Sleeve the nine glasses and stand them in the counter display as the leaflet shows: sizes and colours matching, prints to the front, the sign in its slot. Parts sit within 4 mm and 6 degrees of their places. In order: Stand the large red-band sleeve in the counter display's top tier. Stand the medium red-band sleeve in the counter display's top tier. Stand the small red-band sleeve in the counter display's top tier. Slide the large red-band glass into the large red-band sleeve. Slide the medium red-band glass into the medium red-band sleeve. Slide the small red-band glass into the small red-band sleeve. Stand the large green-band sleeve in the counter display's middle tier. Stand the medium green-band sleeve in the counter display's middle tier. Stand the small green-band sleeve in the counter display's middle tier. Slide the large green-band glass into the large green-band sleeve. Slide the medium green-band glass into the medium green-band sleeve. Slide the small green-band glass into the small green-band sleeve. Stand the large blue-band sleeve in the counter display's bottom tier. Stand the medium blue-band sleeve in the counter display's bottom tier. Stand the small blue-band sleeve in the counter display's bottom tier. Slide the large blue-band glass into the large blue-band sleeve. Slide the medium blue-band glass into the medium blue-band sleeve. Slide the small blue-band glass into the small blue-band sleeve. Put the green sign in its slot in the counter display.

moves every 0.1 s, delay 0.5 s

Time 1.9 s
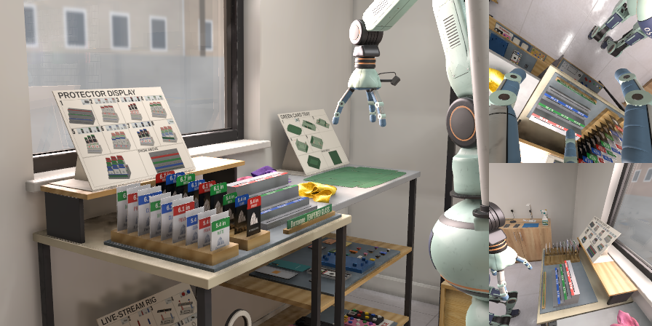C509 R587537683500600501447500415142t500418647i571541647m429541647e618441609

hold
B503502500
B512507500
B524513500
B536519500
B544525500
B551529500
B554530500
B553529500
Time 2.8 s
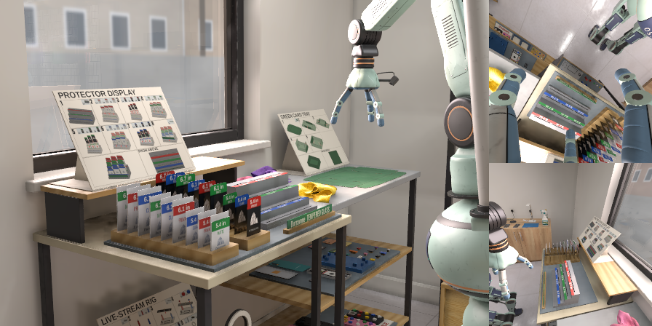C509 R585537683499600501447500415142t500418647i571541647m429541647e616441609

B550528500
B544525500
B537520500
B526514500
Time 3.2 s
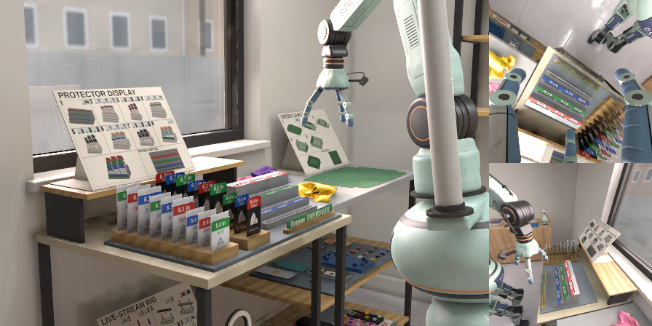C509 R561537684499600501447500415142t500418647i571541647m429541647e595441610

B514508500
hold
hold
hold
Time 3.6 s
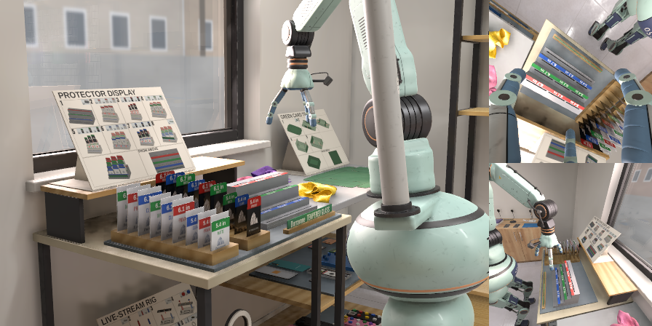C509 R536538685500600501447501415142t500418647i571541647m429541647e570441611

hold
hold
hold
hold
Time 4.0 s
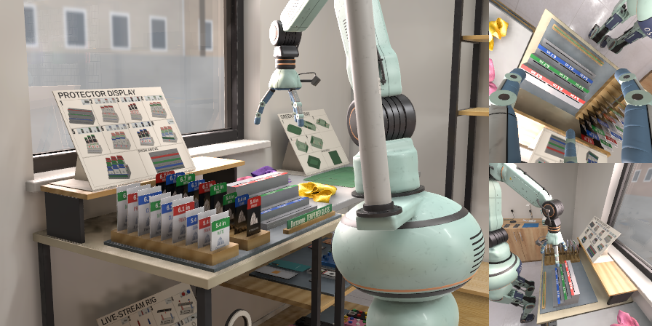C509 R530537685500600501447501415142t500418647i571541647m429541647e561441611

R496500498500502500500t500504500i496498500m504498500
R490500495500504500500t500512500i490494500m510494500
R484500492500506500500i490494500m510494500
R479500489500509500500t500510499i491495499m509495499
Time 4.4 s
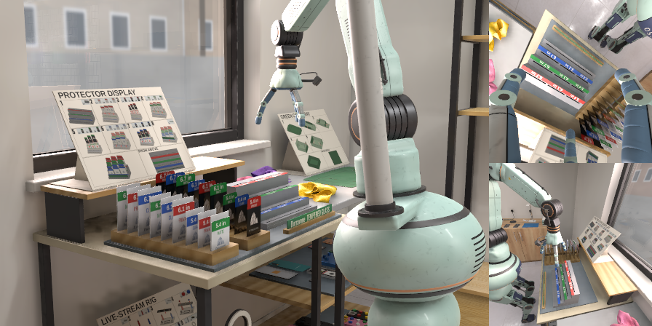C509 R531537685500600501447501415142t500418647i571541647m429541647e562441611

R471500486500513500500t500506500i491495500m509495500
R464501483500515500500t500505500i490495500m510495500
R461502480500516500500t500505500i490494500m510494500
R459501479500517500500t500507500i490494500m510494500
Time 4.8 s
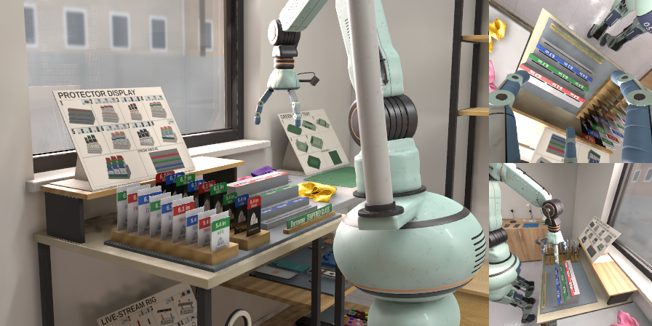C509 R528537684500600501444501417131t500426647i564537647m436537647e561441611

R459501480500518501500t500508500i490494500m510494500
R458503479499518501500t500508500i490494500m510494500
R458503479499518501500t500508500i490494500m510494500
R458503479500518500500t500509500i490494500m510494500
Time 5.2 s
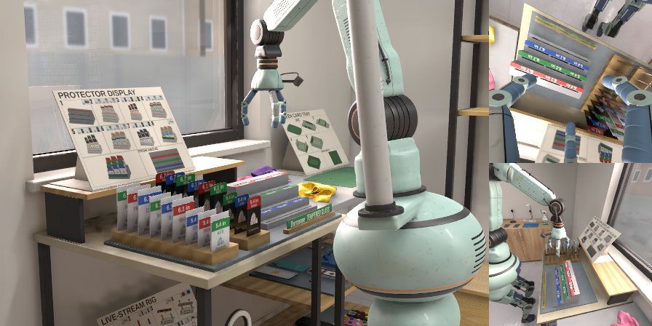C509 R514538677500600501429501430108t500435647i552530647m448530647e559441610

R458504479500517500500t500509500i489494500m511494500
R458505479500517501500t500511500i489494500m511494500
R459506480500518501500t500512500i489494500m511494500
R459507480500518501500t500512500i489494500m511494500
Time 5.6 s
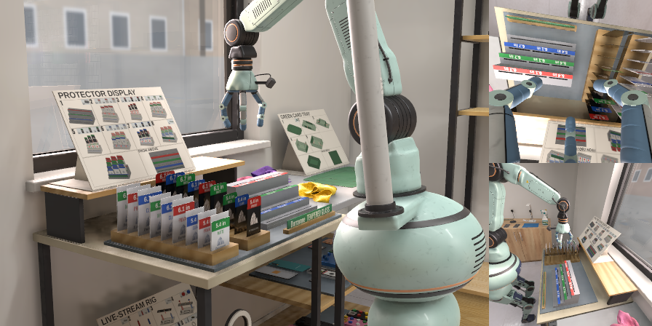C509 R496539668500600501412501452083t500445647i540523647m460523647e554442611

R459508480500518501500t500512500i489493500m511493500
R459508480500517501500t500512500i495497500m505497500
R459510480500517501500t500513500i495497500m505497500
R460512480499518501500t500512500
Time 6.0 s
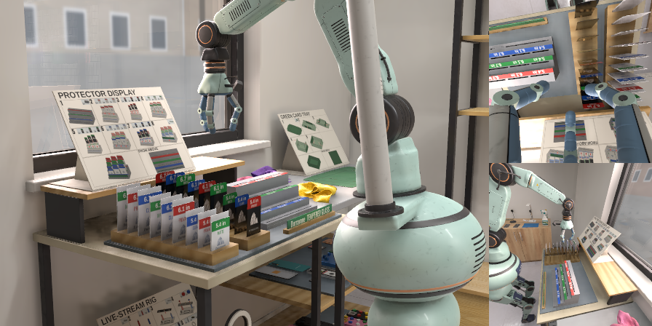C509 R478540658501600501403501476056t500457647i528516647m472516647e545446612

R460514480499518501500t500507497i488493495m512493495
R461516481500518501500t500504499i499499499m501499499
R462520481500518501500t500502500
R465524482500517501500
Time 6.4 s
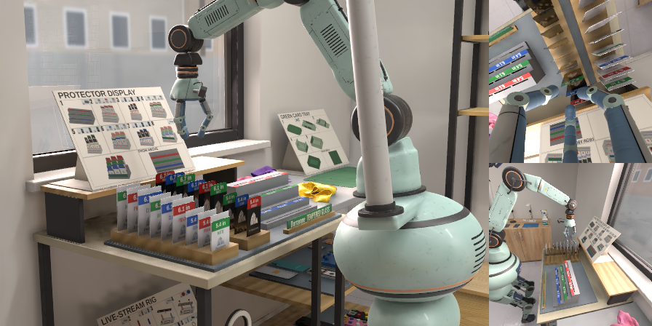C509 R460544649501600501400501503030t500472647i518510647m482510647e534451613

R470528485500516501500
R477529489500515501500
R486527493500512501500
R493523496500509501500
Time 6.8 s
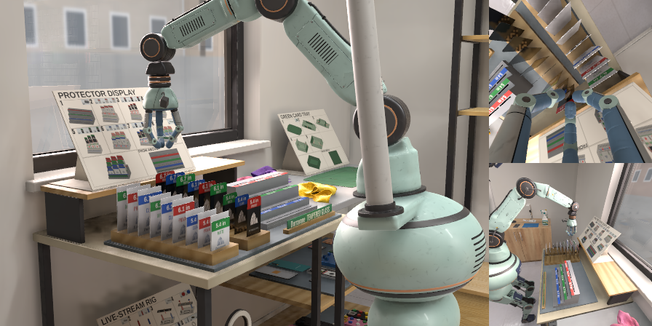C509 R442550640501600500405501530014t500482645i512507645m488507645e521460613

R497516499500507501500
R499510500500504500500
hold
hold
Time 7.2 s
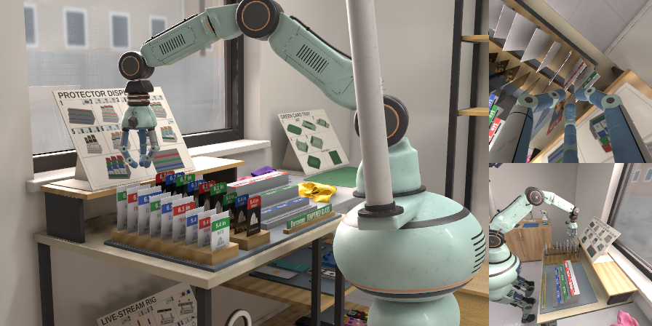C509 R430562634501600500414501552018t500483646i515508646m485508646e510471612

hold
R499505499
R498510499
R498513499
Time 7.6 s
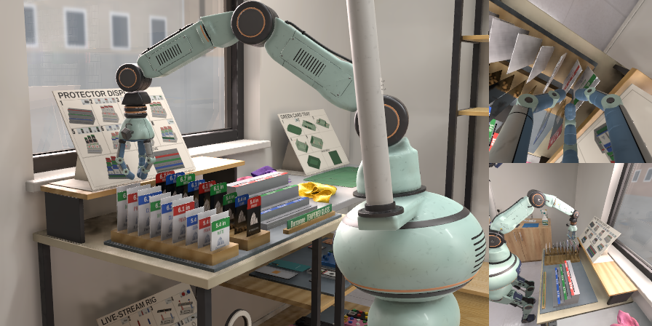C509 R429568634500600500419500559018t500483646i515508646m485508646e507475612

R499514499
R500513499
R500510500
R500505500
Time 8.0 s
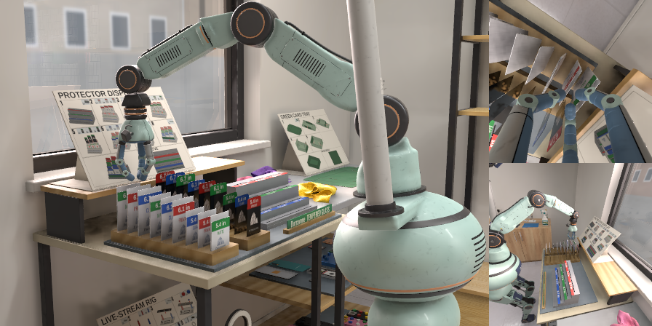C509 R429570633500600500419500559018t500483646i515508646m485508646e507475612

hold
R500500500
hold
Rt500504500i497498500m503498500
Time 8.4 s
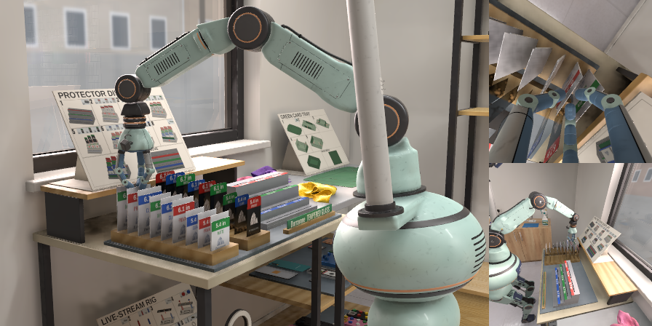C509 R428575633500600500419500559018t500483646i515508646m485508646e505477612

hold
Rt500504500i496498500m504498500
Rt500504500i496498500m504498500
Rt500504500i496498500m504498500
Rt500504500i496498500m504498500
Rt500504500i496498500m504498500
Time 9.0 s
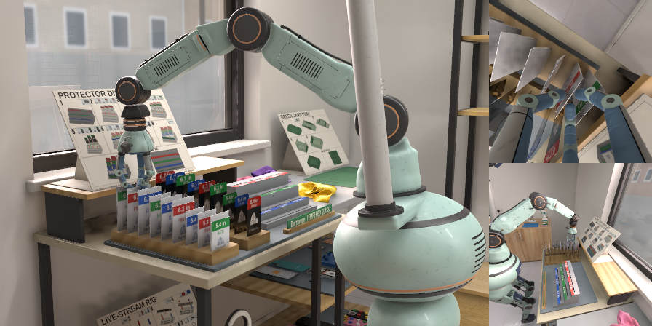C509 R428576633500600500419500559017t500484646i515508646m485508646e505478612

Rt500499500i496498500m504498500
Ri495497500m499500500
Rt500503498i498498498m502498498
Rt500508497i494496495m507496495
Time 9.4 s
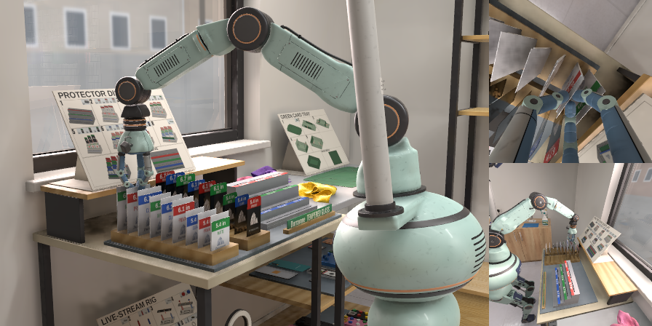C509 R428576633500600500419500559007t500489646i510506646m490506646e505478612

Rt500509497i493495495m509495495
R500499500i493495495
R500495500
R500490500
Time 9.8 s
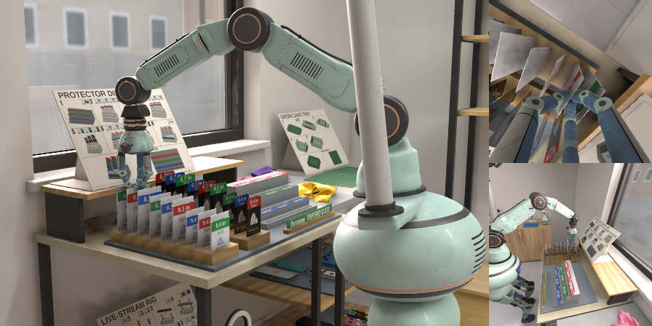C509 R428576633500600500419500559003t500489647i507504647m492505647e505478612

R500488500
R500490500
R500494500
hold
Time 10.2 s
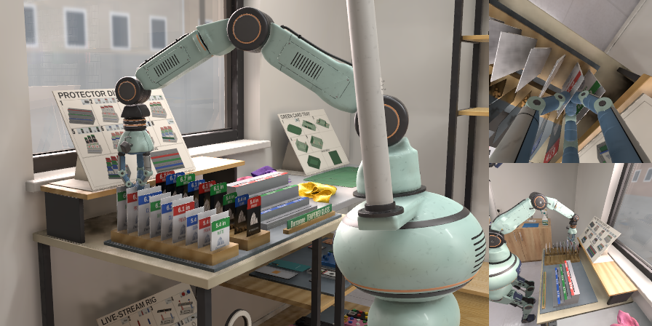C509 R428576633500600500419500559000t500492647i506504646m493504646e505478612

hold
hold
R500491500
R500481500
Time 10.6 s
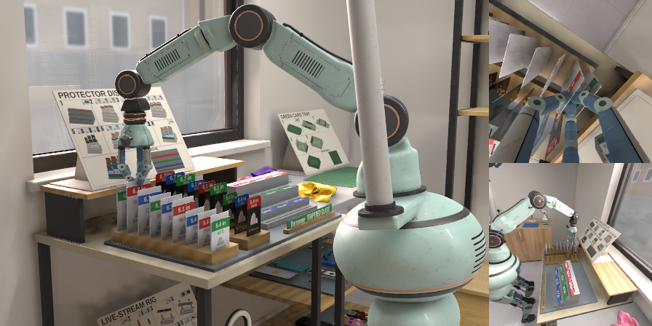C509 R428572633500600500419500559000t500492647i506504646m493504646e506476612

R500467500
R502457500
R506451502
R512449506
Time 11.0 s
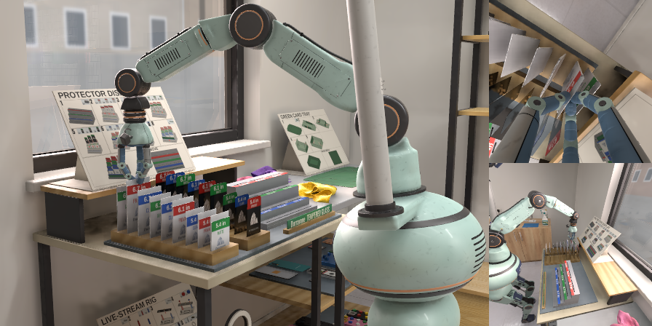C509 R428571633500600500419500559000t500492647i506504646m493504646e506476612

R521454513
R529462520t500507496i493496496
R535471526
R537479531
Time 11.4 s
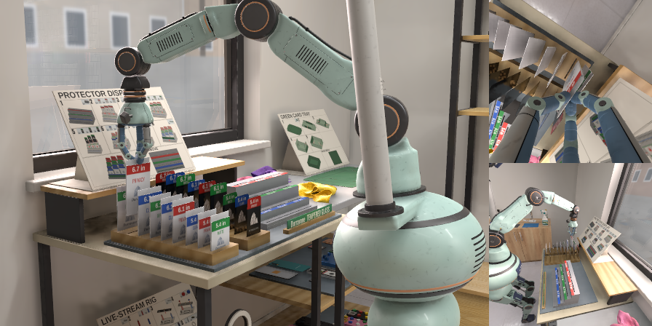C509 R429555633500600500419500559000t500492647i506504646m493505646e509471611

R539486534
R541491535
R540495535
R540497536
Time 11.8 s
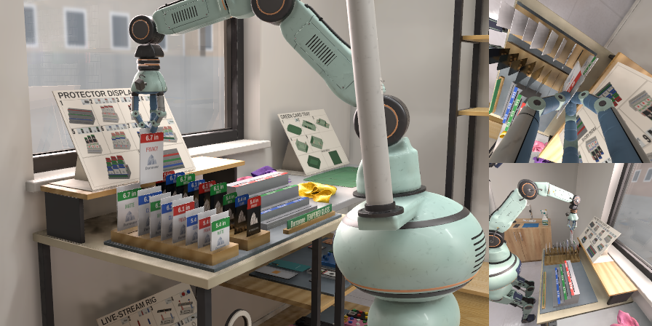C509 R439536640500600500419500559000t500492646i506505646m493505646e519462611

R540499537
R540501537
R539503537
R539504537
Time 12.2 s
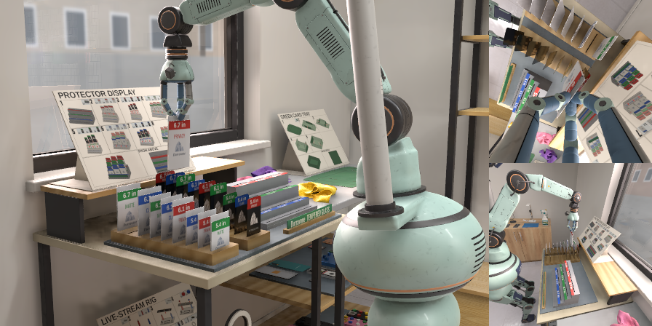C509 R457531655500600500419500559000t500492646i506505646m493505646e531454614

R539505537
R539505538500501500500t500506497i493494495
R538507538
R538508537
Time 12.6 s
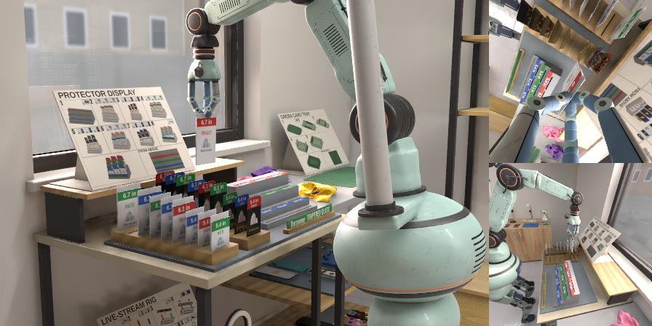C509 R474531671500600500419500559000t500492646i506505646m493505646e539450618

R538509537
R537510537
R538511537
R537512537
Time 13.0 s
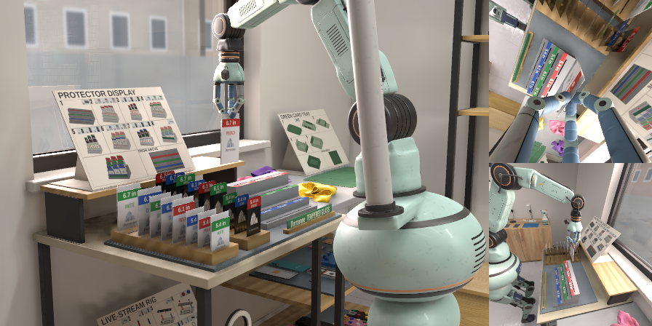C509 R491533688499600499420500559000t500492646i506505646m493505646e545450623

R533513534
R528513529
R519512519
R510510510
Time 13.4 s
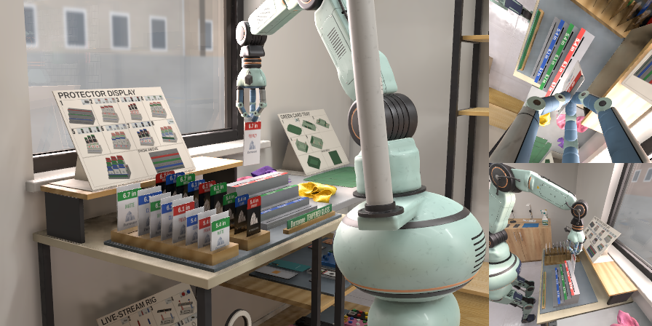C509 R508537704500600499420500559000t500492646i506504646m493505646e548452630

R503506503
hold
R500500500
hold
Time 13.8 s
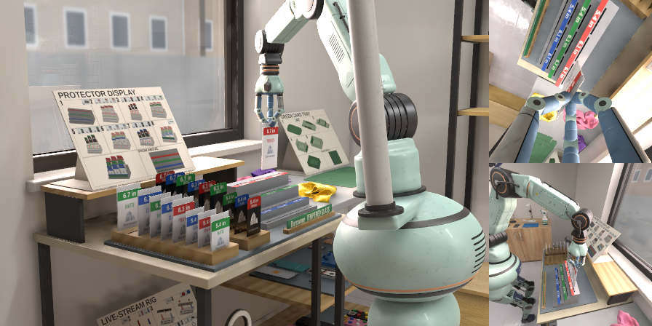C509 R521543718500600499420500559000t500492646i506504646m493505646e551456640

hold
R501503499501500499500
R501506498502500499500
R500507499502500499500
R500507499
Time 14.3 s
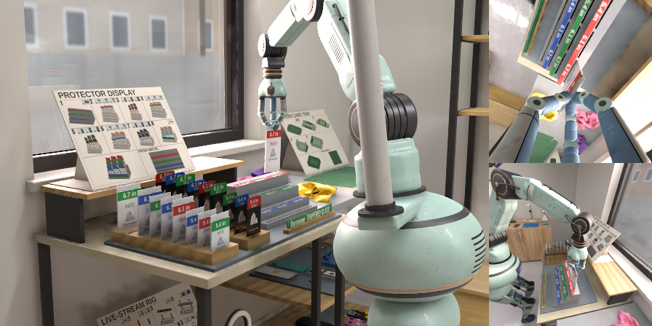C509 R523545720500600500420500559000t500492646i506504646m493505646e552458642

R500506500
R500504500
hold
hold
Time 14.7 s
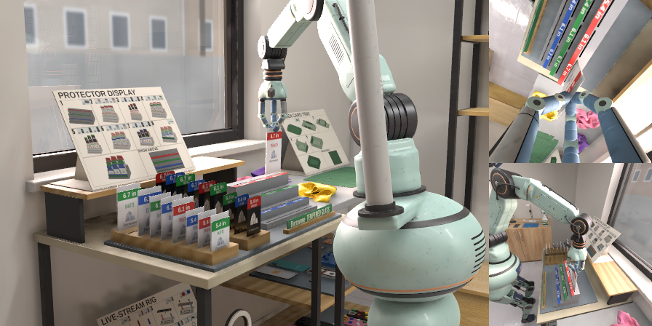C509 R523547719501600502420500559000t500492646i506504646m493505646e552457641

hold
R500508500
R500515500
R499516500
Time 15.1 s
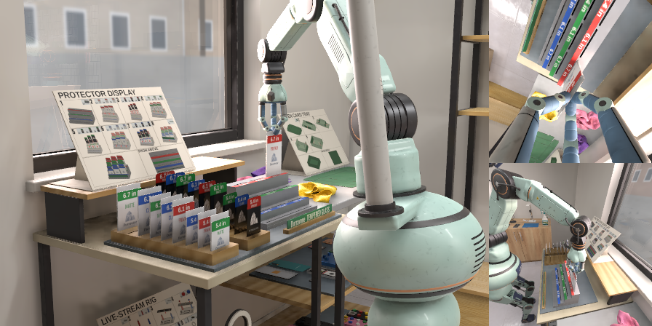C509 R523549719502600502420500560000t500492646i506504646m493505646e551458641

R499513500
R500507500
R500502500
hold
hold
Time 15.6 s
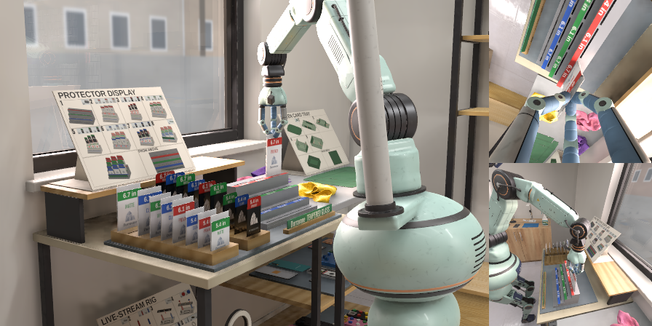C509 R523552719502600502420500560000t500492646i506504646m493505646e551458642

Rt500503499i496498498m504497498
Rt500499500i499500500m501500500
Rt500498500i502501500m498501500
Rt500496500i504502500m496502500
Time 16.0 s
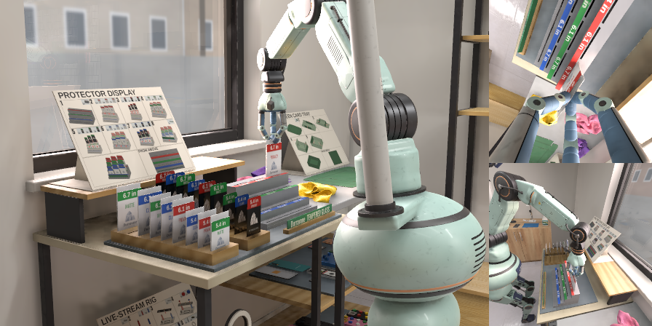C509 R523556719502600502420500560000t500492646i506504646m493505646e550459643

Rt500493500i507503500m493503500
Rt500493500
Rt500496500i505502500
hold
R500495500
R500488500
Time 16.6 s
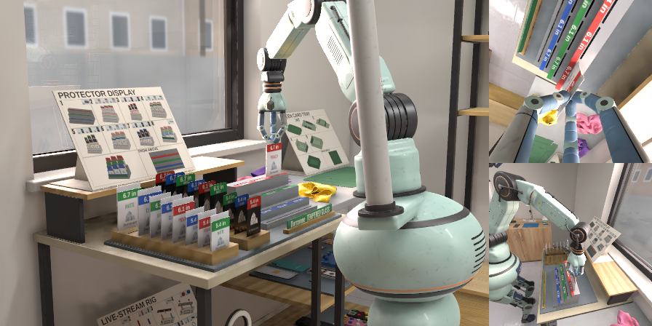C509 R523556719502600502420500560006t500488647i509506646m491506646e550459643

R498484495m499500500
R493485487
R486490475
R480497463
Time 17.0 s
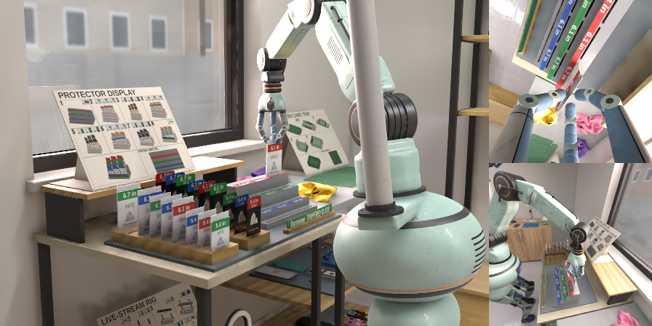C509 R523555719502600502420500560017t500483647i514508646m486508647e550459643

R476503456
R474506452
R473508452
R473509453
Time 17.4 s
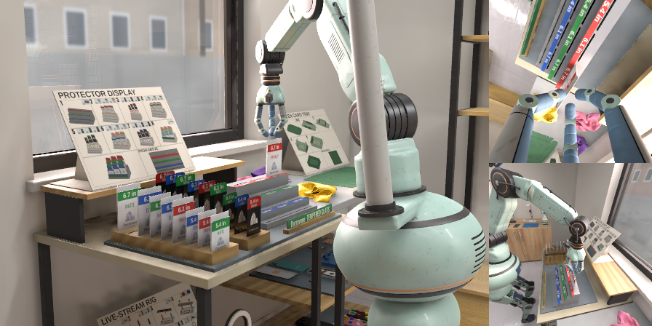C509 R521549715501600502420500560018t500483647i514509646m485508647e551457640

R473509453
R473510453
R473510453
R473511453498500501500
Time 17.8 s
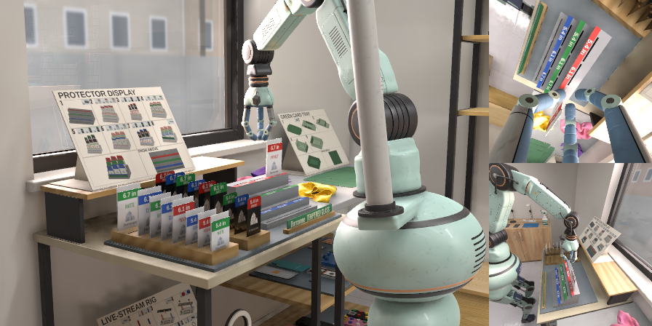C509 R510551696502600503420500560018t500483647i514509646m485508647e549451629

R473511453
R473511454
R473511454
R472512454
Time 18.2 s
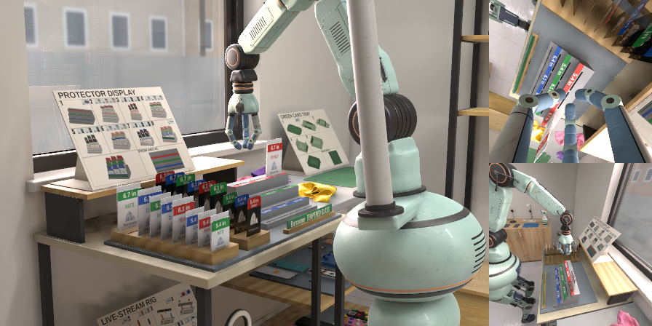C509 R498555675502600503420500560018t500483647i514509646m485508647e547447620

R472512454499499501500
R472512454
R473512454
R472513454
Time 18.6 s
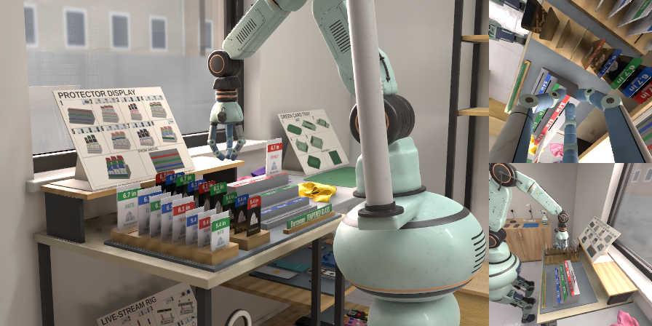C509 R486560654501600502420500560018t500483647i514509646m485508647e544447614

R472513456
R474513458
R479511466
R486509477
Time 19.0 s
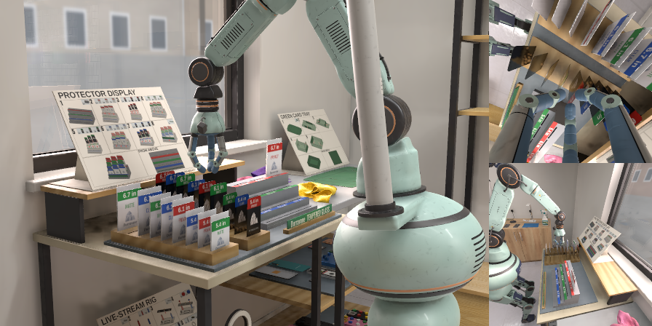C509 R476565636501600501419500559018t500483647i514509646m485508647e538448609

R493507488
R497503496
R499501500
hold
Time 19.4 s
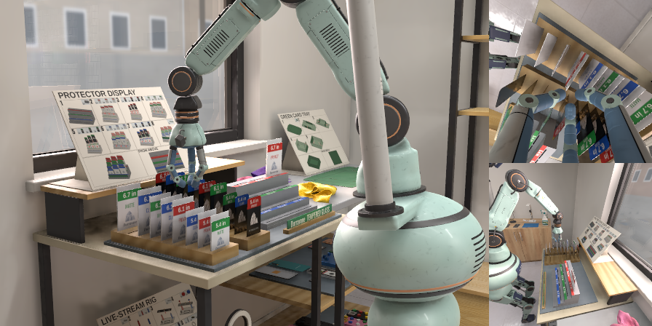C509 R463571615501600501419500559018t500483647i514509646m485508647e529452604

hold
R500506500
R500513500
R500515500
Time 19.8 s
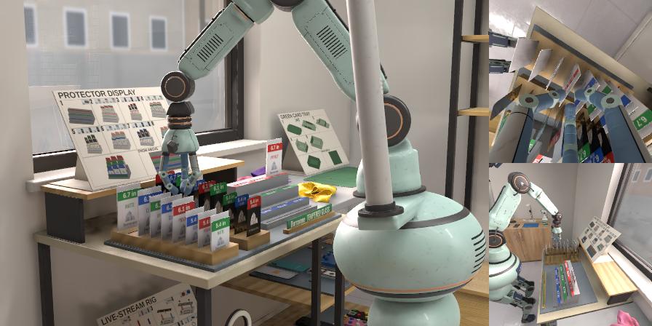C509 R460573610500600500419500559018t500483647i514509646m485508647e525454602

R499513500
R500507500
R500502500
hold
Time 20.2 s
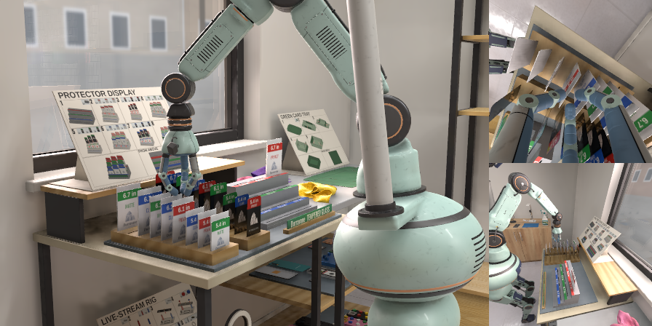C509 R460575610500600500419500559018t500483647i514509646m485508647e525455602

hold
Rt500505500i497498500m504498500
hold
Rt500505500i496498500m505498500
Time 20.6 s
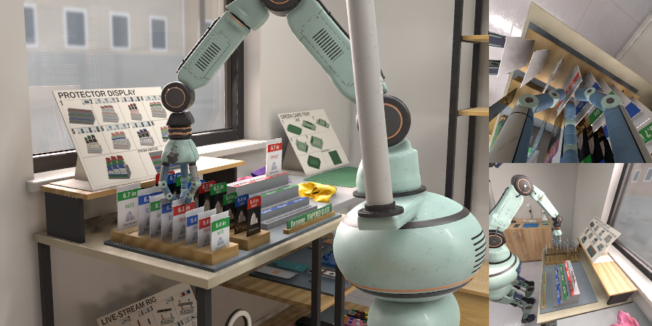C509 R460579610500600500419500559018t500483647i514509646m485508647e522457602

Rt500505500i496498500m505498500
Rt500505500i496498500m505497500
Rt500505500i496498500m505497500
Rt500501500i496497500m501499500
Ri496497500
Rt500500499i495496500
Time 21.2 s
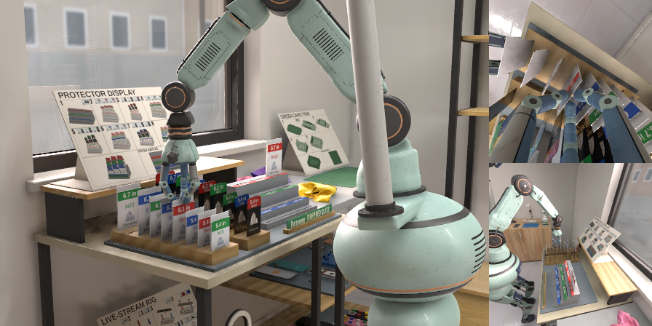C509 R460579610500600500419500559010t500488647i512507646m488507647e522457602

Rt500506497i497497497m506496497
Rt500510496i493495494m511494494
Ri493495494m511494494
R500498500m509494495
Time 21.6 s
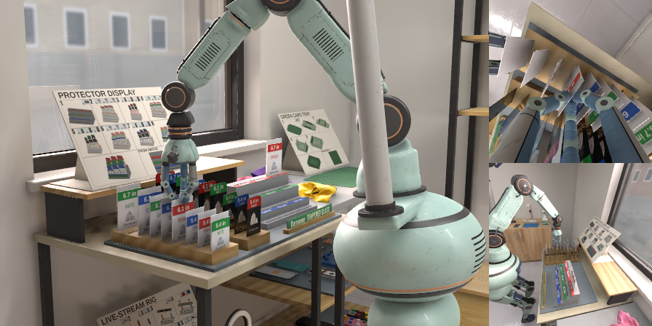C509 R460579610500600500419500559003t500491648i508506647m492505648e522457602

R500492500
R500489500
R500489500
R500492500
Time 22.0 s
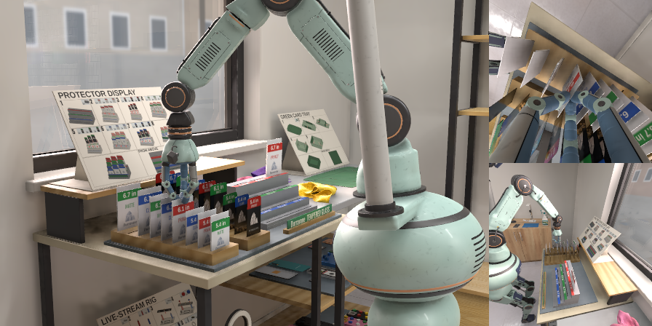C509 R460579610500600500419500559000t500492647i507505647m493505647e522457602

hold
R500499500
hold
hold
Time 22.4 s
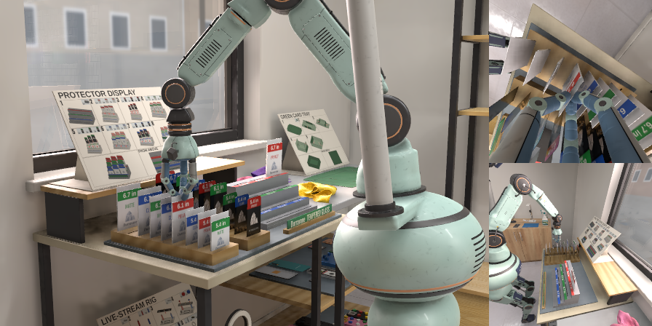C509 R460577610500600500419500559000t500492647i507505647m494505647e523456602

R500492500
R500481500
R500468500
R501459501i494495496
R502453507
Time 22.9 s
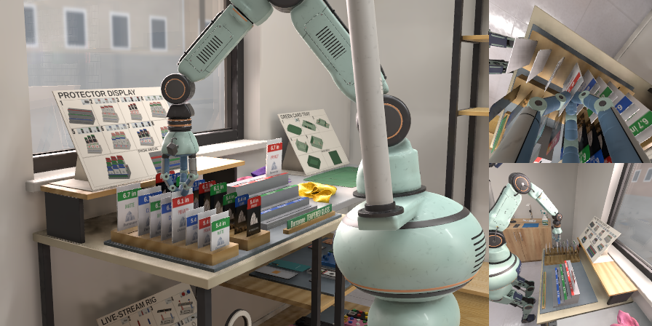C509 R460575610500600500419500559000t500492647i507505647m494505647e525455602

R505453515
R510459527
R513468536
R517476542
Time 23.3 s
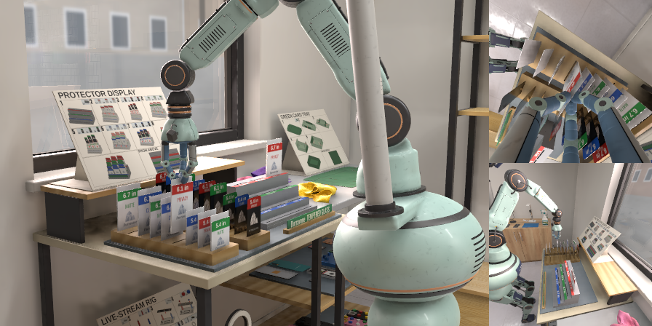C509 R460564610500600500419500559000t500492647i507505647m494505647e529452601

R519484545
R521490546
R522493547
R523497547500500500500t501508496
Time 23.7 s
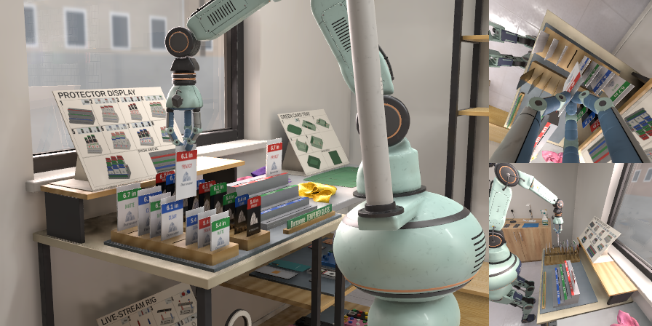C509 R463545619500600500419500559000t500492647i507505647m494505647e539446601

R525499547
R525501546
R526503546
R526505545
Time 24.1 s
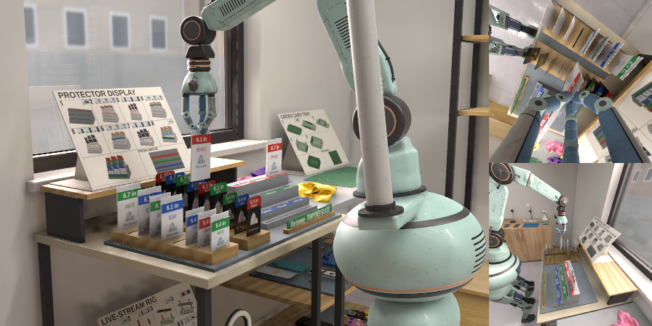C509 R472539638500600500419500559000t500492647i507505647m494505647e545444605

R527505545
R527506545
R528507544
R529509543
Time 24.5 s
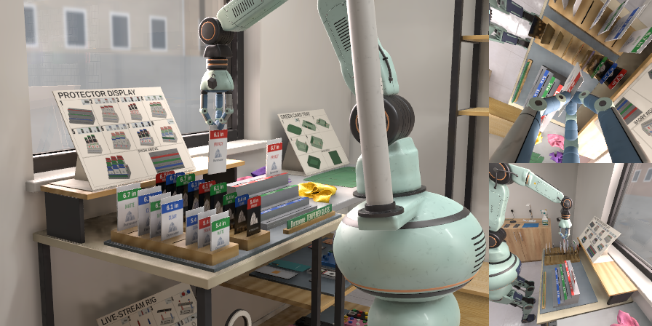C509 R482538659499600499419500559000t500492647i507505647m494505647e547444610

R529511542
R526512538t501508495i494496496
R523513532
R516513521
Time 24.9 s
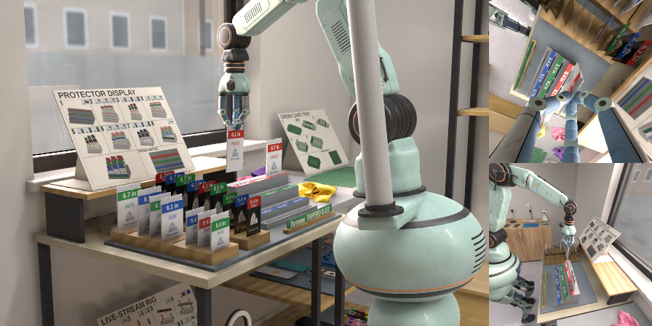C509 R494541679500600499419500559000t500492647i507505647m494505647e548446618

R508512511
R503506504
R501502501
Rt501508496m509493494
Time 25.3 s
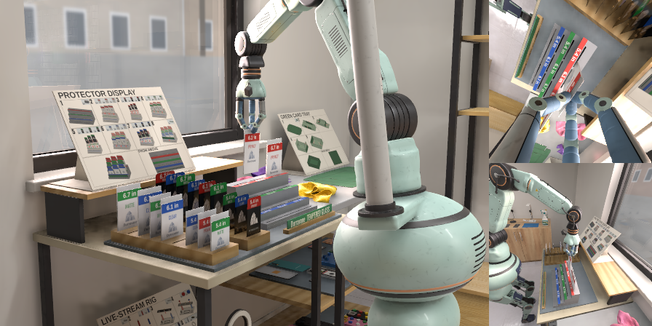C509 R506545697500600500419500559000t500493647i507505647m494505647e548450627

hold
R499500499
R498503498502501499500
R498506498503501498500t500507497i492494495
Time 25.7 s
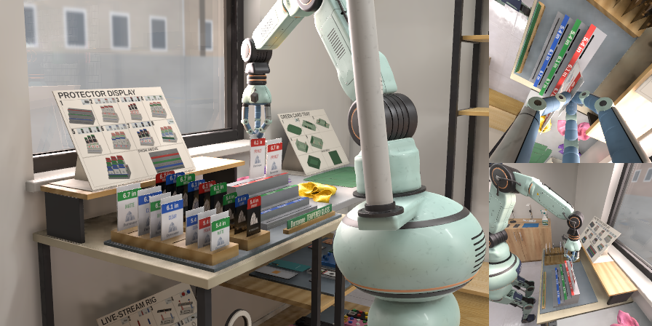C509 R510549701500600500419500559000t500493646i507505646m494505647e548452632

R498507499
R499506500
R500503500
hold
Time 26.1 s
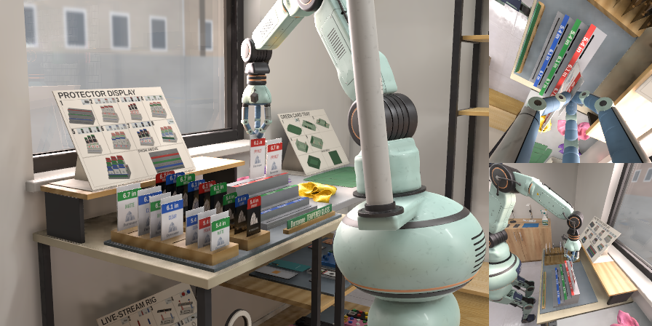C509 R510549701500600501419500559000t500493646i507505646m494505647e548452631

hold
R500507500
R501514500
R501515500
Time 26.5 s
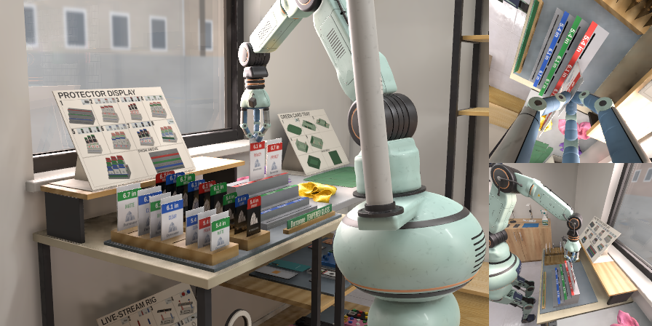C509 R509552701502600503420500560000t500492647i507505646m494505647e547453631

R501512500
R500506500
R500502500
hold
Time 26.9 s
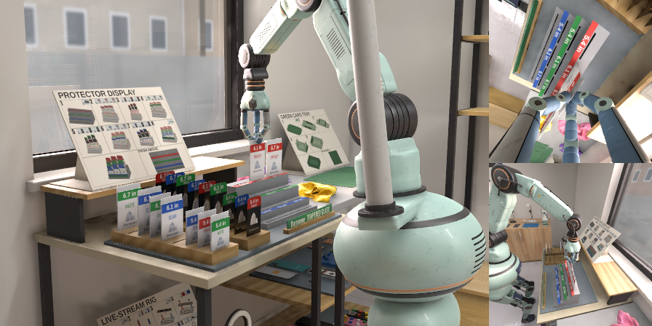C509 R509554701502600503420500560000t500492647i507505646m494505647e547453631

hold
Rt500506497i494496497m506495496
Rt500502499i498499499m502498499
Rt500499500i501501500m499501500
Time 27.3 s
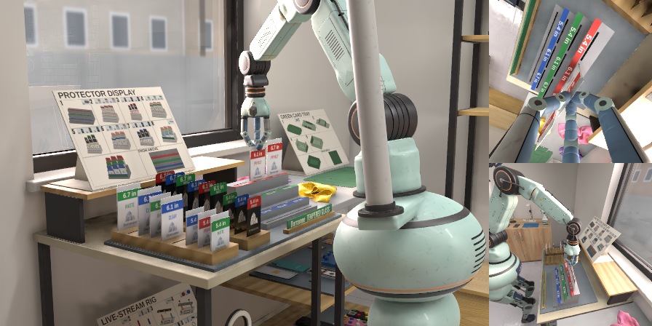C509 R509558701502600503420500560000t500492647i507505646m494505647e546454633

Rt500497500i503501500m497501500
Rt500495500i505502500m496502500
Rt500491500i507503500m491504500
Rm493503500
Rt500496500
Rt500500499
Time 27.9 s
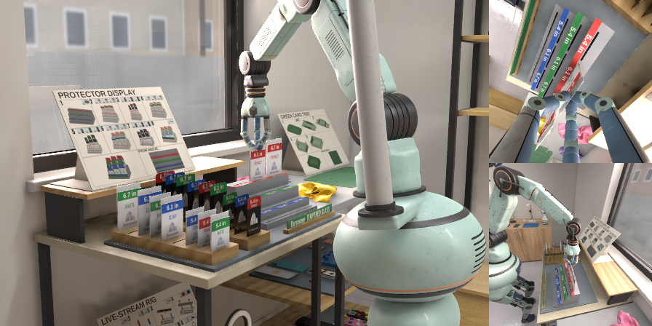C509 R509558701502600503420500560002t500491647i508506647m493506647e546454633

hold
R500498500m500499500
R500492500
R499485499
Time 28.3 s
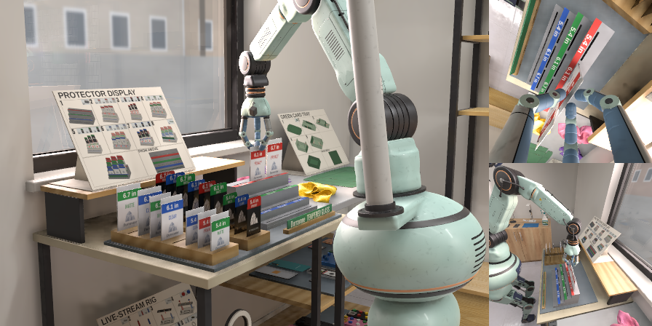C509 R509558701502600503420500560018t500482647i514509647m486509647e546454633

R498484492
R496487482
R492494468
R488500456499500500500
R486505450
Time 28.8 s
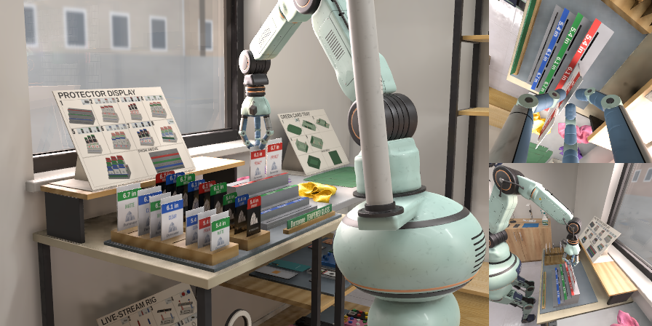C509 R509558701502600503420500560019t500483646i515509647m485509647e547454632

R486508449
R486509450
R485511449
R484512450499500501500
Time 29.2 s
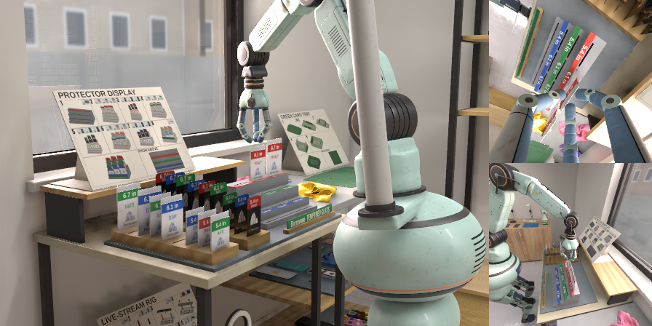C509 R507552693502600503420500560018t500483646i515509647m485508647e548450626

R484513450498500501500
R484513451
R484514451
R483514452
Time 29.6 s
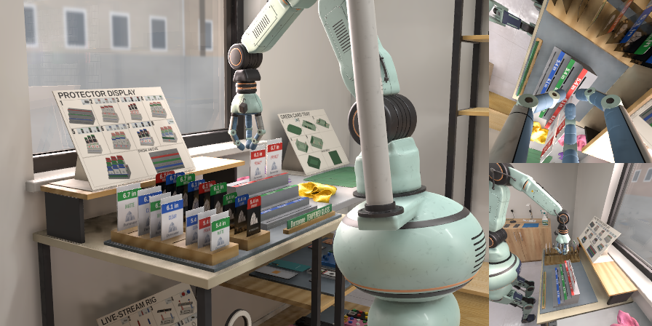C509 R501555671502600503420500560018t500483646i515509647m485508647e549445615

R483515452
R483515451498499501500
R482516452
R481517452499500501500
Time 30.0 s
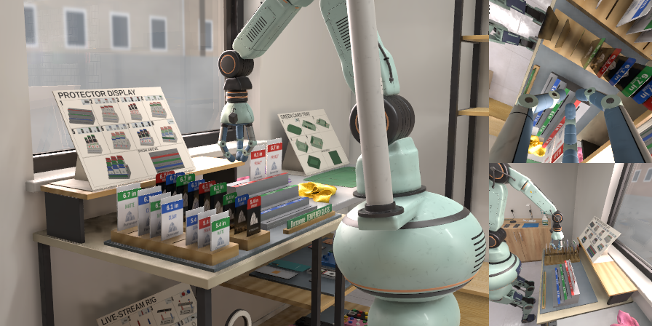C509 R494560649501600502420500560018t500483646i515509647m485508647e549443609

R481517453
R482517456
R484517461
R488514472
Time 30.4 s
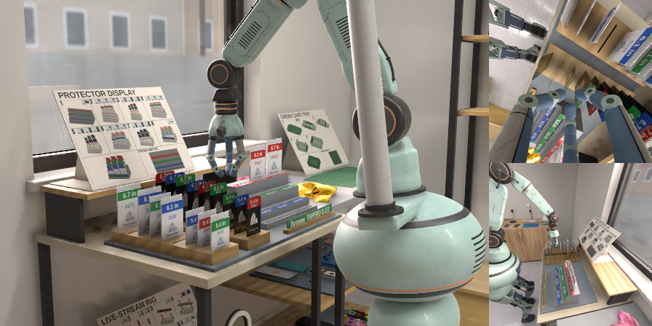C509 R488566630501600501420500560018t500483646i515509647m485508647e545444605

R492511483
R496506492
hold
hold
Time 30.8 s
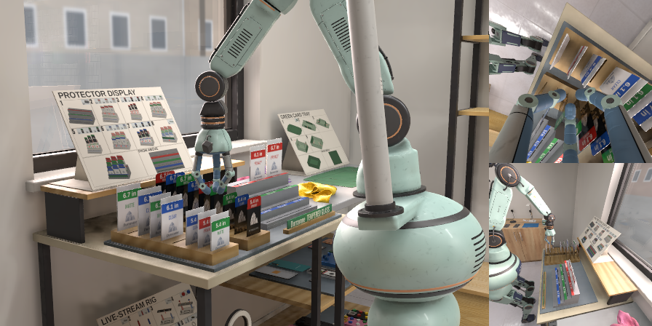C509 R480573609500600501420500559018t500483646i515509647m485508647e537447600

hold
R499507501
R499514501
R499515501
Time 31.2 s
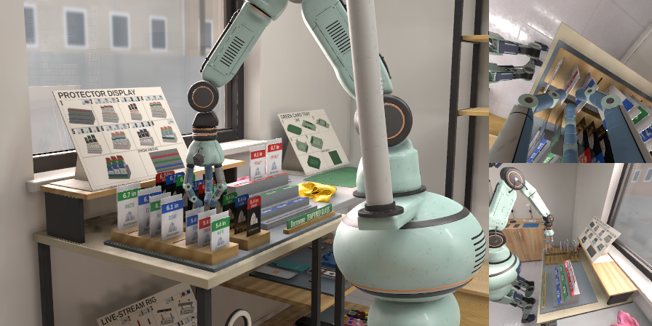C509 R476579598500600500420500559018t500483646i515509647m485508647e531450597

R500512500
R500508500
hold
hold
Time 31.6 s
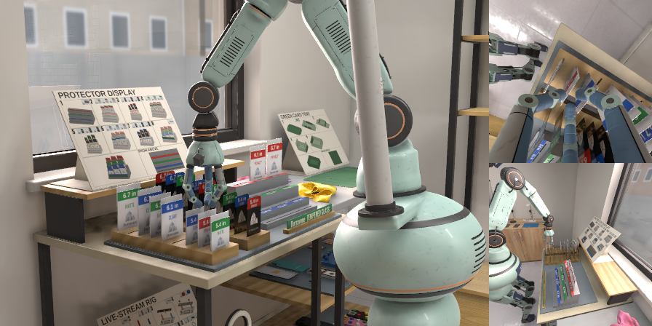C509 R476580598500600500420500559018t500483646i515509647m485508647e531450598

hold
Rt500504500i496497500m505498500
hold
Rt500504501i496497500m505497500
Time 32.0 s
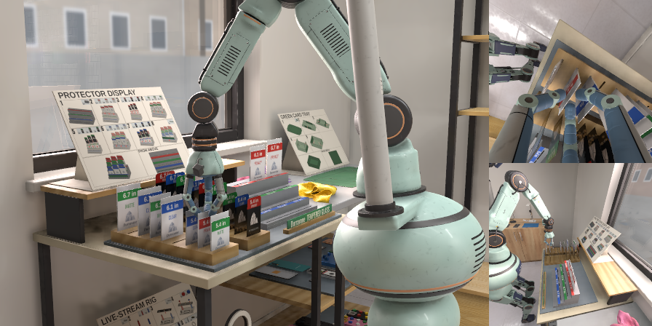C509 R475585598500600500420500559018t500483646i515509647m485508647e527453598

Rt500504501i495497500m505497500
Rt500505500i495497500m505497500
Rt500506500i495497500m505497500
Rt500502499i495497499m505497499
Rt500504498i496497497m505497497
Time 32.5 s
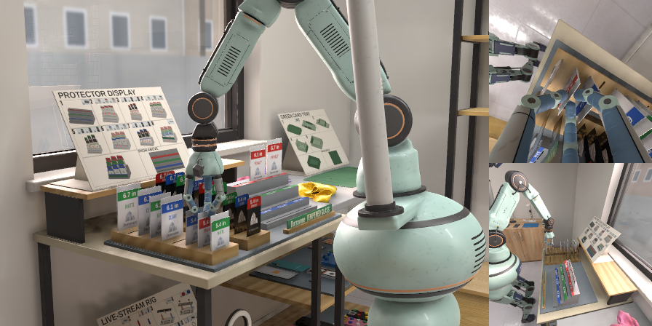C509 R475585598500600500420500559011t500486646i512507647m489507647e527453598

Rt500507496i492495494m508495494
Rt500508496i492495494m508495494
R500497500t500508496i491495495m509494494
R500492500
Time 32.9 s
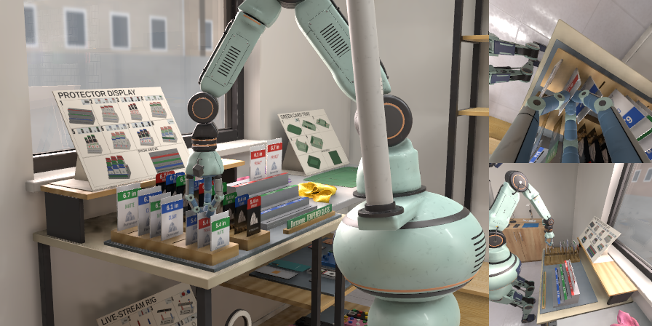C509 R475585598500600500420500559003t500490647i508505647m493505648e527453598

R500489500
R500489500
R500492500
R500496500
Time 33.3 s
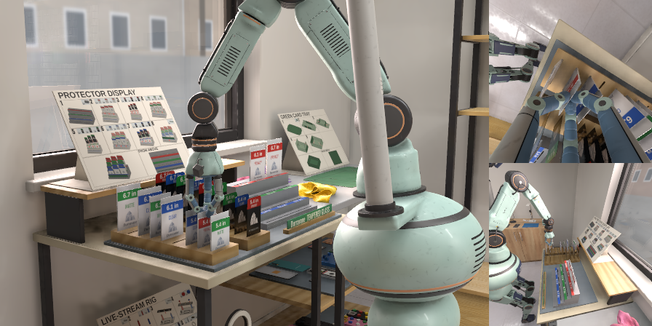C509 R475585598500600500420500559000t500491647i507504646m494504646e527453598

hold
hold
R500492500
R500481501
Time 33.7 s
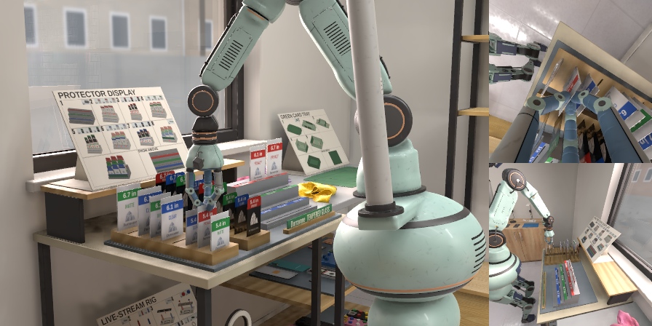C509 R476581598500600500420500559000t500491647i506504646m494504646e530451598

R503469506
R505460513
R508457521
R510459529
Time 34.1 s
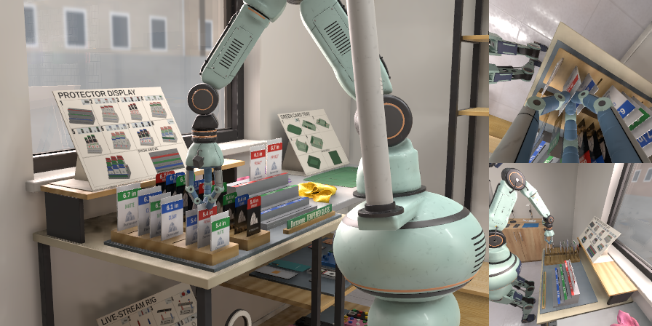C509 R476580598500600500420500559000t500491647i506504646m494504646e530450598

R511463536
R512468541
R512474545
R512479548
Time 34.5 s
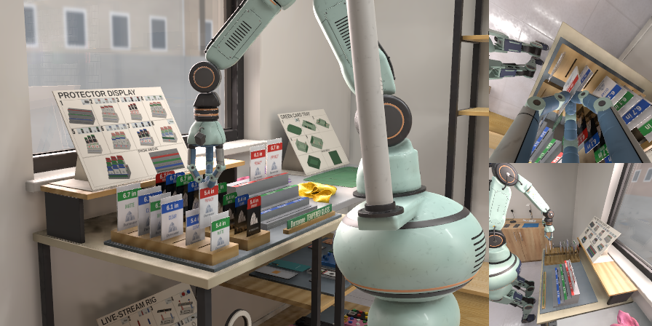C509 R477565602499600500419500559000t500491647i506504646m494504646e540445598

R513485549
R512489551
R512494553
R512499553
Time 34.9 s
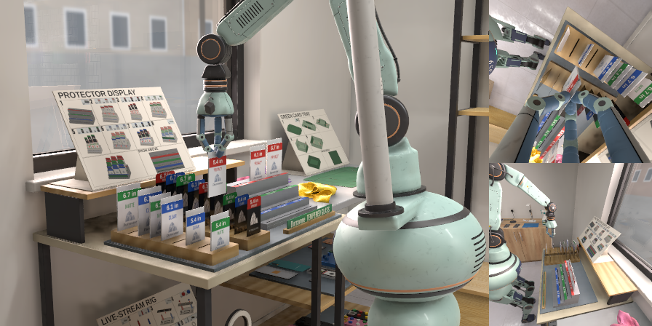C509 R482550618499600500419500559000t500491647i506504646m494504646e552441600

R512503552
R511506553
R511511553
R510514551
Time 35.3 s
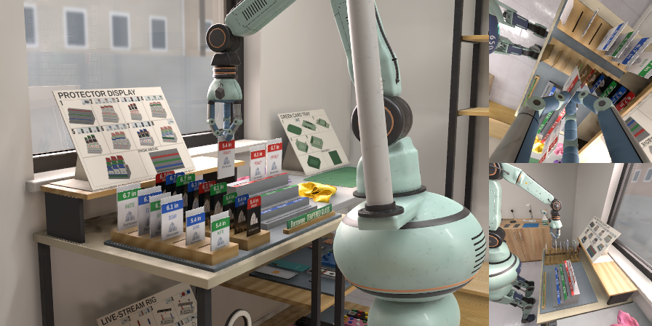C509 R487543640500600499419500559000t500491647i506504646m494504646e555440602

R509518547500500500500
R508520540
R506519528
R503515514
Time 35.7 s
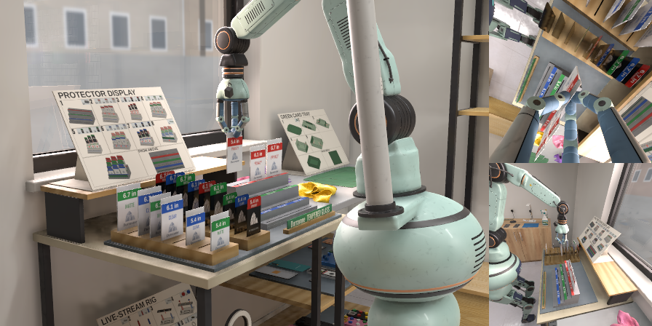C509 R492544660500600500419500559000t500491647i506504646m494504646e551443610

R500509505
hold
R500501500501500500500
hold
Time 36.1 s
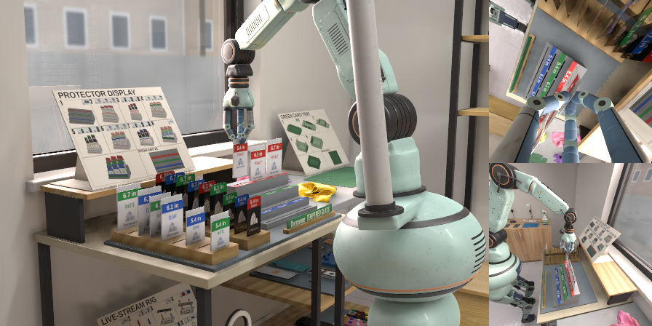C509 R496551680500600499419501559000t500491647i506504646m494504646e546449622

hold
R500503499
R500506499
R500507499
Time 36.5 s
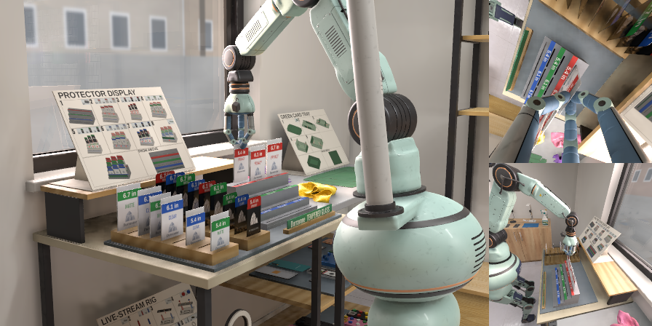C509 R496555684500600500419500559000t500491647i506504646m494504646e544451625

R500506499
R500503500
hold
hold
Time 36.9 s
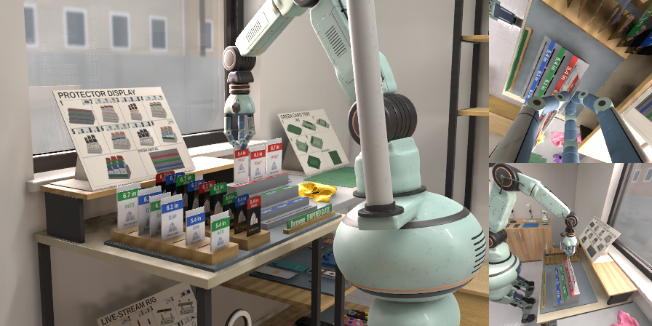C509 R497556684500600500419500559000t500491647i506504646m494504646e544451625

hold
R500507500
R500514500
R499515501
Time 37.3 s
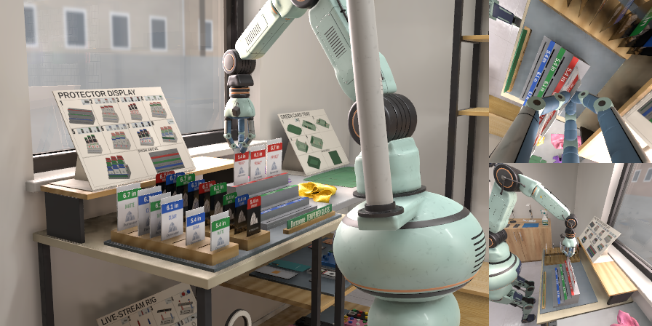C509 R497558684500600500419500559000t500491647i506504646m494504646e544451626

R499512500
R500507500
hold
hold
hold
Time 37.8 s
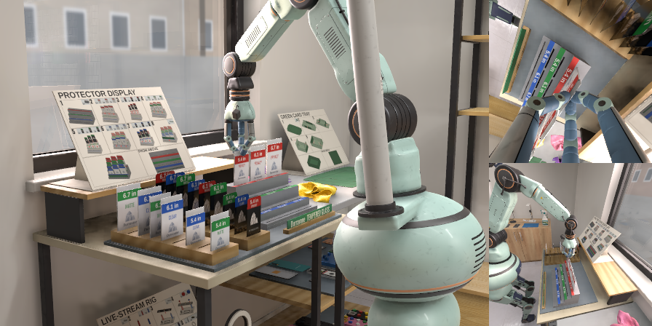C509 R497561684500600500419500559000t500491647i506504646m494504646e543452627

Rt500504499i496497498m505497498
Rt500501500i499500500m501500500
Rt500498500i502501500m498501500
Rt500496499i504502499m496502499
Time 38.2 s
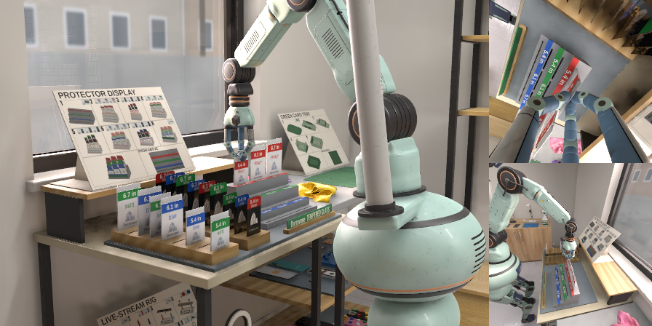C509 R496564684500600500419500559000t500491647i506504646m494504646e542453628

Rt500491499i507504499m492504499
hold
Rt500496500
hold
R500496500t500501500
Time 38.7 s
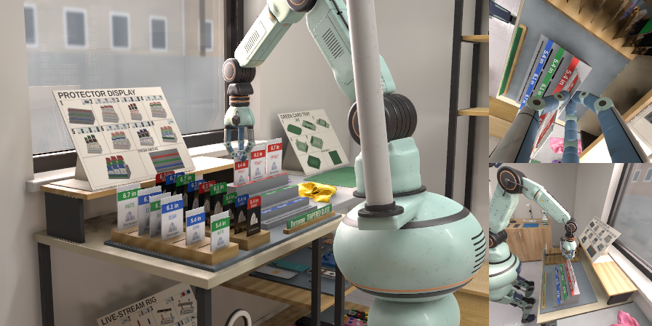C509 R496564684500600500419500559003t500489647i508505647m493505647e542453628

R500489500
R496484499
R490483498
R479487496
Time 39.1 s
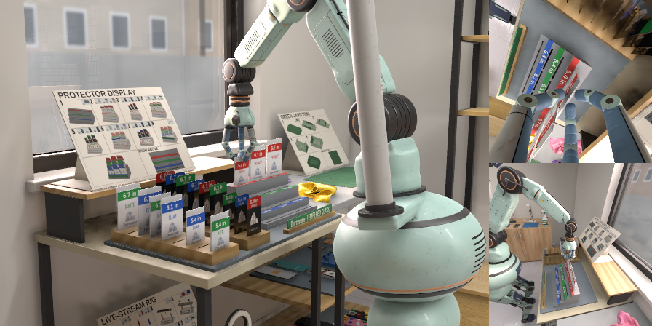C509 R496564684500600500419500559018t500482647i514509646m486509646e542453628

R466493492
R457499489
R453503488
R452506487
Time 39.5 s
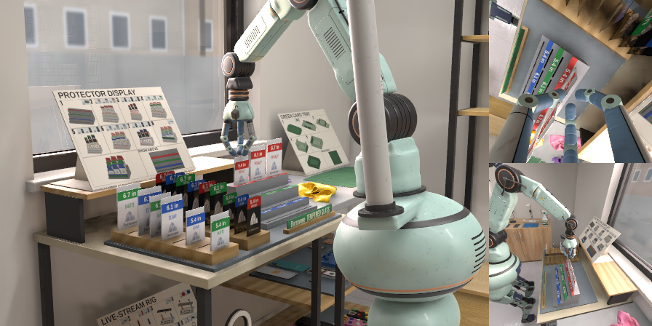C509 R495559684500600500419500559018t500483647i514509646m485509646e543452626

R453507486
R453509485
R454510485
R456512485
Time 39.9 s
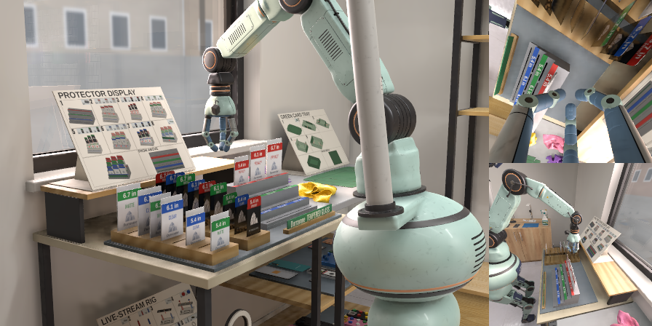C509 R480557680500600500419500559018t500483647i514509646m485509646e537455626

R459512485
R469512488
R480511492
R490508496
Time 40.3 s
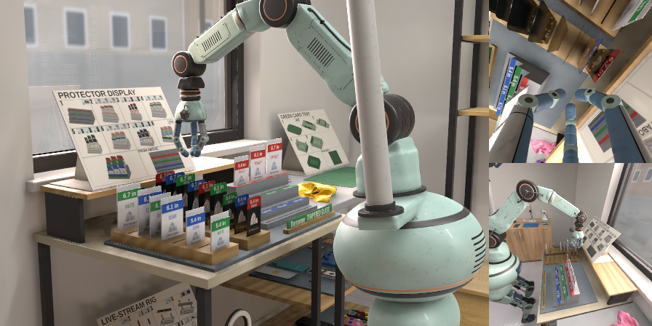C509 R459560673501600500420501559018t500483647i514509646m485509646e526463627

R496503499
hold
hold
hold
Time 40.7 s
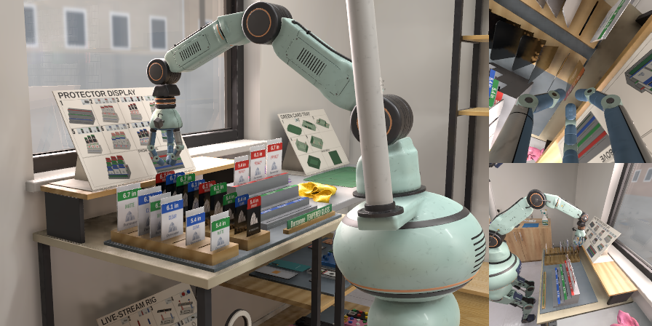C509 R443565667501600500419501559018t500483647i514509646m485509646e515473627

R501507500
R501515499
R501517499
R500514500
R500508500
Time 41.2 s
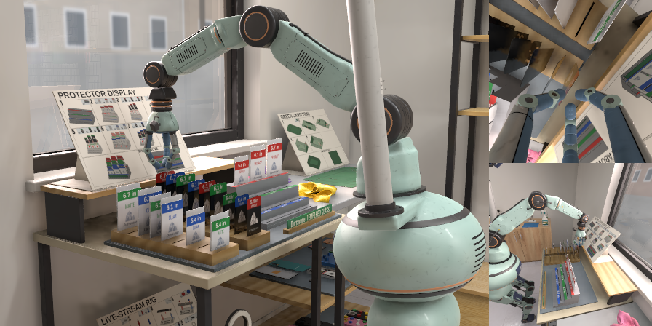C509 R442566667500600500419500559018t500483647i514509646m485509646e513475627

hold
hold
hold
Rt500505500i497498500m504498500
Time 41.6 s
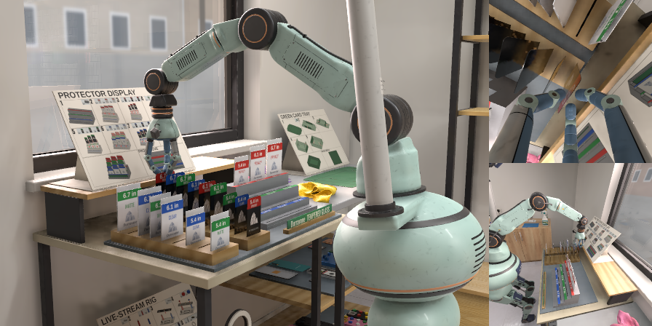C509 R442572667500600500419500559018t500483647i514509646m485509646e512477627

hold
Rt500505500i497498500m504497500
Rt500505500i496498500m504497500
Rt500505500i496498500m504497500
Rt500505500i496498500m504498500
Rt500501500i496497500m501500500
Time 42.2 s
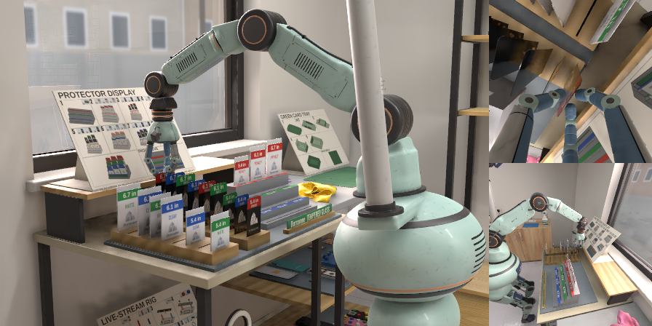C509 R442573667500600500419500559018t500483647i514509646m485509646e512477627

Rt500499500i496497500
Ri495496499m499500499
Rt500505498i497497498m504497498
Rt500509496i494496495m508495496
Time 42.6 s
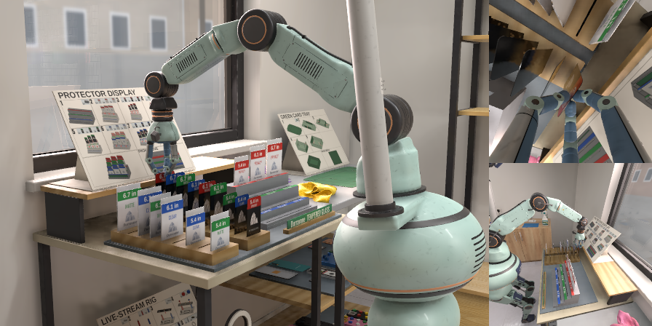C509 R442573667500600500419500559005t500490647i510506646m491506647e512477627

hold
R500497500t500507497
R500492500t500506497
R500489500
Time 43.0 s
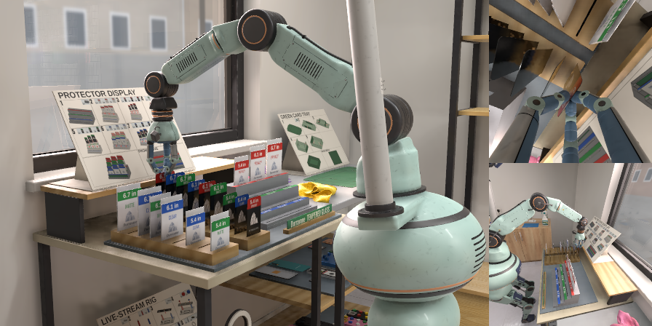C509 R442573667500600500419500559003t500490647i506505647m491506647e512477627

R500488500
R500491500
hold
hold
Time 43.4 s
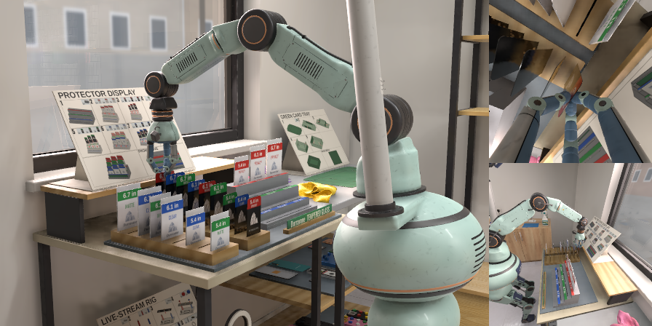C509 R442573667500600500419500559000t500492647i506505646m493505646e512477627

hold
R500492501
R501482502
R507471507
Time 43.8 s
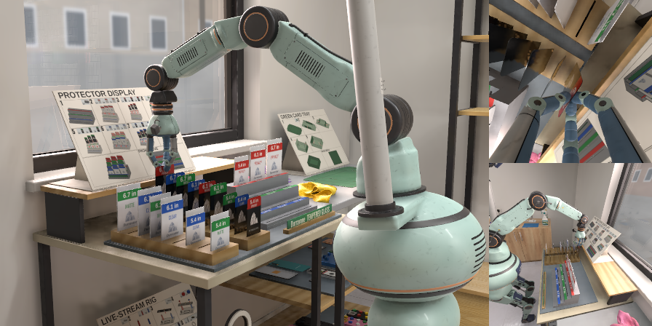C509 R442568667500600500419500559000t500492647i506505646m493505646e513475627

R514464514
R522463522
R527466527
R531469529i495496497
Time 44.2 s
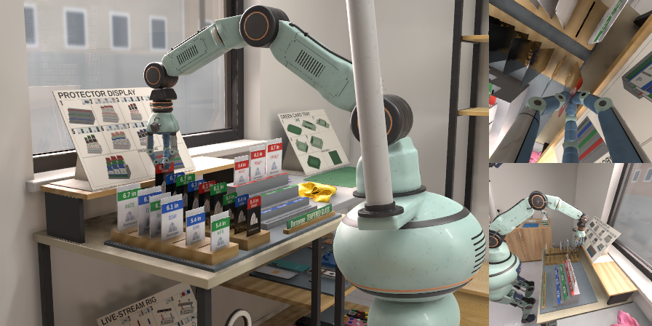C509 R442566667500600500419500559000t500492647i506505646m493505646e513475627

R533471529
R535473529
R537474529
R538476528
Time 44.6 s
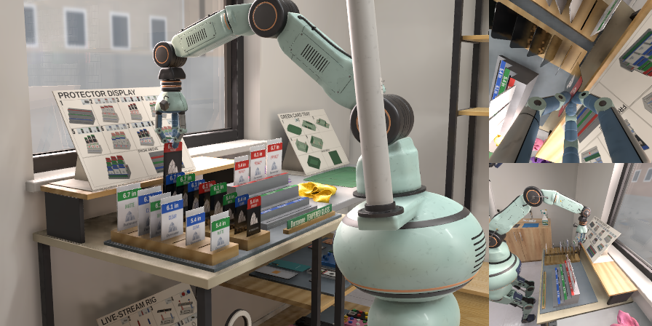C509 R449551674499600500419500559000t500492647i506505646m493505646e519469627

R539477527
R540479526
R541478526
R542480525
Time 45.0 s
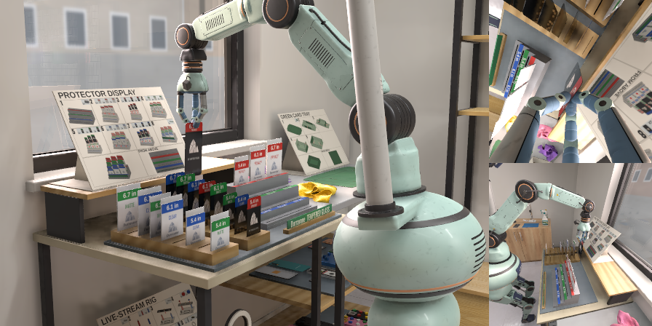C509 R464538687499600500419500559000t500492647i506505646m493505646e528463630

R543480524
R544481523
R545482522
R546483520
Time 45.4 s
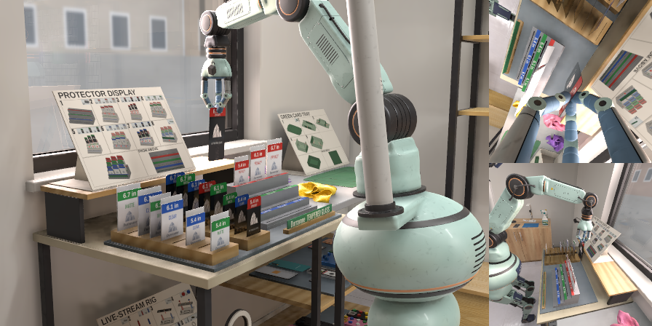C509 R481528699499600500419500559000t500492647i506505646m493505646e537459633

R546484518
R542488515
R536491512
R525497507
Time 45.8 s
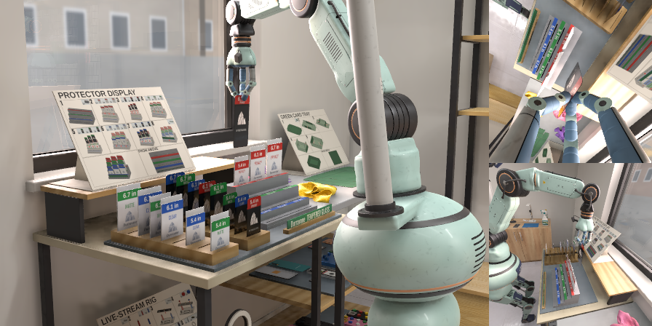C509 R498521708500600500419500559000t500492647i506505646m493505646e545456635

R513502503
R505502501
hold
R500500500
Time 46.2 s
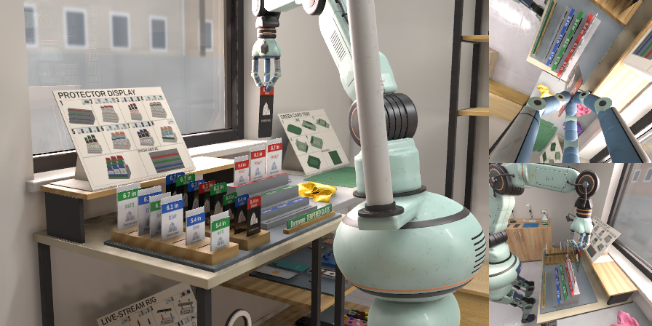C509 R520514717500600500419500559000t500492647i506505646m493505646e552454637

hold
hold
R501502497501501499500
R502504495
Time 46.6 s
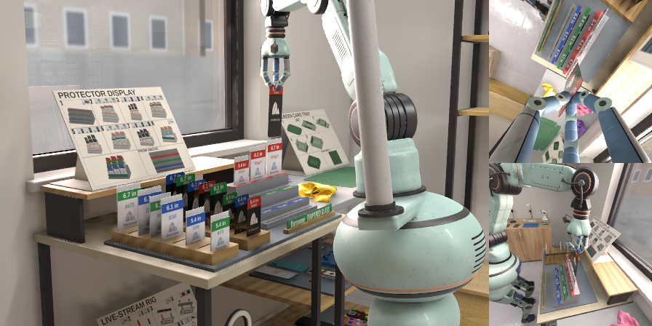C509 R525514718500600500419500559000t500492647i506505646m493505646e555453637

R501505496501501499500
R500507499
R498507502
R496507503
R494506504
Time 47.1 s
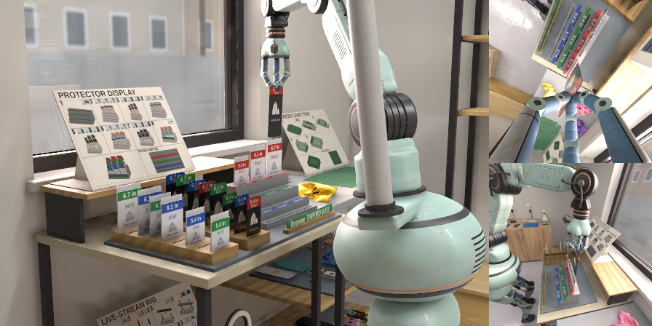C509 R525514718501600501420500560000t500492647i506505646m493505646e555453636

R492505506
R494506505
R498507502
R500505500
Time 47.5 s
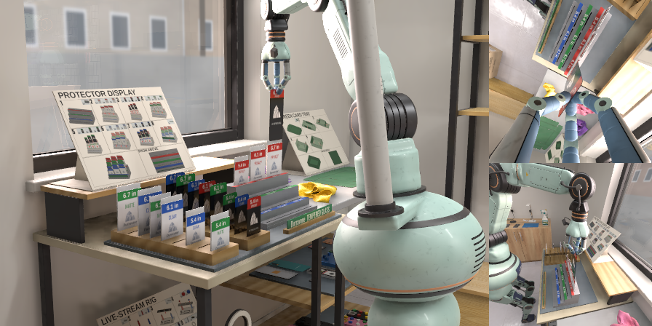C509 R525517717502600502420500560000t500492647i506505646m493505646e555452635

hold
Rt501506497i496496498m507495496
hold
R501501500
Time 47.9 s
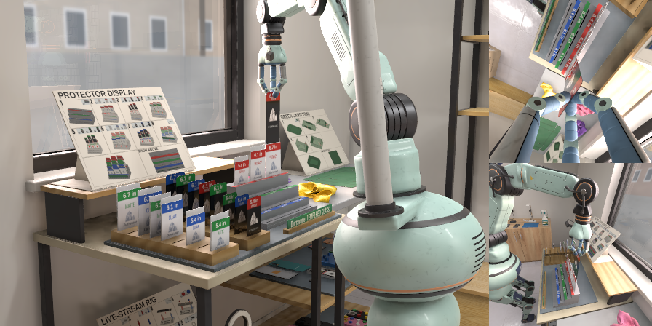C509 R522519719502600502420500560000t500492647i506505646m493505646e553454638

R501509499500500501500
R501518499
R501526500501500501500
R501532500502500501500
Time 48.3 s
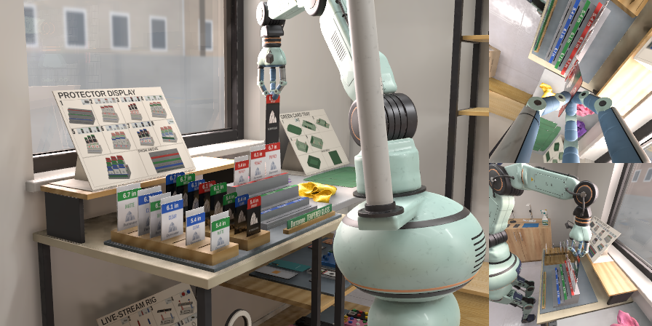C509 R522521720502600502420500560000t500492647i506505646m494505646e553454638

R501535499502500502500
R501536499
R501535500501500501500
R501533500501500501500
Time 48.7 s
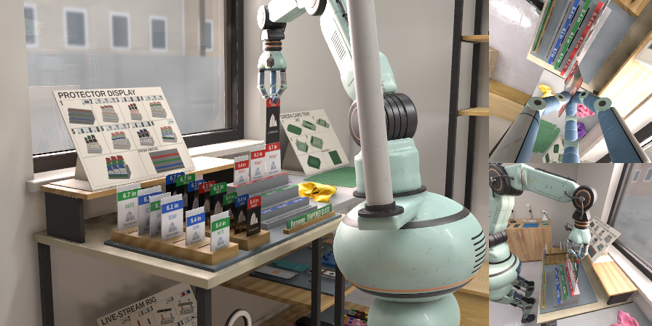C509 R523525719501600502420500560000t500492647i507505647m494505646e553454638

R501525499501500501500
R500516499
R500507499
R500502500
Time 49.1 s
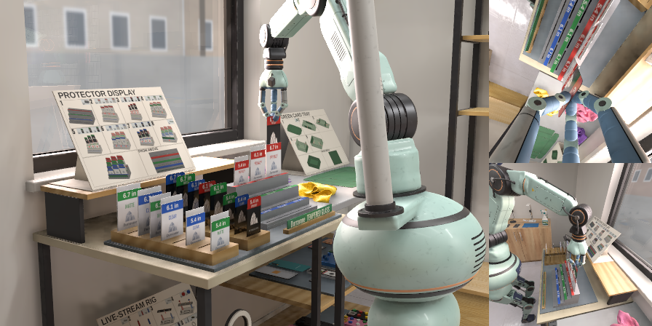C509 R523538719499600504420497560000t500492647i507505647m494505646e553455638

hold
hold
Rt500503499i498498499m503498498
Rt500499500i499500500m501500500
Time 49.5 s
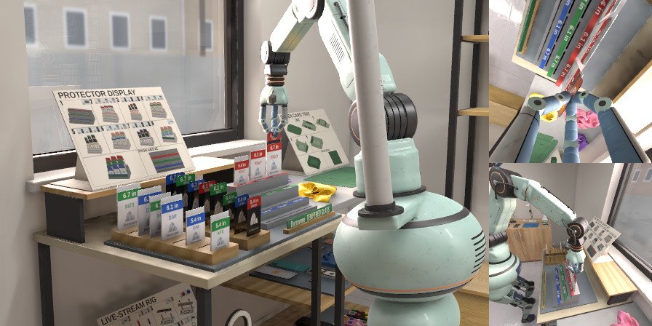C509 R523551719498600505420495560000t500492647i507505647m494505646e552456640

Rt500498500i502501500m498501500
Rt500496500i504502500m496502500
Rt500492500i508504500m493503500
Rt500492500i507503500
Rt500495500
hold
Rm499500500
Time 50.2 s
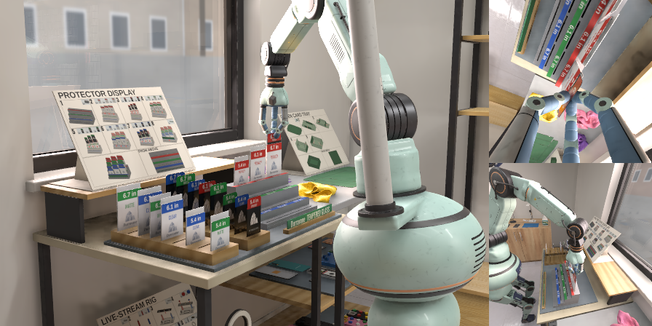C509 R523551719498600505420495560003t500490647i508506647m493506646e552456640

Rm499500500
R500496500t500501500
R500488500
R498483497
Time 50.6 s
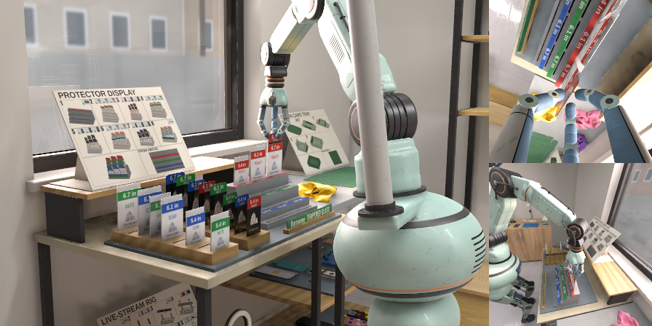C509 R523551719498600505420495560018t500482647i515509647m486509646e552457640

R493483491
R486487481
R479494470
R474500462499500500500
R472505458
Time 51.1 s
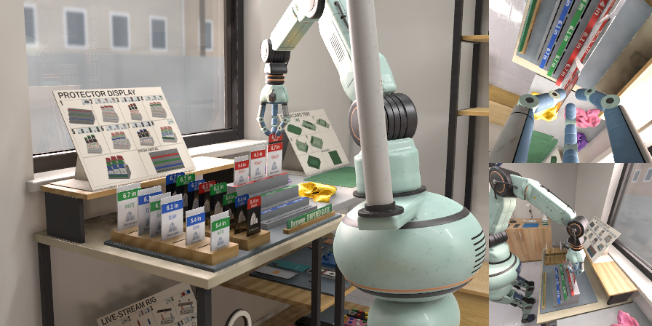C509 R523548719498600505420495560018t500483647i515509647m485509646e552456640

R472509458
R473511459498500499500
R473512459498499499500
R472514458
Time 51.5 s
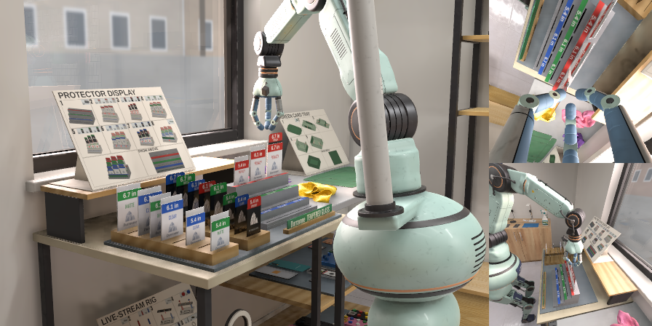C509 R516544709498600505420495560018t500483647i515509647m485509647e552452633

R473514460499500500500
R473516459498500500500
R473517459498499500500
R474517461498499500500
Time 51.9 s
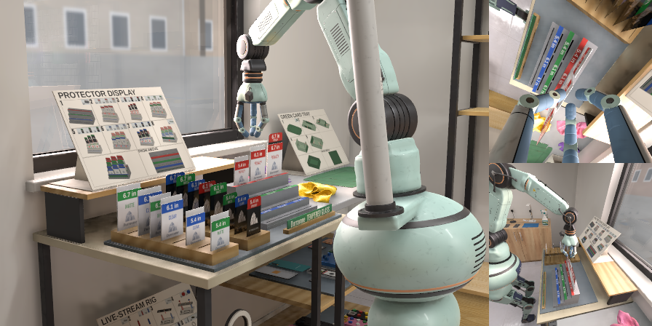C509 R504548690499600503420497560018t500483647i515509647m485509647e549448624

R474518460
R474519460499500500500
R476519462
R477519466
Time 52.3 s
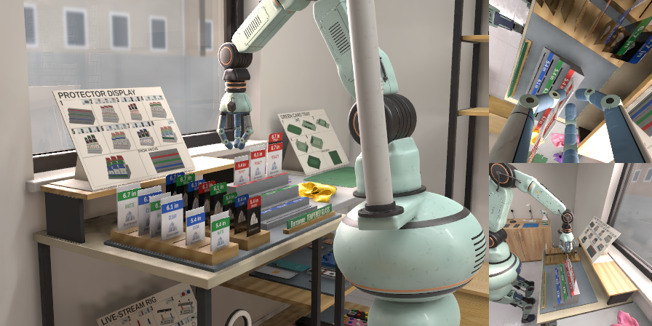C509 R492555672499600502420498560018t500483647i515509647m485509647e546448619

R482517472
R489512482
R494508491
hold
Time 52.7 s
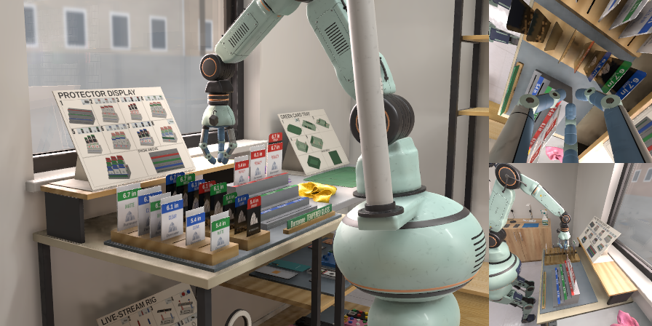C509 R481563654500600501420500559018t500483647i515509647m485509647e540449615

hold
R500500500
hold
R500504500
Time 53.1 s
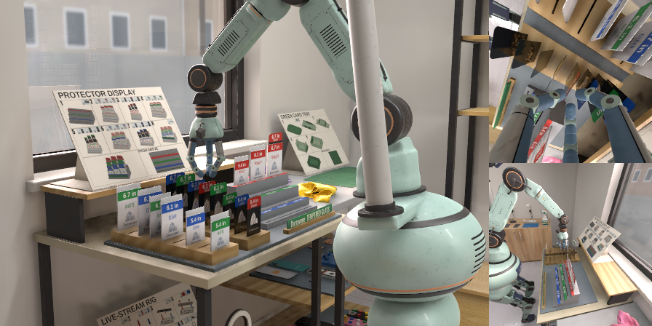C509 R474569644500600500420500559018t500483647i515509647m485509647e534451613

R499511501
R499515501
R499515501
R500511500
hold
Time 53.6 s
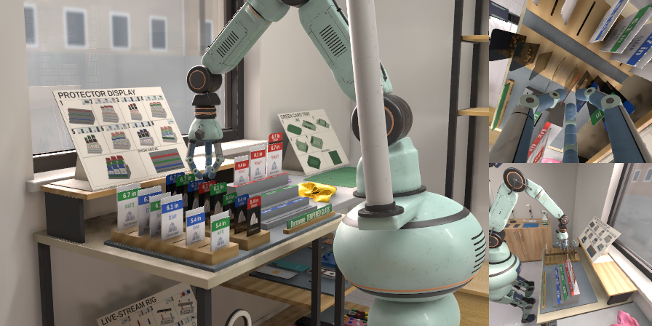C509 R473570643500600500420500559018t500483647i515509647m485509647e533452613

hold
hold
Rt500506500i495497500m504497500
hold
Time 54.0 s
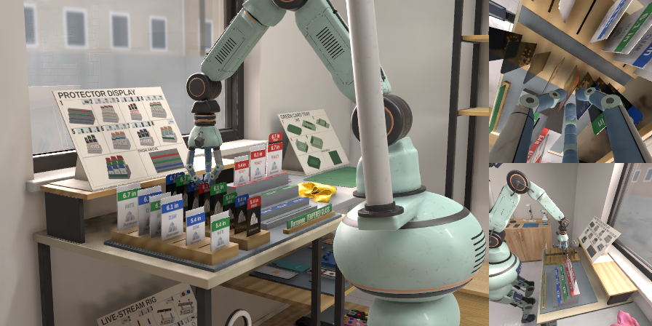C509 R473575644500600500420500559018t500483647i515509647m485509647e530454615

Rt500506500i495497500m504497500
Rt500506500i495497500m505497500
Rt500506500i495497500
Rt500502500i495497500m505497500
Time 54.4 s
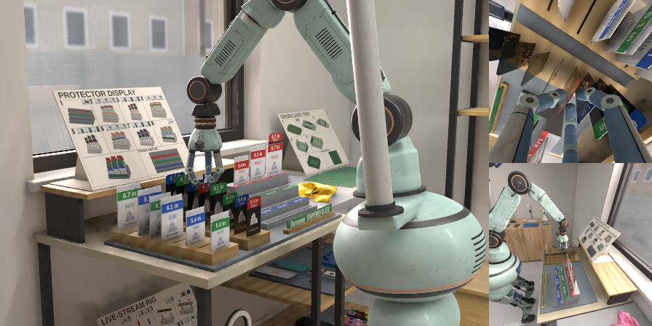C509 R473577644500600500420500559018t500483647i515509647m485509647e530455615

Rt500503498i497498498m503498498
Rt500507496i494495495m506496496
Rt500508495i494495494m506496495
Ri494495496m506495496
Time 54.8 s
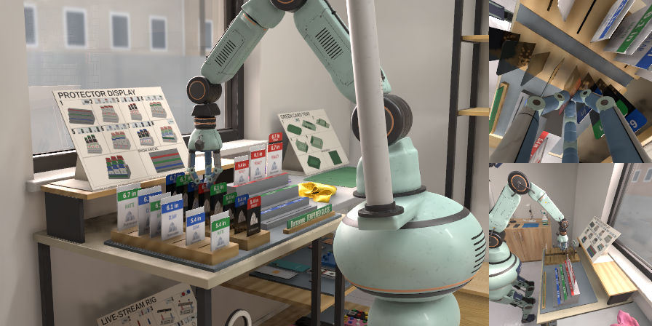C509 R473577644500600500420500559006t500490647i510506647m490506647e530455615

R500497500t500507497m505495497
R500492500
R500489500
R500489500
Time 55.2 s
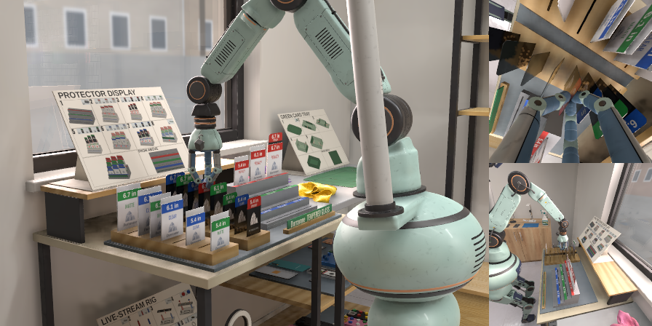C509 R473577644500600500420500559001t500492647i507505647m492505647e530455615

R499492500
R500496500
hold
Ri495494497
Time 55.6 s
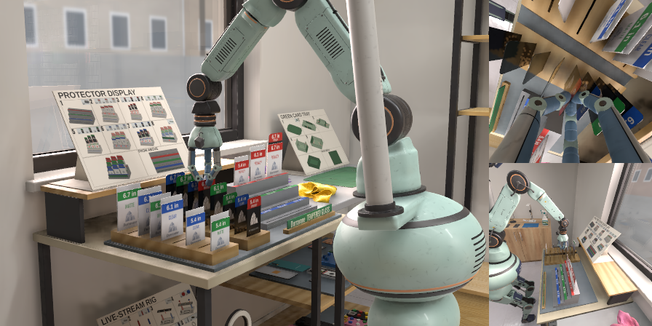C509 R473574644500600500420500559000t500492647i507505646m493505646e531454615

hold
R500496500
R500489500
R504479504i494495495m506496496
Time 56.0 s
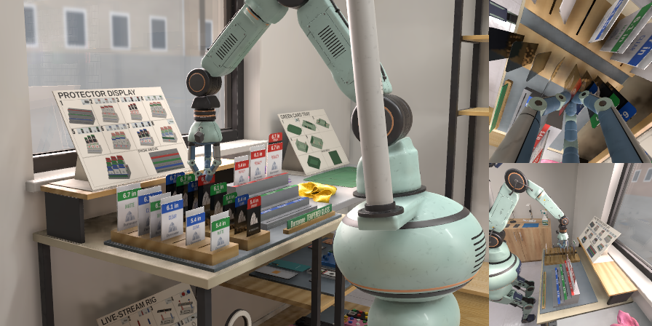C509 R473571644500600500420500559000t500492647i507505646m493505646e532453614

R511471510
R518467517
R523467522
R526468526
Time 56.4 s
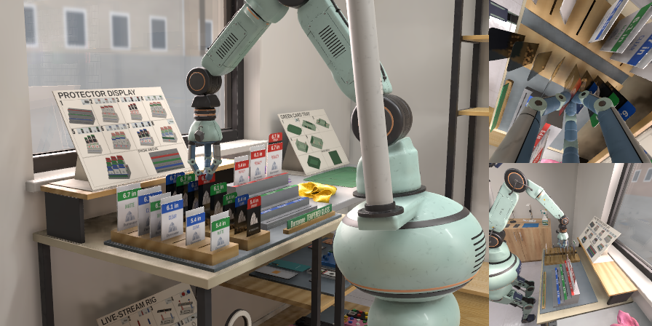C509 R473571644500600500420500559000t500492647i507505647m493505646e533452614

R527469529
R527471531
R527471533
R526472534
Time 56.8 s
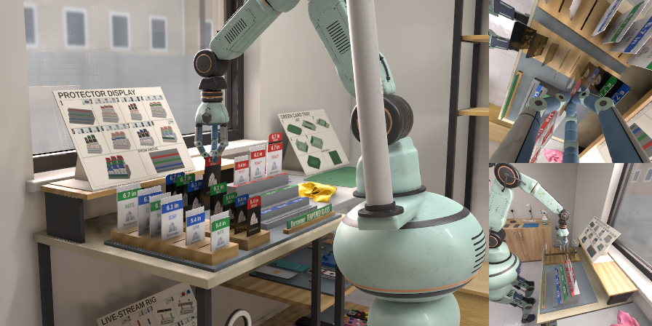C509 R479558649499600500420499559000t500493647i507505646m493505646e540448612

R525473534
R524473535
R522474536
R521475538
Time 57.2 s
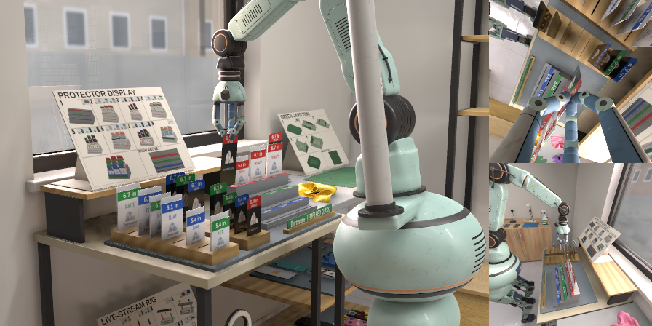C509 R491544662499600500420499559000t500493647i507505646m493505646e549444611

R520475539
R516477538
R512481533i494495497m505495497
R508489525
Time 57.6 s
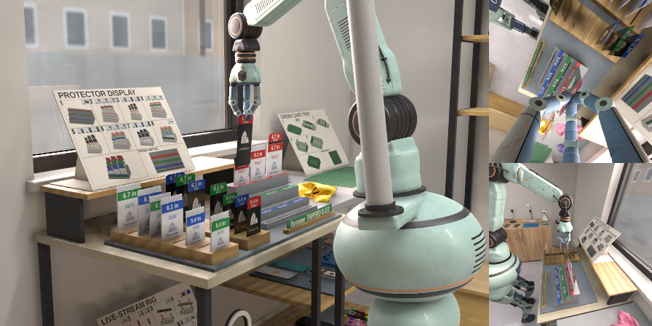C509 R502532677499600500419499559000t500493647i507505646m493505646e554443613

R504497516
R501502507
R500502502500500500500
hold
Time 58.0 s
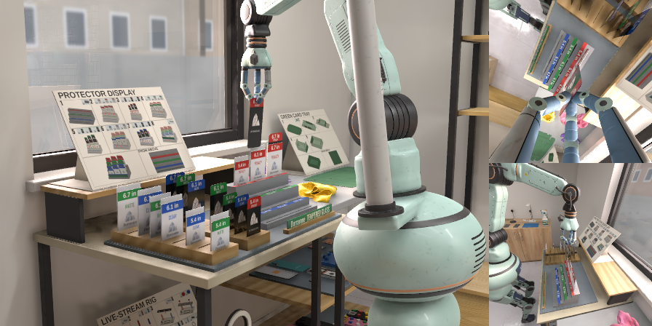C509 R510521694500600500420500559000t500493647i506505646m493505646e554445619

hold
R500501499500500499500
R500503497499501498500
R500506498499501498500
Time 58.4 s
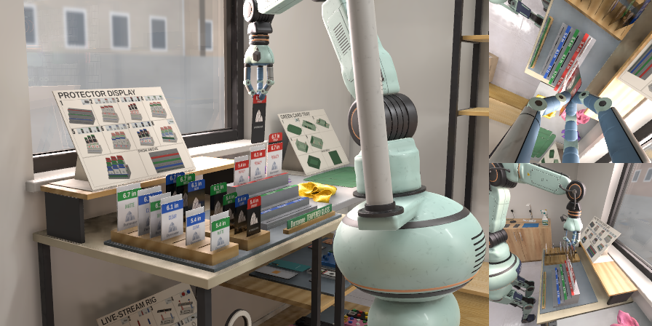C509 R511520700500600500419500559000t500493647i506505646m493505646e553447624

R499507500500500499500
R498507501
R498507501
R496506504
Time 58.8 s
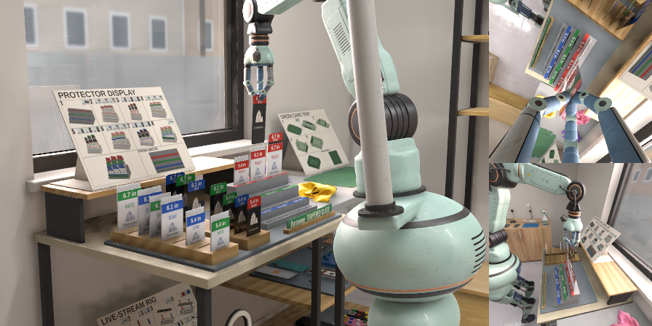C509 R511520700501600500420501560000t500493647i506505646m493505646e553447624

R493504505
R495506504
R498508501
R500505500
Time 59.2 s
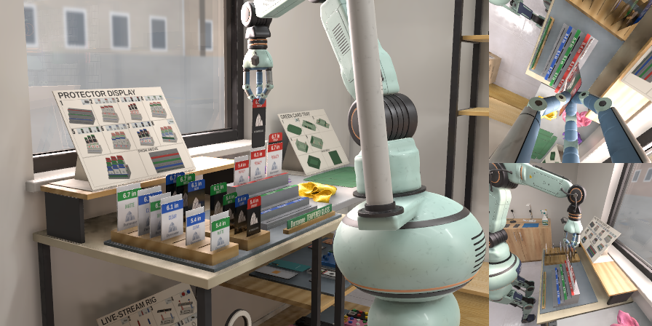C509 R511523699502600499420502560000t500493647i506505646m493505646e552448625

hold
hold
R501508500
R501516500501500501500
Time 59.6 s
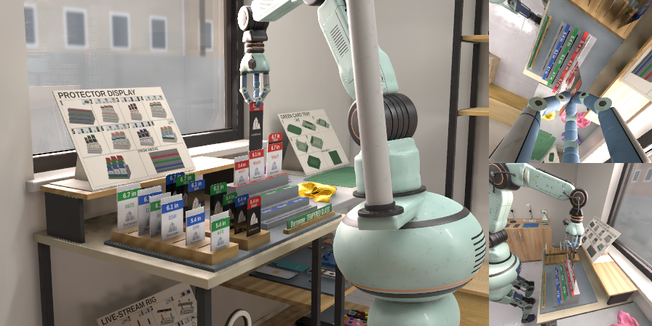C509 R509526701502600499420502560000t500493647i506505646m493505646e550449627

R500524500
R501530499501500501500
R501533499501500502500
R501532499501500502500
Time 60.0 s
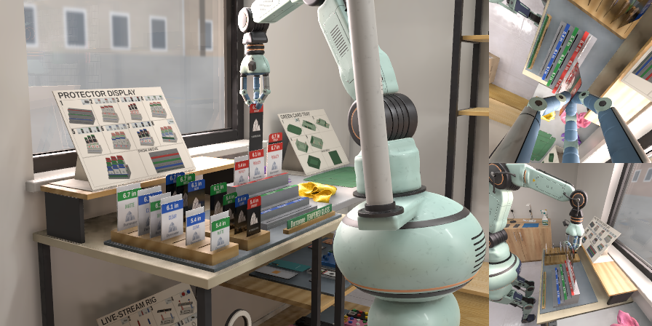C509 R509527701502600499420502560000t500493647i506505646m493505646e550450627

R501531499501500502500
R500530499
R501522499501500501500
R500514499
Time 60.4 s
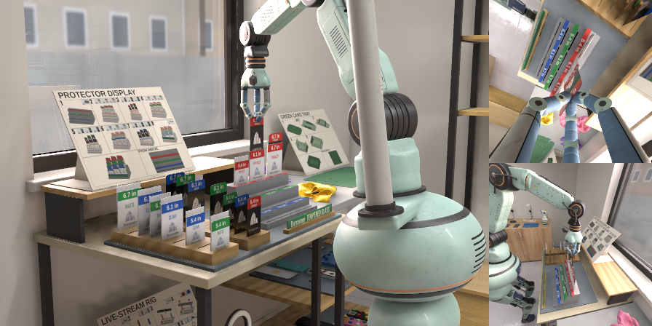C509 R509539701501600500420500560000t500493647i506505646m493505646e550450628

hold
R500501500
hold
hold
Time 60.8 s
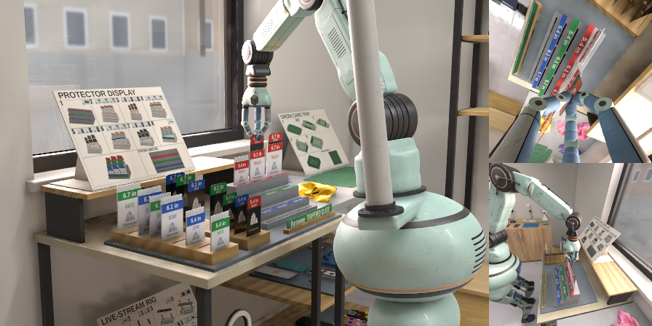C509 R509551701499600501420498560000t500493647i506505646m493505646e549452631

R500500500t500505497i496496497m504496497
Rt500502499i499499499m501498499
Rt500499500i501501500m499501500
Rt500497500i503502500m497502500
Rt500495500i504502500m495502500
Rt500490499i508504500m491504500
Rt500493499i506502500m494502500
hold
R500499500
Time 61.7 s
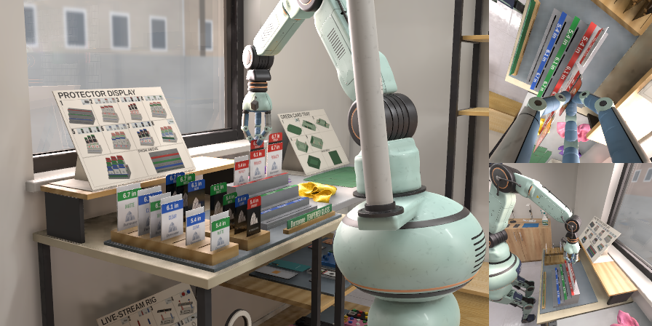C509 R509554700498600502420497560002t500492647i507506647m493506646e548452631

R500493500
R500486499
R499484492
R498487483
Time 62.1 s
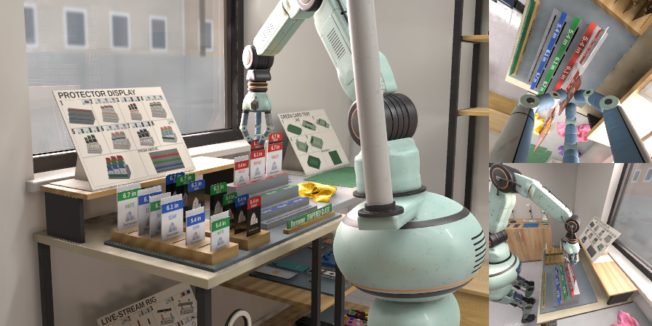C509 R509554700498600502420497560017t500483646i513509646m486509646e548452631

R497494469
R496501457
R496506451
R497510450499500499500
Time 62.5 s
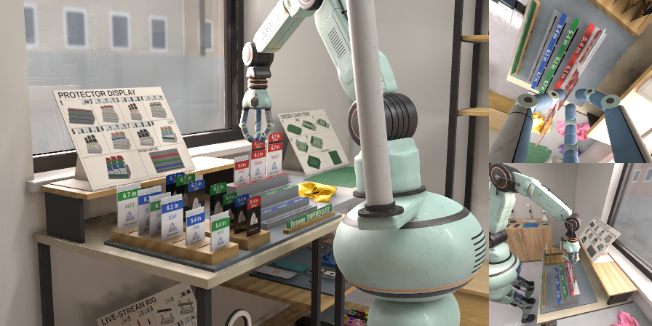C509 R509551700498600502420497560019t500482646i515509646m485509646e549452630

R497513450
R497515450
R497517450499499499500
R497518450498499499500
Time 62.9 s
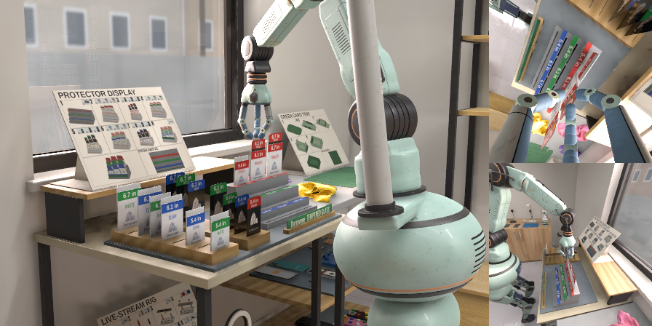C509 R508548688498600502420497560019t500482646i515509646m485509646e551446621

R498520451
R498520452
R498521453
R498522454499500500500
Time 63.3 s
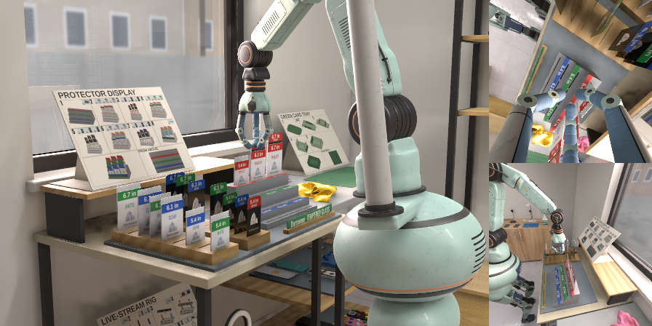C509 R507554666499600502420498560019t500482646i515509646m485509646e555442610

R498522456
R498520462
R498517472
R499512484
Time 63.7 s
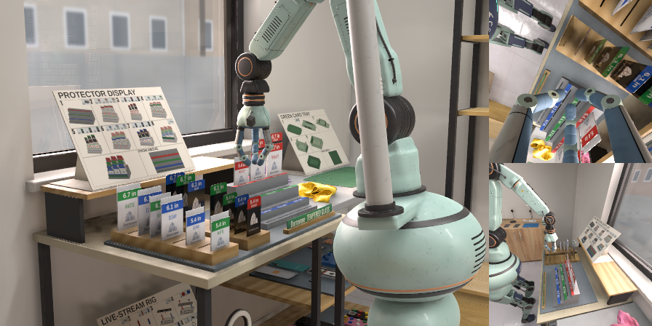C509 R506563644500600501419499559019t500482646i515509646m485509646e556440605

R500507493
hold
hold
hold
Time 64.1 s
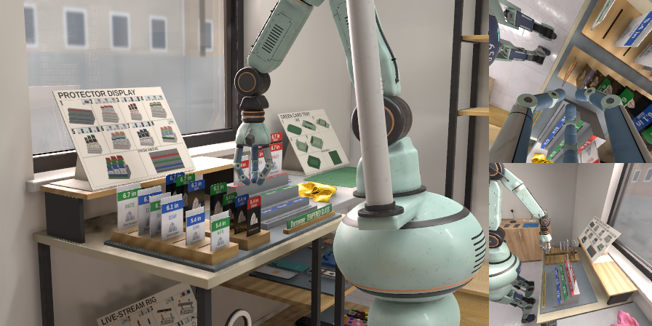C509 R505571627500600501419499559019t500482646i515509646m485509646e554441602

R499507500
R498514501
R499515501
R500513500
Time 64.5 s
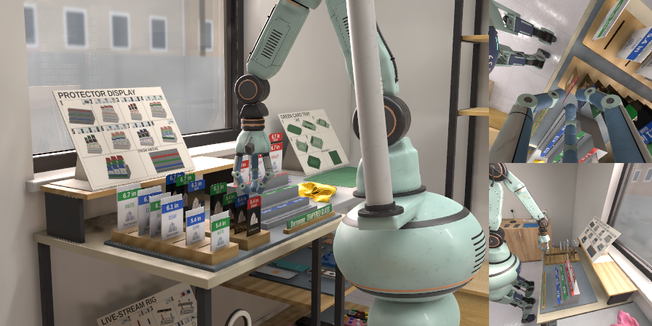C509 R505576620500600500420500559019t500482646i515509646m485509646e551442602

R500508500
hold
hold
hold
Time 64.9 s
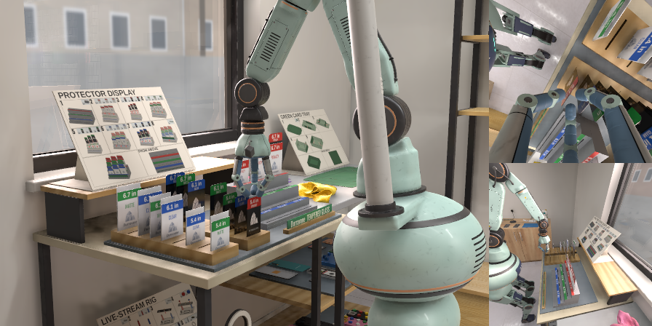C509 R504579621500600500420500559019t500482646i515509646m485509646e548443604

Rt500504500i496497500m503498500
hold
Rt500504500i496497500m503498500
Rt500504500i496497500m504498500
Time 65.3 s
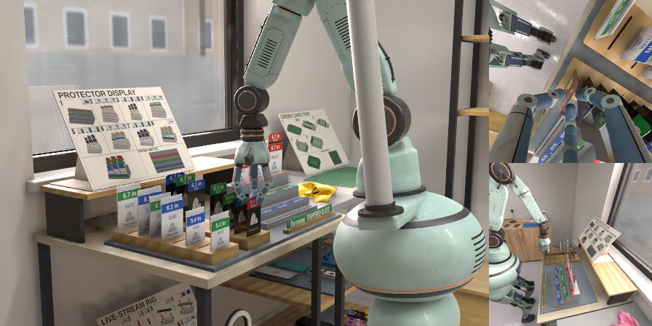C509 R504582621500600500419500559019t500482646i515509646m485509646e545444605

Rt500504500i496498500m504498500
Rt500504500i495498500m504498500
Rt500504500i495497500m504498500
Rt500502500i499499499m504498500
Rt500499500m504497500
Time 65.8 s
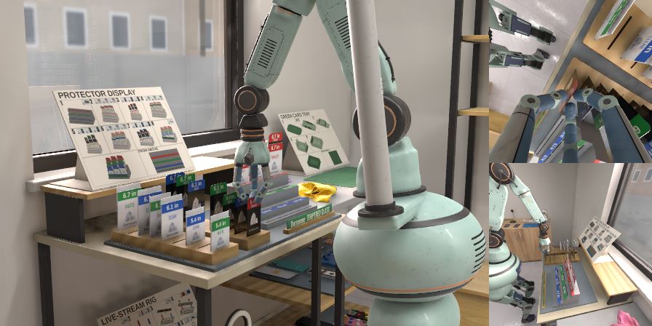C509 R504582621500600500419500559012t500486646i511506647m487507646e545444605

Rt500501500i498498499
Rt500505498i493496497m504497497
Rt500507497i490494496m506496495
R500497500i491495495
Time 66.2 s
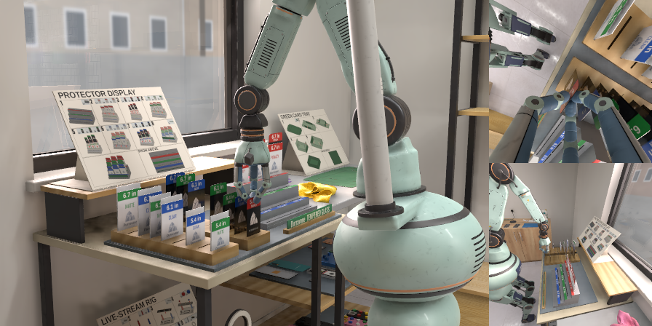C509 R504582621500600500419500559003t500490647i507505647m491505647e545444605

R500492500t500506497m507496496
R500489500
R500489500
R500492500t500506497
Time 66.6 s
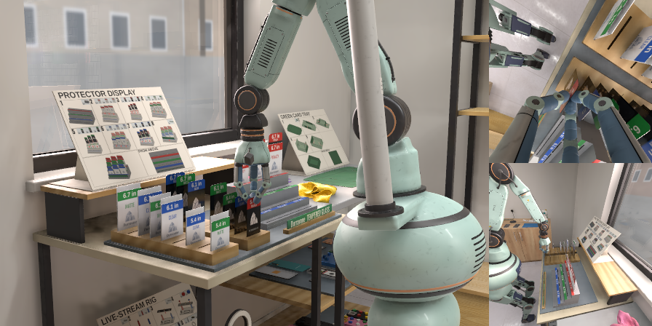C509 R504582621500600500419500559001t500490647i507504647m493504647e545444605

hold
hold
hold
R500491500
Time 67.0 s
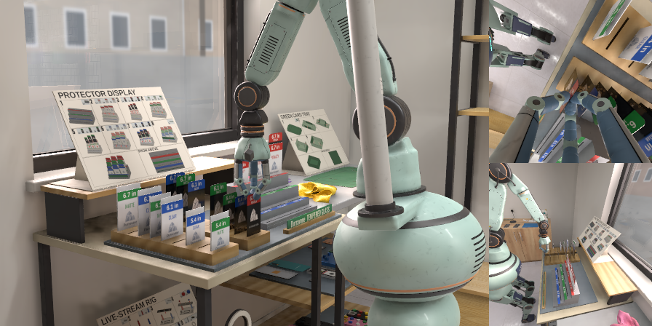C509 R504579621500600500419500559000t500491647i505504647m493504647e548443604

R501481502
R506472509
R512466518
R514464528
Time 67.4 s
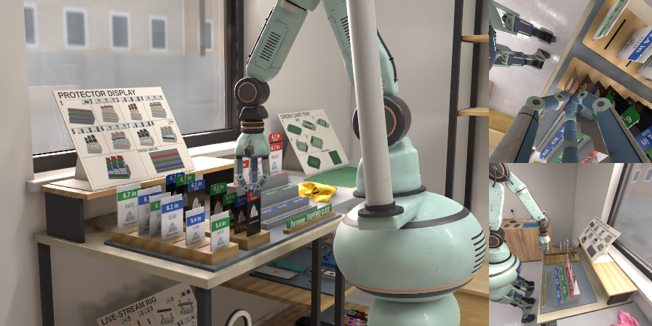C509 R504577621500600500419500559000t500491647i505504647m493504647e549442603

R512465536
R507467541500500499500
R503469544
R499470546
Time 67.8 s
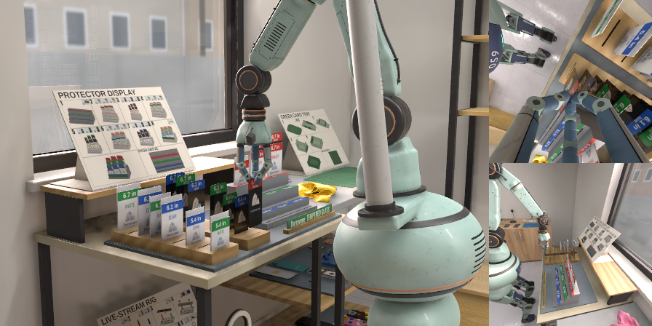C509 R505570622499600500419499559000t500491647i505504647m493504647e556440601

R495472546
R491474546
R488475546
R485477546
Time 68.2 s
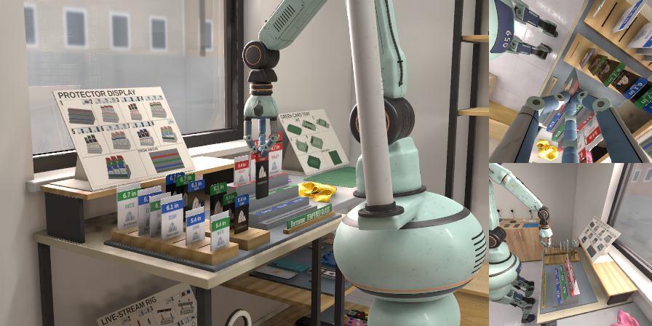C509 R511553639499600500419500559000t500491647i505504647m493504647e566438597

R483478546
R482482542
R483487535
R488494523
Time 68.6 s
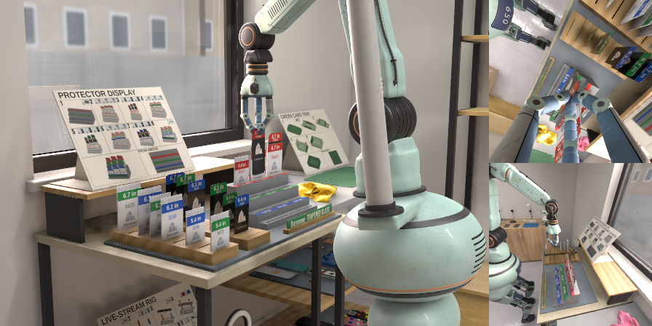C509 R508540659500600500419500559000t500491647i505504647m493504647e562439602

R493501512
R497502505
hold
hold
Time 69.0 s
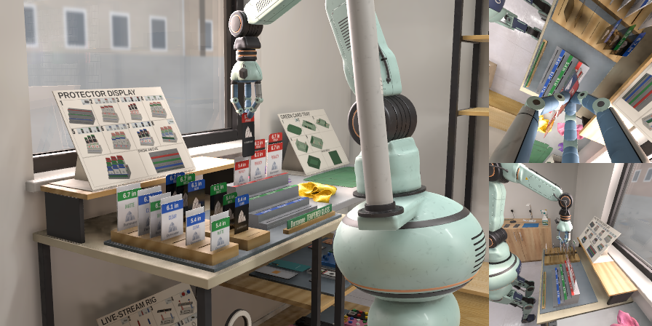C509 R501531678500600500419500559000t500491647i505504647m493504647e554443612

hold
R500505500499500501500
R499510500
R498510501
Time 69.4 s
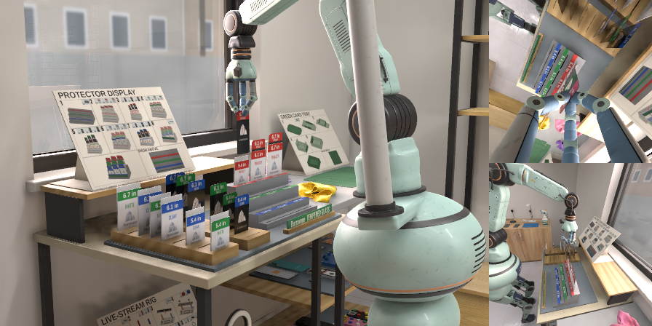C509 R498531683500600500419500559000t500491647i505504647m493504647e550446618

R497507502
R495506504
R493505505
R495506503
R498508501
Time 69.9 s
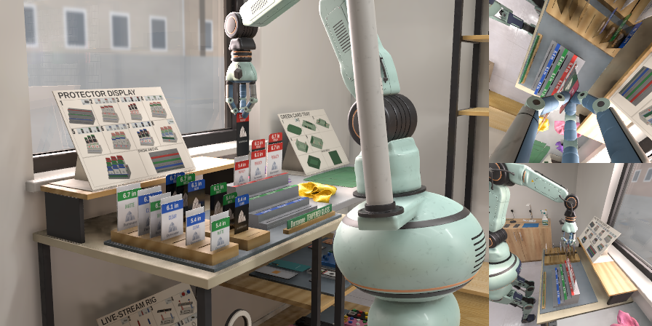C509 R498532683499600499419500559000t500491647i505504647m493504647e550446618

hold
R500502500
hold
hold
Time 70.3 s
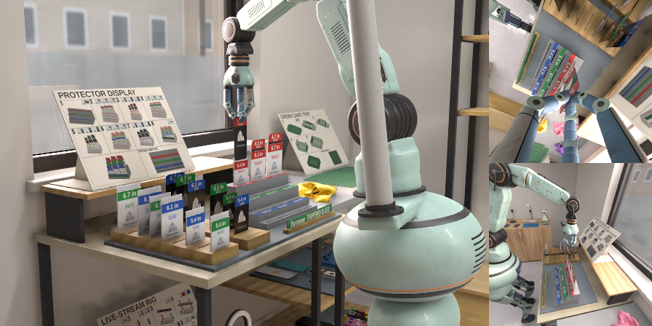C509 R496536684499600499419500559000t500491647i505504647m493504647e548447620

R501508499500500501500
R501518499
R502526499501500501500
R502531498501500502500
R502533498501500503500
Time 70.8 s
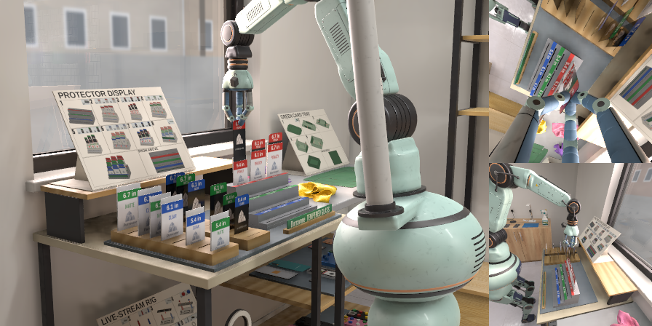C509 R495538685499600499419500559000t500491647i505504647m493504647e547448621

R502532499502500502500
R502525499
R501515499501500501500
R501507499
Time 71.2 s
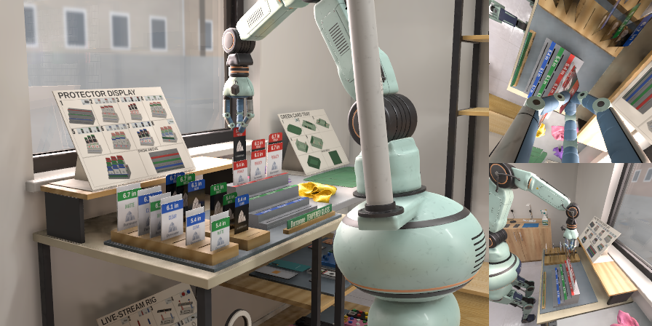C509 R495543684499600499419499559000t500491647i505504647m493504647e547449622

hold
R500500500
hold
Rt500505498i494496497m505497497
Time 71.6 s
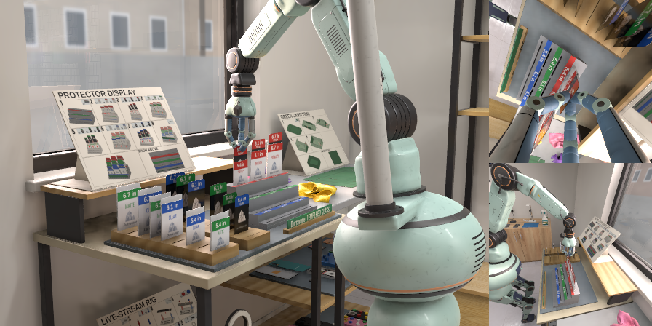C509 R496558684496600501419496559000t500491647i505504647m493504647e545450625

Rt500502499i498499499m502499499
Rt500499500i501501500m499501500
Rt500497500i503502500m497502500
Rt500495500i504502500m495502500
Rt500491500i508504500m493503500
Rt500495500m495503500
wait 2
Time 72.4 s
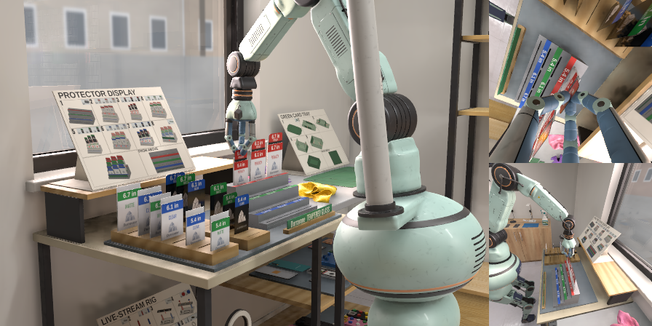C509 R496560684495600502420495559001t500490647i506505647m492505647e545451625

hold
R500499500
R500492500
R498485499
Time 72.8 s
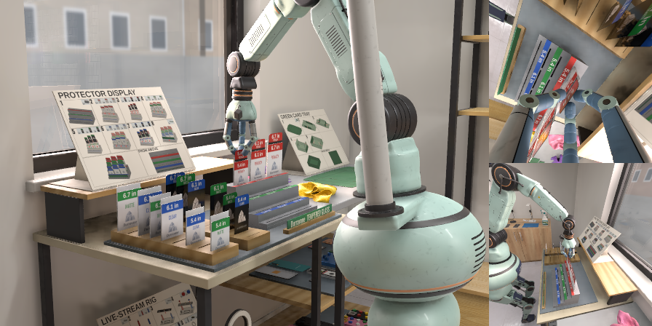C509 R496560684495600502420495559016t500482647i512508647m486507647e545451625

R492484496
R483487491
R470494483
R460500477499500499500
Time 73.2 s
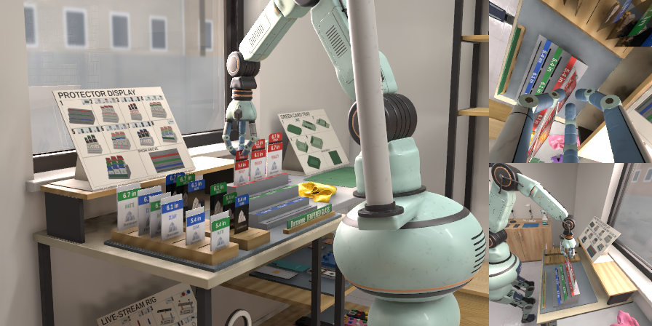C509 R496560684495600502420495559018t500483647i514509647m485508647e545450625

R455505474
R453508473500500499500
R454509473500500499500
R453511473499500499500
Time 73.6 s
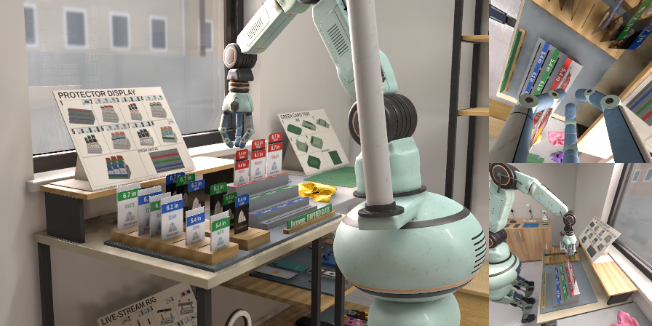C509 R493553682495600502420495559018t500483647i514509647m485509647e545449622

R454511474
R453512473499500500500
R454512473500500499500
R454513473500500499500
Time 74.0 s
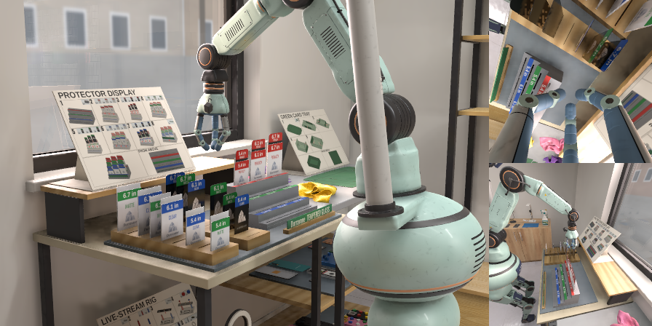C509 R474555671497600502419497559018t500483647i514509647m485509647e536453621

R454513474
R455513474
R457513475
R461514477
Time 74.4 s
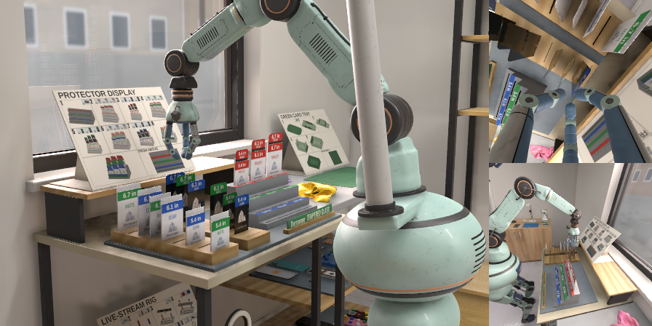C509 R454560659499600500420499559018t500483647i514509647m485509647e524461620

R472512484
R483509491
R493505496
hold
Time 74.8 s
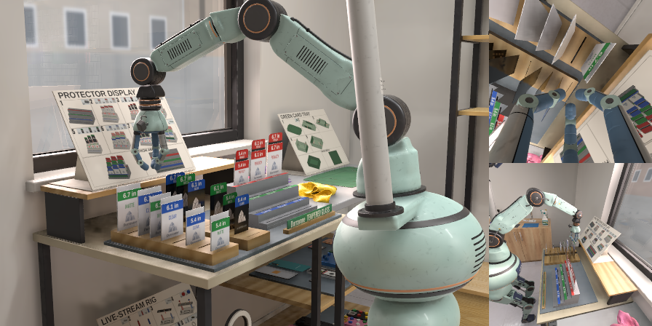C509 R434565647500600500420500559018t500483647i514509647m485509647e510473617

R500500500500500500500
hold
hold
R500507501
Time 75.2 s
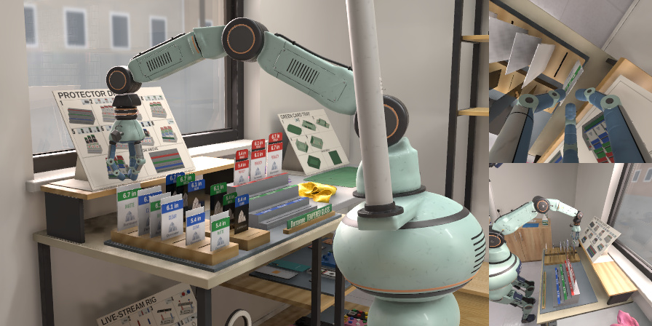C509 R421570639500600500420500559018t500483647i514509647m485509647e501484615

R500513501
R500514500
R500511500
R500507500
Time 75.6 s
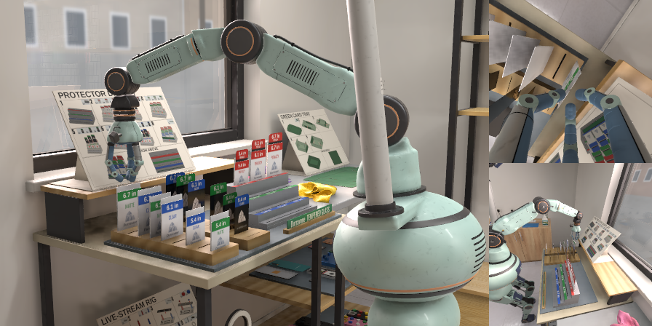C509 R421571639500600500420500559018t500483647i514509647m485509647e501485615

hold
hold
hold
Rt500506500i495497500m504497500
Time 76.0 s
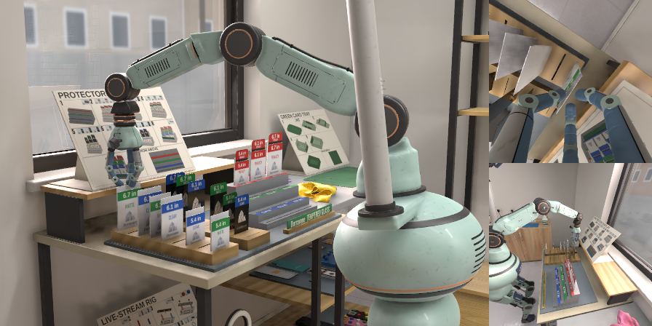C509 R421575639500600500420500559018t500483647i514509647m485509647e500487615

hold
Rt500506500i495496500m505497500
Rt500506500i495496500m505497500
Rt500505500i495496500m505497500
Rt500502499i494497499m505497499
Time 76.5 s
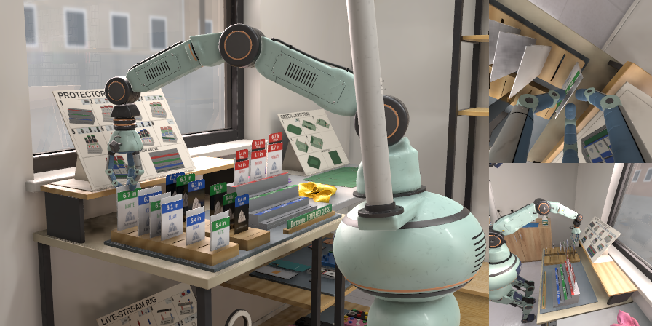C509 R421577639500600500420500559018t500483647i514509647m485508647e500487615

Rt500503498i495497497m504498498
Rt500507496i492495494m507496495
R500498500t500508496i493495494m507495495
R500492500t500509496i493494495m507495495
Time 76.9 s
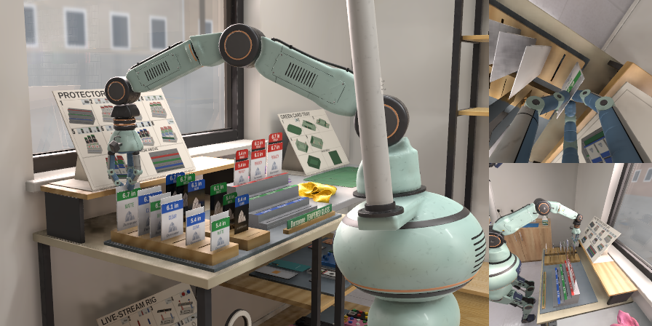C509 R421577639500600500420500559004t500490647i509505648m491505647e500487615

R500489500
R500489500t500507496i492495495m508495495
R500491500
hold
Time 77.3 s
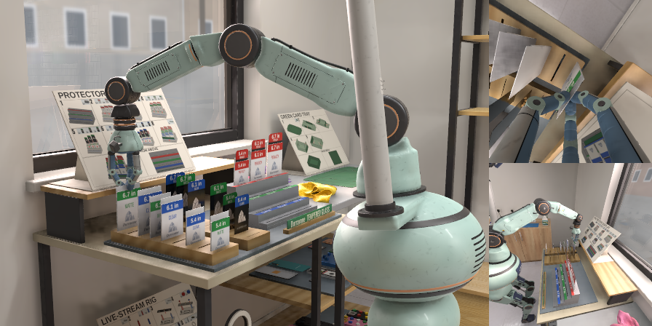C509 R421577639500600500420500559000t500491647i506504647m493504646e500487615

hold
hold
R500491500
R500480500
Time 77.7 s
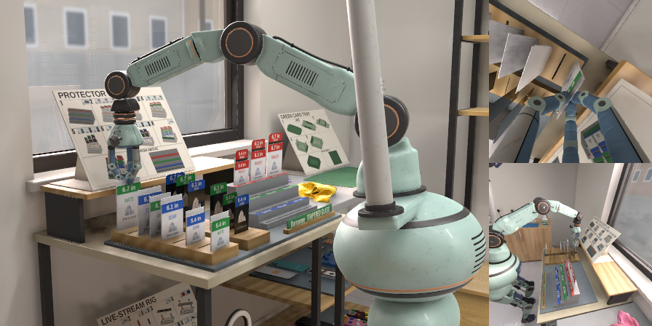C509 R421572639500600500420500559000t500492646i506504646m493504646e500486615

R501467500
R504458499
R511452499
R520452498
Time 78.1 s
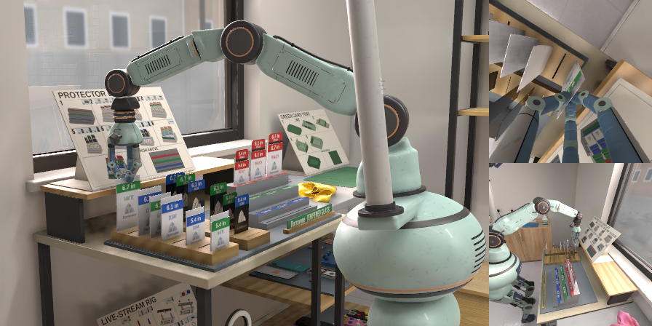C509 R421571639500600500420500559000t500492646i506504646m493504646e501485615

R530456499
R537462501
R543469505
R547475509
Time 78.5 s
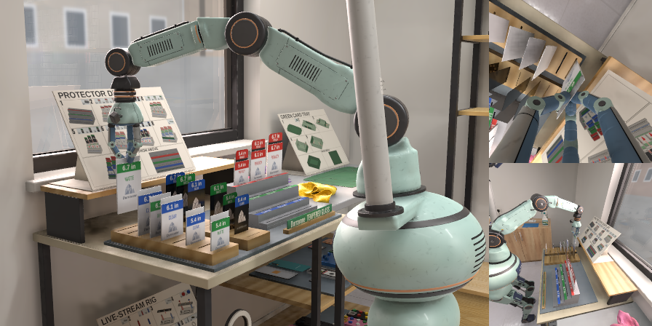C509 R422556639500600500420500559000t500492646i506504646m493504646e503481614

R549481513
R550486516
R550491519499500499500
R549495522
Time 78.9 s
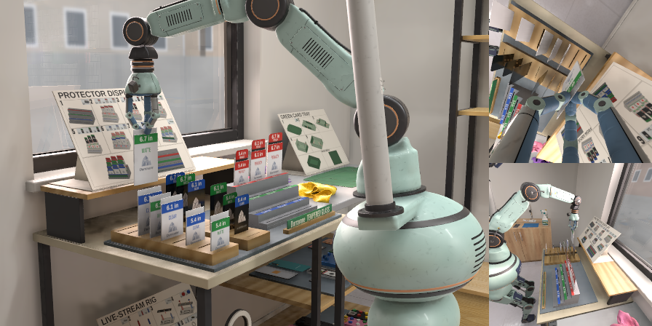C509 R436537639499600501420499559000t500492646i506504646m493504646e516465612

R549498526
R547500528
R545503529
R544505532
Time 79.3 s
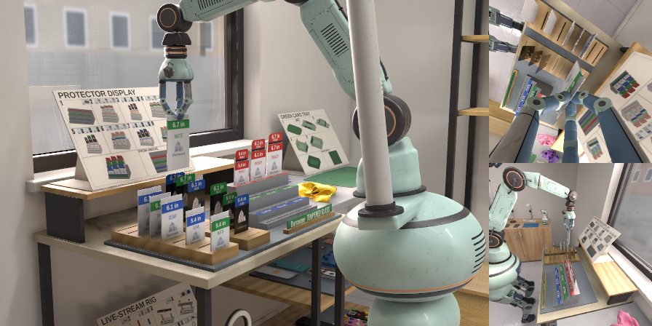C509 R457530645499600500420499559000t500492646i506504646m493504646e533451610

R543507534
R541509534
R539511535
R538512536
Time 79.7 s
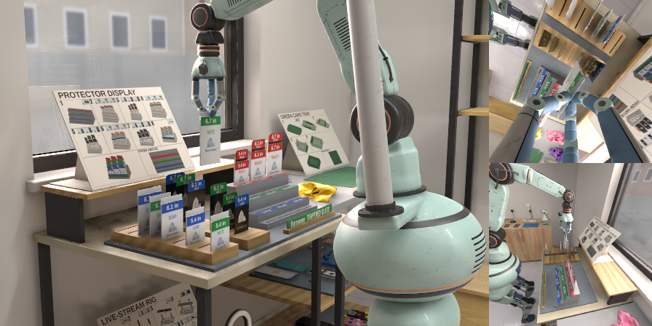C509 R478529656499600500420500559000t500492646i506504646m493504646e547445610

R537513538
R536514539
R534516540
R532518540
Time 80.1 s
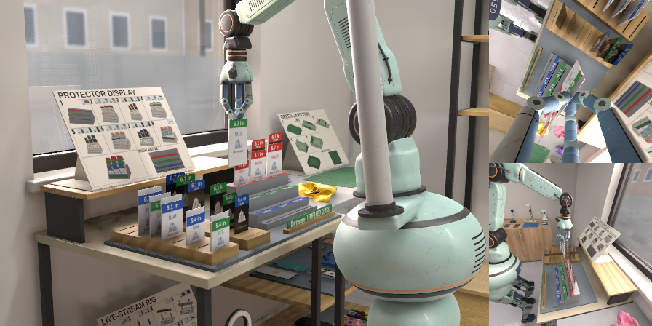C509 R497533671499600500420500559000t500492646i506504646m493504646e553443611

R531520540
R530521540
R527523538t500507498i491494495
R521523533
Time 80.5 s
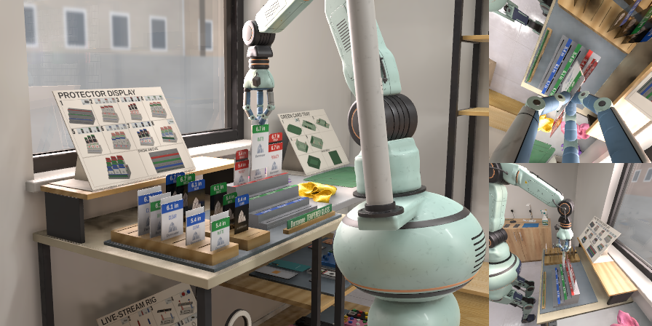C509 R513538688500600499420500559000t500492646i506504646m493504646e554444618

R513521522
R506517512
R502509504
hold
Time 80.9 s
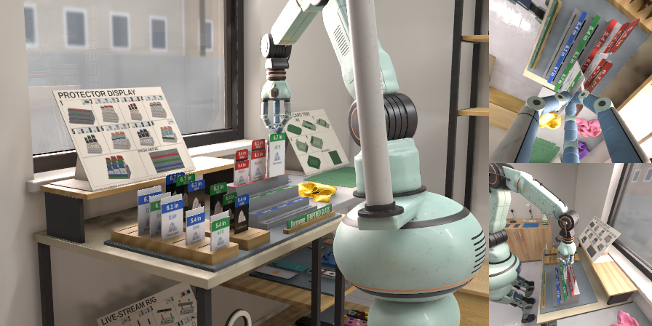C509 R526547705500600499419500559000t500492646i506504646m493504646e554449630

hold
R501503499
R501507498
R501507498
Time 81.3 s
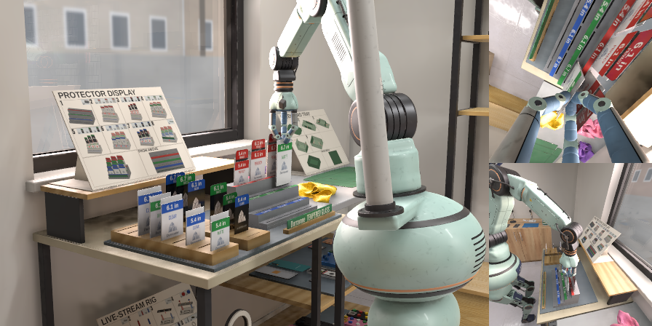C509 R531556714500600500419501559000t500492647i506504647m493504646e554455639

R500505499
R500503500
hold
hold
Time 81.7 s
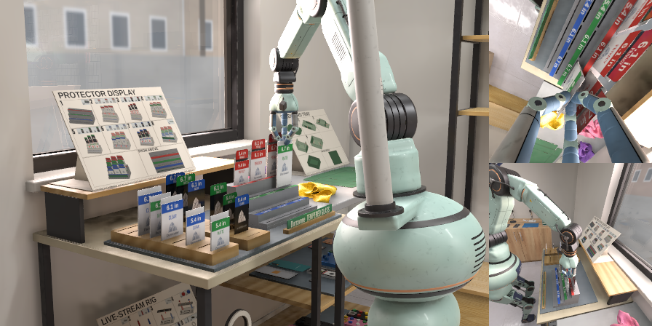C509 R531556714500600500419500559000t500492647i506504647m493504646e554455639

hold
R500507500502500504500
R499514501504500507500
R500515501504500506500
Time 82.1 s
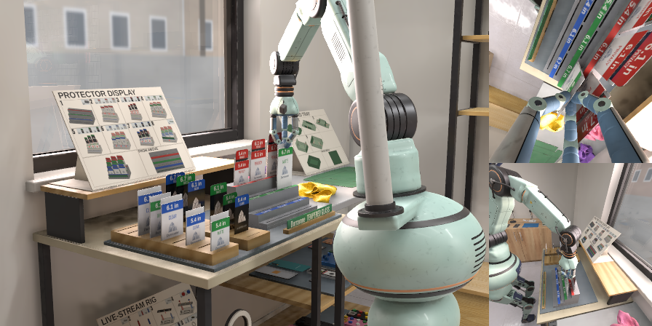C509 R532559713501600500420500559000t500492647i506504647m493504646e554455640

R500512500502500504500
R500507500
hold
R500501500
hold
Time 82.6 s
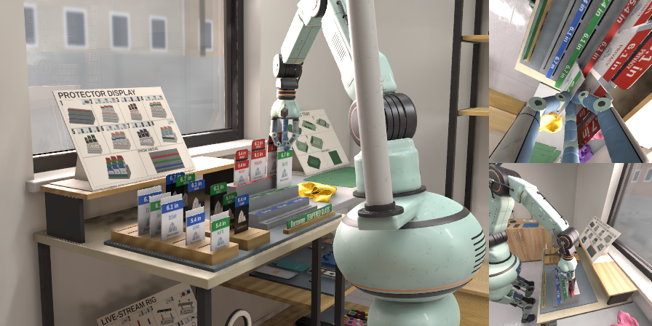C509 R531562714495600503420494559000t500492647i506504647m493505646e555455640

Rt500507496i492494495m507495496
Rt500503497i496497496m504497497
Rt500496499i503501499m497501500
Rt500491500i508504500m492503500
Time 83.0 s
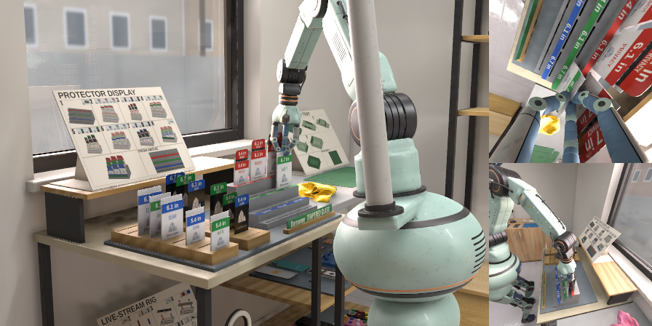C509 R531565714492600505420491559000t500492647i506505647m493505646e555455640

Rt500491501i508504501m492504501
hold
Rt500498500
hold
R500498500
R500491500
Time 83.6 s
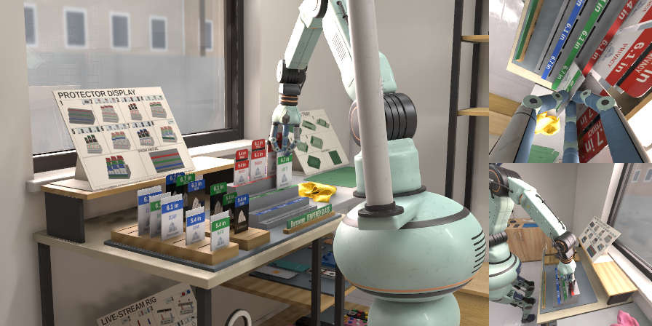C509 R531565714492600505420491559010t500486646i510507646m489506646e555455640

R499483499
R494479490
R489479480
R480483468
R473489458
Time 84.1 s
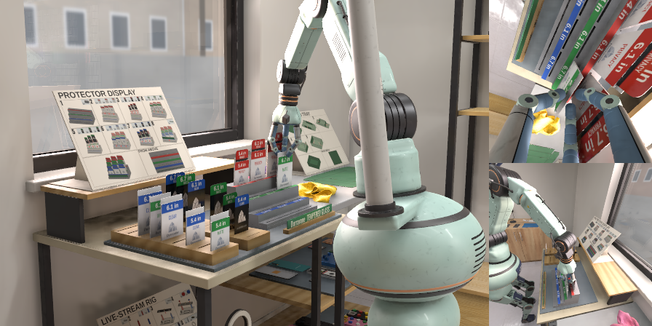C509 R531565714492600505420491559018t500482647i514509647m485509647e555455640

R469495455
R467498456499500499500
R466501457
R465504458498500498500
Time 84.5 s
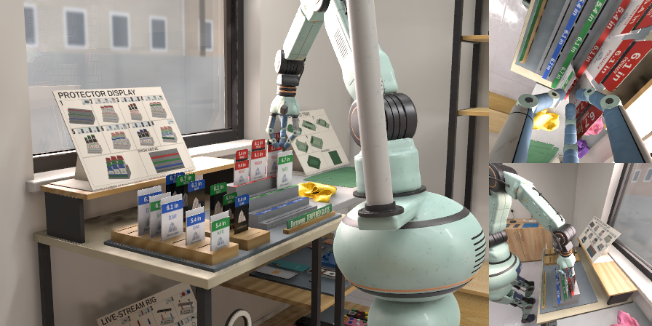C509 R529557710492600505420490559018t500482647i514509647m485509647e556451634

R463505459
R463507460498500499500
R463507460498499499500
R462508461498499498500
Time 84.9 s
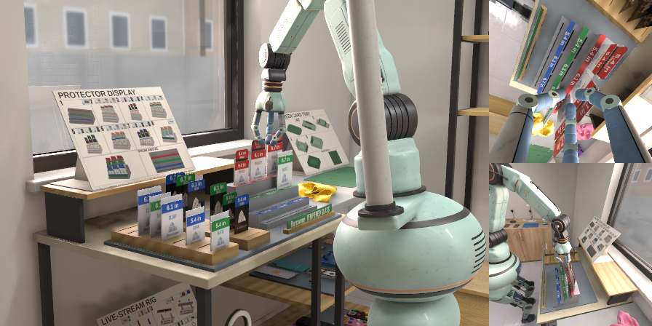C509 R516553691493600505420491559019t500482647i514509647m485509647e554446622

R461509462
R460510462499500499500
R461511463499500499500
R460512463498500499500
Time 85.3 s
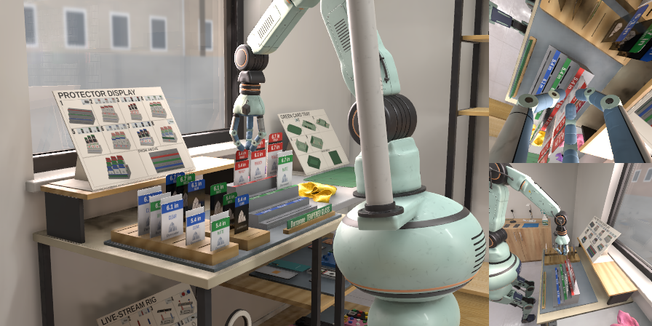C509 R502555674495600504420493559019t500482647i514509647m485509647e550445616

R460512465
R459512466499500500500
R459513466
R459514466499500500500
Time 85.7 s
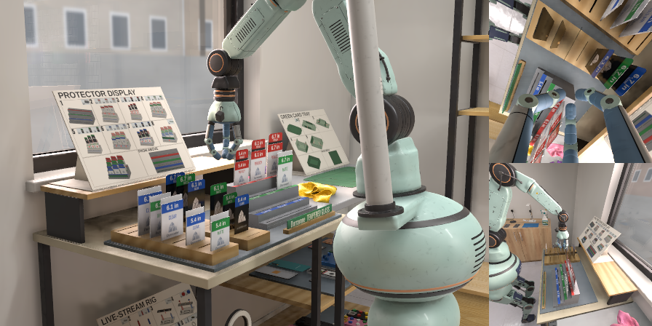C509 R483559655498600502419497559019t500482647i515509647m485509647e543447613

R460515468
R464514472
R474512481
R484510489
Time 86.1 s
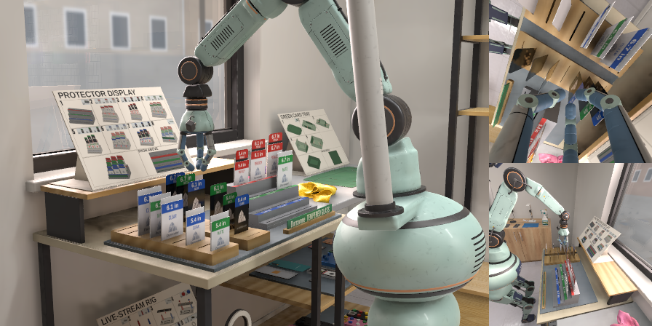C509 R466565639500600501419500559019t500482647i515509647m485509647e531452611

R493506495
hold
hold
hold
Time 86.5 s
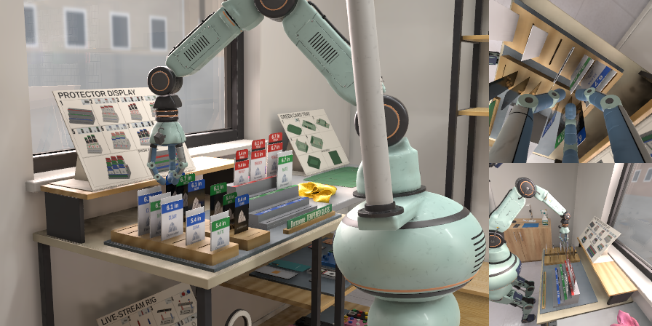C509 R449571625501600500419501559019t500482647i515509647m485509647e519461608

hold
hold
R499506500
R499512500
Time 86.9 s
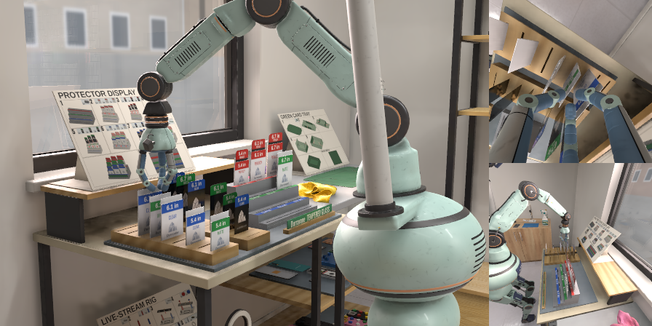C509 R444574621500600500419500559019t500482647i515509647m485509647e515464607

R499514500
R500512500
R500508500
hold
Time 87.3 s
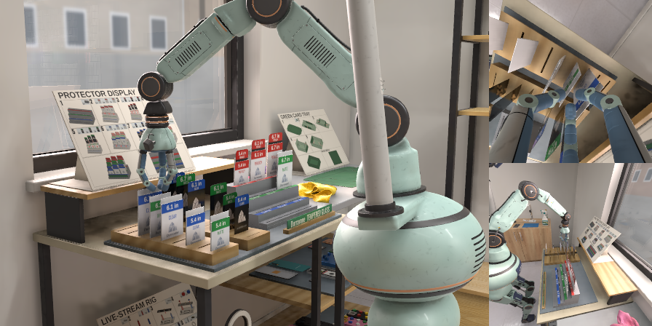C509 R444574622500600500419500559019t500482647i515509647m485509647e516463607

hold
hold
Rt500505500i495496500m505497500
hold
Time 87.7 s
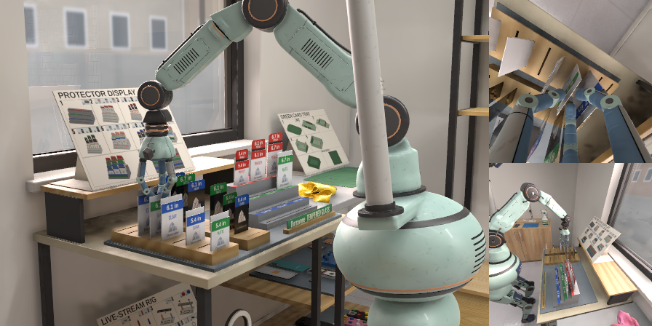C509 R444579621500600500419500559019t500482647i515509647m485509647e513466607

Rt500505500i495497500m505497500
Rt500505500i494497500m505497500
Rt500505500i494497500m505497500
Rt500505500i494497499m505497499
Rt500502499i497498498m503498498
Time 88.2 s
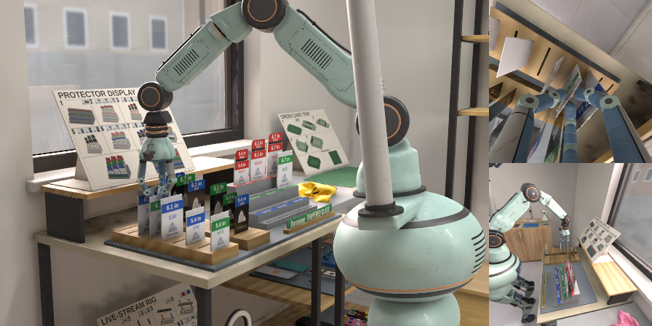C509 R444580622500600500419500559014t500485647i513507647m487508647e513466607

Rt500505497i493495495m507496496
Rt500507495i491494493m509495494
hold
R500497500t500507497i491494495m509495495
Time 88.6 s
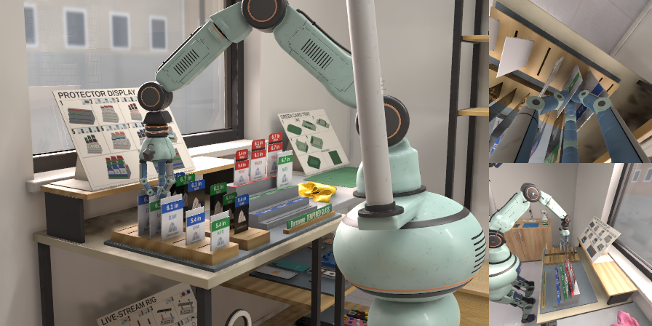C509 R444580622500600500419500559002t500490647i507505648m492505648e513466607

R500492500i491494495
R500489500
R500489500
R500492500
R500496500
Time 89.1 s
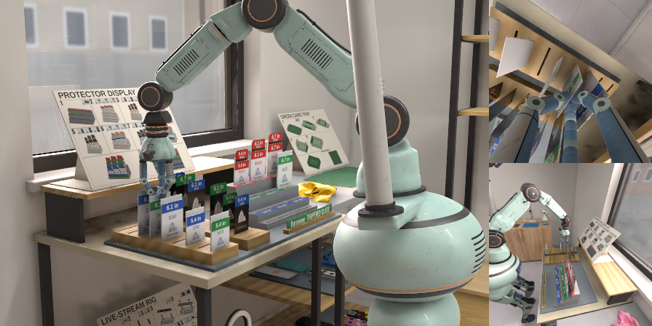C509 R444580622500600500419500559000t500491646i506504647m494504646e513466607

hold
hold
R500492500
R500482500
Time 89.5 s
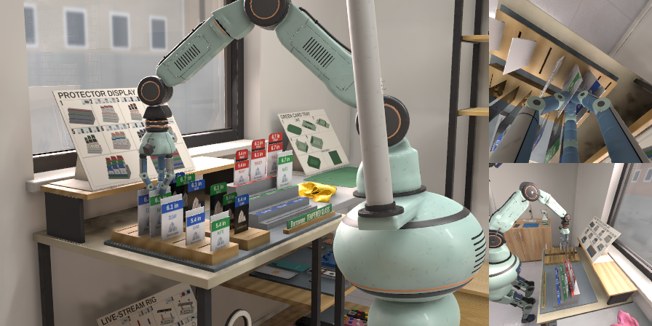C509 R444576622500600500419500559000t500491647i506504647m494504647e515464607

R502469501
R505459503
R511455506
R519455510
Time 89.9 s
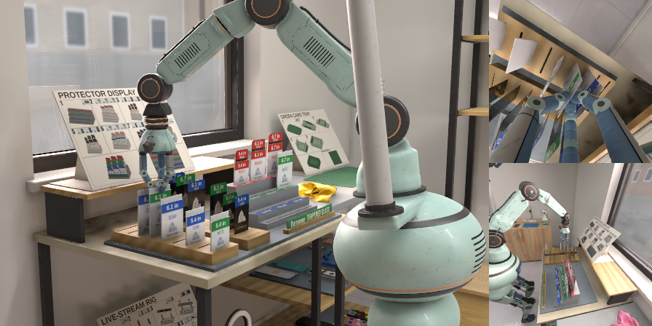C509 R444575622500600500419500559000t500491647i506504647m494504647e515464607

R527462517
R534471523
R537480528
R539487532
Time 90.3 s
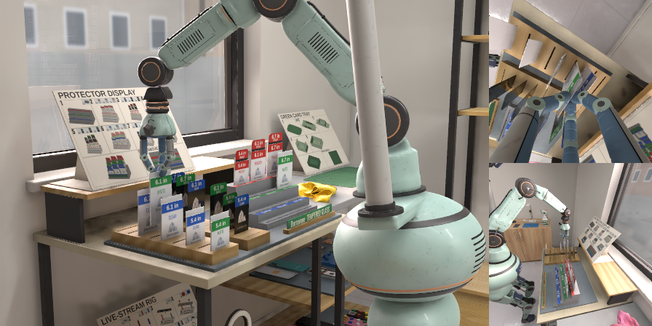C509 R445562622500600500419500559000t500491647i506504647m494504647e520459606

R539493534
R538497535
R537500536
R536502536t500506497i490494494
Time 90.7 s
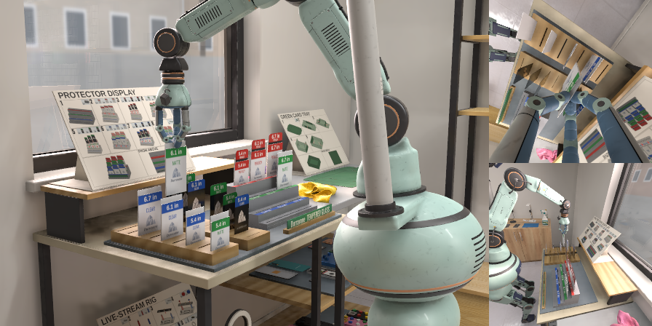C509 R456545629499600500419500559000t500491647i506504647m494504647e533450606

R536503537
R535504538
R535506539
R534507539
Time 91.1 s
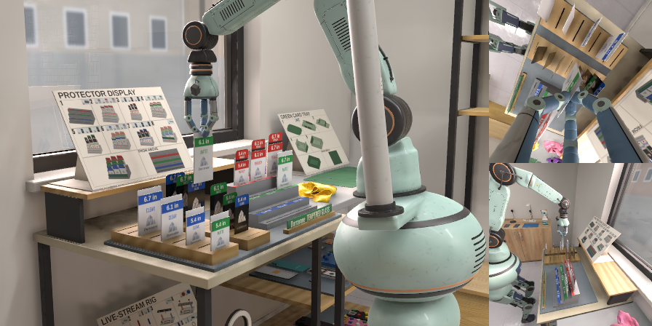C509 R473542644499600500419500559000t500491647i506504647m494504647e545445608

R534509539
R533510539
R532512539
R531515539
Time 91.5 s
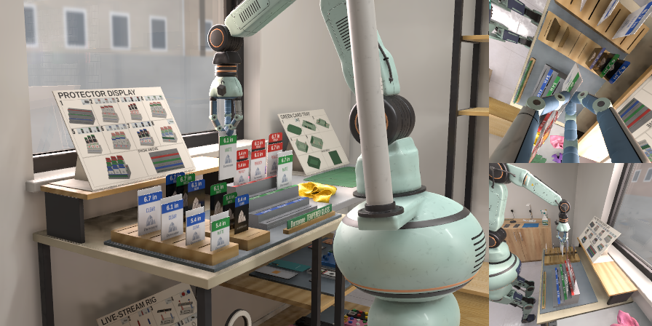C509 R487543658500600500419500559000t500491647i506504647m494504647e550444611

R527518535
R522521530
R514520519
R506516508
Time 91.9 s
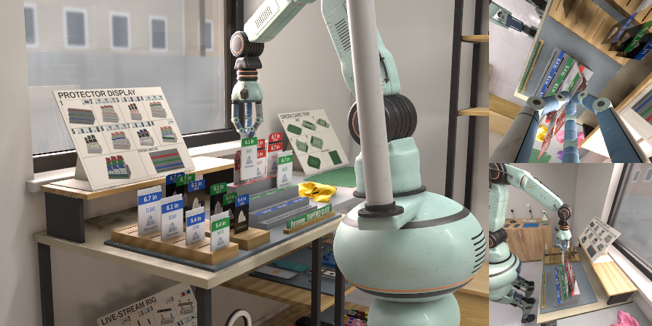C509 R504546677500600500419500559000t500491647i506504647m494504647e552445617

R502509502
hold
hold
hold
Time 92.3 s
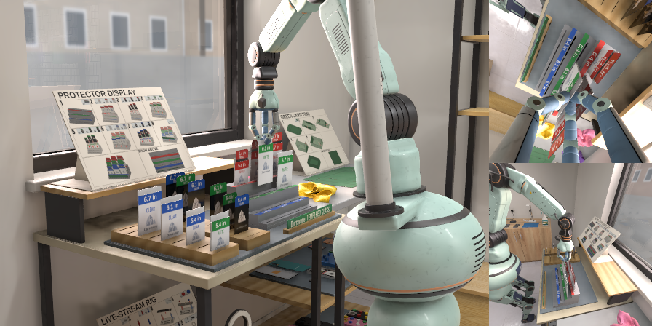C509 R516554693500600500419500559000t500491647i506504647m494504647e551449626

R498503499500501500500
R497505499500502500500
R497506500
R499505500
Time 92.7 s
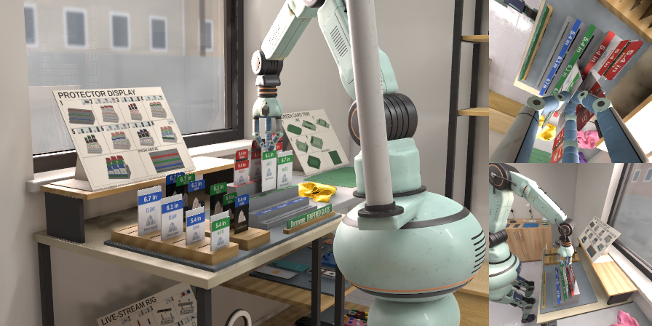C509 R518558695500600500419500559000t500491647i506504647m494504647e551450629

R500504500
R500503500
hold
hold
hold
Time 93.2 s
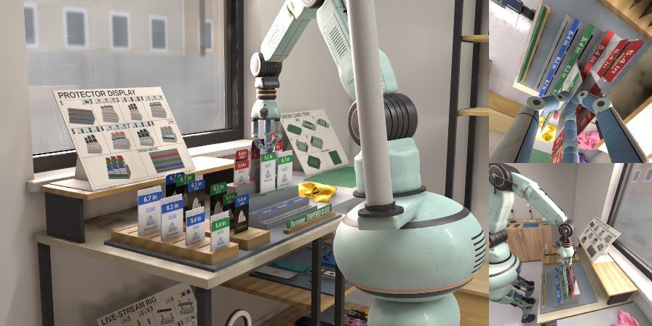C509 R517560695500600500420500560000t500491647i506504647m494504647e550451630

R501507499503500503500
R502514499505500506500
R502514499504500505500
R501511500503500504500
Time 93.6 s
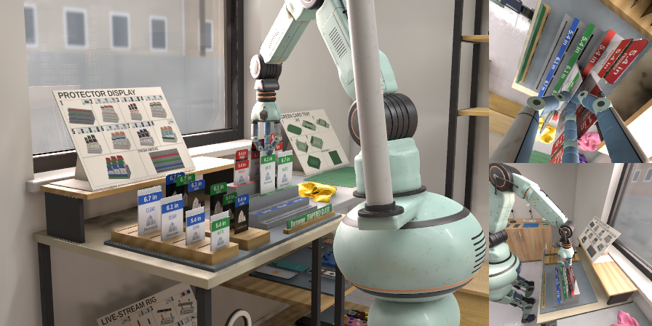C509 R517562695500600500420500560000t500491647i506504647m494504647e550451630

R500507500
hold
Ri491494494
hold
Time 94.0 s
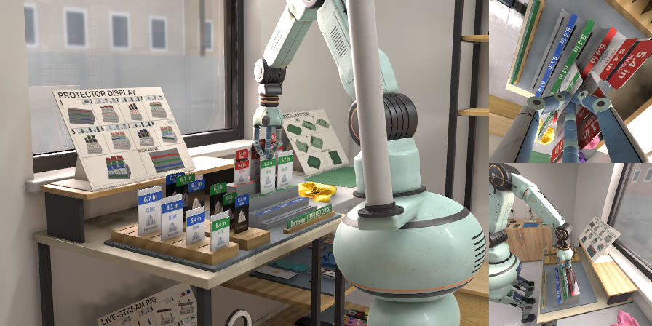C509 R517565695495600505421493560000t500491647i506504647m494504647e550451630

Rt500505498i493496496m507496496
Rt500502499i498499499m502499499
Rt500499500i501501500m499501500
Rt500497500i503501500m497501500
Rt500495500i504502500m496502500
Rt500491500i508504500m493503500
Rt500494500m494503500
Rt500497500
Ri502501500
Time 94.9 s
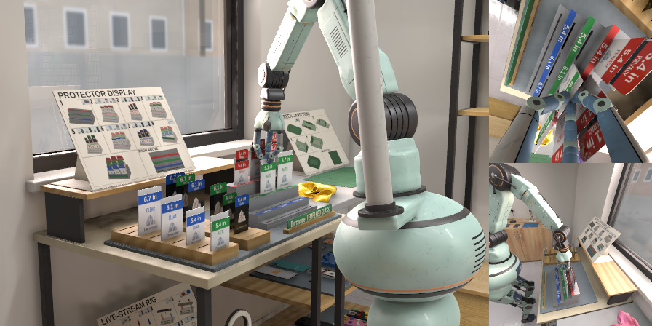C509 R517568695493600507421490560001t500491647i507505647m493505647e551451630

hold
R500499500
R500492500
R500485499
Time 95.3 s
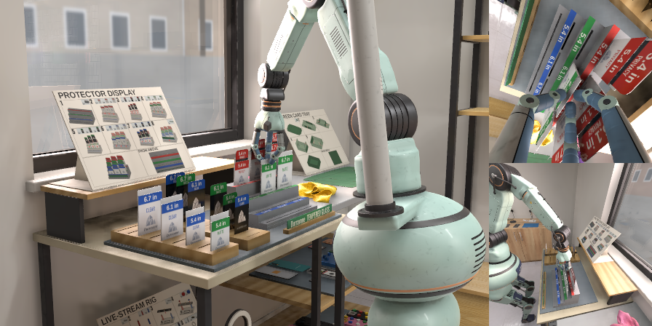C509 R517568695493600507421490560016t500483647i513508647m487508647e551451630

R497484493
R493487484
R488492470
R485498459500500499500
R483502453499500499500
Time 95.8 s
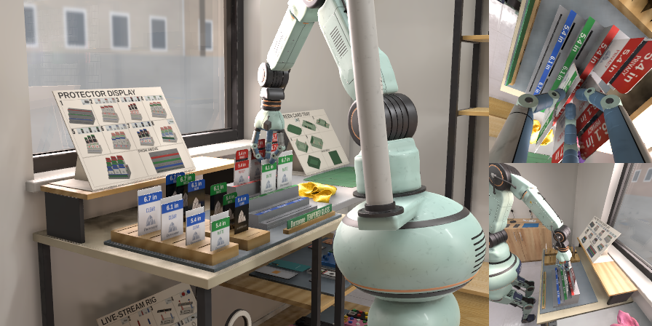C509 R517566695493600507421490560019t500482647i515509647m485509647e551450629

R482505451498500499500
R482506451498500499500
R483507450498499499500
R484508450498499498500
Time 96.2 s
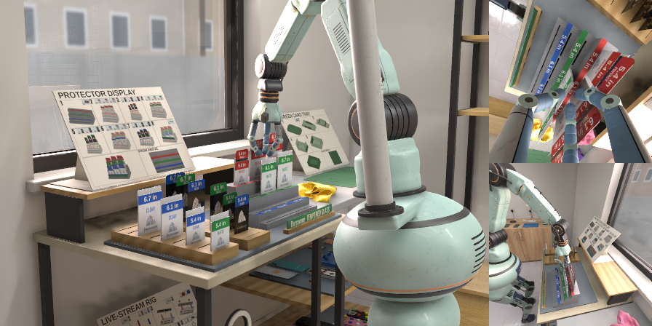C509 R514561688493599507421490560019t500482647i515509647m485509647e552447623

R484509451498500498500
R483510451498500499500
R483509451498500499500
R484509451497499499500
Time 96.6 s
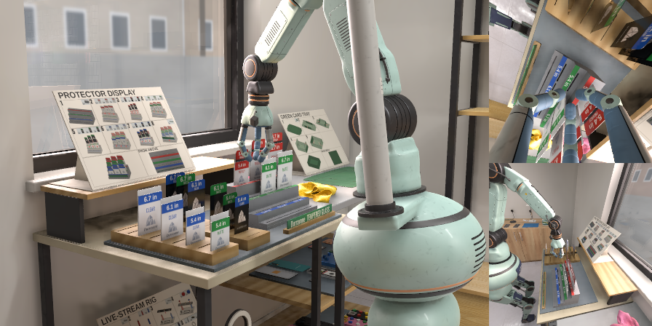C509 R507563667494600506421492560019t500482647i515509647m485509647e553443613

R484510450497499499500
R484510451498500499500
R484510451498500499500
R484511451
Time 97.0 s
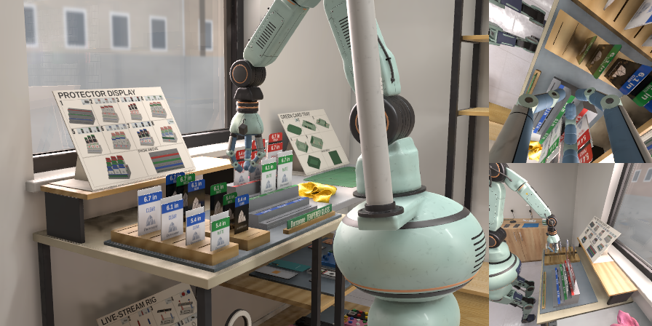C509 R499567645497600504420495560019t500482647i515509647m485509647e551442607

R485512452
R486512453499500500500
R487511459
R490510470
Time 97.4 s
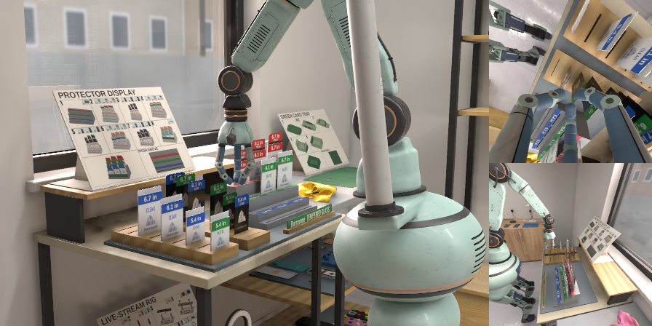C509 R493571623499600502420498560019t500482647i515509647m485509647e548443603

R494508482
R497505492
hold
hold
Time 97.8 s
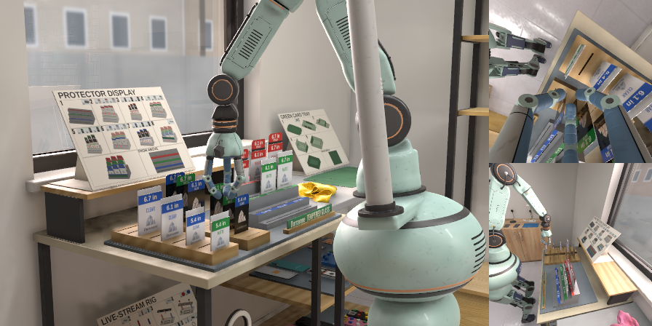C509 R486576602500600501420499560019t500482647i515509647m485509647e541445598

R500500500
R500501500
R499506500
R499512500
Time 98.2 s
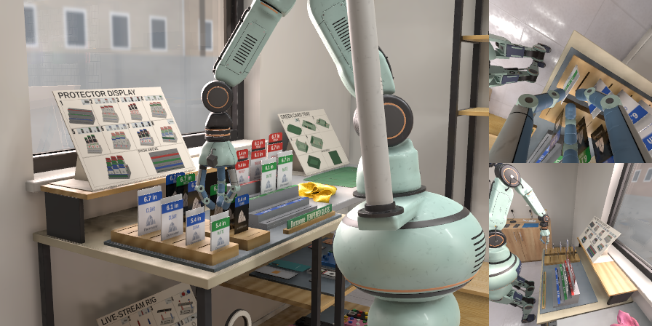C509 R484579593500600501420500560019t500482647i515509647m485509647e536447596

R499514500
R500513500
R501508500
hold
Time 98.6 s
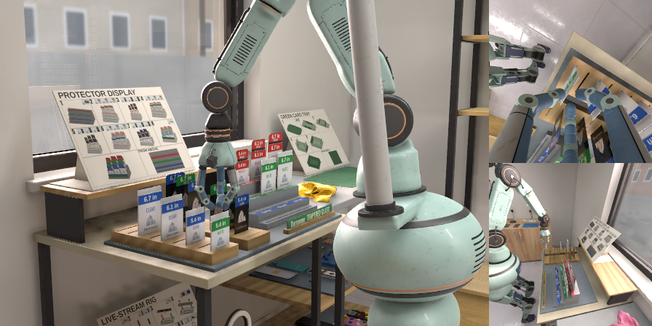C509 R483579592500600500420500560019t500482647i515509647m485509647e536447596

hold
Rt500506500i495497500m505497500
hold
Rt500506500i495497500m505497500
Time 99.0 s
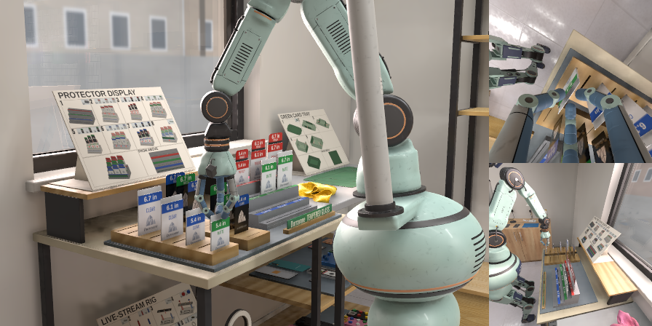C509 R483585592500600500420500559019t500482647i515509647m485509647e531450596

Rt500506500i495496500m505497500
Rt500506500i495497500m505497500
Rt500506499i494497499m505497499
Rt500503498i496497497m503498498
Rt500506496i493495495m507495495
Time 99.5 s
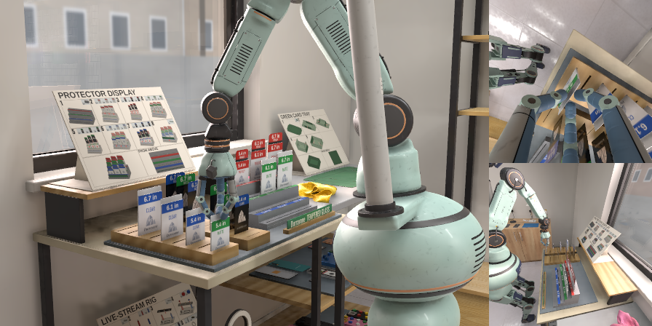C509 R483585592500600500420500560011t500487647i512507647m488507647e531450596

R500499500t500507496i492493494m509494494
R500495500t500507496i493494495m508494495
R499490500t500508496i492494495
R499488500t500507496
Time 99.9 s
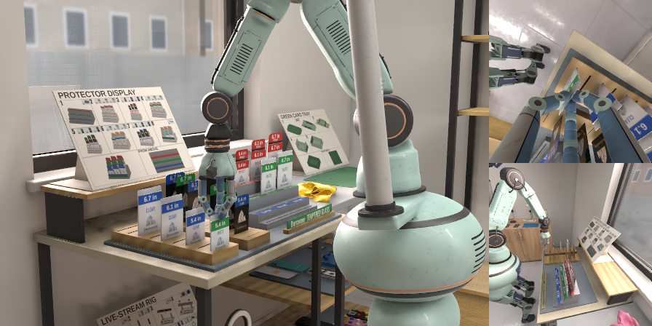C509 R483585592500600500420500560002t500491648i508505648m492505648e531450596

R500490500
R500495500
R500498500
hold
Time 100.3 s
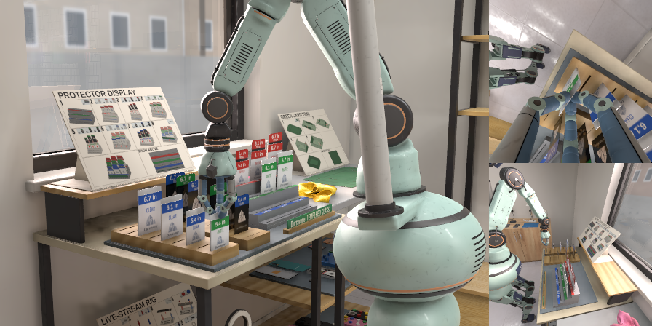C509 R483584592500600500420500560000t500492647i506504647m493504646e532449596

hold
R500492500
R502482502
R508473508
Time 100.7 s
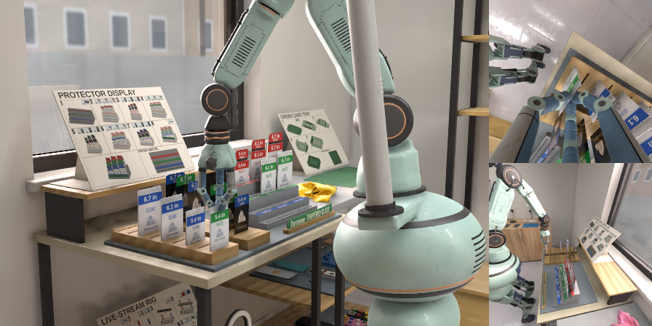C509 R483580592500600500420500560000t500492646i506504647m493504646e535448596

R516467515
R522466524
R525468531
R525473536500500499500
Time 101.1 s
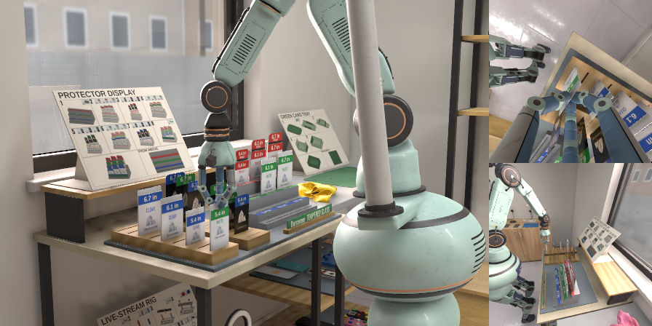C509 R483578593500600500420500559000t500492646i506504647m493504646e536447596

R525477540
R523481544
R520485546
R517489548
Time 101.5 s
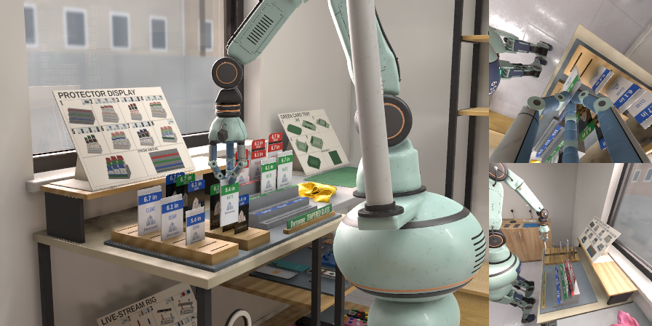C509 R491564601499600500420499559000t500492646i506504647m493504646e551441597

R514492551
R511496552
R508500553
R505504554
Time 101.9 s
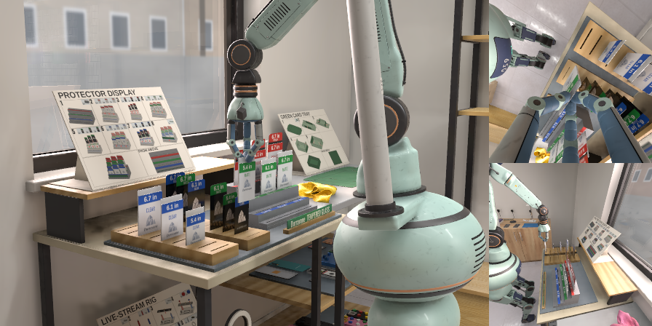C509 R501554619499600499420500559000t500492646i506504647m493504646e565438597

R503507554
R499511553
R496515551501500500500
R494519547
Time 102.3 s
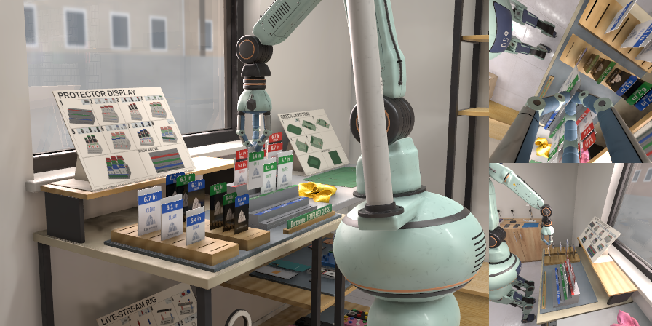C509 R507551640499600499420500559000t500492646i506504647m493504646e565438598

R494521541
R495520527
R497517514
R499510505
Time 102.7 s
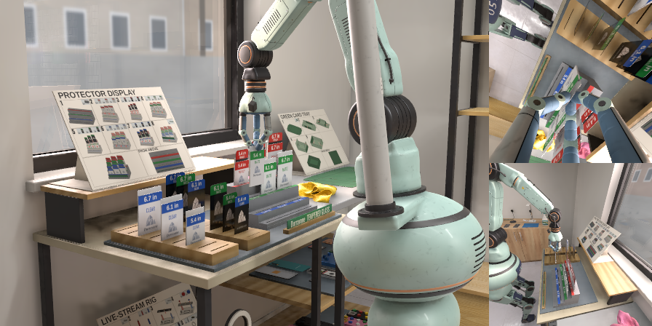C509 R507554663500600499420500559000t500492646i506504647m493504646e556441608

hold
hold
hold
R498503500
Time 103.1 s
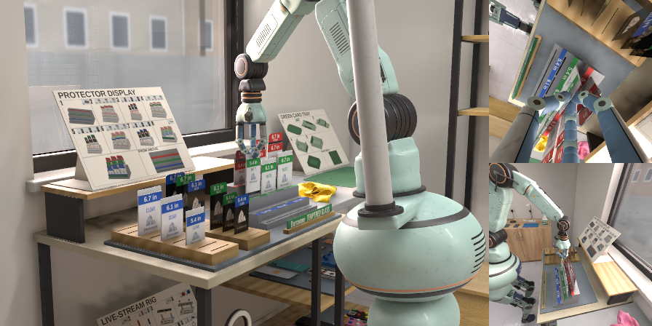C509 R505562678500600500419500559000t500492646i506504647m493504646e548448621

R497505499501500499500
R498506499
R499506500
R500505500
R500503500
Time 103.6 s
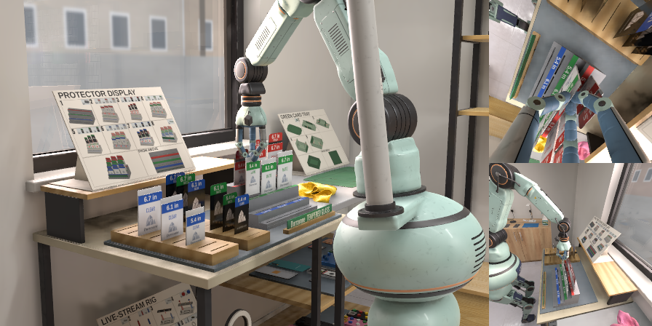C509 R505564678500600500420500559000t500492646i506504647m493504646e547449623

R500502500
hold
hold
hold
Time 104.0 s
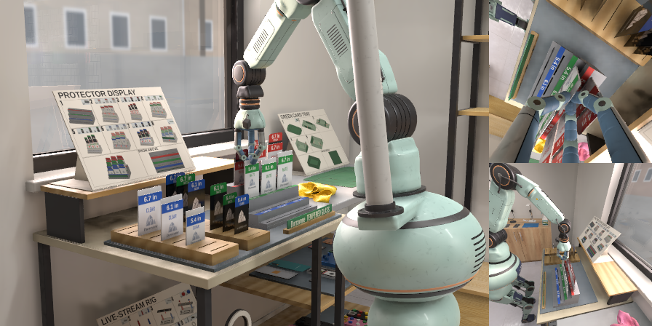C509 R504566678501600501420500559000t500492646i506504647m493504646e545450624

R501507499503500503500
R502513499505500506500
R502514499504500506500
R502511500503500504500
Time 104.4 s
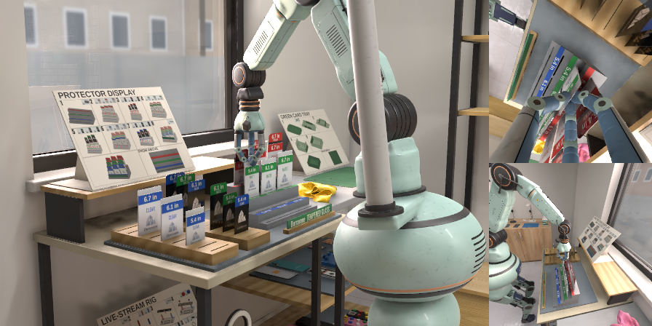C509 R504567678501600501420500559000t500492646i506504647m493504646e545450624

R501507500
hold
hold
hold
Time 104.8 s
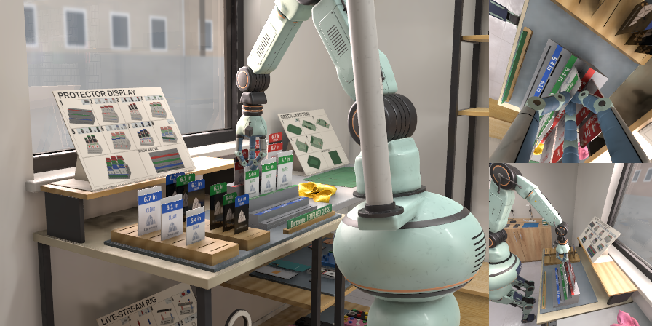C509 R504571678495600506420493559000t500492646i506504647m493504646e546450624

Rt500504499i496497498m504497498
Rt500500501i499500500m501500500
R499500500t500498500i502501500m498501500
Rt500496499i504502499m496502499
Rt500492499i508504499m492504499
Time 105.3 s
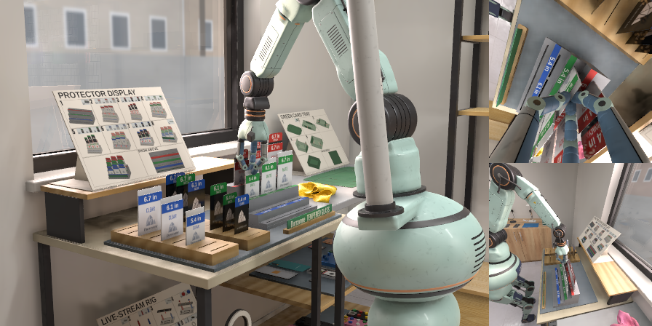C509 R505573678493599507420490559001t500491647i507505647m493505647e546450624

Rt500492500i508504500m492504500
Rt500495500i505502500m495502500
Rt500499500i502501501m498501501
R500496500
R500489500
R499481497
R496475491499500500500
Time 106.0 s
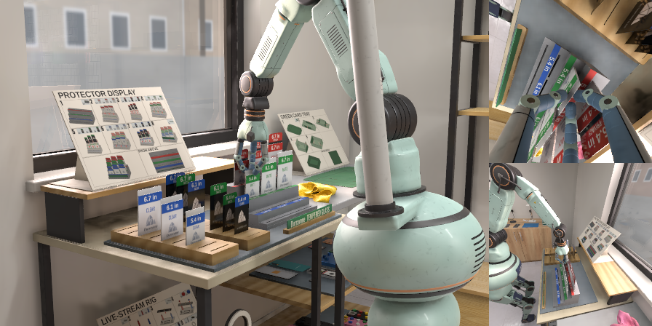C509 R504573678493599507420490559015t500484646i513508646m487508646e546450624

R489472483
R479474476499500498500
R469480472498500497500
R462489474497500498500
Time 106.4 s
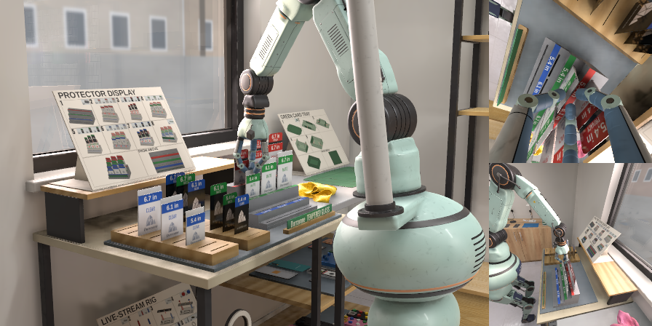C509 R504571678493599507420490559019t500483646i515509647m485509647e547449623

R458497478497500498500
R456503482497500498500
R454508484497499498500
R454512487
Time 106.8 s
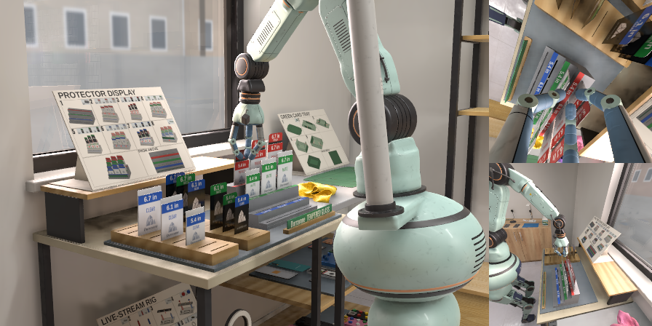C509 R501561673493600507420491559019t500483646i515509647m485509647e550445615

R457515490498500499500
R461517493
R469516496
R481513498
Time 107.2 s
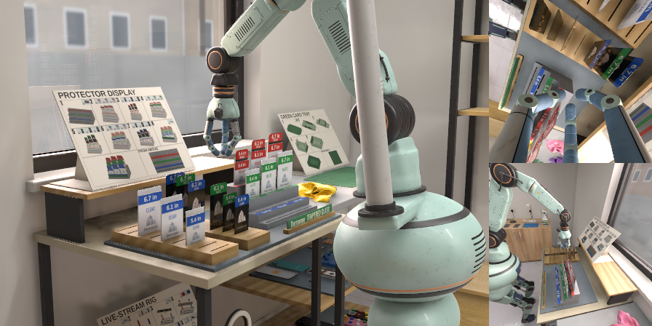C509 R482557661498600503420497559019t500483646i515509647m485509647e542448615

R491508500
R497503500
hold
hold
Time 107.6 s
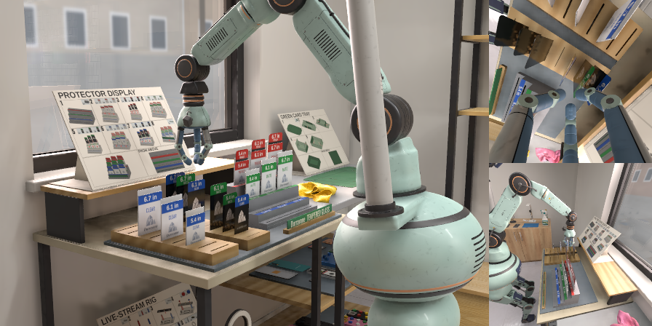C509 R465562656501600500419500559019t500483646i515509647m485509647e528457618

hold
R500507501
R500514501
R500515501
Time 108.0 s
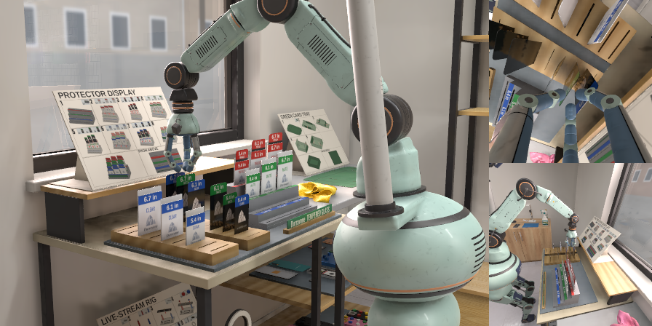C509 R458567655500600500419500559019t500483646i515509647m485509647e524461620

R500513500
R500507500
R500502500
hold
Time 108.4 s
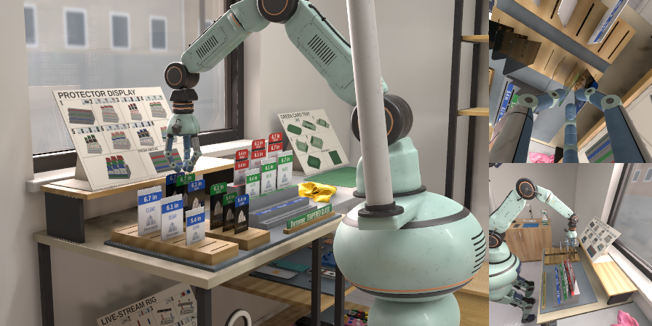C509 R458568655500600500419500559019t500483646i515509647m485509647e523461620

hold
Rt500505500i495497500m505497500
hold
Rt500505500i495497499m505497499
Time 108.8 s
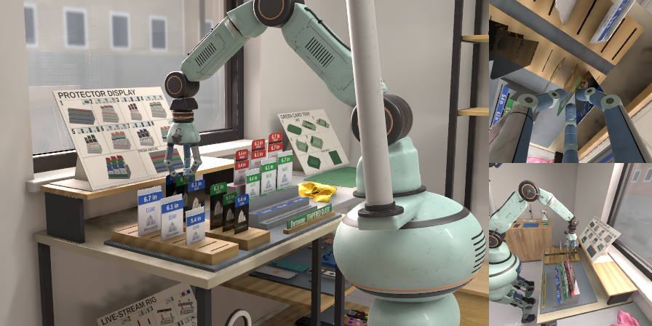C509 R458573655500600500419500559019t500483646i515509647m485509647e521463621

Rt500505500i495496499m505497499
Rt500505500i495497500m505497500
Rt500505500i496497500
Rt500499500i500499500m504497500
Rt500502499i497498498m503498498
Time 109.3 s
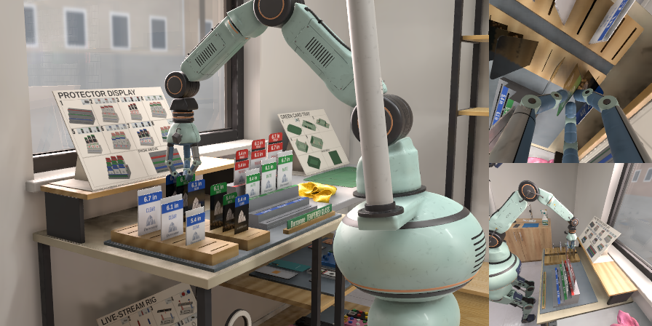C509 R458573655500600500419500559010t500487646i511507647m488507647e522463621

Rt500506496i493495495m507496495
Ri492495495m506496495
R500499500m506496496
R500495500
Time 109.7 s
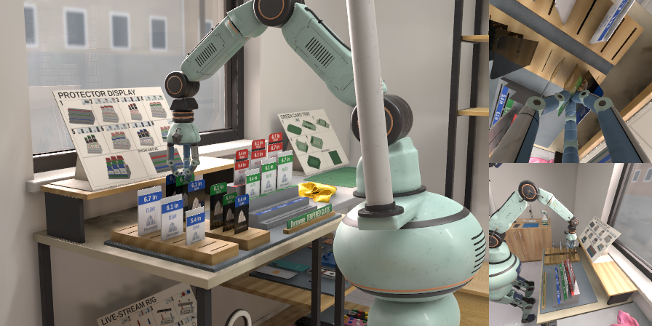C509 R458573655500600500419500559002t500490647i508505647m493505648e522463621

R500490500t500506498
R500488500
R500490500
R500494500
hold
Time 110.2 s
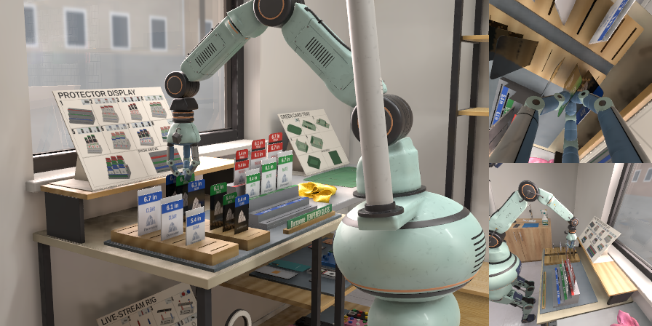C509 R458573655500600500419500559000t500491646i507504646m494504646e522463621

hold
hold
R500493500
R501483501
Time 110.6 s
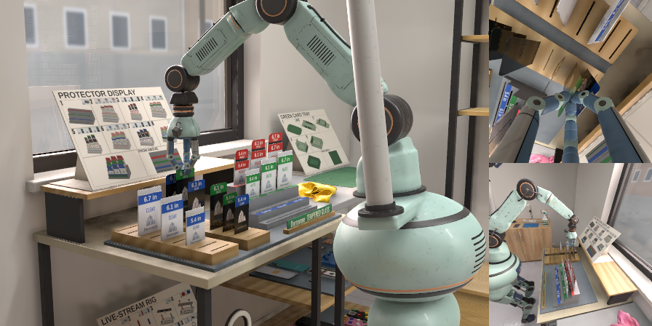C509 R458569655500600500419500559000t500491647i507504646m494504646e523461620

R506472507
R511464513
R516460518
R520459521
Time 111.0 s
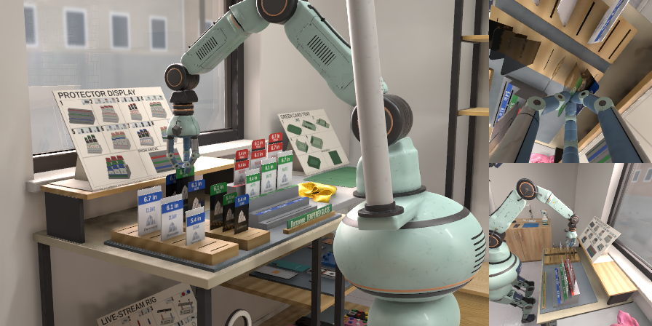C509 R458568655500600500419500559000t500491647i507504646m494504646e523461620

R523461524
R524462525
R526464526
R527465526t500506497i492496496m505496497
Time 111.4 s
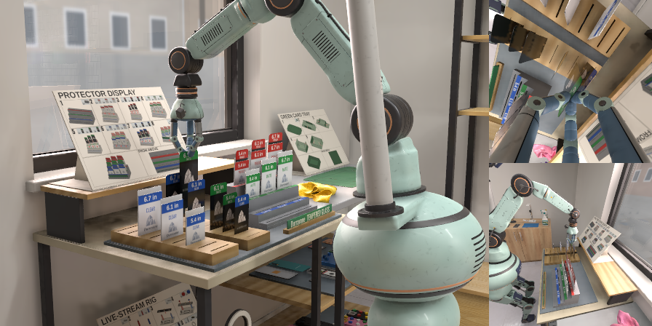C509 R461555659499600500419499559000t500491647i507504646m494504646e528457619

R529466527
R529468527
R531470528i493495496m506496496
R531472528
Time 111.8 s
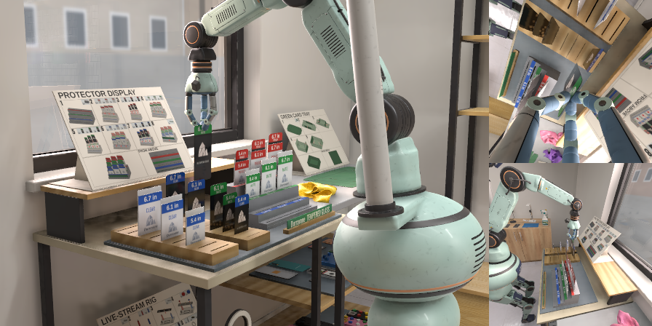C509 R470540668499600500419499559000t500491647i507504646m494504646e537452619

R533473529
R535477528
R537480529
R539484529
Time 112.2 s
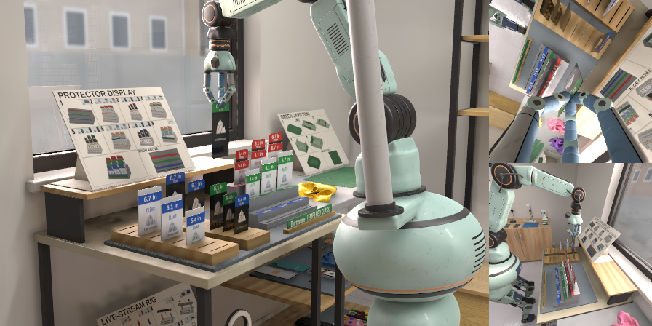C509 R484523681499600500419499559000t500491647i506504646m494504646e544449620

R541490528
R542496526
R543506524
R541516521
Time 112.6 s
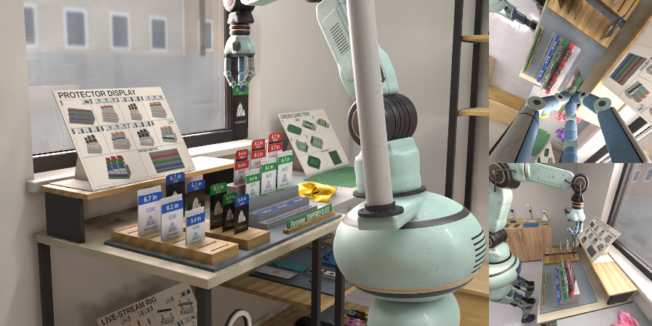C509 R499512694499600500419499559000t500491647i506504646m494504646e549448623

R536525515
R528529509500500500500
R517525504
R508518501
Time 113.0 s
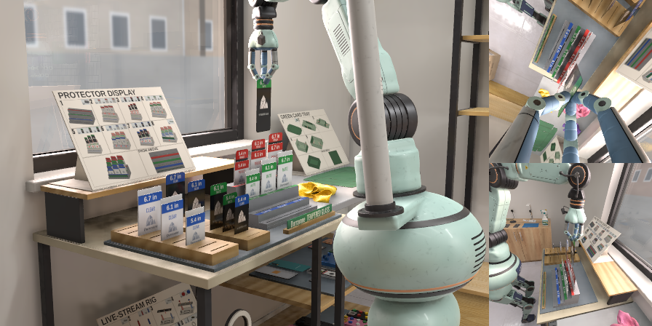C509 R515508705500600500419500559000t500491647i506504646m494504646e554448627

R502509500
hold
R500500500
R500500500
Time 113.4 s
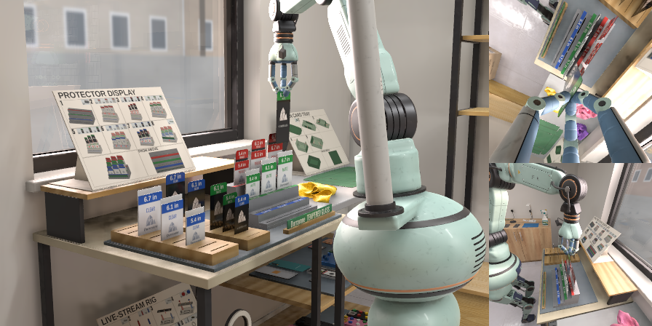C509 R531519712499600500419500559000t500491647i506504646m494504646e558448630

hold
R502502499499501500500
R504503498
R503505498
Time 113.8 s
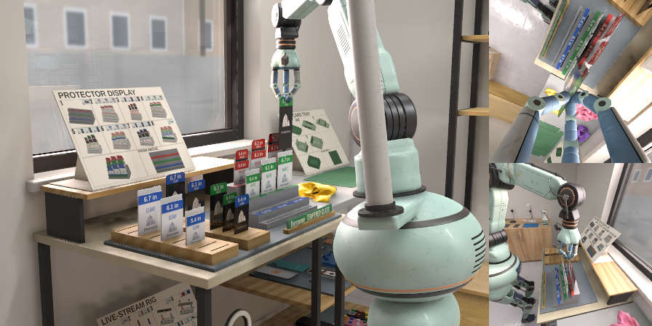C509 R532523712500600500419500559000t500491647i506504646m494504646e558448630

R501507499500500501500
R498508501
R497507503
R494505505
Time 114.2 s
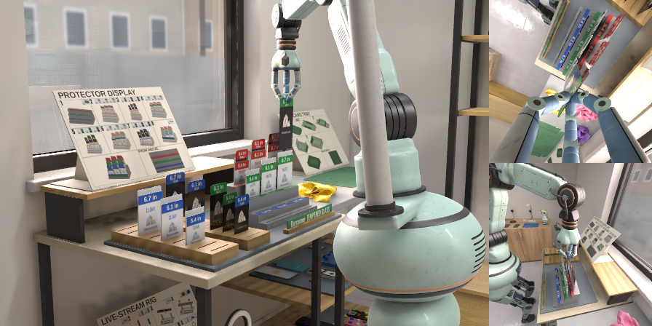C509 R533523712500600499420500560000t500491647i506504646m494504646e558449630

R492504506
R494506504
R498508501
R500506500
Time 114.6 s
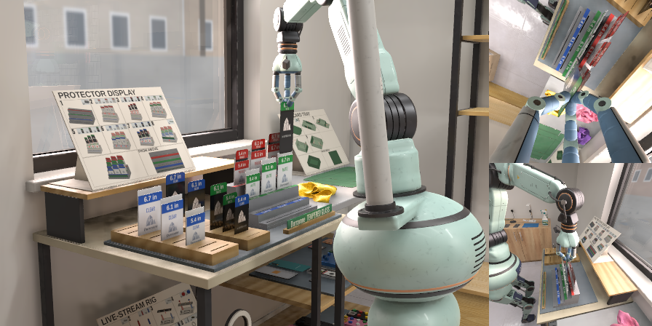C509 R533526712499600499420500560000t500491647i506504646m494504646e558449630

R500502500
hold
hold
R500508500
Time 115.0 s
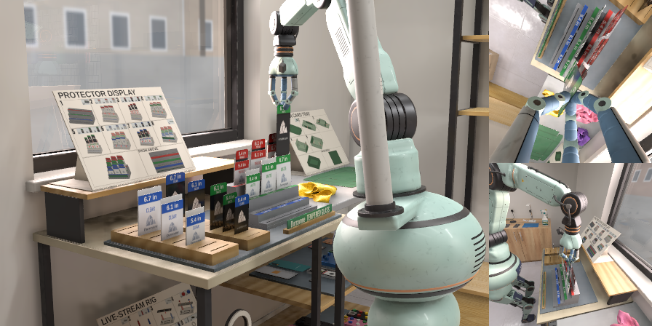C509 R530528714499600499420500560000t500491647i506504646m494504646e557450633

R500518499
R501527499501500501500
R501533499
R501535499501500502500
R501535499501500502500
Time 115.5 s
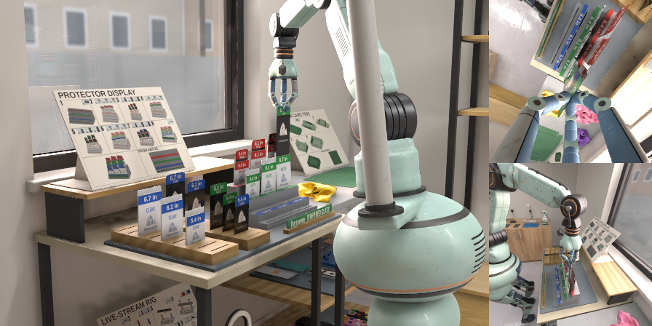C509 R530530714499600499420500560000t500491647i506504646m494504646e557450633

R501534499502500501500
R501532499502500501500
R501525499
R501516500
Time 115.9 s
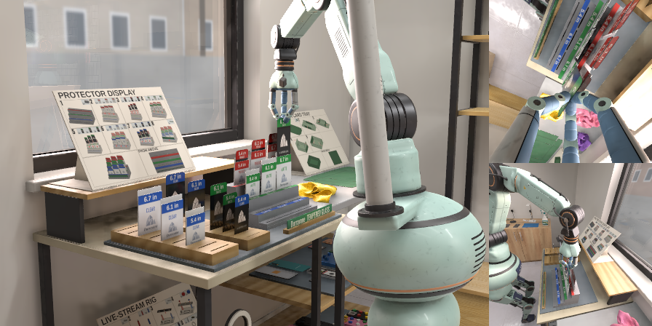C509 R531541714498600500420498560000t500491647i506504646m494504646e556452635

R500508500
hold
hold
Rt500504498i495496497m505497497
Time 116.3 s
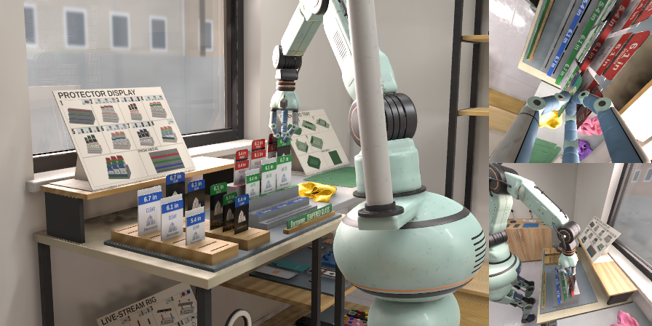C509 R531556713496600502420496560000t500492647i506504646m494504646e555454638

Rt500501499i498499499m502499499
Rt500499500i501501500m499501500
Rt500497500i503502500m497502500
Rt500495500i504502500m495502500
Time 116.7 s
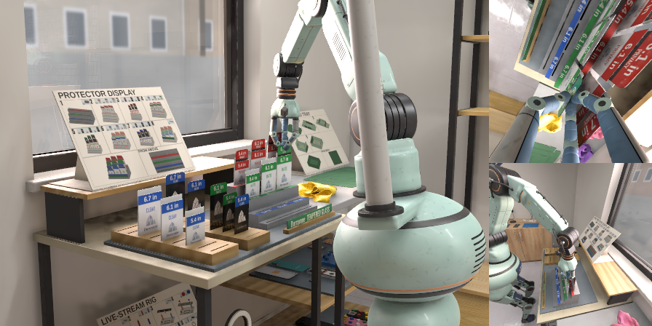C509 R531560713496600502420495560000t500492647i506504646m494504646e555455639

Rt500492500i507503500m493503500
Rt500494500
Rt500497500
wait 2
R500498500i501500500
R500491500
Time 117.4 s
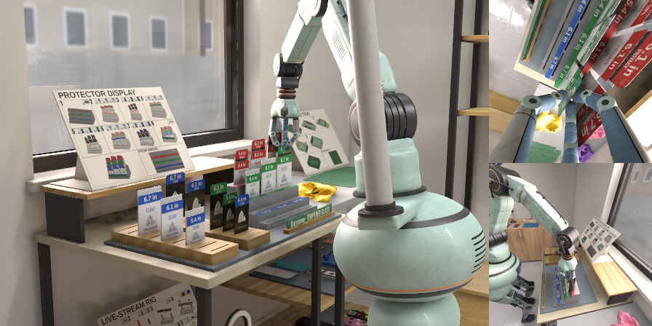C509 R531560713496600502420495560010t500486647i510507646m489507646e555455639

R499484499
R494483491
R488485482
R480491470
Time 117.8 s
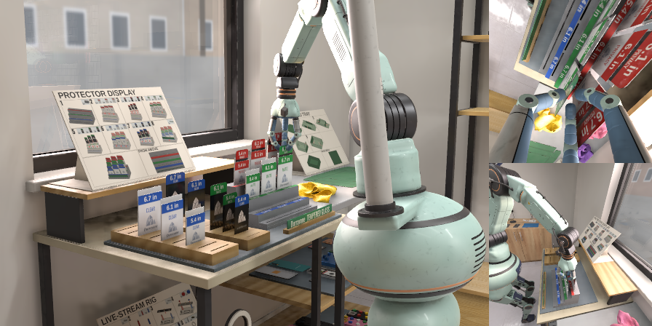C509 R531560713496600502420495560018t500482647i514508647m486509646e555455639

R473496460
R470502455499500499500
R469505455
R469508455499500499500
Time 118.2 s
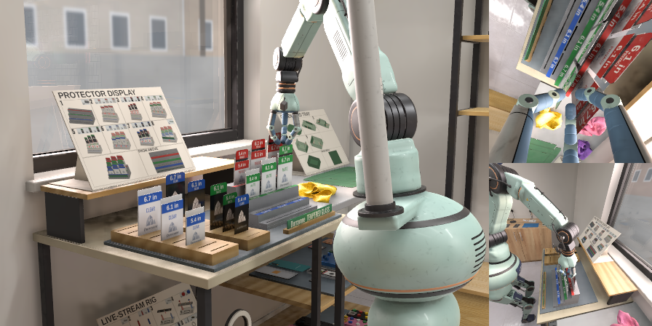C509 R530555712495600502420495560018t500482647i515508647m485509646e555453636

R470509455499500499500
R470510455499500499500
R470511455499499499500
R470512455498499499500
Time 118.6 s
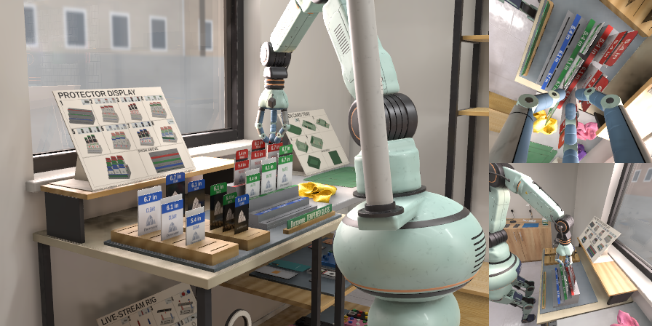C509 R521552698496600503420495560018t500482647i515508647m485509646e554448626

R470513455
R470513456499500500500
R471514456
R472515458499500500500
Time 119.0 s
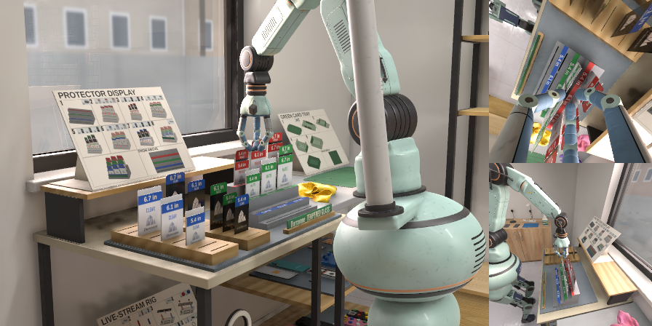C509 R506557676498600502420498560018t500482647i515508647m485509646e551445618

R475515462
R481513473
R489510483
R495505492
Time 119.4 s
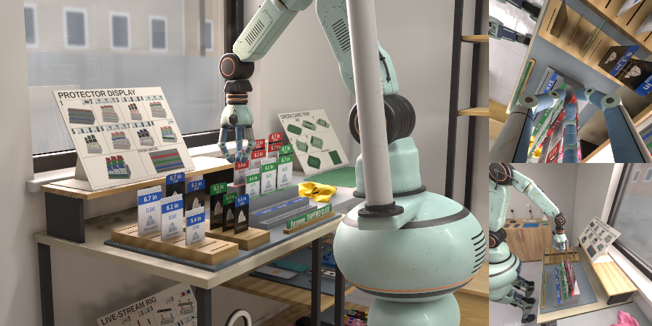C509 R493562656500600501419499559018t500482647i515508647m485509646e546446613

R499502498
R500500500500500500500
hold
hold
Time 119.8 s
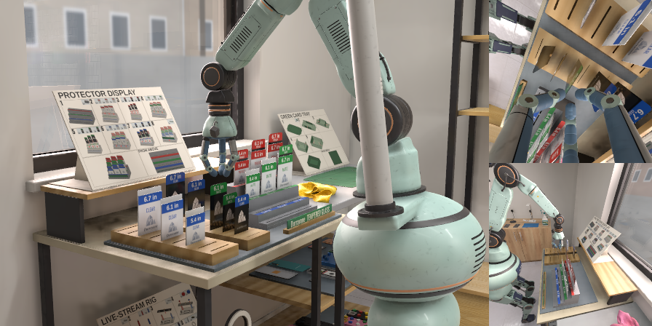C509 R482568640500600500420500559018t500482647i515508647m485509646e540448610

R499507501
R499514501
R499516501
R500514501
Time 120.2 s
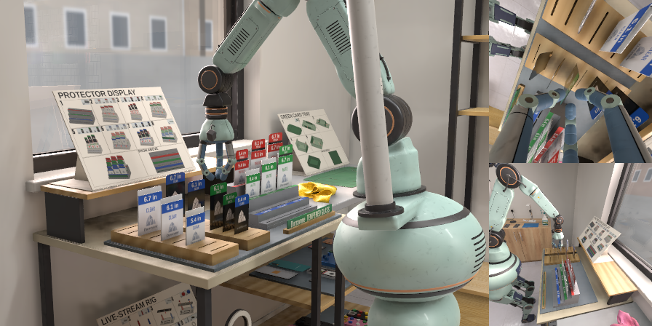C509 R481570638500600500420500559018t500482647i515508647m485509646e539448610

R500508500
hold
hold
hold
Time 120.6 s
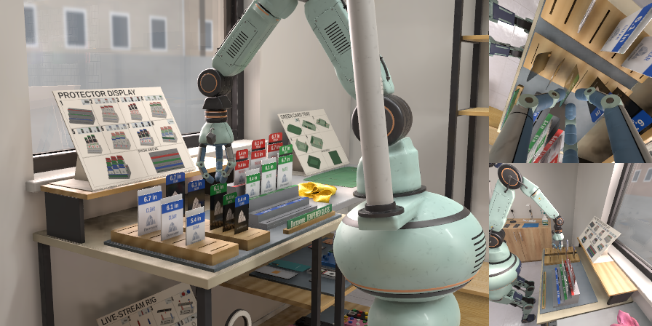C509 R481573638500600500420500559018t500482647i515508647m485509646e537449611

Rt500506500i496498500m504498500
hold
Rt500506500i495498500m504498500
Rt500506500i495497500m504497500
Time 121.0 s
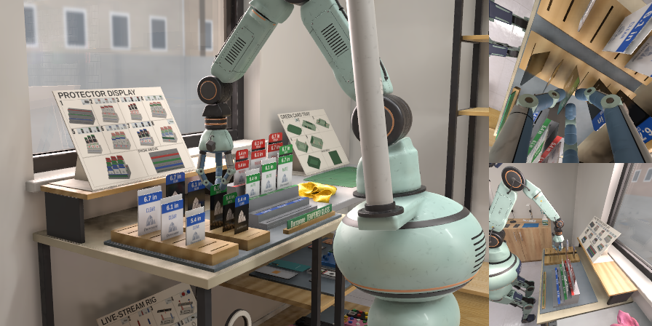C509 R481576638500600500420500559018t500482647i515508647m485509646e535451612

Rt500506500i495497500m504497500
Rt500506500i495497500m504497500
Rt500500499i500499499m505497499
Rm506496499
Rt500506497i494496497m505497497
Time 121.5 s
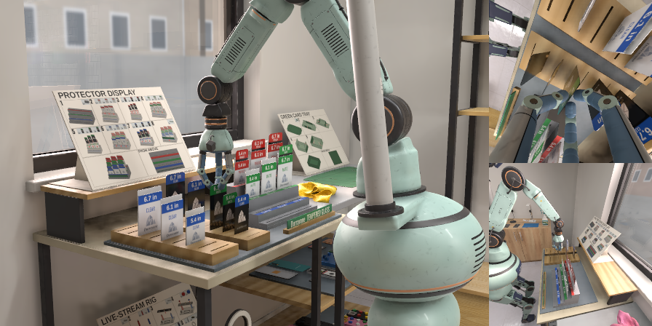C509 R481576638500600500420500559009t500488647i511507647m489507647e535451612

Rt500510496i491494496m505496496
R500497500t500510496
R500492500t500508497m505495496
R500489500i494494496
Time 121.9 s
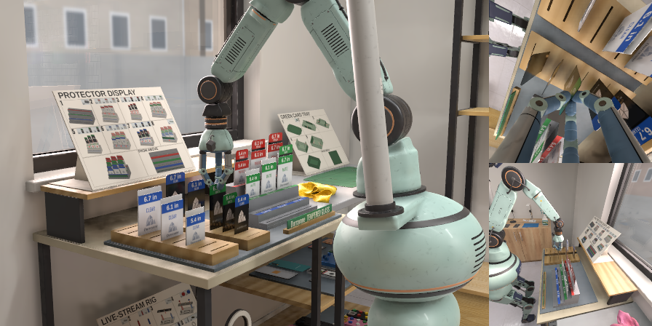C509 R481576638500600500420500559003t500492648i508506648m492505647e535451612

R500489500
R500492500
R500496500
hold
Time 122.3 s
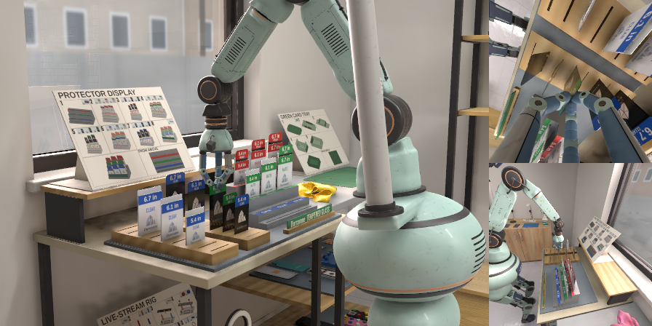C509 R481576638500600500420500559000t500492647i506505647m493505647e535451612

hold
Ri494493495m504494496
R500496500
R500488501
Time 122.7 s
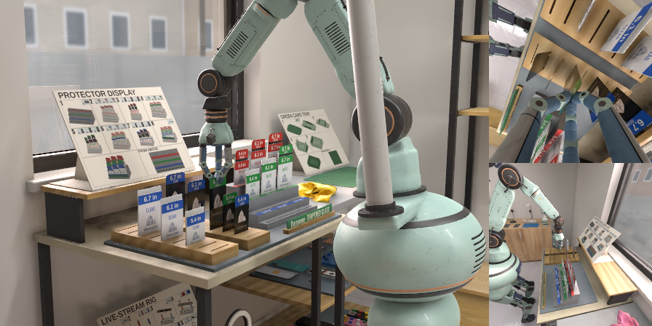C509 R481572638500600500420500559000t500493648i506505647m493505647e537449611

R505479505
R512472513
R521470522
R527471529
R530474534t500508496i495492496m504494497
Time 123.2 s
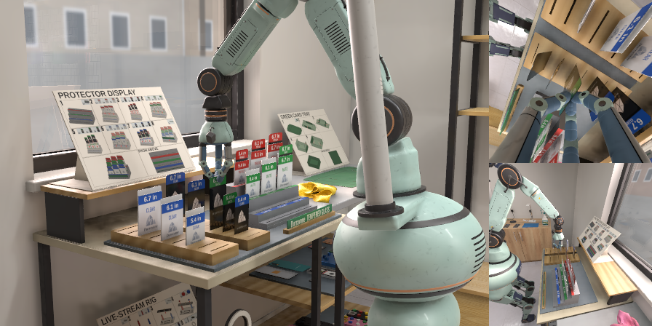C509 R481571638500600500420500559000t500493648i506505647m493505646e538449610

R531477537
R530478538i493495496m506496496
R529477539
R529477540
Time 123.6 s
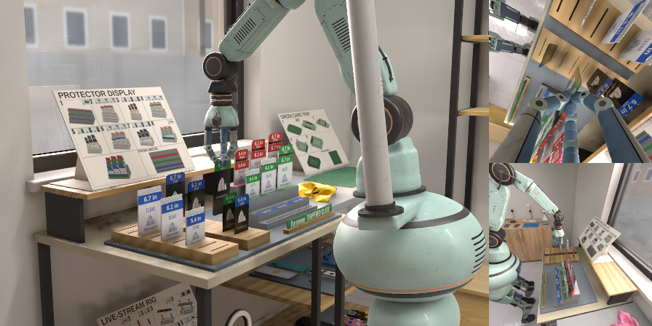C509 R486560644500600500419500559000t500492648i506505646m493505646e546445609

R527477540
R525476540
R523475541
R520475539500500500500
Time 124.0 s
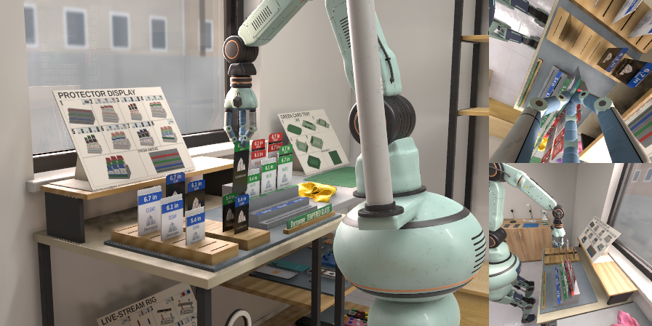C509 R499549659499600500419500559000t500493648i506505646m493505646e554442609

R516477535
R512484527
R506494517
R502500508
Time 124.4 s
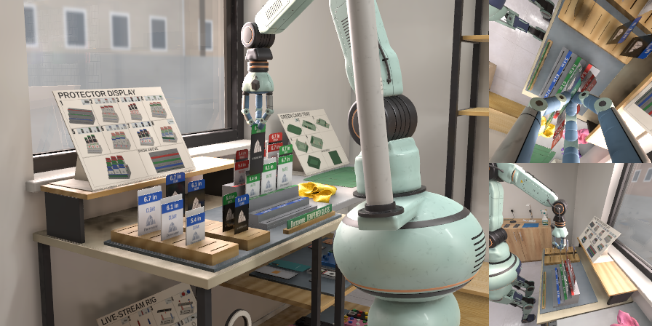C509 R511538676500600500419500559000t500493647i506505647m493505646e557442611

R500501503
hold
hold
hold
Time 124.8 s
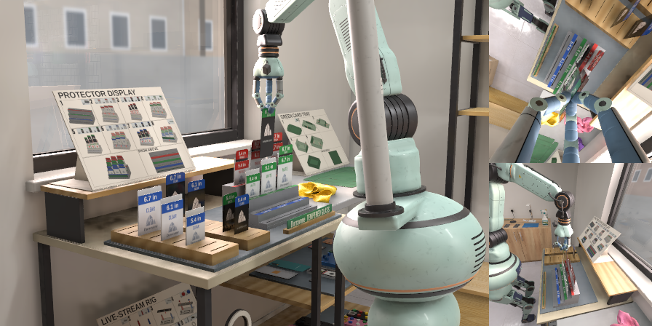C509 R518529691499600499419500559000t500493647i506505647m493505646e557443617

R502500498498501499500
R503499497496501498500i493493496m506494497
hold
R501500500499500499500
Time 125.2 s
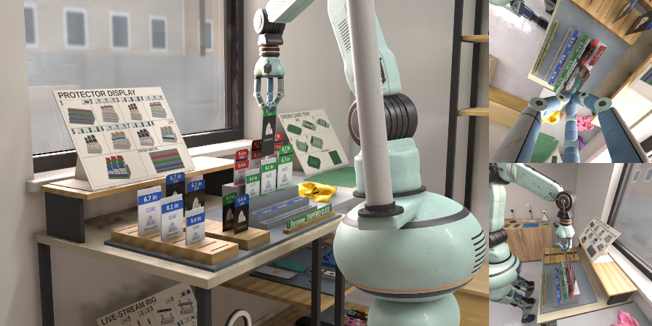C509 R519529694500600500419500559000t500493647i506505647m493505646e557444619

hold
hold
R500505500
R499510501
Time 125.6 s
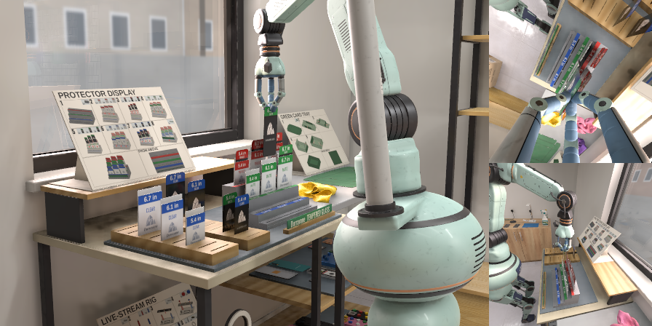C509 R520528693501600497420503560000t500493647i506505647m493505646e556444619

R498510501501500499500
R496507503
R493505505
R492505506
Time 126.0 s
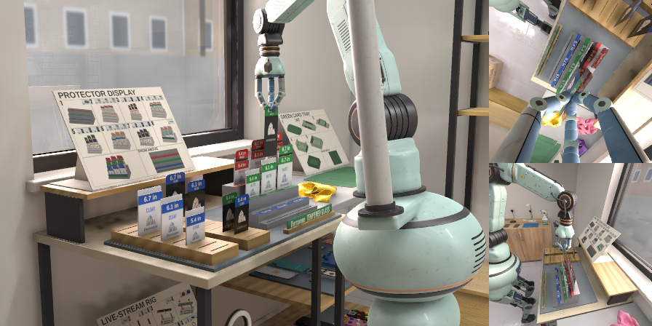C509 R520529693502600496420504560000t500493647i506505647m494505647e556445620

R494506504
R498508502
R500505500500500501500
hold
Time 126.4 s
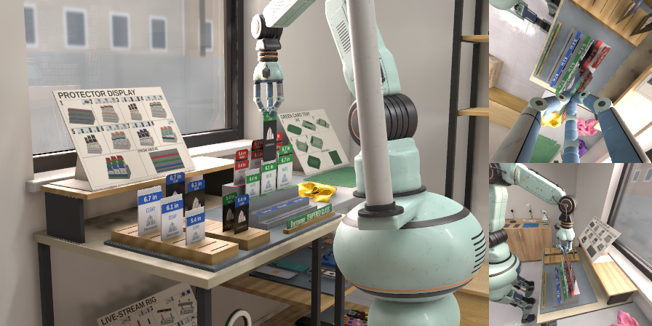C509 R519533694503600497420504560000t500493647i506505647m494505647e555445621

R500500500
hold
R500501500t500507497i493493495m506494496
R500508500
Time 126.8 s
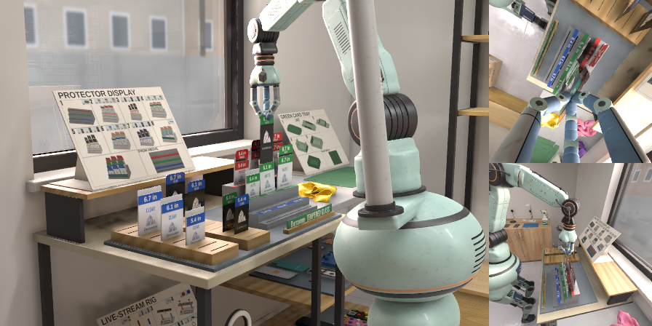C509 R517535695503600497420504560000t500493647i506505647m494505647e553447624

R501516500
R501524499501500501500
R501529499
R502532499501500502500
R502533499502500502500
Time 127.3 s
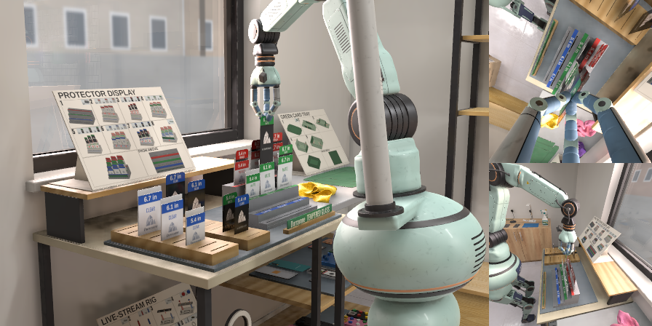C509 R517536695502600497420504560000t500493648i506505647m494505647e554447624

R502532499
R501529499501500501500
R500522499
R500514499501500501500
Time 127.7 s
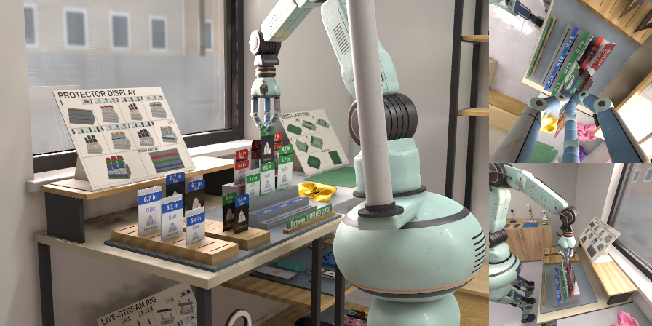C509 R517545695501600498420502560000t500492648i506505647m493505647e552448626

R500506500
hold
hold
Rt500505497i494495496m504495496
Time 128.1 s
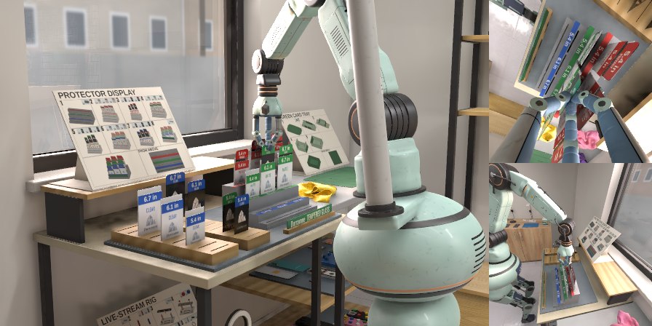C509 R517559695499600499420500560000t500492648i506505647m493505647e551450629

Rt500502499i498498499m501498499
Rt500499500i501501500m499501500
Rt500497500i503502500m497502500
Rt500495500i505502500m496502500
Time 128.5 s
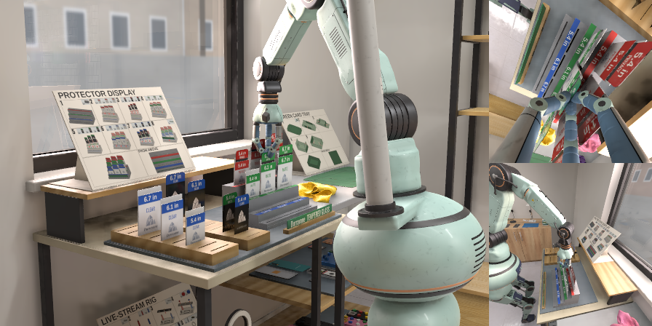C509 R517563695499600500420499560000t500492648i506505647m493505647e550451630

Rt500489499i510504500m490505500
Rt500493499i507503500m494503500
Ri504502500m496501500
hold
Rt500501500
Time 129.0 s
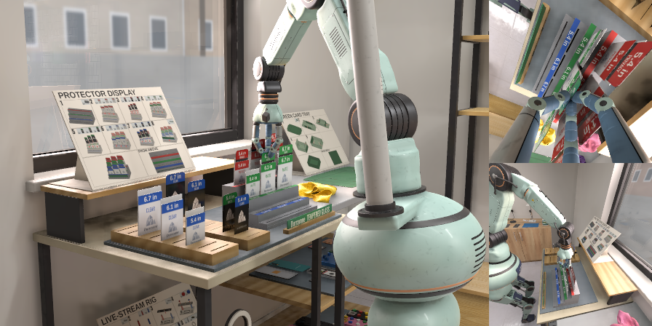C509 R517563695498600500420499560004t500490648i508506647m492506647e550451630

R500499500
R500492500
R500485499
R498483492
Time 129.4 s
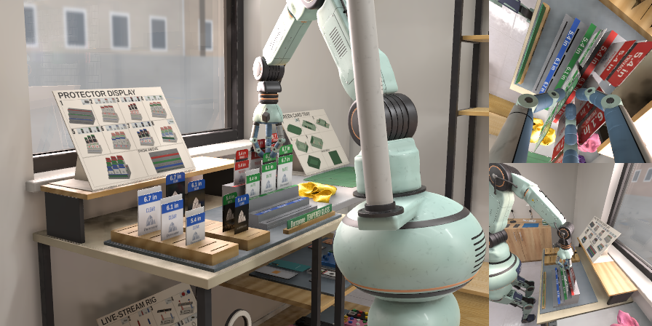C509 R517563695498600500420499560020t500482647i515509647m485509647e550451630

R494484484
R488489471
R484496460
R481503455
R480508453499499499500
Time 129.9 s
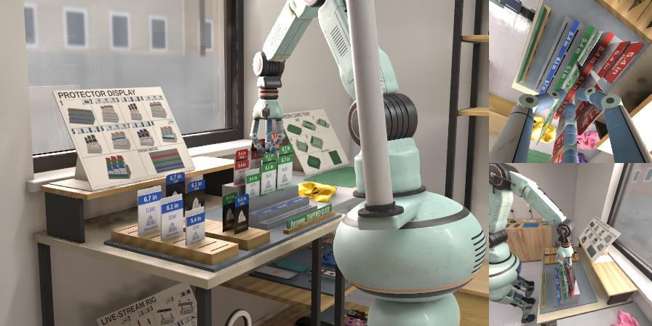C509 R517559694498600500420499560019t500483647i515509647m485509647e551450629

R479511454
R479513455
R479515456
R479517456500500500500
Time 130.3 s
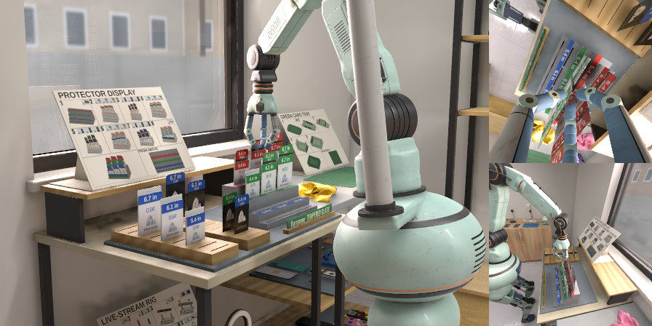C509 R512555680498600501420498560019t500483647i515509647m485509647e552446620

R479518457
R479519459499500500500
R480521461
R483520466
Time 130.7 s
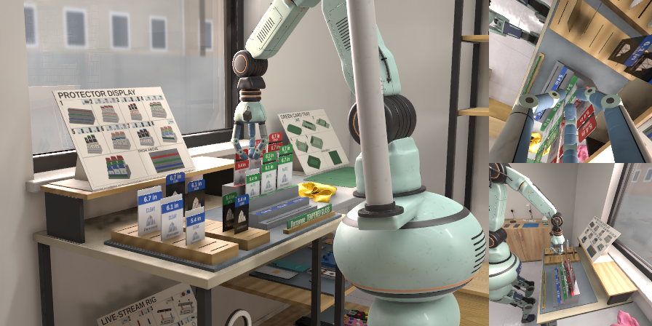C509 R503560660500600500420500559019t500483647i515509647m485509647e551444613

R488517476
R493512487
R497506495
R499502498
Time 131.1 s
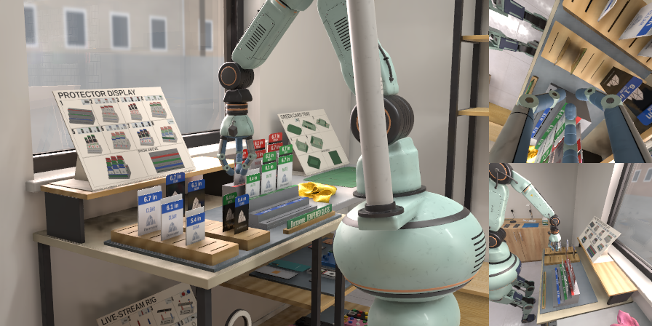C509 R494569641500600501420500559019t500483647i515509647m485509647e547444609

hold
hold
R500507502
R499515502
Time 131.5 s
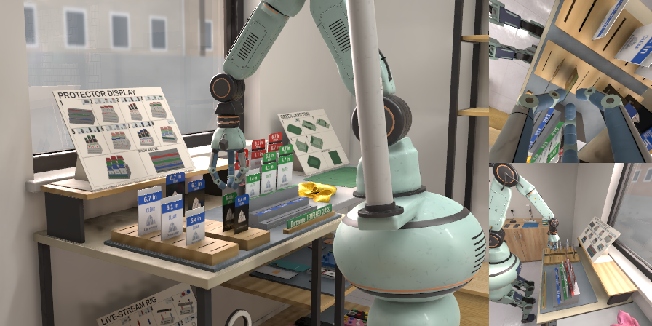C509 R489575632500600500420500559019t500483647i515509647m485509647e541447608

R499516502
R500513501
R501508500
hold
hold
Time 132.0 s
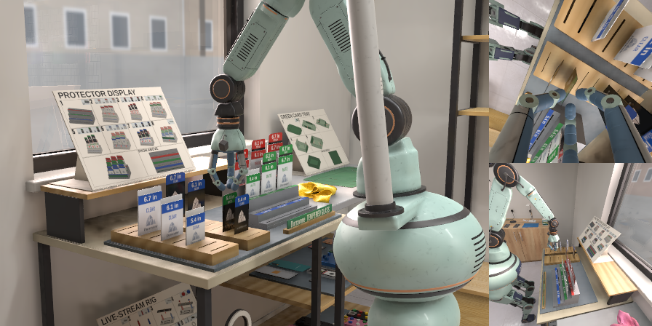C509 R489576632500600500420500559019t500483647i515509647m485509647e540447609

hold
Rt500506500i495497500m504498500
hold
Rt500506500i495497500m505498500
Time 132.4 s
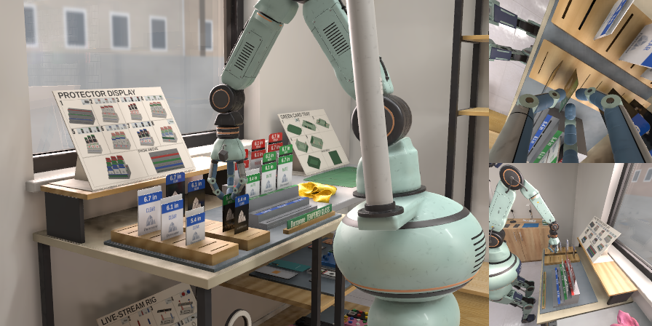C509 R489582632500600500420500559019t500483647i515509647m485509647e536450611

Rt500506500i495497500m505497500
Rt500506500i495497500m505497500
Rt500506500i495497500m505497500
Rt500500499i499499499m505497499
Rt500504497i496497497m504497497
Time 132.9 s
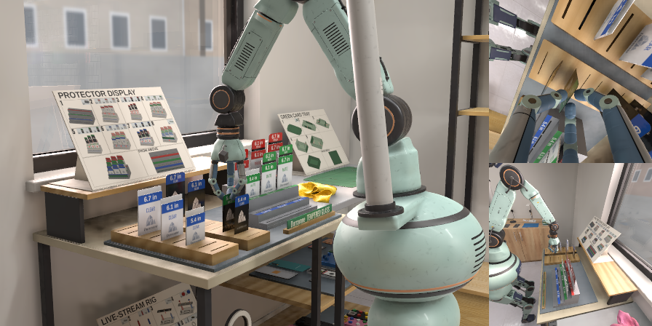C509 R489582632500600500420500559012t500487647i512507647m487507647e536450611

Rt500508496i492494495m507495495
Rt500509496i492494495
R500497500
R500492500
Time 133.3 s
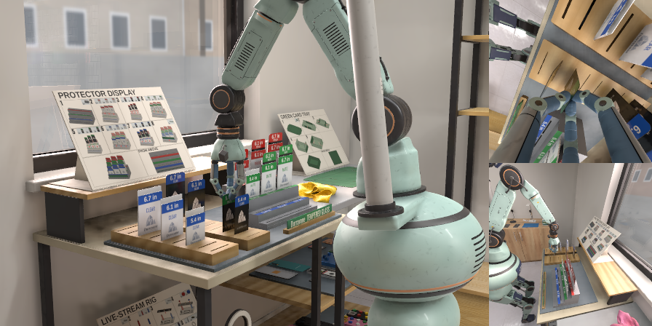C509 R489582632500600500420500559003t500492648i508506648m491506647e536450611

R500489500m505494497
R500489500
R500492500
R499496500
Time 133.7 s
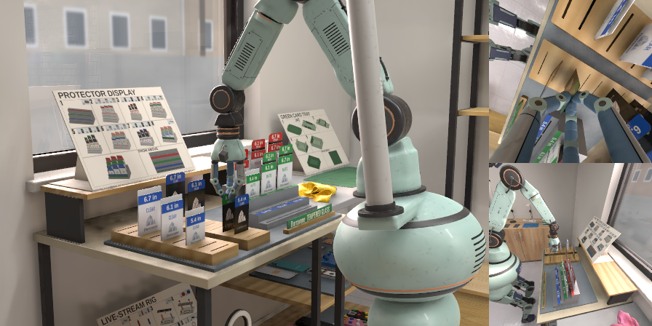C509 R489582632500600500420500559000t500493647i507505647m493505647e536450611

hold
R500500500
Ri494493496m505494496
hold
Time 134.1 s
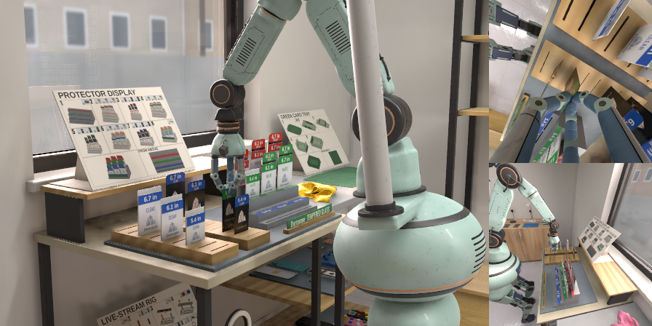C509 R489578632500600500420500559000t500493647i507505647m493505647e539448610

R500499500
R500493500
R501485501
R504477508
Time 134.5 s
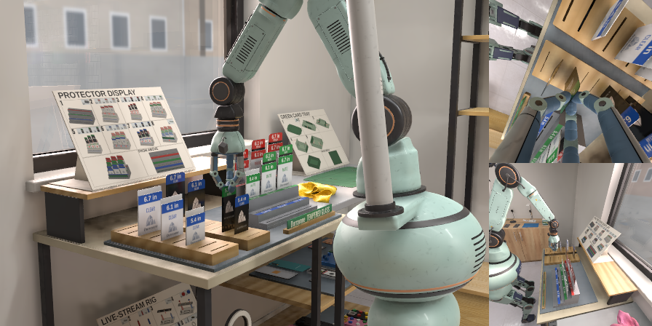C509 R489577632500600500420500559000t500492647i507505647m493505647e539448609

R507473517
R511472527
R515473535
R517474538
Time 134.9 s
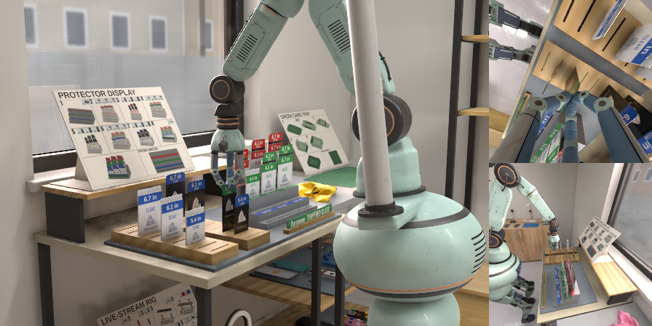C509 R489575632500600500420500559000t500492647i507505647m493505647e540447609

R517475539
R517476540
R516476540
R515475539
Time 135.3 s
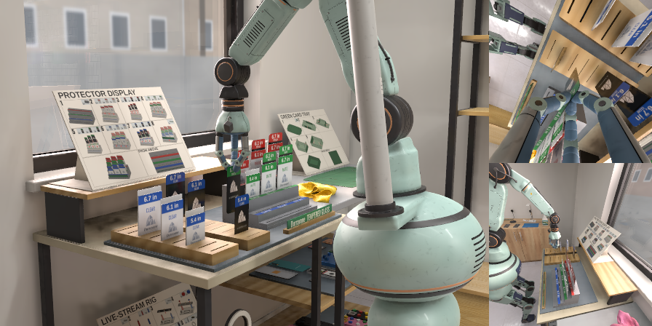C509 R493563641499600500420500559000t500492647i507505647m493505647e548444607

R514475537i495493496m504494497
R512477532
R508481524
R504489515
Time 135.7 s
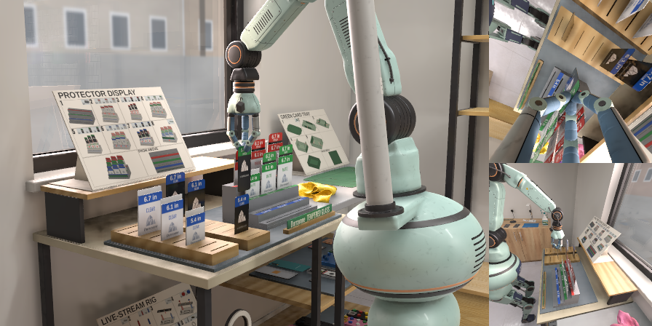C509 R500552659499600499420500559000t500492647i507505647m493505647e553442609

R502497508
hold
hold
hold
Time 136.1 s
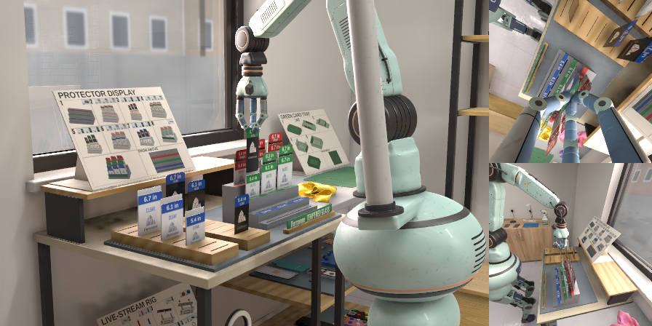C509 R506542674500600500420500559000t500492647i507505647m493505647e555442612

R499505500501500499500
R498510499502501499500
R498510500
R497507502
R495505504500500500500m503494497
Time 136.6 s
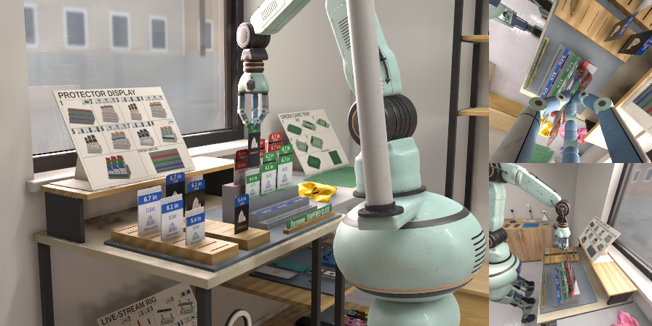C509 R507540677500600500420500559000t500492647i507505647m493505647e555443613

R493504505
R495506504
R498508502
hold
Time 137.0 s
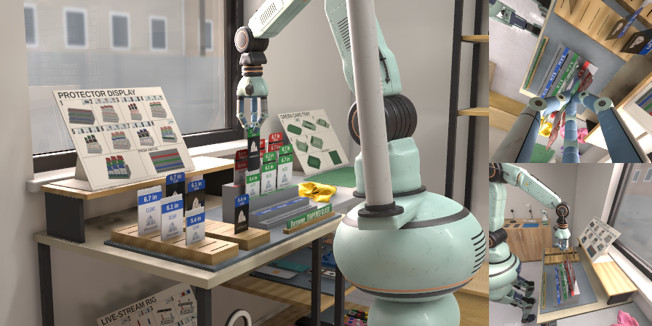C509 R506543677501600502420500560000t500492647i507505647m493505647e554443614

R500502499
hold
R500500500
R500501500
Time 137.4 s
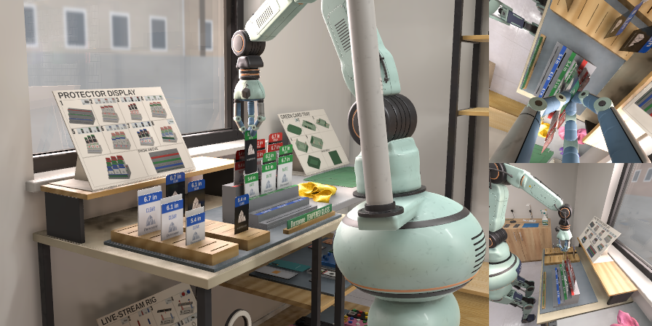C509 R504545679501600501420500560000t500492647i507504647m493505647e552445616

R501508500
R501517499500500501500
R502526499501500502500
R502531499501500503500
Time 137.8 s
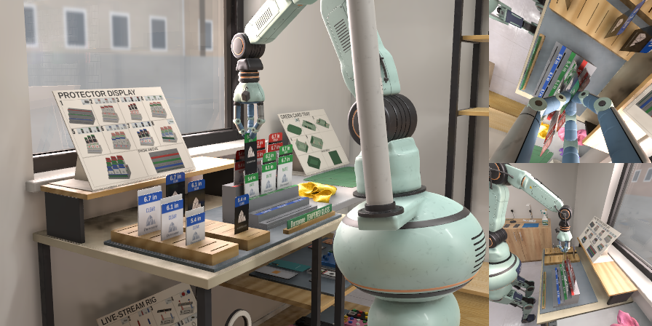C509 R504547678501600502420500560000t500492647i507504647m493505647e551445617

R502534499501500503500
R502532499
R502524498500500502500
R501515499
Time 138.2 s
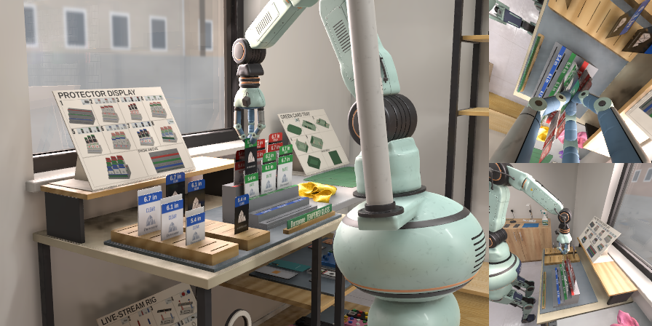C509 R504552678500600502420499560000t500492647i507504647m493505647e550446618

R501507500
hold
hold
Rt500506497i496495498m502495498
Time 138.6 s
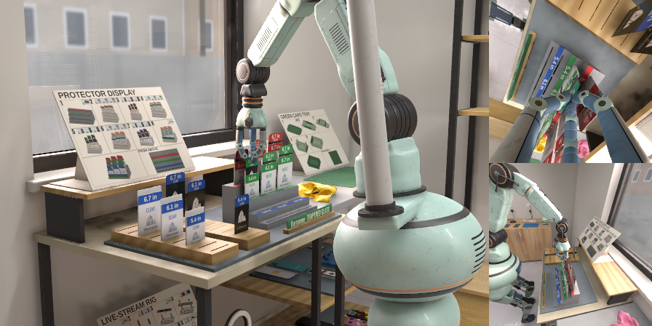C509 R505566678497600503420496560000t500492647i507504647m493505647e547448622

Rt500502499i499498499m501498499
Rt500499500i501501500m499501500
Rt500497500i503502500m497502500
Rt500495500i505502500m495502500
Rt500490499i509504500m491504500
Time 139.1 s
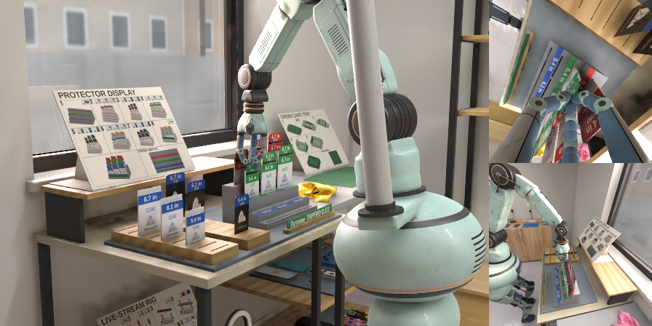C509 R505569678496600503420495560000t500492647i507504647m493505647e547449624

Rt500493499i506503500m494503500
Rm497502500
R499499500t500500499i501500500
R499492500t500501500
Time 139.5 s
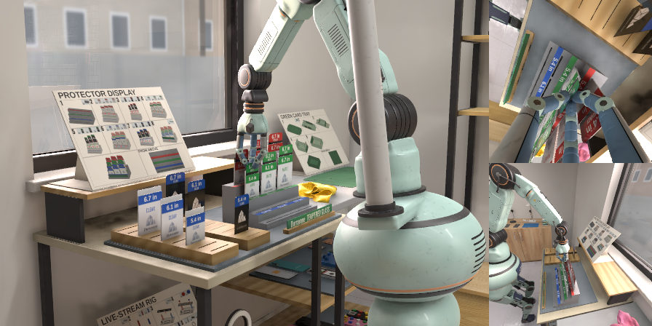C509 R505569678496600503420495560004t500490648i508506647m492506647e547449624

R499485499
R496483492
R490485484
R481490474
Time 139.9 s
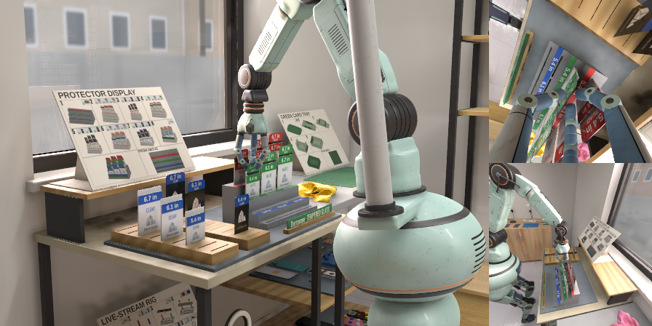C509 R505569678496600503420495560019t500482647i515509647m485509647e547449624

R471494466500500499500
R465498463
R462501464499499499500
R461504466
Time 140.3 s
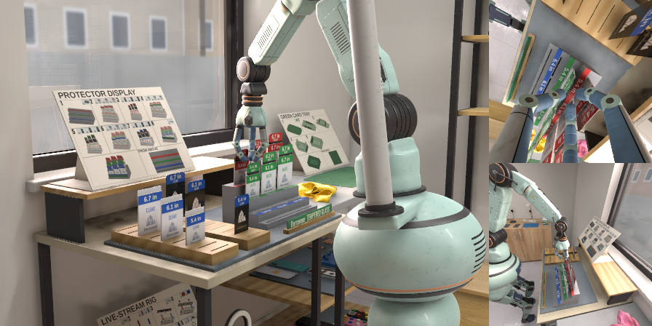C509 R503563675496600503420495560019t500483647i515509647m485509647e548447621

R459505468499500499500
R457505469
R456507470498500499500
R456507472
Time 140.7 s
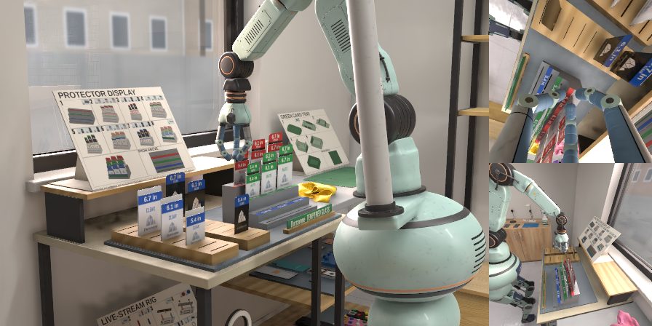C509 R490560661497600503420496560019t500483647i515509647m485509647e546446615

R455508473
R453508474499499500500
R454509476
R456509479
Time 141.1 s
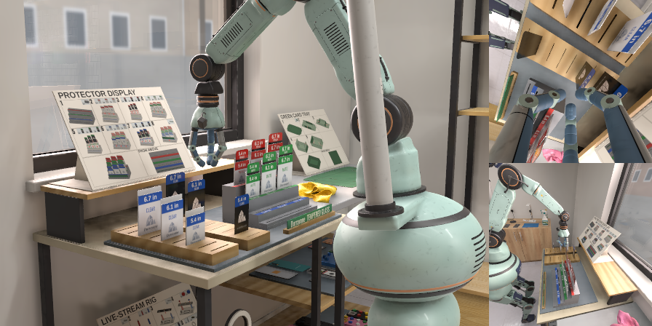C509 R472563646499600502420498560019t500483647i515509647m485509647e537449613

R460509482
R471509487
R482508492
R492505497
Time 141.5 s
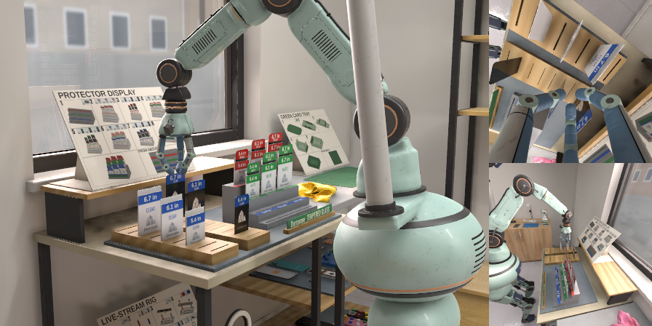C509 R453566634501600500419500559019t500483647i515509647m485509647e524457611

hold
hold
hold
R501506501
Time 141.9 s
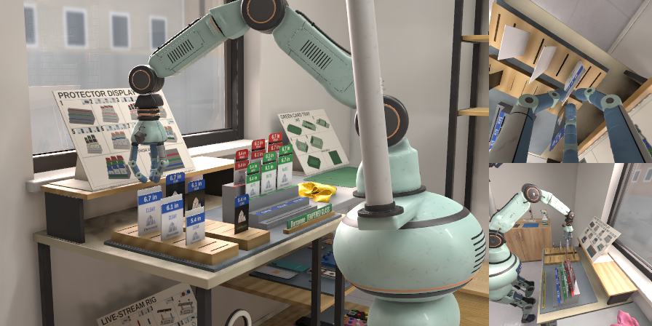C509 R437570627501600500419500559019t500483647i515509647m485509647e513467609

R501512502
R500514502
R500512501
R500508500
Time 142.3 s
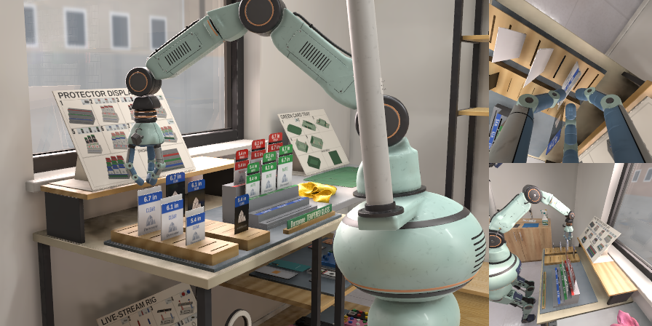C509 R436571627500600500419500559019t500483647i515509647m485509647e511468609

hold
hold
hold
Rt500505500i495497500m504497500
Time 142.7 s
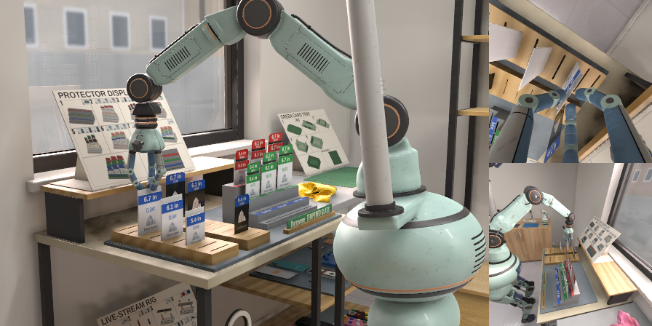C509 R436575627500600500419500559019t500483647i515509647m485509647e510470610

hold
Rt500505500i495497500m504497500
Rt500505500i494497499m505497500
Rt500505500i494497499m505497500
Rt500505500m505497500
Rt500501499m501499499
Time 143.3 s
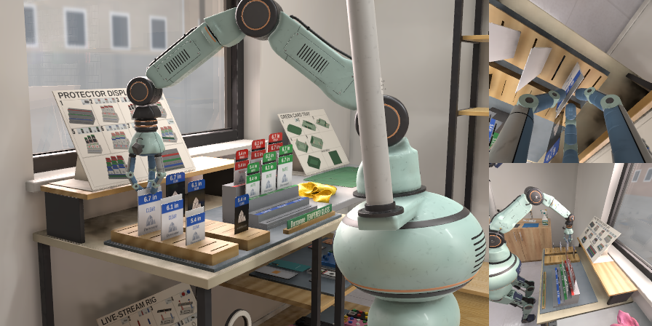C509 R436577627500600500419500559018t500483647i515509647m485509647e510471610

Rt500504498i496496497m505497497
Rt500507496i492494494m509494494
Rm508495495
R500497500t500508496
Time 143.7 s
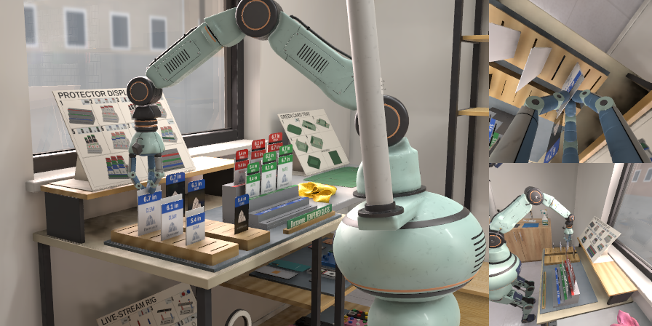C509 R436577627500600500419500559004t500490647i508505647m491505647e510471610

R500492500i493495496m507495496
R500489500
R500489500
R500492500
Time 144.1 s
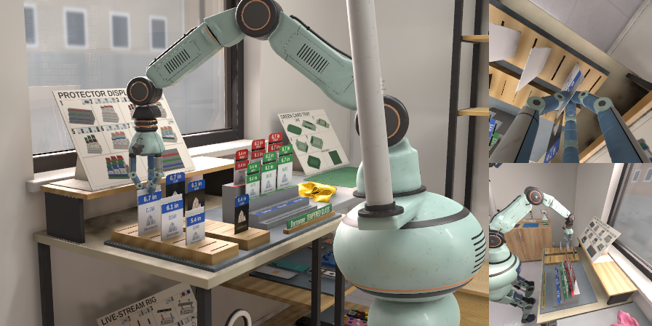C509 R436577627500600500419500559001t500491647i506504646m493504646e510471610

R500496500
hold
hold
R500491500
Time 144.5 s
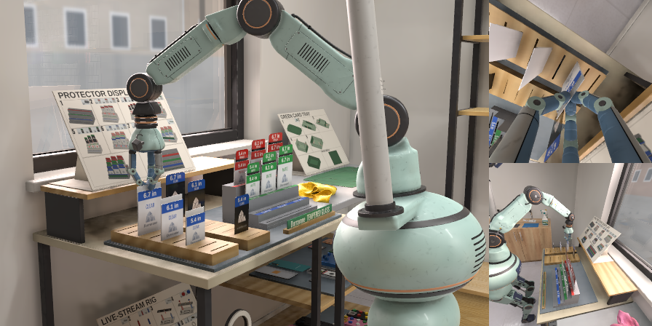C509 R436574627500600500419500559000t500491647i506504646m493504646e511469609

R501481500
R505468498
R510458498
R520455498
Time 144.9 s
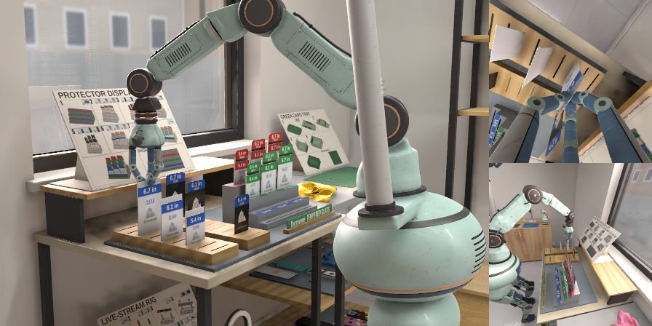C509 R436571627500600500419500559000t500491647i506504646m493504646e511469609

R530459500
R538464505
R544471511
R547478516i494494496m506494496
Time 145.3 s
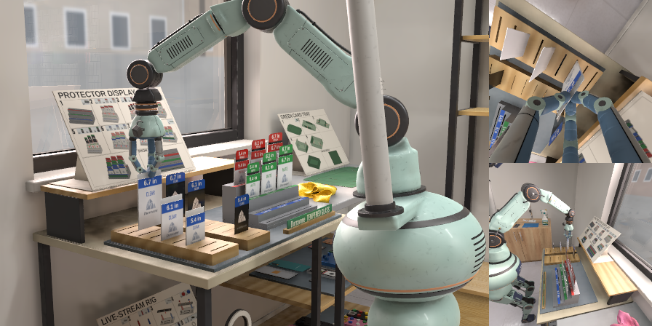C509 R437564627500600500419500559000t500491647i506504646m493504646e514465608

R547484521
R548490525
R547495528
R545499531
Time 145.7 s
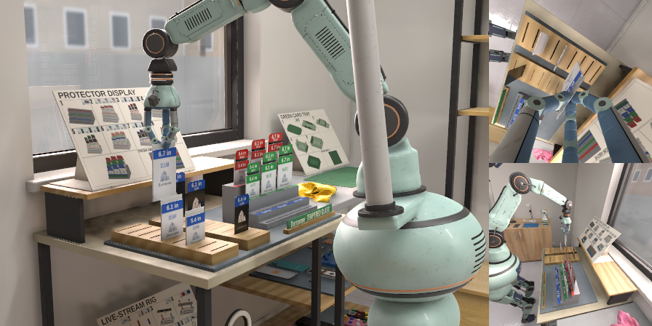C509 R449546628499600500419499559000t500491647i506504646m493504646e528453606

R544501533
R543504534
R541506535
R540508537
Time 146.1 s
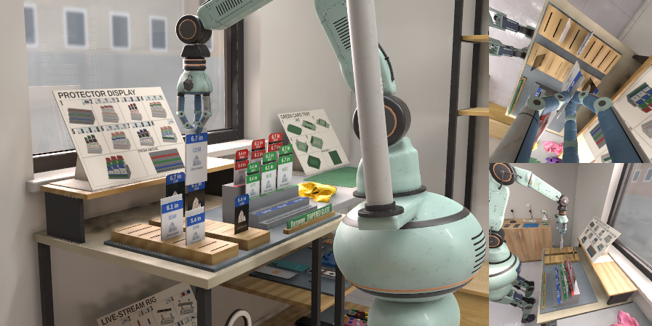C509 R470538636499600500419499559000t500491647i506504646m493504646e545444605

R539510538
R538512538
R537514539
R536515539
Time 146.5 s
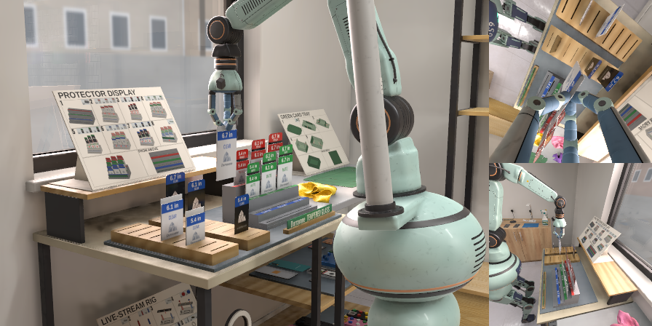C509 R489538650499600500419499559000t500491647i506504646m493504646e555441605

R535515540
R533516541
R533518541
R532520541500500500500
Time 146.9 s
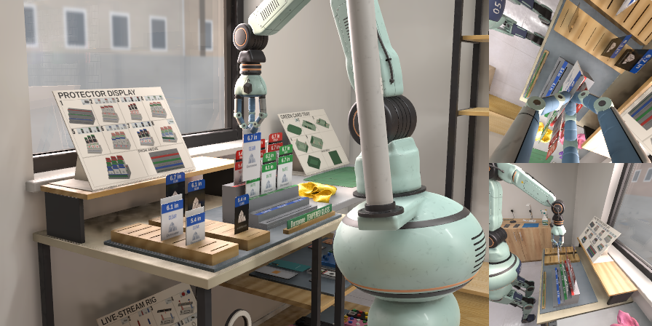C509 R506542667499600500419500559000t500491647i506504646m493504646e557441608

R530521540
R528523538
R524523533
R516520523
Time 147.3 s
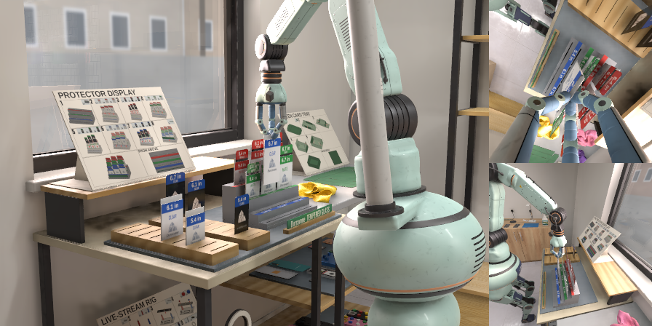C509 R521549684500600500419500559000t500491647i506504646m493504646e557443617

R508516512i494493496m505494496
R503509505
hold
hold
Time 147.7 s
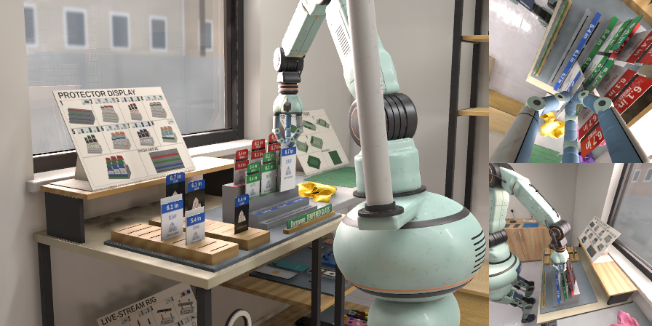C509 R533556699499600499419500559000t500491647i506504646m493504646e557449631

hold
R500504500501501500500
R500507500
R500507500500501500500
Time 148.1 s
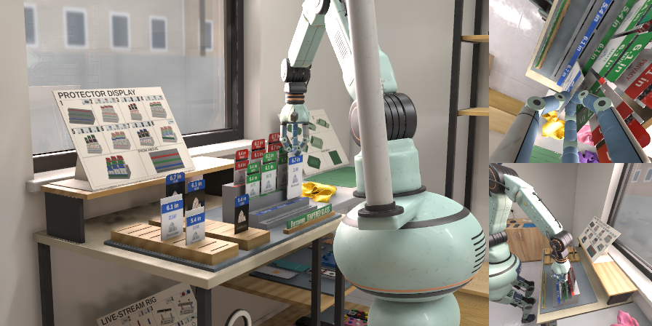C509 R539564708500600499419500559000t500491647i506504646m493504646e557453638

R500506500
hold
hold
hold
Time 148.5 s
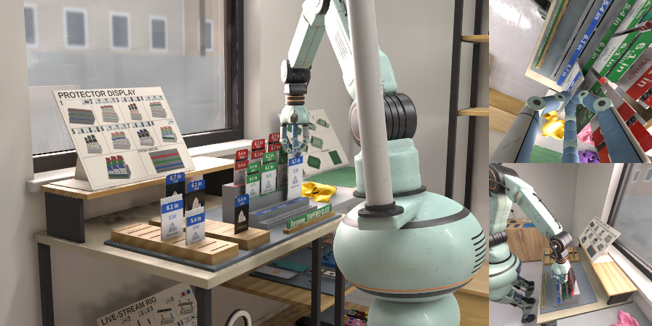C509 R539566708500600500420500560000t500491647i506504646m493504646e557453638

R500507500502500503500t500508496m504494497
R500514500504500506500
R501515500504500506500
R501511500503500504500
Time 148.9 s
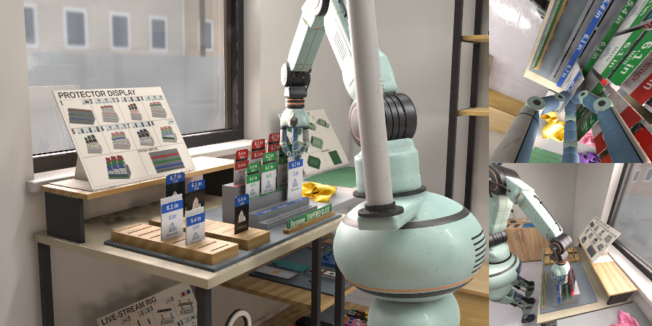C509 R539567708500600500420500560000t500491647i506504646m493504646e556454639

R501506500
hold
hold
R500500500t500506497i496495497m503496498
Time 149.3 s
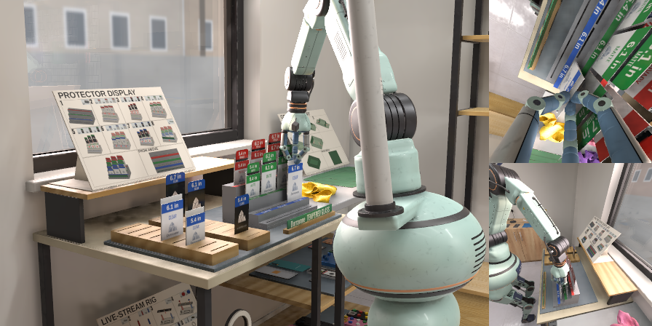C509 R539570708495600503420495560000t500491647i506504646m493504646e557454639

Rt500502499i499498499m501499499
Rt500499500i501501500m499501500
R499500500t500497500i503502500m497502500
Rt500495500i504502500m495502500
Rt500492500i509504500m492504500
Rt500494500i507503500m494503500
Rt500497500i504502500m497502500
R500499500
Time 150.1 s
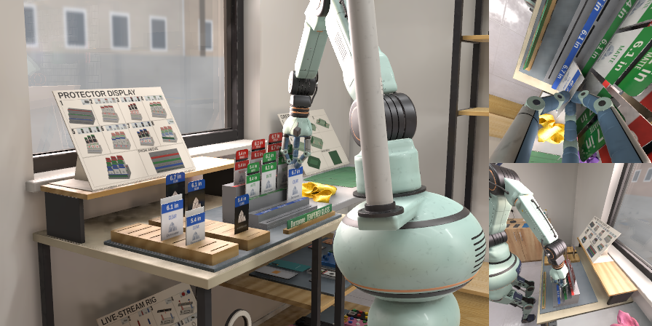C509 R539574708492600506421490560002t500490647i507504647m492505647e557454640

R500492500
R500484498
R496478490
R490476480
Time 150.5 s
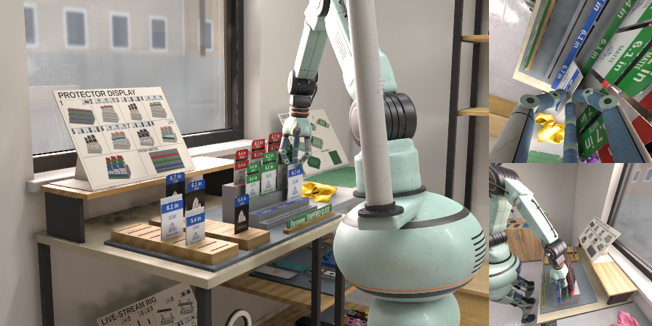C509 R539574708492600506421490560017t500483647i514508646m486508646e557455640

R480480469
R471485461
R466491458499500499500
R464495458
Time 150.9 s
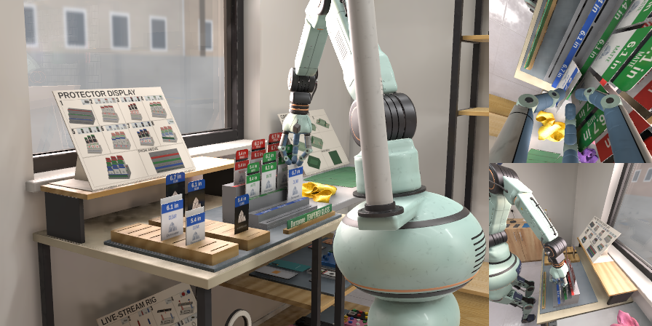C509 R539571708492600506421490560018t500482647i515508646m485508646e558453638

R463498459498500499500
R463500460498499499500
R462502460498499499500
R462502460498500499500
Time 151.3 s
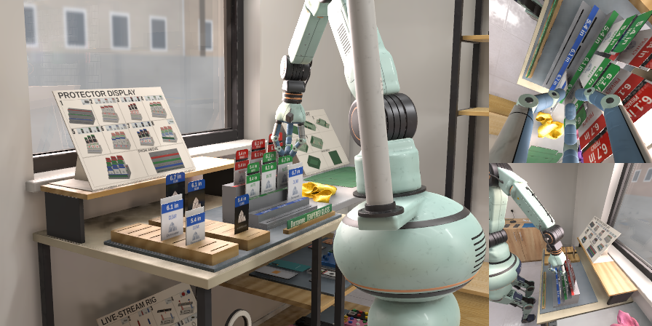C509 R531561695492599506421490560018t500482647i515508646m485508646e557447626

R462504461498500498500
R461505462
R460506462498500499500
R460506462498500499500
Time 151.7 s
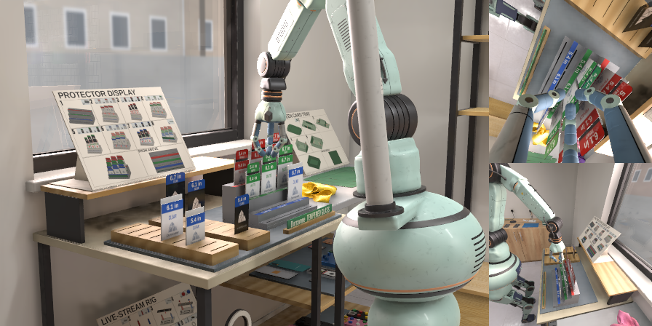C509 R515560677494600505420492560018t500482647i515508646m485508646e555444616

R460507463498499499500
R460508463
R460509463499500499500
R460510463
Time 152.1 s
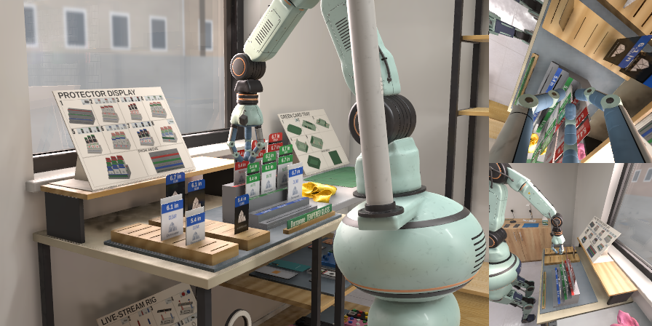C509 R499562659497600503420496560018t500482647i515508646m485508646e550444612

R460510464499500500500
R461510465
R462511466
R466512469
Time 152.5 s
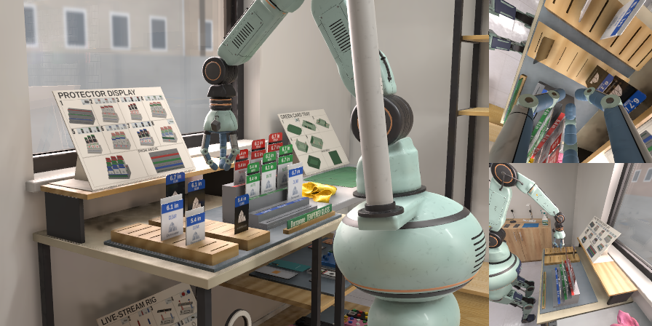C509 R481565643499600501419498559018t500482647i515508646m485508646e541447610

R474511477
R484508487
R493504494
hold
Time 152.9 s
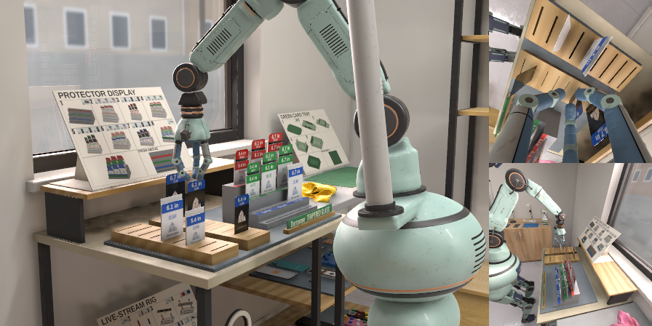C509 R464569626501600501420500559018t500482647i515508646m485508646e529453607

hold
hold
hold
R499507501
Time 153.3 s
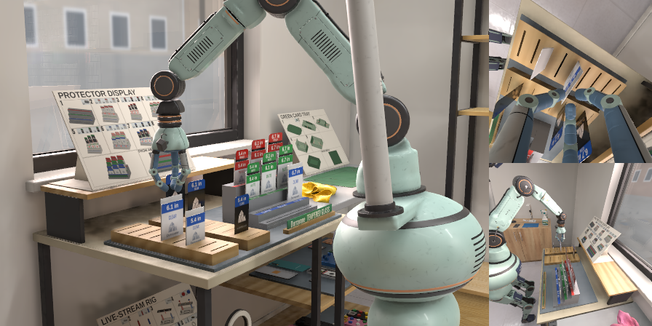C509 R453573616501600501420500560018t500482647i515508646m485508646e521458604

R499513501
R499515501
R500513500
R501507500
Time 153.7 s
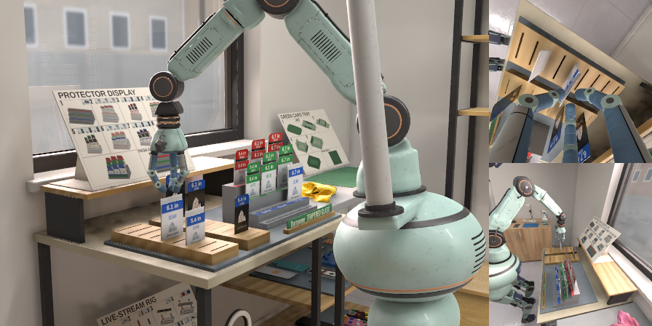C509 R452573615500600500420500559018t500482647i515508646m485508646e521458604

hold
R500500500
hold
Rt500506499i496498500m504498500
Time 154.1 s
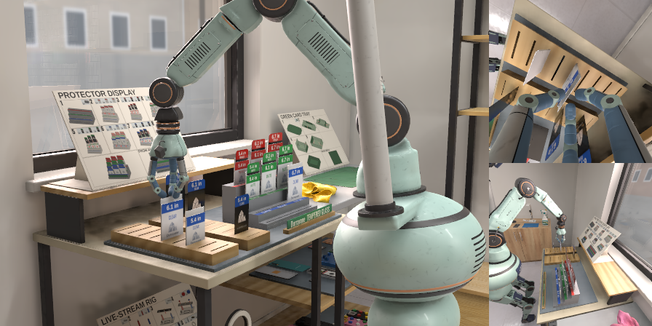C509 R452578616500600500420500559018t500482647i515508646m485508646e518460605

hold
Rt500505500i496498500m504498500
Rt500504500i496498500m504497500
Rt500504500i496498500m504498500
Rt500505500i496498500m504497500
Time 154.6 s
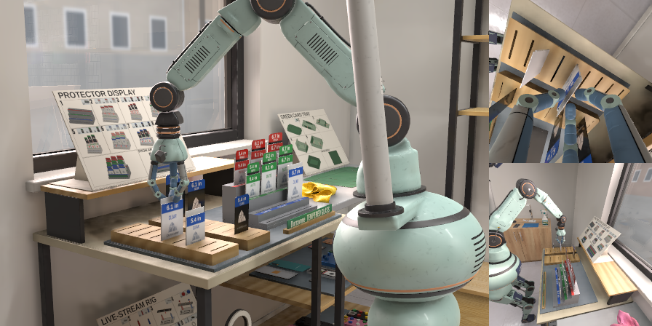C509 R452580616500600500420500559018t500482647i515508646m485508646e518461605

Rt500499500i495497500m505497500
Rt500499500i495497500m500499500
Rt500504498i497497497m504498497
Rt500508497i493496495m508496495
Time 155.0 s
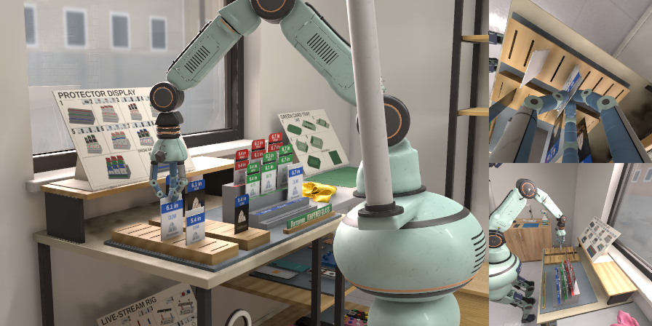C509 R452580616500600500420500559006t500489646i510506647m490506647e518461605

Rt500509496i493495494m509495494
R500495500t500507497m508495495
R500490500
R500488500i493495496
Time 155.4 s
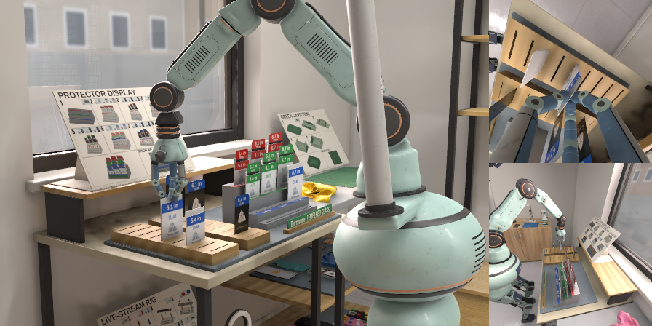C509 R452580616500600500420500559002t500489647i506504648m492504647e518461605

R500489500
hold
hold
R500500500
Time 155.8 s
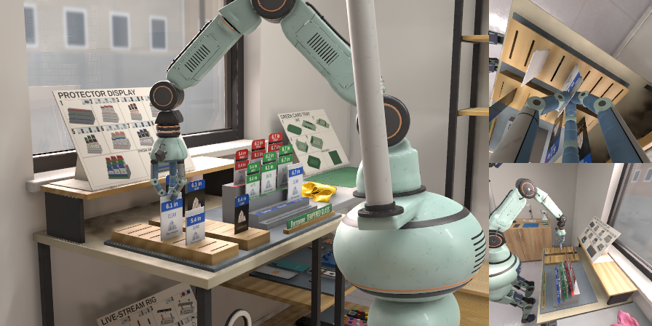C509 R452578616500600500420500559000t500491646i506504646m493504646e518461605

hold
R500499500
R500493500
R501485501
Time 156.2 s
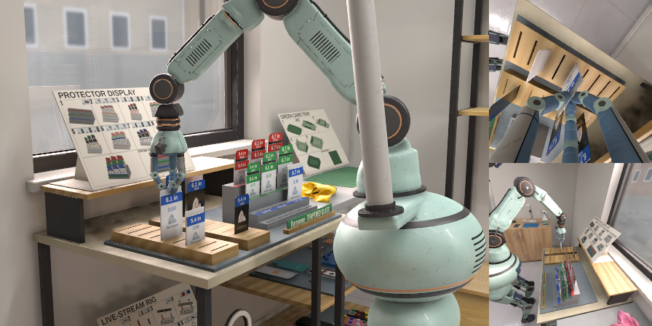C509 R452575616500600500420500559000t500491647i506504646m493504646e520459604

R509482505
R518482511
R529485518
R537488524
R541492529
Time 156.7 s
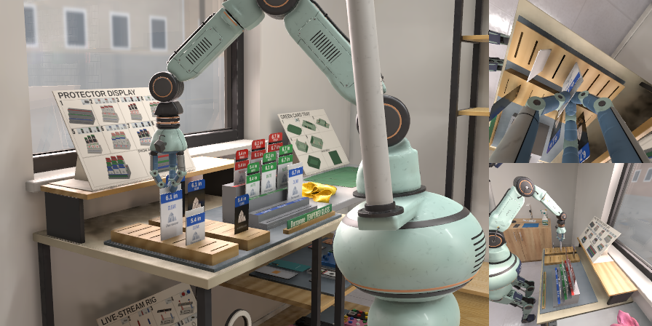C509 R452573616500600500420500559000t500491647i506504646m493504646e520459604

R541495531
R540497532
R539498533500500499500
R538499534
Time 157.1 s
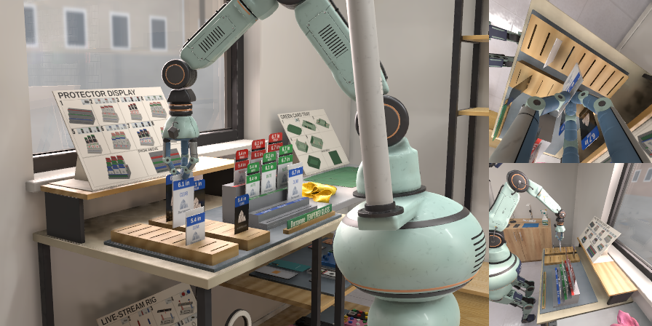C509 R462566622499600500420499559000t500491647i506504646m493504646e528453605

R537500534t500507496i493496496m508496495
R536500535
R536501536
R535501538i494496496m507495495
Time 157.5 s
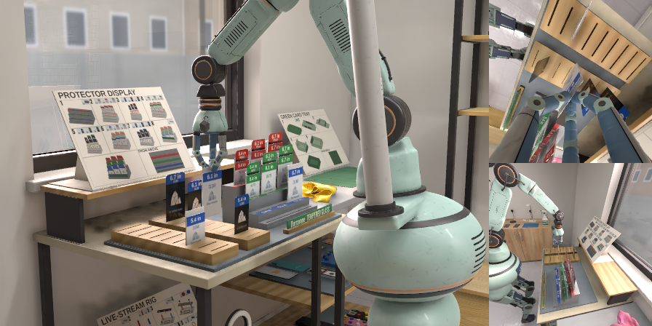C509 R479563636499600500420499559000t500491647i506504646m493504646e540447608

R534501538
R533502538
R533503540500500500500
R531503540t500506497i493495495
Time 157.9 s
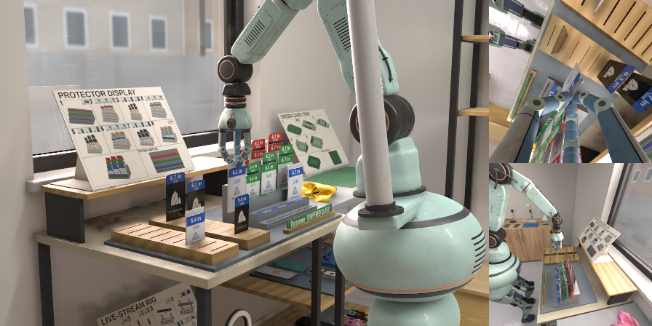C509 R495563651500600500420500559000t500492646i506505646m494505646e547444610

R530503541
R526504538
R521505532
R513506521
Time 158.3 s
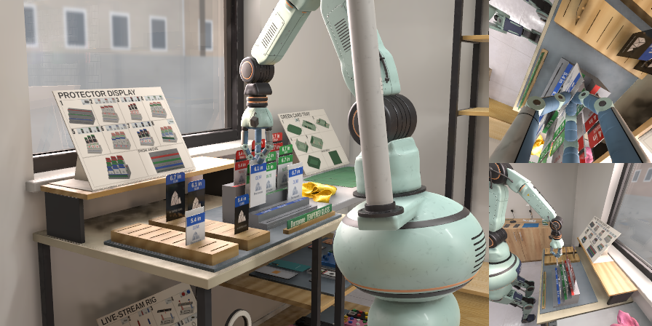C509 R510564668500600500419500559000t500492646i506505646m493505646e551445615

R507506511
R502504505
hold
R500500500
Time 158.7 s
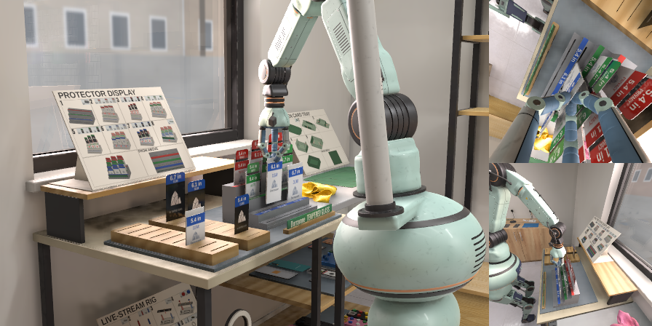C509 R523566685499600499420500559000t500492646i506505646m493505646e553447624

hold
hold
R500503499501500499500
R500505498
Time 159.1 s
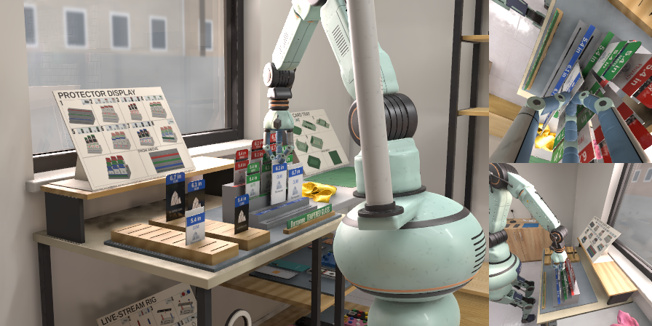C509 R526568689500600500419500559000t500492646i506505646m493505646e553449629

R499506499
R500505500
R500504500
R500504500
hold
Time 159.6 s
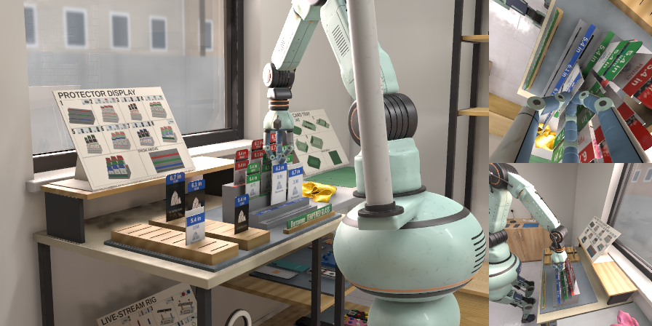C509 R526568689500600500420500559000t500492646i506505646m493505646e552449628

hold
hold
R500507500503500503500
R500514500505500506500
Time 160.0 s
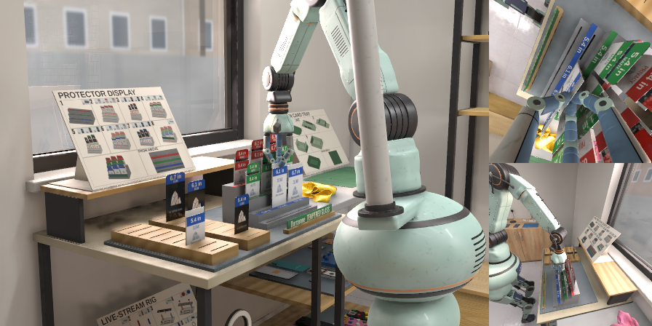C509 R526570689501600501420500559000t500492646i506505646m493505646e552450629

R500515500504500506500
R500512500503500504500
R500506500
hold
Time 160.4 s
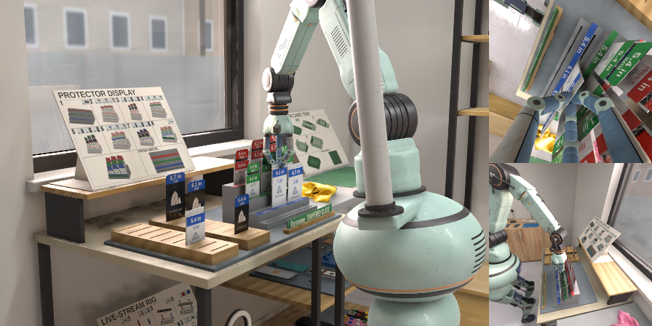C509 R526571689501600501420500559000t500492646i506505646m493505646e551450630

hold
Ri493495496m507495496
Rt500502498i497497497m504497497
Rt500496500i504501500m497501500
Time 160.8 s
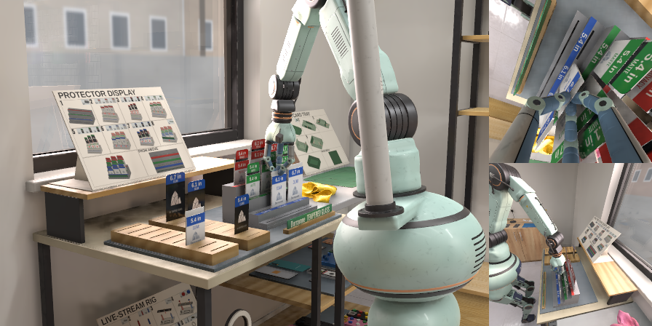C509 R525577689493600507420491559000t500492646i506505646m493505646e552451631

Rt500492501i508503501m492503501
Rt500492501i508504501m492504501
Ri506503501
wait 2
R500499500
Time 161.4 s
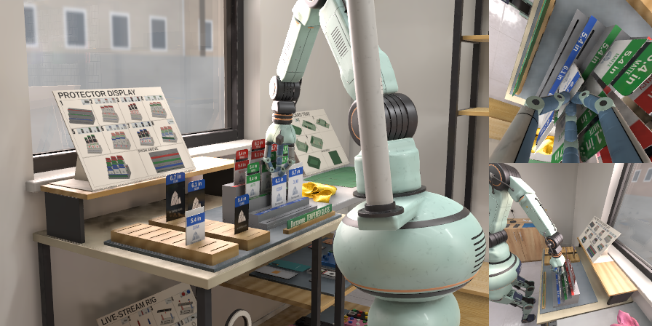C509 R525577689493600507420490559002t500490646i507505646m493505646e552451631

R500492500
R499484498
R495482491
R490483482
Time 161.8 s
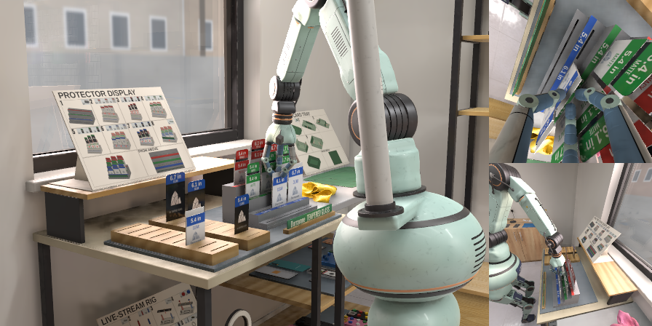C509 R525577689493600507420490559018t500483647i515509647m485509647e552451631

R482487469
R475493458499500499500
R472498454
R471500454498500499500
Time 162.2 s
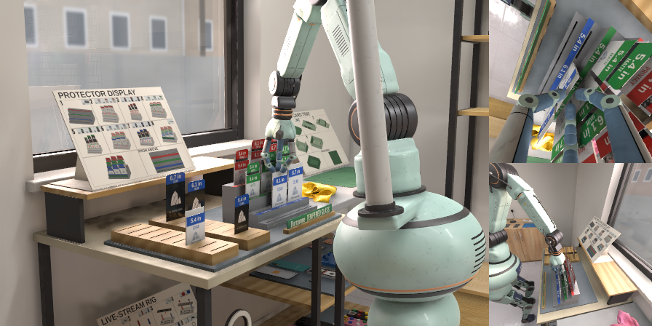C509 R525572689493599507420490559019t500483647i515509647m485509647e553449628

R470502455498500499500
R470504455498500498500
R469505454497500498500
R469506454497500499500
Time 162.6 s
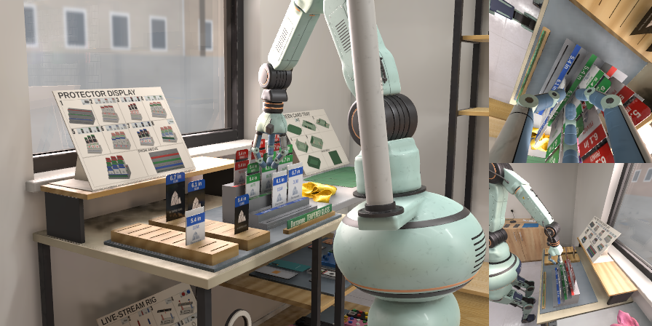C509 R516568674494600507420491559019t500483647i515509647m485509647e553445619

R468506455497500499500
R469507456
R468508455498500499500
R467508455498500499500
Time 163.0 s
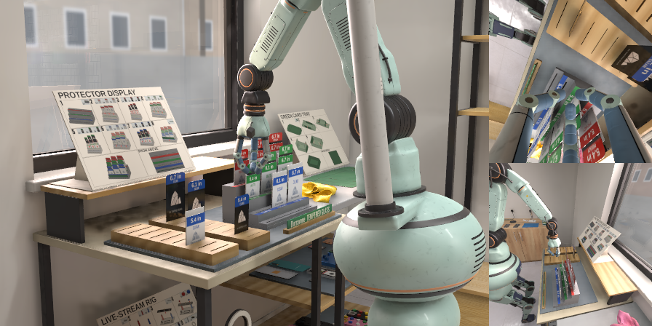C509 R503569654496600505420494559019t500483647i515509647m485509647e551443611

R467509456498500499500
R467509457
R468509459
R472510463
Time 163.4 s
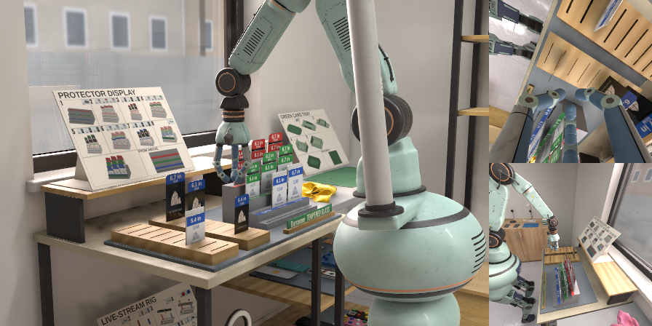C509 R490572634498600503420497560019t500483647i515509647m485509647e545445608

R479510472
R487509483
R494505493
R498502498499500500500
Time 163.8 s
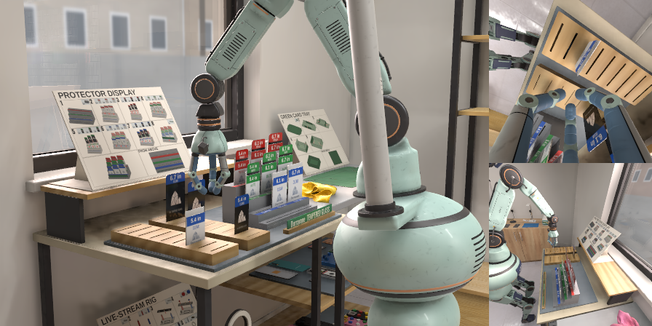C509 R476575615500600501420499560019t500483647i515509647m485509647e535448604

hold
hold
R499506501
R499513502
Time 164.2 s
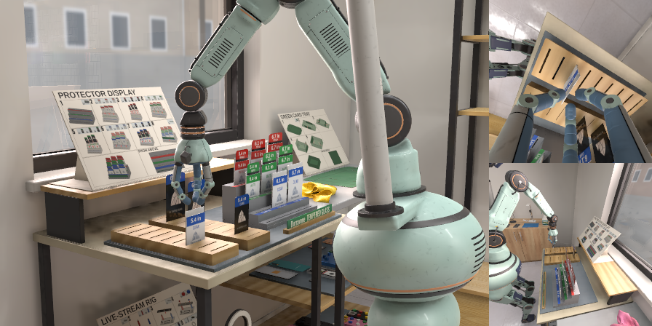C509 R468579604500600501420500560019t500483647i515509647m485509647e527453600

R499515501
R500512500
R500507500
hold
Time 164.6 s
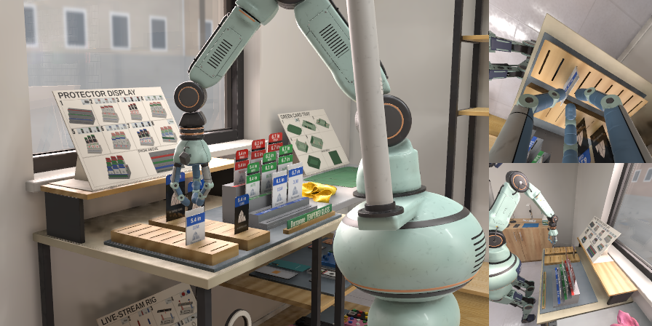C509 R468579604500600500420500560019t500483647i515509647m485509647e527453600

hold
Rt500506500i495497500m504497500
hold
Rt500506500i495497500m504497500
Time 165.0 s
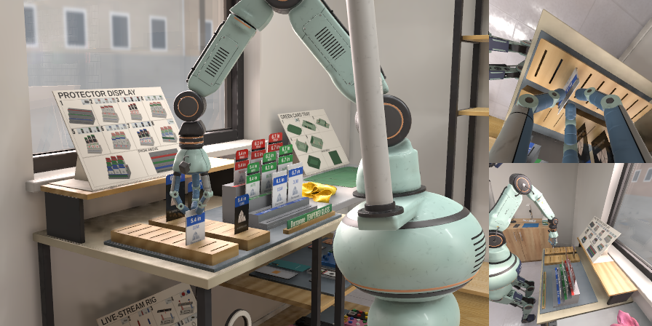C509 R467585604500600500420500560019t500483647i515509647m485509647e523456600

Rt500506500i495497500m505497500
Rt500505500i495497500m505498500
Ri495497500m505498500
Rt500500499i499499499m505497499
Rt500504498i496497497m503497498
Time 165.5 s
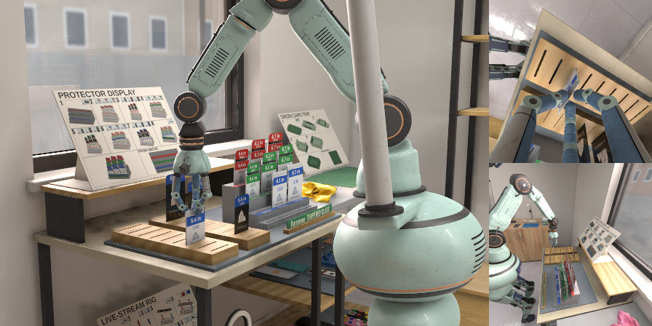C509 R467585604500600500420500560010t500488647i511507647m488507647e523456600

Rt500508496i492495495m506495496
Rt500510496i490494494m508495494
Rt500508496
R500495500
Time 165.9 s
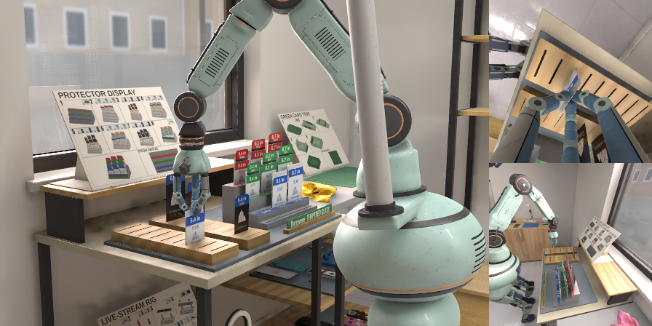C509 R467585604500600500420500560002t500491648i507505648m492505648e523456600

R500490500
R500488500
R500490500
R500494500
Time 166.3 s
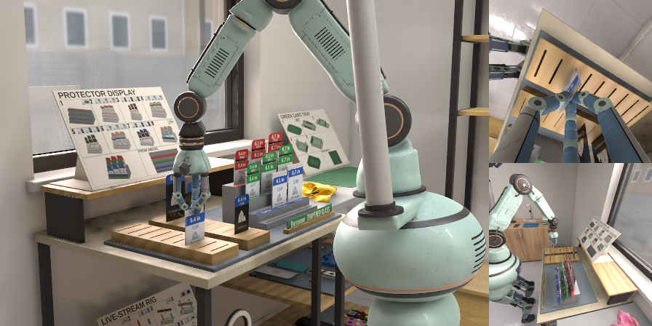C509 R467585604500600500420500560000t500492647i506505647m493505646e523456600

hold
hold
R500492500
R501484502
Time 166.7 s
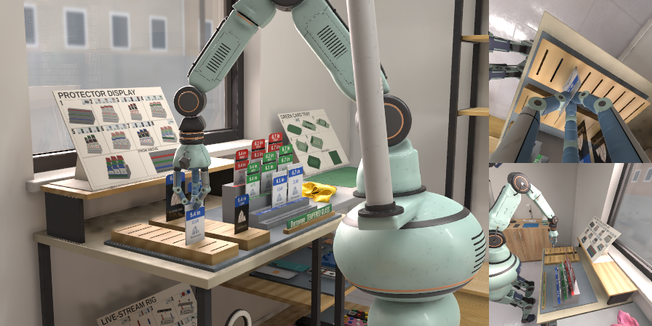C509 R467581604500600500420500560000t500492647i506505647m493505646e525454600

R506479509
R511477518
R518479529
R524484537
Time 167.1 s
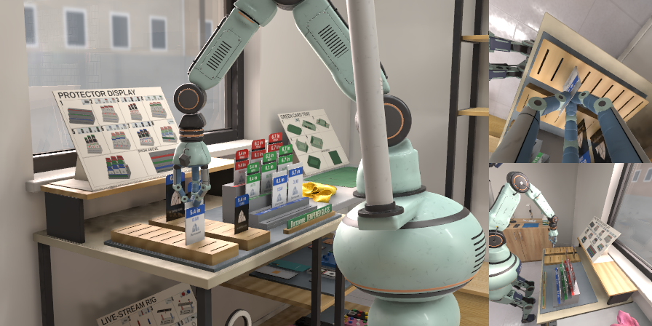C509 R468580604500600500420500560000t500492647i506505647m493505646e526454600

R527490540
R529494542
R529497542
R528499541
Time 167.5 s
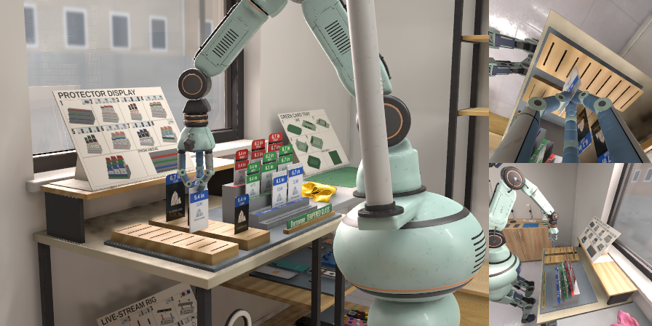C509 R471571610500600500420500560000t500492647i506505647m493505646e533449601

R528501542
R528502542
R529503542
R529505541
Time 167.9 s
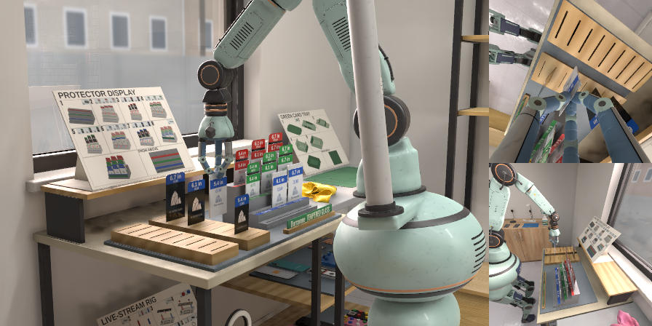C509 R483566628500600500420500560000t500492647i506505647m493505646e542445605

R528506541500500500500
R527507541
R525509537
R521509531
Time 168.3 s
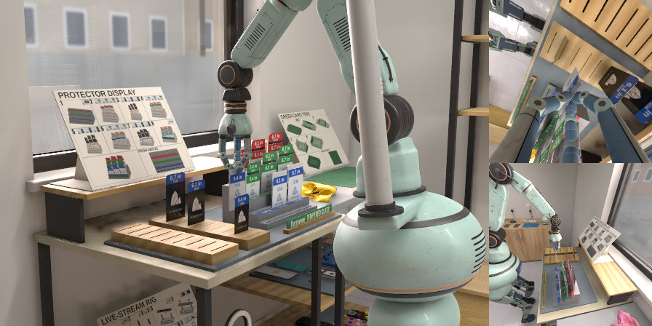C509 R495567646500600500420500560000t500492647i506505647m493505646e547445610

R514508520
R507507511
R502505504
R501502501
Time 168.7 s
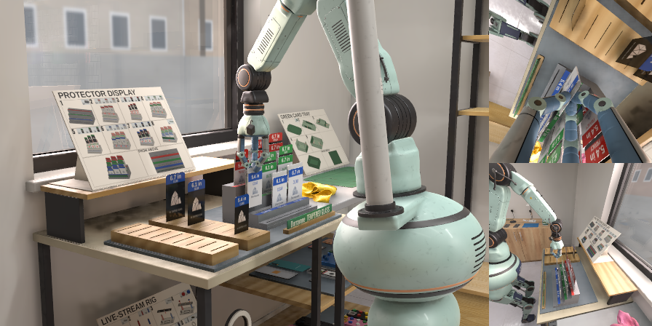C509 R508569664499600499420500560000t500492647i506505647m493505646e548446617

hold
hold
R499504500t499508496m507495496
R498507500
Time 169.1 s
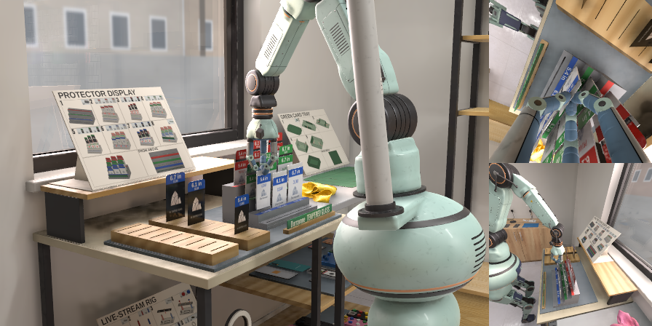C509 R513573672500600499420500560000t500492647i506505647m493505646e548448622

R499507499
R500506499
hold
hold
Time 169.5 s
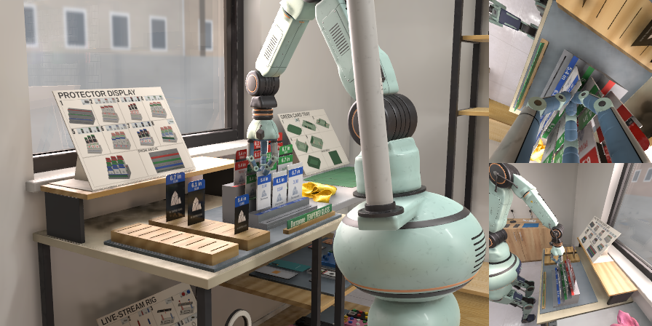C509 R513573672500600500420500560000t500492647i506505647m493505646e548448623

hold
R500507500503500503500
R501514500505500506500
R501515499504500506500
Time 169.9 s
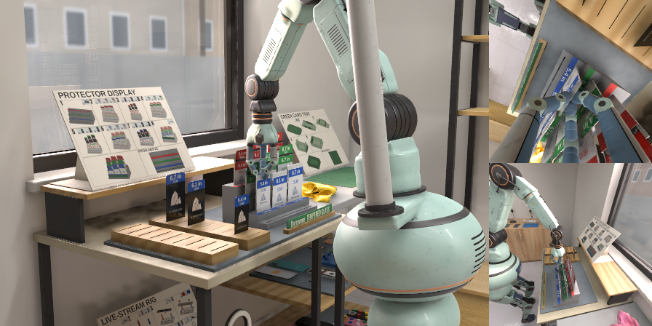C509 R513576672500600500420500560000t500492647i506505647m493505646e547449624

R501512500503500504500
R500507500
hold
hold
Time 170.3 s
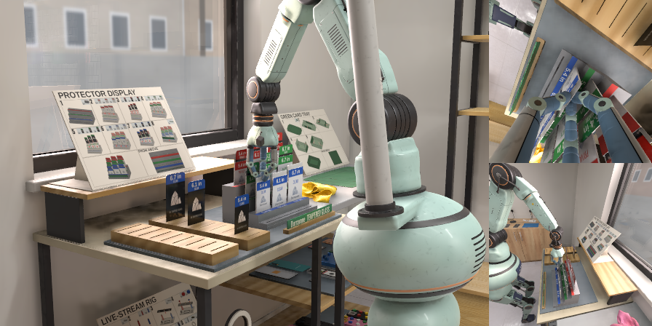C509 R512578672497600503420496560000t500492647i506505647m493505646e547449624

hold
Rt500504499i496497498m504497498
Rt500499500i499500500m501500500
R500500500t500498500i502501500m498501500
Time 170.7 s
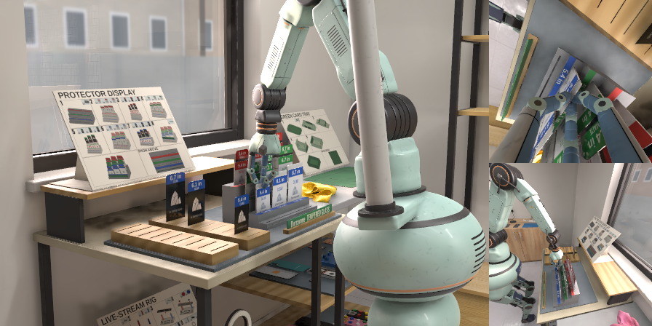C509 R512582672492600506420490559000t500493647i506505647m493505646e546450625

Rt500496500i504502500m496502500
Rt500491499i508504499m493503499
Ri507503500m493503500
Rt500495500m495502500
Ri502500500
R500496500m499500500
R500488500
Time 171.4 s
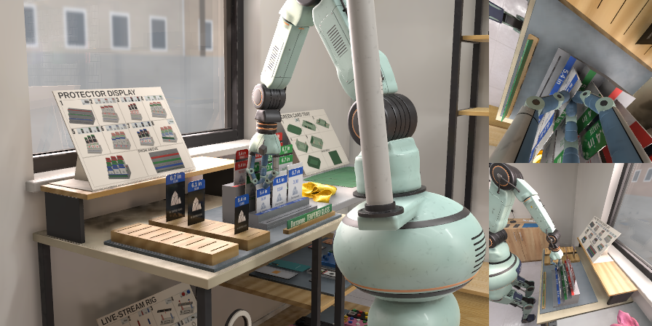C509 R512582672492600506420490559006t500489647i509507647m491507647e546450625

R498478497
R495469491
R487466484
R477467478499499499500
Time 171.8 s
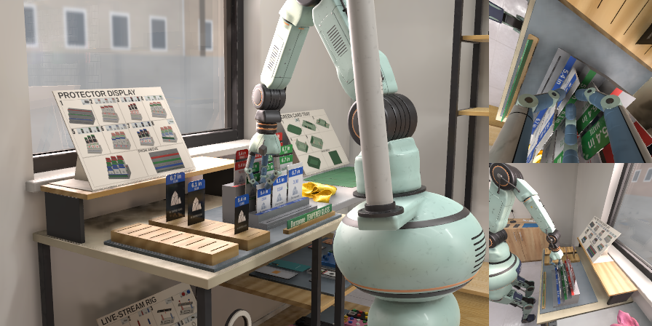C509 R512582672492600506420490559019t500482647i514509647m485509646e546450625

R467474476498500498500
R459481479498500497500
R454488484498500497500
R451494489498500498500
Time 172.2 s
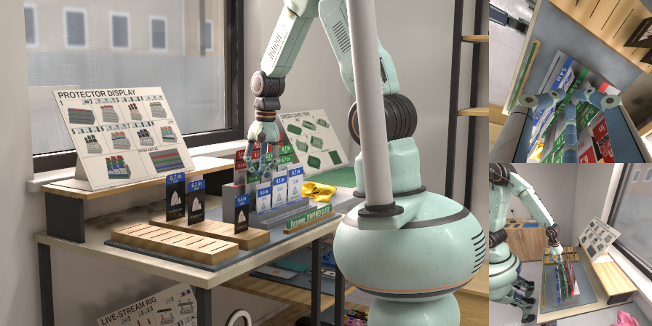C509 R511571669492599506420490559018t500482647i514509646m485509646e550446619

R450499493498500499500
R449502497498500499500
R449505502498500498500
R450508505498500499500
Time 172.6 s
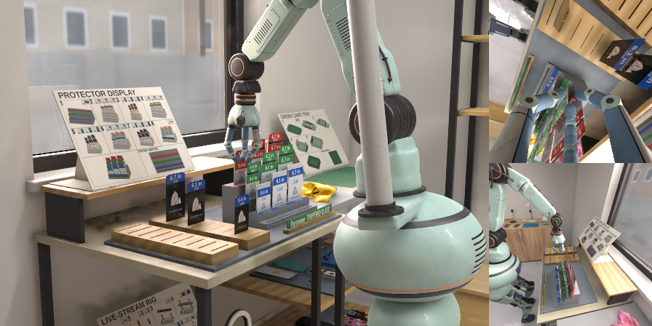C509 R498562660495600505420493559018t500482647i514509646m485509646e550444612

R453510507499500500500
R457510508
R466510508
R478510506
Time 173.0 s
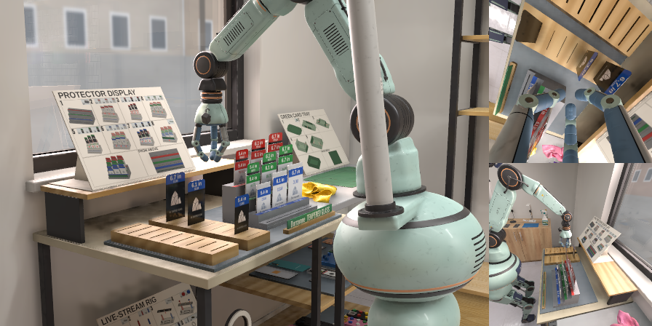C509 R474560657499600502420498560018t500482647i514509646m485509646e538450615

R489507504
R497503502
hold
R500500500
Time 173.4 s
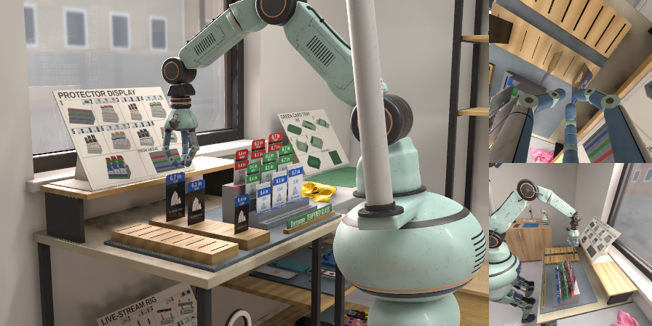C509 R456564659501600500420500560018t500482647i514509646m485509646e523462621

hold
R500504500
R500510501
R500514501
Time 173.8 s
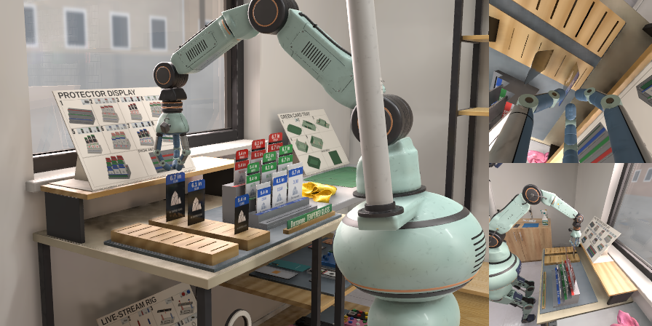C509 R450567661500600500420500560018t500482647i514509646m485509646e518467623

R500515500
R500511500
hold
hold
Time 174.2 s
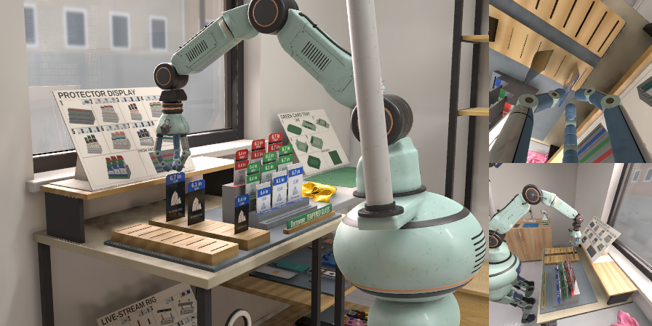C509 R450568661500600500420499560018t500482647i514509646m485509646e518467623

hold
Rt500506500i496497500m504497500
hold
Rt500506500i496497500
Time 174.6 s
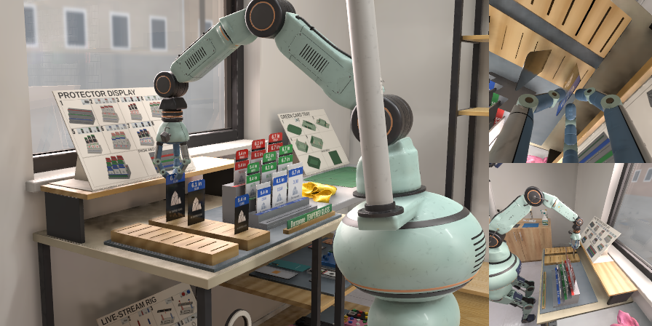C509 R449573661500600500420500560018t500482647i514509646m485509646e517469624

Rt500506500i496498500m504498500
Rt500506500i496498500m504498500
Rt500506500i495498500m504498500
Rt500500499i500499500m505497500
R500501500m505496499
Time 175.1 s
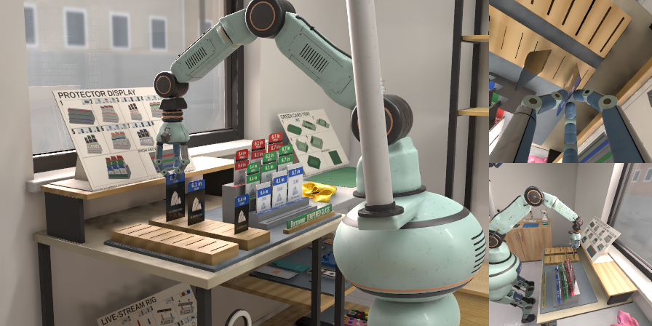C509 R450573661500600500420499560010t500488647i512506647m488507647e517469624

Rt500505498i497497498m502498498
Rt500510497i492495496m504497497
Rt500510496i491495495m505496496
Ri492494496
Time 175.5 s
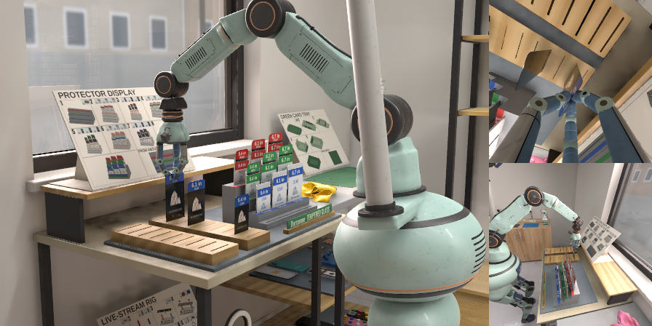C509 R450573661500600500420499560003t500492648i508506648m491506647e517469624

R500497500m506494496
R500492500
R500489500
R500489500
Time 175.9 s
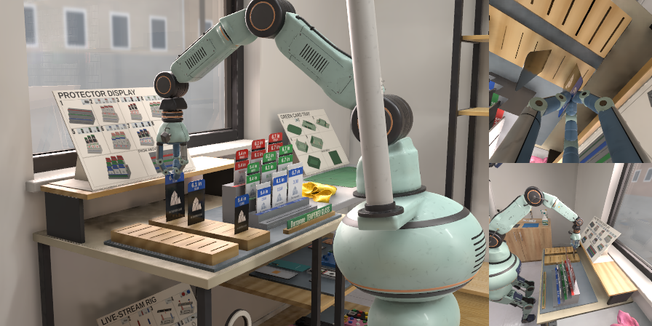C509 R450573661500600500420499560001t500493647i507506647m493506647e517470624

R500492500
R500496500
hold
Rt500507497i494493496m505493496
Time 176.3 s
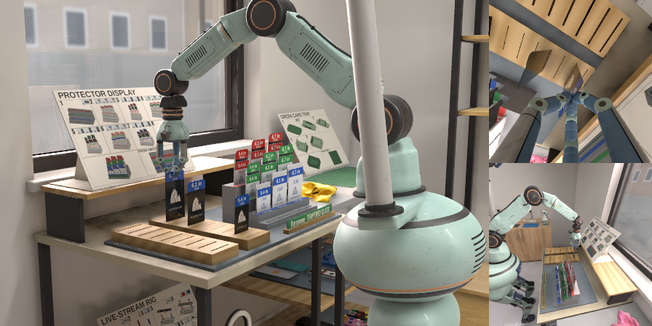C509 R450571661500600500420499560000t500493647i506506647m493506647e517469624

hold
R500495500
R500487500t500508496i493495496m507495496
R502474501
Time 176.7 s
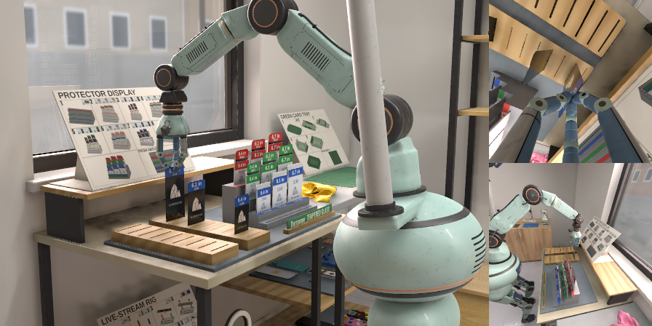C509 R450568661500600500420499560000t500493647i506506647m493506647e518468623

R507461502
R514454503
R520451504499500499500
R524453506
R528455509
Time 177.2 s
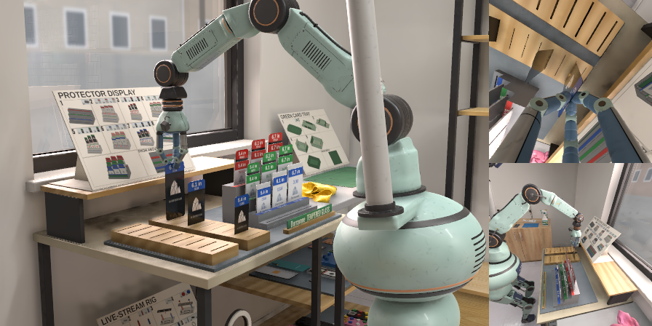C509 R450564661500600500420499560000t500493648i506505647m493505647e519467623

R532457511
R535461512
R539464514
R541468516
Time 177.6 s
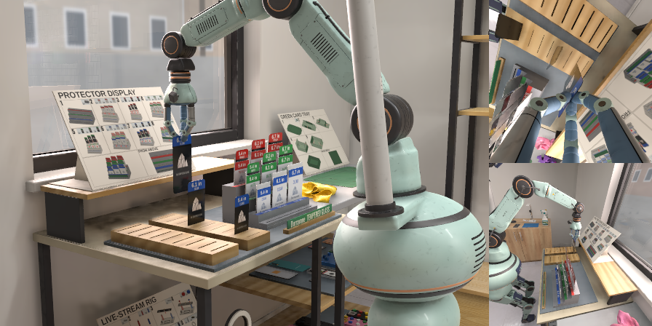C509 R457544663500600500420500559000t500493647i506505647m493505647e527459620

R543473519
R545478521
R547484522
R549489524500500500500
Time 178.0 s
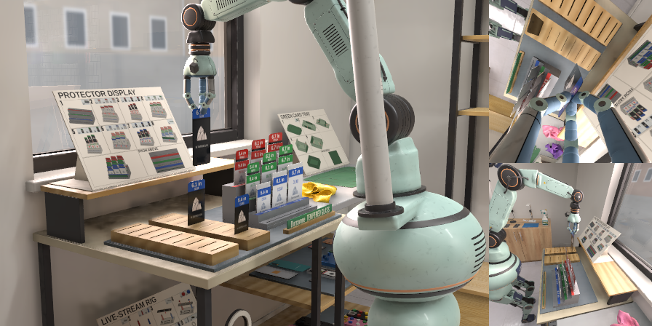C509 R471526668500600500420500559000t500493647i506505647m493505647e538450617

R548495525
R548500526
R547506527
R546511527
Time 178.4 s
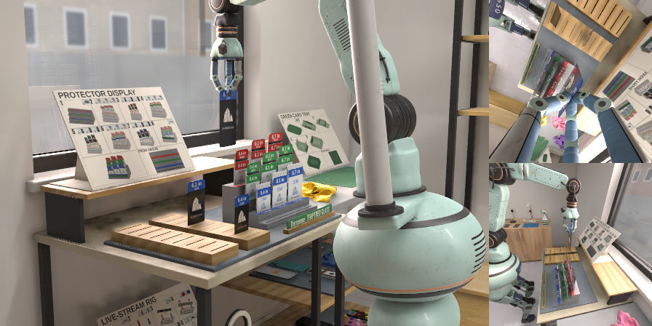C509 R490515676500600500420500559000t500493647i506505647m493505647e549445614

R544516527
R543521527
R539524526i493494495
R535528523
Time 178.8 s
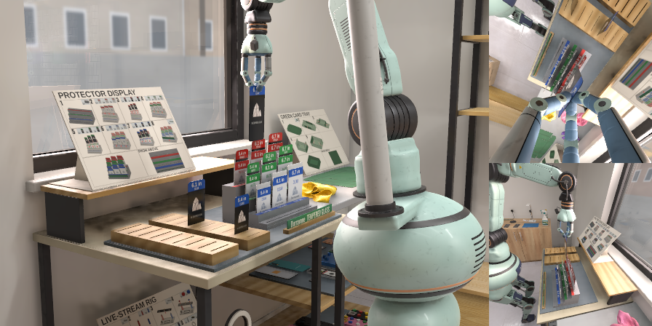C509 R512513687499600500420499559000t500493647i506505647m493505647e557442614

R526526517
R515521510
R506514505
hold
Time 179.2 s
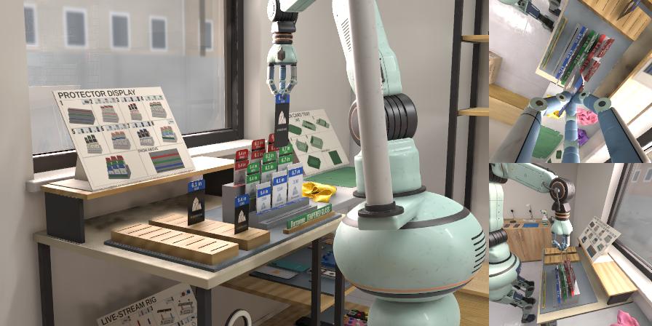C509 R531521699499600500420500559000t500493647i506505647m493505647e560443618

R500502500
hold
hold
R501501499
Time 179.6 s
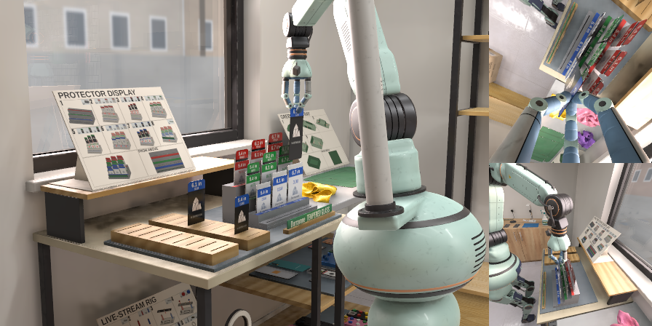C509 R541531706500600500420500559000t500493647i506505647m493505647e561445624

R502503498
R501506498
R500507500
R499507501
R497507502
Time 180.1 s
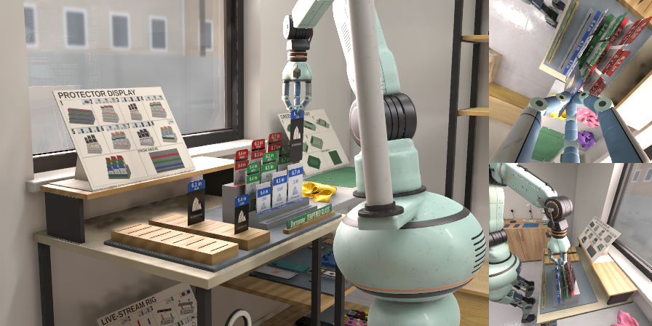C509 R541532706500600500420500559000t500493647i506505647m493505647e561445625

R494506504
R493504506
R495506504
R498508501
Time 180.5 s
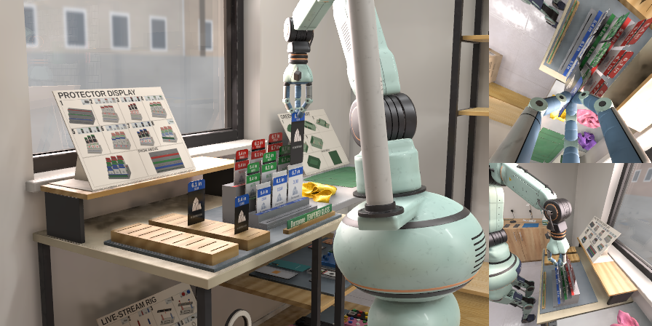C509 R541534705500600500420500559000t500493647i506505647m493505647e561445625

R500505500
hold
R500500500
hold
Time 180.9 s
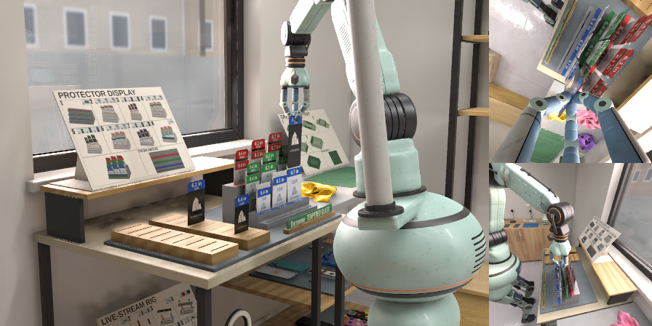C509 R539537707500600500420500559000t500493647i506505647m493505647e560447627

R500501500
R500509500
R500518500501500501500
R501526500
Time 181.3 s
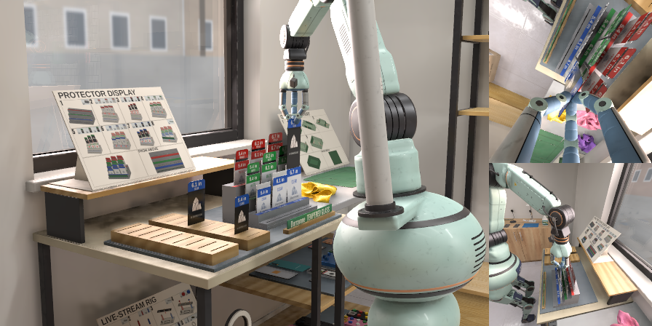C509 R539539707500600500420500559000t500493647i506505647m493505647e560447628

R502532499501500501500
R501536499501500501500
R501535499502500502500
R501535499
R501532499501500501500
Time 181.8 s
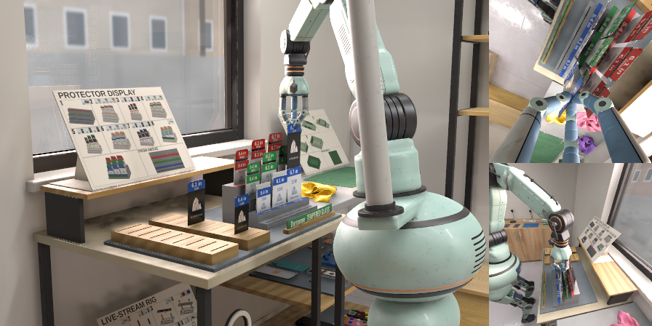C509 R539544708499600501420499559000t500493647i506505647m493505647e559448629

R501525500501500501500
R500515500
R500507499
R500502500
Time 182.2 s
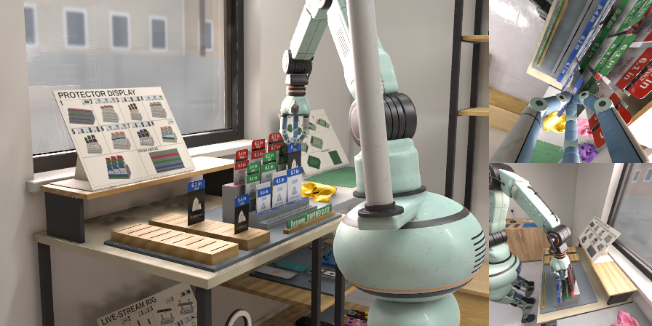C509 R539560707497600502420496559000t500493647i506505647m493505647e558450634

hold
R500500500
Rt500506497i495496497m505496497
Rt500502499i498499499m502499499
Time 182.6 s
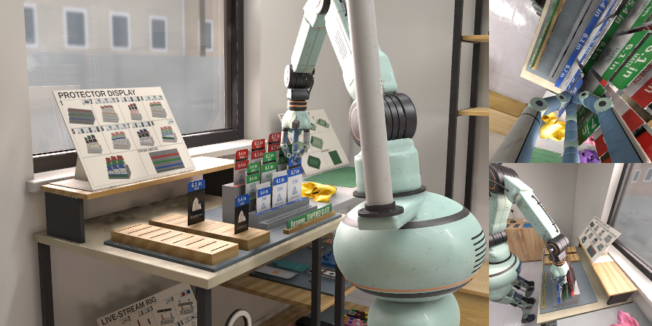C509 R539569707496600503420495559000t500493647i506505647m493505647e557453638

Rt500499500i501500500m499501500
Rt500497500i503501500m497501500
Rt500495500i504502500m495502500
Rt500489499i510504500m492503500
Rt500492499i507503500m494502500
Rt500496499i504501500
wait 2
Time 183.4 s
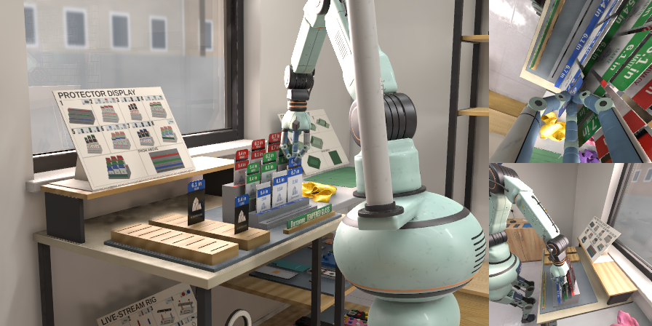C509 R539569707496600503420495559003t500491648i507506647m492507647e557453638

R500499500
R500492500
R499484499
R496478492
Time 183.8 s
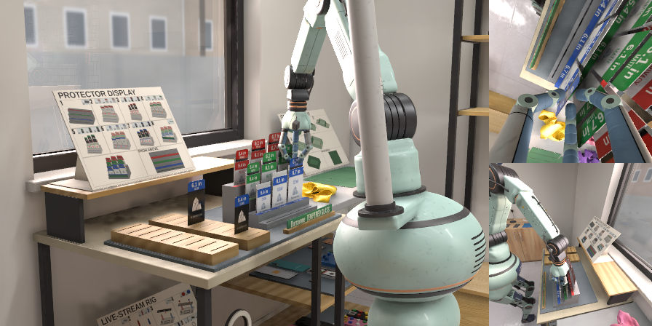C509 R539569707496600503420495559019t500482647i515509647m485509647e557453638

R491476484
R482480473
R474486464
R468491461499500499500
R465495462
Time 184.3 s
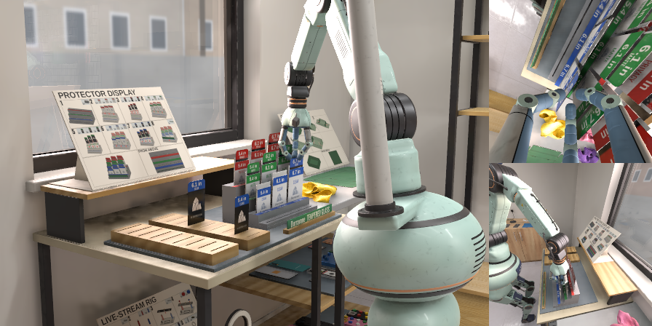C509 R539566707496600504420495559019t500482646i515509647m485509647e557452636

R463499464
R461502465498500499500
R459503466
R459505469
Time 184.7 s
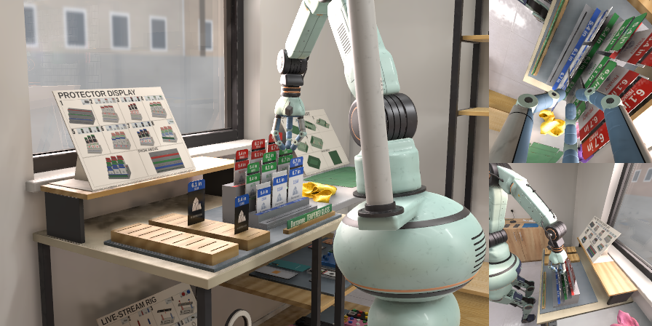C509 R532557696496600504420495559019t500482646i515509647m485509647e557446625

R458506470499500500500
R456507471498500499500
R456508473
R455510475
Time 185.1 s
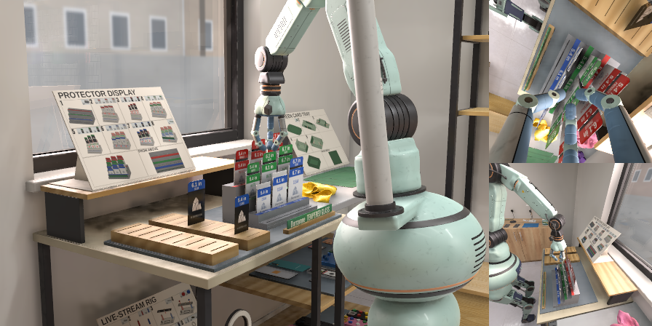C509 R516556679498600503420497560019t500482646i515509647m485509647e554444617

R455511476
R454512477499500500500
R457514480
R462515483
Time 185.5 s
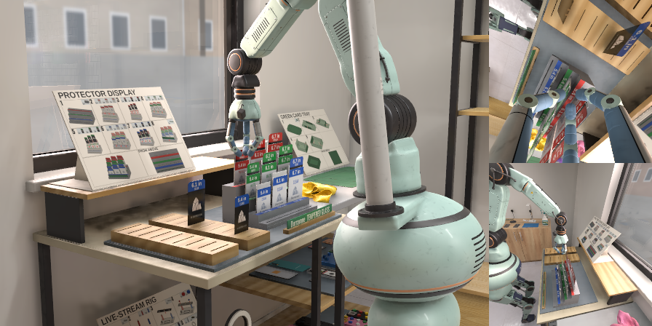C509 R498559666500600501420499560019t500482646i515509647m485509647e548446615

R474514489
R485512494
R494507498
R499503500
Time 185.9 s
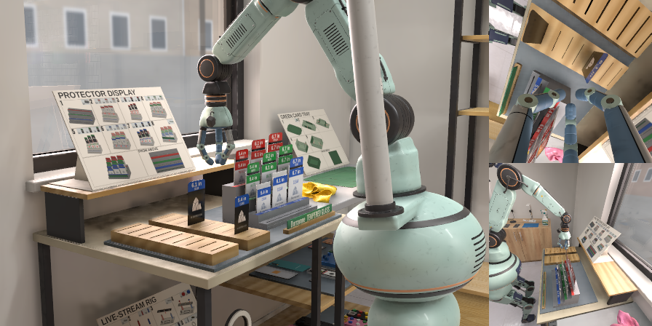C509 R478563655501600500420500560019t500482646i515509647m485509647e537451616

hold
R500500500
R500501500
R500507500
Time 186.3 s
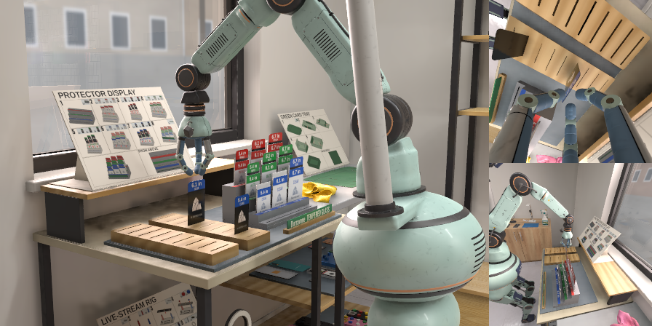C509 R466569649501600500420501560019t500482646i515509647m485509647e528456617

R501513500
R500515500
R500513500
R500508500
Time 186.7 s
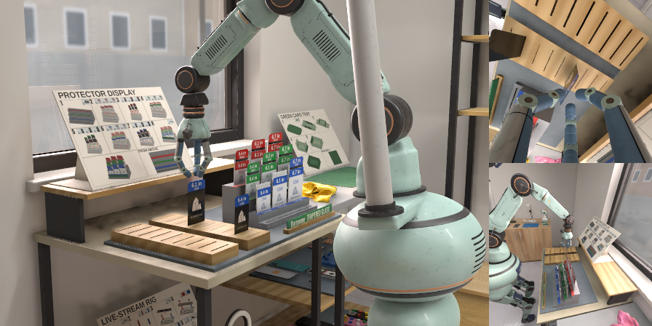C509 R465570649500600500420500560019t500482646i515509647m485509647e528457617

hold
hold
hold
Rt500505500i496497500m505497500
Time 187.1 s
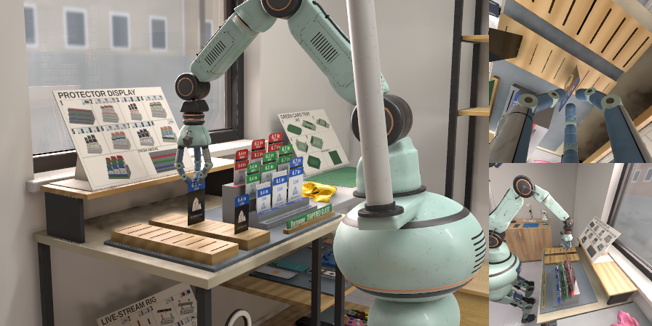C509 R465575649500600500420500560019t500482646i515509647m485509647e526458618

hold
Rt500505500i495497500m505497500
Rt500505500i495497499m505497499
Rt500505500i495497499m505497499
Rt500505500i495497500m505497500
Rt500499500i500500501m504497500
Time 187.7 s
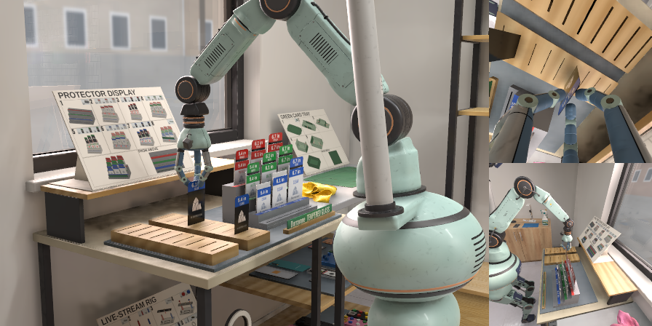C509 R465576649500600500420500560019t500483646i515509647m485509647e525459618

Rt500502499i498499499m502498499
Rt500506497i494496496m505496496
Rt500507497i493496495m506496495
R500497500t500507497i493496496m507496496
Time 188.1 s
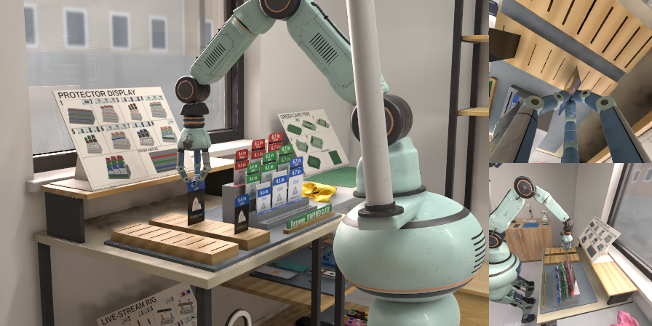C509 R465576649500600500420500560004t500490647i509505646m492505647e525459618

R500492500
R500489500
R500488500
R500492500
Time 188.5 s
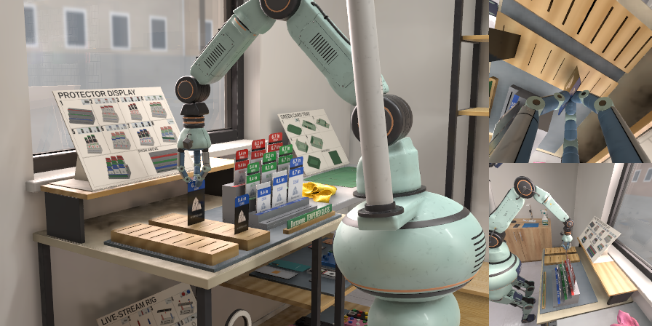C509 R465576649500600500420500560001t500491647i507504647m494504647e525459618

hold
hold
hold
R500492500
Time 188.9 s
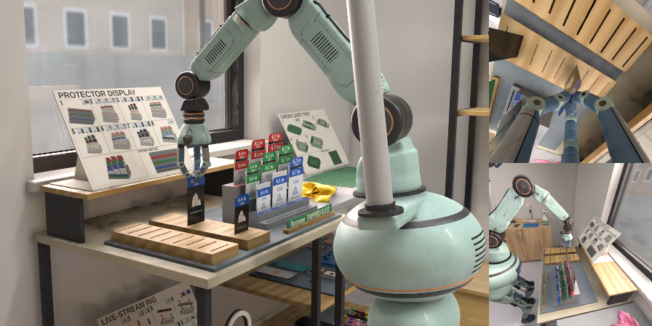C509 R465573649500600500420500560000t500492647i507505646m494504647e526458618

R502483501
R510476501
R519472502
R530469504
R538470508
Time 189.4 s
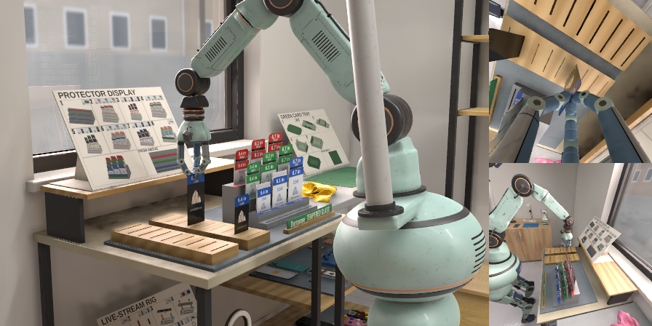C509 R465572649500600500420500560000t500492647i507505646m494504647e527457617

R540473511
R541474514
R542477516
R542479519
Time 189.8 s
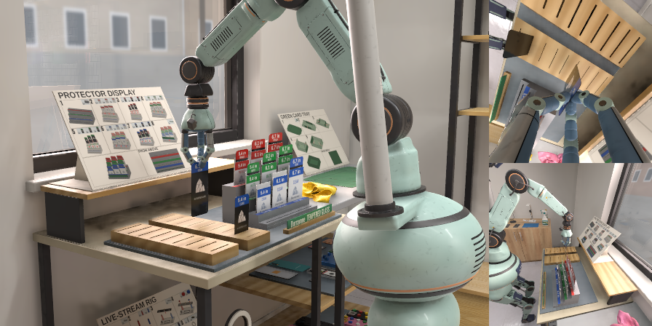C509 R469562650500600500420500560000t500492647i507505646m494505647e534452615

R541480523
R541482525
R538484528
R537486531
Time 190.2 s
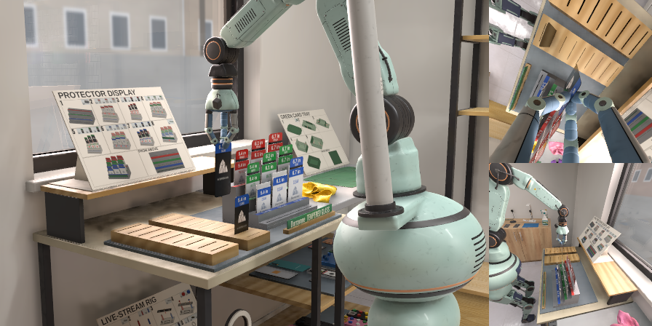C509 R487550655499600500420499560000t500492647i507505646m494505647e548444610

R536489534
R534492535
R529496534
R522501530
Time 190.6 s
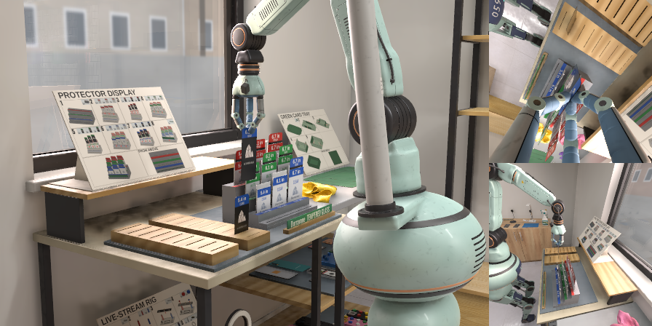C509 R505541664499600500420500560000t500492647i507505646m494505647e558440607

R513506520
R506508511
R502506504500500500500
hold
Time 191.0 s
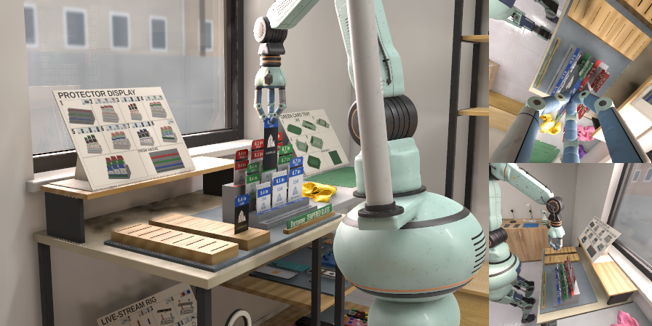C509 R519536676500600500420500560000t500492647i507505646m494505647e561440609

hold
hold
R499504499502500499500
R498508498
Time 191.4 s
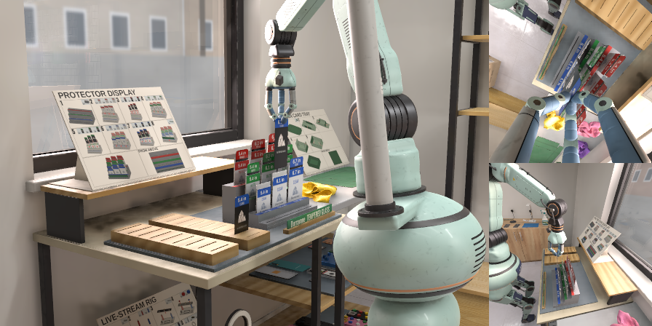C509 R527537688500600500420500560000t500492647i507505646m494505647e560442614

R497508499501499499500
R497507502
R495506505
R493505506
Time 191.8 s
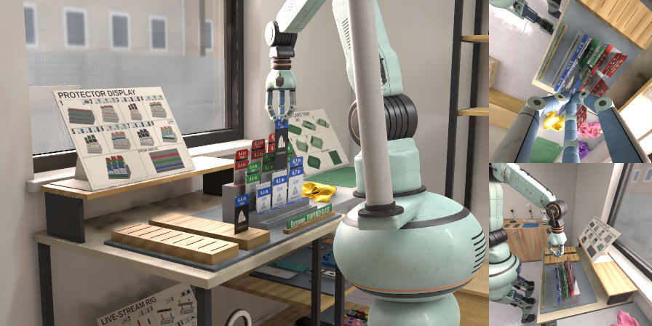C509 R527538688500600500420500560000t500492647i507505646m494505647e560442615

R494506504
R498507501
R500505500
hold
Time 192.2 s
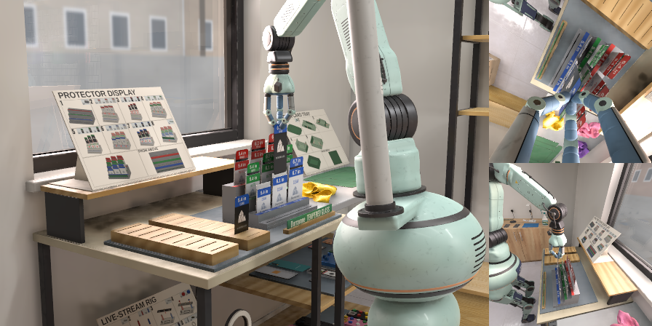C509 R526541688501600502419500559000t500492647i507505646m494505647e559442615

hold
R500508500
R501517499500500501500
R501525499501500502500
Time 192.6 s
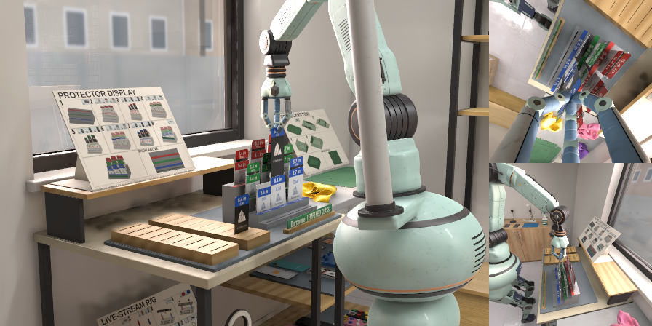C509 R524544689502600501419500559000t500492647i507505646m494505647e557444618

R502530498
R502532498501500501500
R502532499501500502500
R502532499501500502500
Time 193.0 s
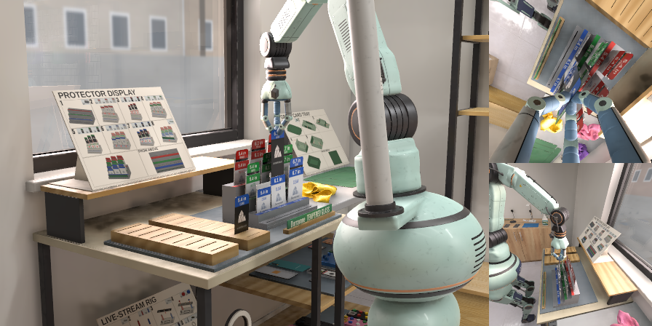C509 R524547689501600501419500559000t500492647i507505646m494505647e557444619

R502530499
R502522499501500501500
R501513499
R500506499
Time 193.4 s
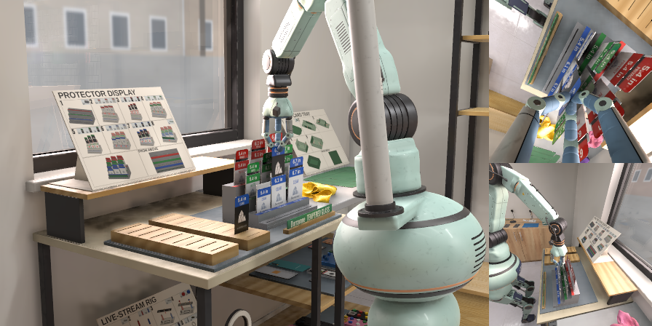C509 R525560689499600503419498559000t500492647i507505646m494505647e555446623

hold
hold
hold
Rt500503499i496498498m503497498
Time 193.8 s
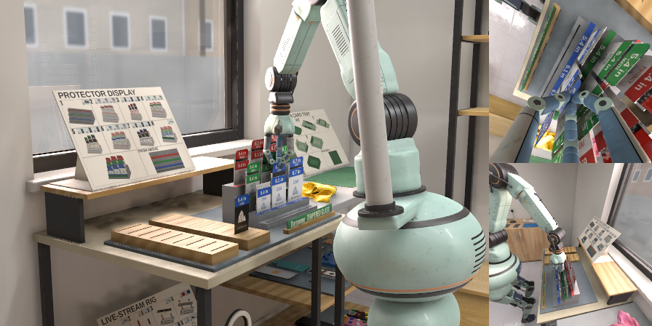C509 R525571689497600504419496559000t500492647i507505646m494505647e553449628

Rt500499500i499500500m501500500
Rt500498500i502501500m498501500
Rt500496500i504502500m496502500
Rt500492500i507504500m492504500
Ri506503500
Rt500496500m495502500
hold
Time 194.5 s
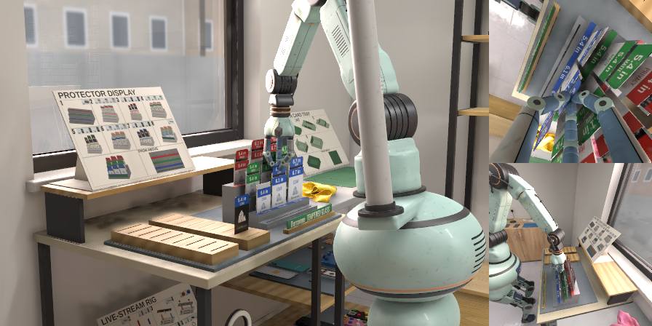C509 R525572689497600504419495559002t500490647i507505647m493505647e552449629

Ri501500500
Ri501500500
R500496500
R500489500
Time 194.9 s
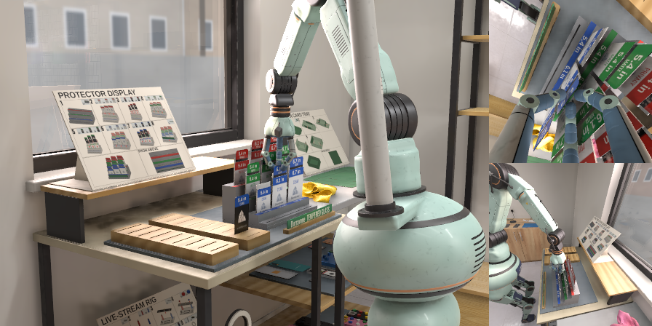C509 R525572689497600504419495559016t500483647i513508647m487508647e552449629

R499484496
R497483490
R492485479
R485490467499500500500
R481495459499500499500
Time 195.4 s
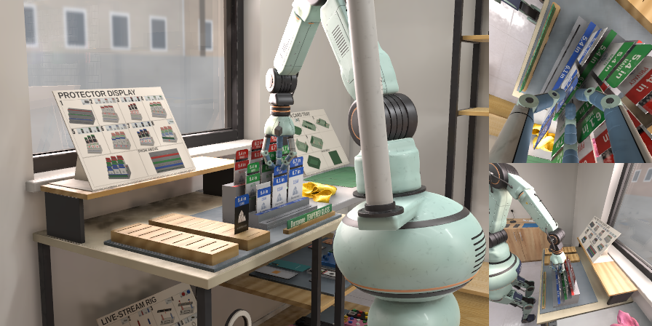C509 R525571689497600504419495559018t500482647i515509647m485509647e552449628

R480500456499501499500
R480503456498500499500
R479505455498500499500
R479507455498500499500
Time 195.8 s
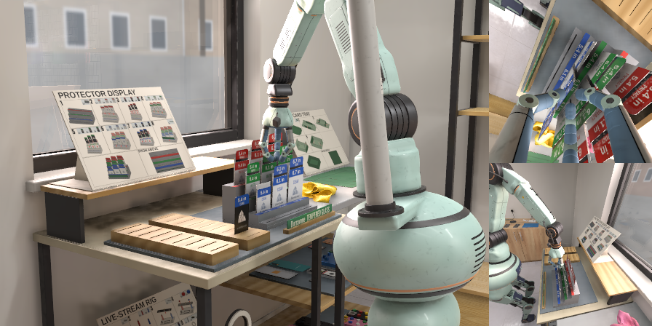C509 R523564682497600504419495559018t500482647i515509647m485509647e554446622

R479509456
R479511457498500500500
R479512457
R479513458
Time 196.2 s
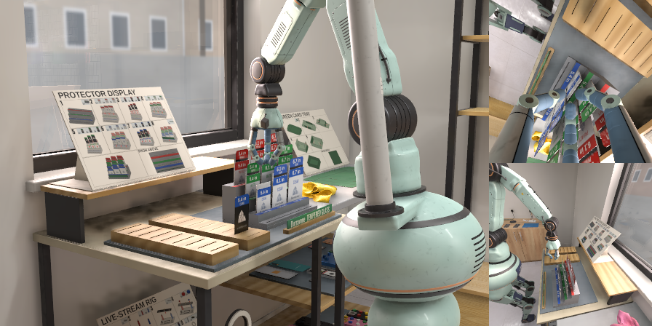C509 R514564662499600503419497559018t500482647i515509647m485509647e555443612

R481513461499500500500
R485512470
R490511480
R494508490
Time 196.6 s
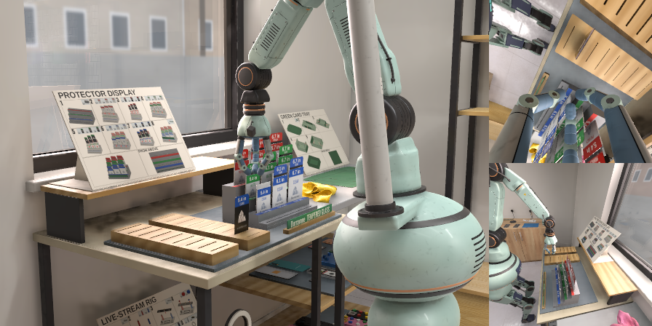C509 R505568643500600501419499559018t500482647i515509647m485509647e553442607

hold
R500501499
R500500500
hold
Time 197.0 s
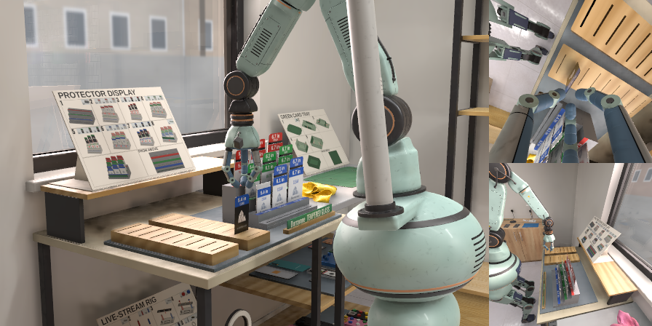C509 R498574628500600501419500559018t500482647i515509647m485509647e548443605

R500504500
R500511500
R499516501
R500515501
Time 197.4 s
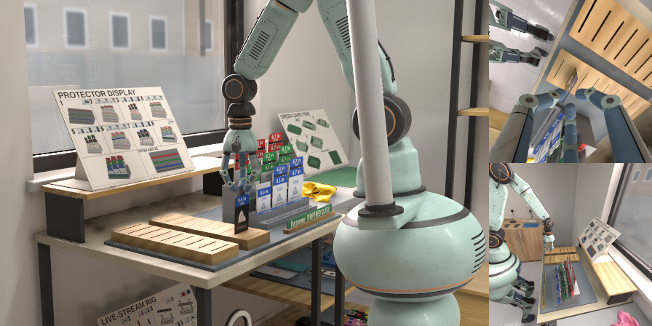C509 R497575626500600500419500559018t500482647i515509647m485509647e546444605

R500511500
hold
hold
hold
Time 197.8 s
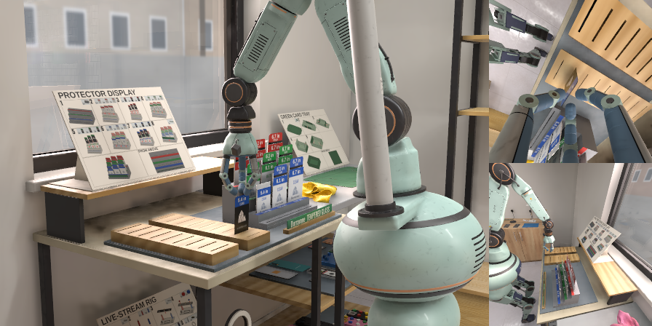C509 R497578626500600500419500559018t500482647i515509647m485509647e544445606

Rt500506500i496497500m505497500
hold
Rt500506500i496497500m505497500
Rt500506500i495497500m505497500
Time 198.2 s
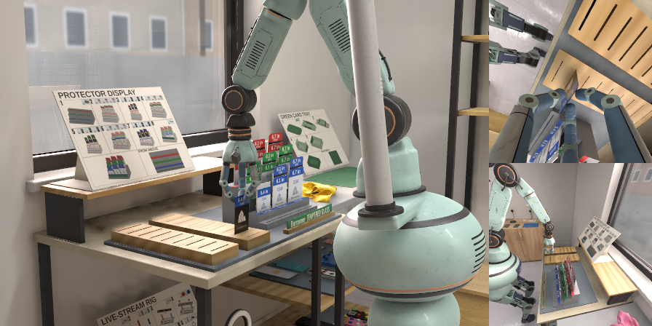C509 R496582626500600500419500559018t500482647i515509647m485509647e540447608

Rt500506500i495498500m505497500
Rt500506500i495497500m505497500
Rt500501499i495497499m501499499
R500501500t500505497i496497497m505496496
Rt500508495i493495495m509494494
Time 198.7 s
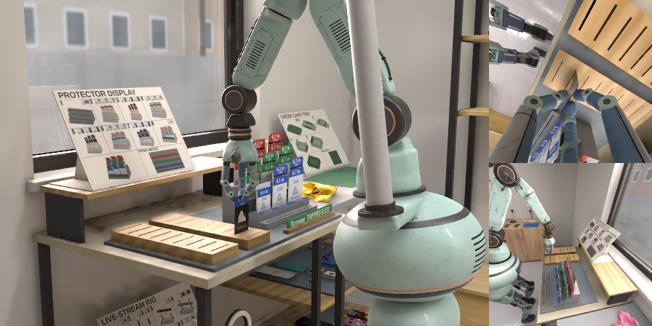C509 R497582626500600500419500559009t500488647i511506647m490506647e540447608

Rm508494495
R500497500
R500492500
R500489500
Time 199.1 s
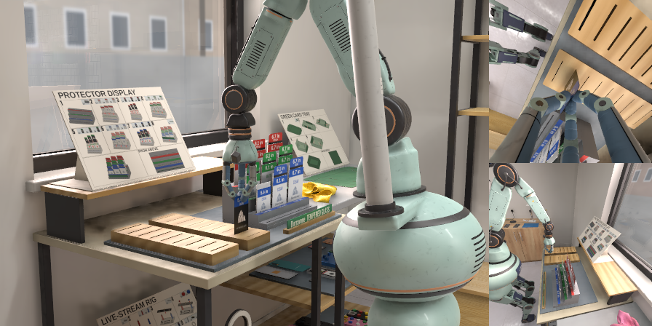C509 R497582626500600500419500559002t500491648i508505648m493505648e540447608

R500489500
R500492500
R500496500
hold
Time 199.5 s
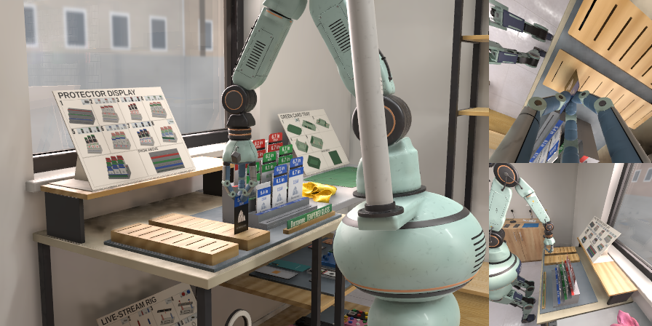C509 R497582626500600500419500559000t500492647i507505647m494505647e541447608

hold
hold
R500492500
R501483502
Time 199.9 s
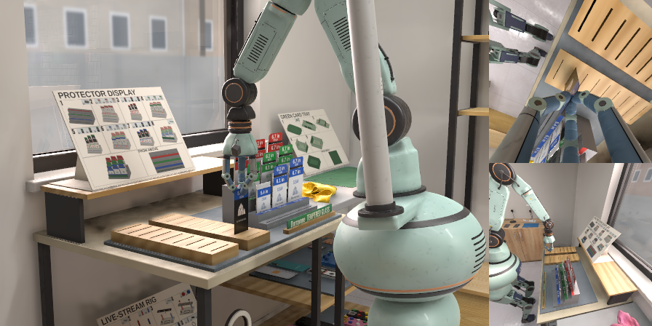C509 R497577626500600500419500559000t500492647i507505647m494505647e544445606

R505476511
R510473522
R515474534
R518478542
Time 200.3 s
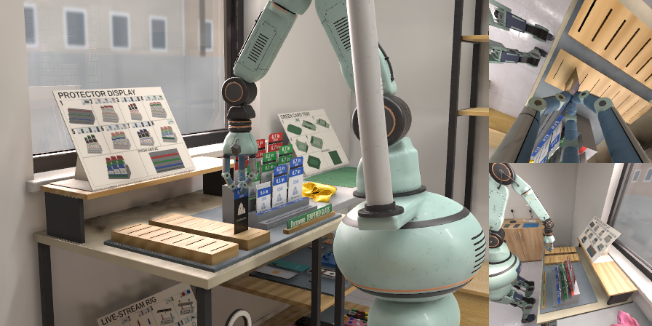C509 R497577626500600500419500559000t500492647i507505647m494505647e544445606

R518480545
R519481546500500499500
R519480547
R517480546
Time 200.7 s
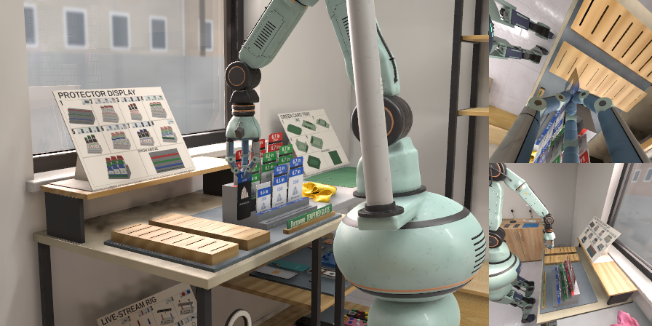C509 R500566633499600500419500559000t500492647i507505647m494505647e552442604

R514480541
R511483533
R507491522
R503499512
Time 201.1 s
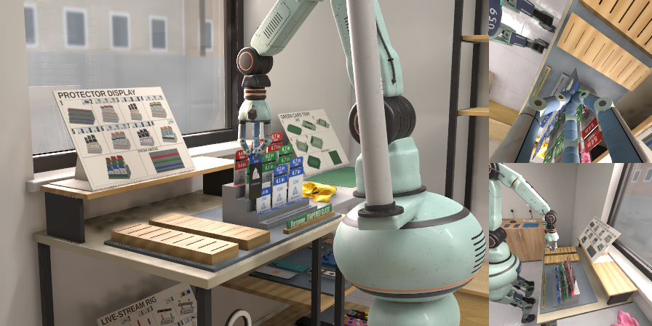C509 R508557653500600499420500559000t500492647i507505647m494505647e557440605

R501501505
hold
hold
hold
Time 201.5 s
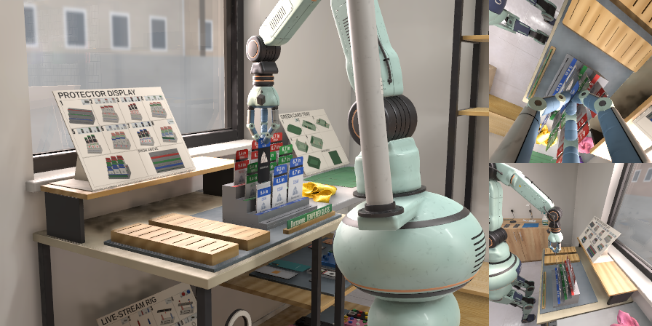C509 R514549669500600499420500559000t500492647i507505647m494505647e558441609

R500502499
R500504498
R500506499
R500507500
R499507501
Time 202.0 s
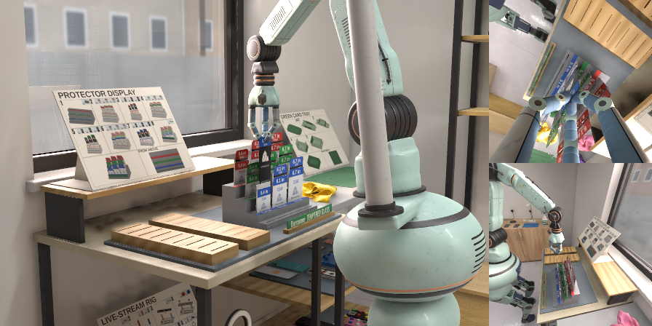C509 R514549671500600500419500559000t500492647i507505647m494505647e557441611

R497507502
R495506503
R494505505
R495506504
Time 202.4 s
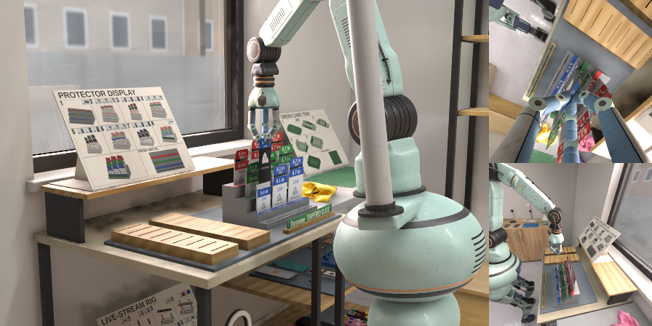C509 R514551670500600500419500559000t500492647i507505647m494505647e557442611

R498507501
R500505500
hold
hold
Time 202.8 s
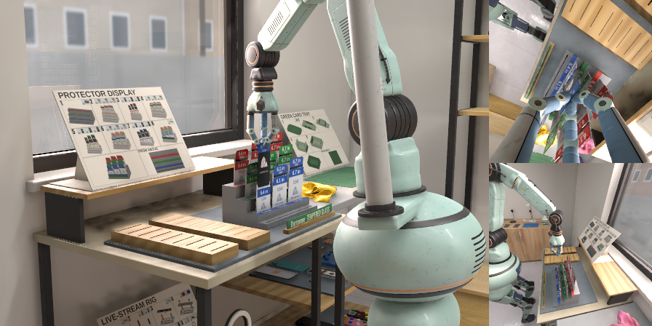C509 R513554671500600500420500559000t500492647i507505647m494505647e555443613

hold
R500508499501500501500
R501518499
R502526499501500501500
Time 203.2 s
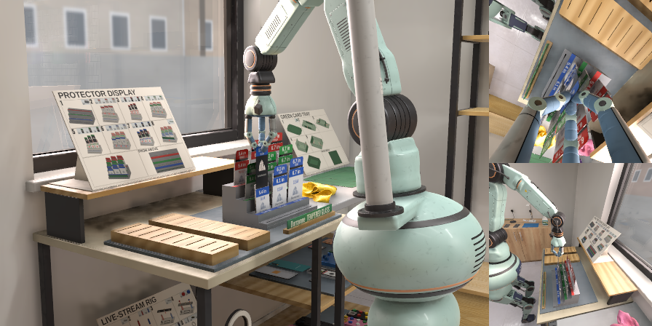C509 R512556672500600500419500559000t500492647i507505647m494505647e554444615

R502531499501500502500
R502533498502500502500
R502531499502500502500
R501523499
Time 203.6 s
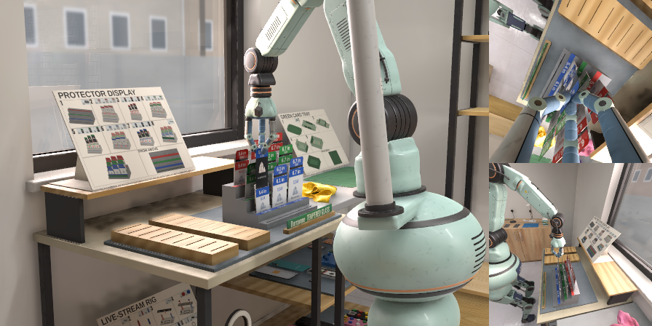C509 R512557672500600501419499559000t500492647i507505647m494505647e553444615

R501516499
hold
R500502500
hold
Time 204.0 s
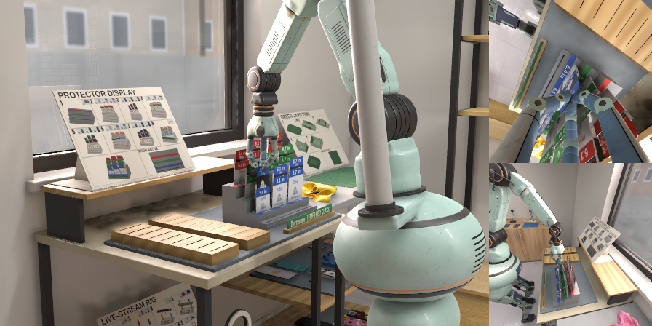C509 R513572672498600503420497559000t500492647i507505647m494505647e550447620

hold
Rt500505498i495496497m506496497
Rt500502499i498499499m502499499
Rt500499500i501501500m499501500
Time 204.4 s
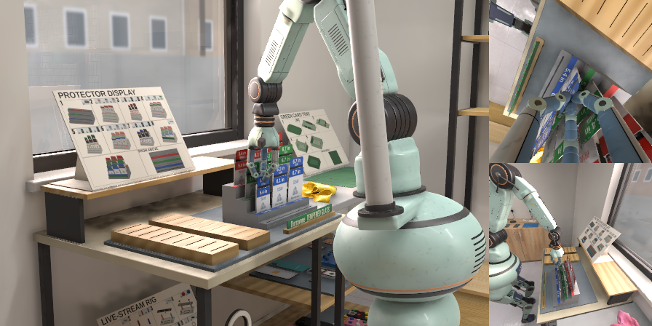C509 R513578672497600503420496559000t500492647i507505647m494505647e547449624

Rt500497500i503502500m497501500
Rt500495500i505502500m495502500
Rt500491499i509504499m491504499
Rt500493499i506502500m494503500
Rt500496499
R500498500
R500492500
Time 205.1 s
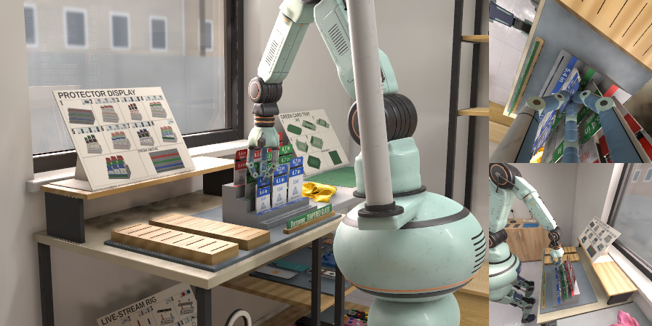C509 R513578672497600503420495559005t500490647i508506647m492506647e547449624

R501486500t500501500
R507484499
R516485498
R529494498501500501500
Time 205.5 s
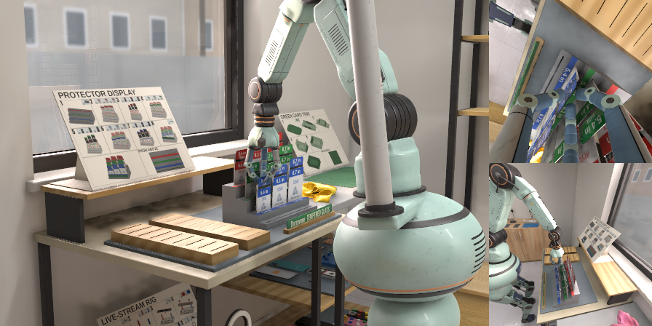C509 R513578672497600503420495559019t500482646i515509647m486509647e547449624

R540505498501500502500
R544516499502500503500
R543525501502500503500
R539532502502500503500
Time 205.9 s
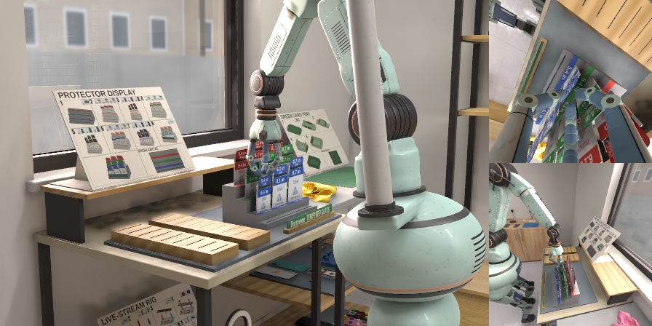C509 R515572671497600503420495559018t500483646i515509647m485509647e550447621

R534536504503500504500
R527536505503500503500
R521533504503500502500
R514527503502500502500
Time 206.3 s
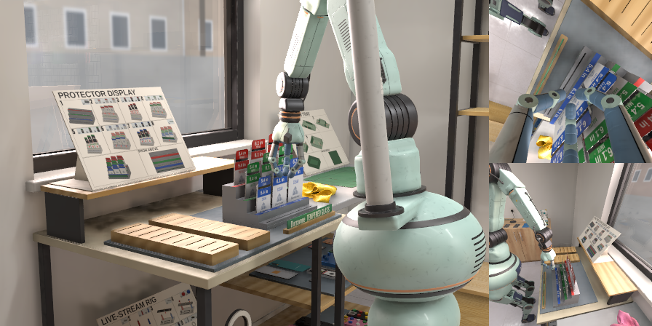C509 R532576671492600506420491559018t500483646i515509647m485509647e556444619

R509520502
R504511501501500501500
hold
hold
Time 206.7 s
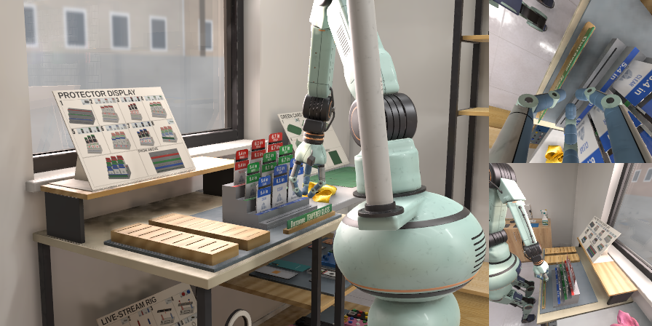C509 R545591673487599509421485559018t500483646i515509647m485509647e557449631

hold
R499507501
R499513503
R499514503
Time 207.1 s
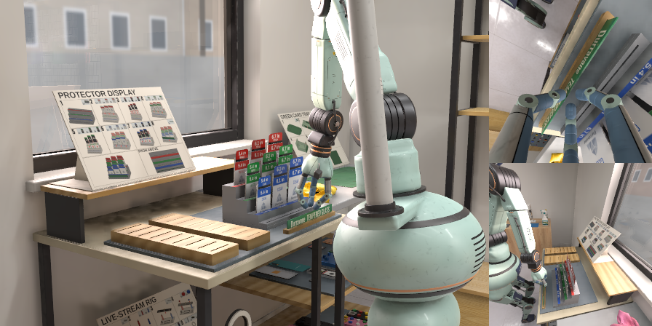C509 R549598674486598510421482559018t500483646i515509647m485509647e558454640

R499512501
R500507500
R500502500
hold
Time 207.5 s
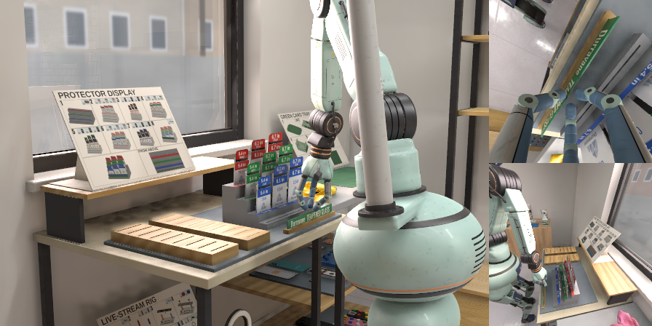C509 R549600674486598510421482559018t500483646i515509647m485509647e557455641

R500500500
hold
Rt500504501i496498500m504497500
hold
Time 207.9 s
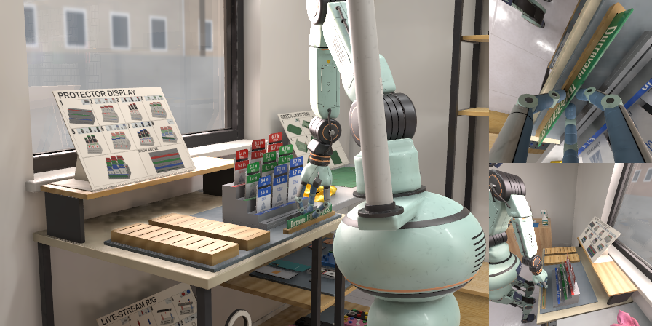C509 R549605675486598510421482559018t500483646i515509647m485509647e556459646

Rt500505500i495497500m505497500
Rt500506500i495497500m505497500
Rt500506500i495497500m505497500
Rt500500499i495497500m505497500
Rt500499499i494496499m506496499
Rt500505498i496497497m504496497
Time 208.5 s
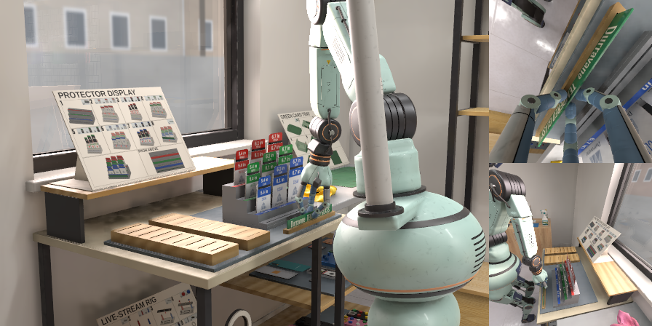C509 R549605675486598510421482559013t500486647i513507647m488507647e556459646

Rt500510497i493495495m507495495
Rt500513495i489494492m511493492
Rt500512494
R500498500
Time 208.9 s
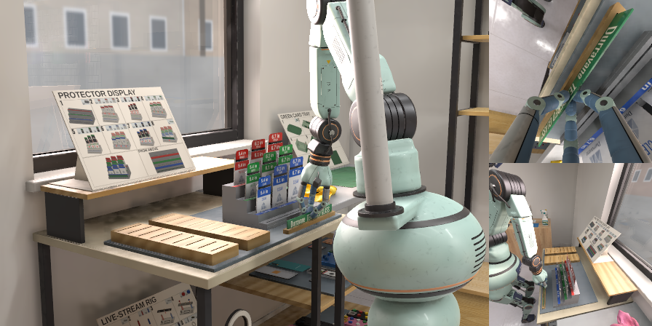C509 R549605675486598510421482559005t500490648i509506648m491506648e556459646

R500496500
R500495500
R500496500
hold
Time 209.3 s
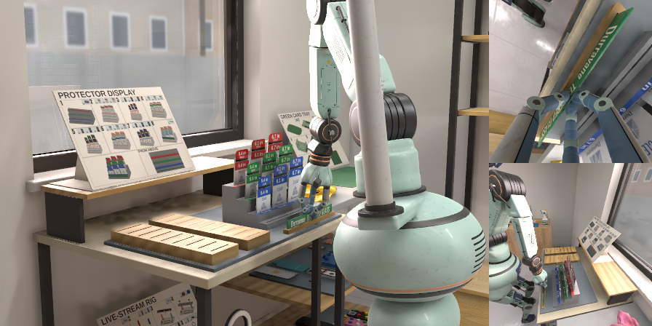C509 R549605674486598510421482559001t500490647i507505647m494505647e556459646

hold
hold
R499493501
R497486502
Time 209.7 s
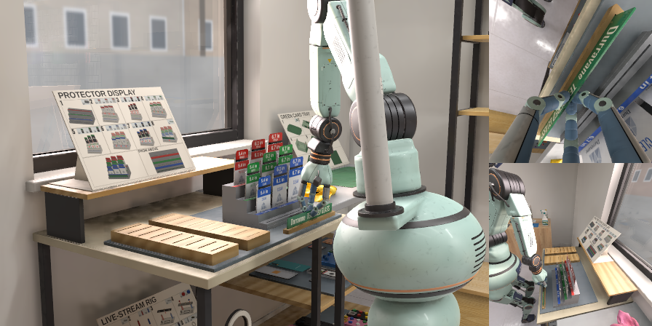C509 R549603674486598510421482559001t500491647i506505646m494505647e556458645

R490484507
R482487514
R476493518
R475499519
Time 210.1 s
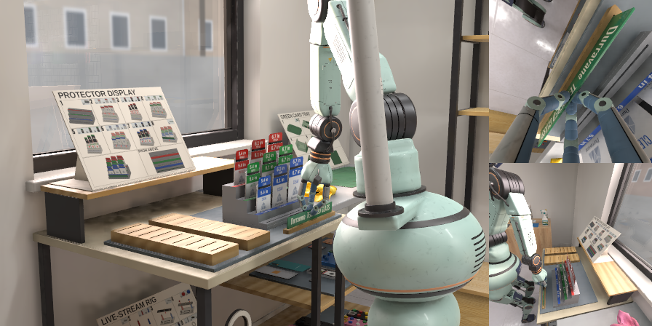C509 R549603674486598510421482559001t500491647i506505646m494505647e557458644

R481504514
R489506508
R495505503
hold
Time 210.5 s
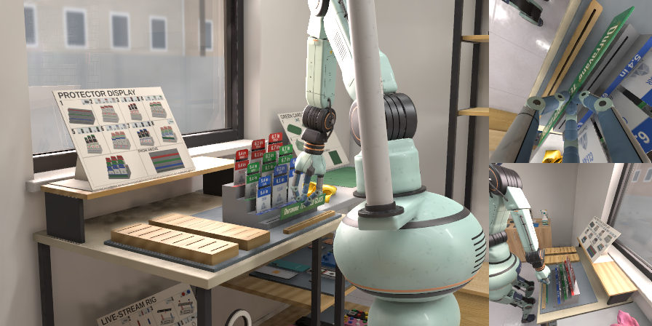C509 R543596679485598511421482559001t500491647i506505646m494505647e556454639

hold
hold
hold
R499502501
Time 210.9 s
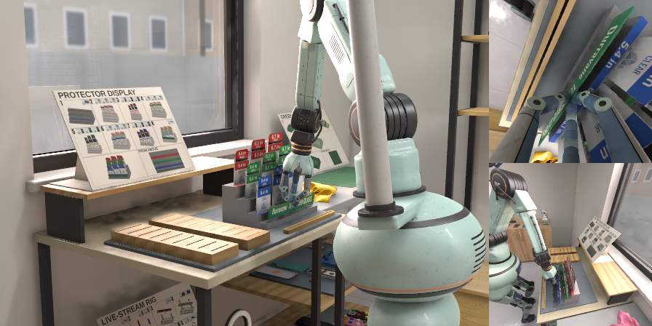C509 R536598684486598510421482559001t500491647i506505646m494505647e552457642

R498505502501500499500
R499506501
R500504500
R500502500
hold
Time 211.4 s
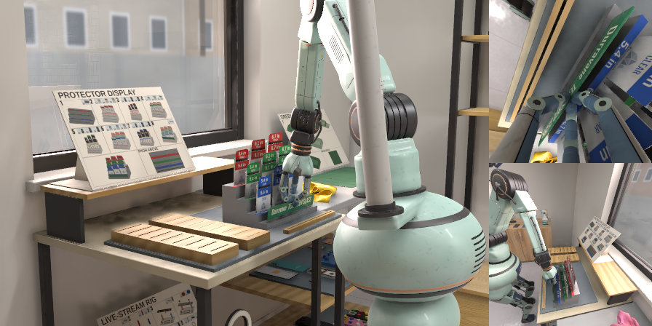C509 R536598684485598510421482559001t500491647i506505646m494505647e552458642

hold
R498500500500500501500
R497501500501500502500
R497502501502500502500
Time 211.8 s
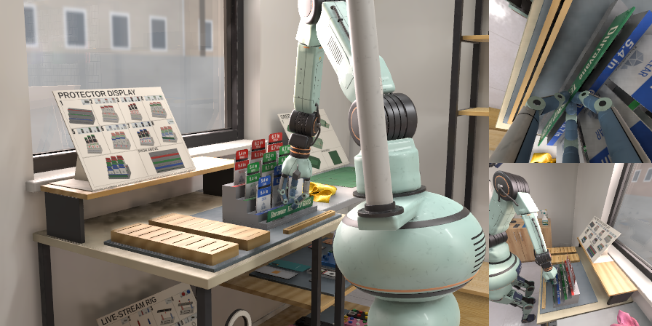C509 R535601684486598511421482559001t500491647i506505646m494505647e551459643

R497502502502500503500
R497502502502499504500
R497502502502499503500
hold
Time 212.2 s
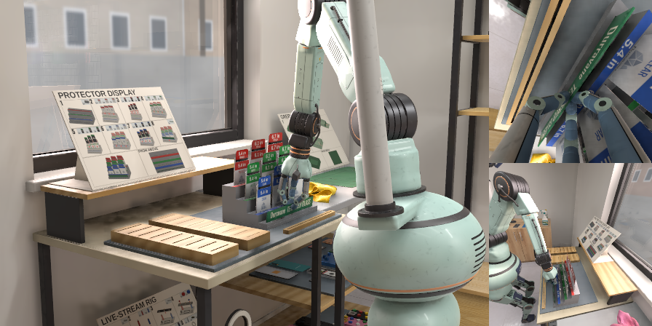C509 R535601684485598511421481559001t500491647i506505646m494505647e551459644

R498501501
hold
hold
hold
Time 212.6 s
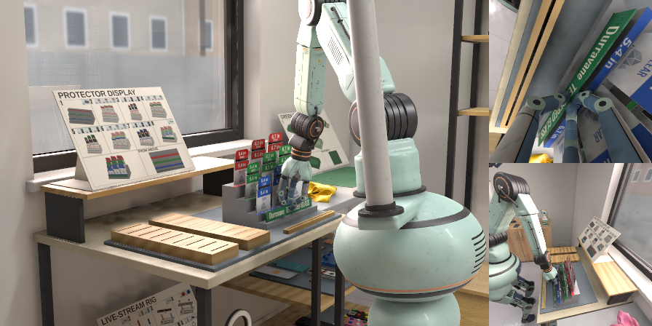C509 R534602685481597514422476557001t500491647i506505646m494505647e551460645

Rt500506497i495495496m506495495
Rt500498499i503500499m498500498
Rt500493500i508503500m492503500
Rt500493500i509504501m491504501
Rt500494500i509505502m490505502
Rt500497500i508506502m492506502
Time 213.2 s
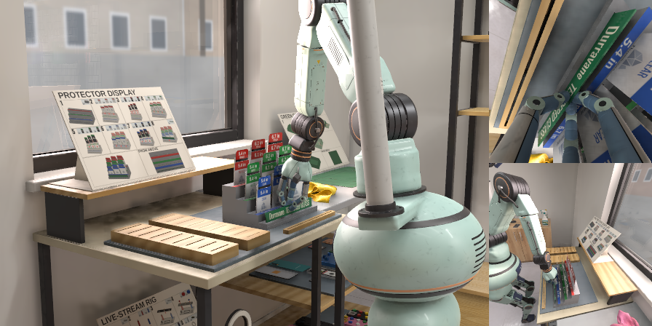C509 R534602685481597515422476557001t500490647i506505646m494505647e551460645

Rt500500499i507506502m493507502
Rt500501500i506507502m494507502
R499497501m494508502
R500494501i505508503
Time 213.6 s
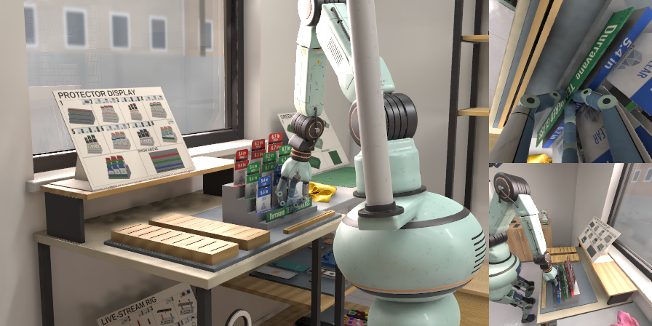C509 R533602685481597515422476557011t500483647i511505645m489504645e551460645

R500490501m496508503
R500486501i502507502m498507502
R502480499i499501500m501501501
R505473496499500499500i496496499m504496499
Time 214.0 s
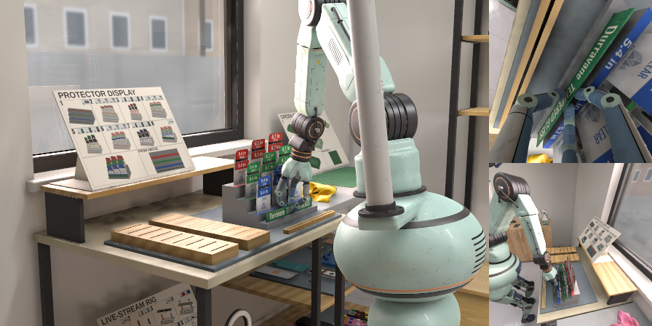C509 R534602685481597515422476557018t500482646i516506645m485506645e551460645

R509467492498500498500
R513464489497500496500
R516465489496500495500
R516469490495500494500m501499500
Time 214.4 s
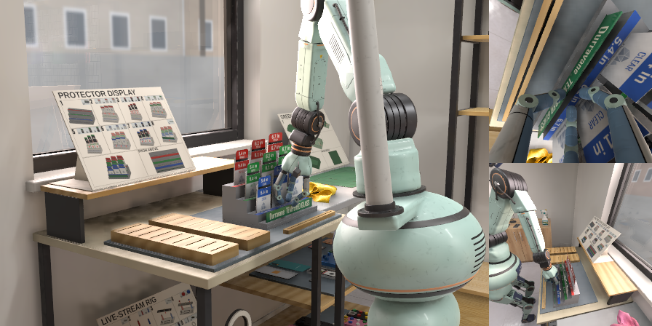C509 R534597685480597515422475557027t500483647i519514648m481514648e552457642

R513475492496500495500
R508483494497500496500
R504491497
hold
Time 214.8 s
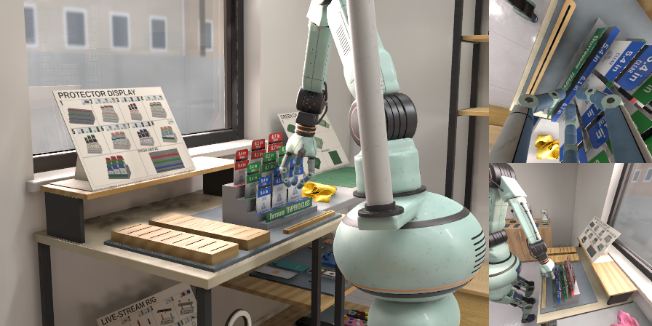C509 R538582681484598512421480558020t500482647i516509647m484510647e557448630

R500500500
hold
R500499500t500494500i505502500m495503500
R501492499t500483500i515508500m485509500
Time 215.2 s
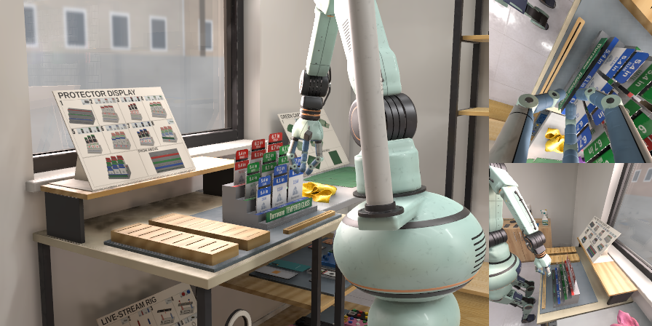C509 R543572678490599508420487558019t500482647i515509647m485509647e561443620

R502483498t500483500i515509500m484509500
R503471497
R504463497
R505459497
R505461497t500499500
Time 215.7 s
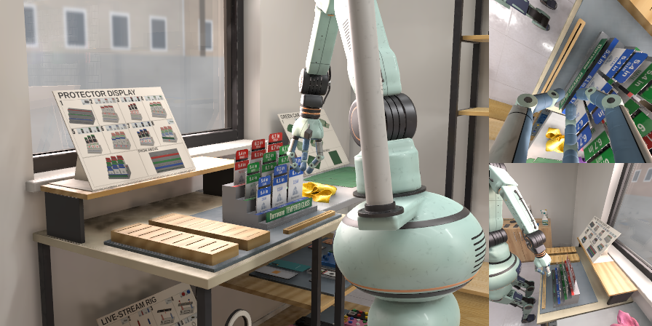C509 R543571678490599507420488558024t500479647i517510647m483510647e561443619

R503469498
R502480499
R501490500
hold
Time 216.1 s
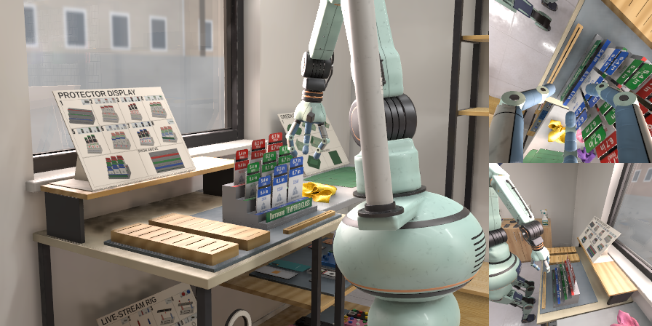C509 R545558677490599508420487558055t500465647i531518647m469518647e564440609

hold
hold
hold
hold
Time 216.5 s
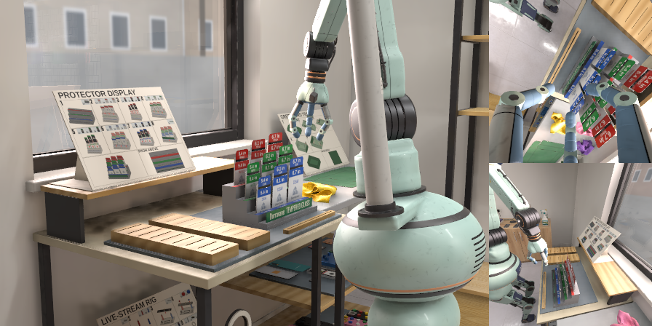C509 R546546676490599507420488558056t500464647i531518647m469518647e567438599

hold
hold
hold
hold
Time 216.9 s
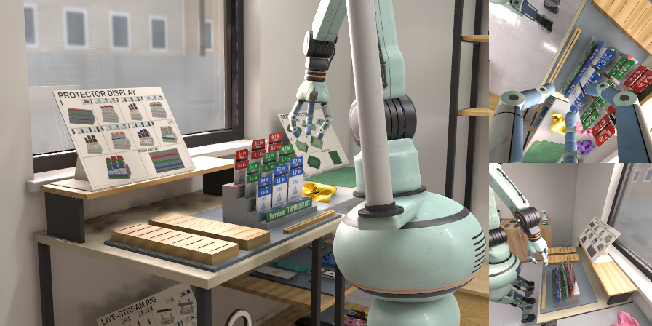C509 R546546676490599507420488558056t500464647i531518647m469518647e567438599

hold
hold
hold
hold
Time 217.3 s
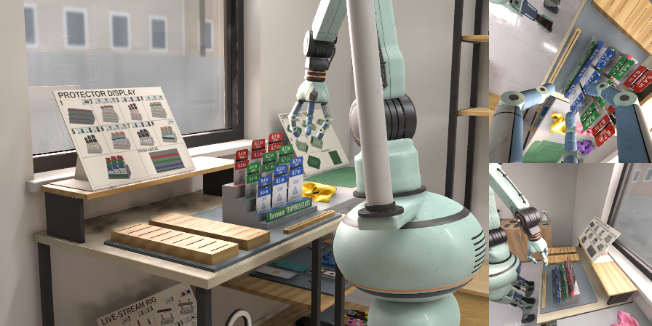C509 R546546676490599507420488558056t500464647i531518647m469518647e567438599

done
